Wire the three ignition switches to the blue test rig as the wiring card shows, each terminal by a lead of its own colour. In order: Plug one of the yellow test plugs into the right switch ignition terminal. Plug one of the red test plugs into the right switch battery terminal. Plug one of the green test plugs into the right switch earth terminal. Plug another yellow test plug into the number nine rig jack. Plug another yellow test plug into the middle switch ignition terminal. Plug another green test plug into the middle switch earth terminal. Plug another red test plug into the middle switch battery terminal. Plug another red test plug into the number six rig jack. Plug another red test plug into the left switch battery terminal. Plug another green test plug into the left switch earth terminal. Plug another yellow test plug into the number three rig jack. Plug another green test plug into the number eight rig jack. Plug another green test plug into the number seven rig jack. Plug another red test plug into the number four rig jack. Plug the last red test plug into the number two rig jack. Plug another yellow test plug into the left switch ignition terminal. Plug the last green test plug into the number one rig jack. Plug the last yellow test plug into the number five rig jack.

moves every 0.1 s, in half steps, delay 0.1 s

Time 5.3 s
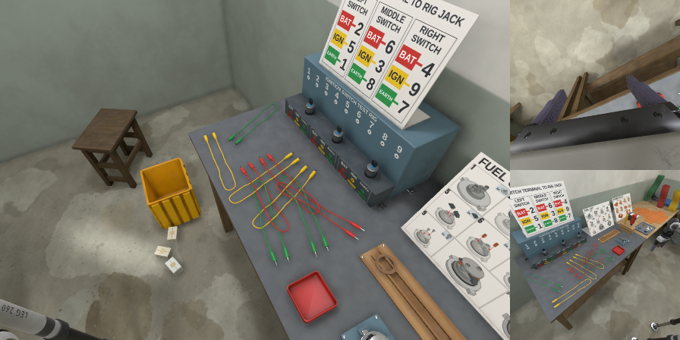C550 R476667254500600500484500599110e420632187

hold
R500496500
R500482500e500482500
R500466500e500466500
R500452500e500454500
R500448500e501452502
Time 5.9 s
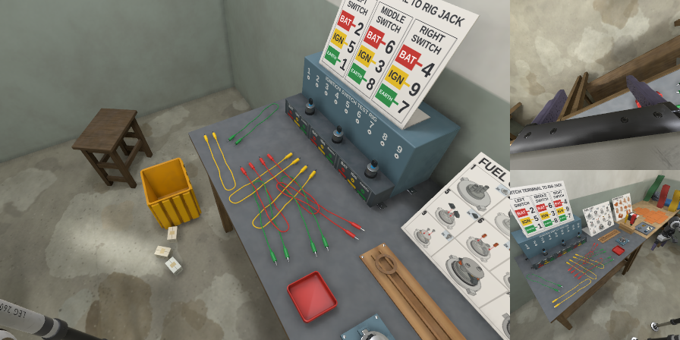C550 R476662254500600500484500599110e420626188

R500450500e501454502
R500458500e500460500
R500462500e500462500
R500466500e500464500
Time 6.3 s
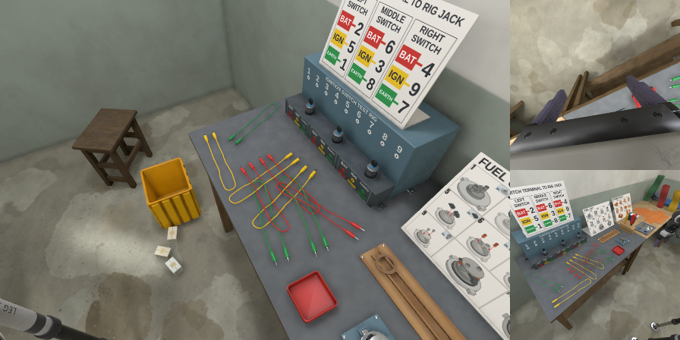C550 R476652254500600500484500599110e420617188

R500464500e500464500
R500466500e500464500
R500470500e499466498
Re499478498
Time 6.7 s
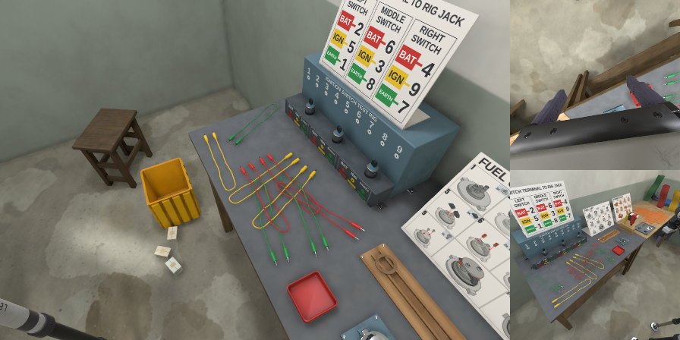C550 R476645254500600500484500599110e420610188

R500496500
hold
hold
hold
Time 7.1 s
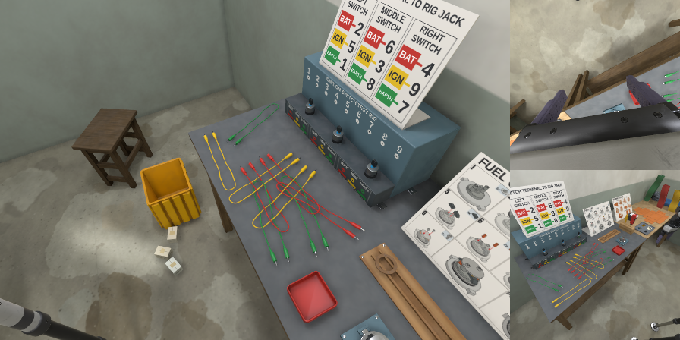C550 R476644254499600500484500599110e420609187

hold
R499500503
R497500508503502501500
R496502518508506503500e500498500
R491502527513510504500e496498497
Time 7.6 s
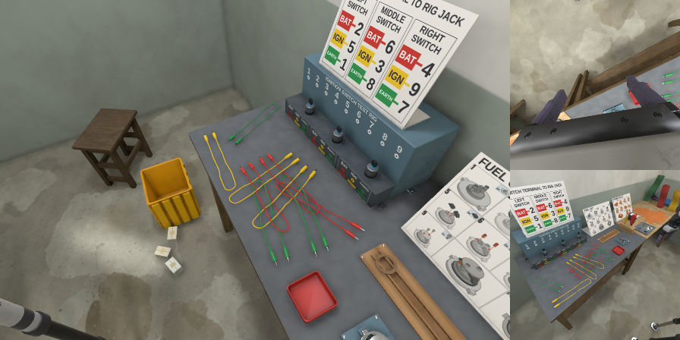C550 R476644255499600501485499599110e420609188

R488502538519514506500e496500497
R483502549523516510500e500502500
R478498558527520513500e500502500
R474494567531526518500e501500502
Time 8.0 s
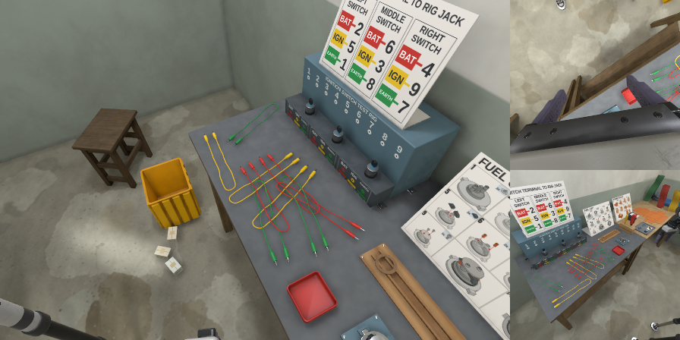C550 R472644265493598517498482598110e420609187

R471488575534532523500e496498497
R468482582537536528500e496500497
R466470587541540535500e496502497
R466460592542544543500e500504500
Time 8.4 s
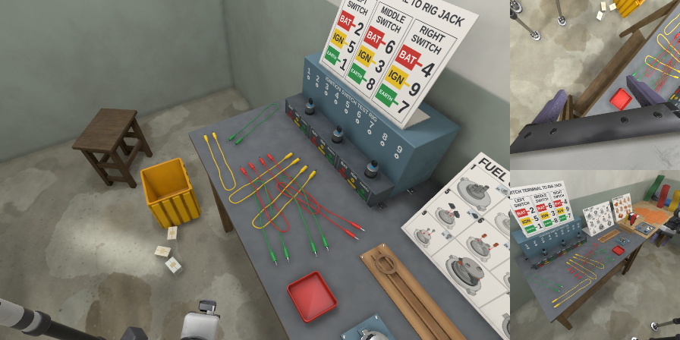C550 R466642279485590540523464590110e419608187

R470448594543548550500e500504500
R474436594544552559500e496500497
R480422589545556569500e497502499
R490410581544558581500e496506497
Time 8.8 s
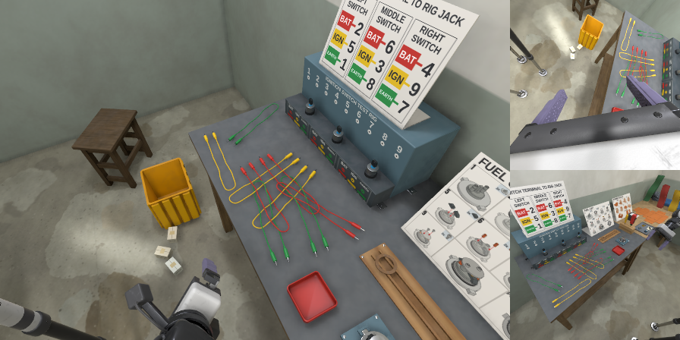C550 R460631298475566571566458563110e419608187

R504404574542558591500e495506496
R521400563540558601500e496502497
R541400549540558610500e496506497
R560406534541556619500e496506497
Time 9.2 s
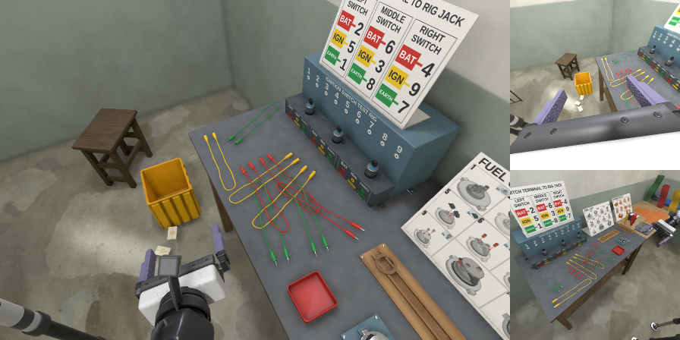C550 R462611313479527594598503521110e419608187

R578420521540552626500e495504496
R593440506541550632500e496504497
R603462494542548638500
R597484493542542638500
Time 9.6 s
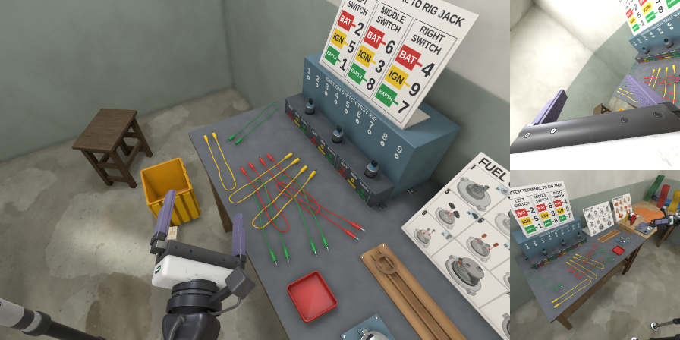C550 R481596317513491599552586501110e418608187

R576496508539534628500
R549500529536524614500
R525504541534518606500
R511512544535514603500e540524525
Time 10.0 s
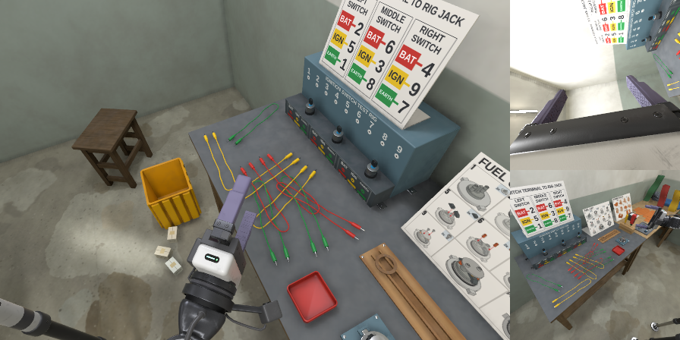C550 R492595321540490591472594522110e423609190

R503518541534516602500e537518524
R499524538532516598500e536512526
R493530535531518596500e536514526
R489544531530520595500e534512527
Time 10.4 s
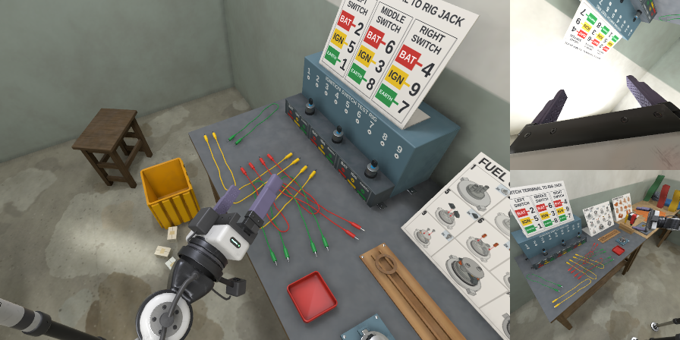C550 R493599328551502586427555542110e431613195

R486566525524524600500e533506530
R480598517514528607500e532500531
R469618509504534608500e533496533
R453624500496536601500
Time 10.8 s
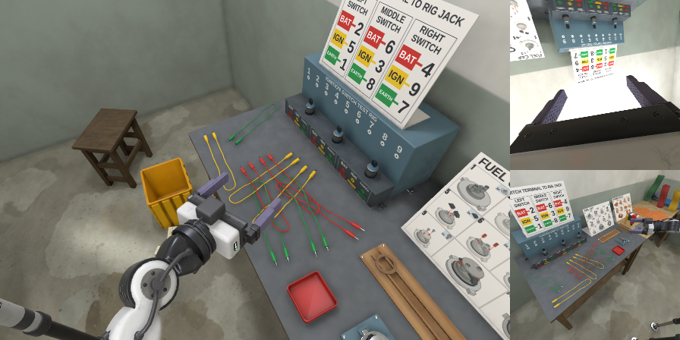C550 R488618333555535576425482563110e437614201

R435622491488536594500
R426612479481536586500
R434598460472536573500e520484526
R469576431459532552500e509466513
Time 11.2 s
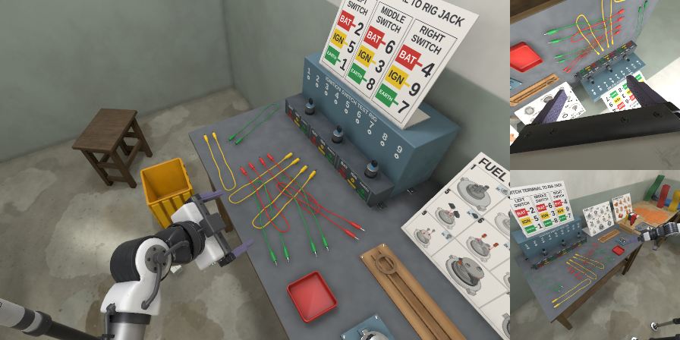C550 R476639330541569560459456580110e442613206

R514548410455522530500e495444503
R543522404457514513500e484432495
R547504408462508506500e479432495
R540498416467506506500e480440497
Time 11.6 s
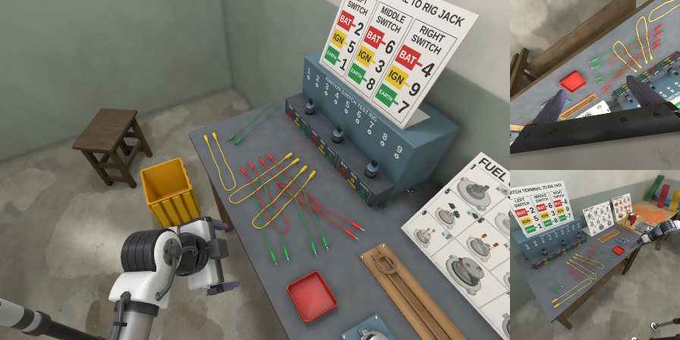C550 R480648310533590527480478596110e440601206

R533494425472506507500e481446498
R525492435477504507500e482452500
R519490445480504506500e485462501
R516492456484502504500e489474501
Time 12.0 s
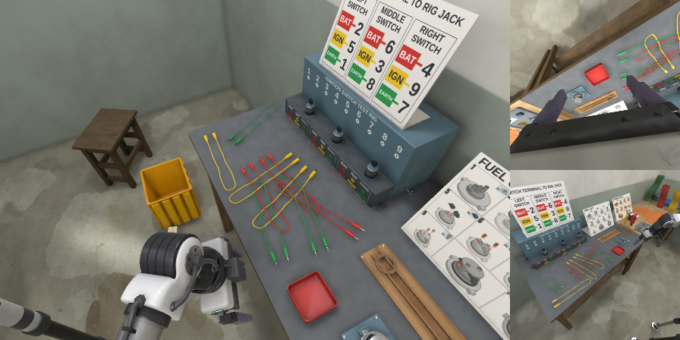C550 R485647298529595512483493598110e436592205

R512492467488502504500e491478500
R506494477492502502500e494484501
R503496487e496490500
hold
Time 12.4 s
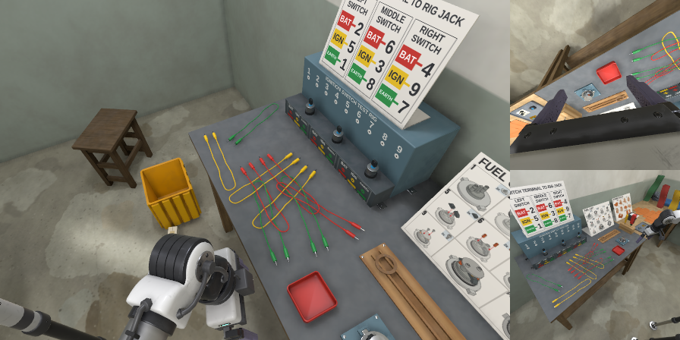C550 R487645291527596504485500599110e434588205

hold
hold
B503501502
B510505506
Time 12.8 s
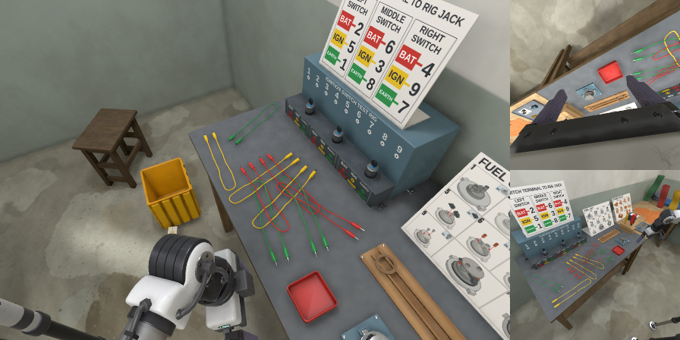C550 R487645291528596504485500599110e435588206

B520511511
B530517517
B539523523
B546527527
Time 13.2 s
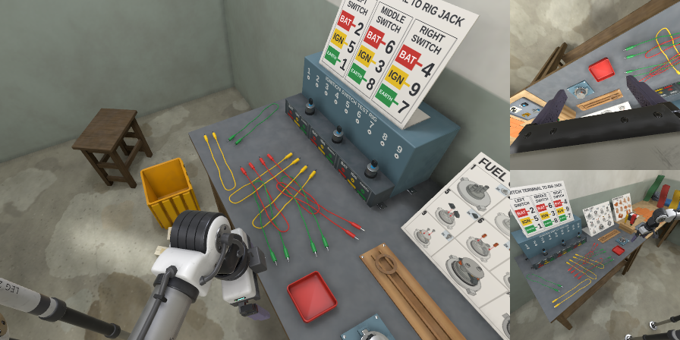C550 R497645310527596506479500598110e447588219

B553531531
B557533533
B560535535
B561536536
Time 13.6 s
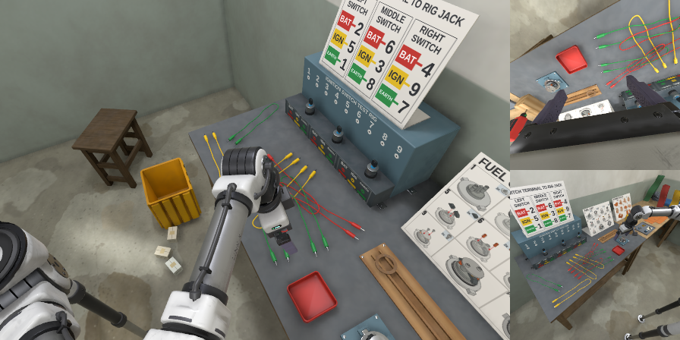C550 R510645340527596508472500596110e469588248

B560536536
R500500500 B558534534
B554531532
B548528529
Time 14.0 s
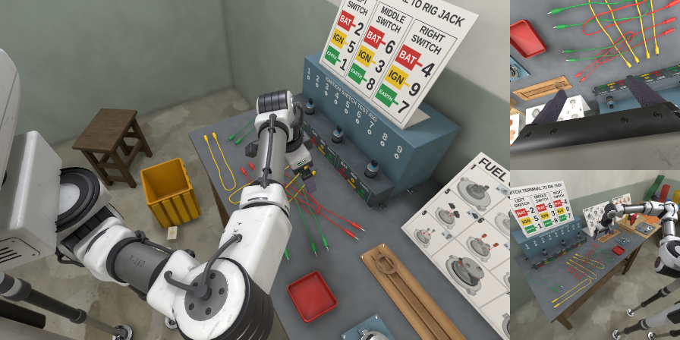C550 R522645377526596511462500593110e491588282

B541524524
R497498499500500500500 B533519519
B524513514
B513507508
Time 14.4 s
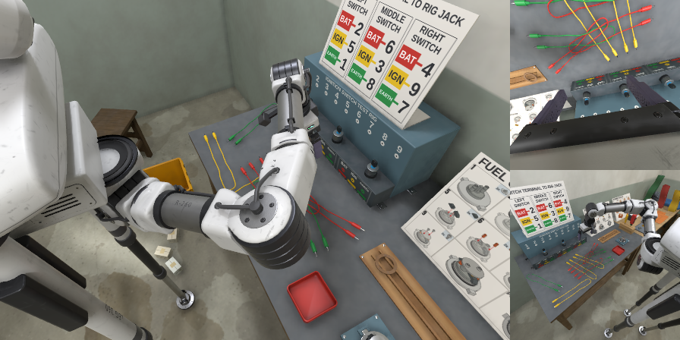C550 R527645400525596512457500590110e502588303

hold
hold
hold
hold
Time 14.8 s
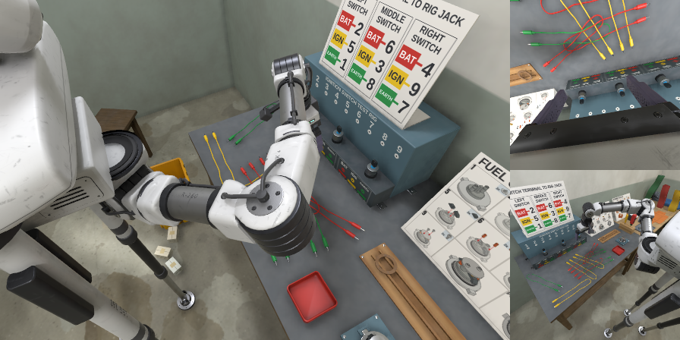C550 R527645401525596512457500590110e502588304

hold
hold
hold
R503518505500494500460
R508538512498488501460
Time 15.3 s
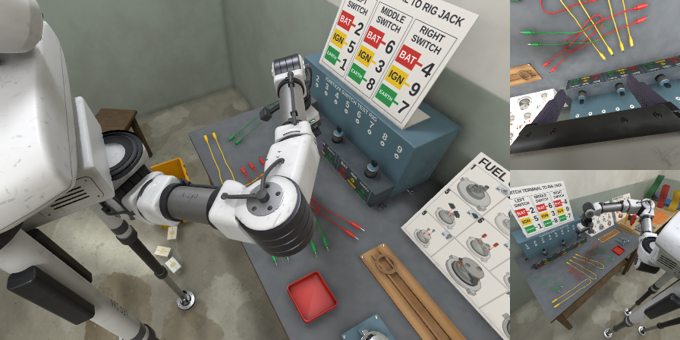C550 R527645401525596512456500590110e503589304

R515564520497482504460
R519578524497478504500e523546519
R521592528499474503460e523552519
R521594528499472503460e523554522
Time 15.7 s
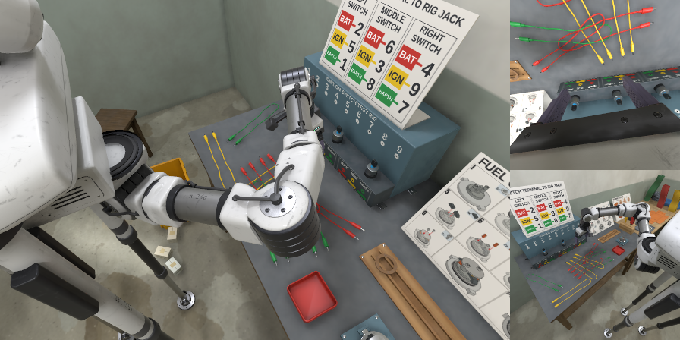C550 R530659405521597514444500583083e507598308

R519596528497470504460e524558528
R519596528497470504469e522558534
R519596528497472504500e518554531
R519592524498476501500
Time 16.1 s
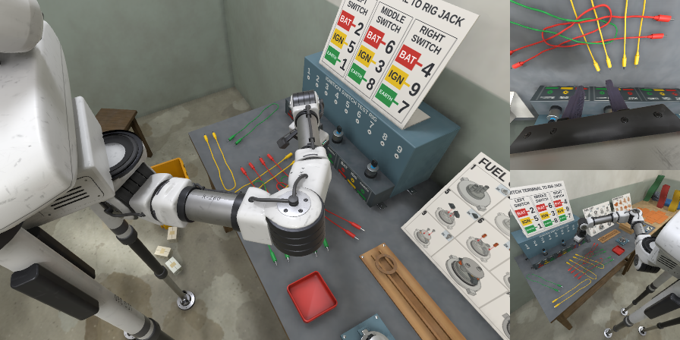C550 R534679411515598516428500570030e512609314

R513576516498482501500
R506558508500488500500
R503532501
R500514500
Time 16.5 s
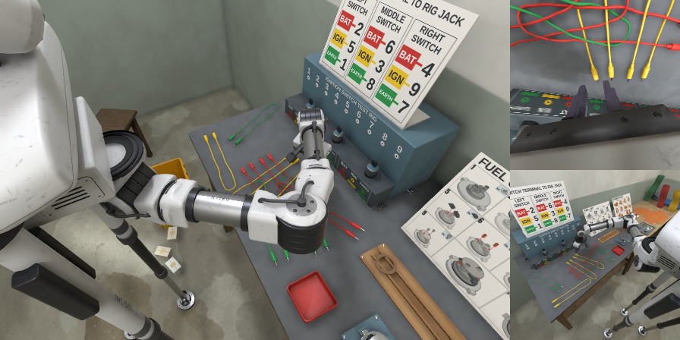C550 R536694414512598517421500561030e513617317

hold
hold
hold
R502518504500500500494
R504538507500498500500e506514512
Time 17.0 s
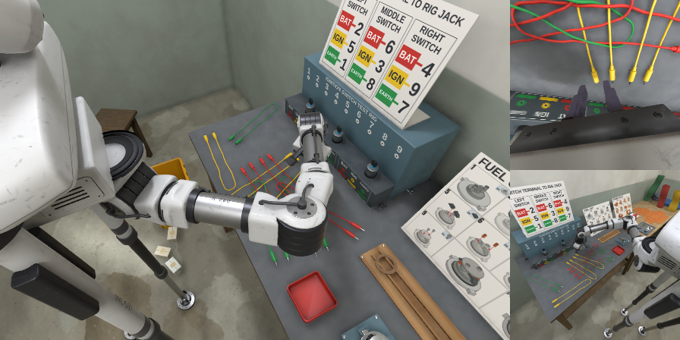C550 R537694414513598517421500561030e513618317

R504550507
R505544504
R502528504
hold
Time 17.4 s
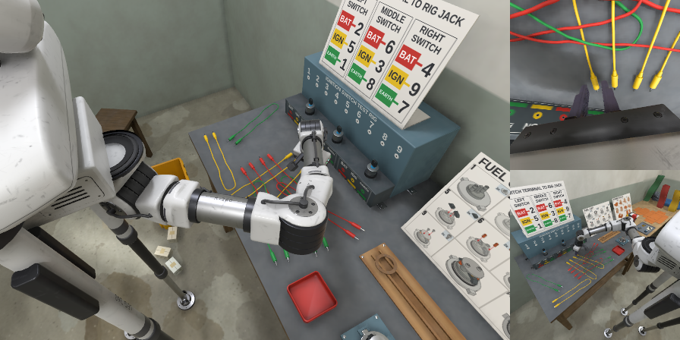C550 R537703416512598517420500560024e514622319

hold
hold
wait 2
R500502500
R500506500
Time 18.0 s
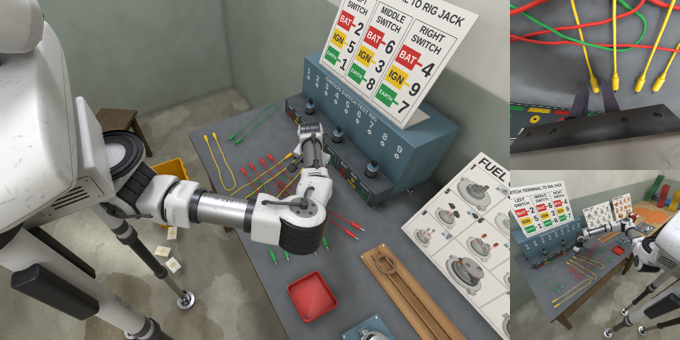C550 R537704416513598517420500560024e514623319

R500512500
R500512500
R500512500
R500512500
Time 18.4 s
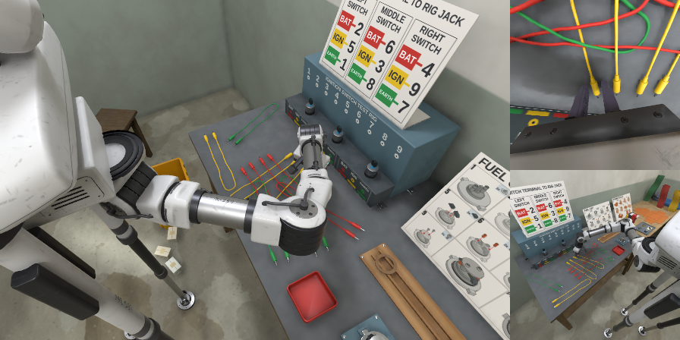C550 R537706416513598517420500560024e514624320

R500514500
R500514500
R500500500
hold
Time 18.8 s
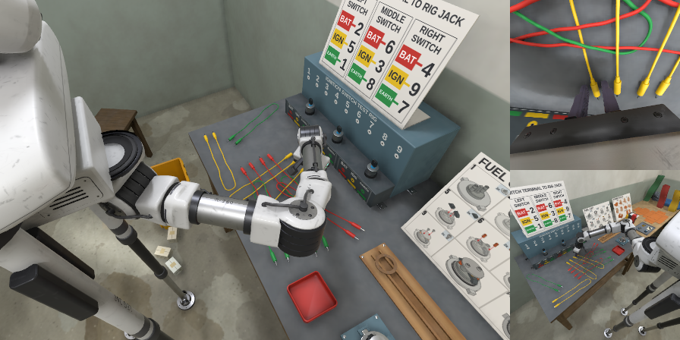C550 R537707416512598517420500560024e514625320

hold
hold
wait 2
R499502498498498501476
R501502497
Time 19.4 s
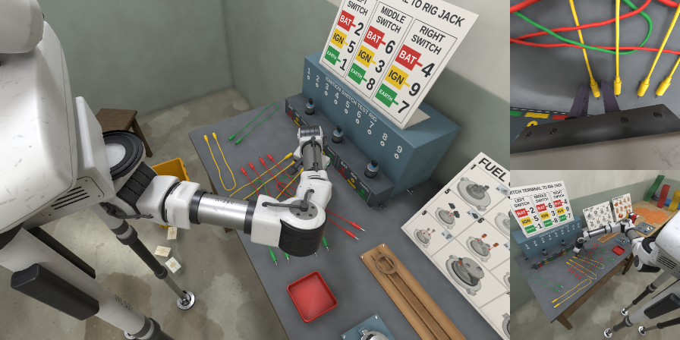C550 R537707416512598517420500560024e514625320

hold
hold
hold
R502502499
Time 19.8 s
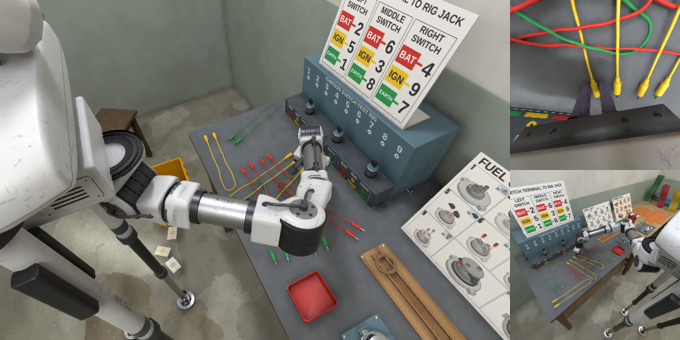C550 R537707416512598516420500559011e514625320

hold
hold
hold
hold
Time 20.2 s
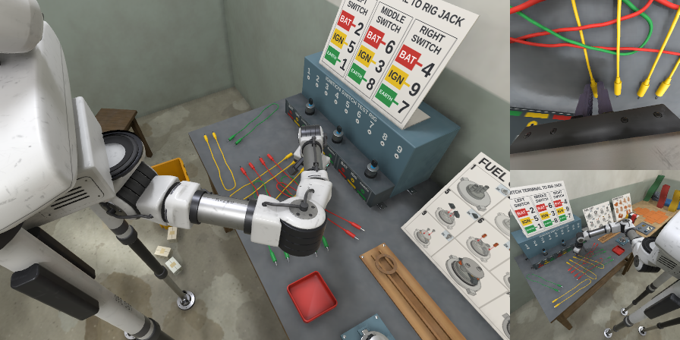C550 R537707415512598516420500559010e514625320

hold
R500480500
R504456498500504500500
R512428487500516500500e499458485
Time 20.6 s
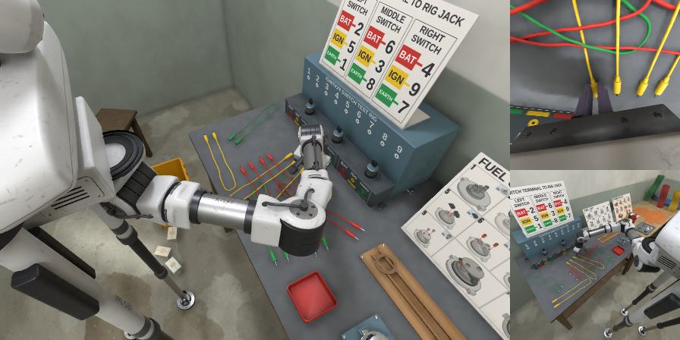C550 R538703415512598516420500560010e514623319

R523420470500530500500
R542442442501542497500
R557476423502548499500e483484450
R568512422500548500500e486502460
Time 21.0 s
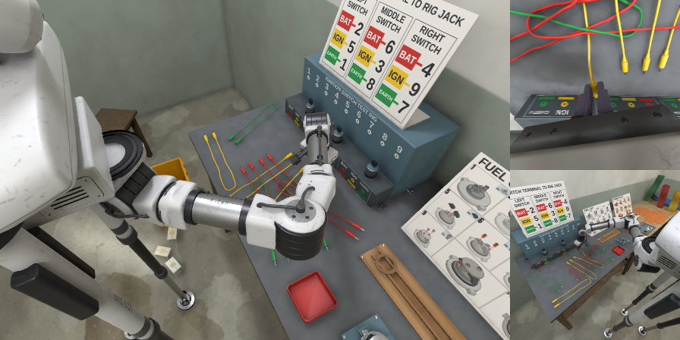C550 R547691403517598512442500582010e511616312

R568532440500540500500e494510483
R552544471499526498500
R537540497499512498500
R520524508
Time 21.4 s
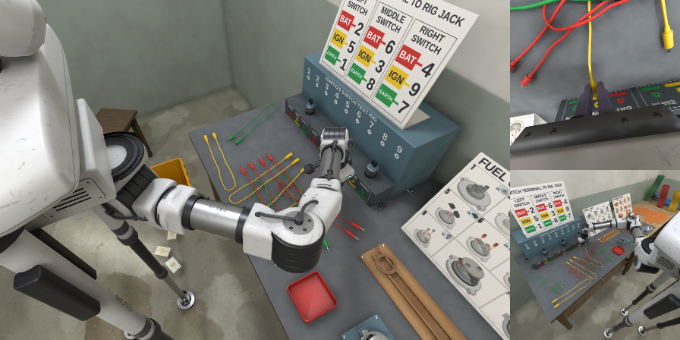C550 R556699398519598509456500590010e511620311

R512510505
hold
R501500502
hold
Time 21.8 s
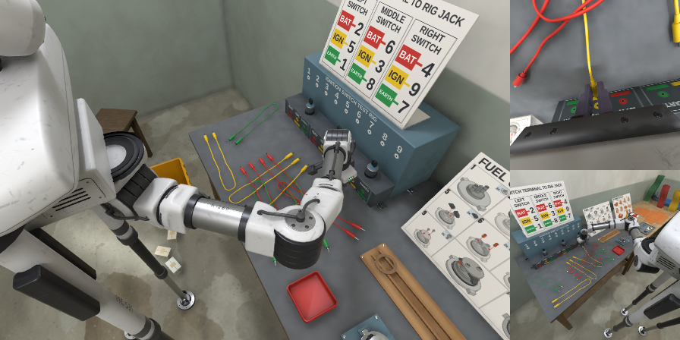C550 R558700399519598509456500590010e512621312

hold
hold
hold
hold
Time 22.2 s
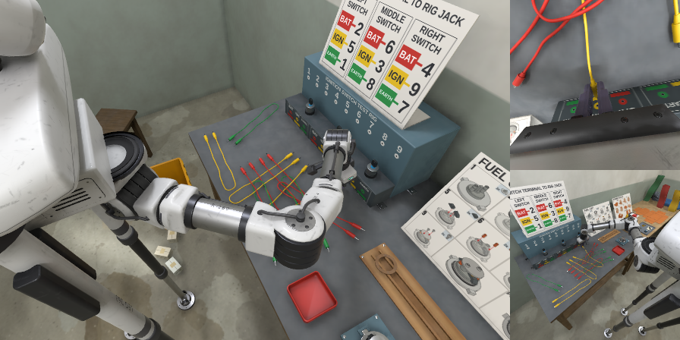C550 R558700399519598509456500590010e512621312

hold
R503500501
R507500501
R511498499
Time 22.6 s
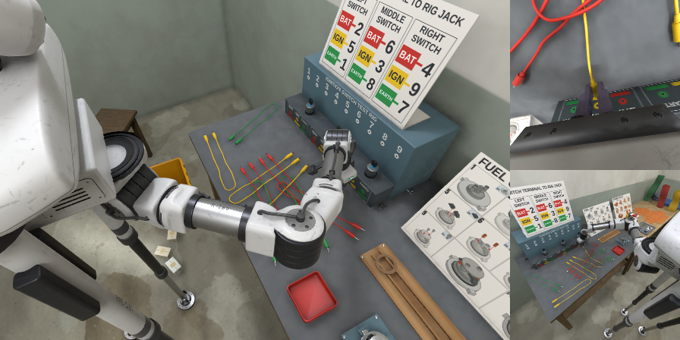C550 R558700399519598509456501590010e512621313

R513498498502502499500
R513498500
R513500503
R512500505
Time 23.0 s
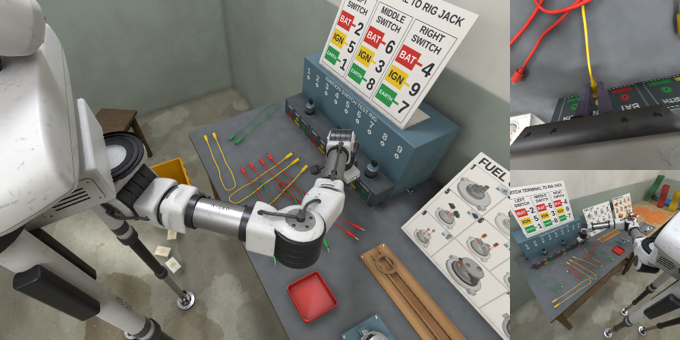C550 R561700399520598510457500590010e512621313

R509500504
R509500504
R512500505
R513500507
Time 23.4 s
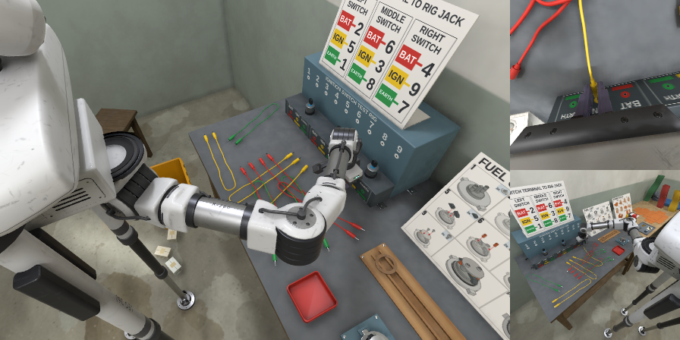C550 R563700400519598509457500590010e512622315

R514500506
R514500506
R515500508
R518500509
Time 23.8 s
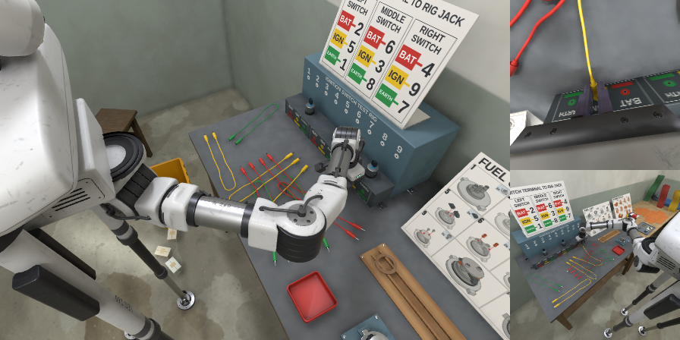C550 R564700400519598509457500590010e513622316

R518500509
hold
hold
R506500504503500496510e499492498
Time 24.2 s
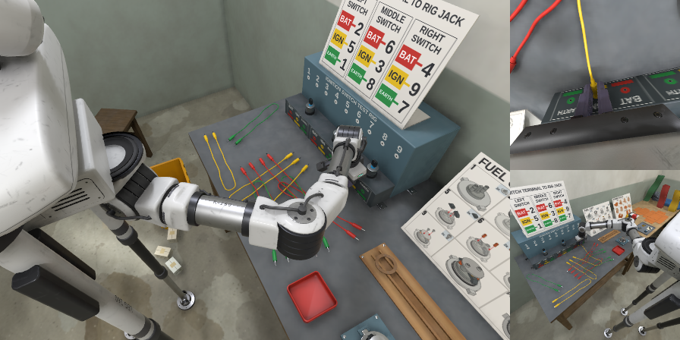C550 R565700401518598509457500590010e513623317

R503500501503500496514
hold
hold
hold
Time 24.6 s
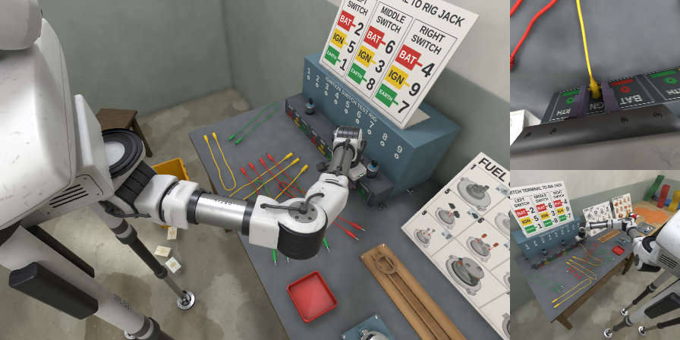C550 R565700401520598510457500590024e513622317

R497496499
R491480496500502500500
R481460489500508500500
R470444473500528500500
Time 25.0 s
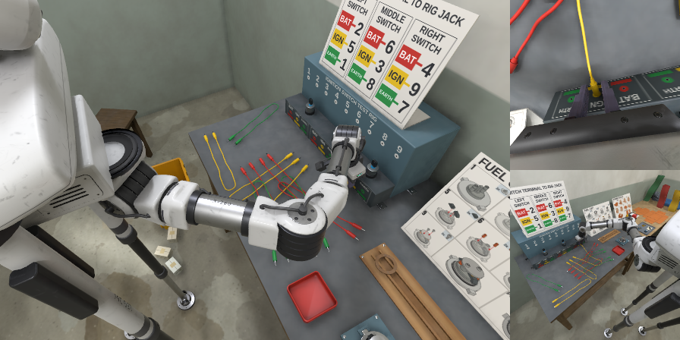C550 R563694400520598509460500592024e512619315

R463444458500548500500e486454464
R477460438500562500500
R497480423499568503506
R512494413499570503500
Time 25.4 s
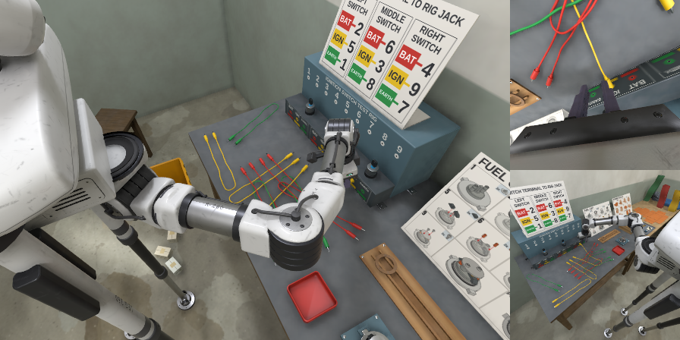C550 R560687386522598499503500600024e509613307

R517504410501570502500e483494462
R519508409501568502500e484498463
R519512414501564502500e484498468
R512526435500552500500e489512479
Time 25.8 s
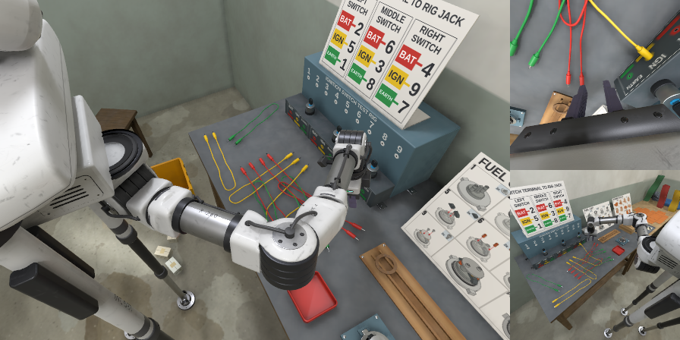C550 R563688370519598492543499590030e506612299

R509534460498536501500e495516491
R503526485500520500500
R502514495
hold
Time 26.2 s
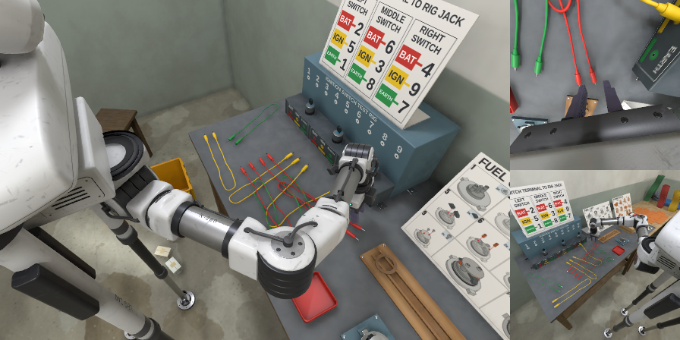C550 R564694365517598488559499581030e505615298

hold
hold
R501512497498500501494
R502528495498502501500
R503544492
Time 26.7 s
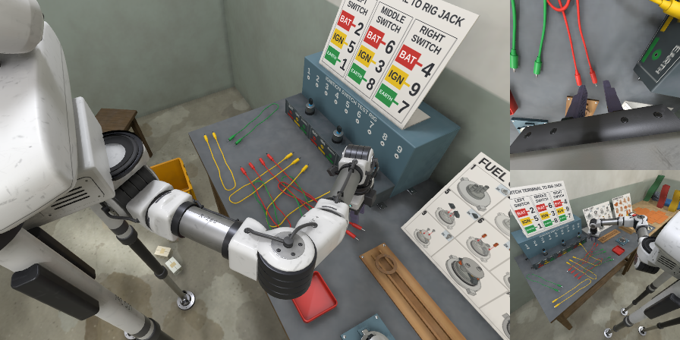C550 R564696364517598487559500581030e505616299

R504550494500502500500
R503546496
R501536497
R500522500e502506504
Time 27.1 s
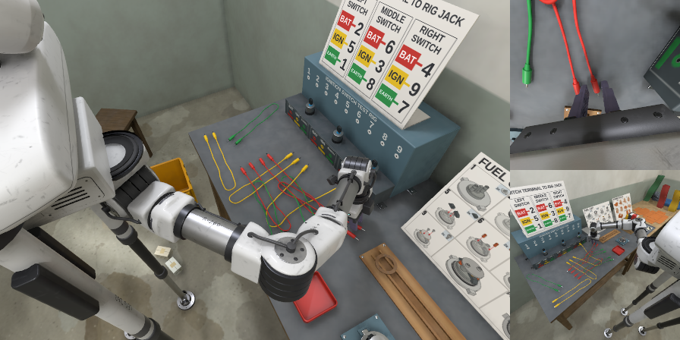C550 R565705364516598487560500580024e506622299

R500512500
hold
R500502500
R500502500500500500475
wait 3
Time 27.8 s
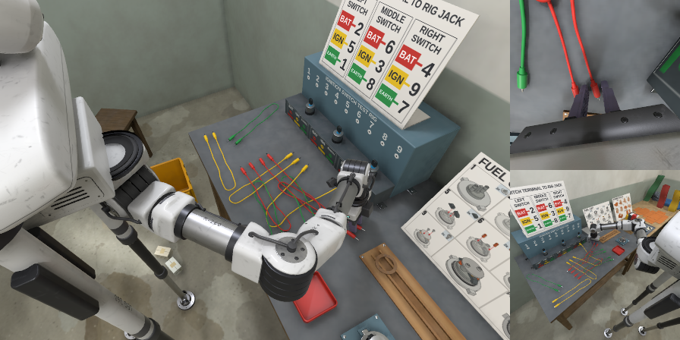C550 R565707364517598487560500580024e506622299

hold
hold
hold
hold
hold
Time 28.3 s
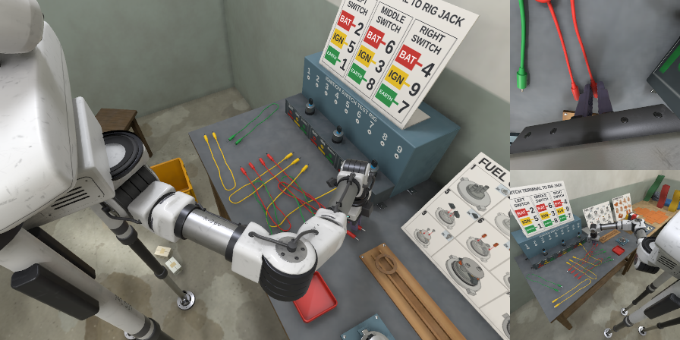C550 R565707364517598487560500580010e506622299

hold
R498480501498498501500
R496456506498492501500
R491428522500478500500
R484416540500464500500e496450497
R473432566500448500500e503454510
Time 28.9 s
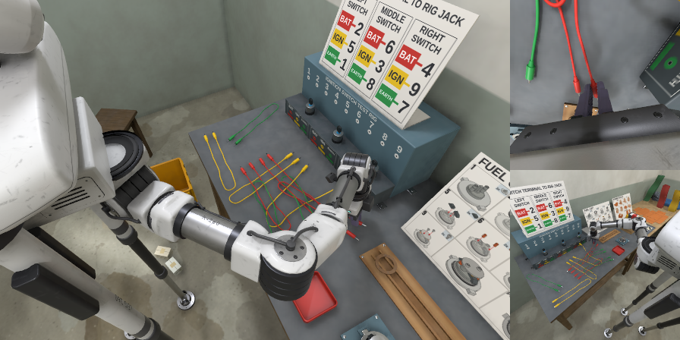C550 R563697366518598489551501586010e506615299

R466458587500438500500e511472526
R460484601500434500500e517494534
R457498605500434500500e521502545
R456508608500434500500e522510547
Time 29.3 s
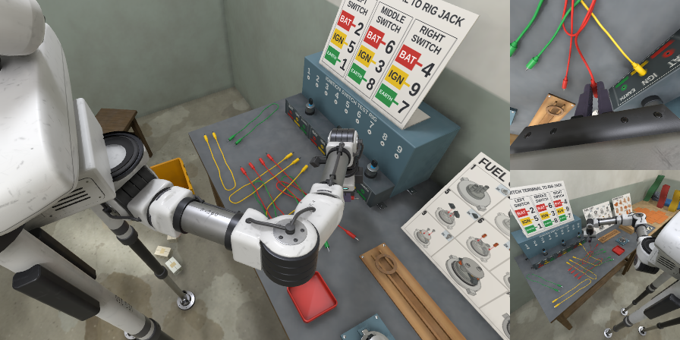C550 R556689384521598497511501599010e509612305

R457516605500436500500e522516552
R470524599502442499500e520522553
R486540586502448499500e518530553
R507546557502466499500e515532542
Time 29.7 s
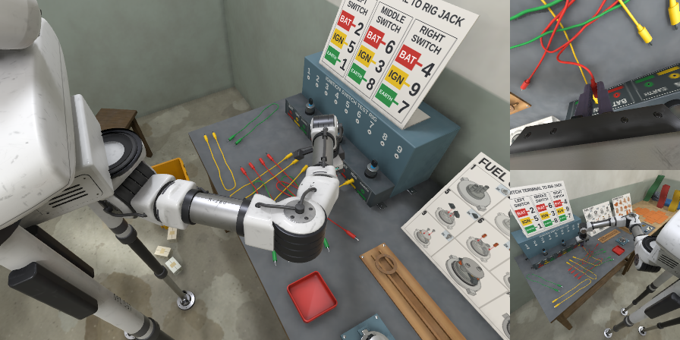C550 R549693405521598507467501595010e513617317

R519540528500482500500e507522528
R518528509
R512506505
hold
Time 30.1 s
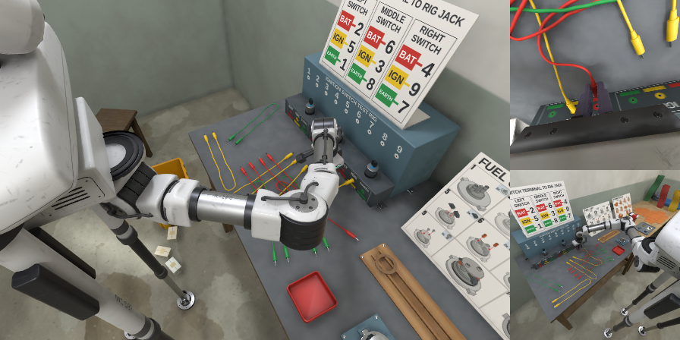C550 R551700411519598509456500590010e514620321

hold
R502500499
hold
hold
hold
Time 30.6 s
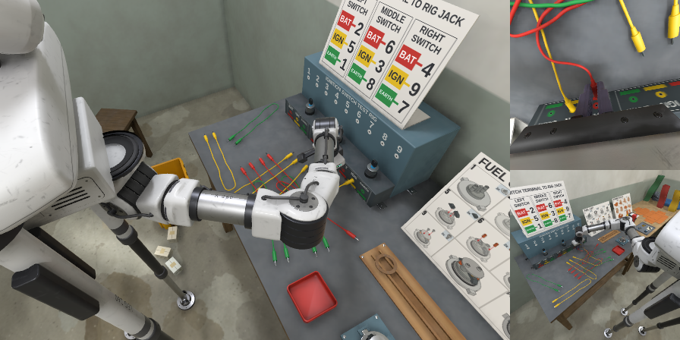C550 R552700411520598509456500590010e514620321

R502500499
R508500498502500499500
R512500496
R513500498
R511500499
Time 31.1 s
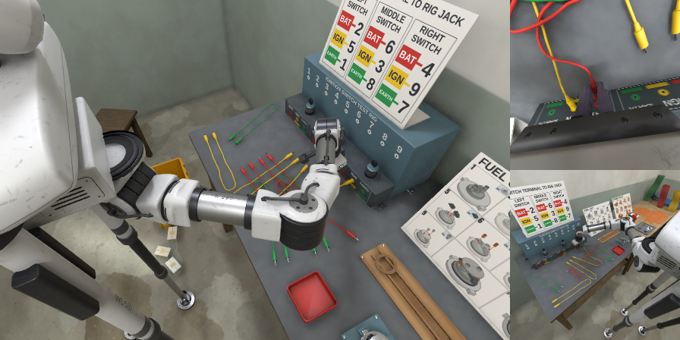C550 R554700410520597510456500590010e514620321

R511500499502502499500
R512500501
R513500503
R510500506
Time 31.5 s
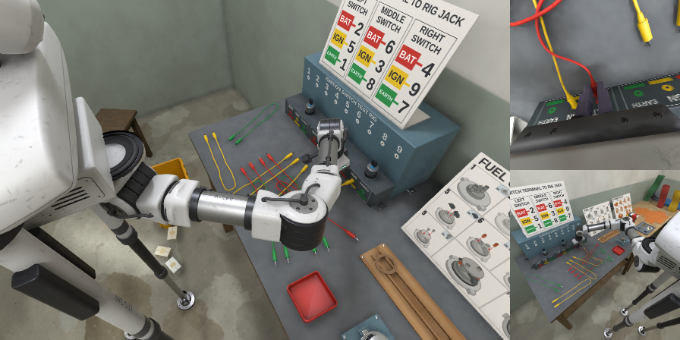C550 R556700411520597511457499590010e514621321

R510500506
R512500505499500498500
R513500504
R516500505
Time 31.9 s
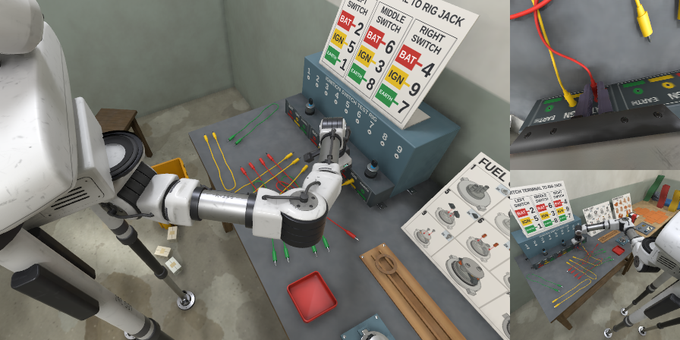C550 R558700412520597510457500590010e515621323

R516500505
R517500507
R520500508
R517500507
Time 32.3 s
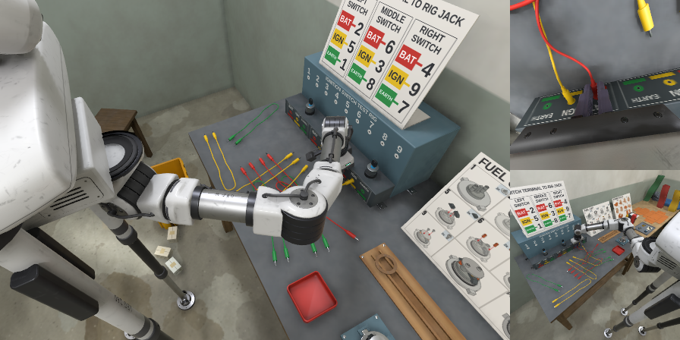C550 R559700412519598509457500590010e515622325

hold
R516500505503500496500
hold
hold
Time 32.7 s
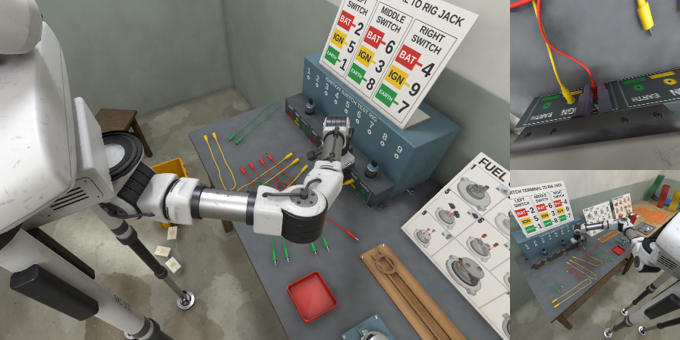C550 R559700412518598509456500590010e515622325

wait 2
R508500503502500495510
R502500499502500495513
Re499492494
R499502498
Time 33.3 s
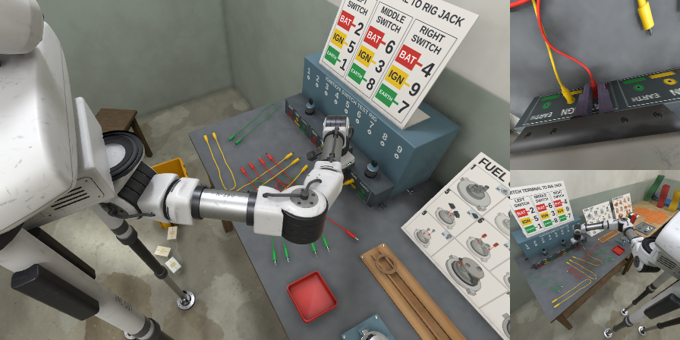C550 R559700412520598510456500590023e515622324

hold
R497498499
R491480496500504500500
R481460489500512500500
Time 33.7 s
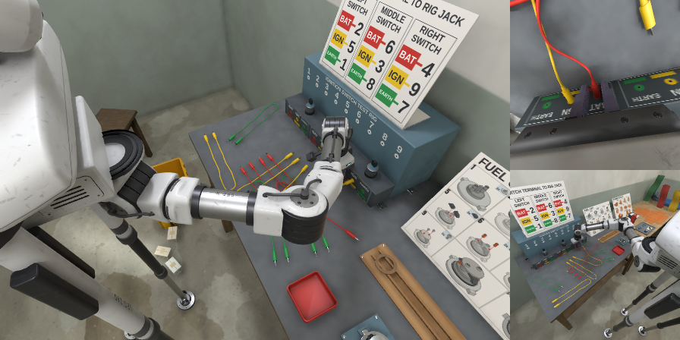C550 R559699412521597510457500590023e515620323

R467446479500532500500
R452446468500552500500e492456471
R443460446501564502500e486460455
R437476425501566502507e482468447
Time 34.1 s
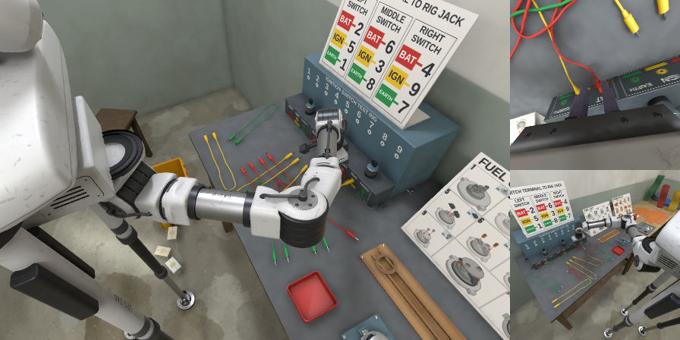C550 R552689407523597505481500598023e513613317

R435492408501566502500
R431500401499564503500
R432504398499562503500e466490425
R432504398499562503500e462488425
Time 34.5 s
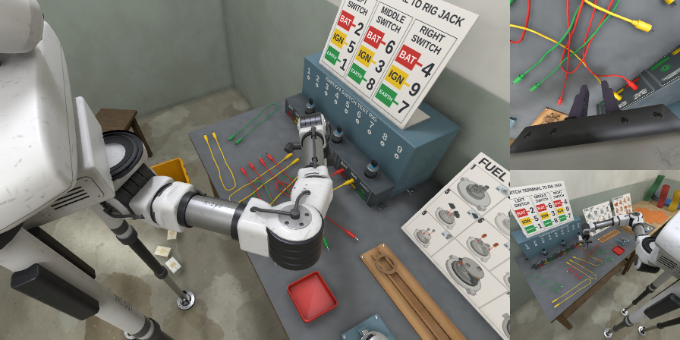C550 R538687388522598495527499596030e507610302

R431504396501564502500e456492428
R429506397501564502500e451498426
R429506397499562503500e445498423
R430506399499562503500e439496425
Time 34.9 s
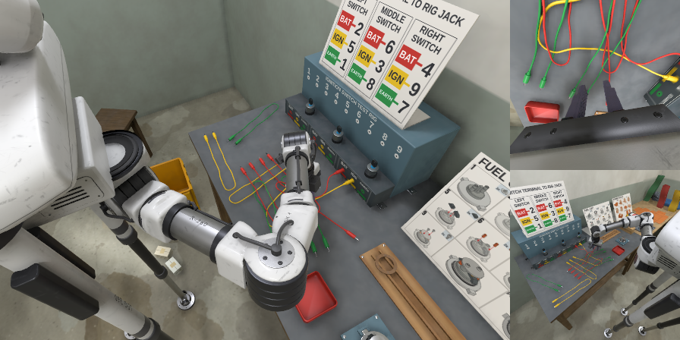C550 R524688368517598487565499576030e497609286

R430506399499562503500
R434510406501562502500
R450524429500552500500
R469536457500538500500
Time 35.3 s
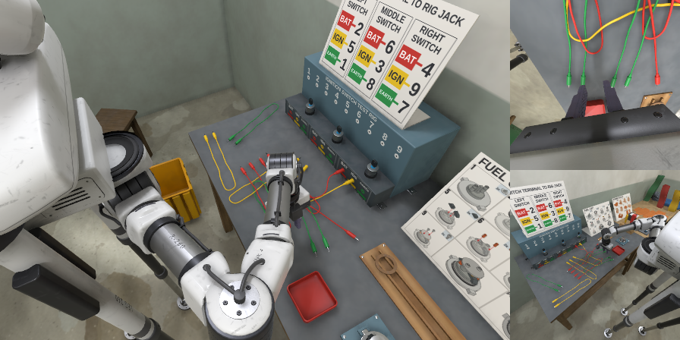C550 R510690347509598482593499538030e483610272

R486530482499520503500
R497514495499508503500
hold
R498500501500500500500
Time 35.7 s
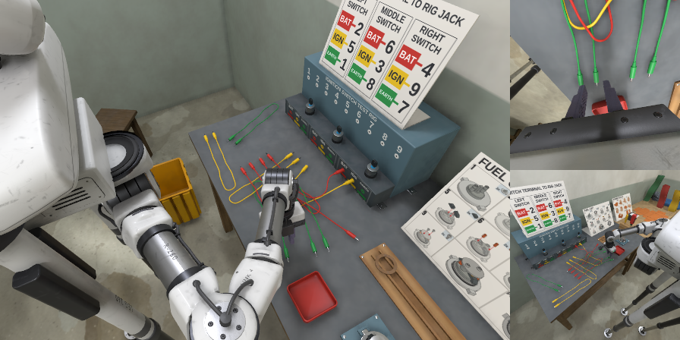C550 R508694345506598480596500529030e482613271

hold
R500500500
R502502499500502500493
R503514496500508500500
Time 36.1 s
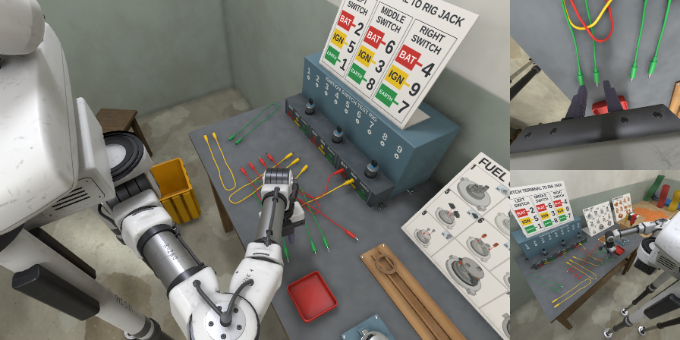C550 R508694345506598480596500529030e482613271

R504528495500514500500e506510504
R506542495500518500500
R506548495500518500500
R503546496500512500500
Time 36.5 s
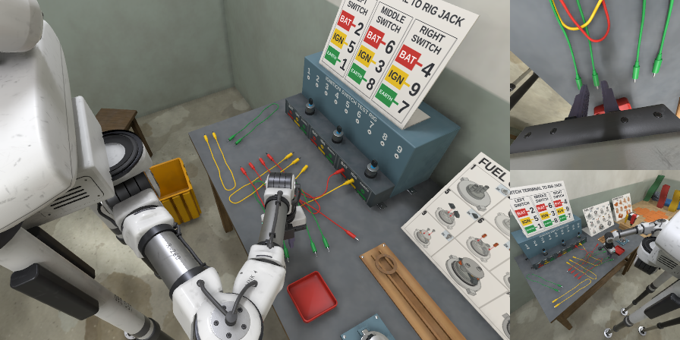C550 R509700344504598480598500519023e484617272

R501536497
R500522500
R500512500
hold
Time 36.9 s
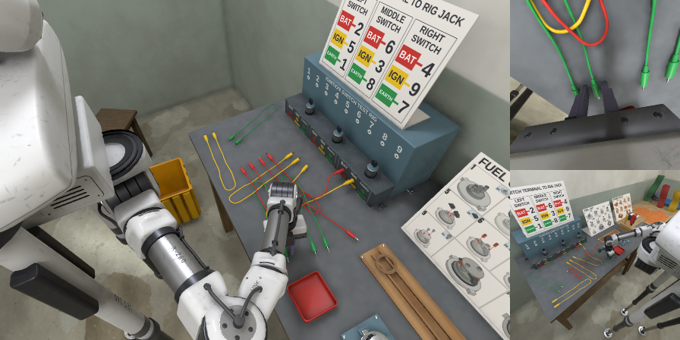C550 R509706343503598480599500515023e484620272

hold
R502506499500502500476
hold
hold
hold
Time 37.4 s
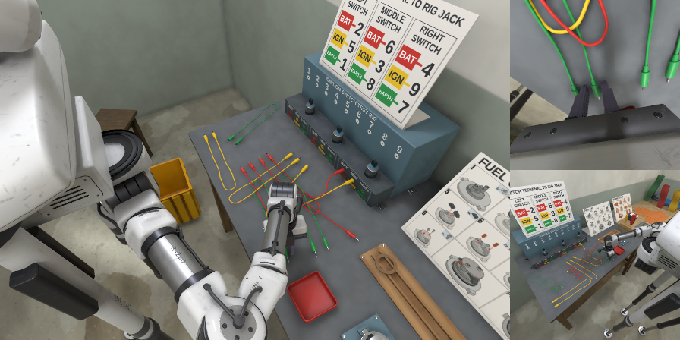C550 R509706343503598480599500515020e484620272

hold
hold
R500506500
hold
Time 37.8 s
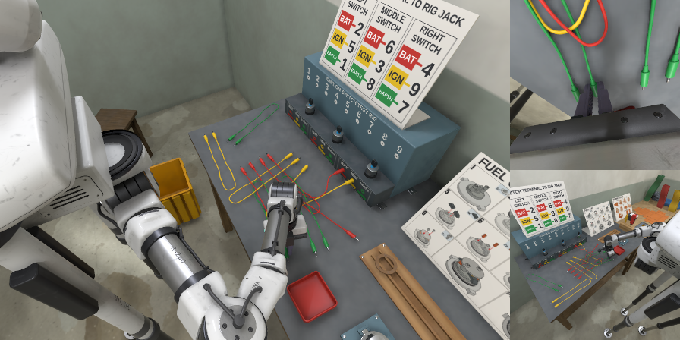C550 R509706343503598480599500515010e484620272

hold
R503484501500496500500
R507460505500488500500
R519430515500470500500e505450506
R531416525500454500500e510436511
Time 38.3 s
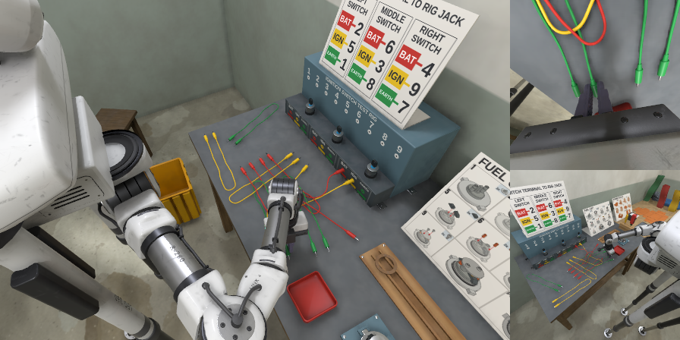C550 R512697345506598480596500528010e484616272

R545426535500442500500e518444522
R553448542500436500500
R560472548500434500500
R565484552499434498500
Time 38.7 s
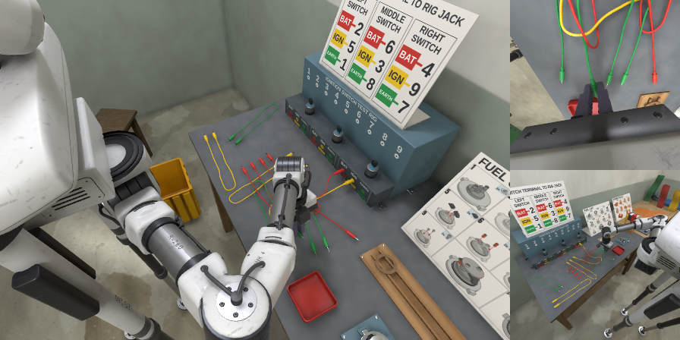C550 R521687353513598484578500563010e489608277

R566494554499436498500e536494540
R567500556499436498500e534500536
R568506557499434498500e533504539
R568510557500434500500e532514535
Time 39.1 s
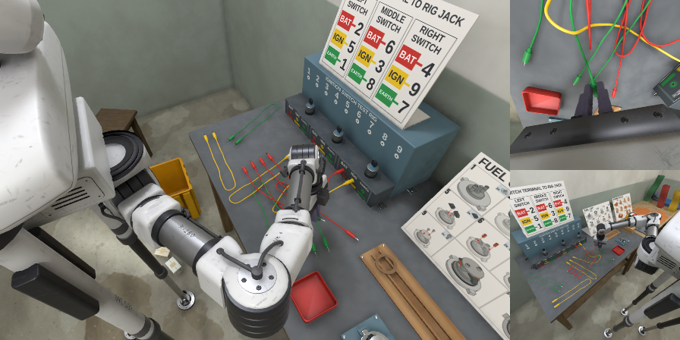C550 R535687364519598491542500591010e496608286

R568510557501434497500e529514535
R569508559501434497500e529510539
R566512558501434497500
R568514557500436500500
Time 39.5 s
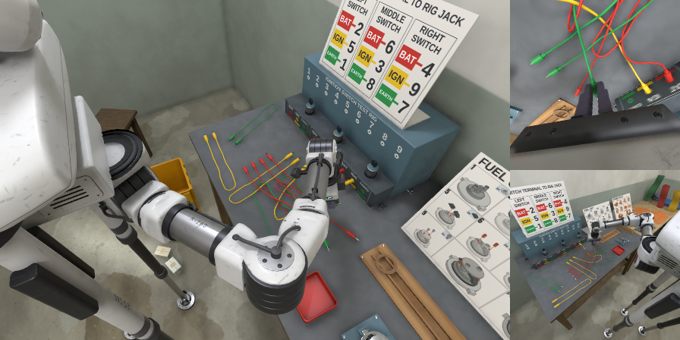C550 R549690376522598501496500600010e502610294

R566524554500440500500
R563534549501446497500e527532544
R550542535501462497500e522530534
R535540520501478497500e514526527
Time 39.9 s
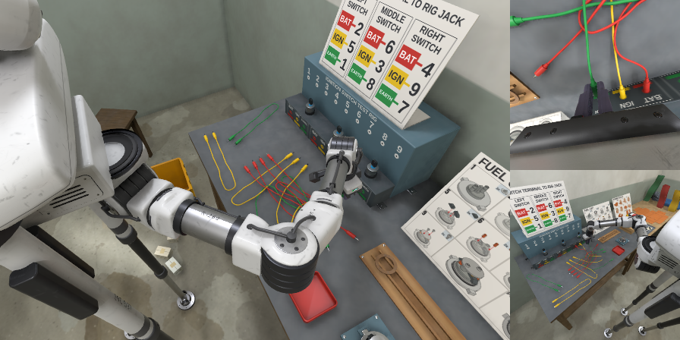C550 R561695386521597509461500592010e508616303

R519530511500490500500
R512506505
hold
hold
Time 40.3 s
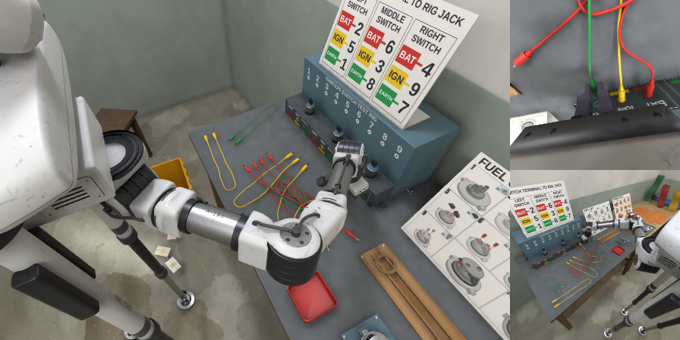C550 R564699388520597510457500590010e509619305

hold
hold
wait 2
R502500499
R506500499
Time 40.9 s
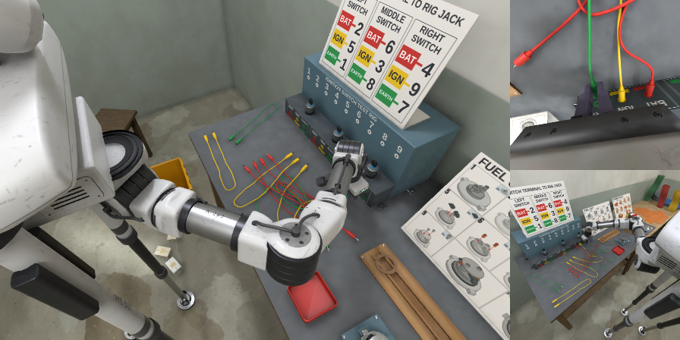C550 R564699387520597510457500590010e509619305

R511502499
R513502498
R513502498
R512502501
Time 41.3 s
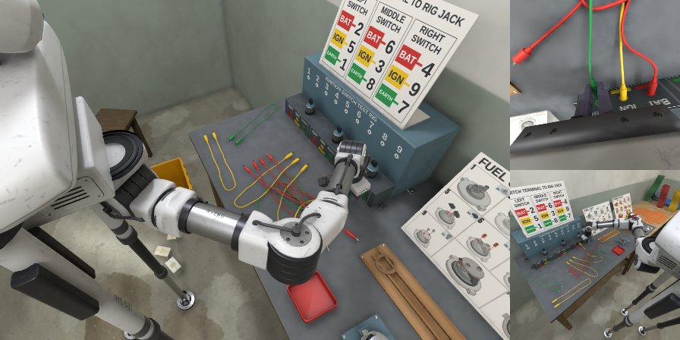C550 R566699387520597510457500590010e509620305

R511500503
R510500506
R510500506
R510500506
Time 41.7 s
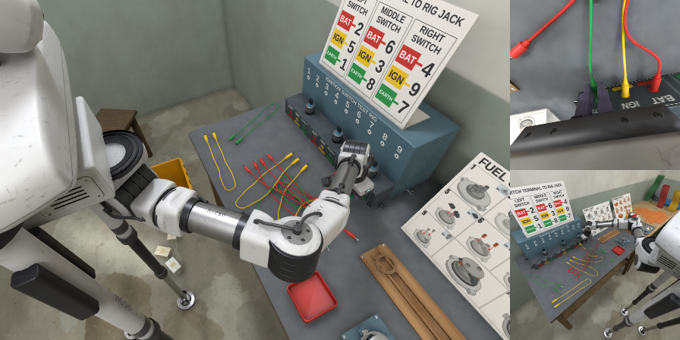C550 R568700388520597510457500590010e510621307

R512500505
R514500506
R515500508
R514500506
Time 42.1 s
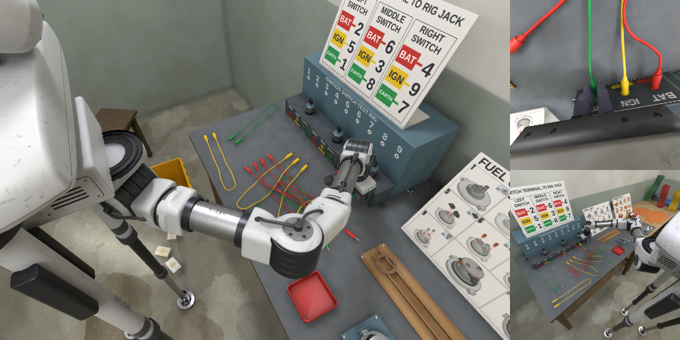C550 R570700389520598510457500590010e510621309

R518500509
R518500509
R514500506
hold
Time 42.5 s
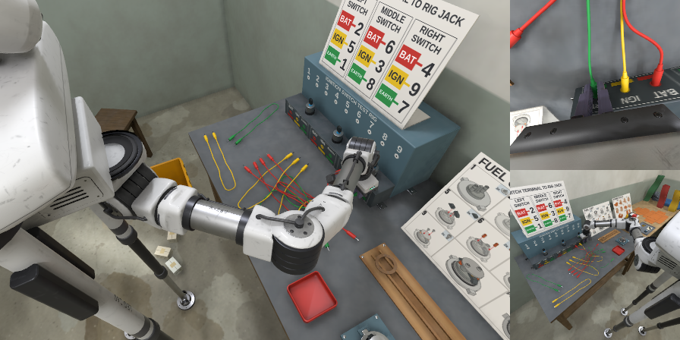C550 R571700389519598509457500590010e511621310

hold
hold
R512500505502500495510
R506500504503500496509
R503500501503500496513
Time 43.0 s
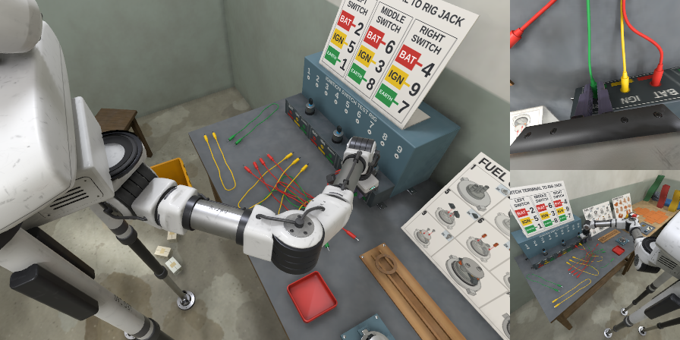C550 R571700389519598509457500590010e511621310

Re499490494
R503500501
hold
R497496499
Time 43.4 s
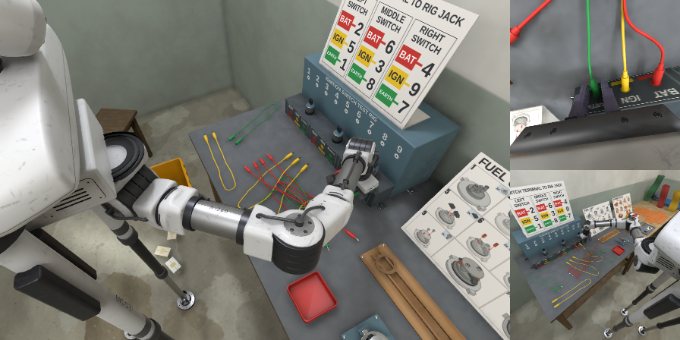C550 R571700389520597510457500590023e511620310

R491482496
R483464493500496500500
R462446492500488500500
R442442496500482500507
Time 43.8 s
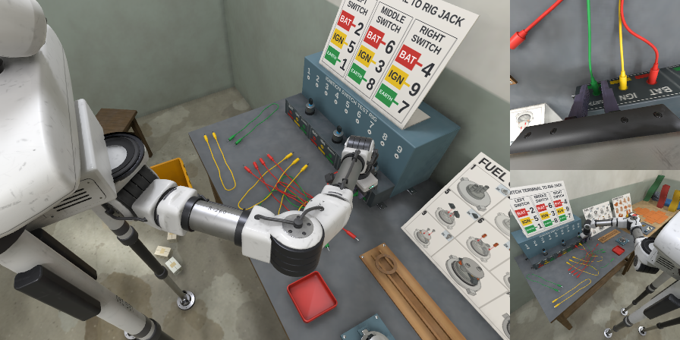C550 R569695388520597511455500589023e509617306

R429456523500478500500e490468480
R423478555498476501500e504478512
R423494578498474501500e515492533
R426504583499476503500e518500545
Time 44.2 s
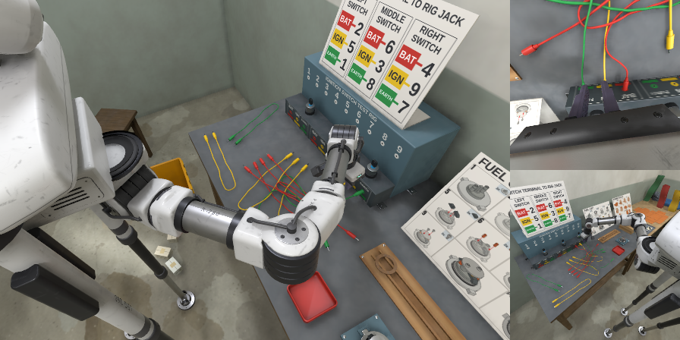C550 R552687397518597513440501580030e509612306

R428502584499478503500
R427506585499478503500
R428506584500478500500e519506560
R434512577500478500500e517504559
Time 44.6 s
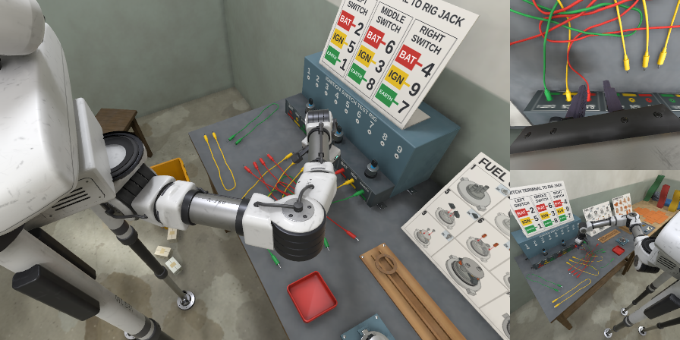C550 R539688412515598515429500571030e513613317

R452522556500482500500
R473534532501488502500
R491526514
R497514504500498500500
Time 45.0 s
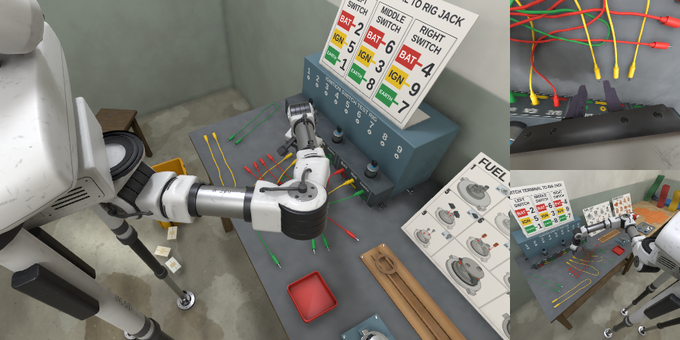C550 R530693422513598517422500562030e515616324

hold
hold
hold
R501512502500502500493
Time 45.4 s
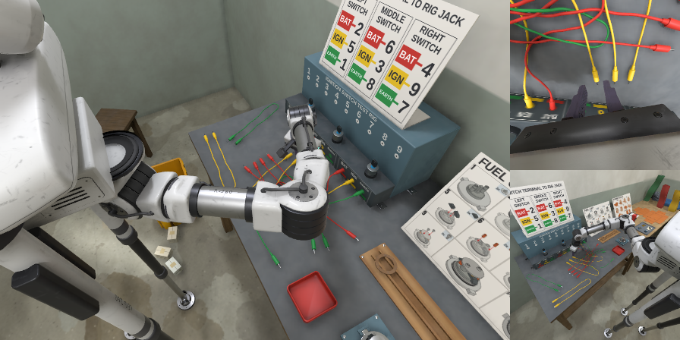C550 R530694422513598517422500562030e515616324

R500528504
R501544506500504500500
R501550506500504500500e502526513
R500546504e502518513
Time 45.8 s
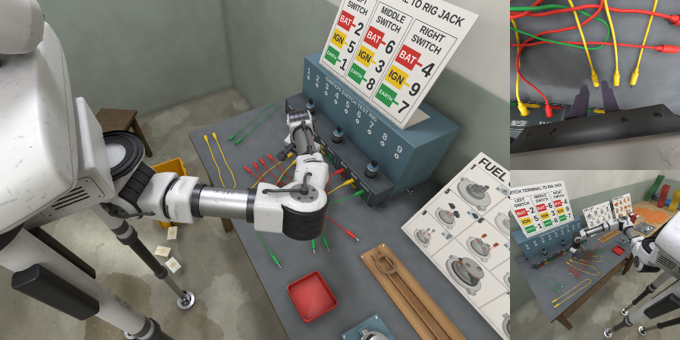C550 R530701423514598516423500564023e515621326

R501536502
R502524499
R500512500
hold
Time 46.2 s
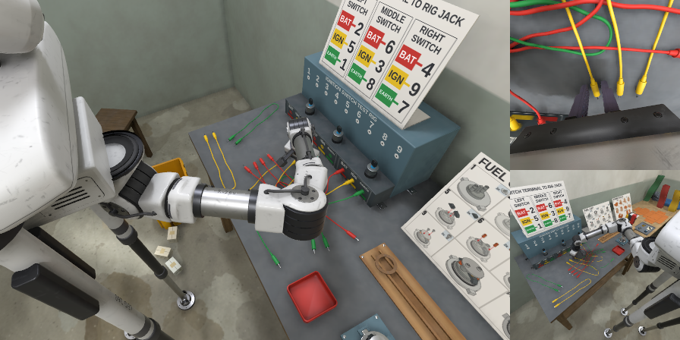C550 R531707423514598516423500564023e515623327

hold
R500502500500500500477
hold
hold
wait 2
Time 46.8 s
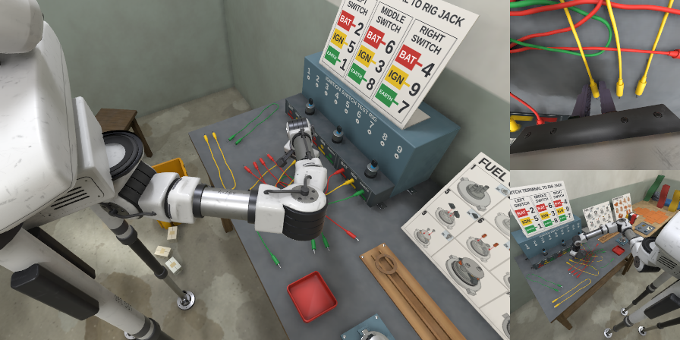C550 R530707424514598516423500564011e515623327

hold
hold
hold
R502480499500502500500
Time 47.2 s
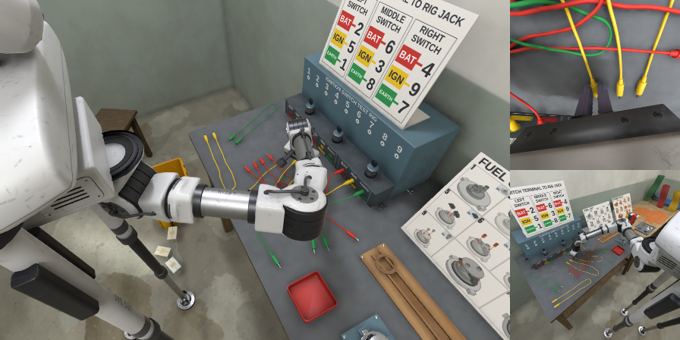C550 R530707423514598517423500564010e515623327

R504454498
R508422494500504500500
R515404490500506500500e496446484
R522392486500508500500e494438485
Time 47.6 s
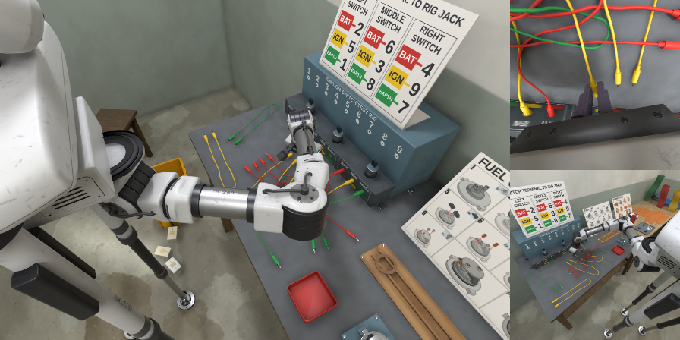C550 R532693422515598516425500566010e515616324

R527392482500510500500e492442480
R537402467500512500500e488450472
R553414455500516500500e485460463
R566432441502520499500e484470461
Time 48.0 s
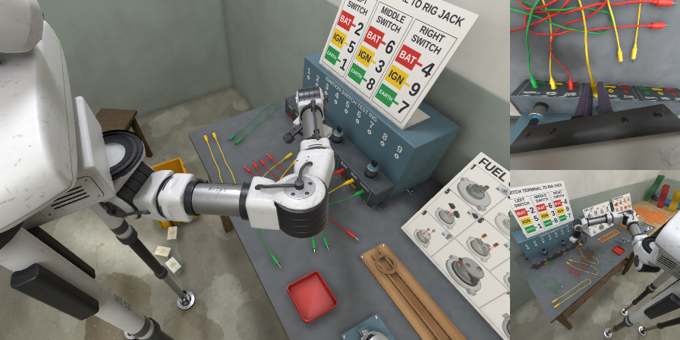C550 R540673416516598515431500572010e512606319

R575450432504522498500e483480453
R581468425503522496500e483490455
R584476423503522496500e484494461
R589484423501522497500e487496471
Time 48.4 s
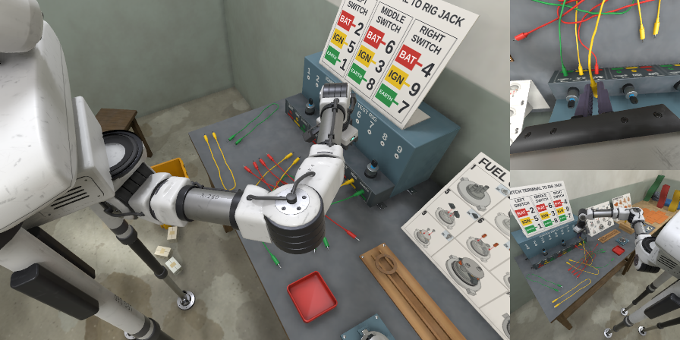C550 R556665402520597514443499582010e509603310

R590488429501522497500e493500481
R589496454501520497500e503504505
R586506483501514497500
R571512506501508497500
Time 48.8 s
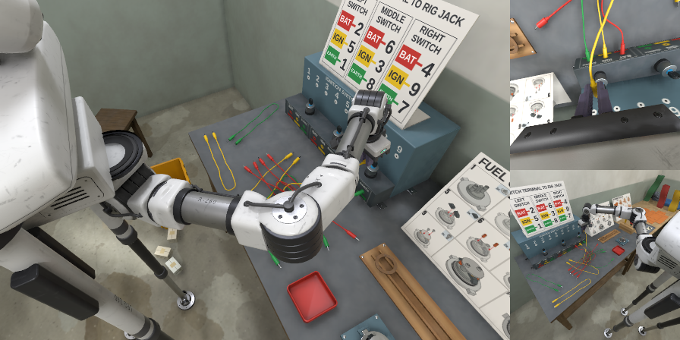C550 R575664392523597512455499589010e509604310

R554512517
R532508515499502498500
R515504508
hold
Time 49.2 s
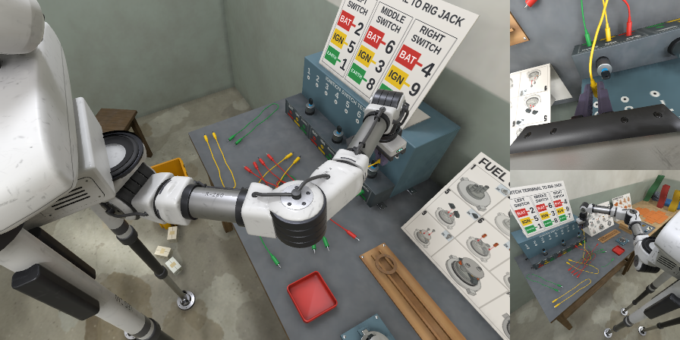C550 R582666394524596512456500590010e512607316

R501498502
hold
hold
hold
hold
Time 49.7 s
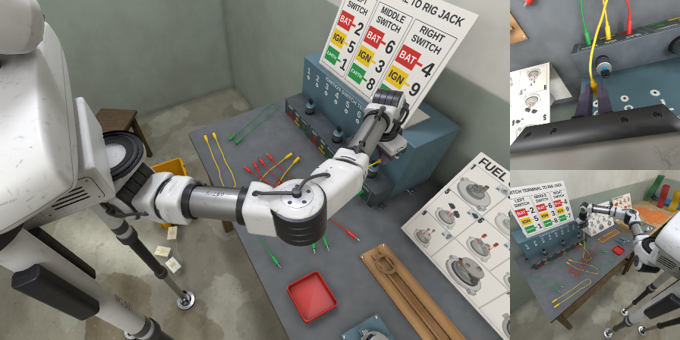C550 R582665395524596512456500590010e512607316

R504502498
R510502497
R513502498
R513500498
R511500499
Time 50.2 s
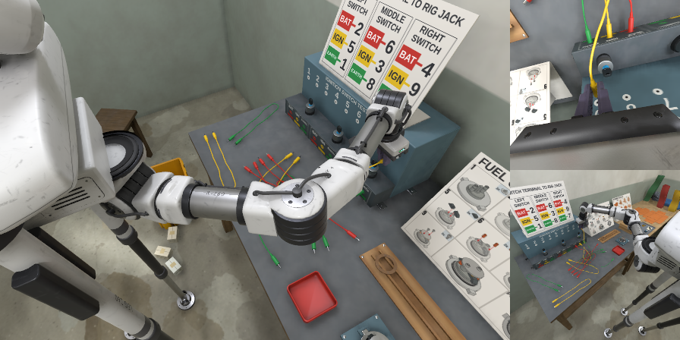C550 R584666394524596512456500590010e512607317

R512500501
R512502505
R512500505
R512500505
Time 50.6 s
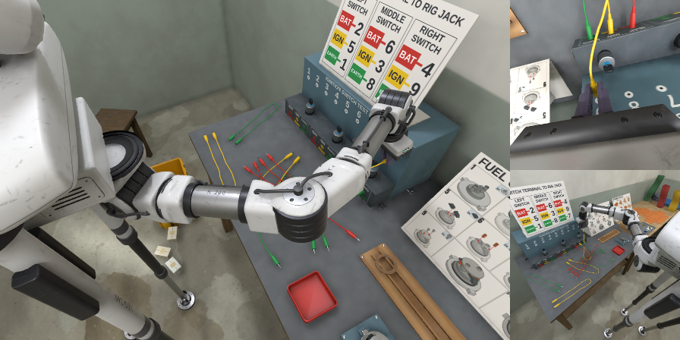C550 R587666395524596511456500590010e513608320

R510500506
R513498507
R513498507e500492509
R515498508e502496513
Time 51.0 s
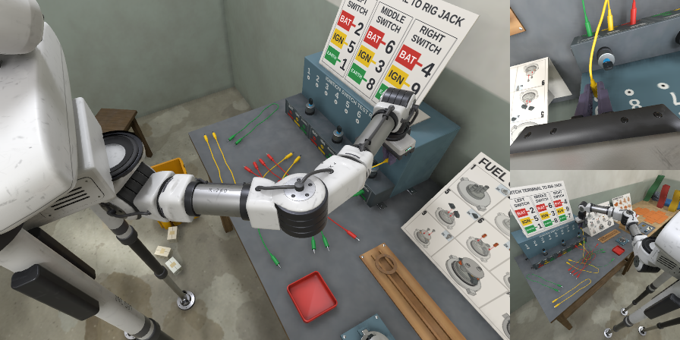C550 R588666395523597511456500590010e514608322

R515498508e501498511
R518498509
R518498509
R513498507
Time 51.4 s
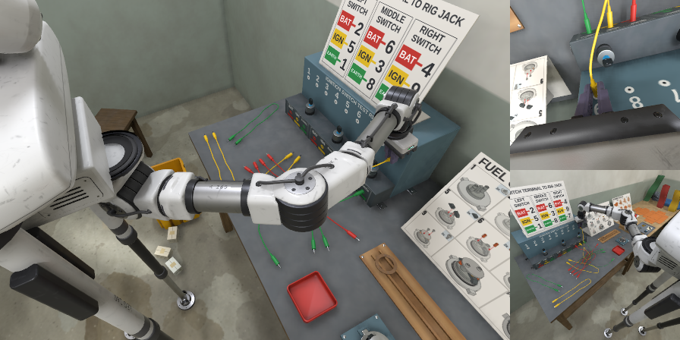C550 R590666396522597511456500590010e514608324

hold
hold
R506500504504500495510
R501500502504500494514
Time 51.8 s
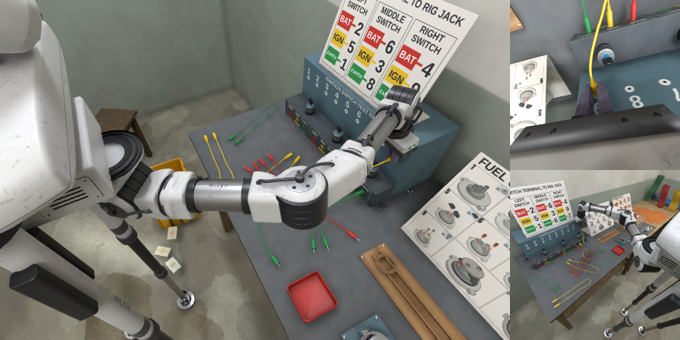C550 R590666396522597510456500590010e514608324

R500500500
R498500501501500497500
hold
R497496499
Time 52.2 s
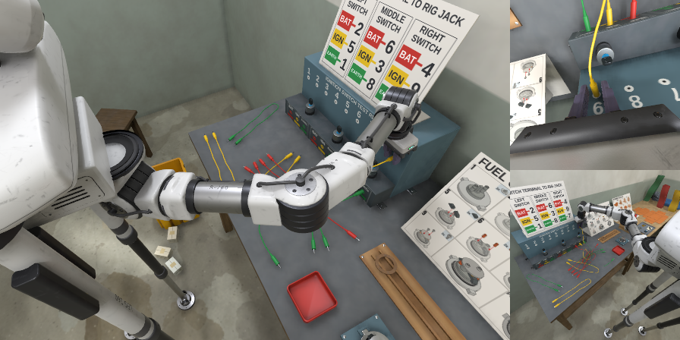C550 R590666396524596511456500590024e514608323

R490482494
R473466487500498500500
R443468473500492500500
R415482465500488500500e468474415
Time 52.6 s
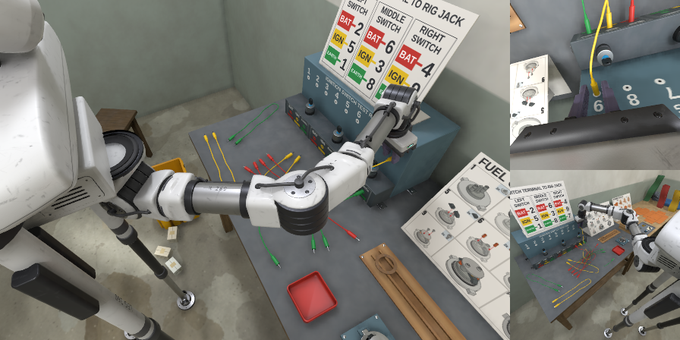C550 R586662394524596512456500590024e512605317

R397504474500482500500e467482418
R390518500499480503506e474492441
R399534536499478503500e494510479
R412544565497480504500e509514513
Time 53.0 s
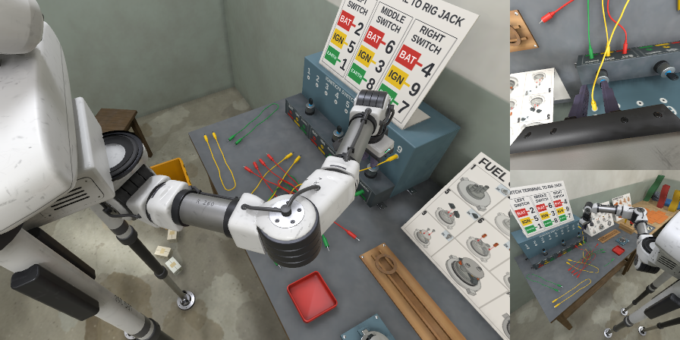C550 R566662391522596514445500583027e507603304

R422550580497480504500e519518537
R424550584497480504500e522520547
R426548583499480503500e521520550
R427548582499480503500e521522554
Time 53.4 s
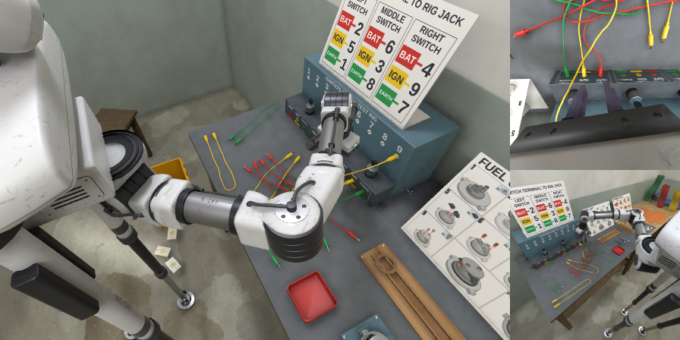C550 R549672407519597516434501575030e511607313

R427550582499480503500e520522562
R427550582497480504500e519522569
R427550580497480504500e517522572
R433550575498482501500
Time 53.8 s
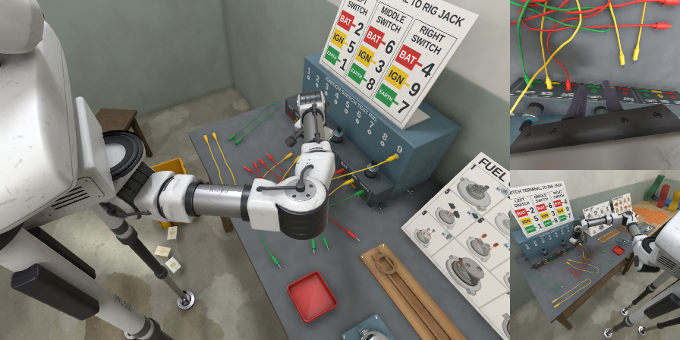C550 R534682424514598517424500565030e515611327

R450554557500484500500
R470552533500488500500
R488534513
R497514504
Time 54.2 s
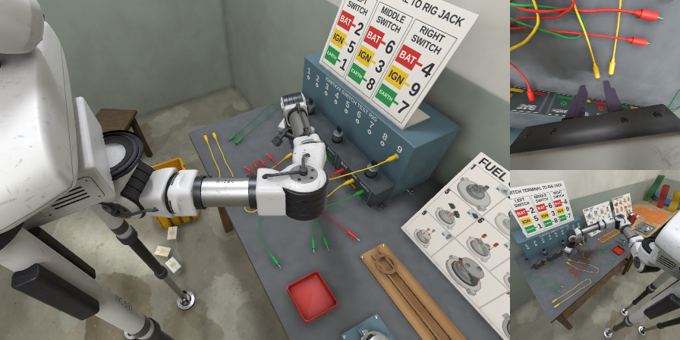C550 R525693434512598517418500557030e516617334

hold
hold
R498514501500500500494
R498530501
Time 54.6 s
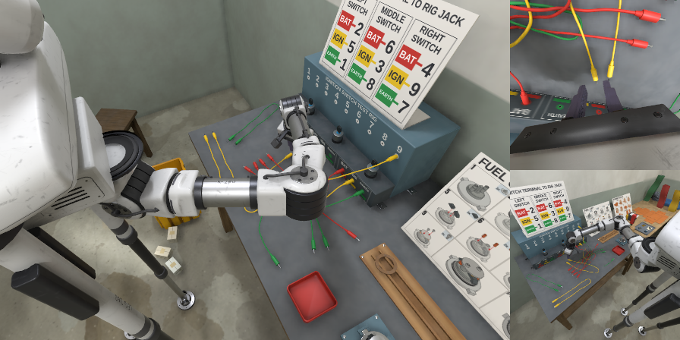C550 R525694434512598517418500557030e516618335

R496544502500502500500e504520507
R498550501500504500500e500520509
R500546500e500518509
R500536500
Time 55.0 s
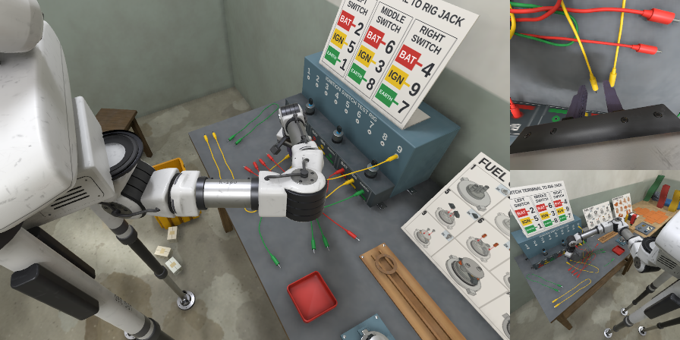C550 R525704434513598517419500558030e516622336

R500522500
R500512500
hold
hold
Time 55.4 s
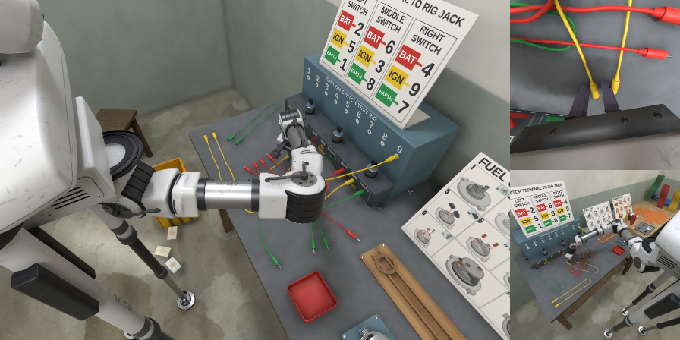C550 R525707434513598517419500558024e516624337

R500504500501500502476
hold
hold
hold
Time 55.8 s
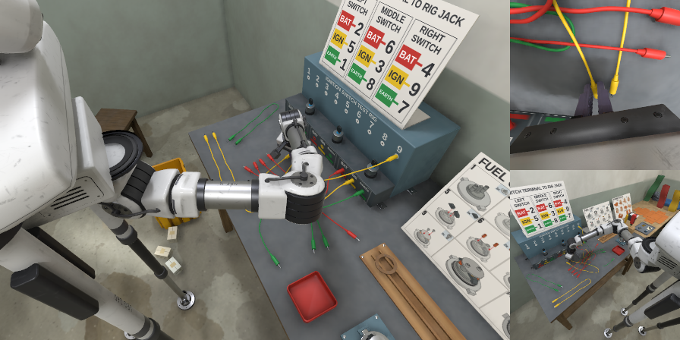C550 R524707434512598518418499558010e516624336

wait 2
R502484499499502498500
R502462499499504498500
R505432502500514500500
R511420503502528499500
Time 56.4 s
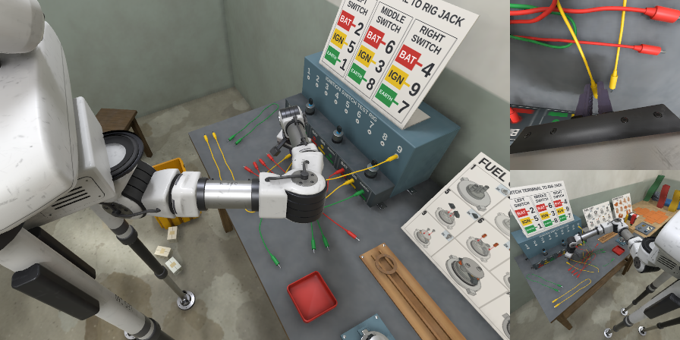C550 R525700434513598517421500561010e516621336

R522438507504544498500e500460509
R533470512504554495500
R542506517504552494500
R544530520504542494500
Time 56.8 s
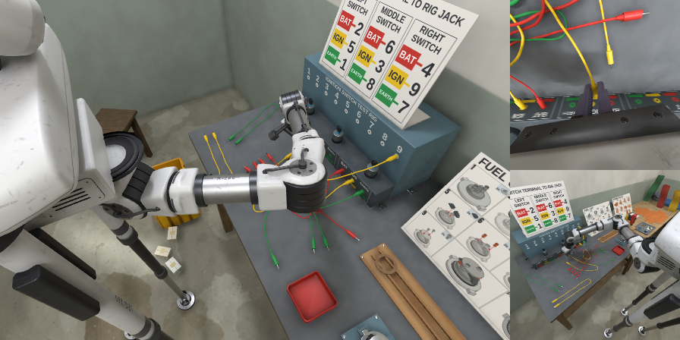C550 R531692436521597513446500584010e516616339

R540542516503526496500
R531538513504512498500
R518522509
R510508506
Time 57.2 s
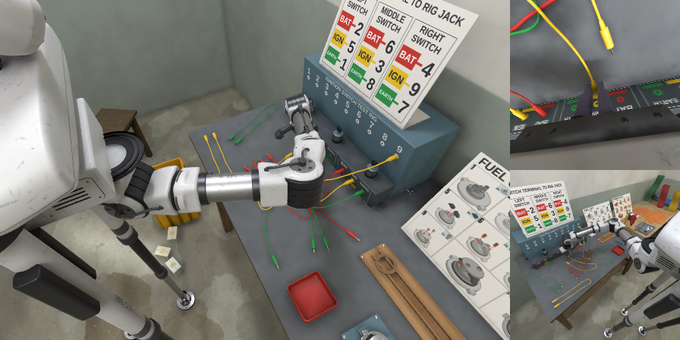C550 R538699439524596512457499590010e517622344

hold
hold
hold
R504500498
R508502498498500501500
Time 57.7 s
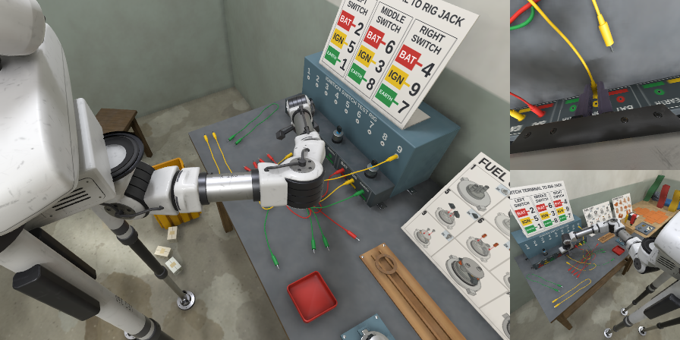C550 R538699440524596512456499590010e517622344

R510502497
R511502499
R513502498
R513502500e500494504
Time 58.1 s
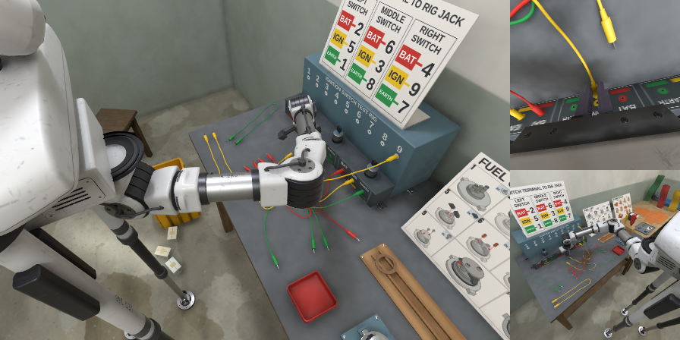C550 R540700439524596512456500590010e516622344

R513500503499500498500
R512498505
R509500504
R510500506
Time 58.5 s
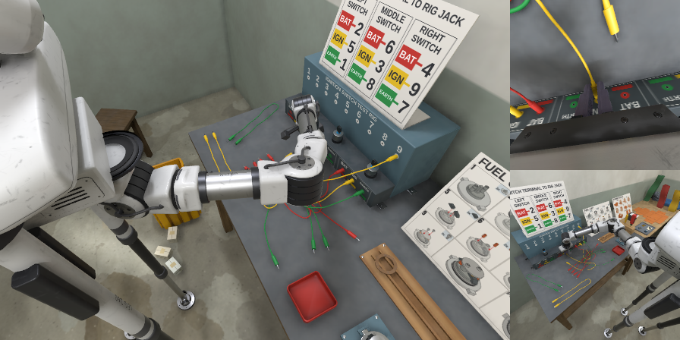C550 R543700440524596511456501590010e516622346

R513500507
R515500508
R515500508
R518500509
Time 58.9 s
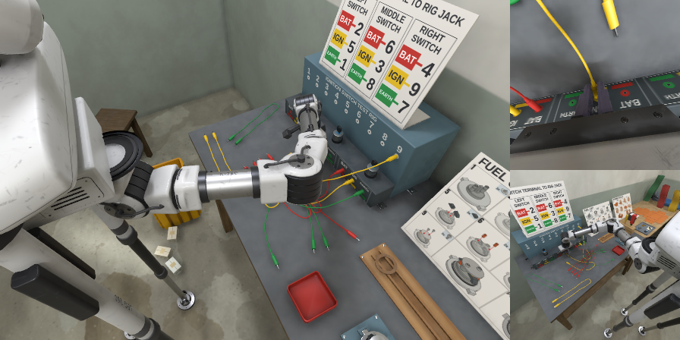C550 R544700440524597511457501590010e516622347

R521500510
R518500509
hold
hold
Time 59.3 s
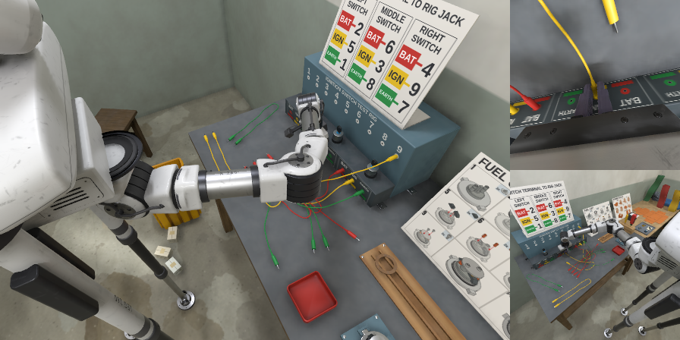C550 R545700441523597510456501590010e516622348

R510500506503500496510
R504500503503500496513
hold
hold
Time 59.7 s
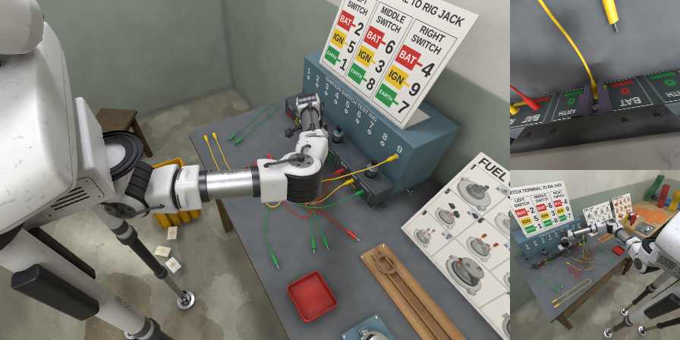C550 R545700441524597510457501590016e516622347

hold
R500502500
hold
R499496498
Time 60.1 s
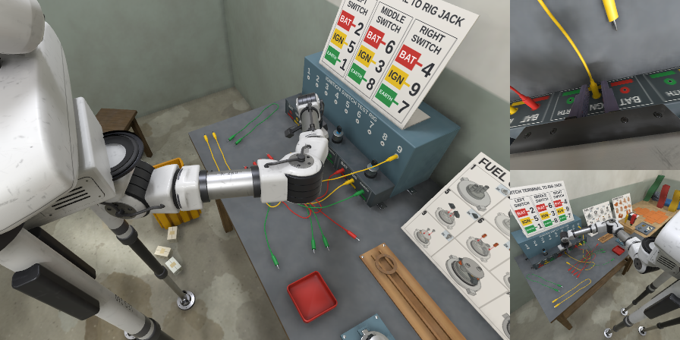C550 R545700441524596511457501590023e516623347

R492480497500502500500
R485462492500510500500e502472490
R470448482500528500500e501464488
R463446467500548500500e500460482
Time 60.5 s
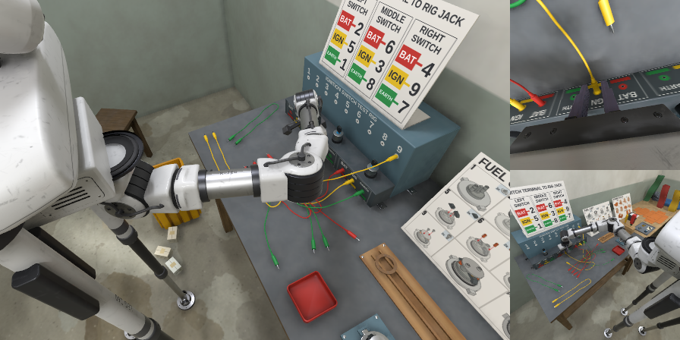C550 R542693439525596509465501593023e516618346

R467458445500560500500
R481476420499564503507
R493488398499562503500e497484432
R499496388501560502500e494490422
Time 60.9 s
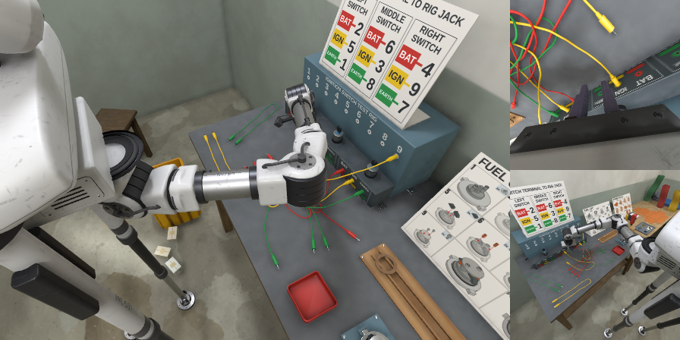C550 R538687424526597498506500600023e516613336

R502500382501558502500e489490418
R502504382500558504500
R502504382500558504500
R502502385499558503500e478500417
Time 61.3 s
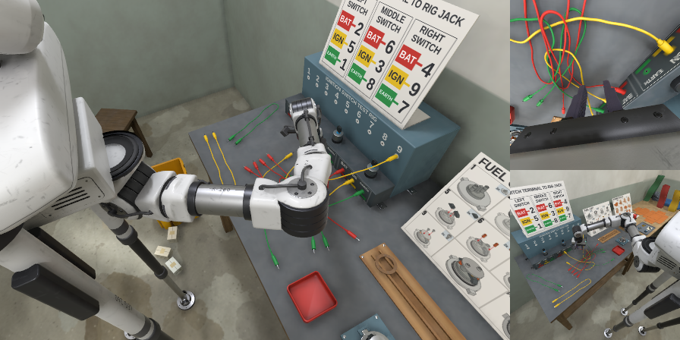C550 R538687401521597489546500589030e513613319

R502502385501558502500e472496415
R502502385501558502500e468492420
R502502385501558502500
R502502386501556502500
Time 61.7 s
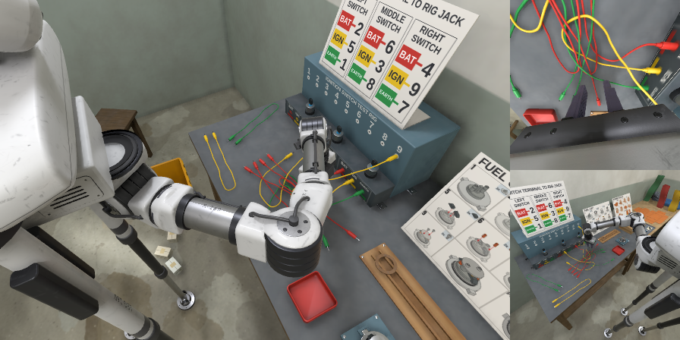C550 R539688377514597482578500563030e507612302

R503502388501556502500e456500424
R502508394501556502500e456500432
R501522423500548500500
R500534455500536500500
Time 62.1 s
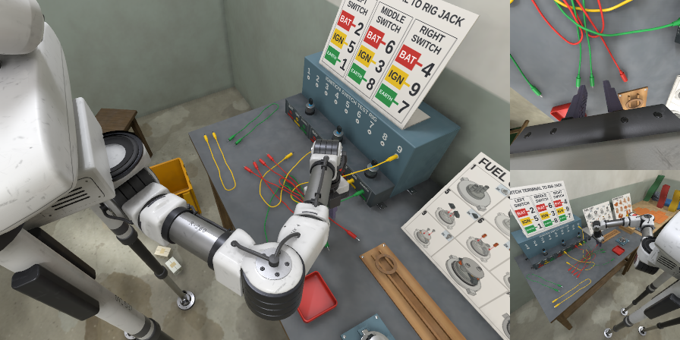C550 R539690357506598480596500529030e498613288

R500528482500518500500
R499514494500508500500
R500502500
hold
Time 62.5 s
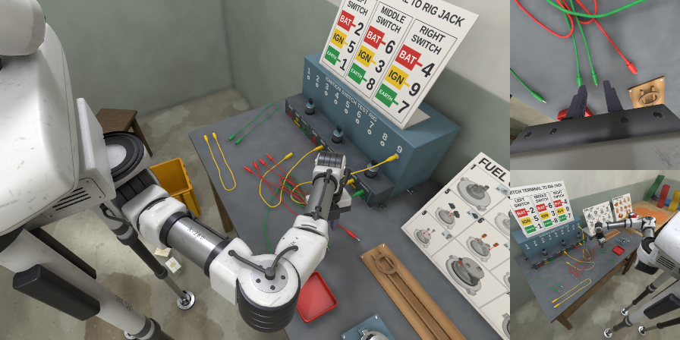C550 R539693354504598479598500520030e498615287

hold
R502514495500500500493
R502528490500502500500
R502544486
R502552486500502500500e497524495
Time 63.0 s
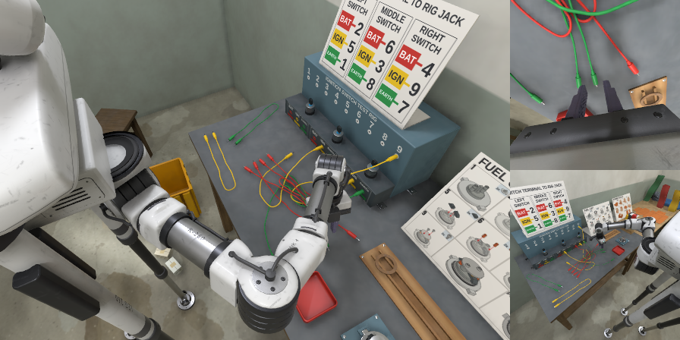C550 R539697353504598479598500519023e497618286

R502548490502502499500
R500538496
R499524498
R500514500
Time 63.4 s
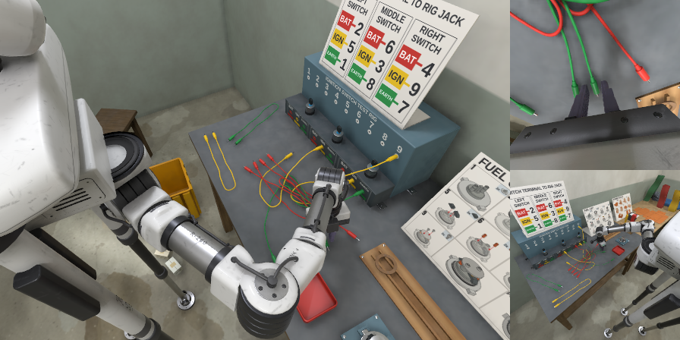C550 R539706351504598480598500518023e497622286

hold
R500502500500500500476
hold
hold
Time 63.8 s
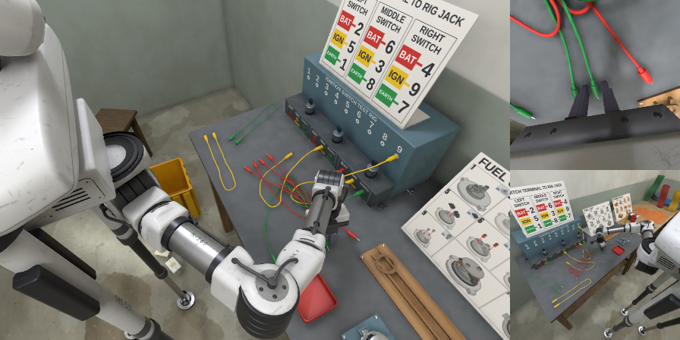C550 R539707351504598480598500518015e497623286

hold
hold
hold
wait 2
R502482504500496500500
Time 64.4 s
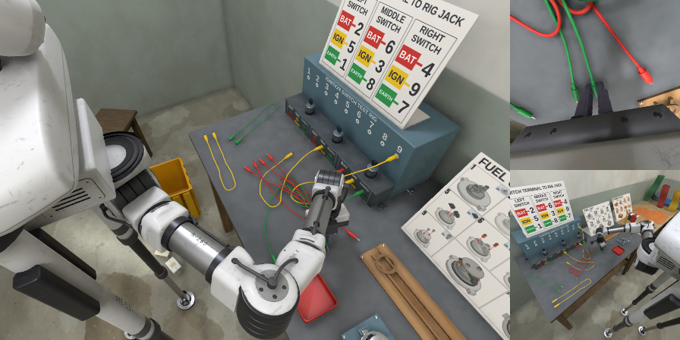C550 R539707351504598480598500518010e497623286

R501458511500490500500e504470503
R501428524500474500500
R502412539500456500500
R501418558498442501500
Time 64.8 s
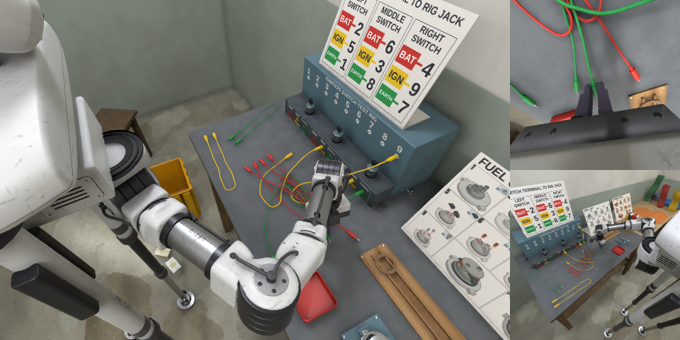C550 R540694356508598481594500535010e498615287

R500434570498436501500e521460532
R494458580498434501500e525470541
R490476586500436500500e527484544
R489492593499436498500e530498550
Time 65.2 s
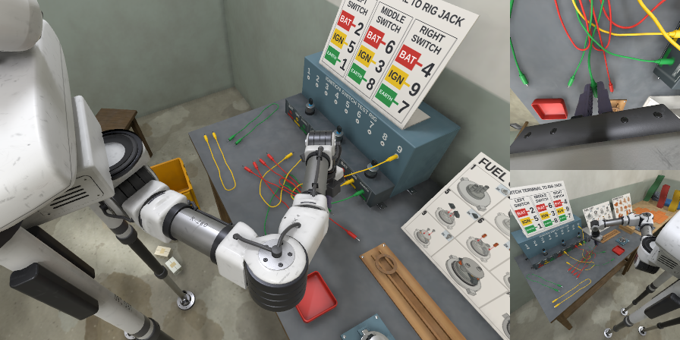C550 R538684371515598485568500573010e503609295

R492500598499434498500e532500558
R492508603500434500500e532508562
R497512607500434500500e531510565
R500516610502434499500e529514570
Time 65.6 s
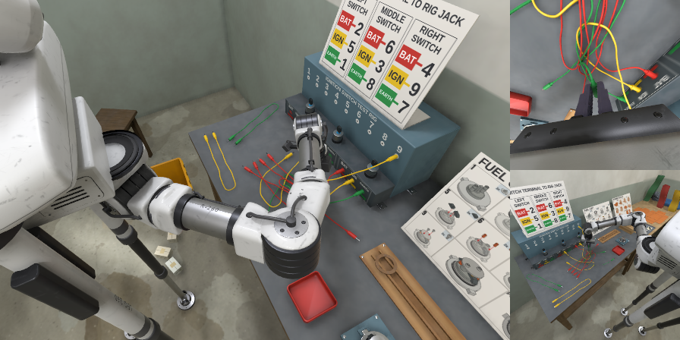C550 R537685392521598493528501596010e510610308

R504518613502436499500e528514576
R506520616500436500500
R507522615500438500500
R514534603502442499500
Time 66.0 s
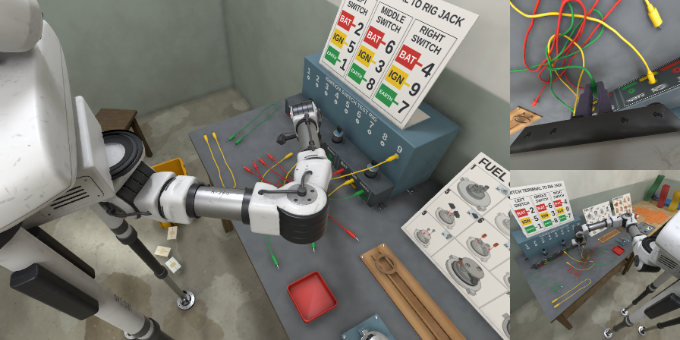C550 R538690418521598504478501598010e515614325

R523542585502450499500e510532564
R527546553502464499500e506524546
R525542527502478499500
R521526510
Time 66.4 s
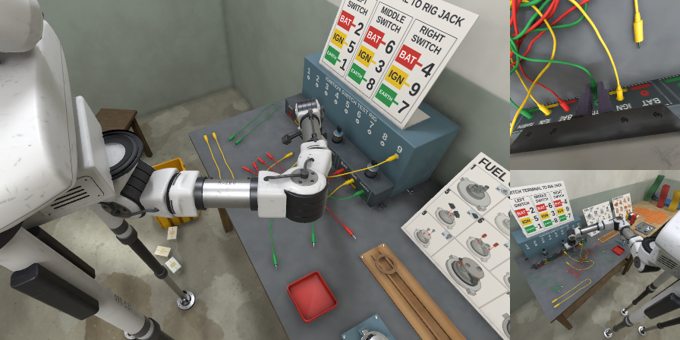C550 R542698428520597510457500590010e516620335

R511508503500498500500
R505500502
hold
hold
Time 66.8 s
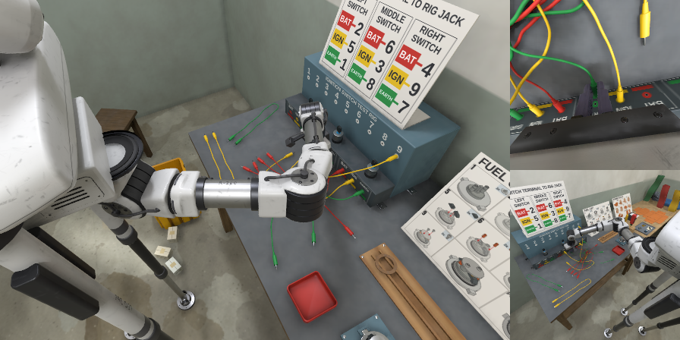C550 R544699428520597510456500590010e516621336

hold
hold
hold
hold
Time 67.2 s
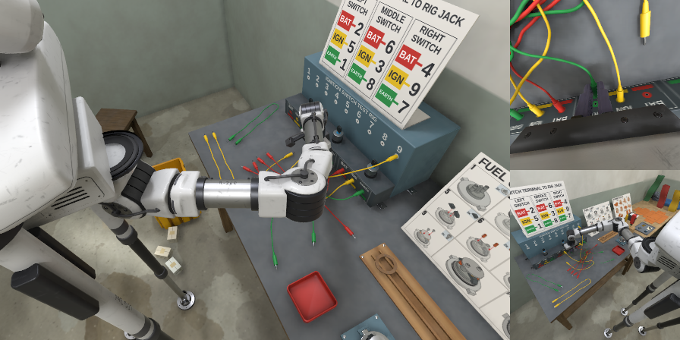C550 R544699428520597510456500590010e516621336

hold
hold
hold
R505502497
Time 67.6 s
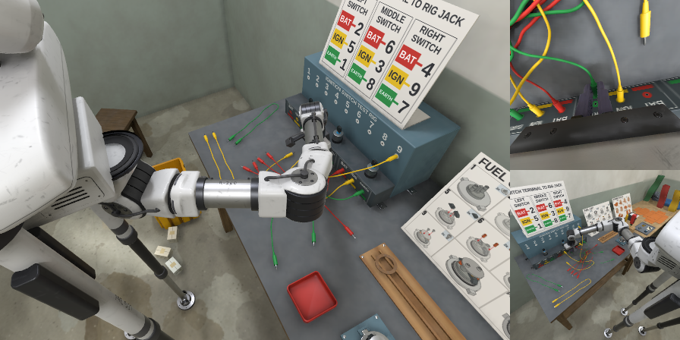C550 R544699428520597510456500590010e516621336

R509502495
R510502493
R510500493
R512500496
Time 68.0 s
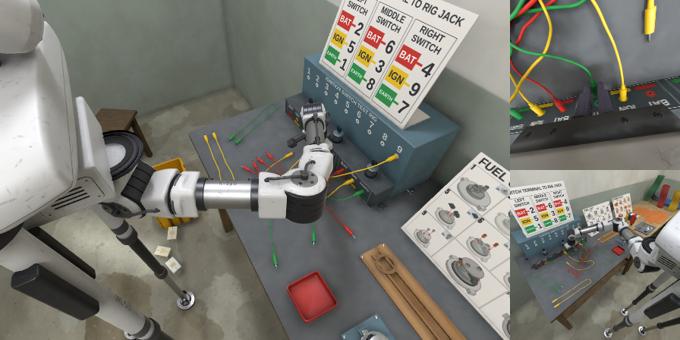C550 R546700427520597510456500590010e516621335

R513500503
R510500506
R510500506
R512500505
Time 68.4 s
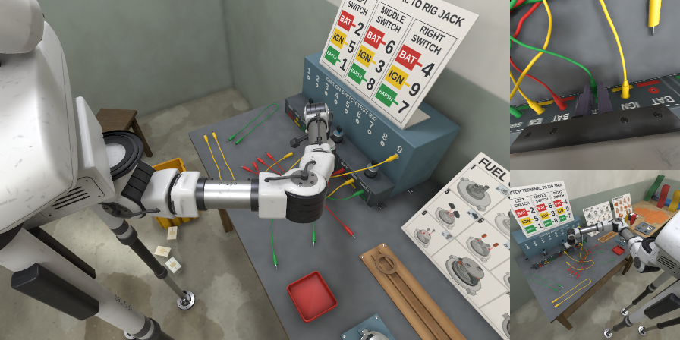C550 R548700428520598510456500590010e516622336

R512500505
R513500507
R515500508
R515500508
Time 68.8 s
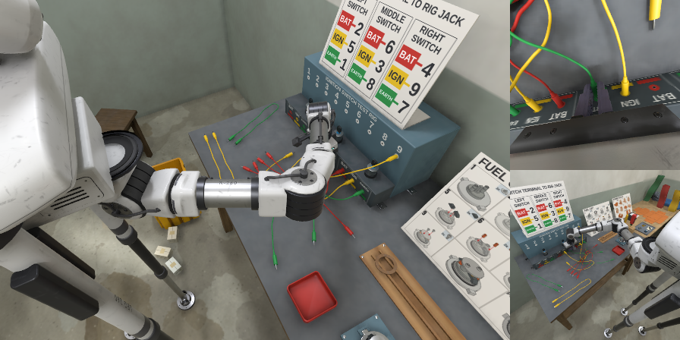C550 R550700429519598509456500590010e516622337

R517500507
R518500509
hold
hold
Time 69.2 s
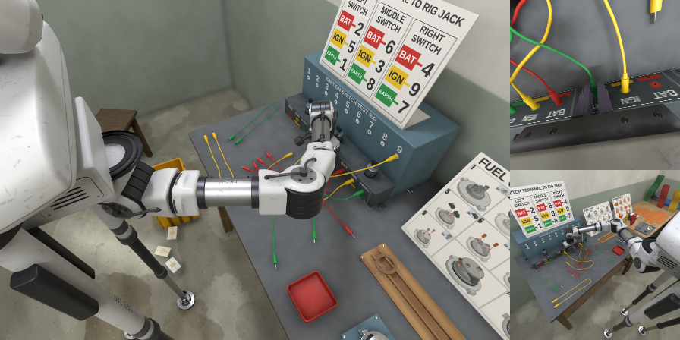C550 R551700429519598509456500590010e516623339

hold
hold
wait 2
R505500502503500496510
R503500501503500496514
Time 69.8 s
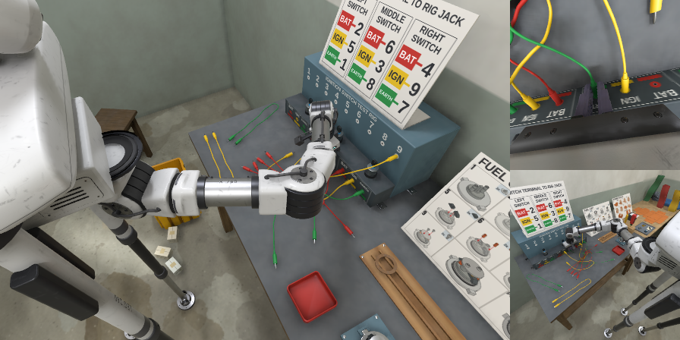C550 R551700429519598509456500590010e516623338

hold
hold
hold
R497498499
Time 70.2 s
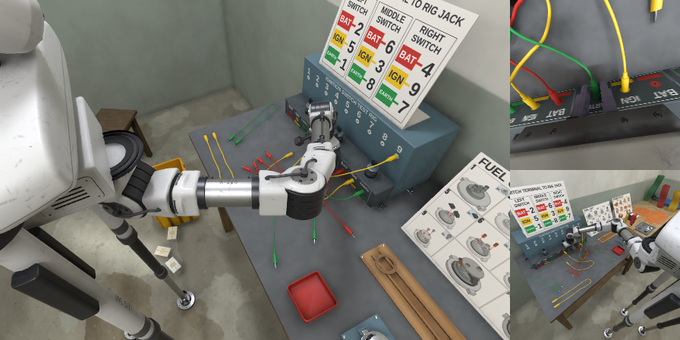C550 R551700430520597510456500590024e516623338

R491480496500496500500
R482460491500490500500e500472482
R467448488500472500500
R455448487500452500500
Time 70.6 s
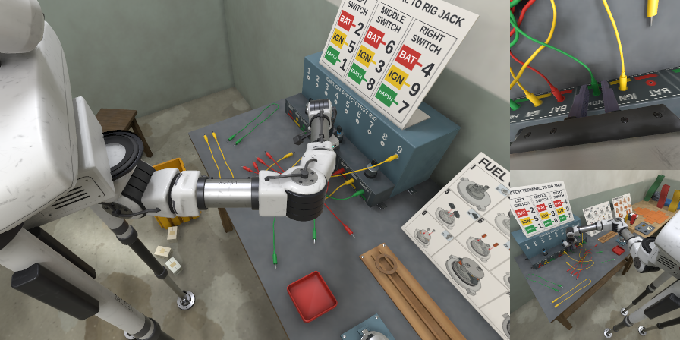C550 R548693428520597512448500586024e516618334

R445462494498438501500e495478464
R441476503498436501500e496484475
R435492513498434501500e498496487
R434494520499434503506e500504496
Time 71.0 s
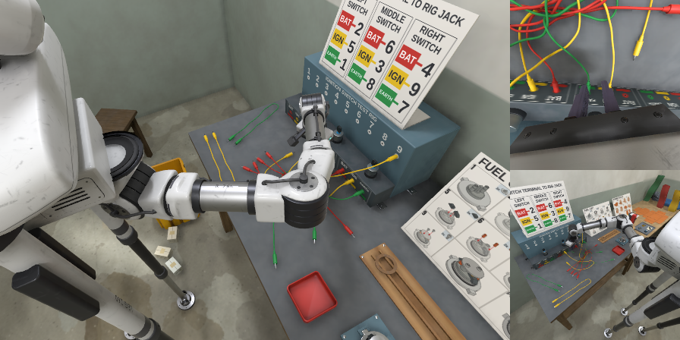C550 R537687428514597518420500560024e515615328

R430502522499434503500e501506506
R431502524498436501500
R430504522500436500500
R433500523500434500500
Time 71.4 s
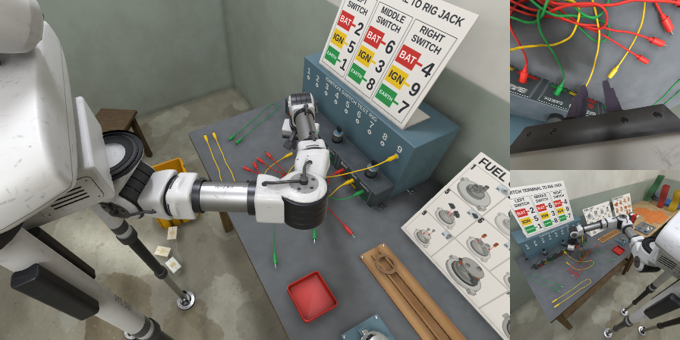C550 R523687432504598521402500517030e516617330

R432504521498434501500e503510523
R432506521498434501500e504506529
R434508520500436500500e503506528
R439514518500440500500e502512526
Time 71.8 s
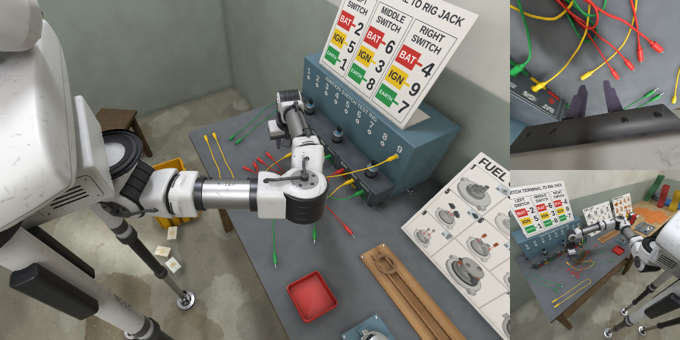C550 R508688437493598520406500466030e516619335

R455522514500450500500e501516529
R474532507498464501500
R487526502498480501500
R497512499500492500500
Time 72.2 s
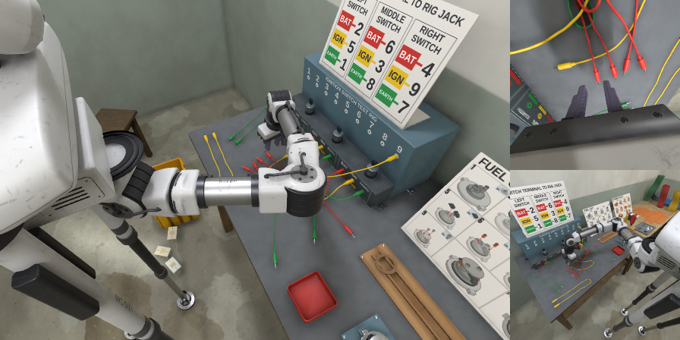C550 R501693438488598517418500442030e516622339

R500502500
hold
hold
R497512504500502500494
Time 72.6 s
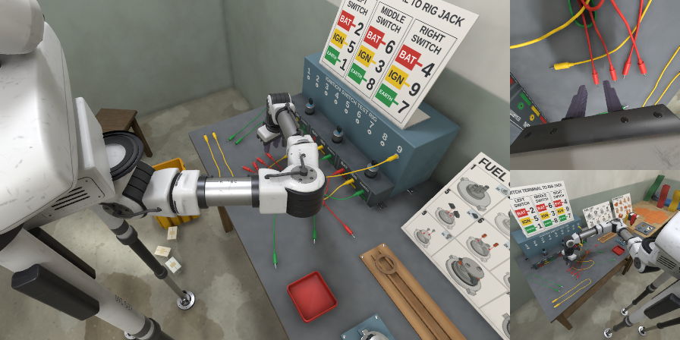C550 R501694439488598517419500441030e516622339

R495528507500506500500
R491544509500506500500
R491550509500506500500
R495546507e498520510
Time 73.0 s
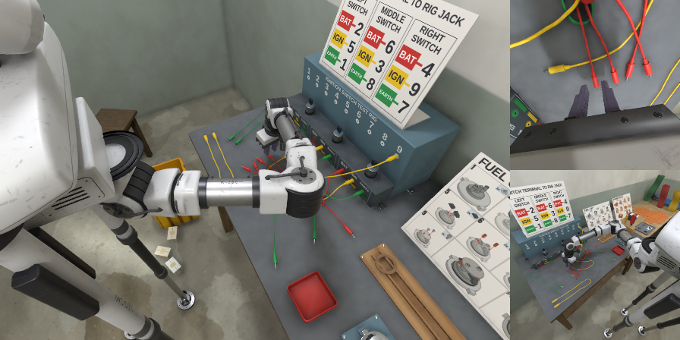C550 R500701440488598517417500444024e516627341

R499538503e498514505
R502522499
R499512498
R500504500
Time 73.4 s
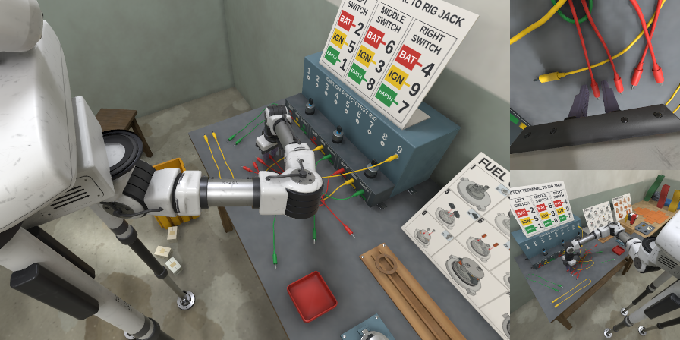C550 R500707440488598517417500444024e516629342

hold
R500504500500500500476
hold
hold
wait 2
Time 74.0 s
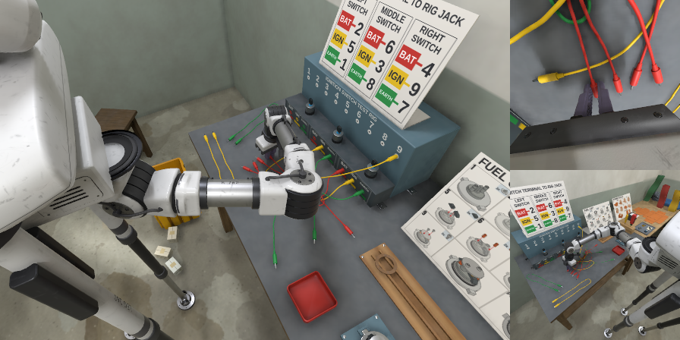C550 R499707440488598517417500444010e516629342

hold
hold
hold
R501482502502506499500
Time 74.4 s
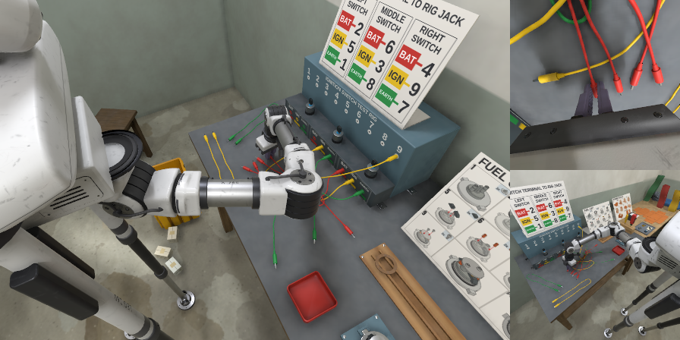C550 R499707440488598517417500444010e516629342

R504458503502514499500
R509434504500532500500e504460494
R513426504500552500500
R522440509500564500500
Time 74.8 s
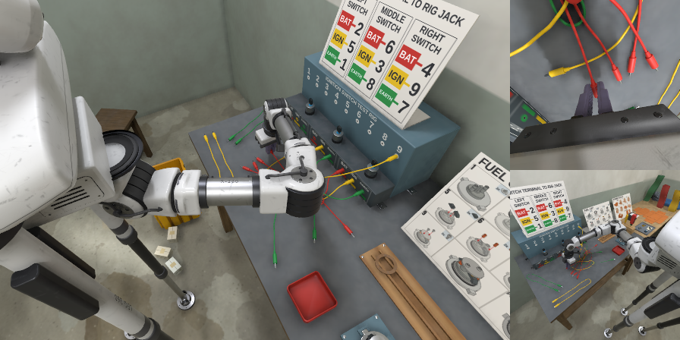C550 R501695441493598520407500464010e516623340

R532462510501566502500
R538482512501566502500e501484506
R540490513502566499500e501486511
R543496514502566499500e502492513
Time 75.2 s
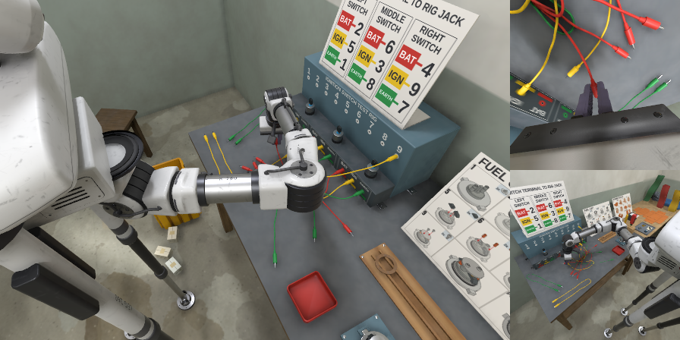C550 R508690443502598521400500510010e517619341

R545498513502566499500e501498515
R544502511502566499500e500498518
R544504511502568499500e500500522
R547506512502568499500e499500525
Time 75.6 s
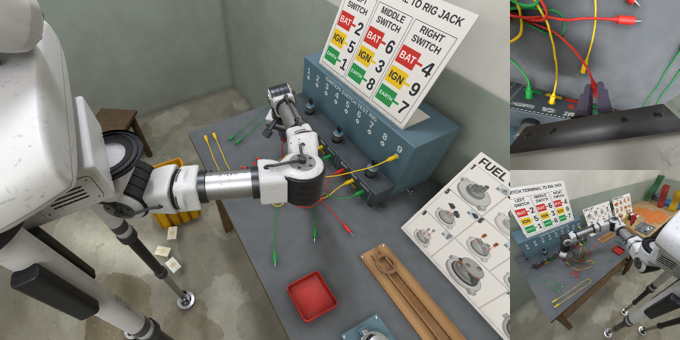C550 R517690446512597519416500554010e516619345

R548510514502566499500e500502531
R548518516501562497500
R550528515501558497500
R543538514502540499500
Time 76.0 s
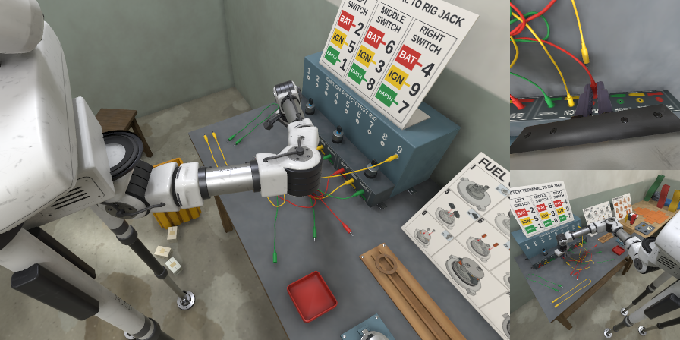C550 R527694449520597512447500585010e516621352

R533540512502522499500
R520526508500510500500
R510510506
hold
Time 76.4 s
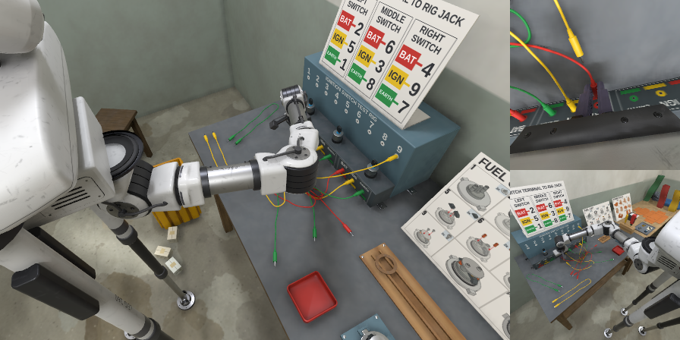C550 R532699451521597510457500590010e515625356

hold
hold
R502498499
R506500499
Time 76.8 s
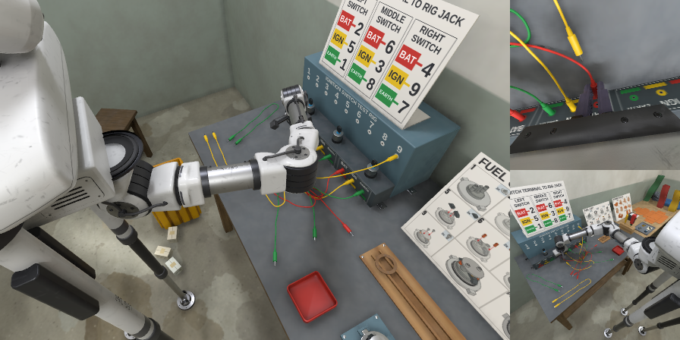C550 R532699451521597510457500590010e515625356

R511500499
R513502500502500499500
R513500500
R513500500
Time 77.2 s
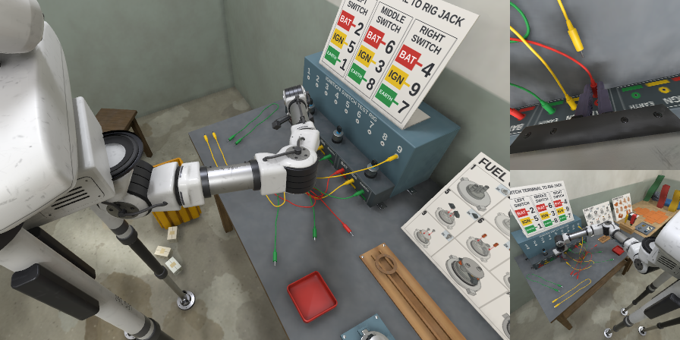C550 R535700451522597511457500590010e515625355

R511500503499498498500e499494503
R509500504e499494507
R512500505500500500500e499496507
R512500505
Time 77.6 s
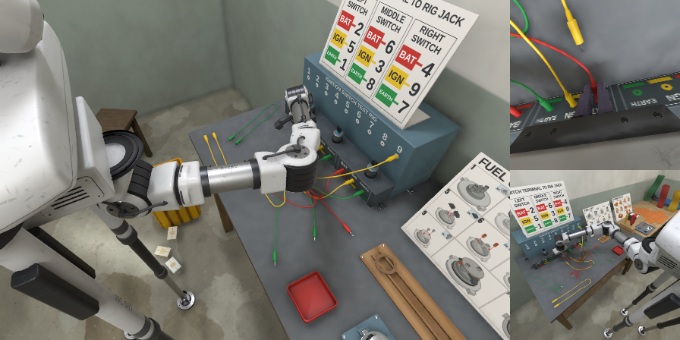C550 R537700451521597510456500590010e515625357

R514498506
R514498506
R514498506
R515498508
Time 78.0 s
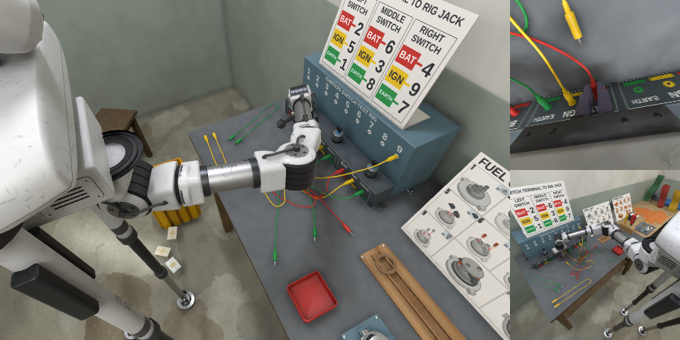C550 R538700452521597510456500590010e515625358

R518498509
R521498510
R517498507
hold
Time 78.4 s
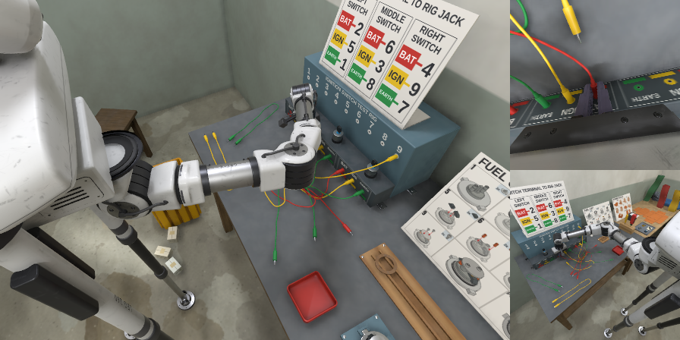C550 R540700453520598510456500590010e515625359

hold
R509500504503500496510
R504500503502500495514
R503500501
R503500501503500496500
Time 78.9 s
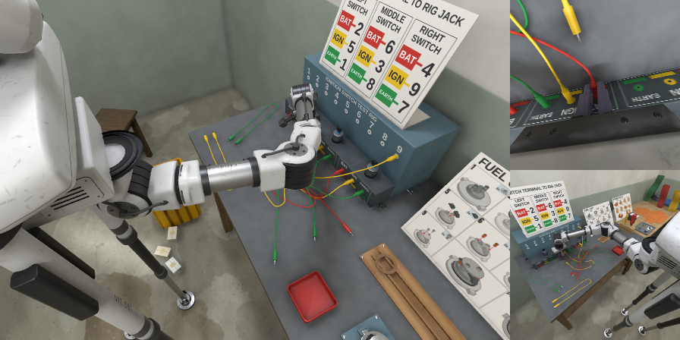C550 R540700453521597510456501590017e515625359

R500500500
R497496499
R492480497500496500500
R483462493500490500500
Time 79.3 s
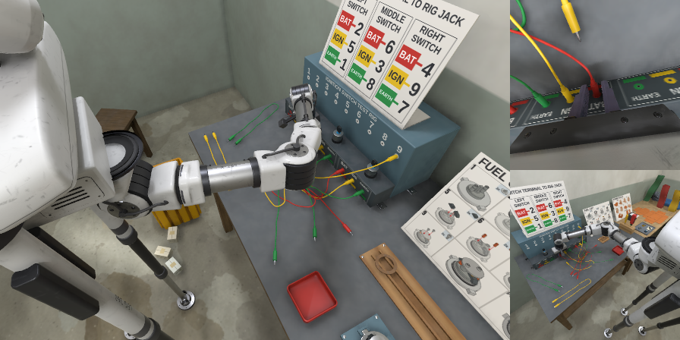C550 R540699453522597511456500590024e515625358

R470450486500474500500
R457450482500454500500e508464458
R450462481500442500500e507470456
R445476481498438501500e506484459
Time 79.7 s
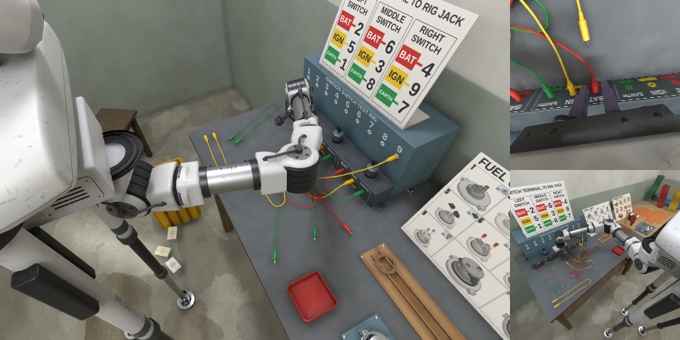C550 R532689449518597517433500574024e516618350

R445490481498436501500
R445496481498436501506
R445498481498436501500e501500468
R444500479498436501500e502498474
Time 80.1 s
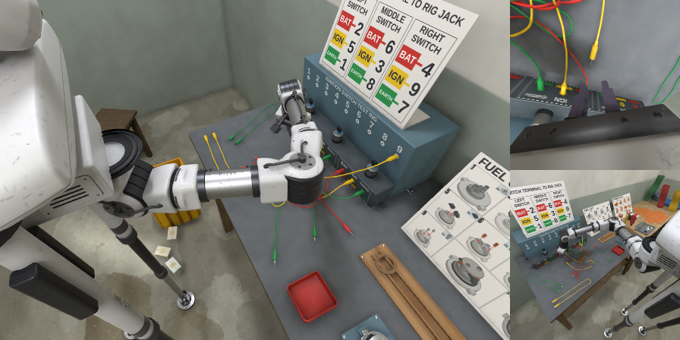C550 R522687446511597522409501542024e517618342

R444502479498436501500e501500475
R443504477498438501500e501504479
R443502480498436501500e501504484
R443504477497436499500e500504487
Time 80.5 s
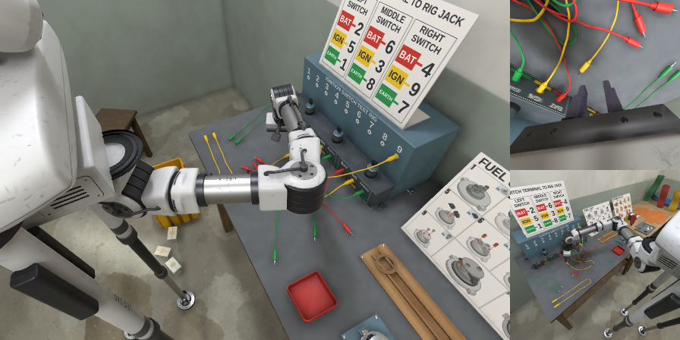C550 R510687441500597523400501499030e516619337

R444504479497436499500e500504491
R446504478497438499500e500504491
R446506478498438501500e500504496
R451512478498440501500
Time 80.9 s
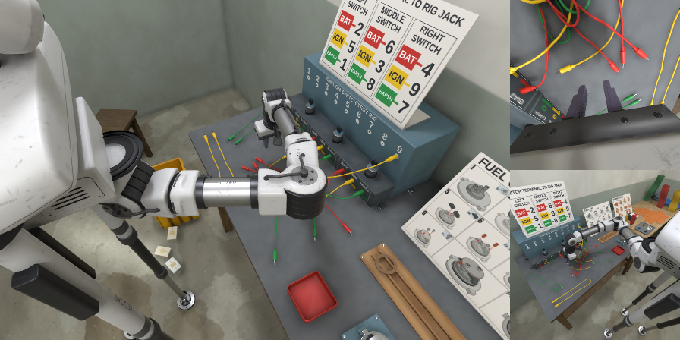C550 R499688437491598520411501455030e516619336

R465524484497450499500
R479532490497464499500
R491526496498480501500
hold
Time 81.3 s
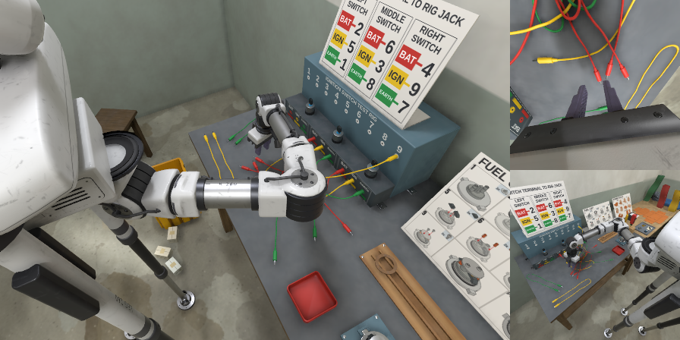C550 R492693434486598515429500429030e516623337

R500502500
hold
hold
R510514493500494500490
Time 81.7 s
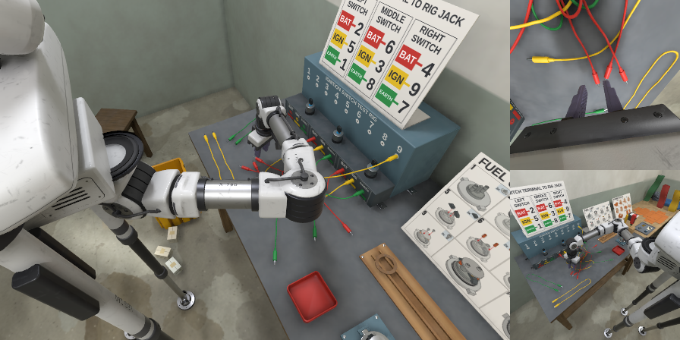C550 R492694434485598514430500428030e516623337

R516530487500490500500
R506544495500492500500
R491546509500496500500e499518516
R483544515
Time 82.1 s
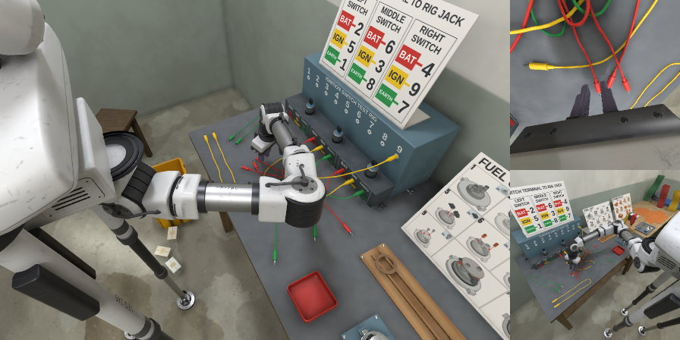C550 R493701433484598514434500425020e516627337

R483538515
R489526510
R497512504
R500504500
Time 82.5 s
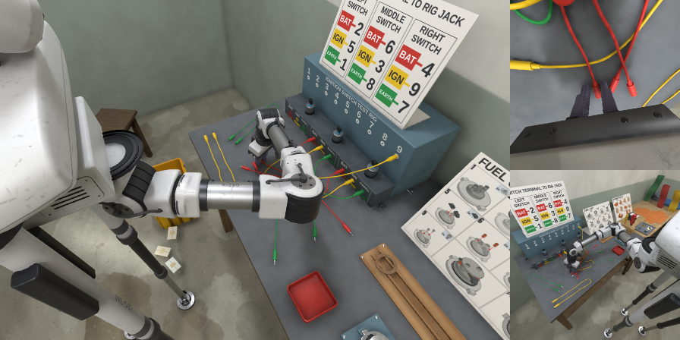C550 R491706435484598514434500424020e516630340

R500504500500498500480
hold
hold
hold
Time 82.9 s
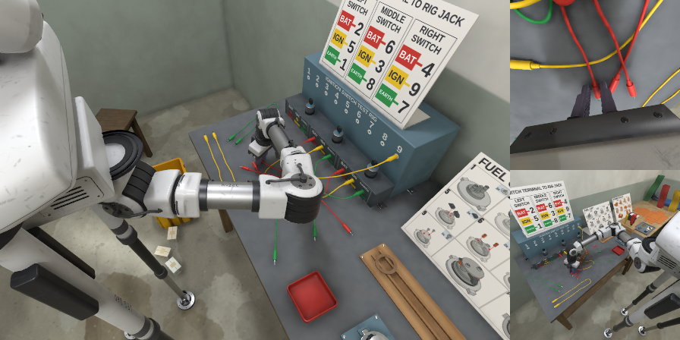C550 R491706435484598513435500424011e516630340

hold
hold
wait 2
R501484502502502499500
R504460503502506499500
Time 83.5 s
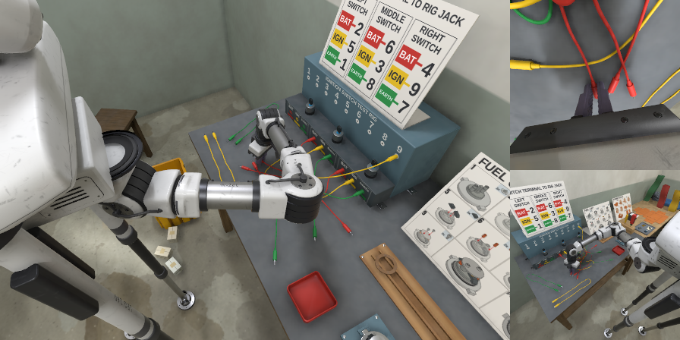C550 R491706435485598514435500424010e516629340

R510428502500514500500e503460489
R517406498500524500500e503448487
R522394500500530500500e503442483
R527394500500534500500
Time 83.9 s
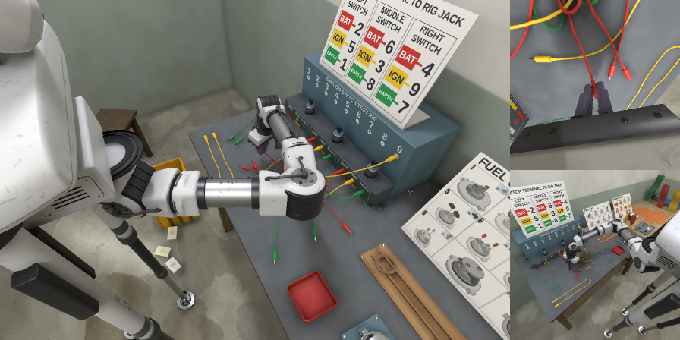C550 R494688435487598516424501435010e516620337

R538398499501542502500
R548408498501552502500e495446478
R561426496501558502500
R567444495500562500500
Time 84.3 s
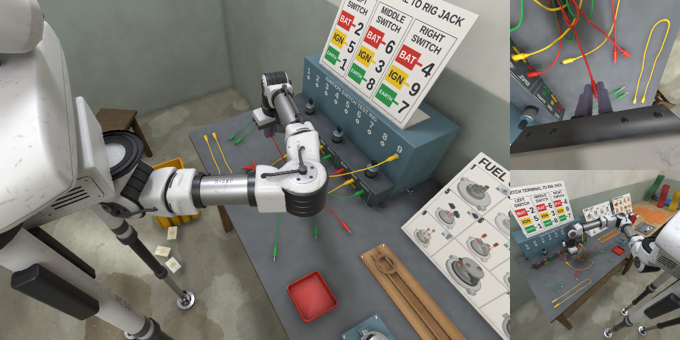C550 R505668435494598520405500469010e516610333

R571462493500564500500
R574474491502564499500e494472485
R574484491502564499500e495476487
R576490490502564499500e496482493
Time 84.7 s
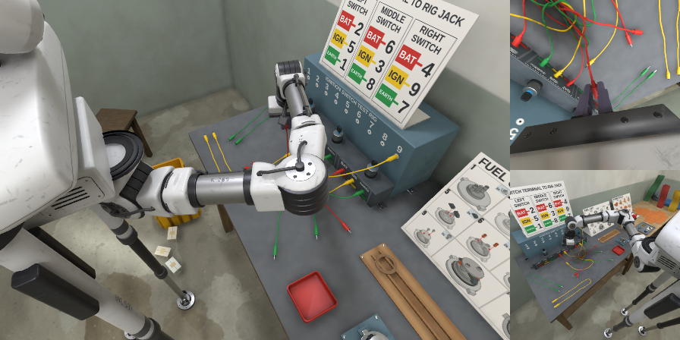C550 R520663433504598522401500515010e515604330

R576496490502564499500e497486499
R578496489502562499500e497486499
R576496490502562499500e498486505
R575496489502564499500e499488512
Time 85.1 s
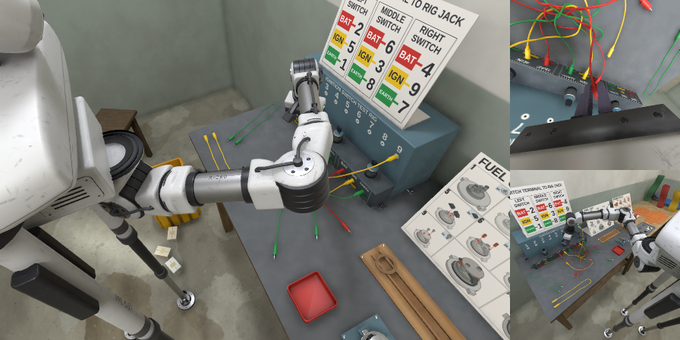C550 R534663431512597519414500552010e514602330

R579498491502564499500e500490518
R582500494502562499500e501494524
R583506505502554499500e504504538
R582510514499542498500e504512547
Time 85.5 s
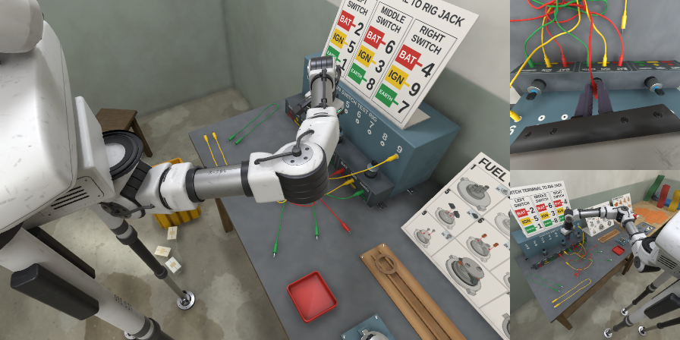C550 R551663431519597514444499583010e515601335

R568514519499528498500e504510552
R550514519499516498500
R530508514502508499500
R515502508
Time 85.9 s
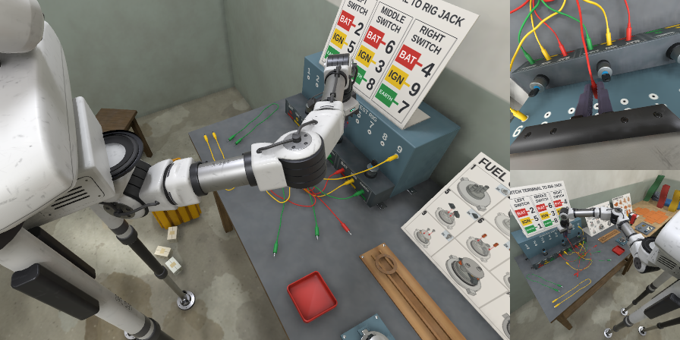C550 R562666434521597510457500590010e515603344

hold
hold
hold
hold
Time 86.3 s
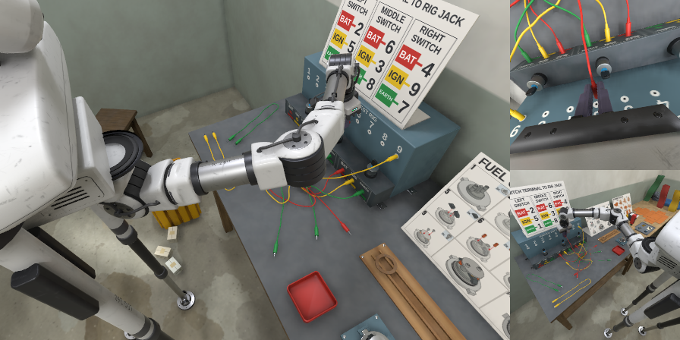C550 R562665435521597511457500590010e515604344

hold
hold
hold
hold
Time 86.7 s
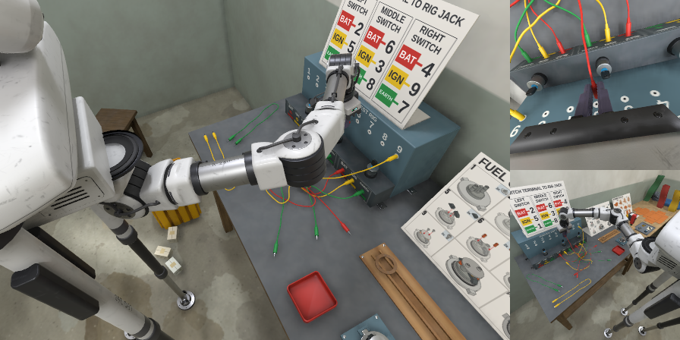C550 R562665435521597511457500590010e515604344

hold
R504502498
R509504495
R512504496
R512502496500498500500
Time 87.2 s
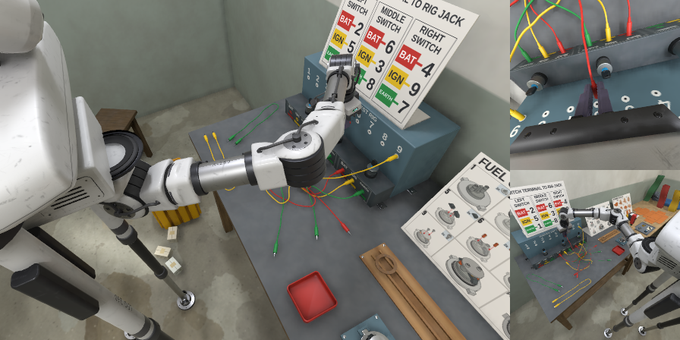C550 R563666434521597511457500590010e515604344

R511500499
R512500501
R512500505
R510500506
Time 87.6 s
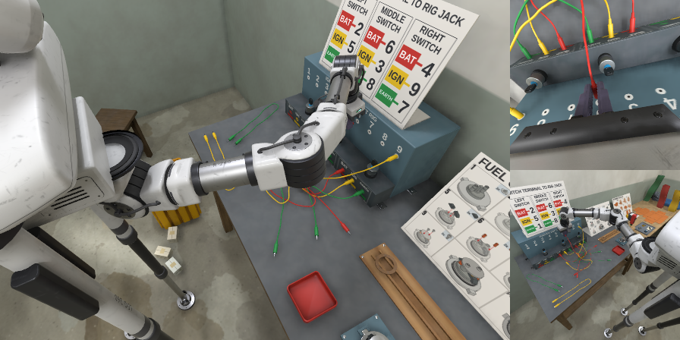C550 R566666434521597511456500590010e515605345

R510500506
R512500505
R513498507
R513498507
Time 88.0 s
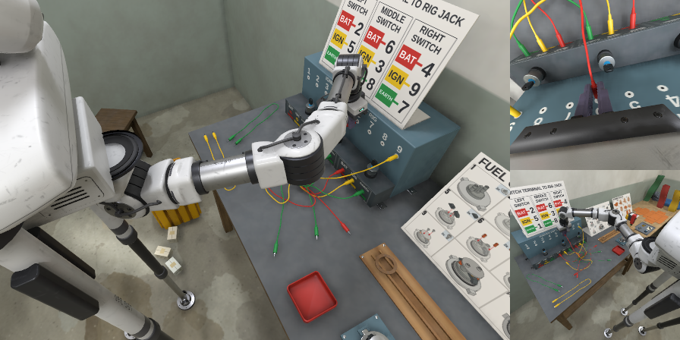C550 R568666435521597510456500590010e515606348

R515500508
R515500508501500497500
R518500509
hold
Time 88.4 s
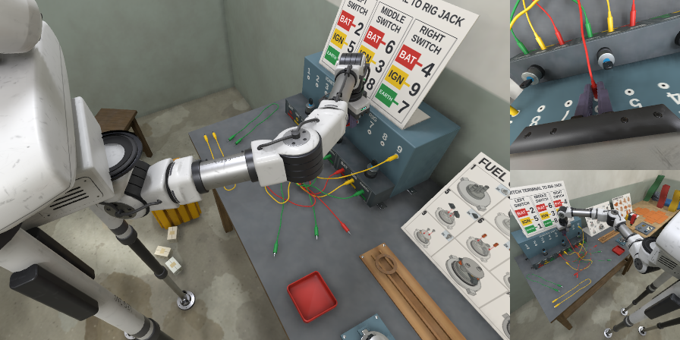C550 R569666436520597510456500590010e515606350

hold
R504500503503500496510
R500500500503500496514
hold
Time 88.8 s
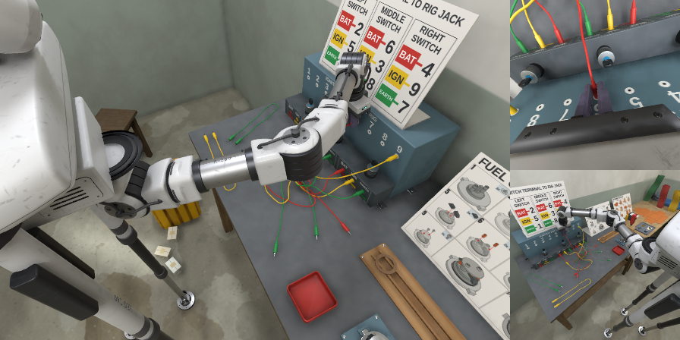C550 R570666436521597510456500590015e515606349

hold
hold
R497498499
R489482497500498500500
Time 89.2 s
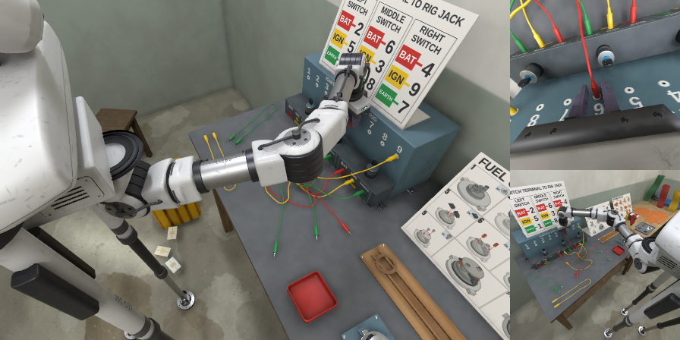C550 R570666436521597511456500590024e515606349

R477464490500494500500e497474477
R450456476500482500500e496462453
R424456465500468500500e494464427
R406458461498454501500e491472417
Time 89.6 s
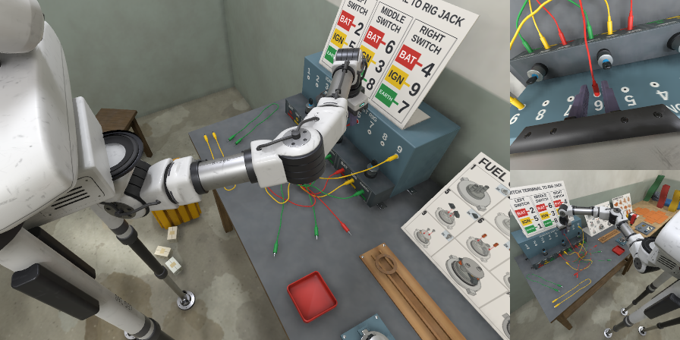C550 R562659433521597512448500586024e515600339

R401456465498446501500e488474423
R400450475498440501500
R402442485499436503506
R408438491497434504500
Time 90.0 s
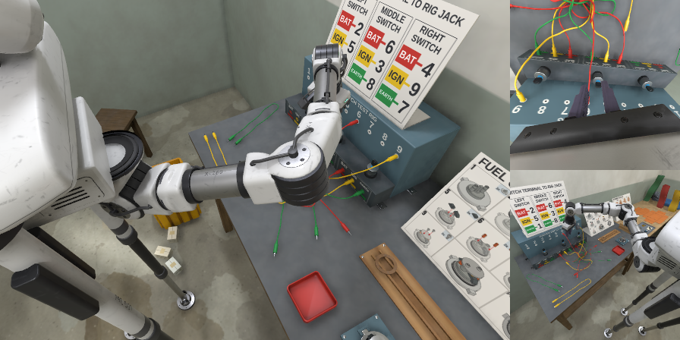C550 R542650426515597519420501560024e512596326

R412438496496434502500e493486481
R414444499496432502500e494486488
R416452498498432501500e497494495
R421470500498432501500e501504497
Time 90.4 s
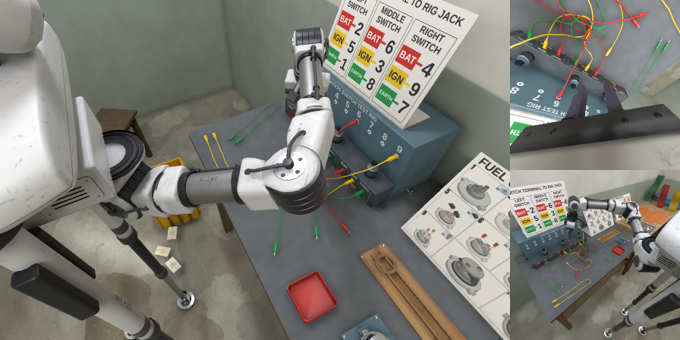C550 R525638425505597522402501518030e511593323

R426488500498434501500e505512504
R429508503498434501500e508522512
R432526503498434501500e512534514
R439544504498434501500e513540516
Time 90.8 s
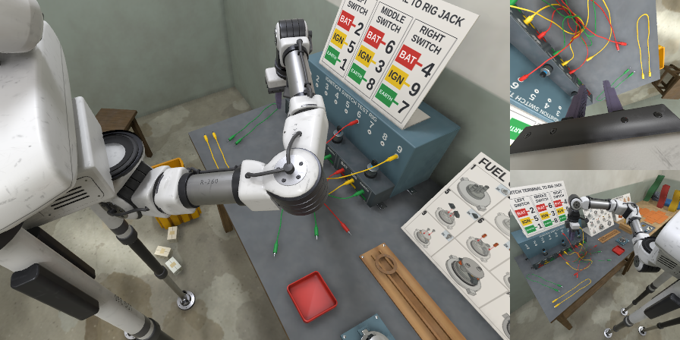C550 R510636425495598521404501471030e512597324

R444560504498434501500e514548518
R448578504498434501500e514556522
R451590505500434500500e512558523
R454602506500436500500
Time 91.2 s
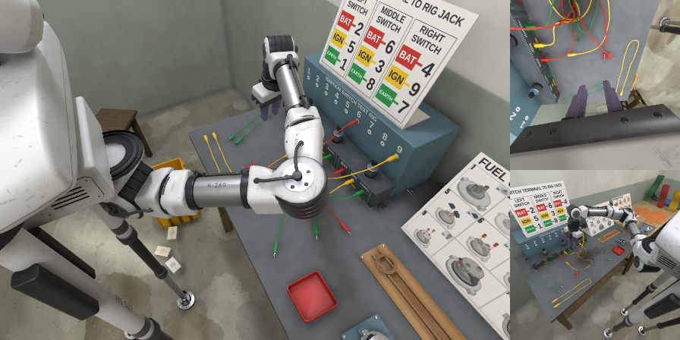C550 R498649426486598515428500431030e515608328

R456606507500438500500
R459608508500438500500e507560532
R461608507499438498500
R462606506499438498500
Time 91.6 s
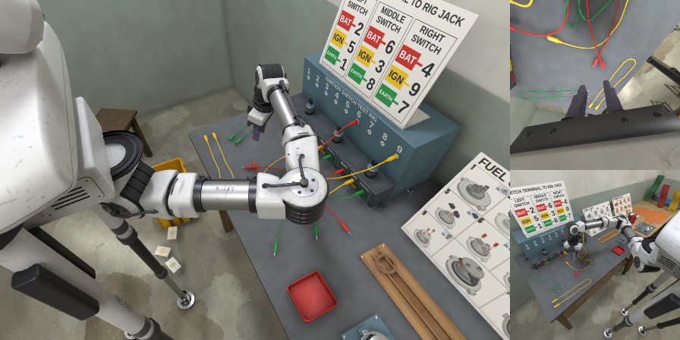C550 R489671427481598508465500406030e516621334

R466602504500440500500e499552537
R477588503500450500500e498538523
R487568500500462500500
R496538500500478500500
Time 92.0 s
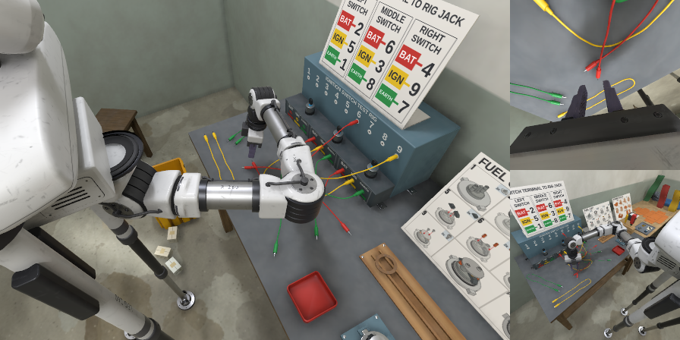C550 R483692428479598499506500400030e516630340

R500516500500490500500
hold
hold
hold
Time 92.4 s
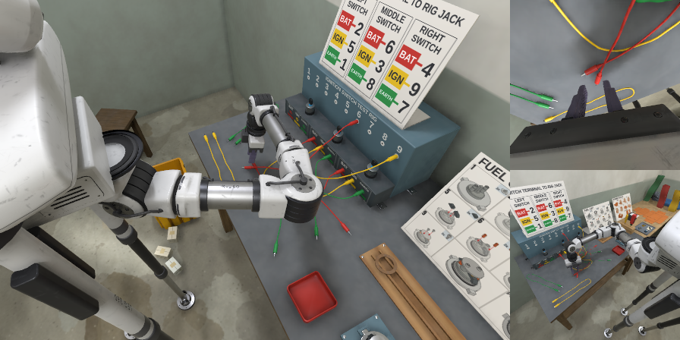C550 R483694428479598498511500401030e516631341

R497506499501510497489
R492512497501520497500
R487520496500534496500
R486524494500544496500
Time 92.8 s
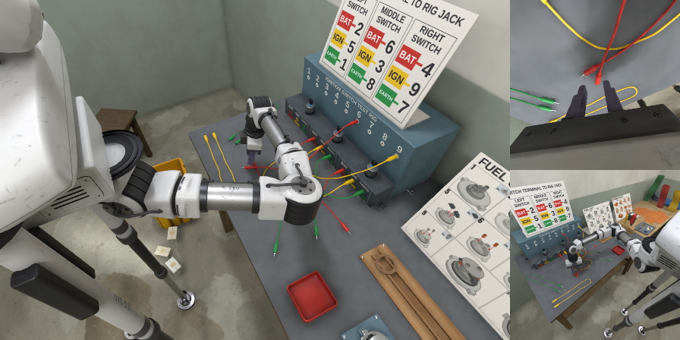C550 R481696427481598501498500400030e516632339

R484532495499546494500e498514487
R486536494499544494500e497516490
R489538497498530496500e498514496
R495536498
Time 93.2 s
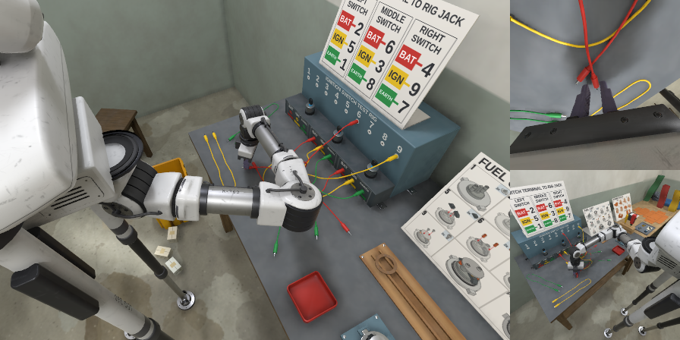C550 R478704426486599505468500405019e515635337

R500526500500502500500
R502512499
R512502496
R519500493
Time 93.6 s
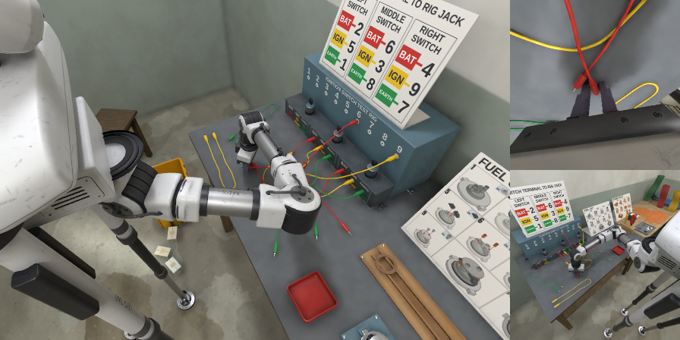C550 R479706426486599505468500405019e515637337

R517500494
hold
R502500499
hold
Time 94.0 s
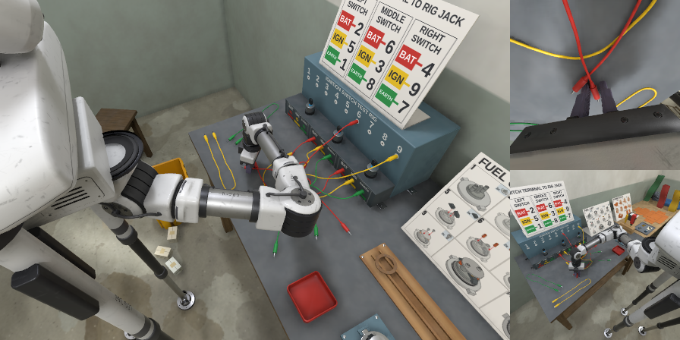C550 R481706425486599505468500405019e515637336

hold
hold
hold
hold
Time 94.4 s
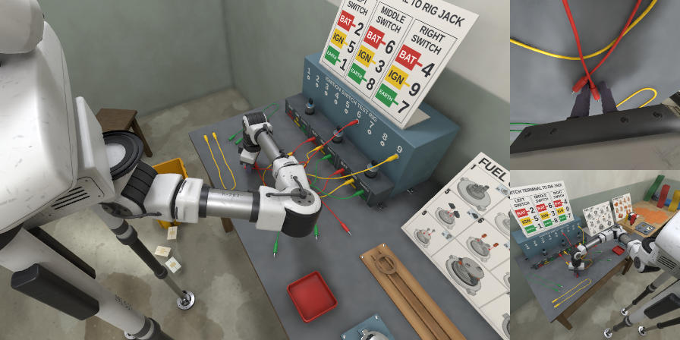C550 R481706425486599505468500405019e515637336

R496500505500492500500
R490498507500486500500
R492500506500488500500
R496504502
hold
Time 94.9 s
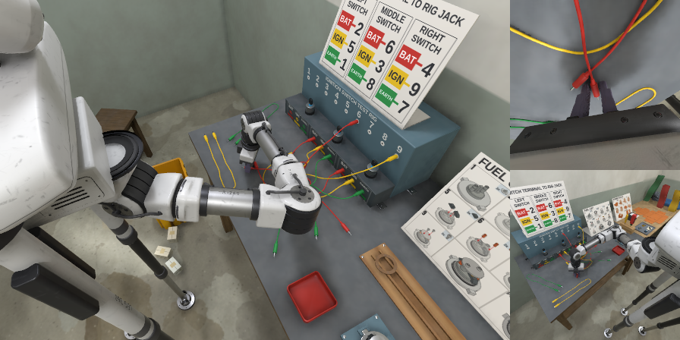C550 R480706426485599504475500403019e515637338

R500504500500500500481
hold
hold
hold
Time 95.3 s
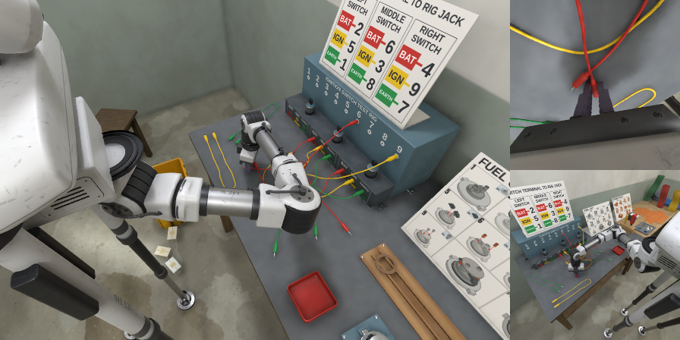C550 R480707426486599504475500403010e515637338

hold
hold
hold
hold
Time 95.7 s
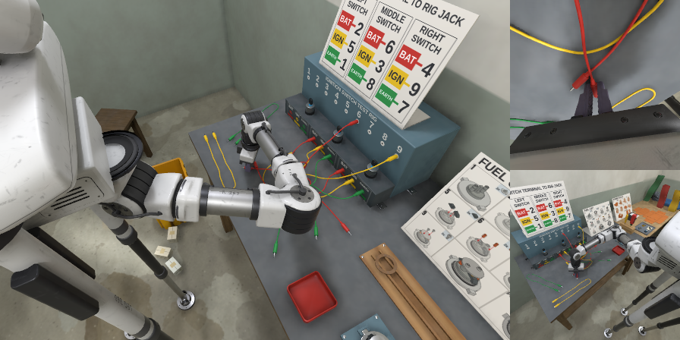C550 R480707426485599504475500403010e515637338

R501500502
R502482504500506500500
R503458510500514500500
R508432520500532500500e505472506
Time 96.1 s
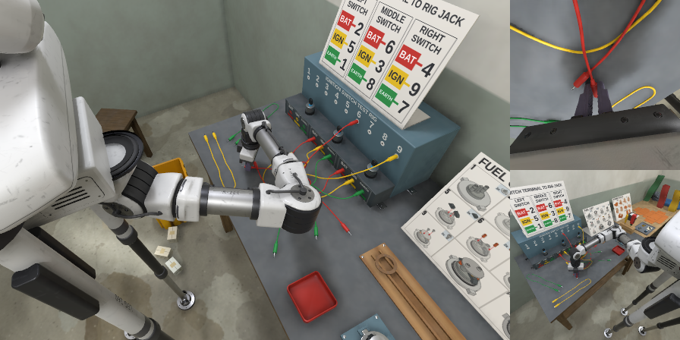C550 R480703427486599505471500404010e515635338

R514422531500550500500e506466512
R520426539501562502500e506466515
R525436544503566501500
R529454548503568501500
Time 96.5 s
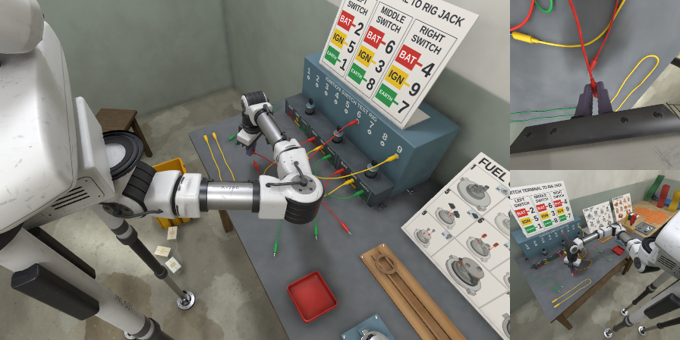C550 R484688434488599510436500424010e516629341

R534470552502566499500
R535488559501566502500
R531496565503566501500e498492548
R520500573503568501500
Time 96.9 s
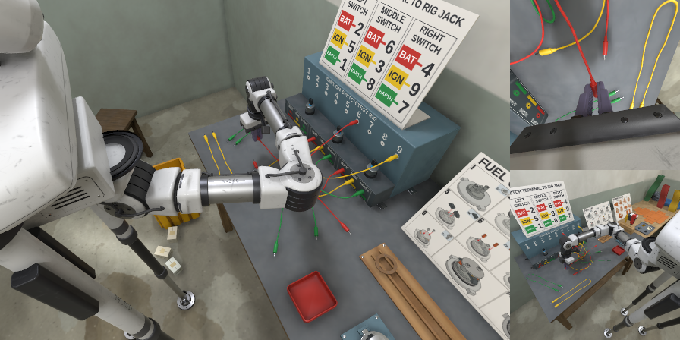C550 R491684446493599515408500461010e516628349

R508498581502568499500
R494500589502566499500
R489502593502566499500
R495504590502568499500e474492594
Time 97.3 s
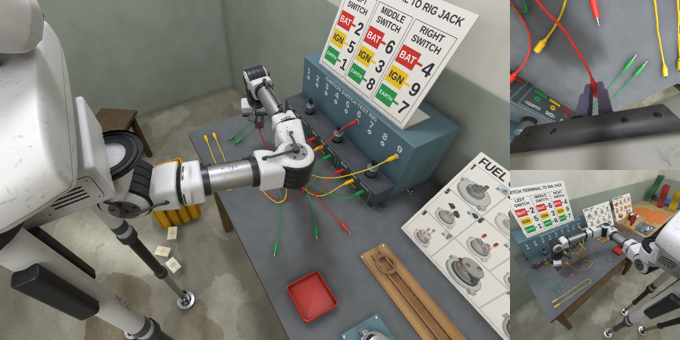C550 R491684464502599517400500508010e513628366

R507508584502568499500
R527512574502566499500
R542514564503566501500
R556520557502568499500
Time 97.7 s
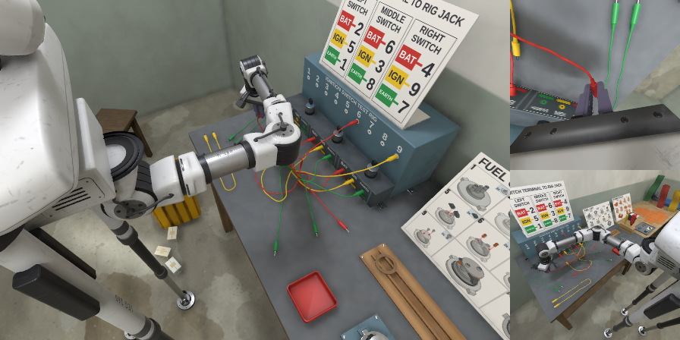C550 R497687481510599514418500558010e507628382

R564524550502566499500e470504551
R566536545502562499500e467504555
R565542539502558499500
R550548528500542500500
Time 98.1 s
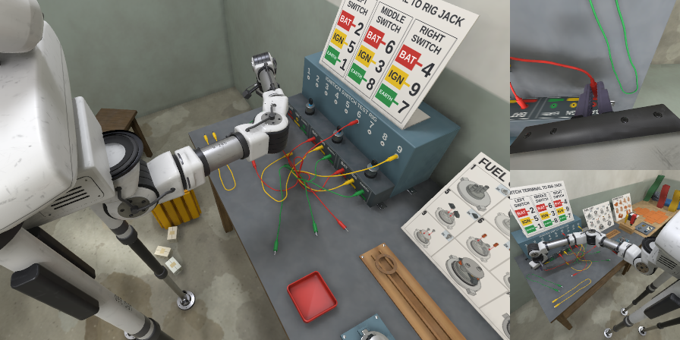C550 R508693489515599509446500584010e500629393

R539542518500526500500
R522528509502512499500
R512510505
hold
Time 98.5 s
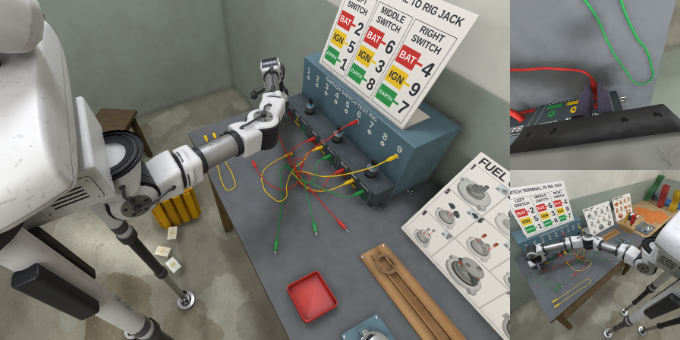C550 R513699492516598508457500590010e496632397

hold
R500500500
hold
R502500499
R506500499
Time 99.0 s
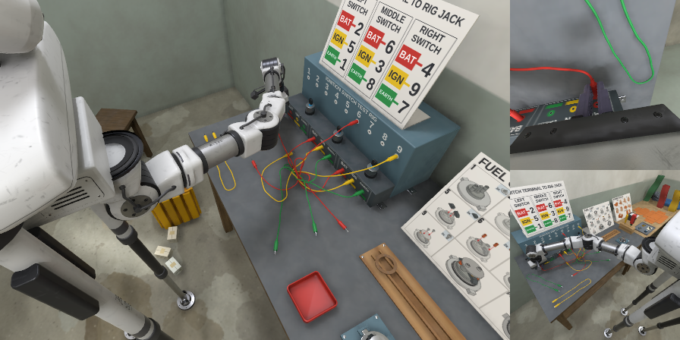C550 R514699491516598508457500590010e496632397

R510502497
R511502499
R511502499
R510500502
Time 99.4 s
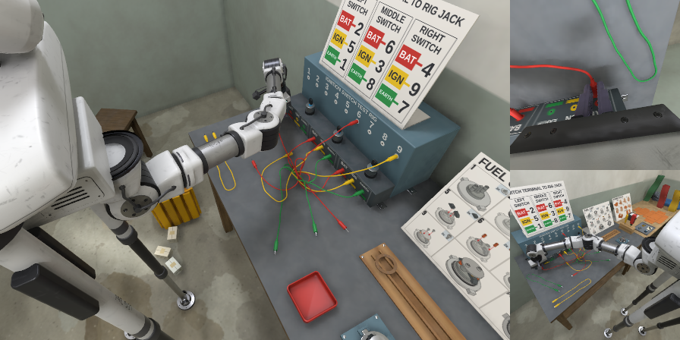C550 R516700491516598508457500590010e496632397

R511500503
R512500505
R510500506
R506500504
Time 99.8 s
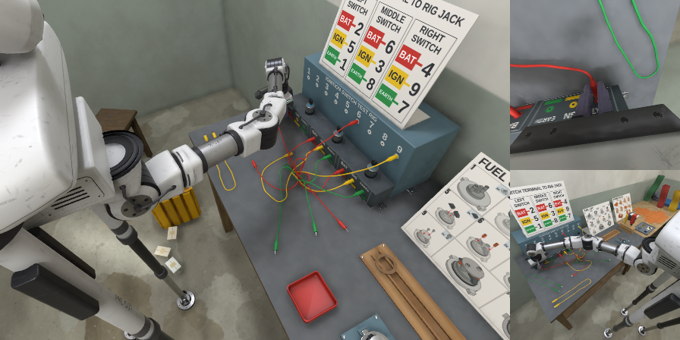C550 R518700492516598508457500590010e495632398

R505498502
hold
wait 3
R505498502
R509498504
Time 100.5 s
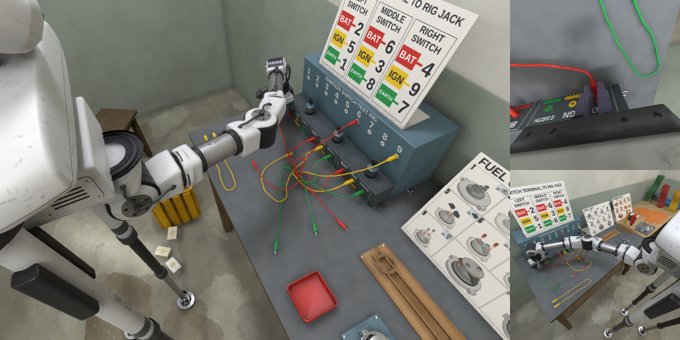C550 R518700492515599507457500590010e495632399

R513498507
R515500508
R515500508
R518500509
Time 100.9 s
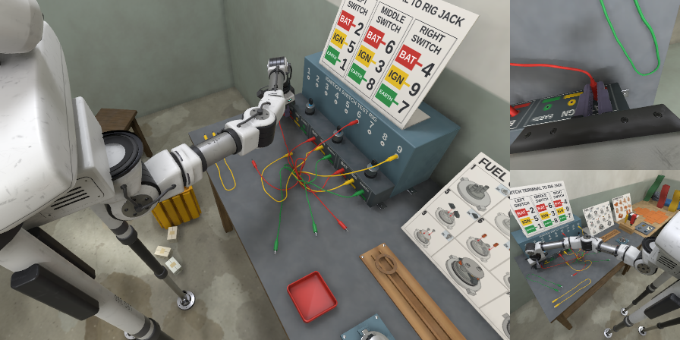C550 R519700493515599507457500590010e493632401

R518500509
R518500509
hold
hold
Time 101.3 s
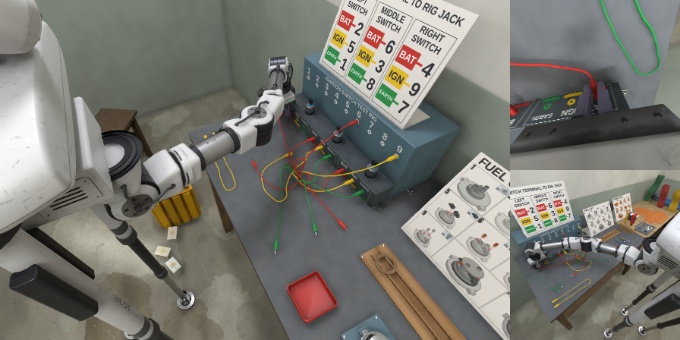C550 R520700493514599506457501590010e493632401

R503502501502500499500
hold
R503502501501500497500
hold
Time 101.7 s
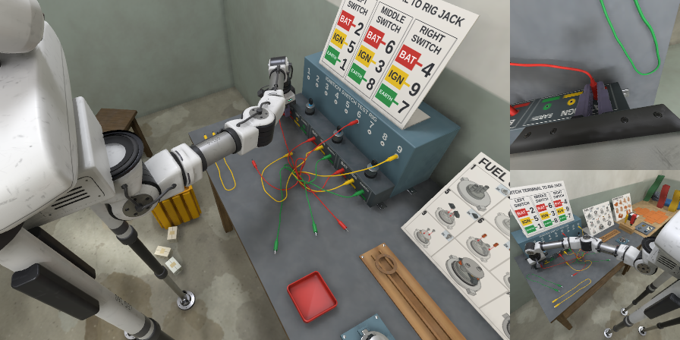C550 R520700493514599506457501590010e493633401

hold
hold
R504500503504500495500
R504500503508500489500
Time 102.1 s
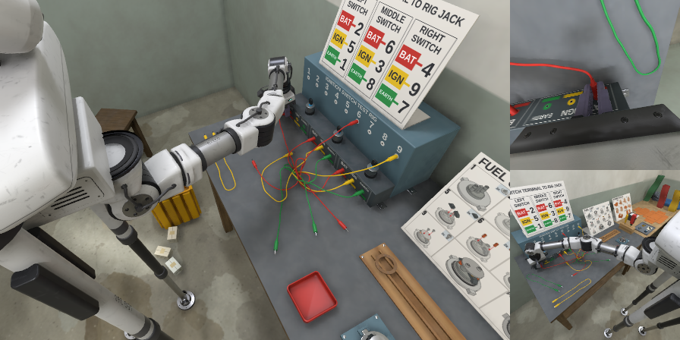C550 R520700493516599507457501590010e494633400

R505502502508500489500
R509500504505500493500
R512498505
R517498507
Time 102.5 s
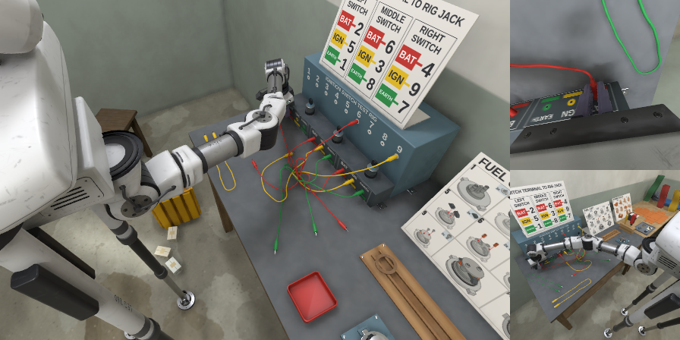C550 R520700493520598510457500590010e495633398

R521498510
R521498510
hold
hold
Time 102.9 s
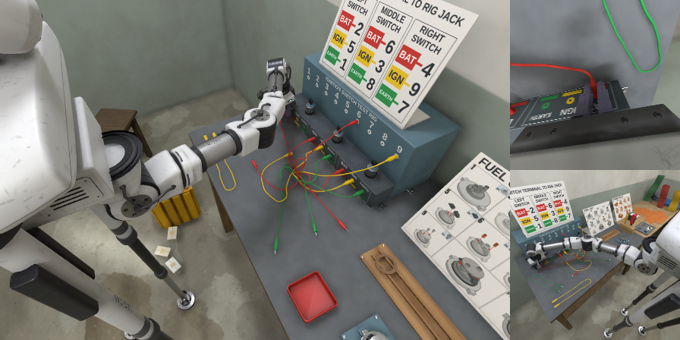C550 R521700493519598509457500590010e494633399

R510500506504500495510
R505500502504500495514
hold
R505498502
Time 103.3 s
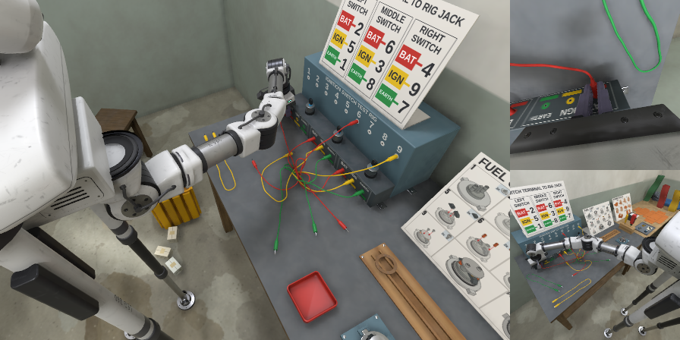C550 R521700493519598510457499590010e495633398

hold
hold
hold
R497498499500498500500
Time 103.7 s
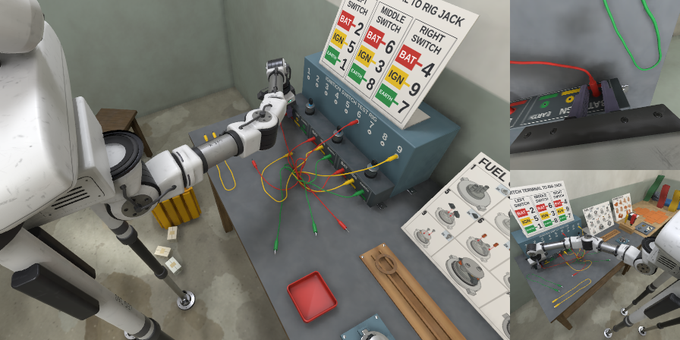C550 R521700494521597511457499590024e495633398

R491480496500496500500
R480460492500488500500
R468448485499468498500e529474469
R457450482499448498500e534474458
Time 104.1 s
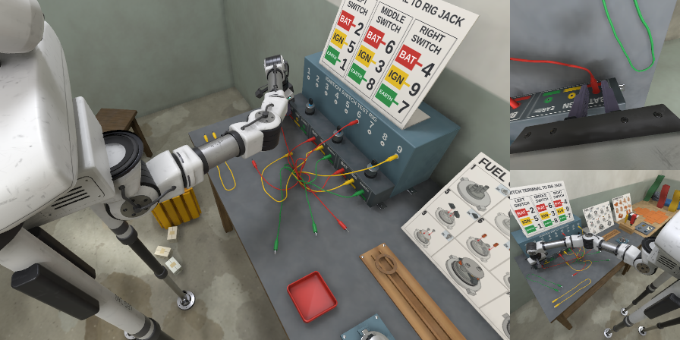C550 R517693492520597513447499585024e499630394

R454464481499436498500e532484457
R454480485498432501500e523494466
R458490488498432501500e518500469
R459494490498432501500e513502478
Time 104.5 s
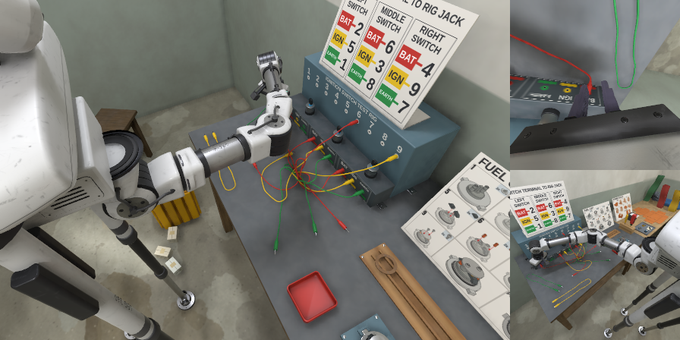C550 R508688489513597520415500553024e504628386

R461498489500432500500e513504473
R460500487500430500506e511506481
R461502486497432499500e507506483
R460500487497432499500e504504491
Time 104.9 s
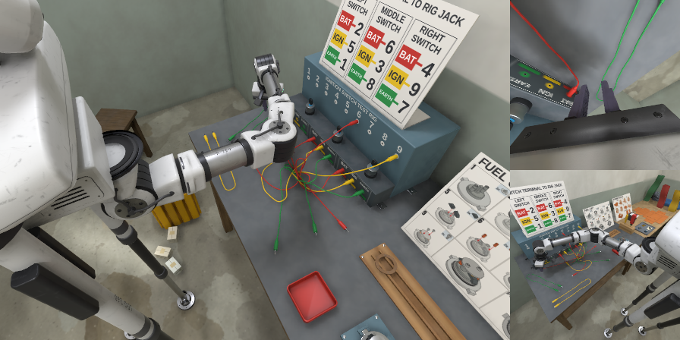C550 R500687486503597523400501507024e506629382

R460500487497432499500e503504489
R461502486500432500500e504504494
R461502486500432500500
R461502486499430498500
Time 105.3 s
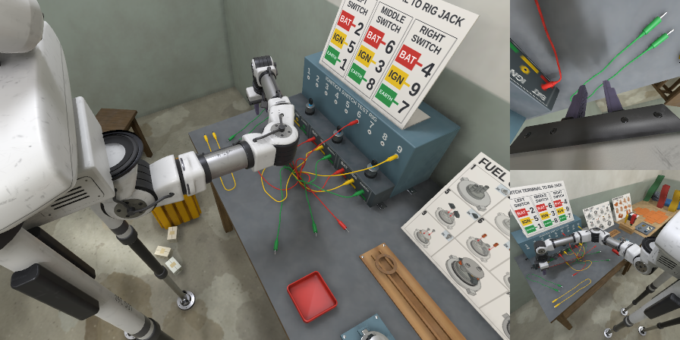C550 R492688483492597521409502460030e507630380

R461502486497430499500
R461502486497432499500e496500509
R460502484500432500500e497496511
R462500483499432498500
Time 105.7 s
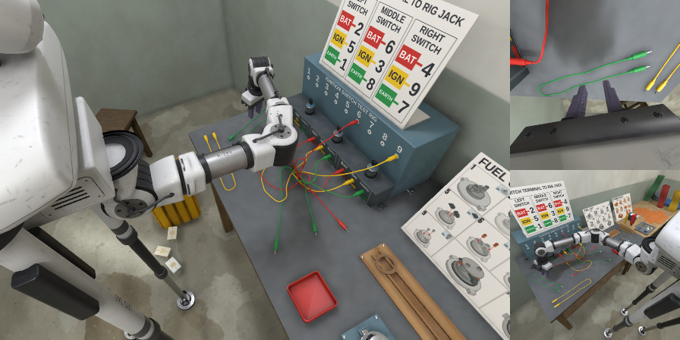C550 R484688480484598515438502421030e507630382

R462502483499432498500
R462502483497432499500
R462502483498432501500
R465500484500432500500e491496518
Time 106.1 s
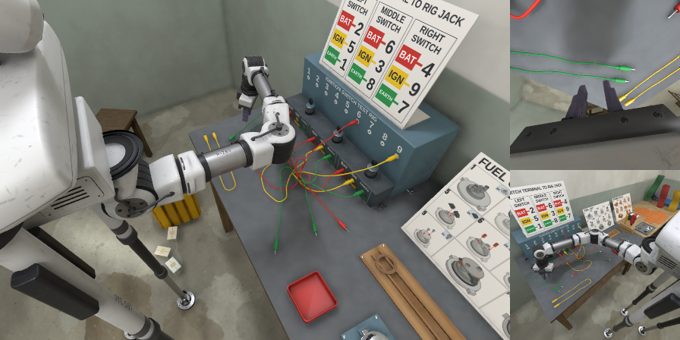C550 R477688477480598505482501402030e505631384

R465500484499432498500e491490518
R465500484499432498500e490488521
R465504484499430498500
R467506483499432498500
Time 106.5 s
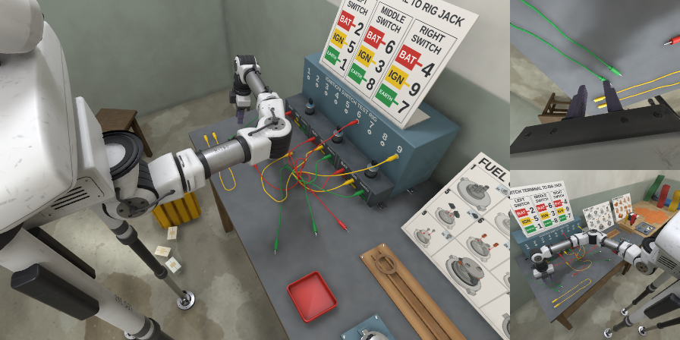C550 R469689473481598495531501405030e503630388

R469508484499432498500
R473512487500434500500e488500520
R482522491498444501500e489500517
R490528494500458500500
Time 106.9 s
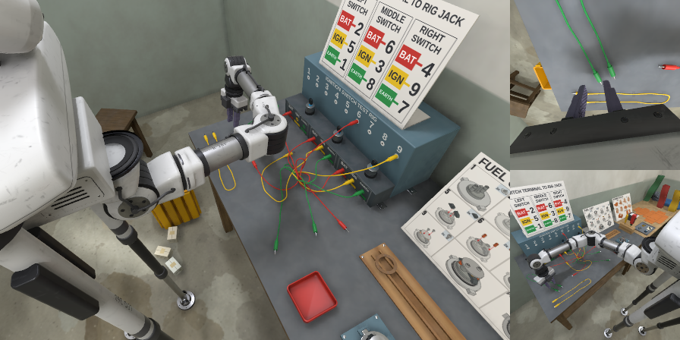C550 R464692470486598486572500430030e501630392

R496522497500476500500
R500510500500490500500
hold
hold
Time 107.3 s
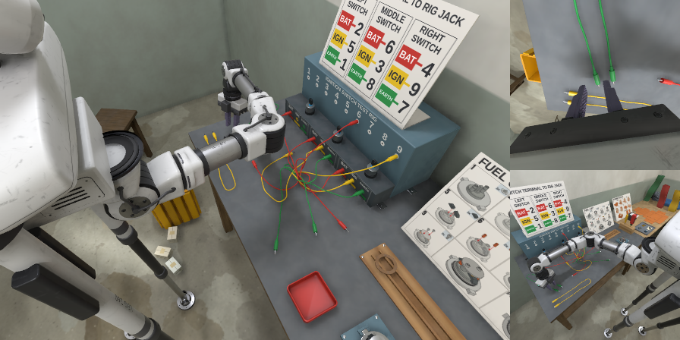C550 R464694470487598485577500436030e500631393

R500500500
hold
R499502498500500500494
R497512495
R495526491498498501500
R495540489
R495548489498498501500
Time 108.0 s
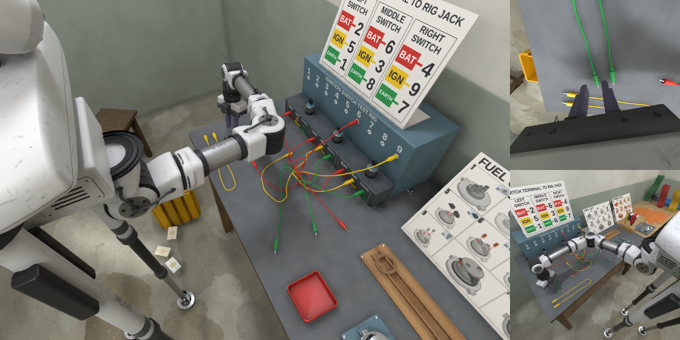C550 R463698469487598484577500437024e500634392

R495544491
R500534496
R502522499
R500514500
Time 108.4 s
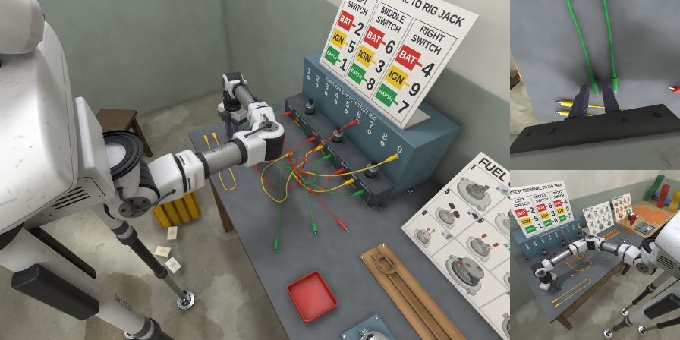C550 R462706467487598484578500437024e499638392

Re499496503
hold
hold
R500502500500500500476
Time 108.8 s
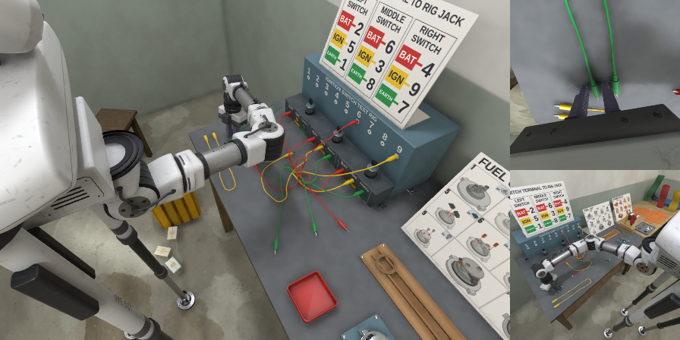C550 R462707468487598484578500437024e499637392

hold
hold
hold
hold
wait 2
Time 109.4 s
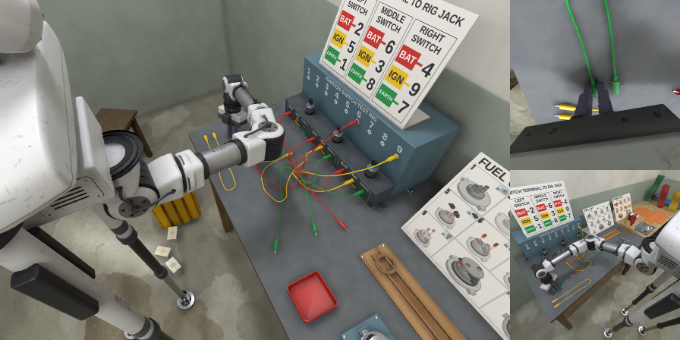C550 R462707468487598484578500437010e499637392

hold
R502480499500504500500
R504456500500512500500
R510432502500532500500
R514422502500550500500e519464481
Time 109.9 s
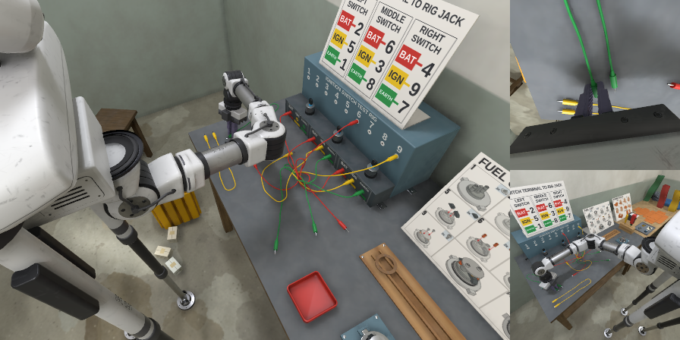C550 R463699468486598486571500429010e501635390

R521418501500562500500e523460475
R521422501498564501500
R521438498499564503500
R524452499501566502500
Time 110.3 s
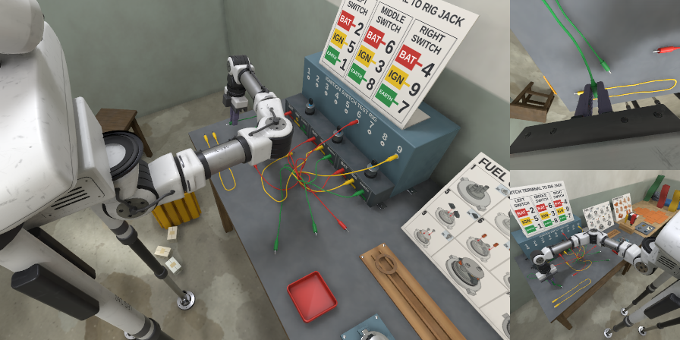C550 R468683468480598494528500404010e505628385

R526466498500566500500e518486466
R525474496500566500500e518482469
R527480495500564500500
R529484494501564502500
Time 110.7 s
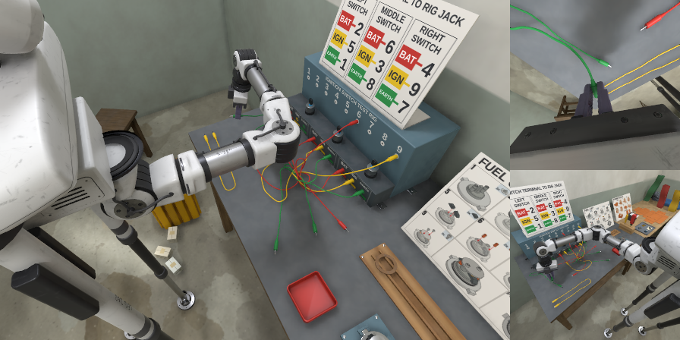C550 R473678467480598503487500401010e509626378

R529486496501564502500
R529492494500566500500e512496467
R529496494500566500500e511492469
R530498493500566500500e511490469
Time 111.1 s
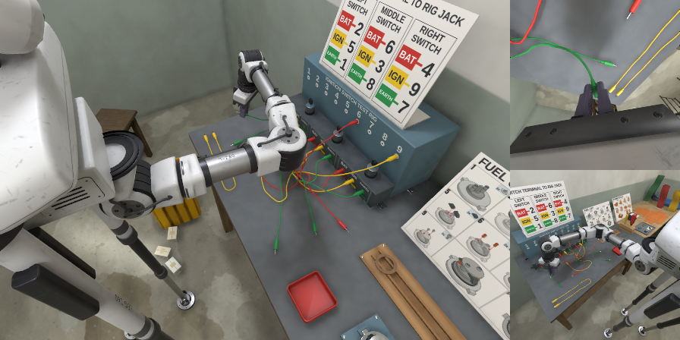C550 R479676466483598512444501417010e511625371

R532500493501566502500e510498468
R532498493501564502500e509494473
R532502493501564502500
R534504492500566500500
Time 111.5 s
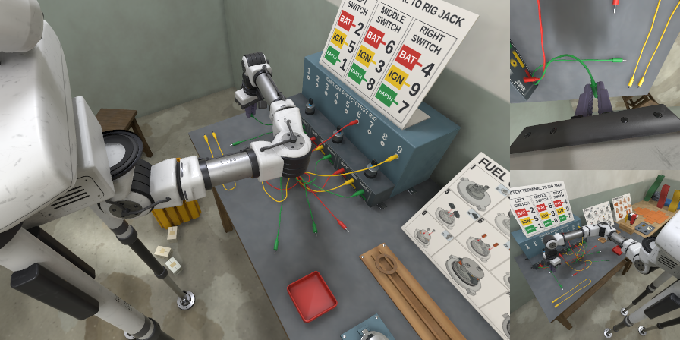C550 R485676465489598519413500450010e513624365

R535504493500566500500
R535506493500566500500
R538506494502566499500e503496485
R539508493502566499500e503494487
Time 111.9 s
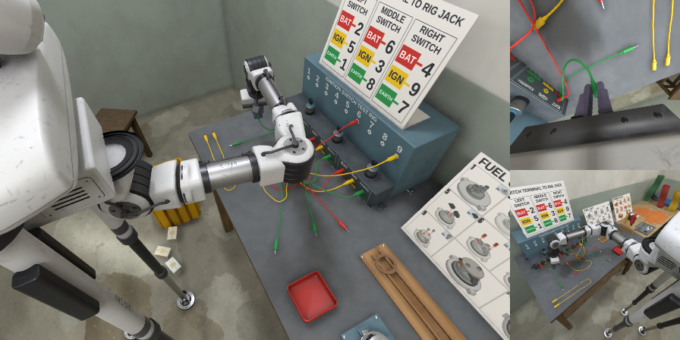C550 R492677463499597523400500495010e514624362

R542510494500564500500e502494495
R543516496500564500500e501500497
R549520500500566500500e500504500
R555524501502566499500e498506505
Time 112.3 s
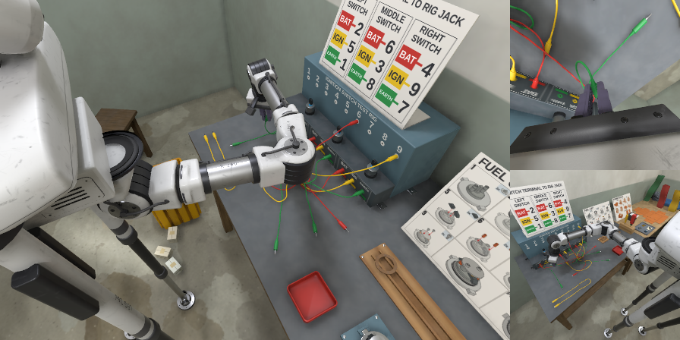C550 R501680463509597521408500540010e514624361

R564538507502566499500e496516513
R573552514500564500500e492522524
R574564518500562500500e489530531
R570564518499556498500e486530534
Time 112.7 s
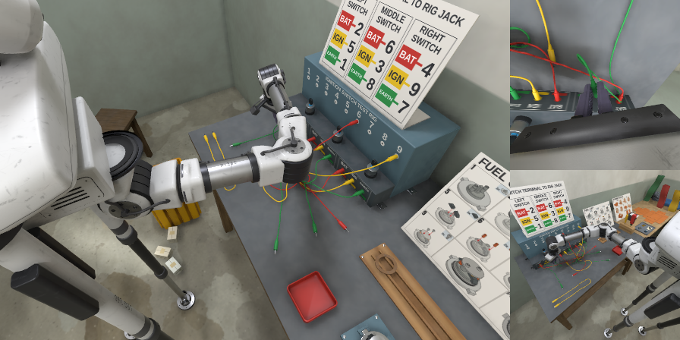C550 R516690465517597515436500576010e513628366

R551556516501544497500e487524531
R534546514502532499500
R521526510502516499500
R511510503500506500500
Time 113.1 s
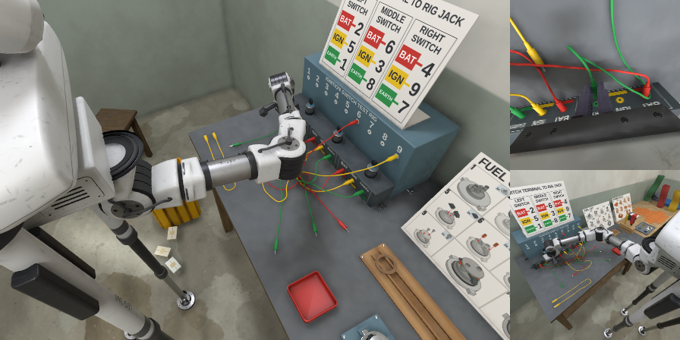C550 R524699468521597510456500590010e510633372

R505500502
hold
hold
hold
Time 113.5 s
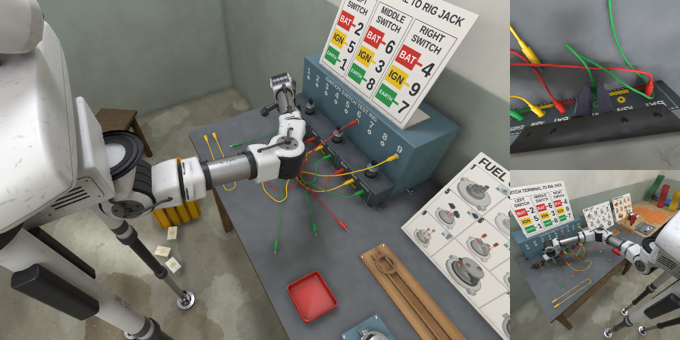C550 R524699468521597510456500590010e510633372

R502498499
R505500497
R512500496
R513502495
R513500498
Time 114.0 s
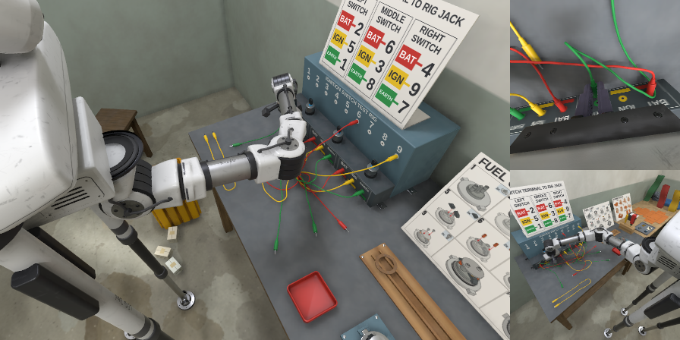C550 R526699468521597510456500590010e510633371

R512500501
R511500503
R509500504
R510500506
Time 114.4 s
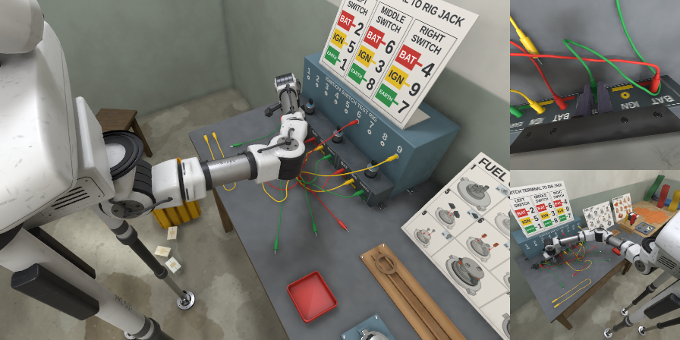C550 R528699468521597510456500590010e510633372

R512500505
R514498506
R514498506
R515498508
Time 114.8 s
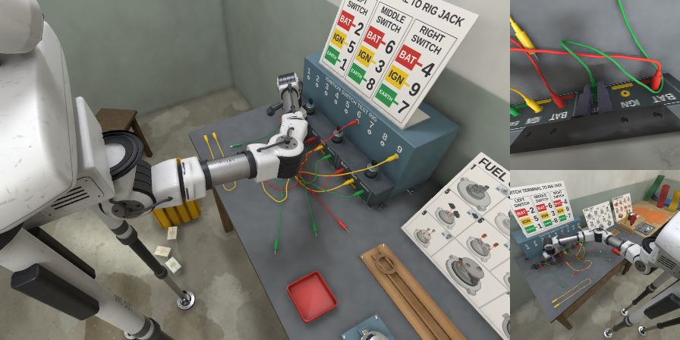C550 R530700469520598510456500590010e510633373

R515498508
R520498508
R521498510
R514498506
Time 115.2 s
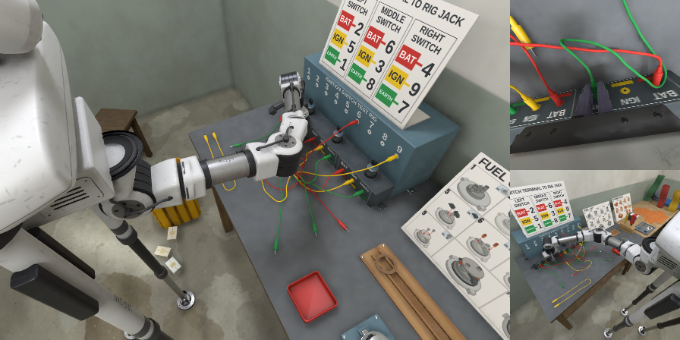C550 R531700470519598509456501590010e509633375

hold
hold
hold
R508498503503500496510
R503498501503500496514
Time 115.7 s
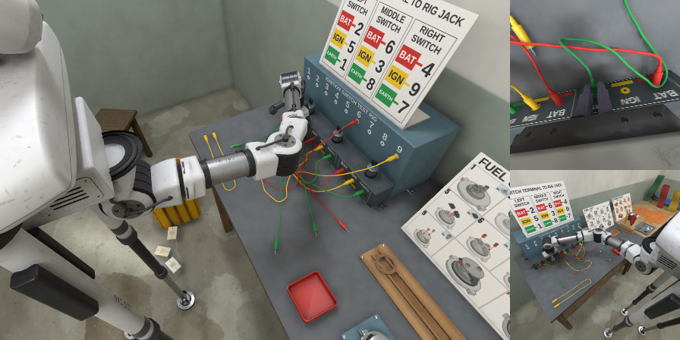C550 R531700470519598509456501590010e509633375

hold
hold
hold
R499498498
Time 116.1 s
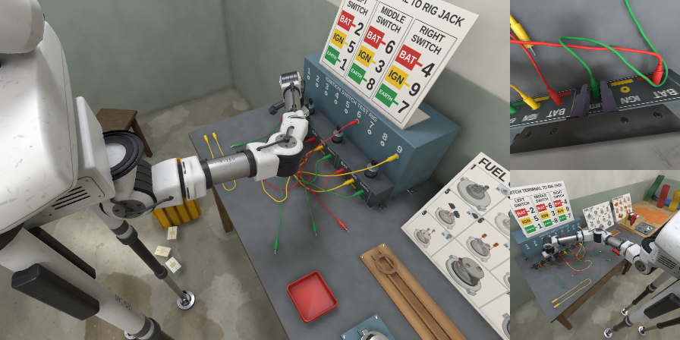C550 R532699470520597510456500590024e509633374

R491480496
R482456491e509474486
R468430485e512460480
R455416474500498500506e516458465
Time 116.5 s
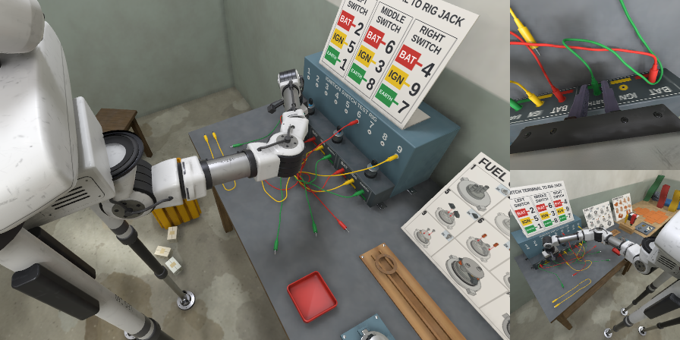C550 R529693469521597510456500590024e511629372

R452418450500496500500e520460447
R454432427499496503500e522468428
R456466410497496504500e520484416
R456504401497494504500
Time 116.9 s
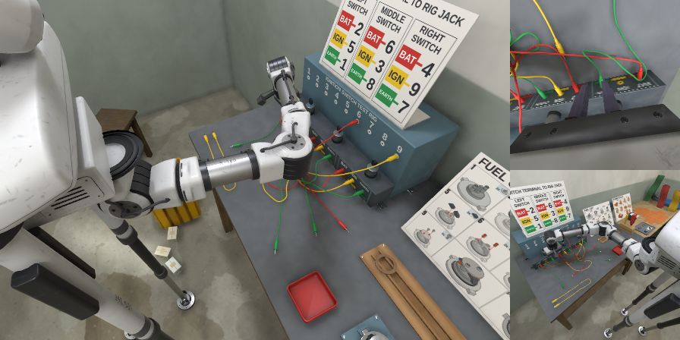C550 R520678457520597511454500589030e515622358

R458542405
R463562418499496503500
R473570444498496501500
R485564467e497526472
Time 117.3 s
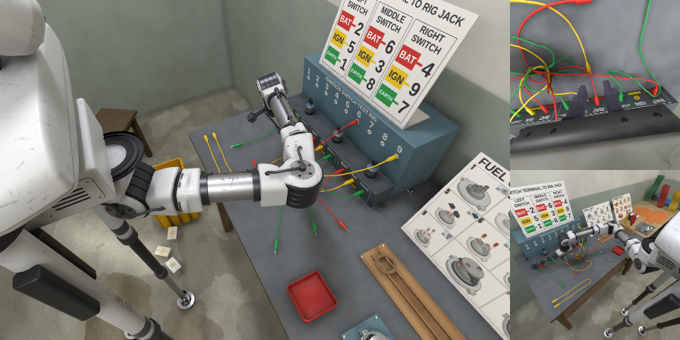C550 R512686439519598511451500587030e516629343

R493540486
R497516495
hold
hold
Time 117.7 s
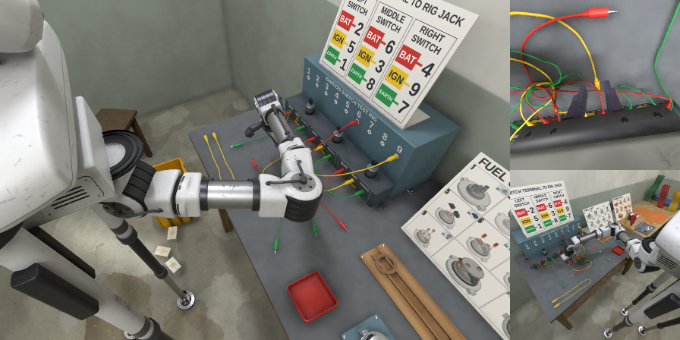C550 R510693437519598510450500587030e516631341

R495520498500504500490
R490542498500510500500
R490558498500510500500
R497556499500506500500
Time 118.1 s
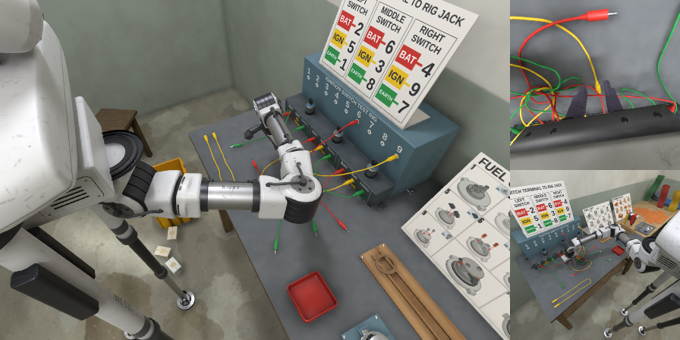C550 R509699436519598509454500589025e515635342

R512542505e496518506
R527522513e499504512
R536508518e501494515
R536502518
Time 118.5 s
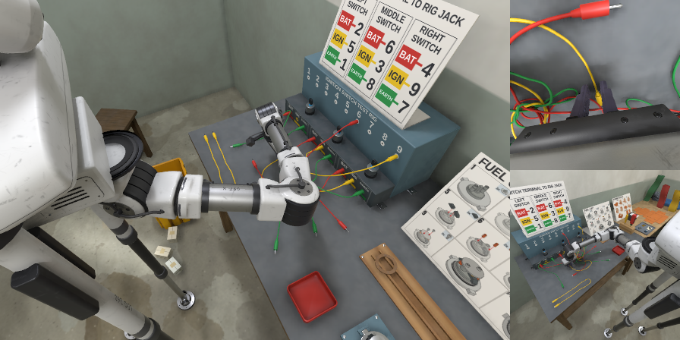C550 R512706438519598509456500590020e515637344

R523502510
R509504504
hold
R500502500500500500480
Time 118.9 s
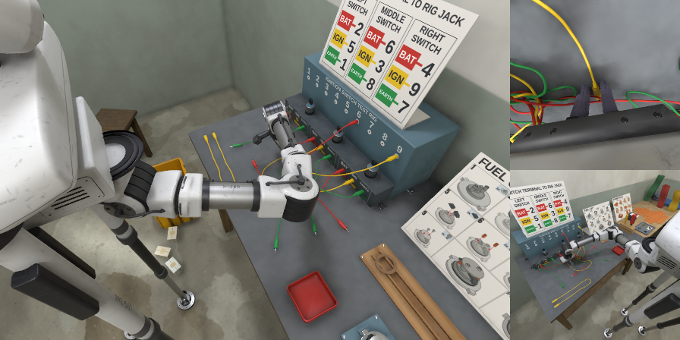C550 R516707440519598509455500590020e515637345

hold
hold
hold
hold
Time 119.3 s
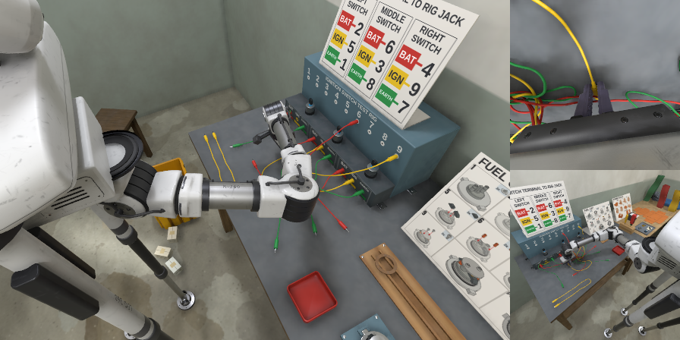C550 R516707440519598509455500590010e515637345

hold
R488500495
R476498488
R463496481
R457498477
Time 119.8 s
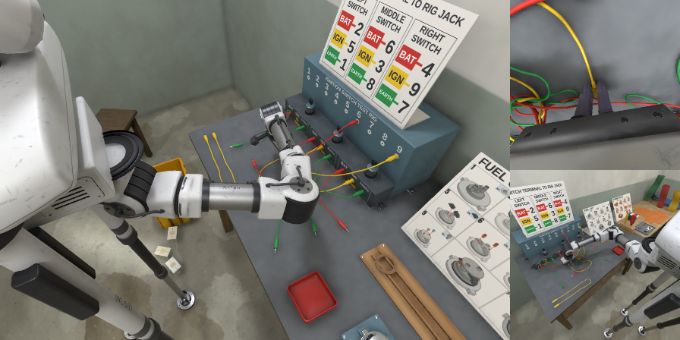C550 R512706438519598509455500590010e515637343

R456500480
R465500484e500500491
R479500490e501494497
R491500496
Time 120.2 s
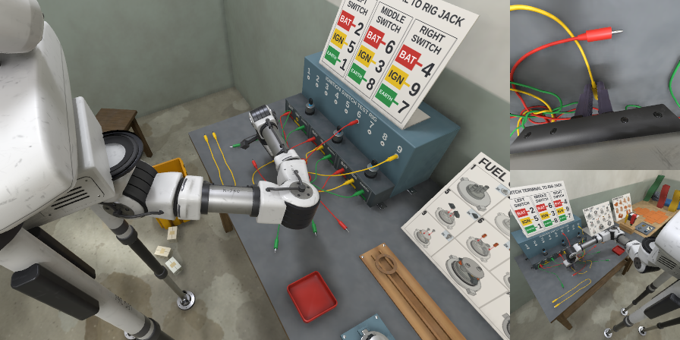C550 R505706434519598509456500590010e515638341

R497500499
hold
hold
R502480504
R506458508
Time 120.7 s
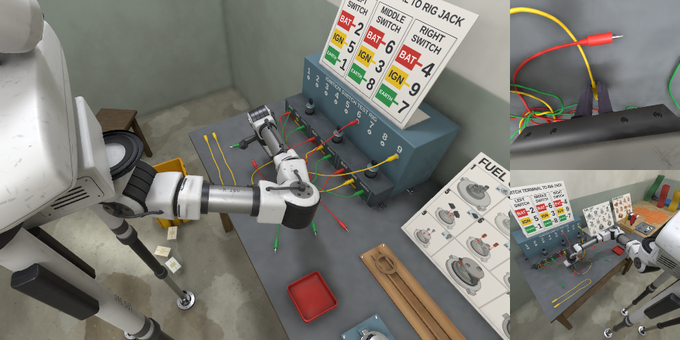C550 R505706434519598509455500590010e515637341

R518436522
R530426536e507458530
R541424553
R544428565501502497500
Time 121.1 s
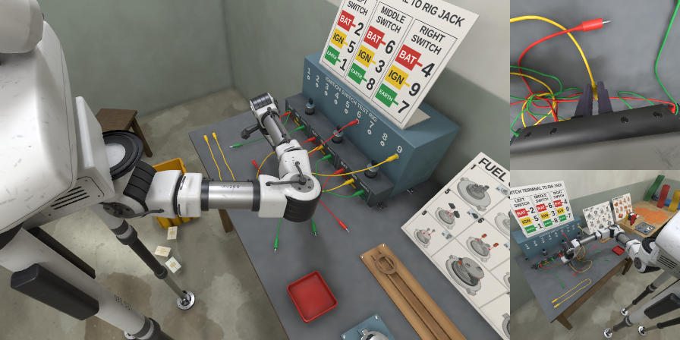C550 R510691441519598509456500590010e516630347

R547430570
R550430571
R549430569502500499500e492458563
R550430567e489456562
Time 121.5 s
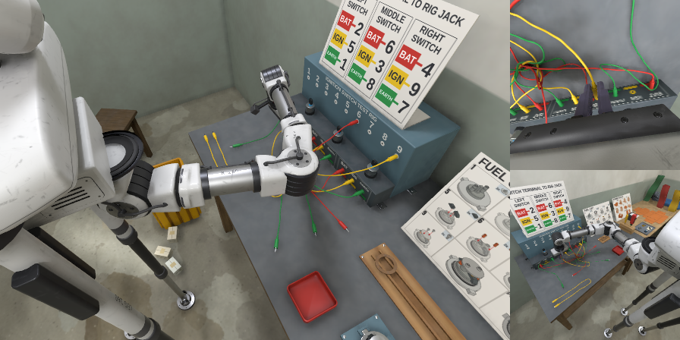C550 R520677456520598509456501590010e515623360

R552430566e485460562
R555438564e480466566
R561458558e478476563
R566484549e477490557
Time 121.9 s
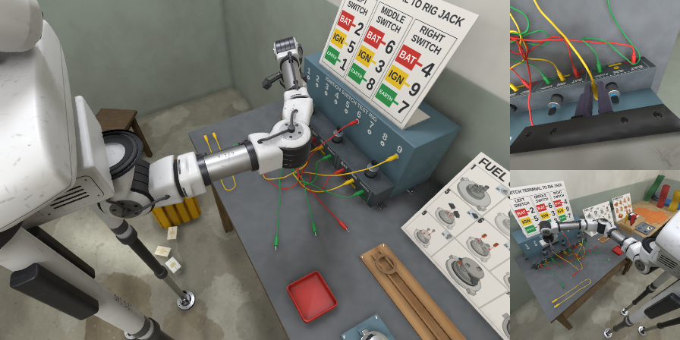C550 R530665467520598509456500590010e511616373

R561502536e481498546
R549510525
R531508513
R514506506
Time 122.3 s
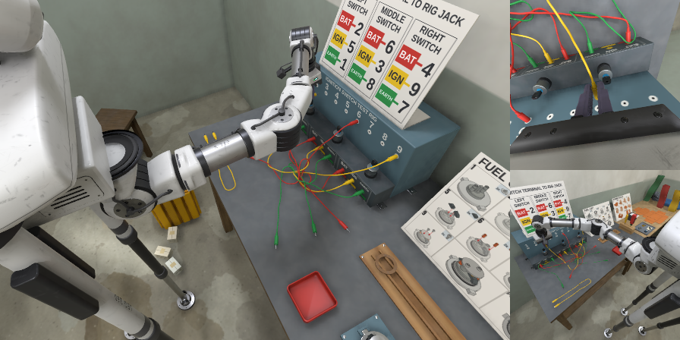C550 R541665474520598509456500590010e507616381

hold
R500500500
hold
hold
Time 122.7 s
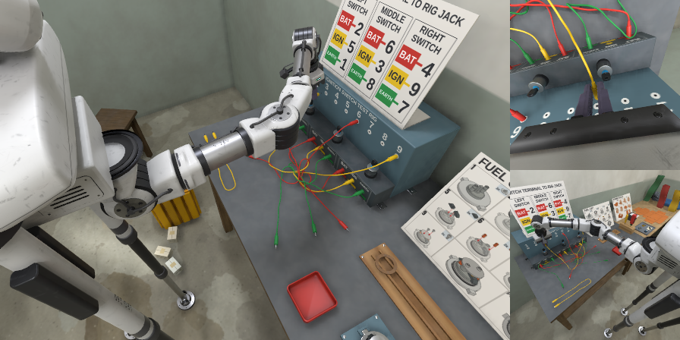C550 R542666475520597509456500590010e507616381

R502500499
R506502499
R511502499
R513502498
R512502496
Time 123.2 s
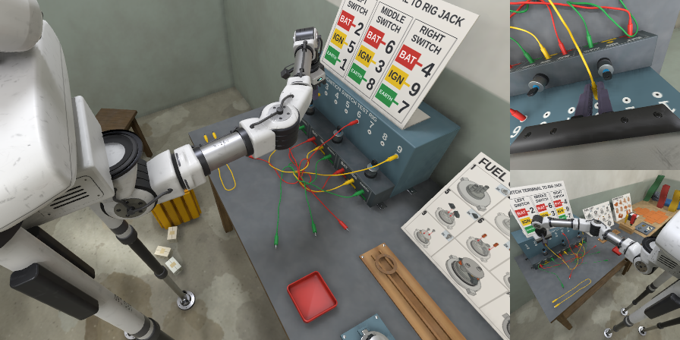C550 R543666474520597509456500590010e507616382

R511502499
R511500503
R512500505
R512500505
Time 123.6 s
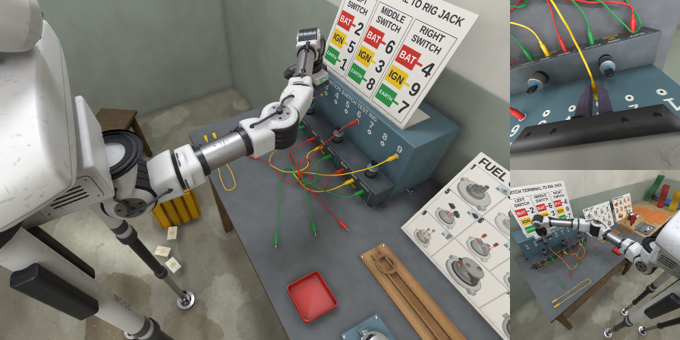C550 R546666475520597509456500590010e507616383

R512500505502500499500
R514500506
R514502506
R514502506
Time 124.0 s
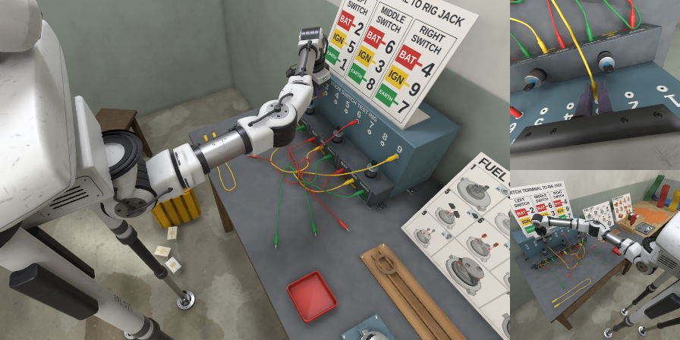C550 R548666476520597510456500590010e506616385

R514502506
R518502509
R518502509
hold
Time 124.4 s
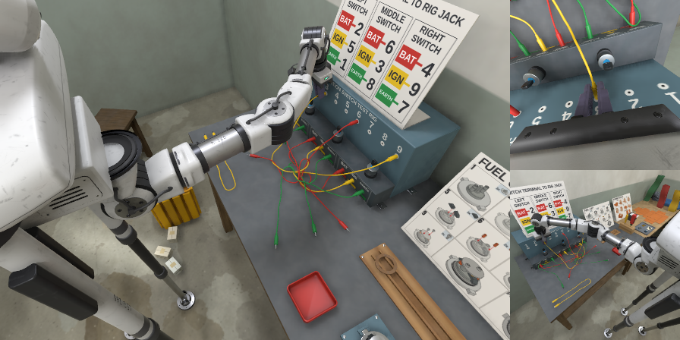C550 R549666476520598509456500590010e504616387

R512502505
hold
hold
R506502504503500496510
R503502501503500496514
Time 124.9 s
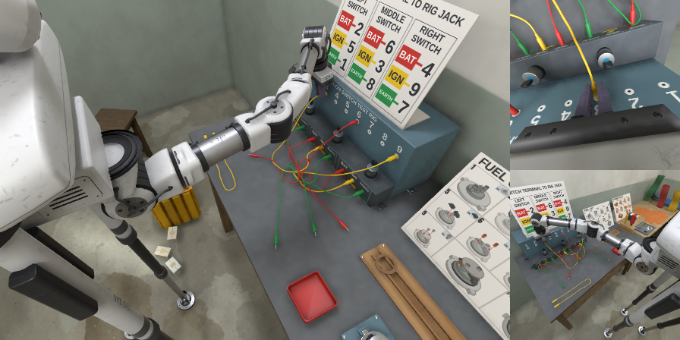C550 R549666476519598509456500590010e504616387

R502502499
hold
hold
R498498501
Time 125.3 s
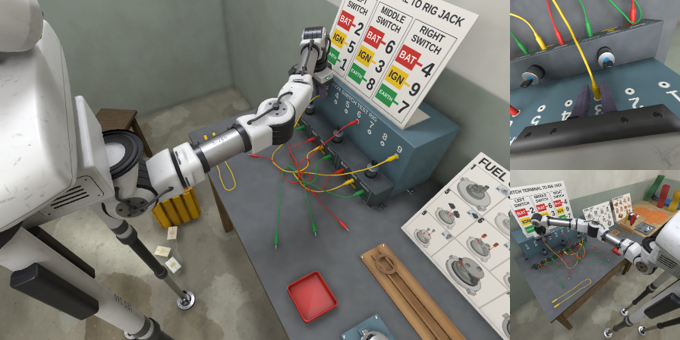C550 R549666476520597510457500590024e505616386

R489482497500502500500
R474466489500506500500
R445468472500520500500e520480456
R423482454500536500500e526482446
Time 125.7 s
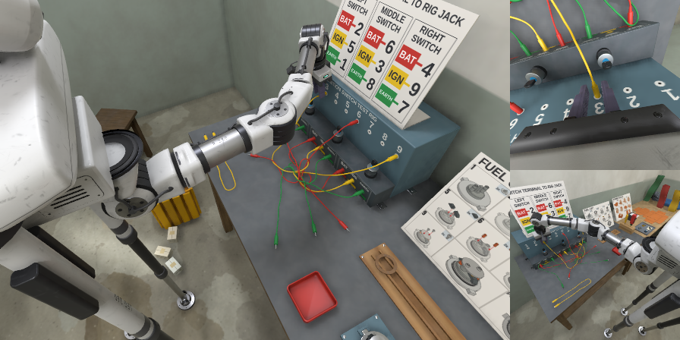C550 R546662475521597509459500591024e507614381

R417498435498548501500
R427508418499554503506
R452520401499556503500
R479528389499556503500e524516416
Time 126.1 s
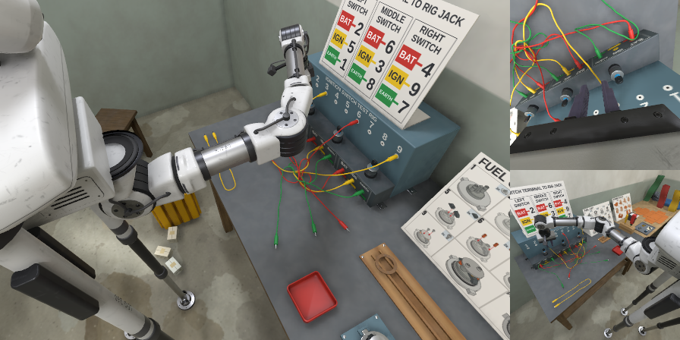C550 R530662460523597502492500600024e513615367

R497532385499554503500e521516409
R503534384499552503500e516522409
R503532384498552501500e511524407
R504534385500552500500
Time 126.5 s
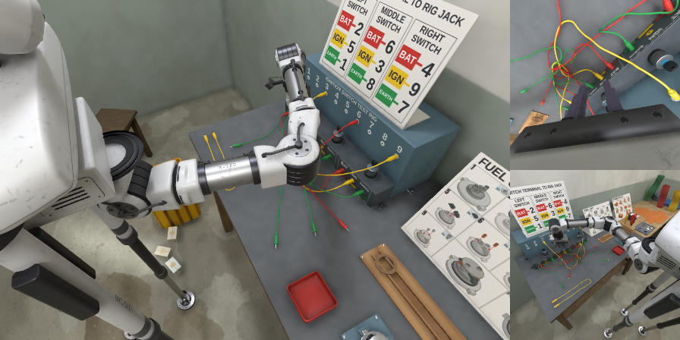C550 R529667437521597494529499596030e516618348

R504534385501552502500
R506534385499552503500
R503534384499552503500e491478403
R503534384498552501500e486470406
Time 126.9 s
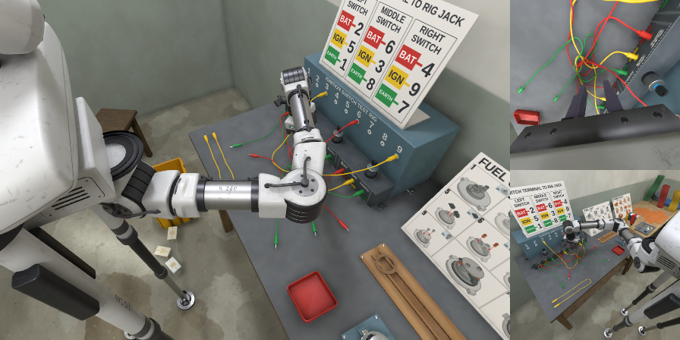C550 R530674414518598487561499579030e515622328

R503530384498552501500
R502534386501552502500
R505532387501552502500e467524405
R502532386500552500500e461518407
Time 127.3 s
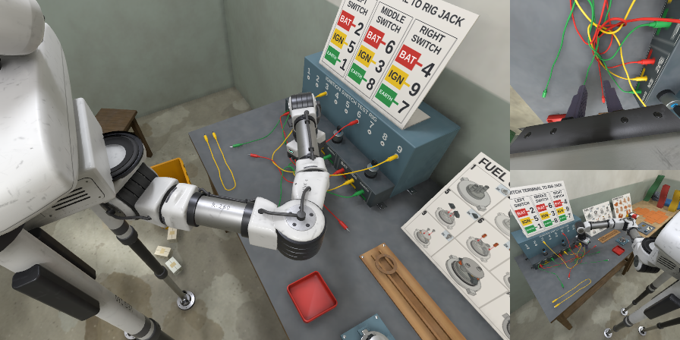C550 R531681391511598482585499552030e510623309

R502534389500550500500e457516412
R501538396500548500500
R502544425498542501500
R500544457498534501500
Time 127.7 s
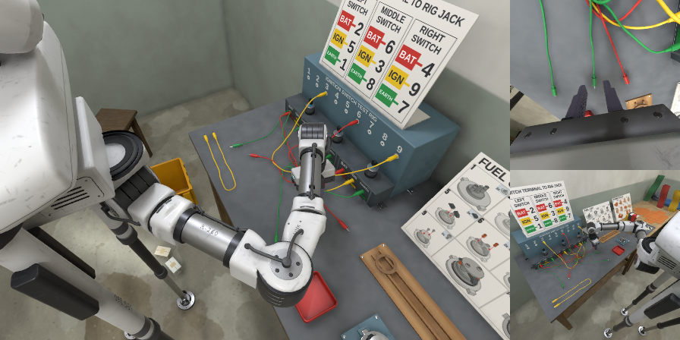C550 R531688369505598480598499519030e502628293

R500532482500520500500
R501514493500508500500
hold
hold
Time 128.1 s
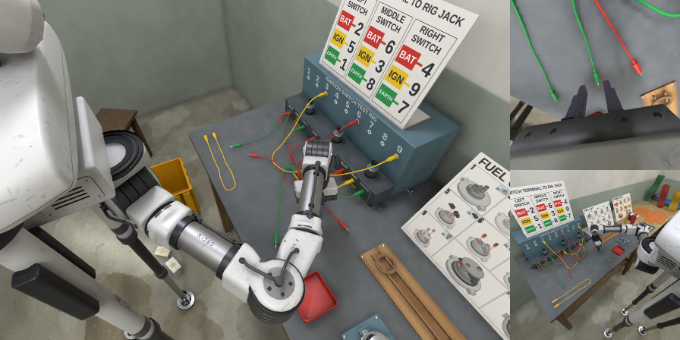C550 R531693365502598479600500507030e500631292

hold
R501514497500500500494
R504528494
R504544491500502500500e495518498
R505550488e494518496
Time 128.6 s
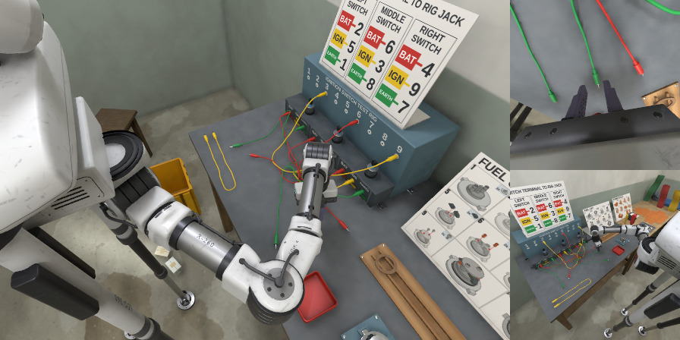C550 R532697365502598479600500507024e500633291

R503548492e495520498
R503538496e497514499
R500522500e498510501
R500512500e498508501
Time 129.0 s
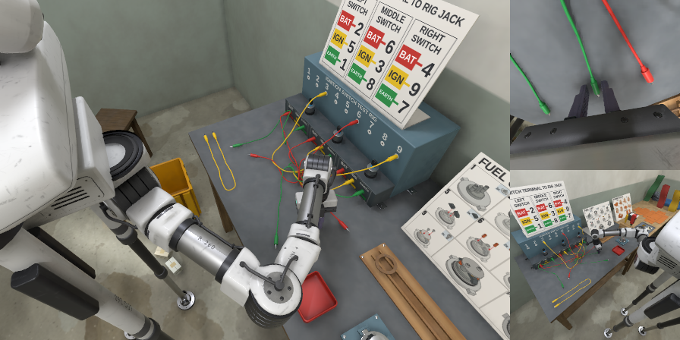C550 R532706363501598479600500506024e499636291

Re500502500
hold
hold
R500504500500500500476
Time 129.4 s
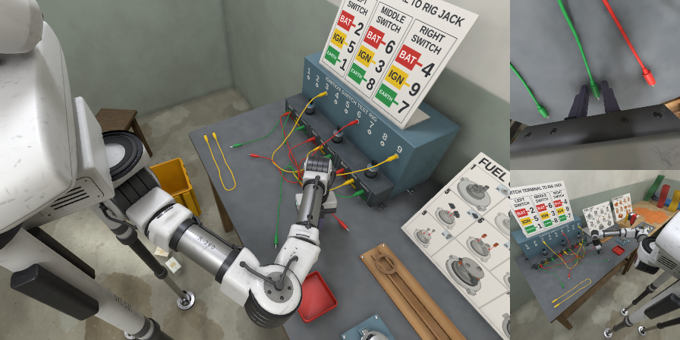C550 R532706363502598479600500506024e499636291

hold
hold
hold
hold
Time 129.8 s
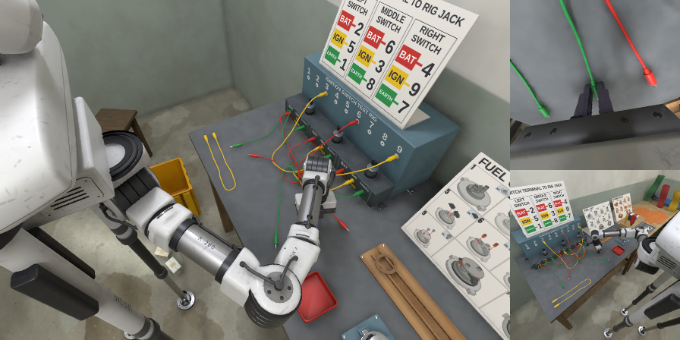C550 R532706363501598479600500506010e499636291

hold
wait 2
R503484501500498500500
R504458503500494500500
R507426505500486500500
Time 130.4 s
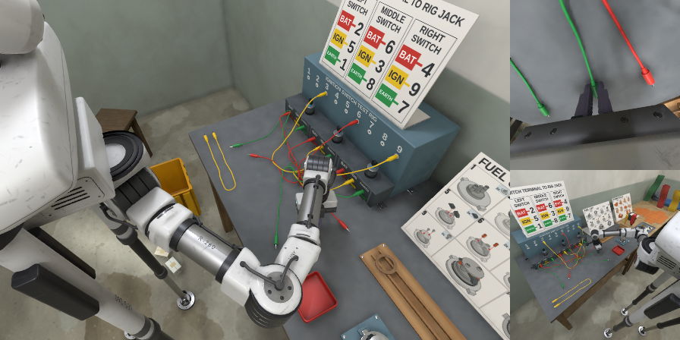C550 R533703364502598479600500508010e500635291

R510406511500478500500e510446502
R514394515500470500500e513438507
R515392517500466500500e513432512
R516392519500458500500
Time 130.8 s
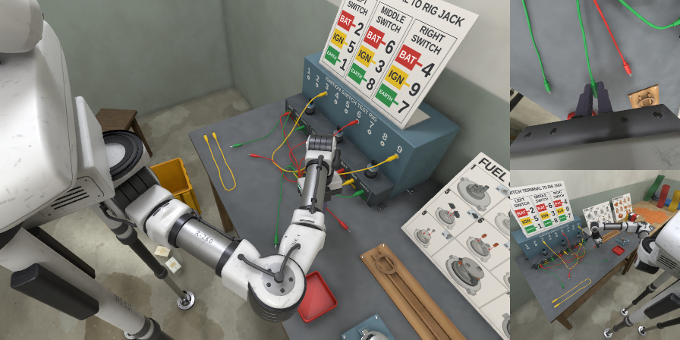C550 R535683366506598480596500527010e501623292

R516396523498450501500e507406514
R514418527498444501500e505420513
R514444531497440499500e505452513
R513472534499436498500e505488509
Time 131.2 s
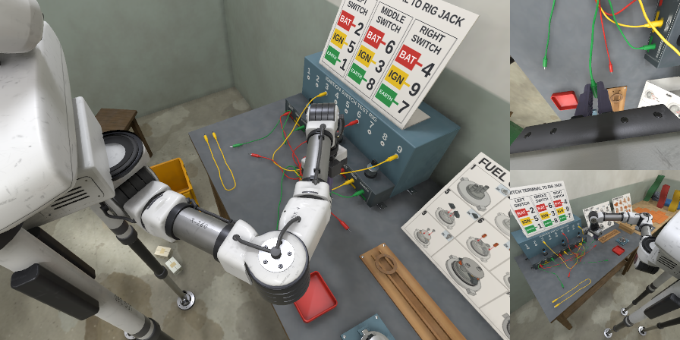C550 R539665372514598484576500565010e503609295

R516488535499436498500e506494512
R522496538500436500500e508498516
R529498544500436500500
R539498550499436498500
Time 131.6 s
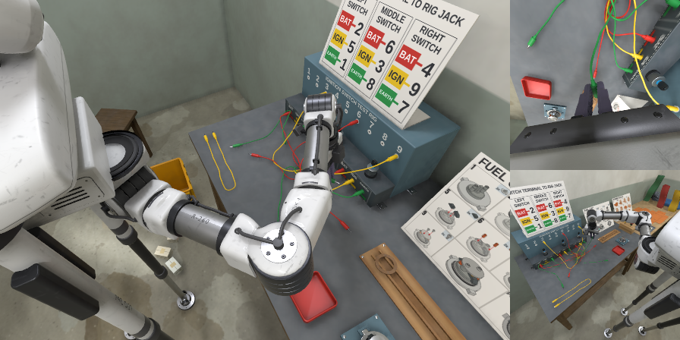C550 R543664379520598490544500590010e505608298

R548496554499436498500
R556496561500434500500e521504541
R563496566500434500500e524518546
R570496567502436499500
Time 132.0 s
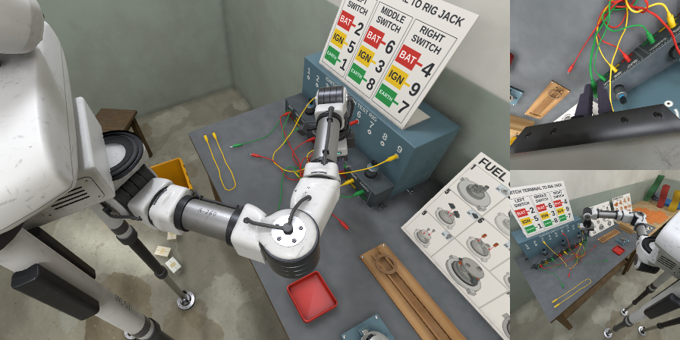C550 R554663391522597500499500600010e509610307

R575500567502438499500
R576506560499448498500
R574510552499460498500
R563514540502474499500
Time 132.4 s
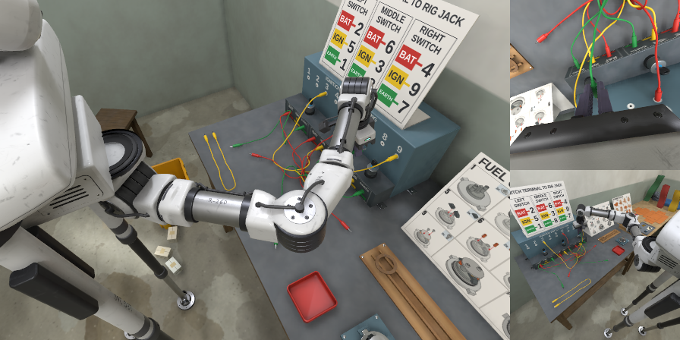C550 R569664404521598508463500593010e514614320

R549514526502484499500e509506540
R530508514
R515502508
R505500502
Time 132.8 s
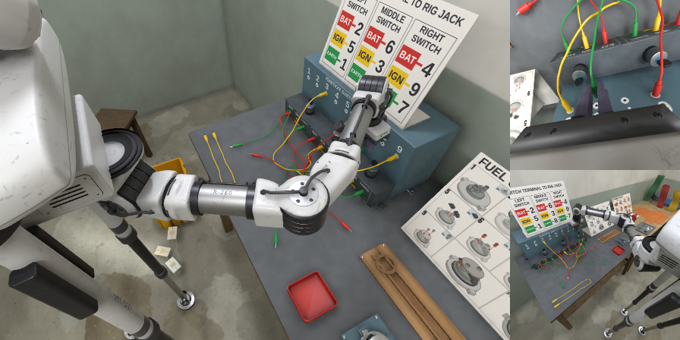C550 R576666408520597510456500590010e515615326

hold
hold
hold
hold
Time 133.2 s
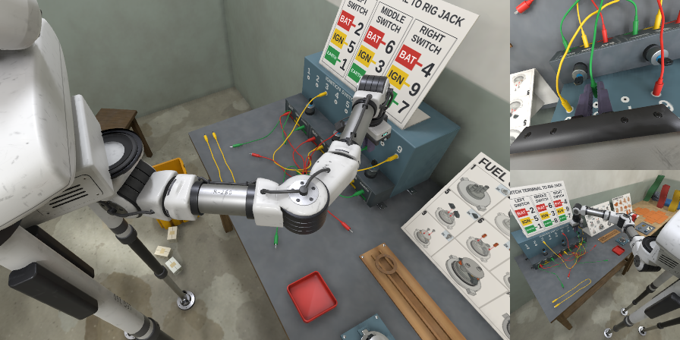C550 R576666408521597510457500590010e515615326

hold
hold
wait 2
R502500499
R508500498
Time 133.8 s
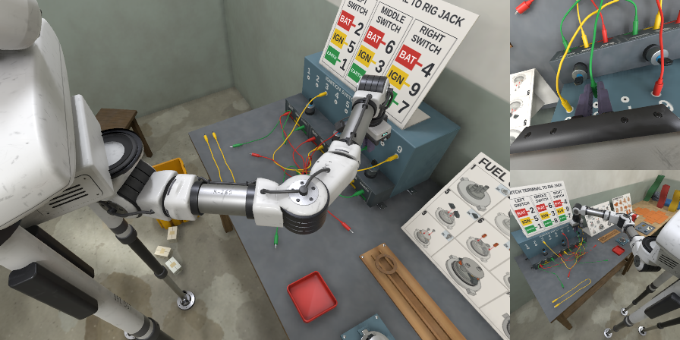C550 R576666408521597510457500590010e515615326

R512500496
R512502496
R512502496
R511500499
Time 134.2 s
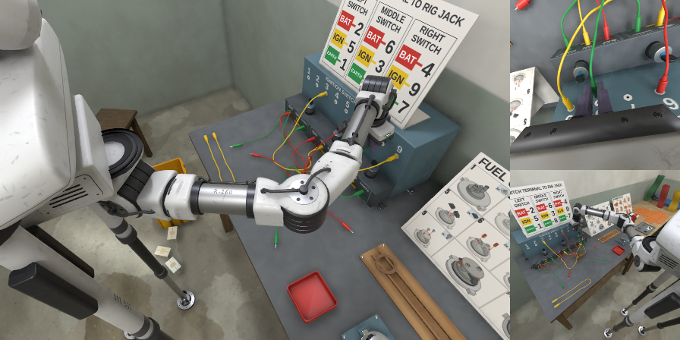C550 R578666407520597510457500590010e515616327

R511498503
R512500505
R512500505
R510500506
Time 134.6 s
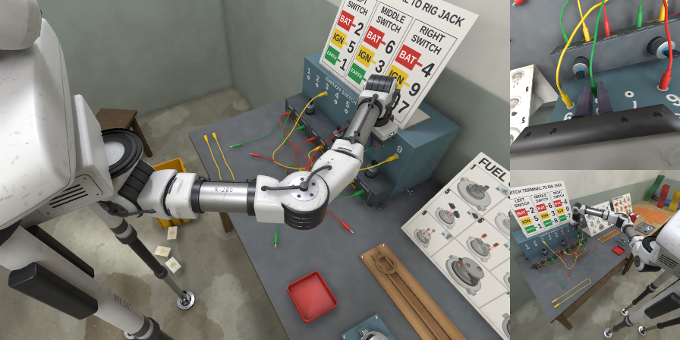C550 R580666408520597510457500590010e516616329

R512498505
R512498505501500497500
R514498506
R514498506
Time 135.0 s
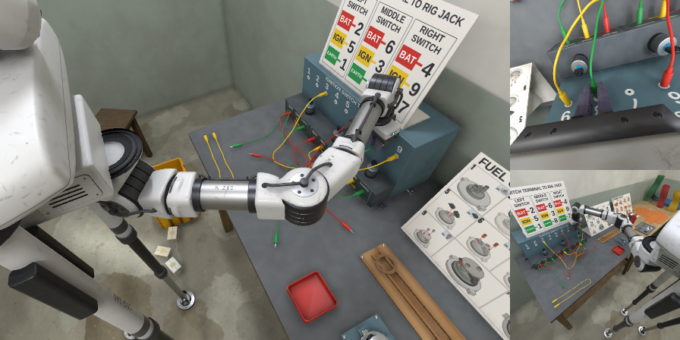C550 R582666409520598509457500590010e516616331

R517498507
R517498507
hold
R509498504
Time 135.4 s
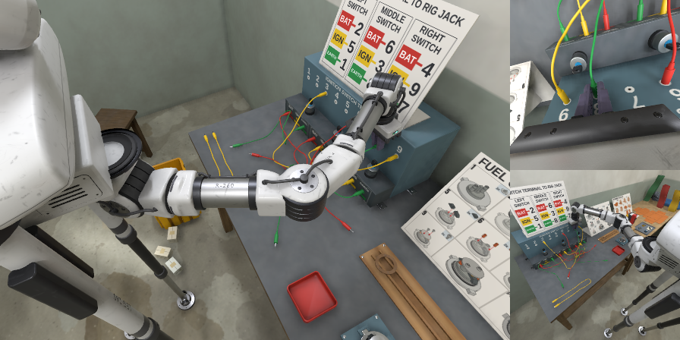C550 R583666409519598509457500590010e516616333

hold
hold
R505498502503500496510
R502498499503500496514
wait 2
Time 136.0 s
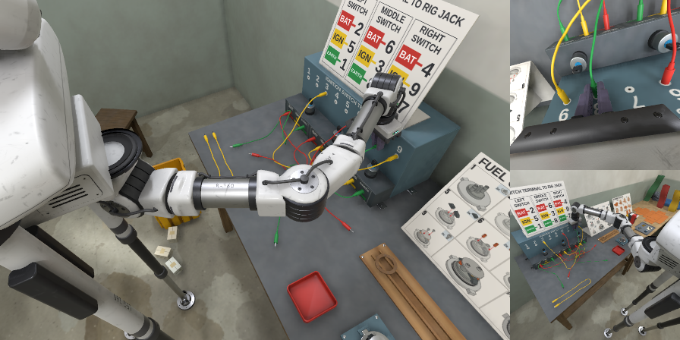C550 R583666409520598510456500590010e516616332

hold
R497498499
R488482495500502500500
R474466489500508500500e497478477
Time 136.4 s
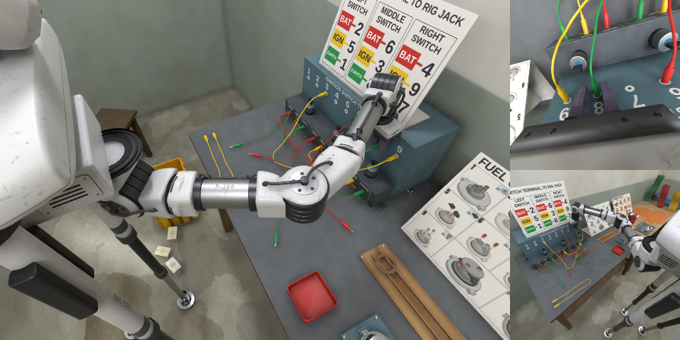C550 R583665409521597510457500590024e516616331

R446468474500520500500e490476449
R420482458500536500500e485484427
R403500446498548501500e480498418
R399506444501554502506e480494425
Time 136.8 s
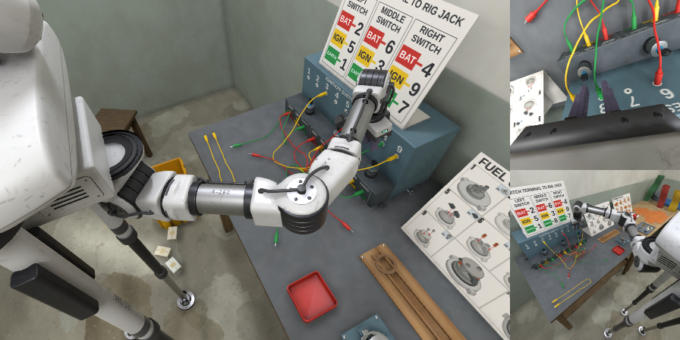C550 R571660403523597506473500596024e513612318

R399526439501560502500e477508429
R405536437499564503500e478510439
R408542435499566503500e477518442
R409544432499566503500e476520445
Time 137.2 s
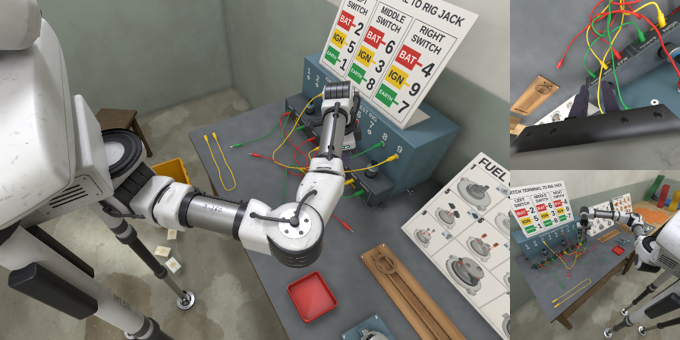C550 R551665391523597497515500599024e509614305

R407546433501568502500e474522448
R408546435501568502500e474524448
R408548435499568503500e473530451
R409542437500568504500e471506452
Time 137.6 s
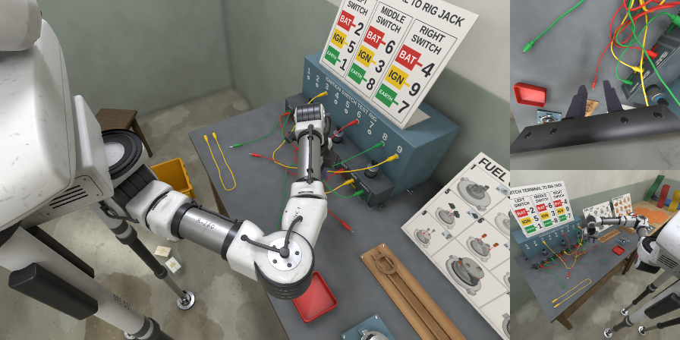C550 R533674377519597488558499581030e503618294

R405546437502568504500e467494454
R406544436501568502500e462502448
R407548437501568502500e459528451
R416550442501564502500e457536450
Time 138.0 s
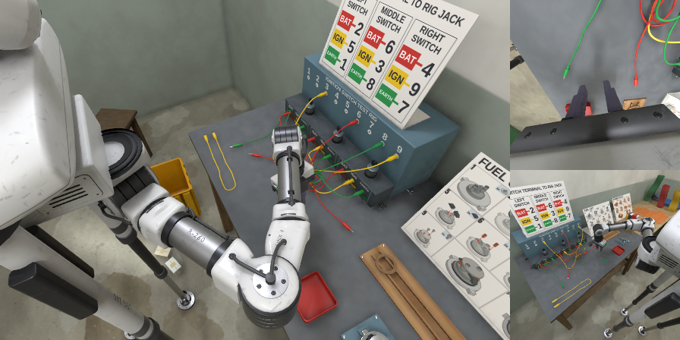C550 R514683364510598481589499545030e495620284

R439550459500552500500
R463548476500538500500
R486532489499522503500
R495516496499510503500
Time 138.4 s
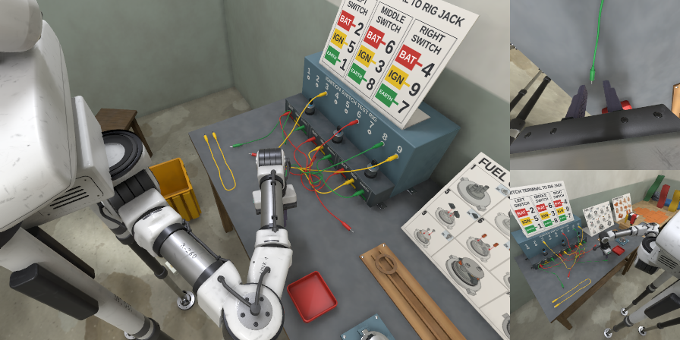C550 R502693356503598479599500512030e490627279

R500504500500502500500
hold
hold
hold
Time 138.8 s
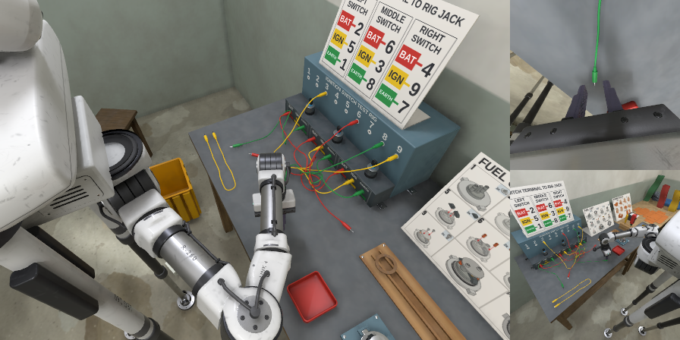C550 R502694356503598479599500511030e490627279

R501514497
R503528496
R502542495
R502550495500498500500
R500546496
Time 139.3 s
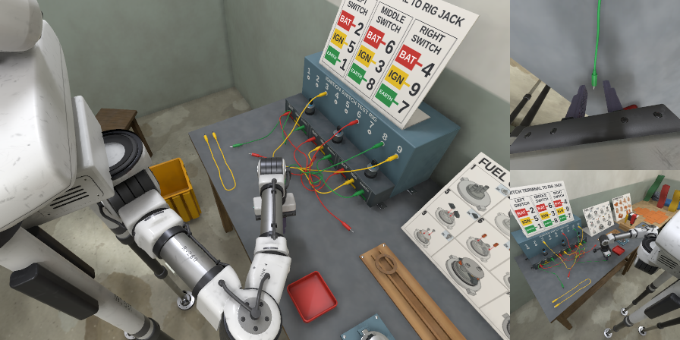C550 R503700356503598479599500511030e489631278

R501536497e499508503
R500522500e501502502
R500512500e499506503
Re498508501
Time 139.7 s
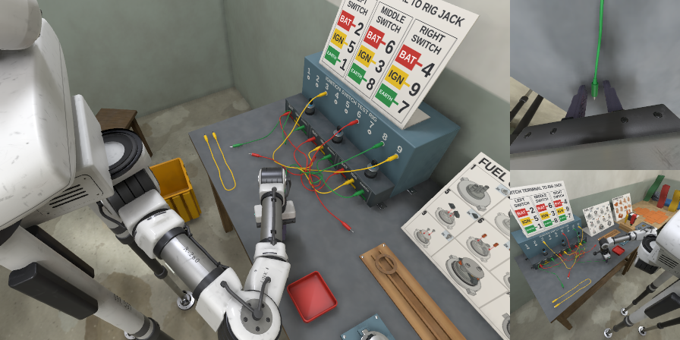C550 R503706355503598479599500512030e489633279

R498504501500500500470
hold
hold
hold
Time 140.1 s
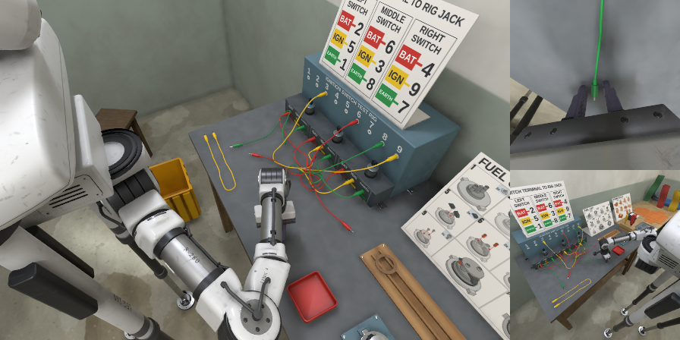C550 R502706355502598479599500512023e489633279

hold
hold
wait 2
R505484502
R506460504500496500500
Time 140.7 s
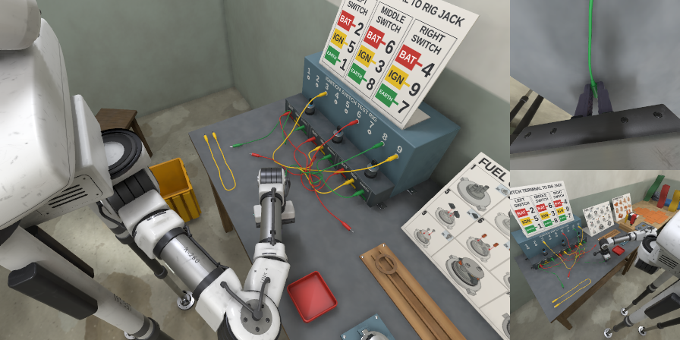C550 R502706355502598479599500512010e489633279

R512428510500486500500e511460503
R515408517500476500500e517442507
R522396520500472500500
R523396524500468500500
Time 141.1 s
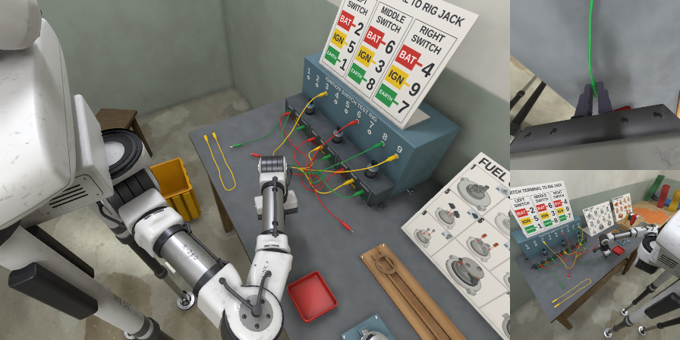C550 R506688358506598480597499526010e492623280

R532398531498462501500e523422522
R542406542498456501500e526406534
R554420558500448500500e531424547
R562438567500440500500e534460552
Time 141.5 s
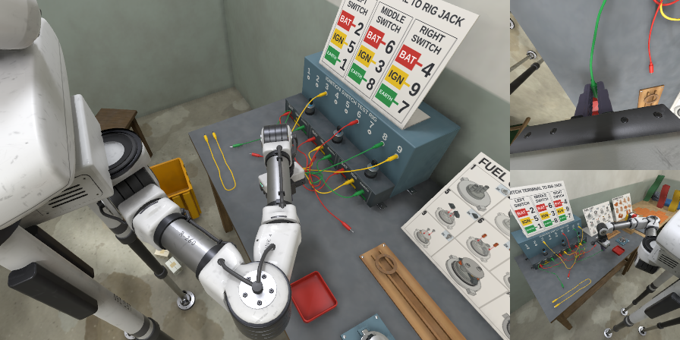C550 R512671365511598482587500549010e497607287

R570458574500436500500e537486555
R571476578500436500500e537494560
R573488582500436500500e536498562
R575494581499436498500e534504561
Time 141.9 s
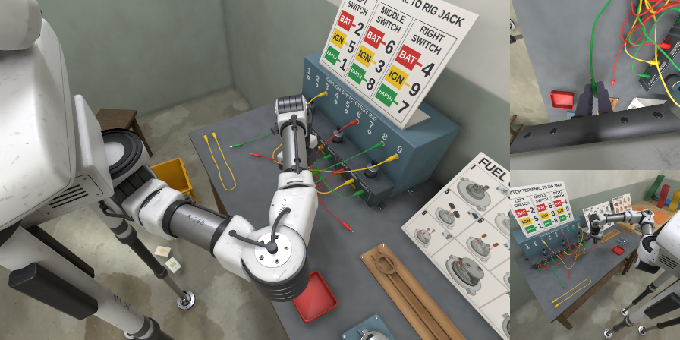C550 R528663382517598489552501585010e505605299

R575498581501436497500e530510559
R573500582501436497500e527510556
R573498582501436497500e526518559
R574498583501436497500e525528561
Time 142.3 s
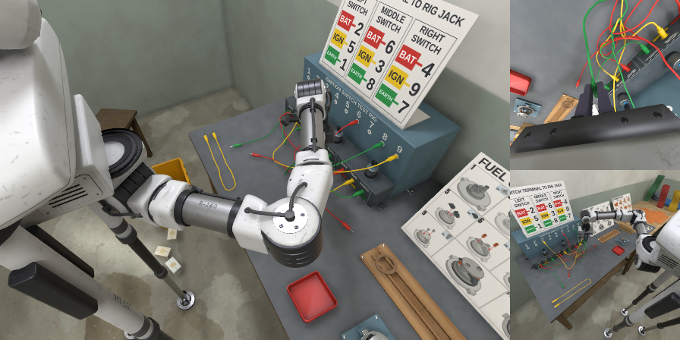C550 R541663397521598496515500599010e511607312

R576500582502436499500e523526567
R577504580502438499500e519516567
R575508567501450497500
R573512555501462497500
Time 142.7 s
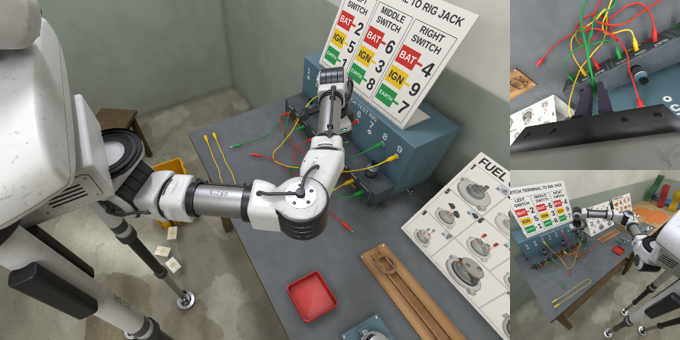C550 R558663415520598507468500595010e515611326

R565516539499476498500
R551516525500486500500
R531512513
R516504505501498497500
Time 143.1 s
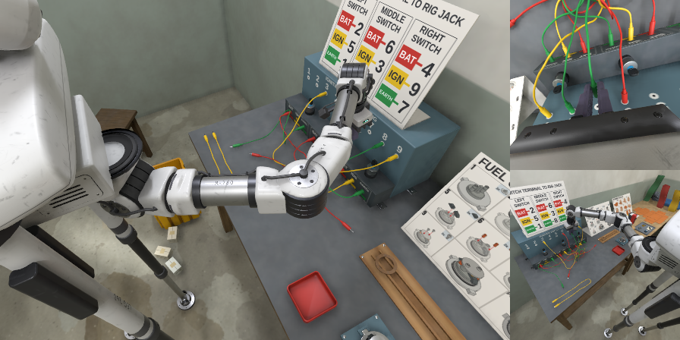C550 R568665421519598509457500590010e516614335

hold
R500500500500500500500
hold
hold
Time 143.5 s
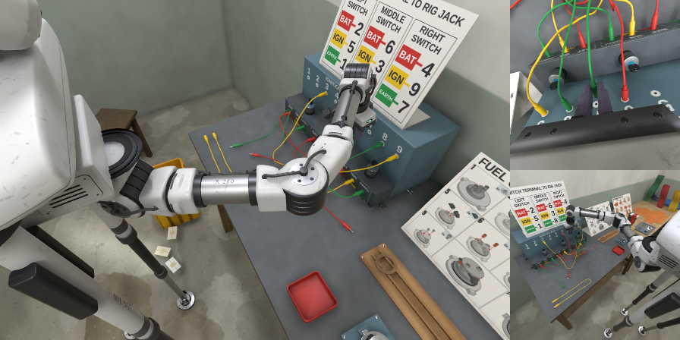C550 R569665421520597510456500590010e516614335

hold
R504502498
R510502497
R512502496
R512502496
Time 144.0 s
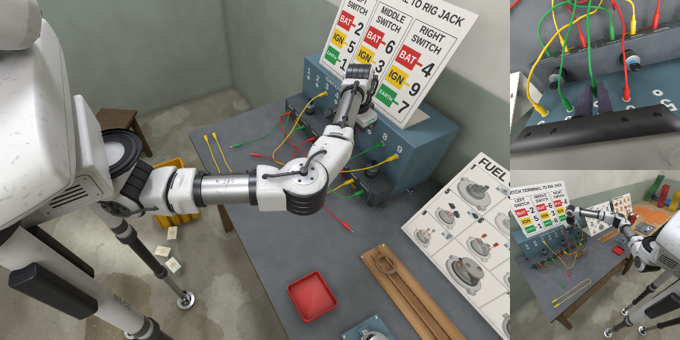C550 R571666421520598510457500590010e516614335

R512502496
R512500501
R511500503e500492509
R510500506
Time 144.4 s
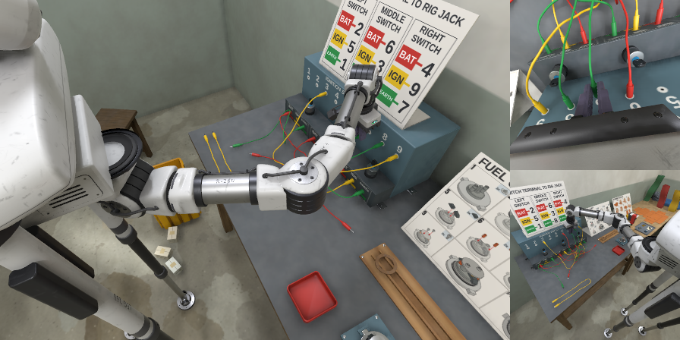C550 R573666421520598510457500590010e516614337

R510500506
R512500505
R514500506
R514500506
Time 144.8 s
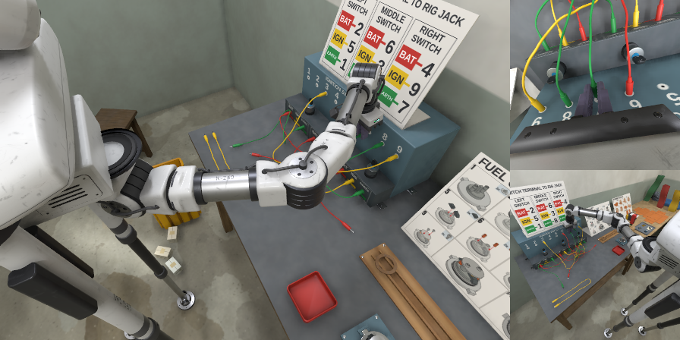C550 R575666422520598510456500590010e516614339

R514500506
R517502507501500497500
R518502509
hold
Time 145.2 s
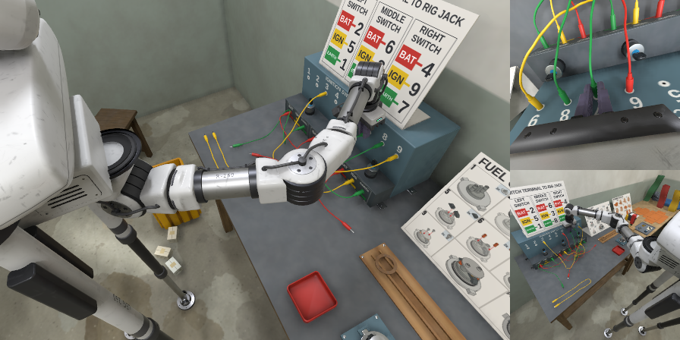C550 R577666423519598509456500590010e516614341

R511502503
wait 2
R505502502503500496510
R502502499503500496513
hold
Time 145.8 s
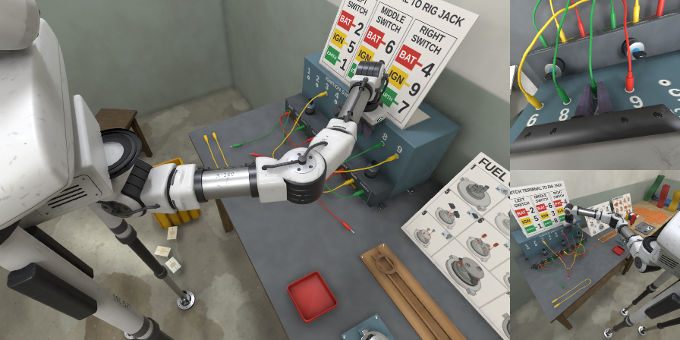C550 R577666423519598509456500590010e516614341

hold
hold
R497498499
R489482497500502500500
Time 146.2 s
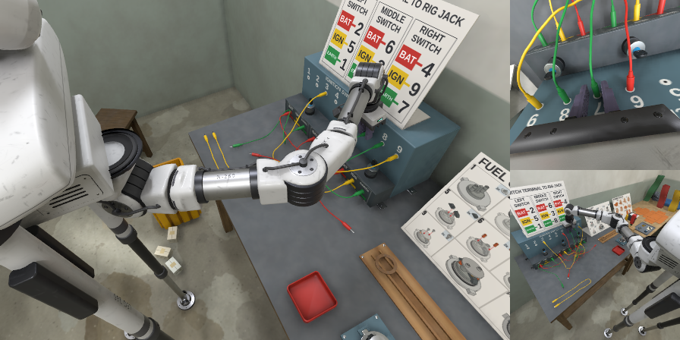C550 R577666423520597510456500590023e516614340

R477466490500506500500
R449468475500516500500e496478453
R424480458500528500500e493476434
R415500440500542500500
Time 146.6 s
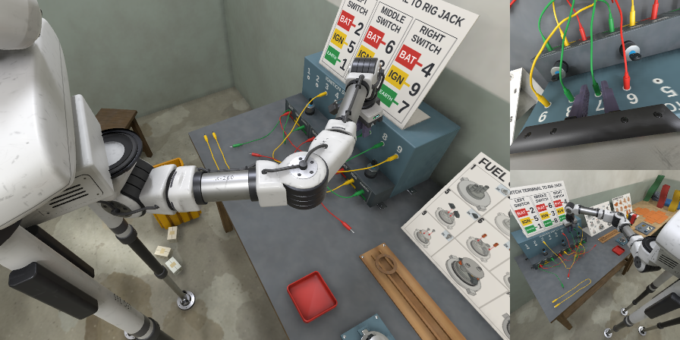C550 R569661419521597509463500593023e516610331

R421518426499552503507
R446538413499560503500
R470552405499564503500e483514432
R487560401499564503500
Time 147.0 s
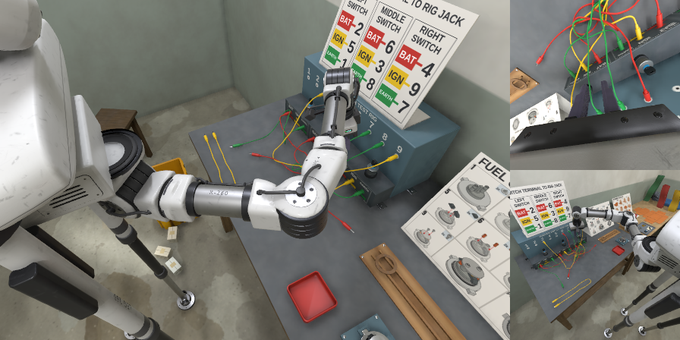C550 R556665404523597500500500600024e513612316

R494562400501564502500
R496562401501564502500
R496562401501564502500e478528444
R496564405499562503500
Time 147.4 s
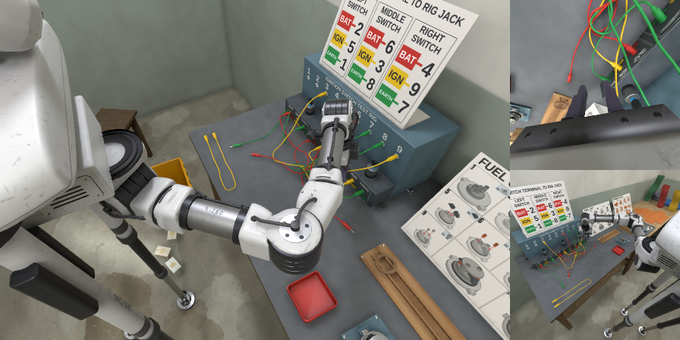C550 R555678384520598491544499590030e508618303

R496564412500558500500
R495562437500546500500
R498554465500532500500
R500534487500516500500
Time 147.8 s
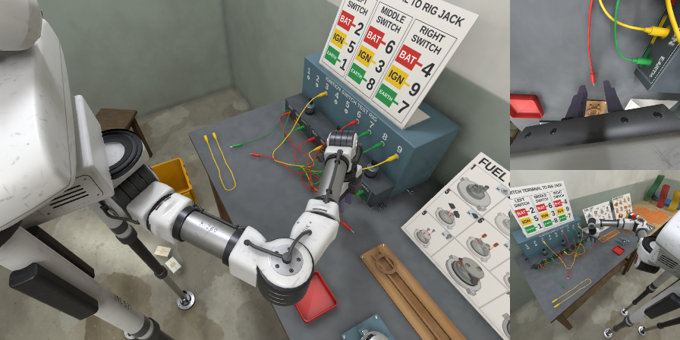C550 R554690368515598485574499568030e504625296

R500516496500506500500
R500502500
hold
hold
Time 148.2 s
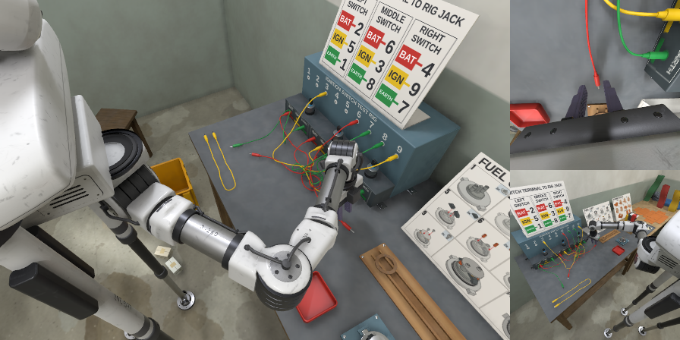C550 R554694367514598484577499564030e504626296

hold
R506512495500502500493e501498502
R512526489500506500500
R517542485500508500500
R515550486500508500500
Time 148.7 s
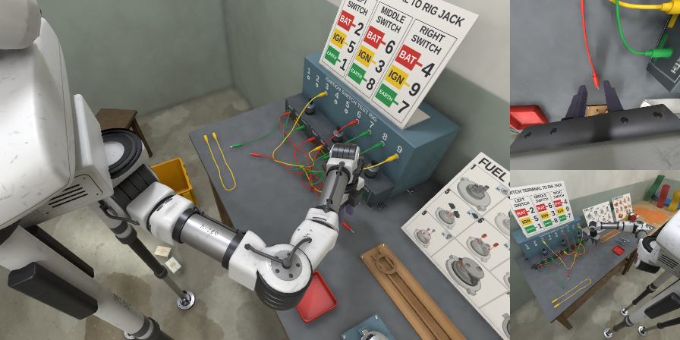C550 R556698365513598484579500561029e504628297

R511548490
R504538495
R500524500
R501512502500500500500
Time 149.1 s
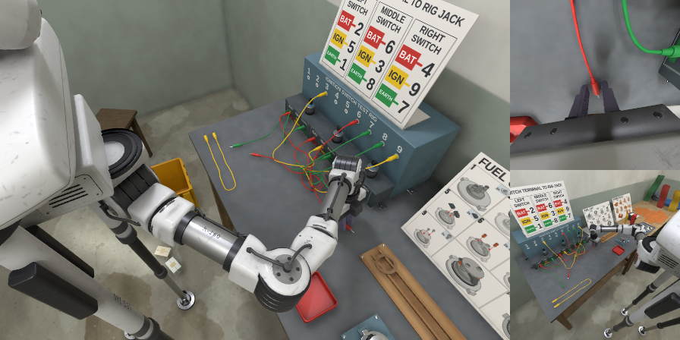C550 R557706364513598484580500560023e503633297

hold
hold
hold
R500500500500500500476
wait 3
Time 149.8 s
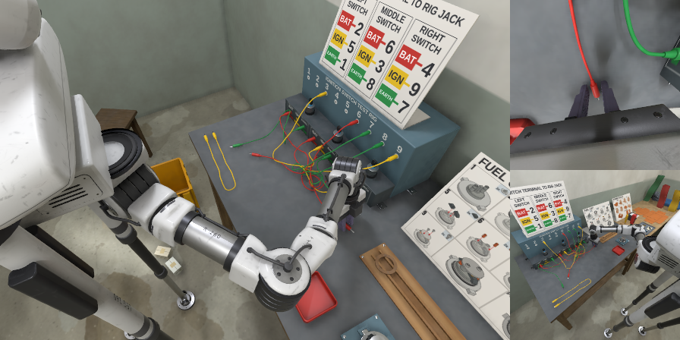C550 R557707364513598483580500560019e504633298

hold
hold
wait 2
R489482505500496500500e500486496
R476462510500492500500e500472491
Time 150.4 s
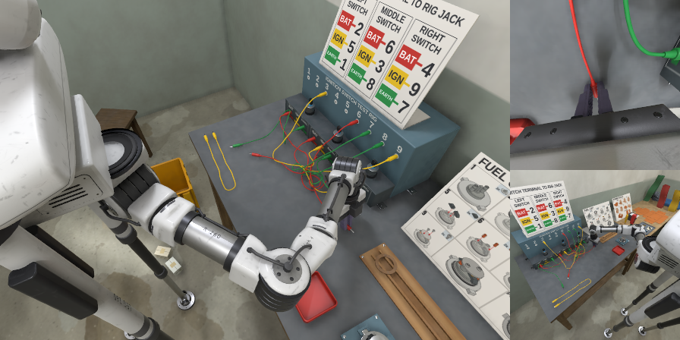C550 R556704365513598484579500561010e504632297

R456438511500484500500e494462479
R443424511500476500500e488460472
R452404511500474500500e490448476
R470392516499478503500
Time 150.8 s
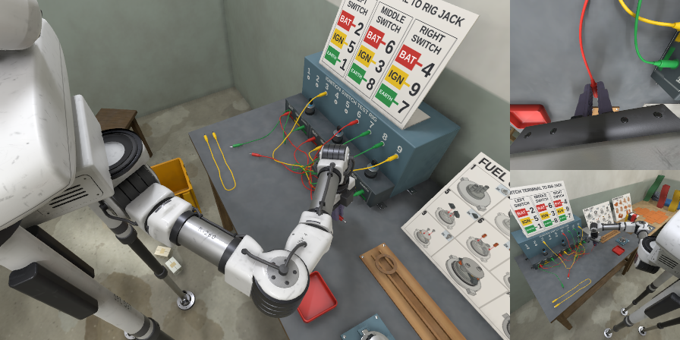C550 R547690367516598486570499571010e502623292

R481388521499480503500
R481392532498478501500e507442514
R472410555500470500500e515448528
R461432578500462500500
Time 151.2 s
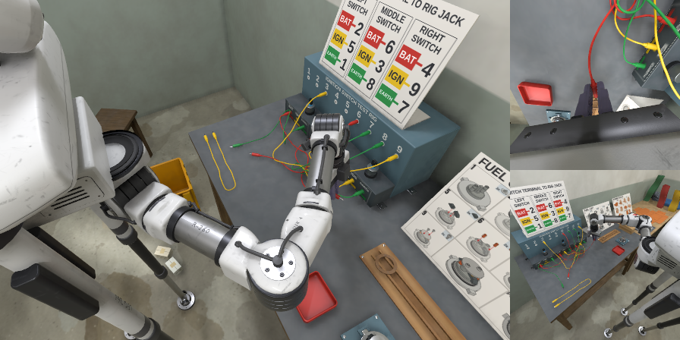C550 R543669374518598488557500582010e503612295

R454462595499456498500
R455484604499454498500e534490570
R464494613499454498500e535492577
R474498617499456498500e534496588
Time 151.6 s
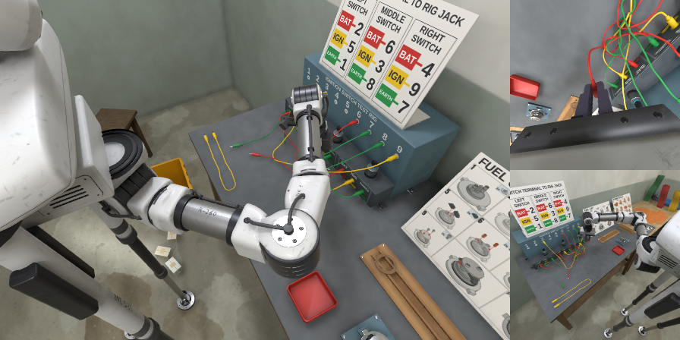C550 R534664394522597494529500596010e510609308

R484500618500458500500e530500595
R496498619500460500500e525498597
R505494619502462499500e520502596
R511496618502462499500e514504598
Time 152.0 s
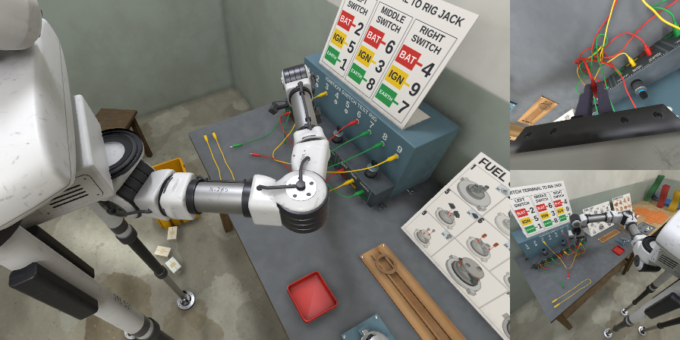C550 R532663419523597499500501600010e515609328

R516496618502464499500e509504601
R518496619502466499500e503502602
R522496617502466499500e497500603
R527498614502466499500
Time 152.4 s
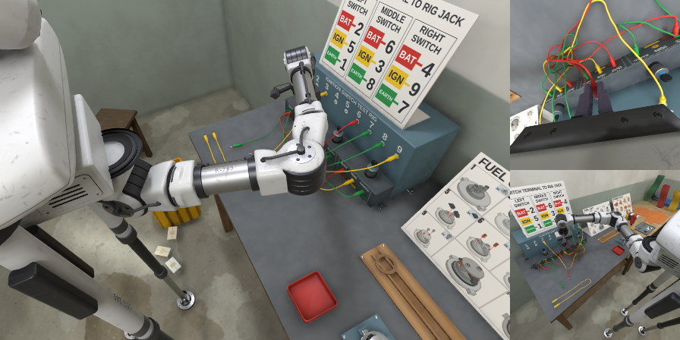C550 R536662443522597505475500597010e516609349

R541504598502472499500
R554510578502476499500
R558514551502484499500
R551514530502490499500e491506540
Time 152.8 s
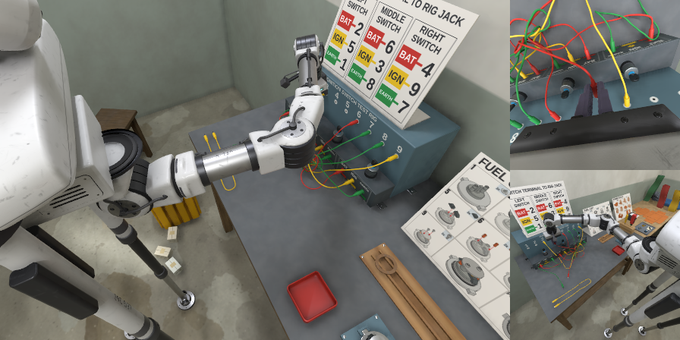C550 R545664460520597509458500591010e513612366

R535508516
R519502506
hold
hold
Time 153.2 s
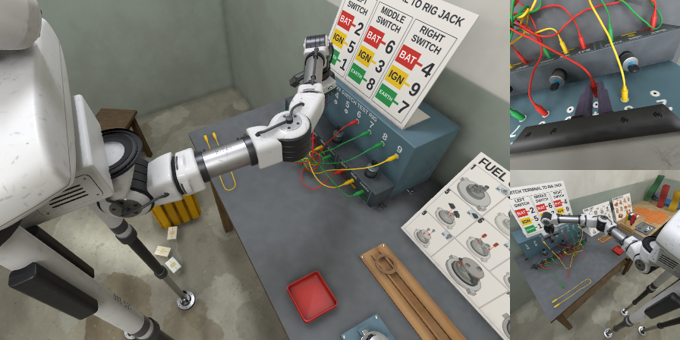C550 R549665462521597510457500590010e512612368

hold
R503500501
R507500501
R511500499500498500500
R513502498
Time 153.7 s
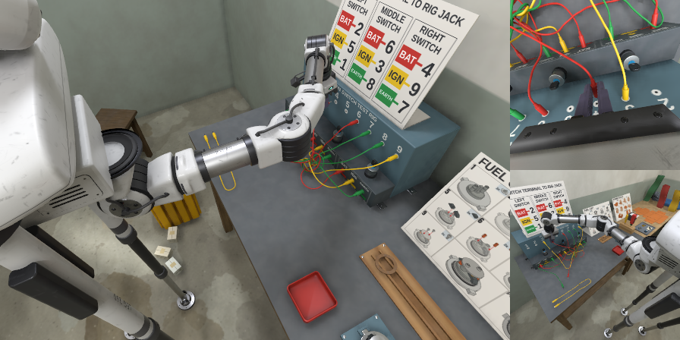C550 R551665462521597510457500590010e512612369

R513502498
R513500500
R512500501
R513500503
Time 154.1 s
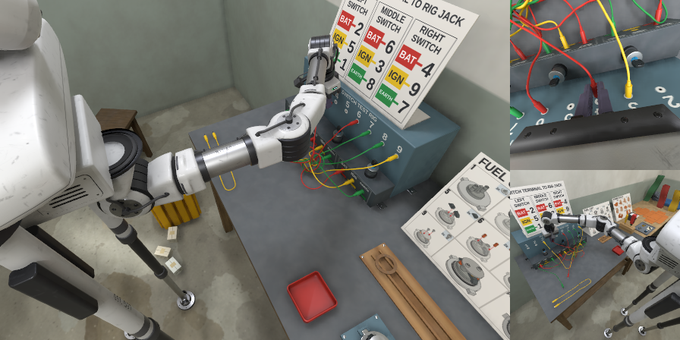C550 R553666462521597510456500590010e512613370

R511500503
R510498506
R512498505
R514498506
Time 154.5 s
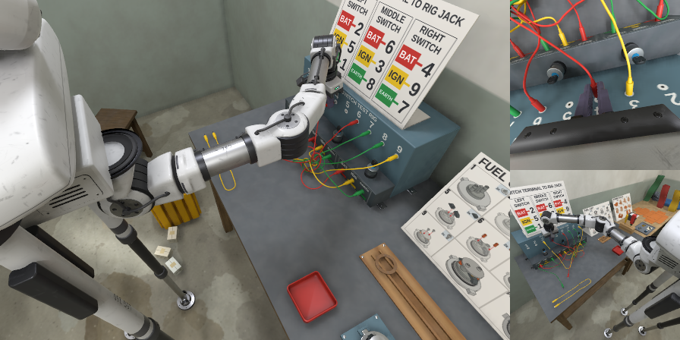C550 R555666462520598510456500590010e511613372

R515498508
R514498506
R517498507
R520498508
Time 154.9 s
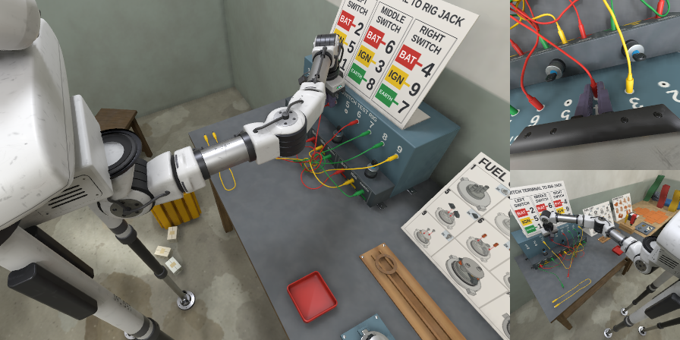C550 R556666463519598509456500590010e510613374

R521498510
hold
R517498507
hold
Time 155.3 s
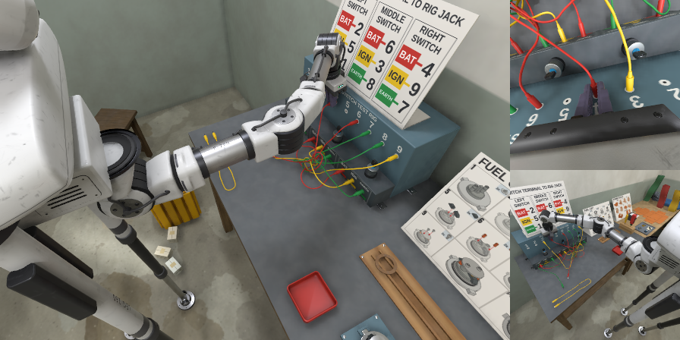C550 R557666463519598509456500590010e510613375

hold
R508498503504500494510
R502498499504500494513
R500498500
hold
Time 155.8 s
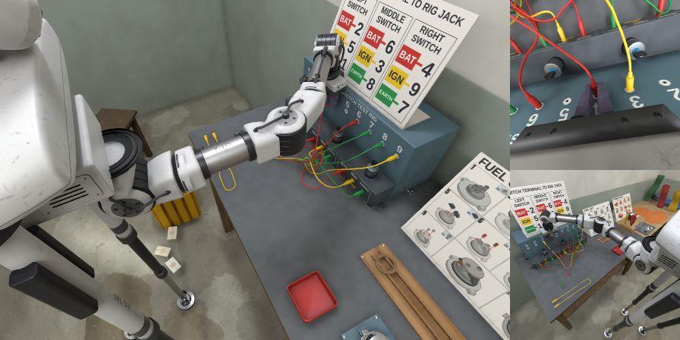C550 R557666463520597510456500590019e511613374

hold
R499498498
R494484496
R482466491e504474482
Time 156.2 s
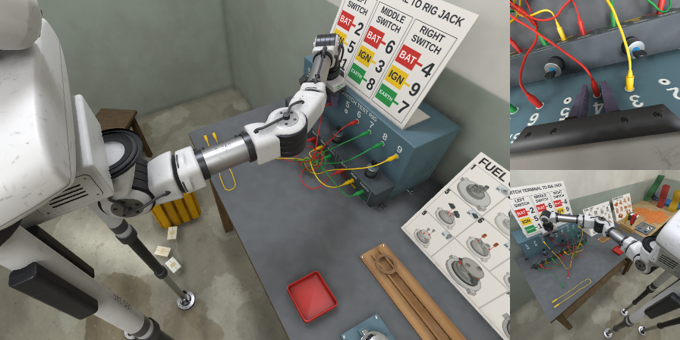C550 R557665463521597510456500590023e511613373

R459454481
R437456469
R420468462
R411484458e514490439
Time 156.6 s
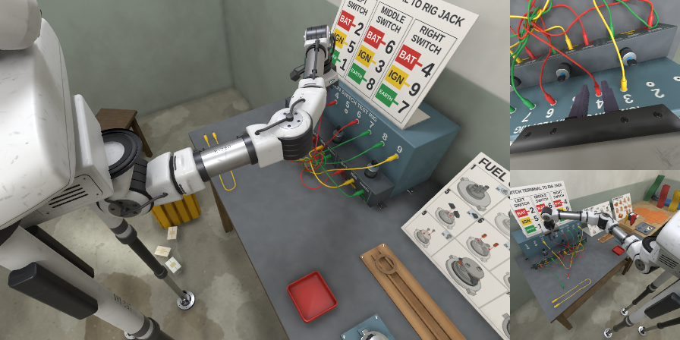C550 R545656458522597511456500590023e513608363

R407502455e511492443
R406514456e508498446
R407526455e507506456
R408530457e506510459
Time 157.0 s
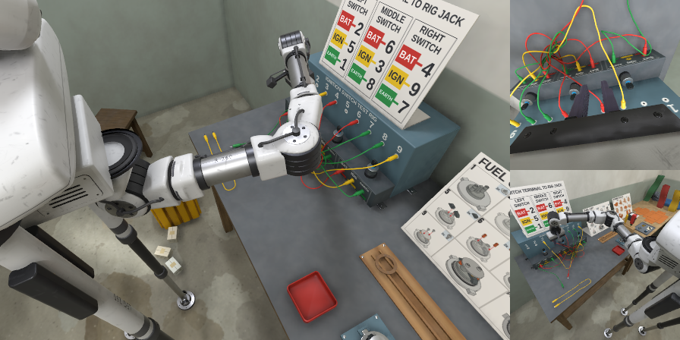C550 R524659447522597511456500590023e515607352

R411532458e504512469
R416528460e503512471
R432524468e502510481
R451518475
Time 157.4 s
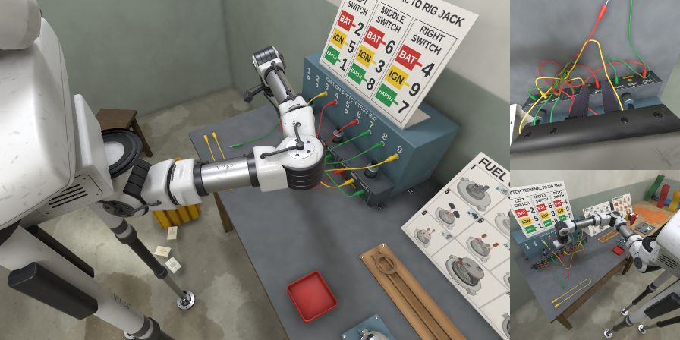C550 R510663440521597511456500590023e516609345

R474512489
R491504496
hold
hold
B501500501
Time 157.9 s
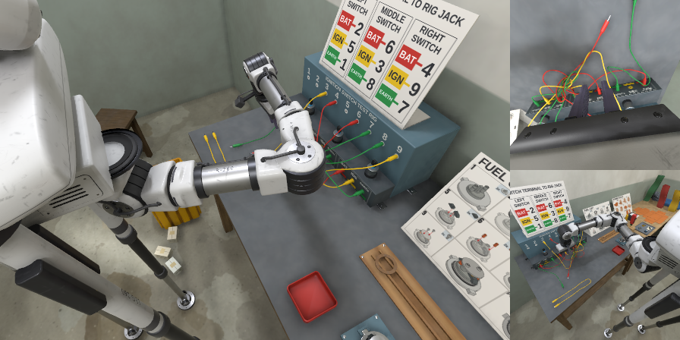C550 R507665439521597510456500590023e516610344

B509497511
B523494528
B537490545
B545489552
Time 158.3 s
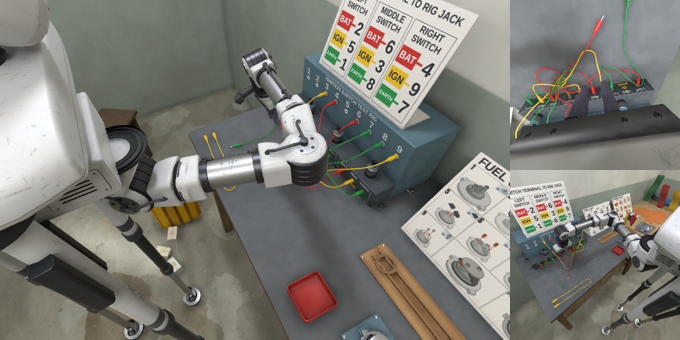C550 R506664449520597512450500587023e522610356

B543490549
B531492537
B514496518
hold
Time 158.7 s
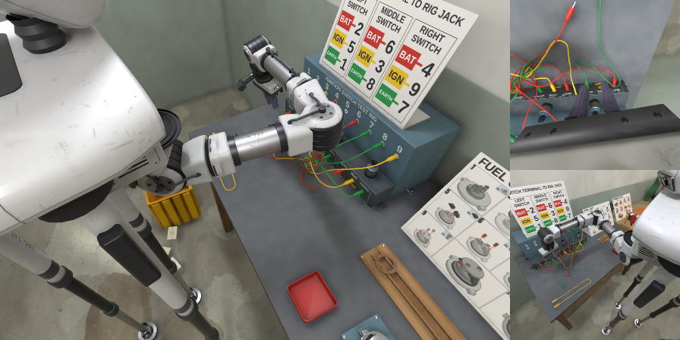C550 R505665466518597513441500581023e530610375

hold
hold
hold
hold
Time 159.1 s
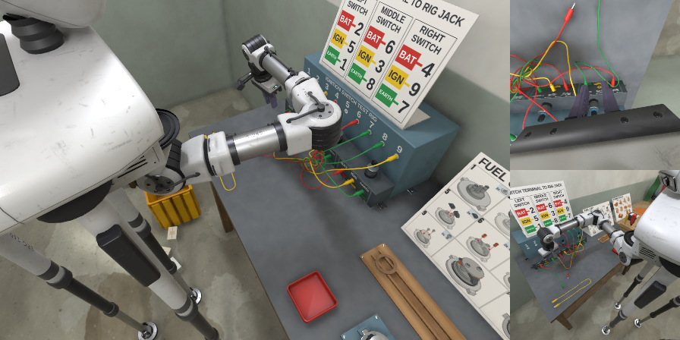C550 R504665465519597514441500581023e530610374

hold
R498504496500488500507
R494510492500474500500
R491516487500460500500
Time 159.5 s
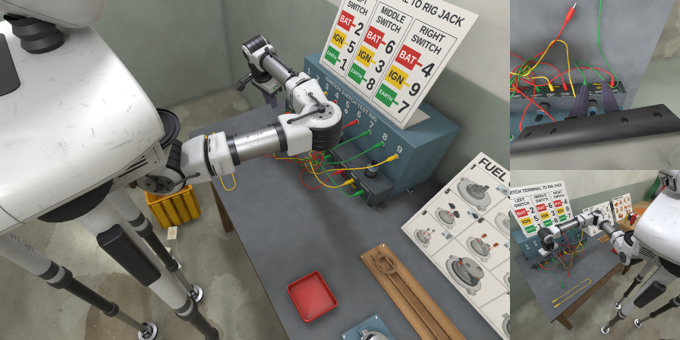C550 R504666465517597515435500576023e530611373

R486520482500448500500
R487524480498440501500e506514463
R485524479498436501500
R485524479498436501500
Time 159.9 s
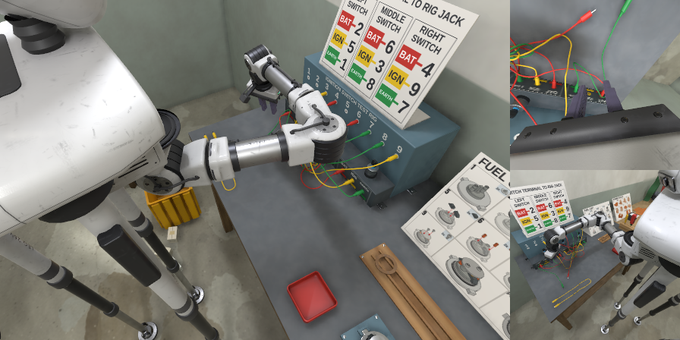C550 R501670461510597520410500544030e531614366

R485524479500436500500
R485524479500436500500e502518470
R485524476498438501500e502510472
R484524477497438499500
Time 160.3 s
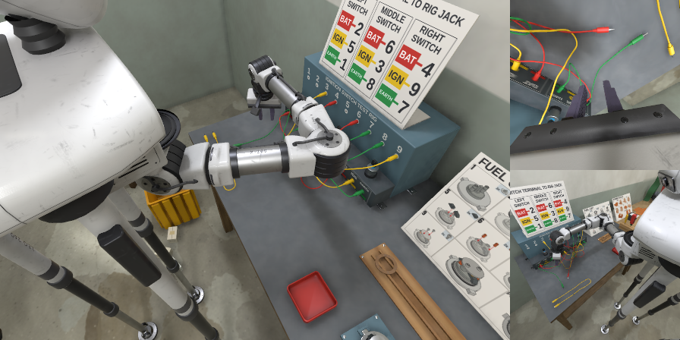C550 R498675456500597522400500501030e532618359

R484524477500436500500
R484524477500436500500
R486524473497436499500
R485524474497436499500e499510489
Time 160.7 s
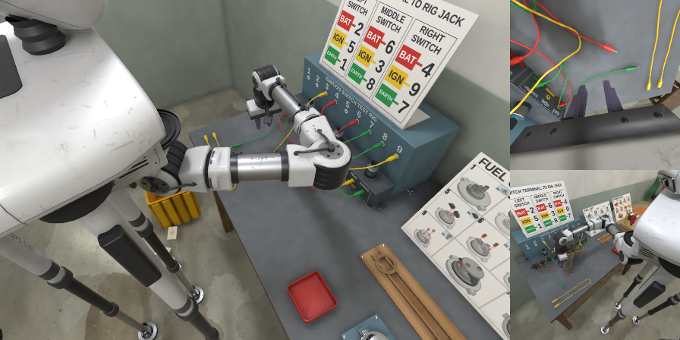C550 R494680451490598519412500452030e532623355

R485524476498436501500e500508487
R487526475500436500500e498510492
R487528475500436500500
R487528475499438498500
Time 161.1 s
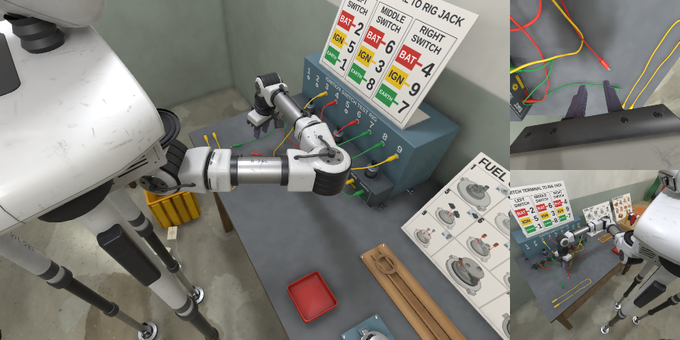C550 R491686446483598513442500418030e532625353

R488530477499440498500
R491536482499450498500
R495538489500464500500e498514505
R497526495498480501500e499506507
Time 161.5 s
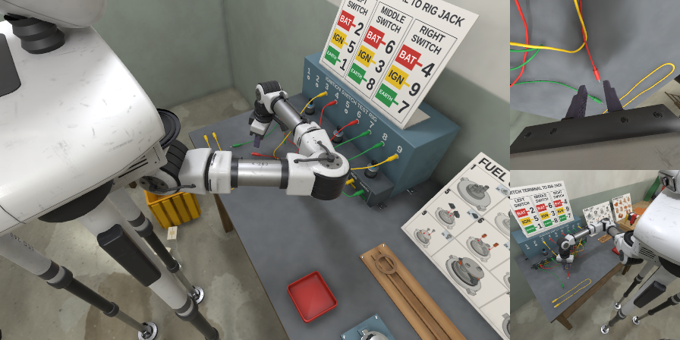C550 R490692442480598507469500405030e531628353

R500510500500492500500e500500504
R500502500500498500500
hold
hold
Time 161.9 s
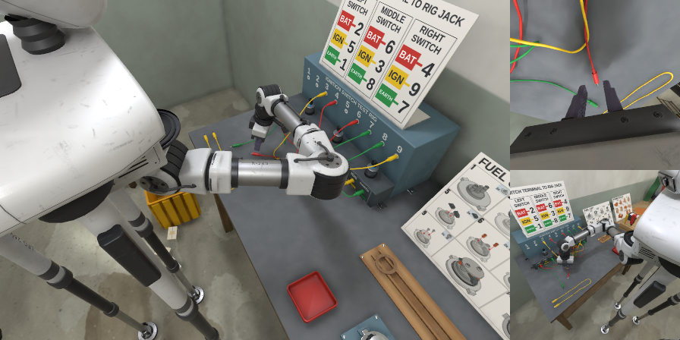C550 R490693442480598506473500404030e531628353

hold
R496514500500500500493
R490528503
R488544504
R490550503
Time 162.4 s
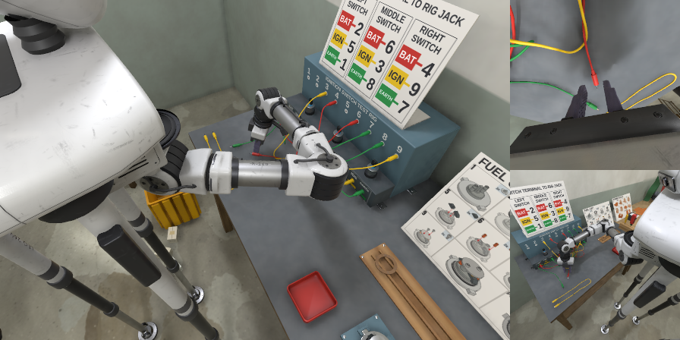C550 R488700443480598505473500404023e531631354

R492548502
R496538502
R500524500
R500512500
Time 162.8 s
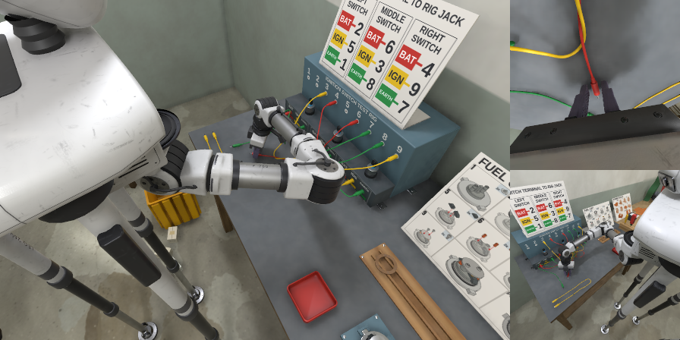C550 R487706443480598506473500404023e530636355

hold
hold
R500504500500500500477
hold
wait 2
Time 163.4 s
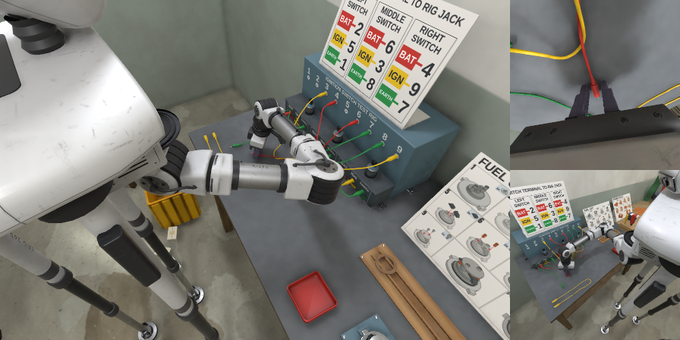C550 R487706443480598506473500404011e530636355

hold
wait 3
R501482502500504500500e503484501
R504458503500508500500
R509424509500518500500
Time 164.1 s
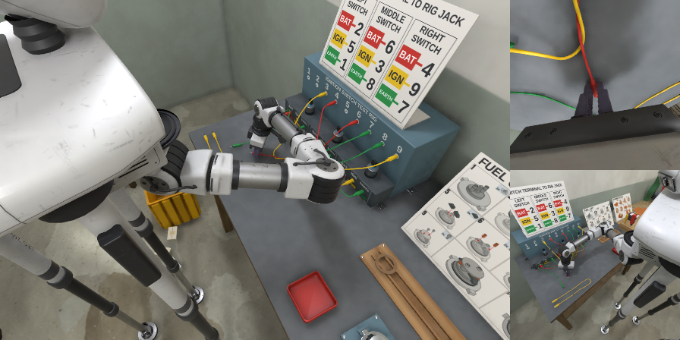C550 R487703443480598506470500405010e531633355

R512404514500530500500
R515390517500538500500e506444499
R517390520500544500500e505440502
R524400526501552502500e502446508
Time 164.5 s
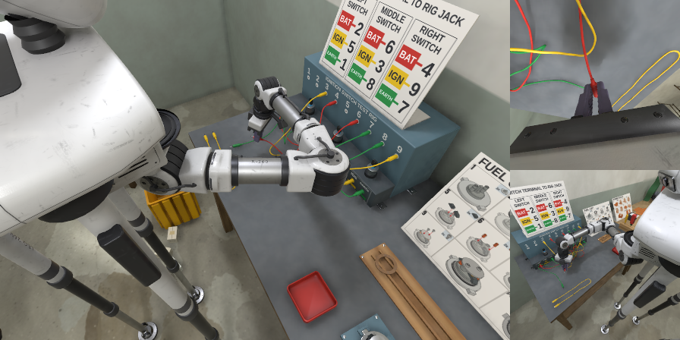C550 R491679447483598512443500418010e532623355

R531416534501560502500
R535436538501564502500
R535450543500566500500
R535466543502566499500e498468523
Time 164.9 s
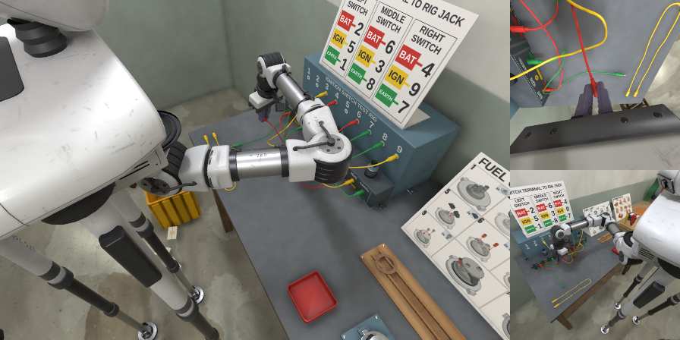C550 R497668454488598517416500446010e532616357

R538474543502566499500e498470523
R540482543503566501500e497474529
R540488543501566502500e497480529
R540492543502566499500e496482531
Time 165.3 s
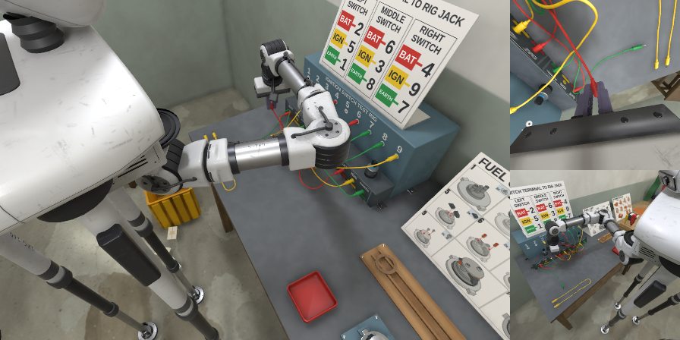C550 R505663463497598521401499490010e531610363

R540494543502566499500e495484534
R540496543502566499500e493482539
R542498542502566499500
R542498542502566499500
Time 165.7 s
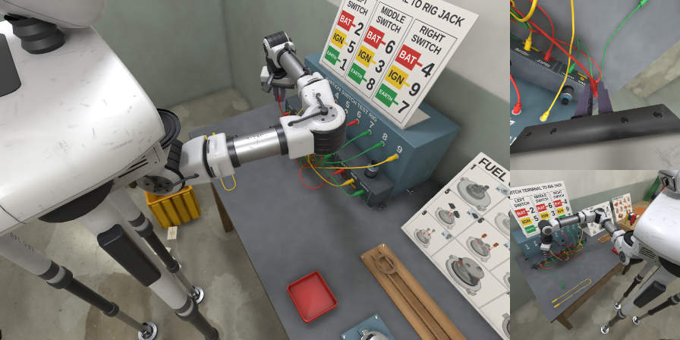C550 R515663472509598520409500541010e530607371

R542496542502566499500
R542498543502566499500e485488555
R543500541500562500500e484490553
R530500527500540500500e489494535
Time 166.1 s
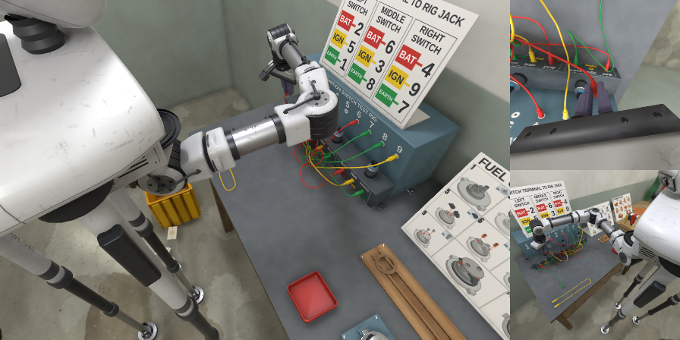C550 R522663480516597515432500574010e527605381

R512498510502516499500
hold
hold
hold
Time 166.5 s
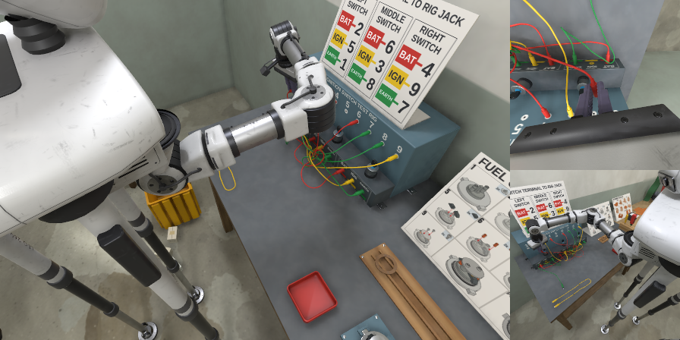C550 R524662481518597515438500578010e527605383

R527508518500518500500
R553512533500536500500
R560516534500534500500
R549512526500522500500e489506531
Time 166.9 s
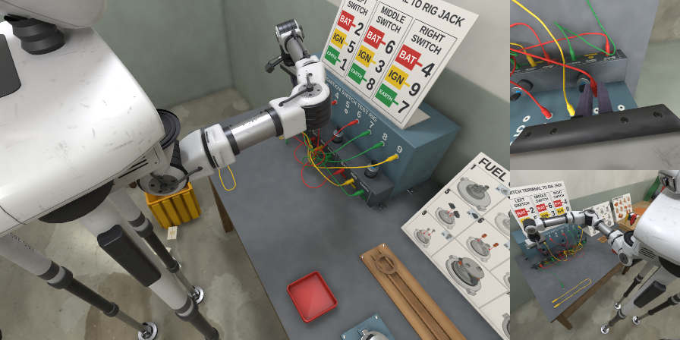C550 R532665486520597511452500588010e525607389

R530508514
hold
hold
hold
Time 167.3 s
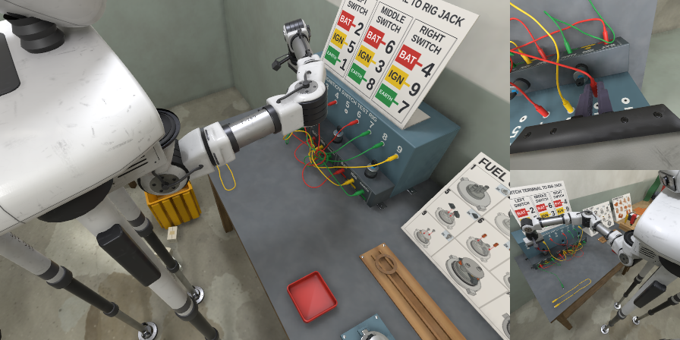C550 R536666488520597510456500590010e524607391

hold
hold
R501498502
R504498503
R504500503
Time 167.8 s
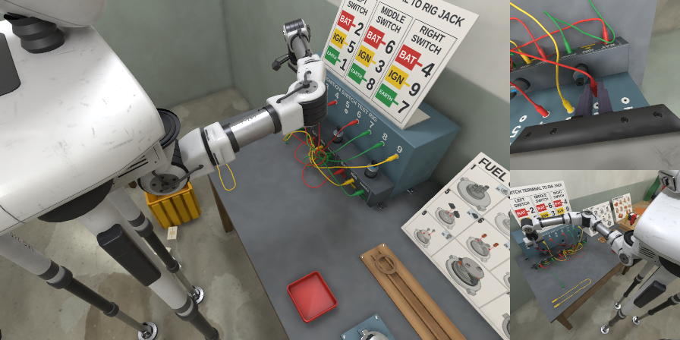C550 R536665488520597510456500590010e524607391

hold
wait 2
R503500501
R507500501
R512500501
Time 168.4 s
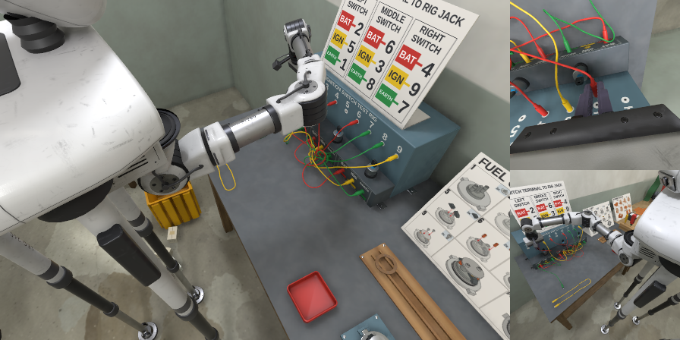C550 R537666488520597510456500590010e524607391

R512500501
R512502501
R512502501
R512502501500502500500
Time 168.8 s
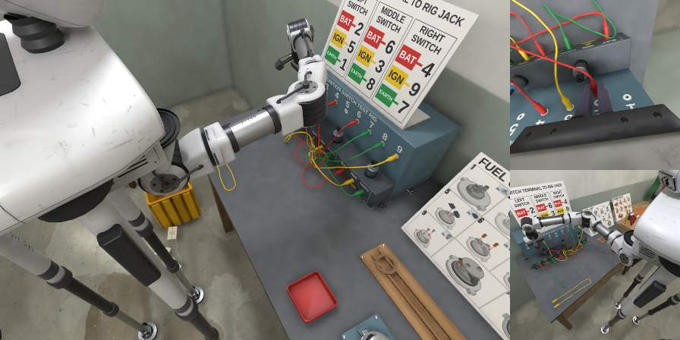C550 R539666488520597510456500590010e524608392

R513500503
R511500503
R512498505
R512498505
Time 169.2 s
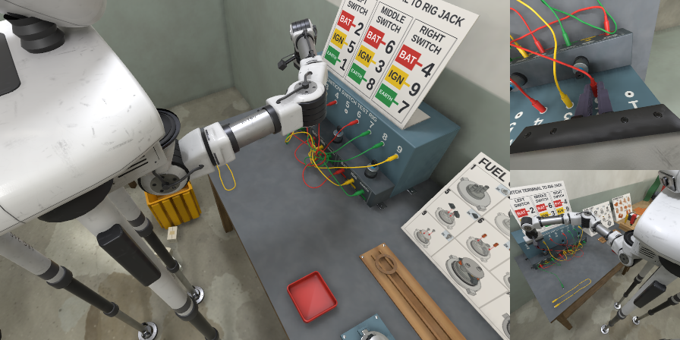C550 R541666489520597510456500590010e524608393

R513498507
R513498507
R515500508
R515500508
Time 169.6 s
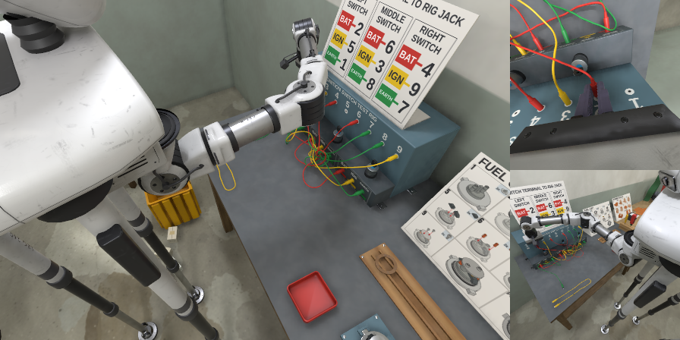C550 R543666490520598509457500590010e523609394

R518500509
R521500510
hold
hold
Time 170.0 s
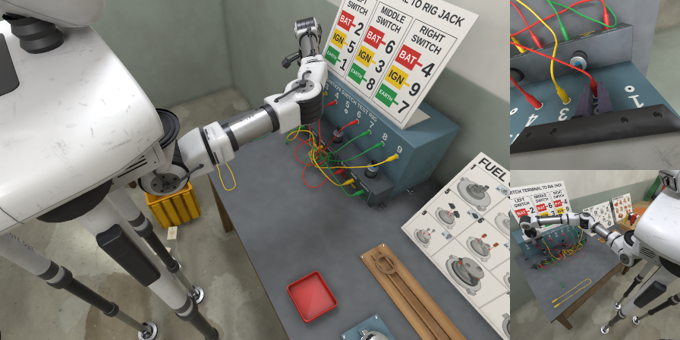C550 R544666490519598508456501590010e523609395

hold
hold
R509500504503500496510
R505500502503500496513
R504500503
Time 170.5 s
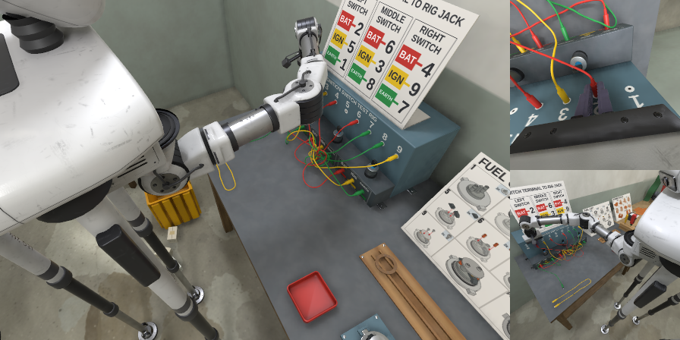C550 R544666490519598509456501590010e523609395

hold
hold
hold
hold
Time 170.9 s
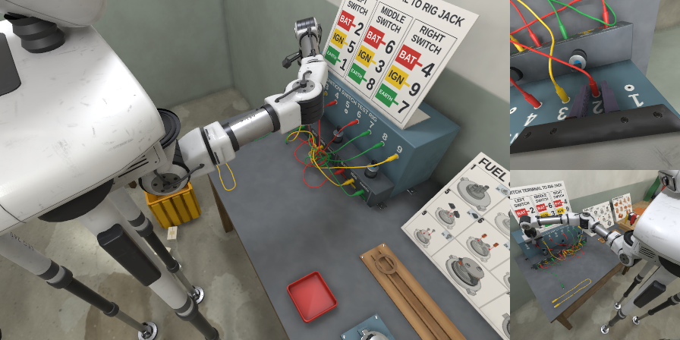C550 R545666491520597509456500590023e523609395

R499498498
R491484496502498499500e503484492
R477468490502494499500e505474484
R450466476500482500500e511474465
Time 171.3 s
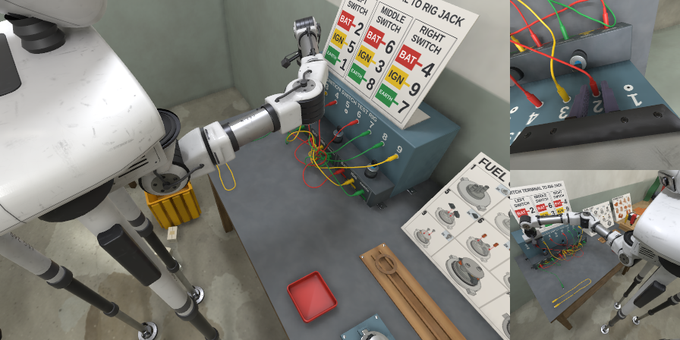C550 R543663490521597511455500589023e523607393

R423480463500470500500e518484452
R403496460500462500500e519492445
R396506463498458501507e514496457
R392518470498456501500e510508472
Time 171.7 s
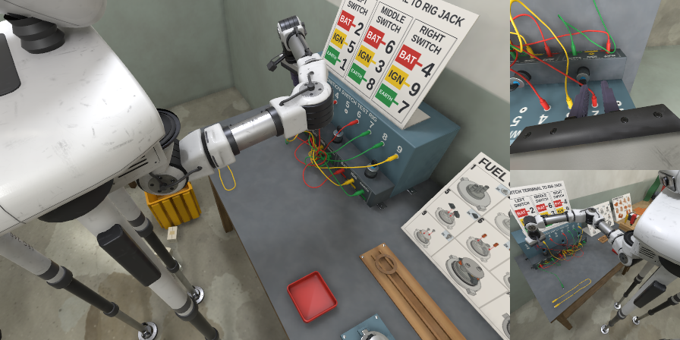C550 R525661482518597515435500576023e527604383

R392526477498454501500e507512483
R392534481499456503500e504514494
R393538485498456501500
R394538487498456501500
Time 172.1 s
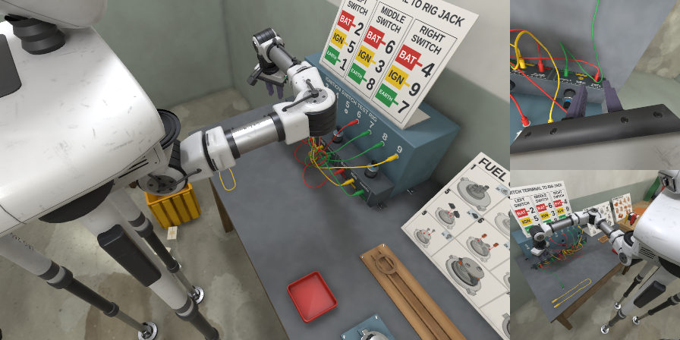C550 R500668477512597520412501548030e528607381

R393538488498456501500
R393540485498458501500e497518520
R393540485498458501500e492518529
R394538487498456501500e489518535
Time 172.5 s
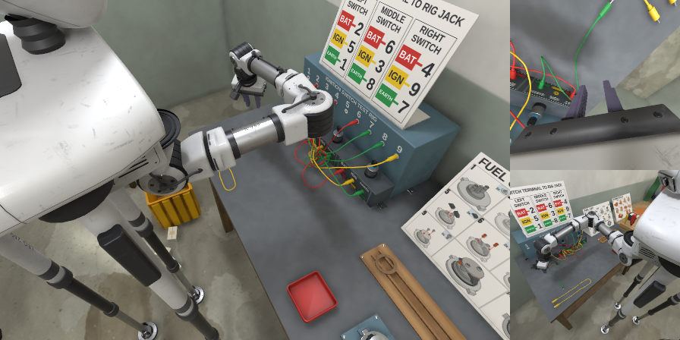C550 R481675475506598521403501523030e527611386

R393538485498456501500e486518539
R394536487498456501500e485522541
R393538485498458501500e483522545
R396540486498458501500e478524549
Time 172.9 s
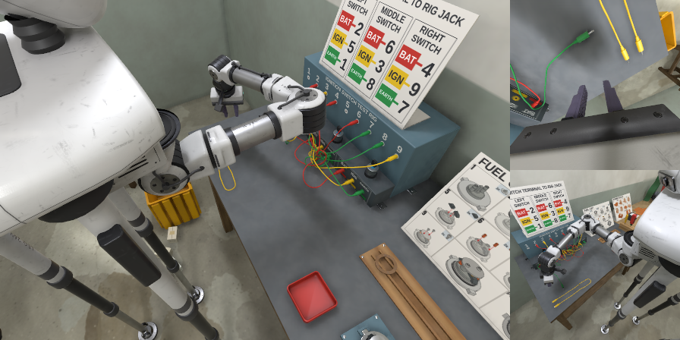C550 R460682471499598521400500493030e523615395

R403544487500458500500e476524550
R430546491501466502500
R461546493500474500500
R485530497500486500500
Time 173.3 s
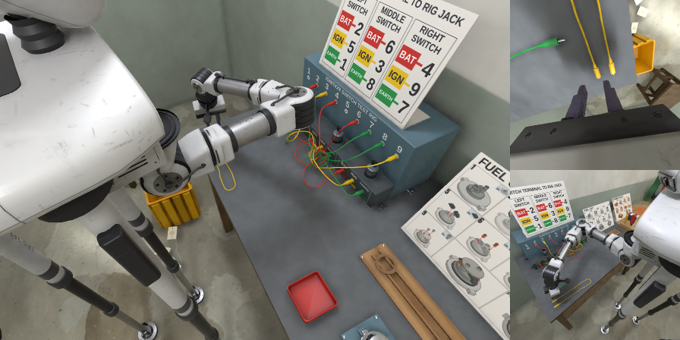C550 R445692469494598520405500468030e519620402

R495514498500494500500
hold
hold
R501514502505498502493
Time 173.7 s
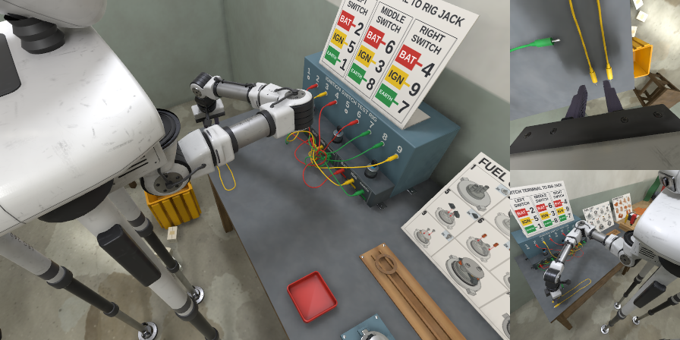C550 R444693469493598520406500466030e519621402

R499528503509496504500
R499544503512494505500e511530478
R499548503513494504500e510528479
R501546502511496503500
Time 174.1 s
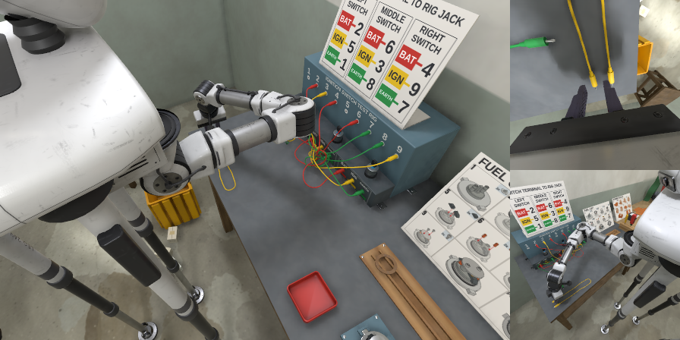C550 R444701469489596527407500462030e521627399

R500536500
R500522500
R500512500
hold
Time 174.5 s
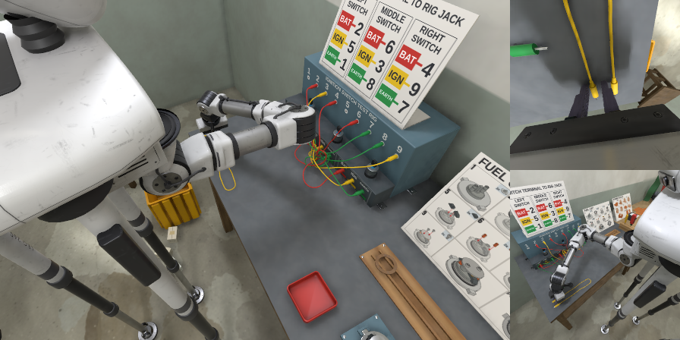C550 R444706469488595529408500462023e521630398

R500504500500500500477
hold
hold
hold
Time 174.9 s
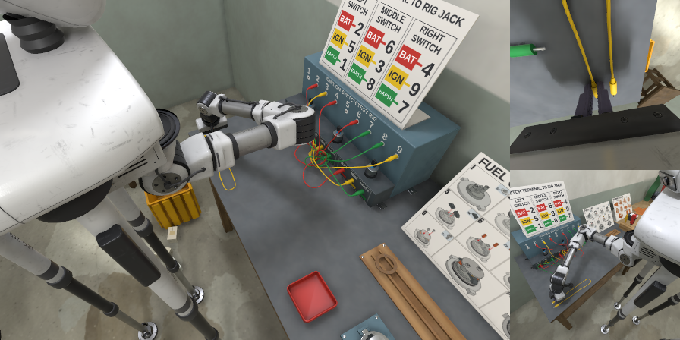C550 R443706469488595529408500462010e521630398

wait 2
R507482501499502498500
R513456503499508498500
R527426504500524500500e512460487
R544414507500542500500e515454481
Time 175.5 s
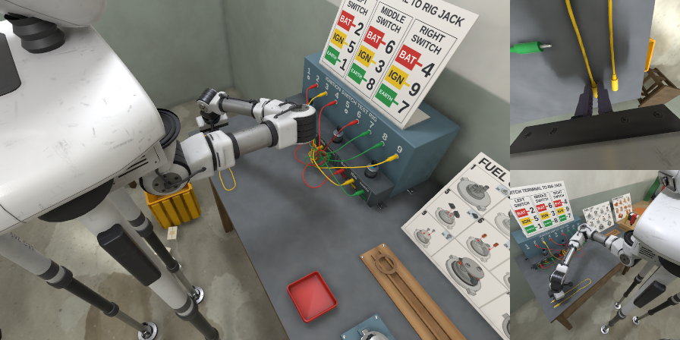C550 R446698470490595529405500469010e522626397

R568422510500556500500e516460474
R584442511503562501500e515474468
R599468512503566501500e518482461
R605484511504566498500
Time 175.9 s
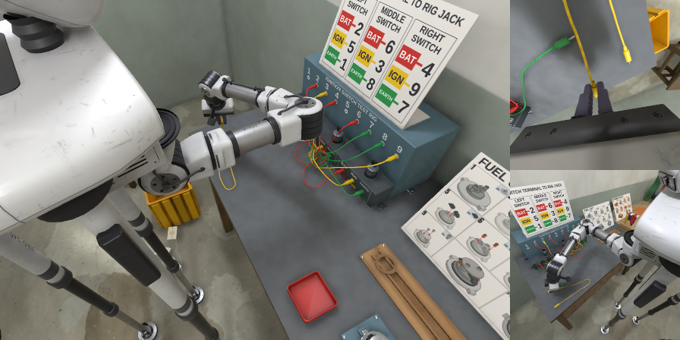C550 R460686472501595532400500504010e525620390

R607498512504566498500
R609504511504566498500
R615510510502568499500e506506481
R617512510502566499500e505502484
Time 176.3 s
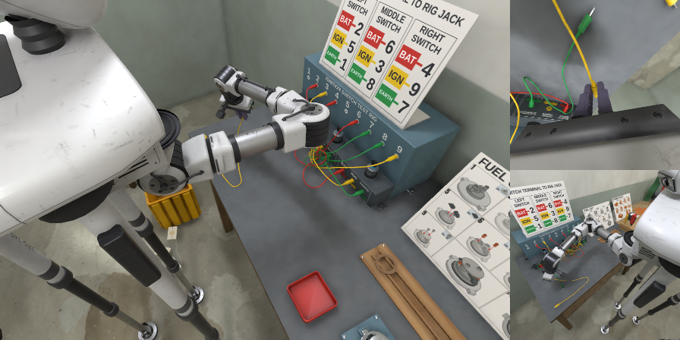C550 R482686474516594529413500549010e527621385

R617516510502562499500e504506487
R614522507501556497500e503512489
R606534509501546497500e499522498
R591544512501538497500e497524504
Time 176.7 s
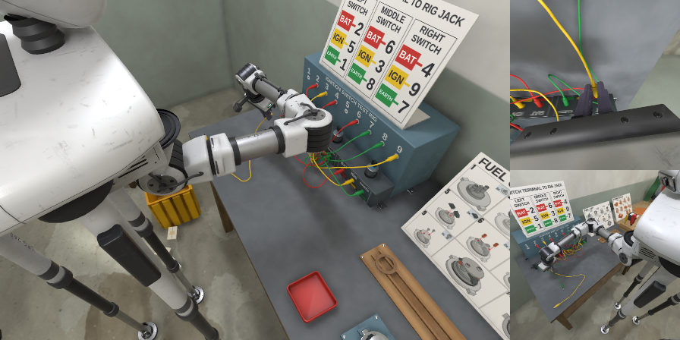C550 R506690476528594520441500581010e528624383

R565548514500526500500
R540542513500516500500
R521526510
R509510504
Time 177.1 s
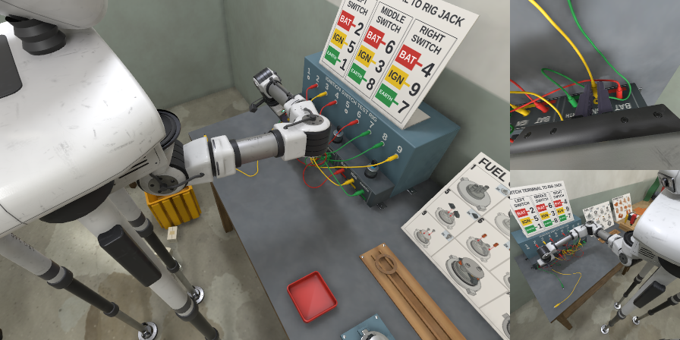C550 R518699479531594515456500590010e527628385

R504500503
hold
hold
hold
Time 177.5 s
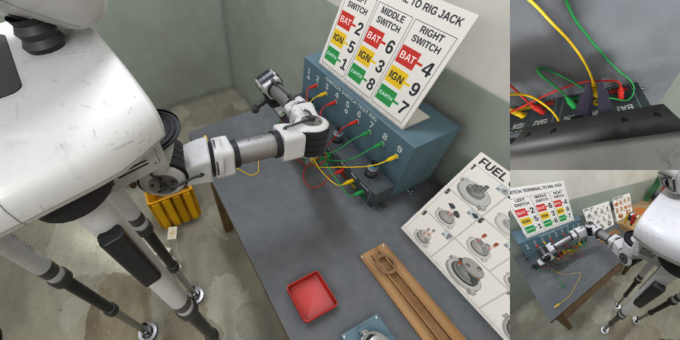C550 R519699480531594515456500590010e527628385

R502500499
R505500497
R511500495
R512500496
R511500499
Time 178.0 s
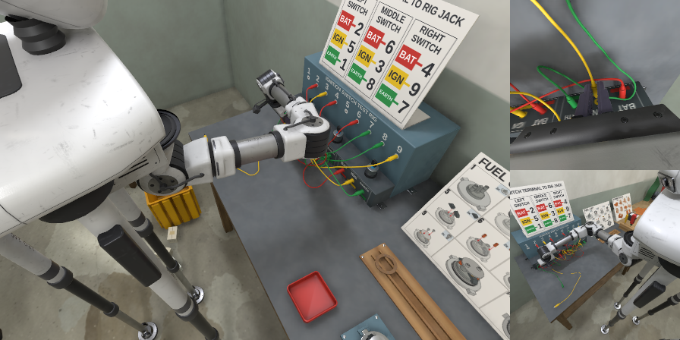C550 R520699479531594515456500590010e527628384

R511500503
R512500505
R510500506
R510500506
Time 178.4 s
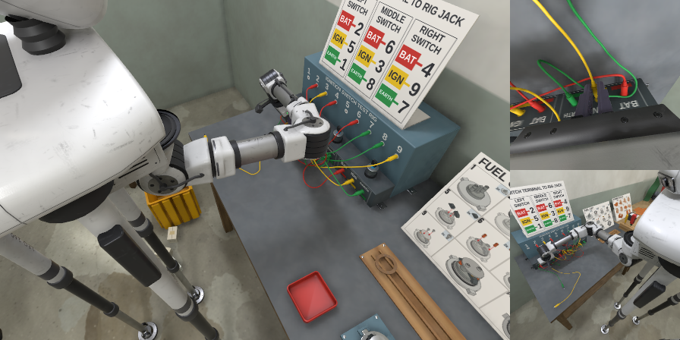C550 R522700480531594515456500590010e527629384

R513498507
R514498506
R515498508502500499500e499494503
R517498507e500492500
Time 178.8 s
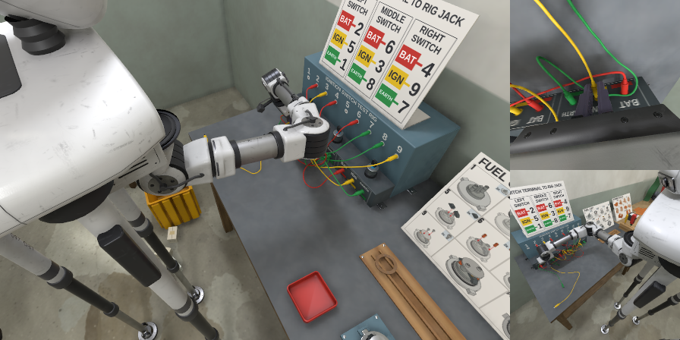C550 R524699480530594514456500590010e527629385

R521498510
R521498510
hold
hold
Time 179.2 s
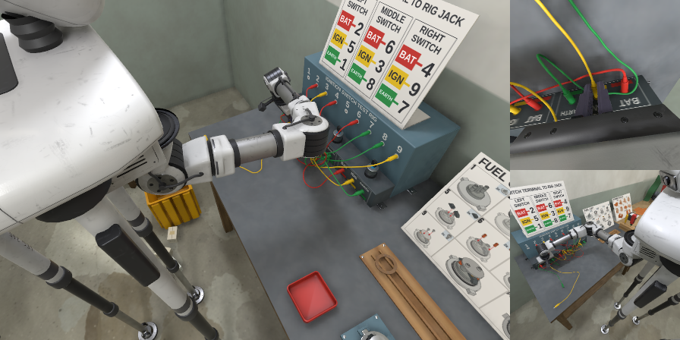C550 R524699481529595514456500590010e526628385

R518498509
R521498510
R524498512
R527498513
R530498514
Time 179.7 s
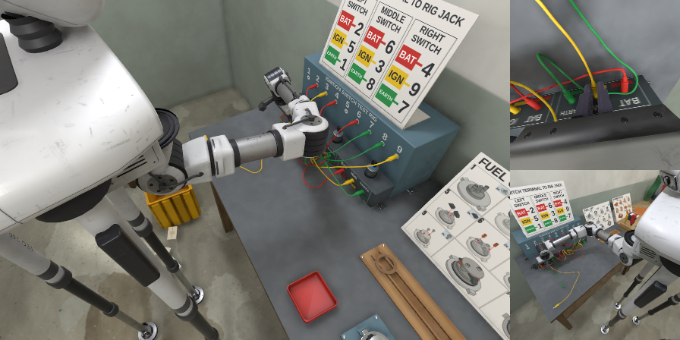C550 R525699481528595513456501590010e526628385

R530500514
R531500516
hold
hold
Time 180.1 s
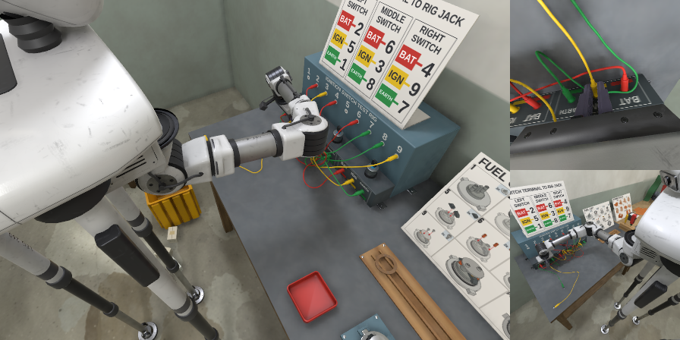C550 R525699481528595513456501590010e526628386

hold
R518500509505500493510
R509500504505500493514
R506500504
hold
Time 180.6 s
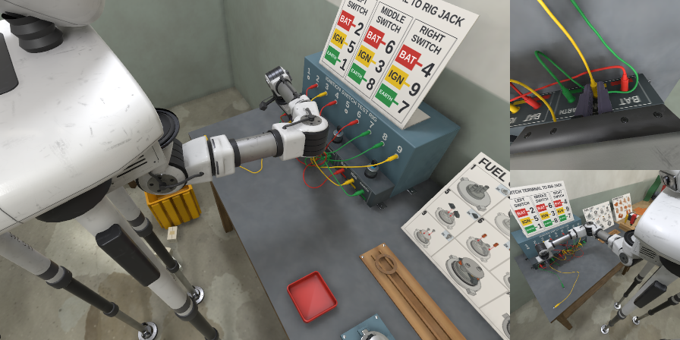C550 R525699481529595513456501590011e526629385

hold
R497496499
R491478496502498499500
R485454492502494499500e507472487
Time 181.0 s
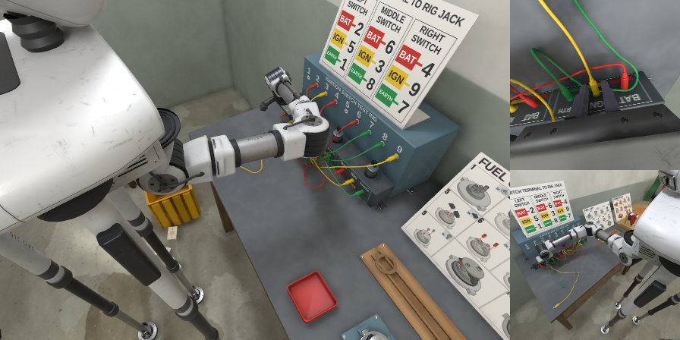C550 R526698481531594515456500590024e527628385

R474426489500480500500e510454484
R461408486500466500500e512446471
R451404483498452501500
R444408479496442502500
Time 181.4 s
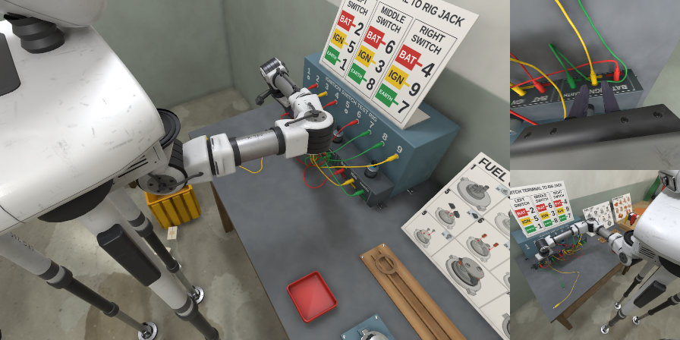C550 R520683479528594521442500581024e529618379

R442426478496434505500e508462462
R440444479494432505506
R440460479491432505500
R442468478491432505500
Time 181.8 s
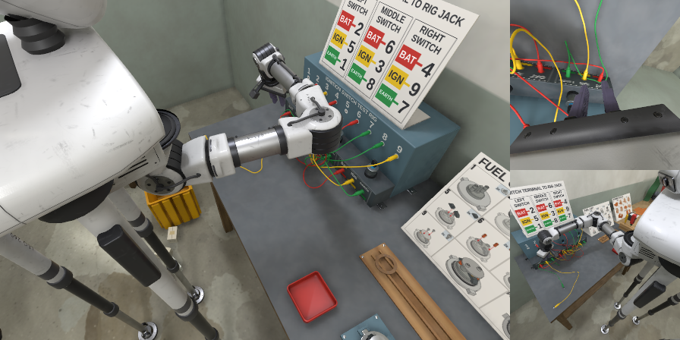C550 R508669474515595527412500547024e530612373

R442474478493430504500e501492488
R444478479492430502500
R446486478493432499500
R449494479493432499500
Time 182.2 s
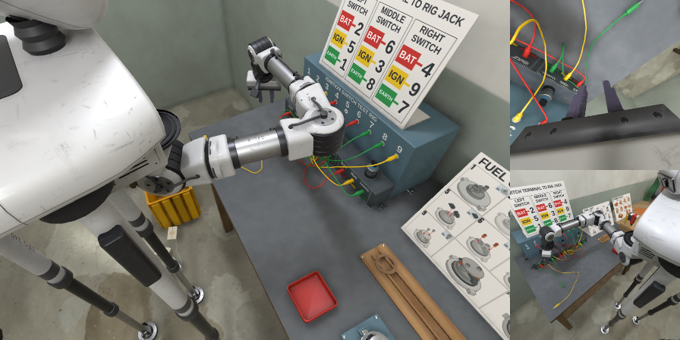C550 R495663469499597525400501494030e530612371

R453506479494432501500e500512504
R454512481496432500500e499510507
R457520482497432499500
R460526483497430499500
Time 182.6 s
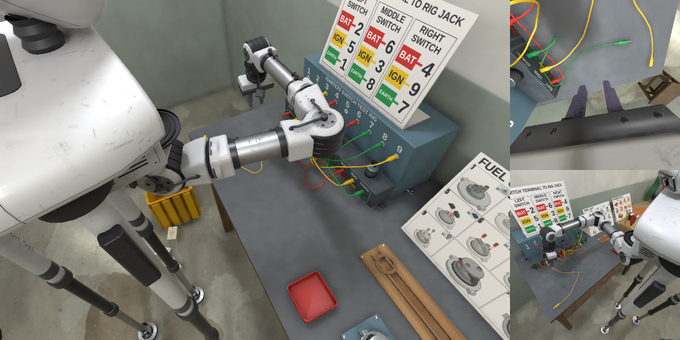C550 R486665465489597519414501448030e531614372

R462534483497430499500
R465540484497432499500e498522514
R465546484499432498500
R468548485499432498500
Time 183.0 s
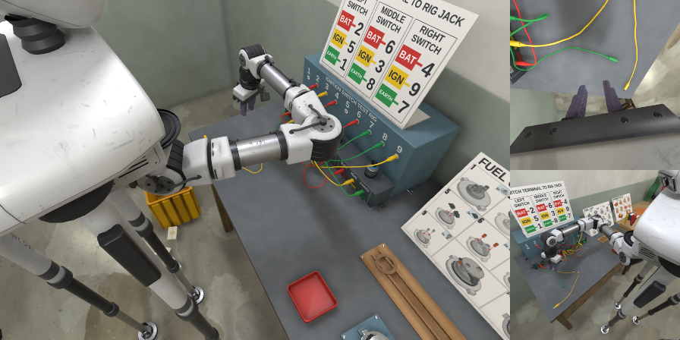C550 R478673462482598511449500414030e530620375

R468550485500432500500
R470552486500432500500e494526519
R472554485500432500500e491524522
R473554487500434500500e490522525
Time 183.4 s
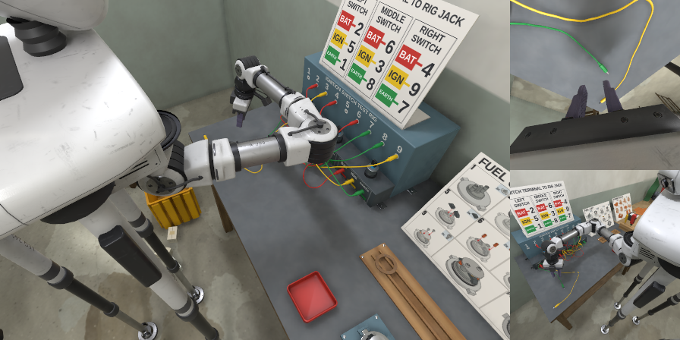C550 R473682459480598502489500401030e529626379

R479554490500444500500e491522522
R490548494500456500500
R498530496500474500500
R499514498
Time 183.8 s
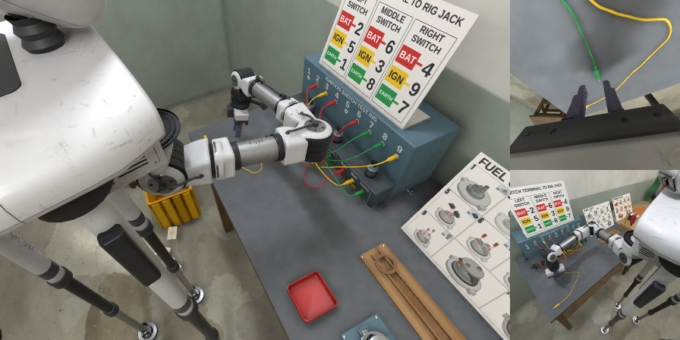C550 R469693457480598495526500403030e527630382

hold
R500500500500500500500
hold
hold
R496514497500502500494
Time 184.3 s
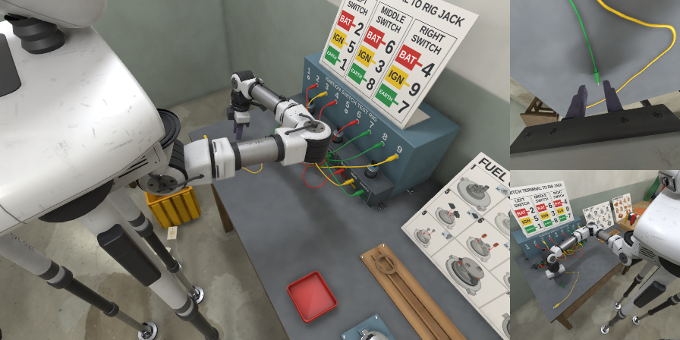C550 R469693457480598494528500404030e527630382

R495528494500504500500
R492544493500504500500
R494548492500504500500
R495546494
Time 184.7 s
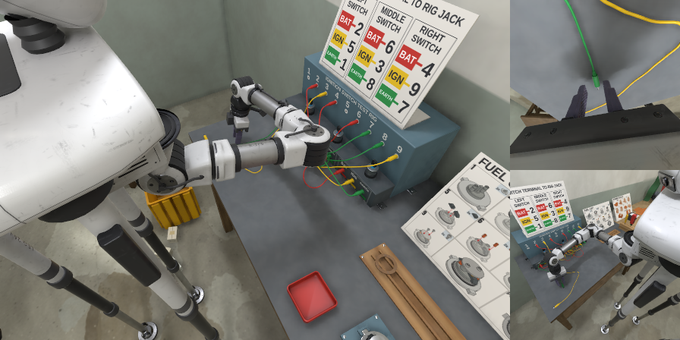C550 R468701456480598495525500403024e527635381

R499536498
R500524500
R500514500
hold
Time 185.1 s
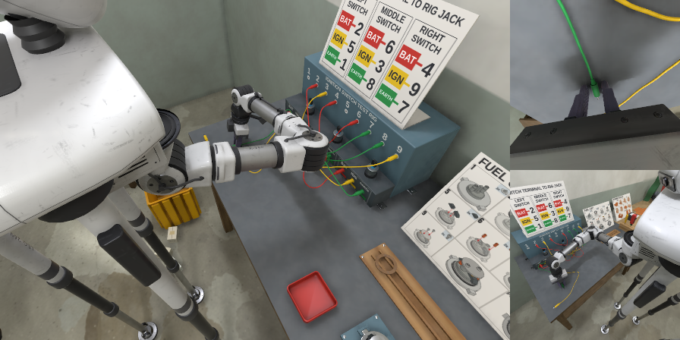C550 R467706455479598495525500403024e526638381

R500502500500500500476
hold
hold
hold
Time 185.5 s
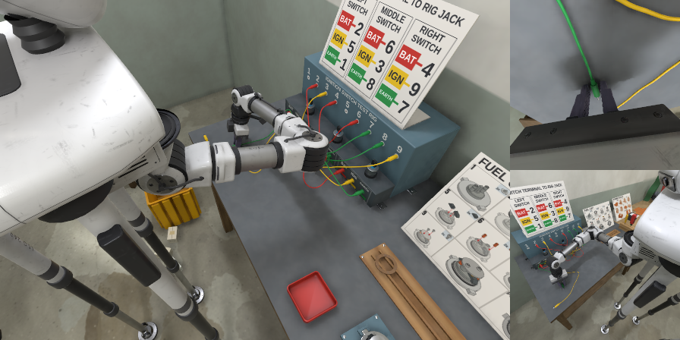C550 R467706455480598495525500403011e526638381

hold
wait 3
R503482501500504500500e503484501
R504456503500508500500e506472499
R509424509500522500500e509460495
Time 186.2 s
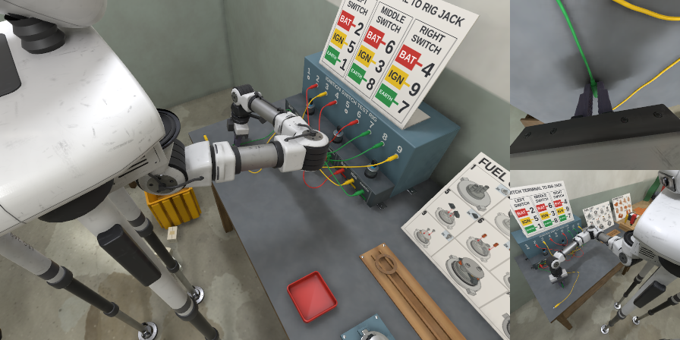C550 R468703456479598495522500402010e527635381

R514404513500536500500
R520392517500546500500
R521392519500550500500e510446488
R526404525500556500500
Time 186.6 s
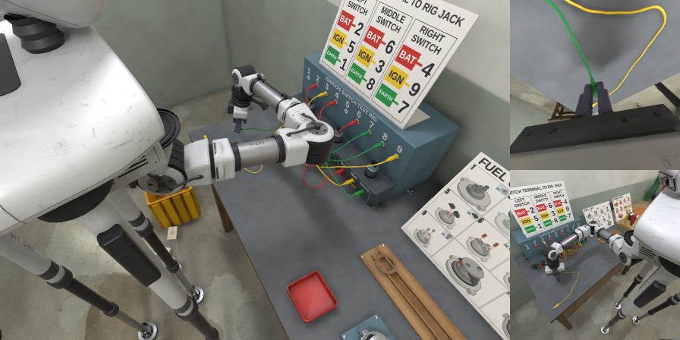C550 R472682459479598502493500400010e529626379

R532418528500562500500
R537438533501566502500
R541452535501566502500e503470496
R541466535501566502500e501470497
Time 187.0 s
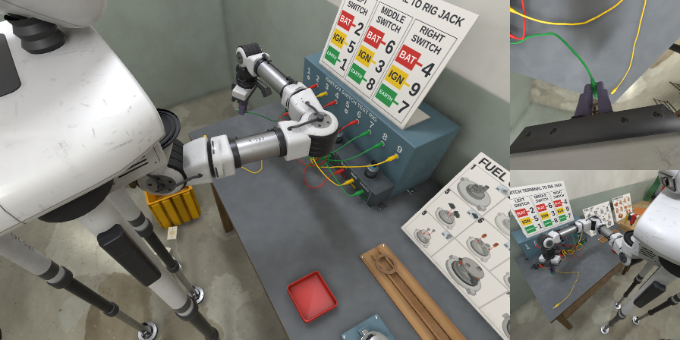C550 R480667466482598512445500417010e529618378

R541472535500566500500
R543482536500566500500
R544486538502564499500
R546490537502564499500e496478509
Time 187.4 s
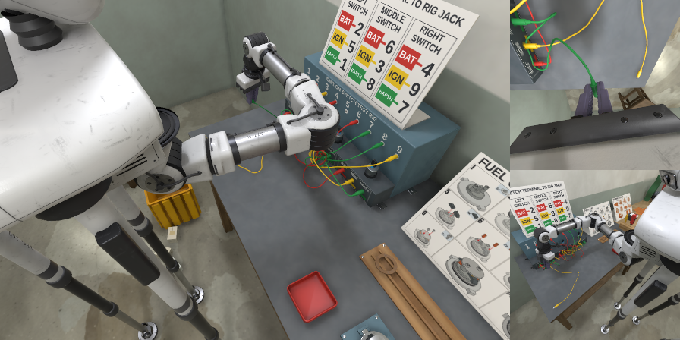C550 R488664473488598518416500445010e529614379

R545492535502566499500
R545496535501566502500
R545496535503566501500
R545498535502566499500e492486524
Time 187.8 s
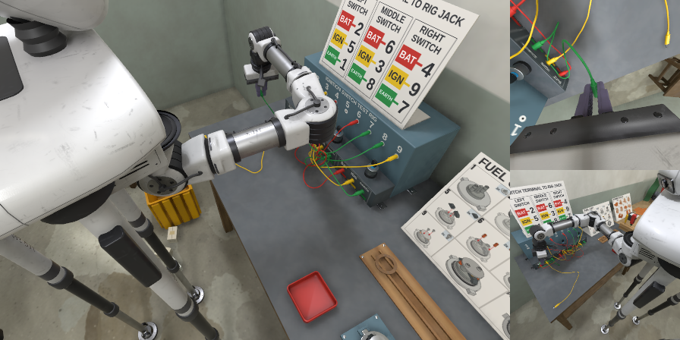C550 R497663480497598522401500489010e528611382

R545498535502566499500e490478525
R547498534500566500500
R547500534500566500500
R547496534502566499500
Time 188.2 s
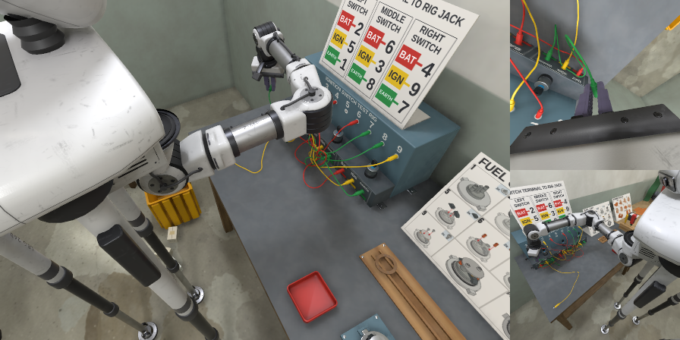C550 R506662488507598521406500535010e526608388

R547496534502564499500
R550498535502564499500e481490541
R554502535502564499500e478490545
R560508534501560497500e477500548
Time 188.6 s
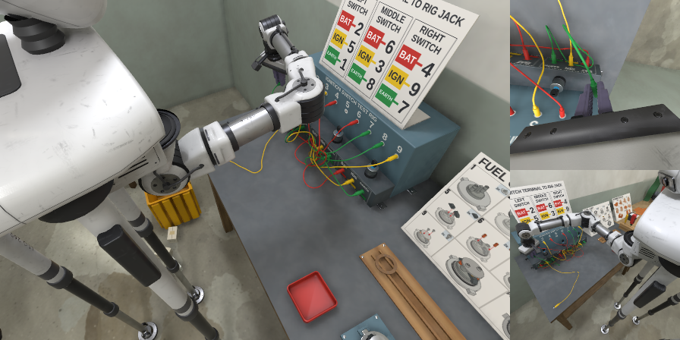C550 R518662496517597515436500577010e522606396

R565512534500550500500e476506546
R560514530500536500500
R550514524502522499500
R530508514502510499500
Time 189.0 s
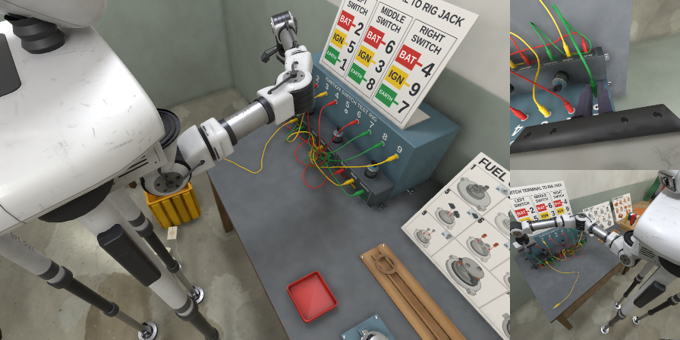C550 R528665501520597510455500589010e517608404

R514504506
R505500502
R503500501499500498500
hold
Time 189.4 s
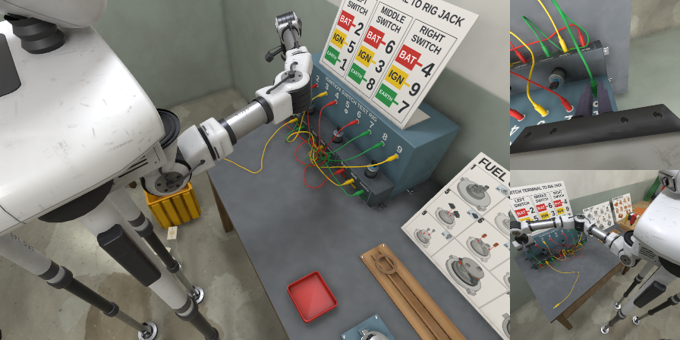C550 R530665502521597510456500590010e517609405

hold
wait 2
R504500498
R508500498
R512502496
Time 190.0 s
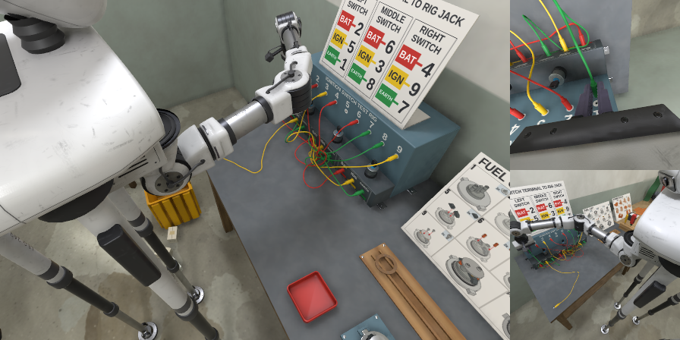C550 R531665502521597510456500590010e517609405

R513502495501500502500
R513500498
R511500503
R510500506
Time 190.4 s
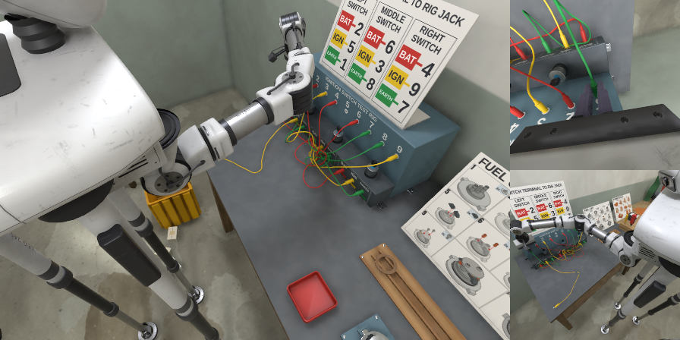C550 R534665502520597510456499590010e517609405

R510500506
R512500505
R513500504
R517500507
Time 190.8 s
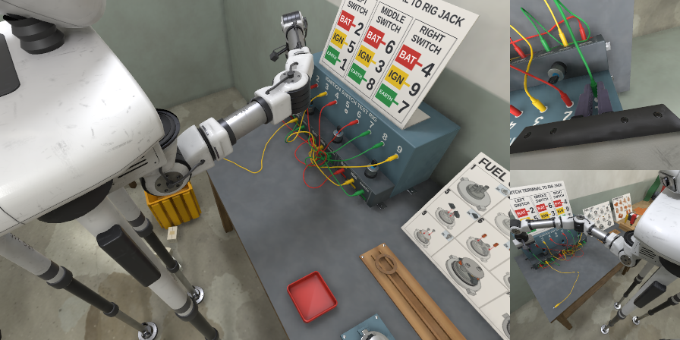C550 R534665502519598510456500590010e516610406

R521502510501500497500
R526502511
R503504501500500500500
R503504501503500496500
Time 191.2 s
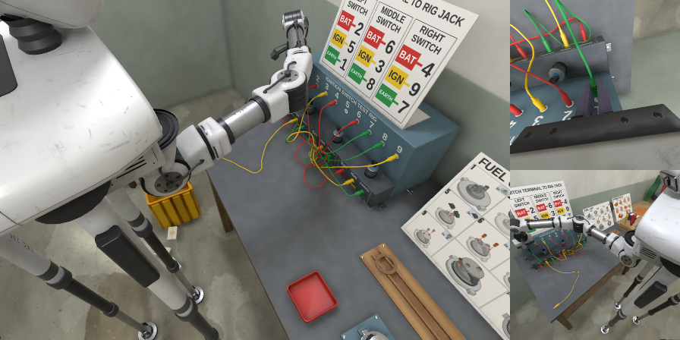C550 R535665502518598508456501590010e515610407

hold
hold
hold
hold
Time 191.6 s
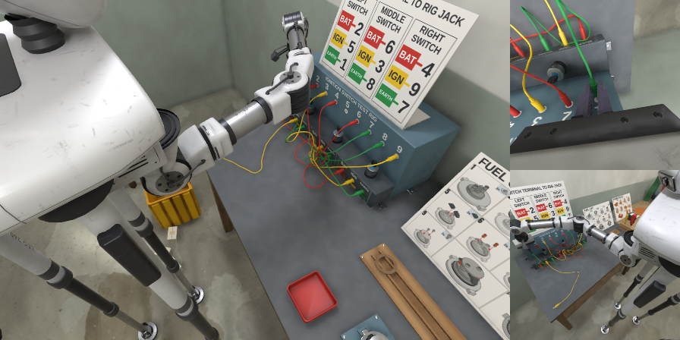C550 R535666502519598509456500590010e516610407

R502496499502500499500
hold
R499494498501500502500
R502494499499500503500
R506496504
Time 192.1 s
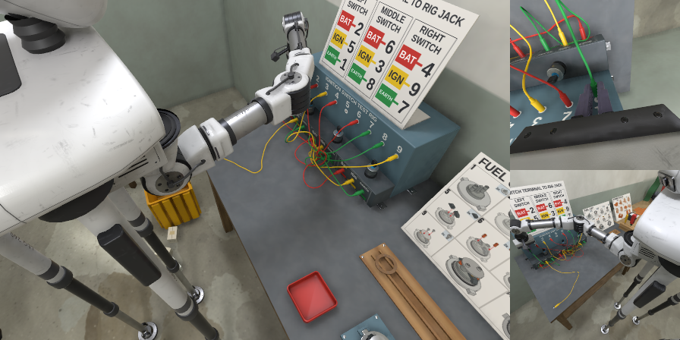C550 R535666502518598509456499590010e516611406

R512496505
R517496507
R517496507
R516496505
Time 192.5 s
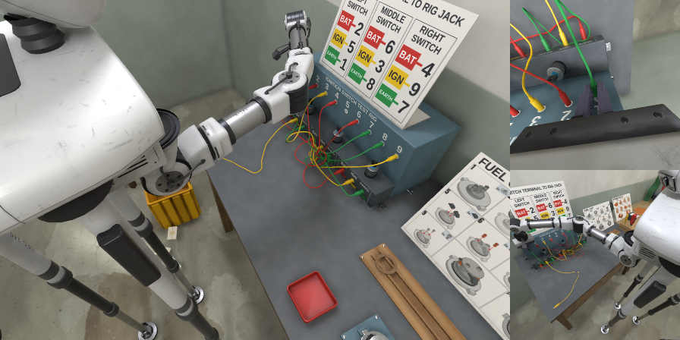C550 R537666503517598508456500590010e515611408

R517496507
R520496508
hold
R517496507
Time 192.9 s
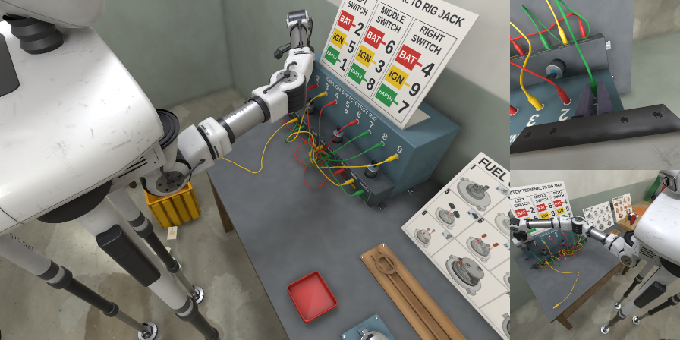C550 R537666503516598508456500590010e514611409

hold
hold
R508496503503500496510
R503496501503500496514
hold
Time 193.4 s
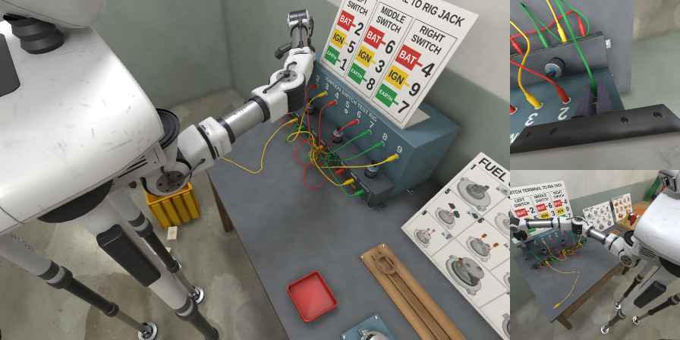C550 R538666504516598508456500590010e514611409

hold
R500498500
R497498499
R488482495
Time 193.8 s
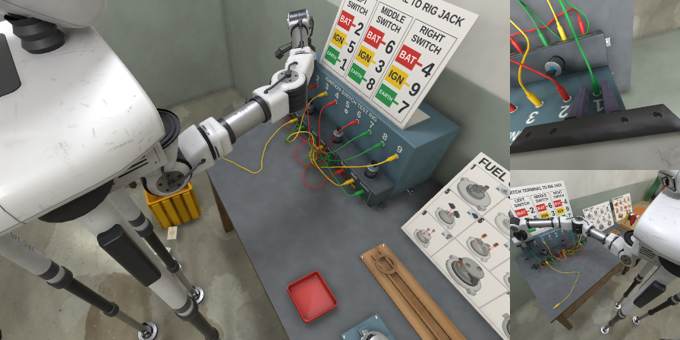C550 R538665504518598509456500590024e515611408

R473466487500494500500
R443466473500480500500e523472461
R415478461500466500500
R397488456499456498500
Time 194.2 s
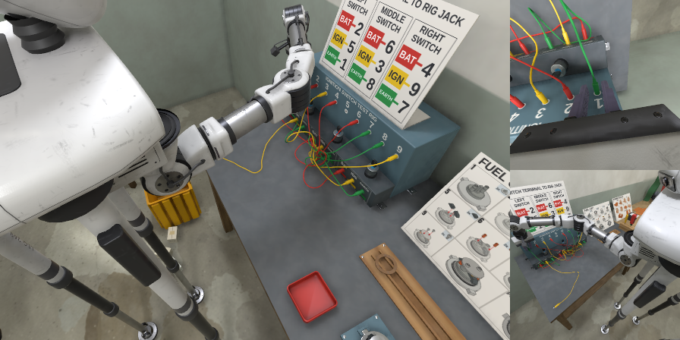C550 R528659499517598512445500583024e519607401

R390494457499452498506e524494454
R387502459499452498500e518494464
R386506462500450500500e513500473
R385514464500450500500e509504482
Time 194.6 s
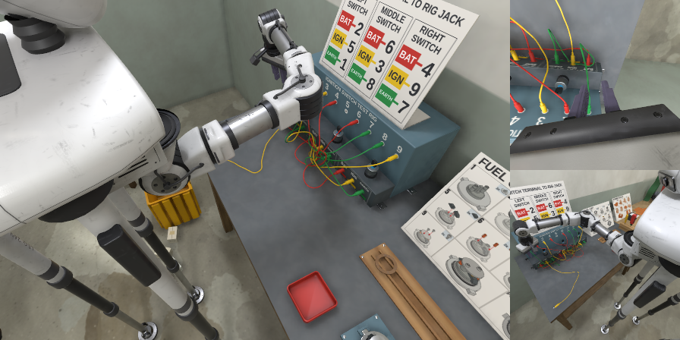C550 R508659491515598516423501564030e523606393

R385522464500452500500e506512490
R387532464498454501500e504516495
R390538464498456501500e499520507
R394546464498458501500e498524510
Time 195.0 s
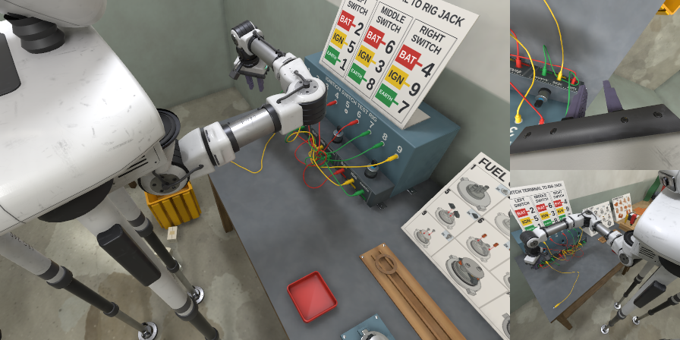C550 R485663483509597520406501535030e524608392

R396550463500460500500e495526516
R398554463500460500500e492524520
R399554464500462500500
R399556464498462501500
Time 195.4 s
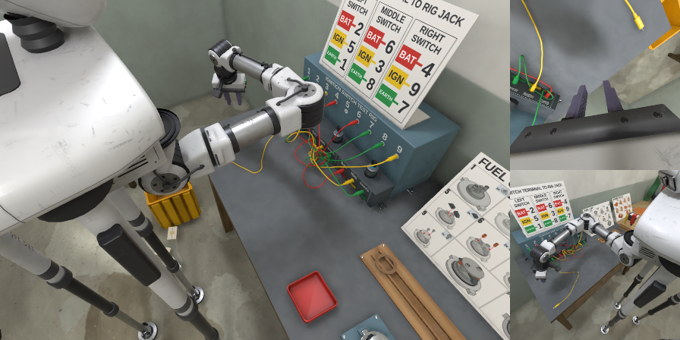C550 R464674476503597522400502507030e522613396

R400556463498462501500e482530536
R402558463498462501500e478526540
R408560466500464500500
R433560474500468500500
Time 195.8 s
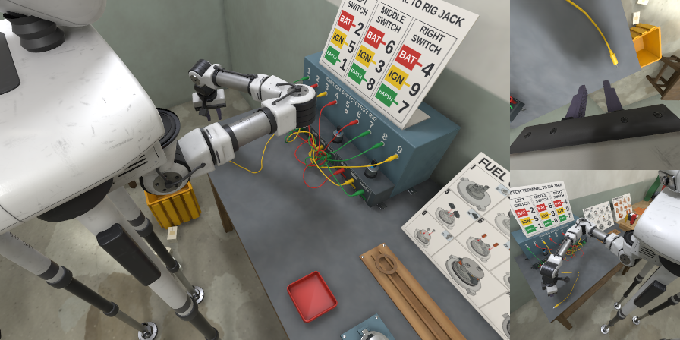C550 R444685468497598521402502480030e518619404

R461554486500476500500
R484536495500486500500
R495516498500494500500
hold
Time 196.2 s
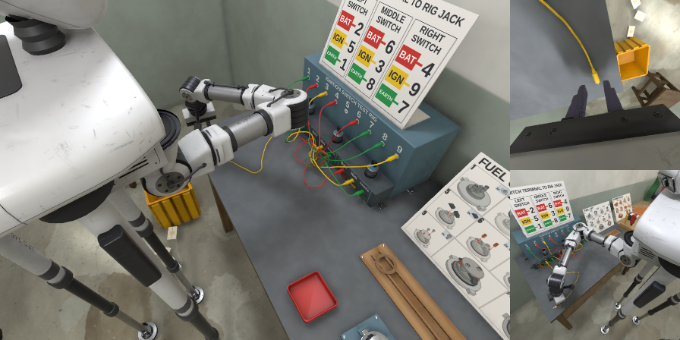C550 R436695465494598521406502466030e516624406

hold
hold
R497512504499496503494
R496526506497492504500
R497540508497488504500e496516502
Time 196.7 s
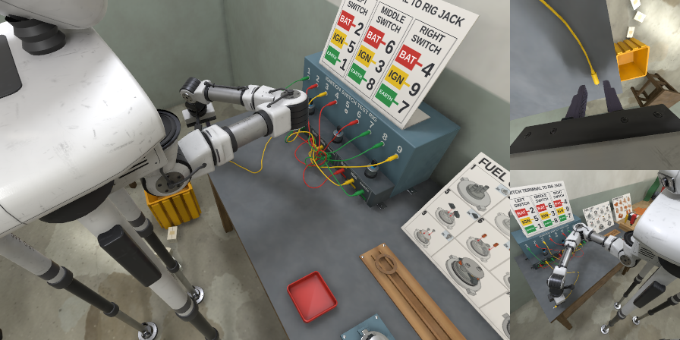C550 R436696466493598520407501464030e516626406

R497544508498488501500
R498542505
R499534503
R500522500
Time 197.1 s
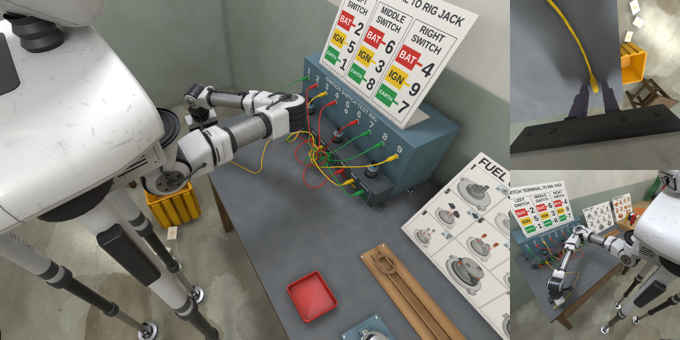C550 R435704467491598518409500458024e515629407

R501510502
R501504502
R501502502500500500476
hold
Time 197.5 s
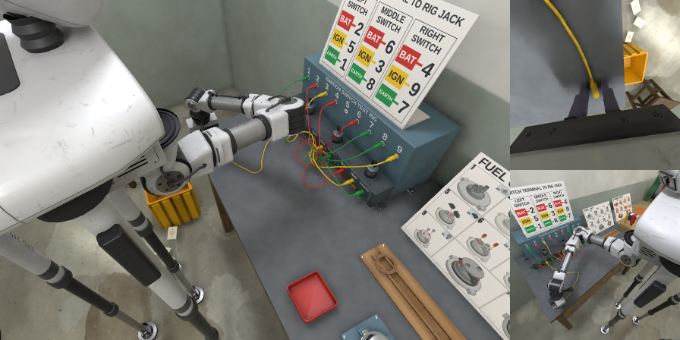C550 R435706467491598519409499458024e515630407

hold
hold
R500502500
hold
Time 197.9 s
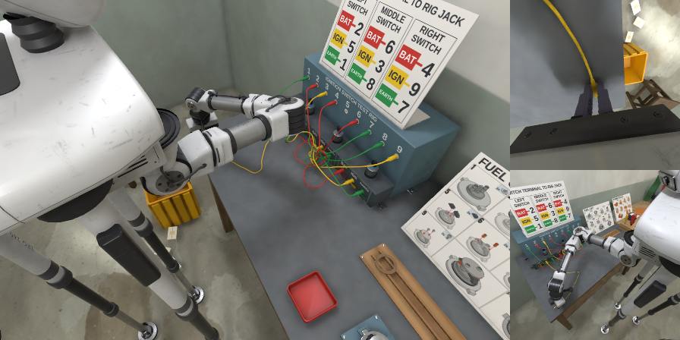C550 R435706467491598519409500458010e515630407

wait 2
R502480499500502500500
R506456499500504500500
R519426497500510500500e517456485
R531410495500518500500e519444479
R538398494500524500500e520440474
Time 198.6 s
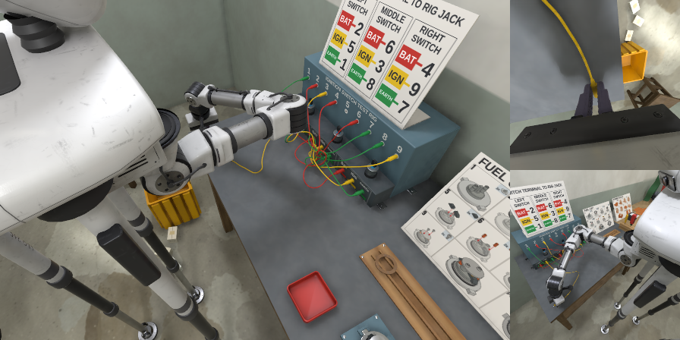C550 R438696467492598519407500463010e518623404

R541396492500526500500
R552400491500528500500
R563408488498530501500
R579424484498534501500e528456436
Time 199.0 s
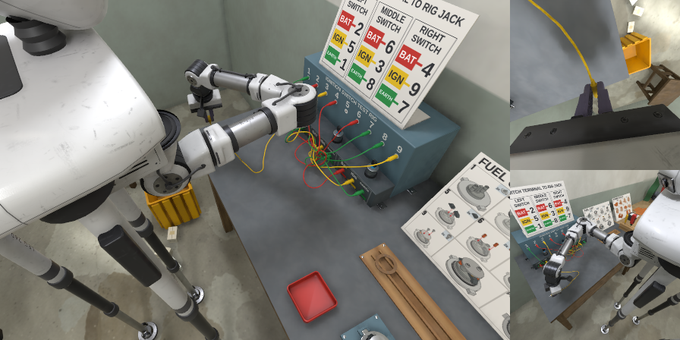C550 R447675465496598521402500481010e522613396

R593440479500538500500
R604460476502540499500
R610478473500540500500
R612488474499540498500e521490418
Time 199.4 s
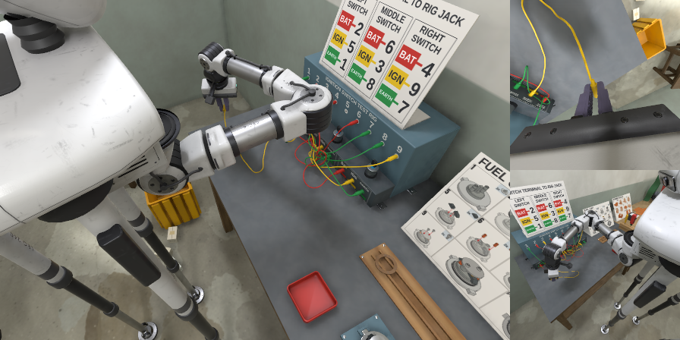C550 R467664461501598522400499508010e528608379

R612496474499540498500e514490423
R614498473501540497500e512494422
R614498473502540499500e509502426
R613498471502540499500e505498430
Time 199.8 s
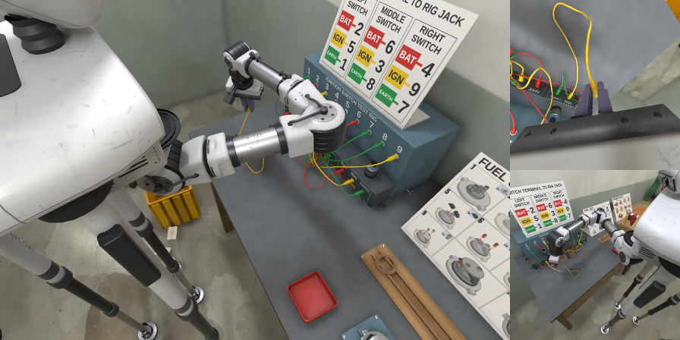C550 R490663456508598520407500536010e531607363

R613498471500540500500e502498438
R613498471499540498500e500500448
R613498471501540497500e498498456
R613500471501540497500e497496459
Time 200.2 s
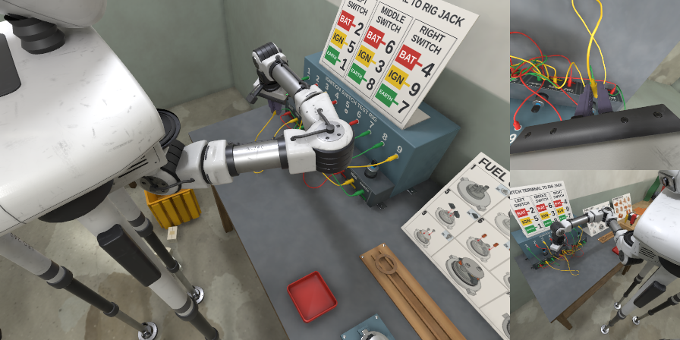C550 R513663450513598518420500561010e531607352

R613498471502540499500e497500463
R612498474500540500500e498500474
R611500479499538498500e499500489
R603506494501532497500e501504506
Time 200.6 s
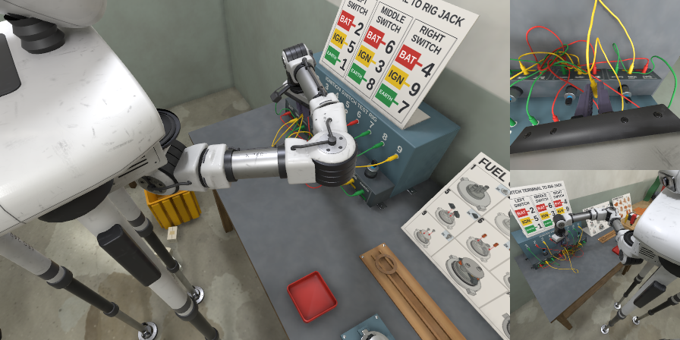C550 R536662445518598513441500580010e531607346

R592512509501526497500e503508519
R572516517502518499500e504510529
R553514520500510500500e503510528
R531508516e501504520
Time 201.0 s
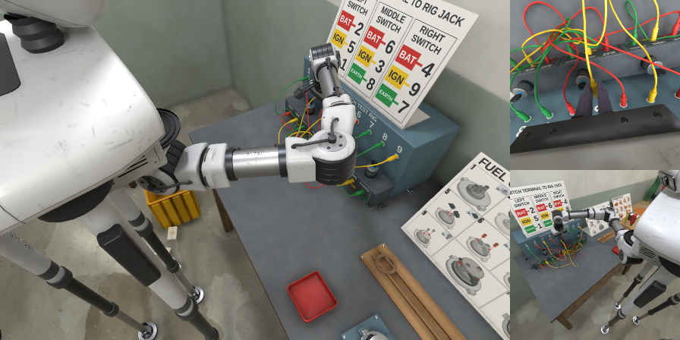C550 R555665447520597510455500590010e531609351

R514502509499502498500
R504500503
hold
hold
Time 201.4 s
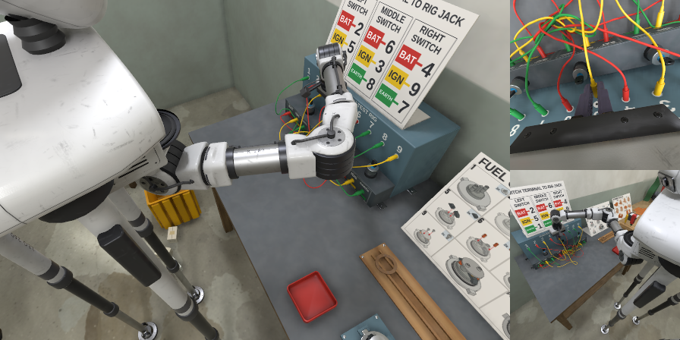C550 R557666448521597510456501590010e531609352

hold
hold
R498500501
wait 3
R502500499
R506500499503500501500
R512500496
R513500495
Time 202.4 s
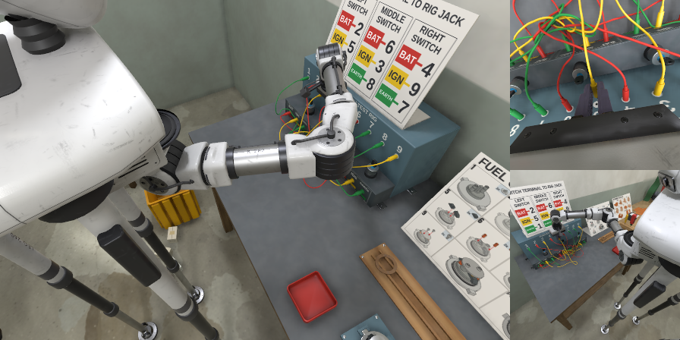C550 R557666448521597511456500590010e531609352

R513500498
R511500503
R510500506
R512500505
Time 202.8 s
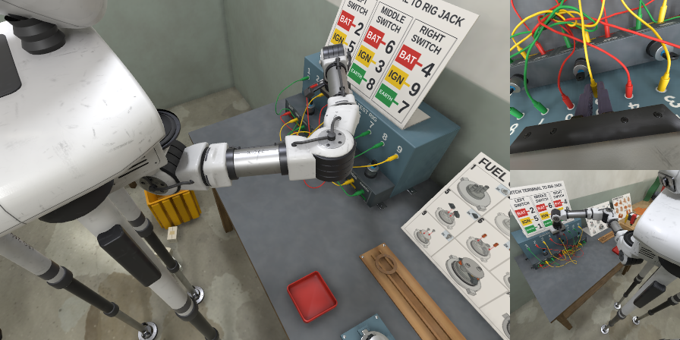C550 R560666448521597511456499590010e532610352

R512500505
R512498505
R513498507
R513498507
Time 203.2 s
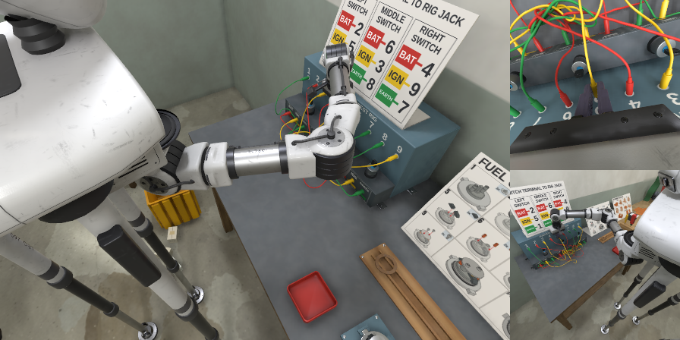C550 R562666449520597510456500590010e532610354

R513498507
R515498508
R518498509
R518498509
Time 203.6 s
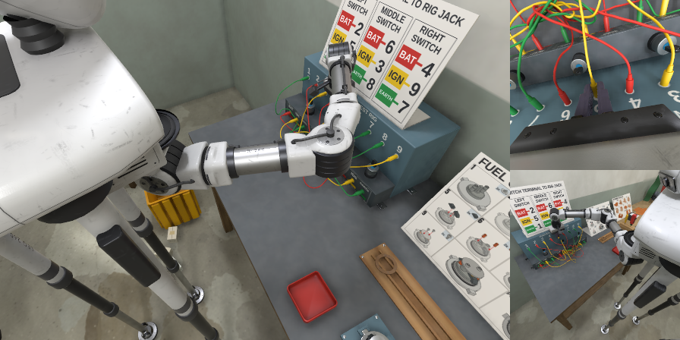C550 R563666449519598510456500590010e532611355

hold
hold
R506498504503500496510
R501498502503500496514
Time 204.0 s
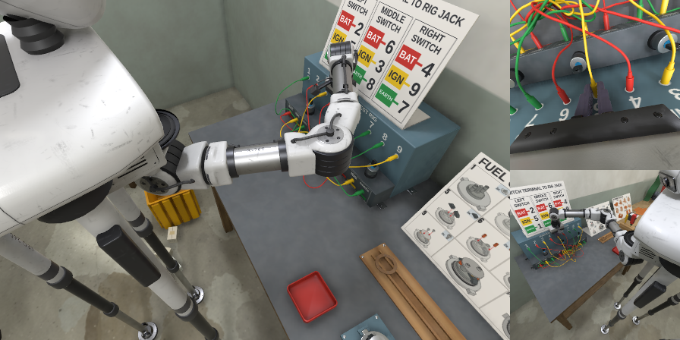C550 R564666450519598510456500590010e532611356

hold
hold
R499500498501500497500
R497498499
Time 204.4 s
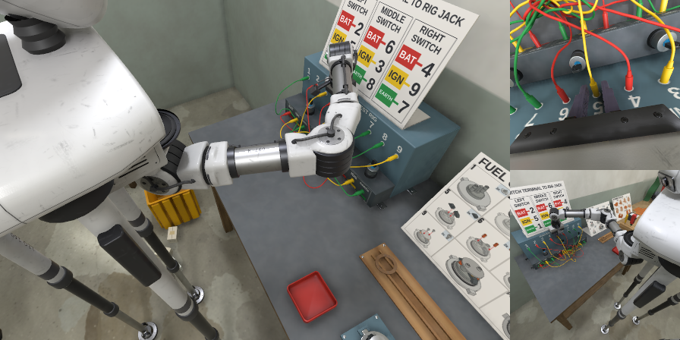C550 R564666450521597511456500590024e532611355

R491482496
R477462490e497474486
R451450475e495466469
R425450464e493466456
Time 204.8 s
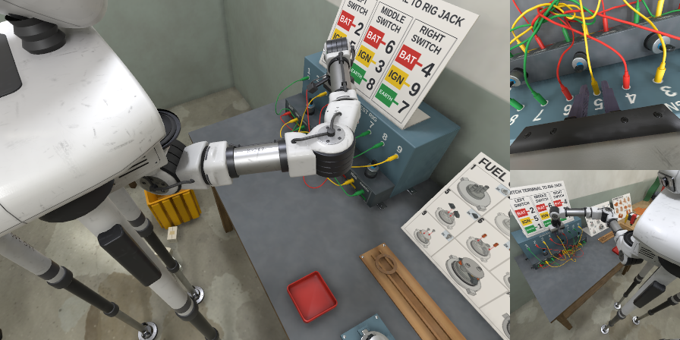C550 R559659447521597511456500590024e531606352

R410458456e491472448
R402468454e490474449
R397476452e489480452
R396480450e488480455
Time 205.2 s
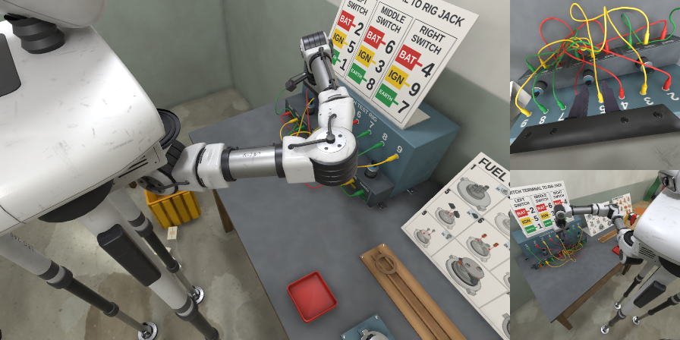C550 R540652438522597511456499590024e529601341

R398484451
R403486455
R420490462
R441492472e494490483
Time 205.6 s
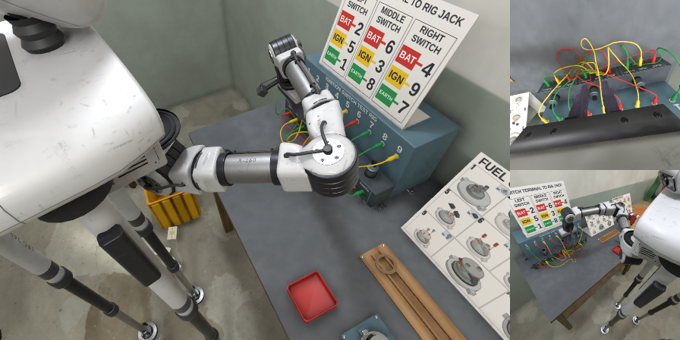C550 R521649429522597511456499590024e527599334

R468496485e495490491
R488498495
hold
R500500500
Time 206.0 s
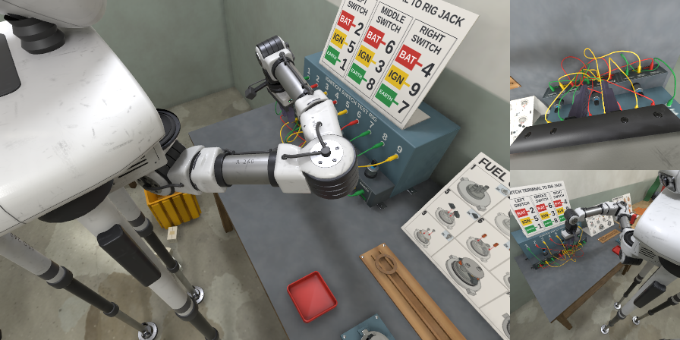C550 R516648427521597511456499590024e526597333

hold
hold
hold
hold
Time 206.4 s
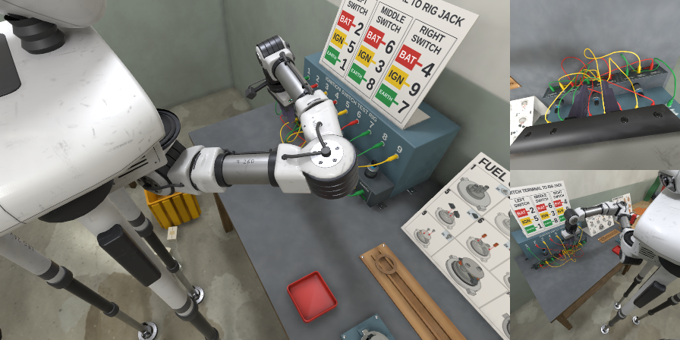C550 R516648427521597511456499590024e526597333

hold
hold
hold
hold
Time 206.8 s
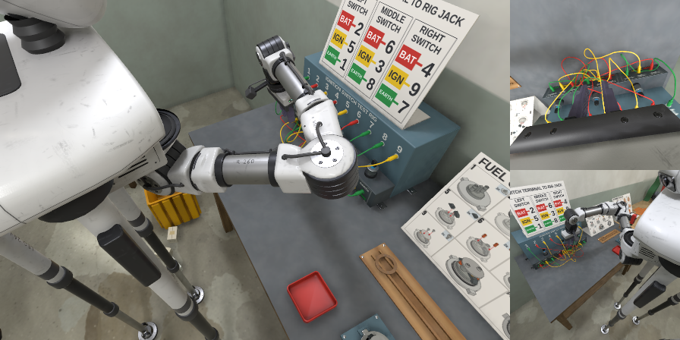C550 R516648427521597511456499590024e526597333

done
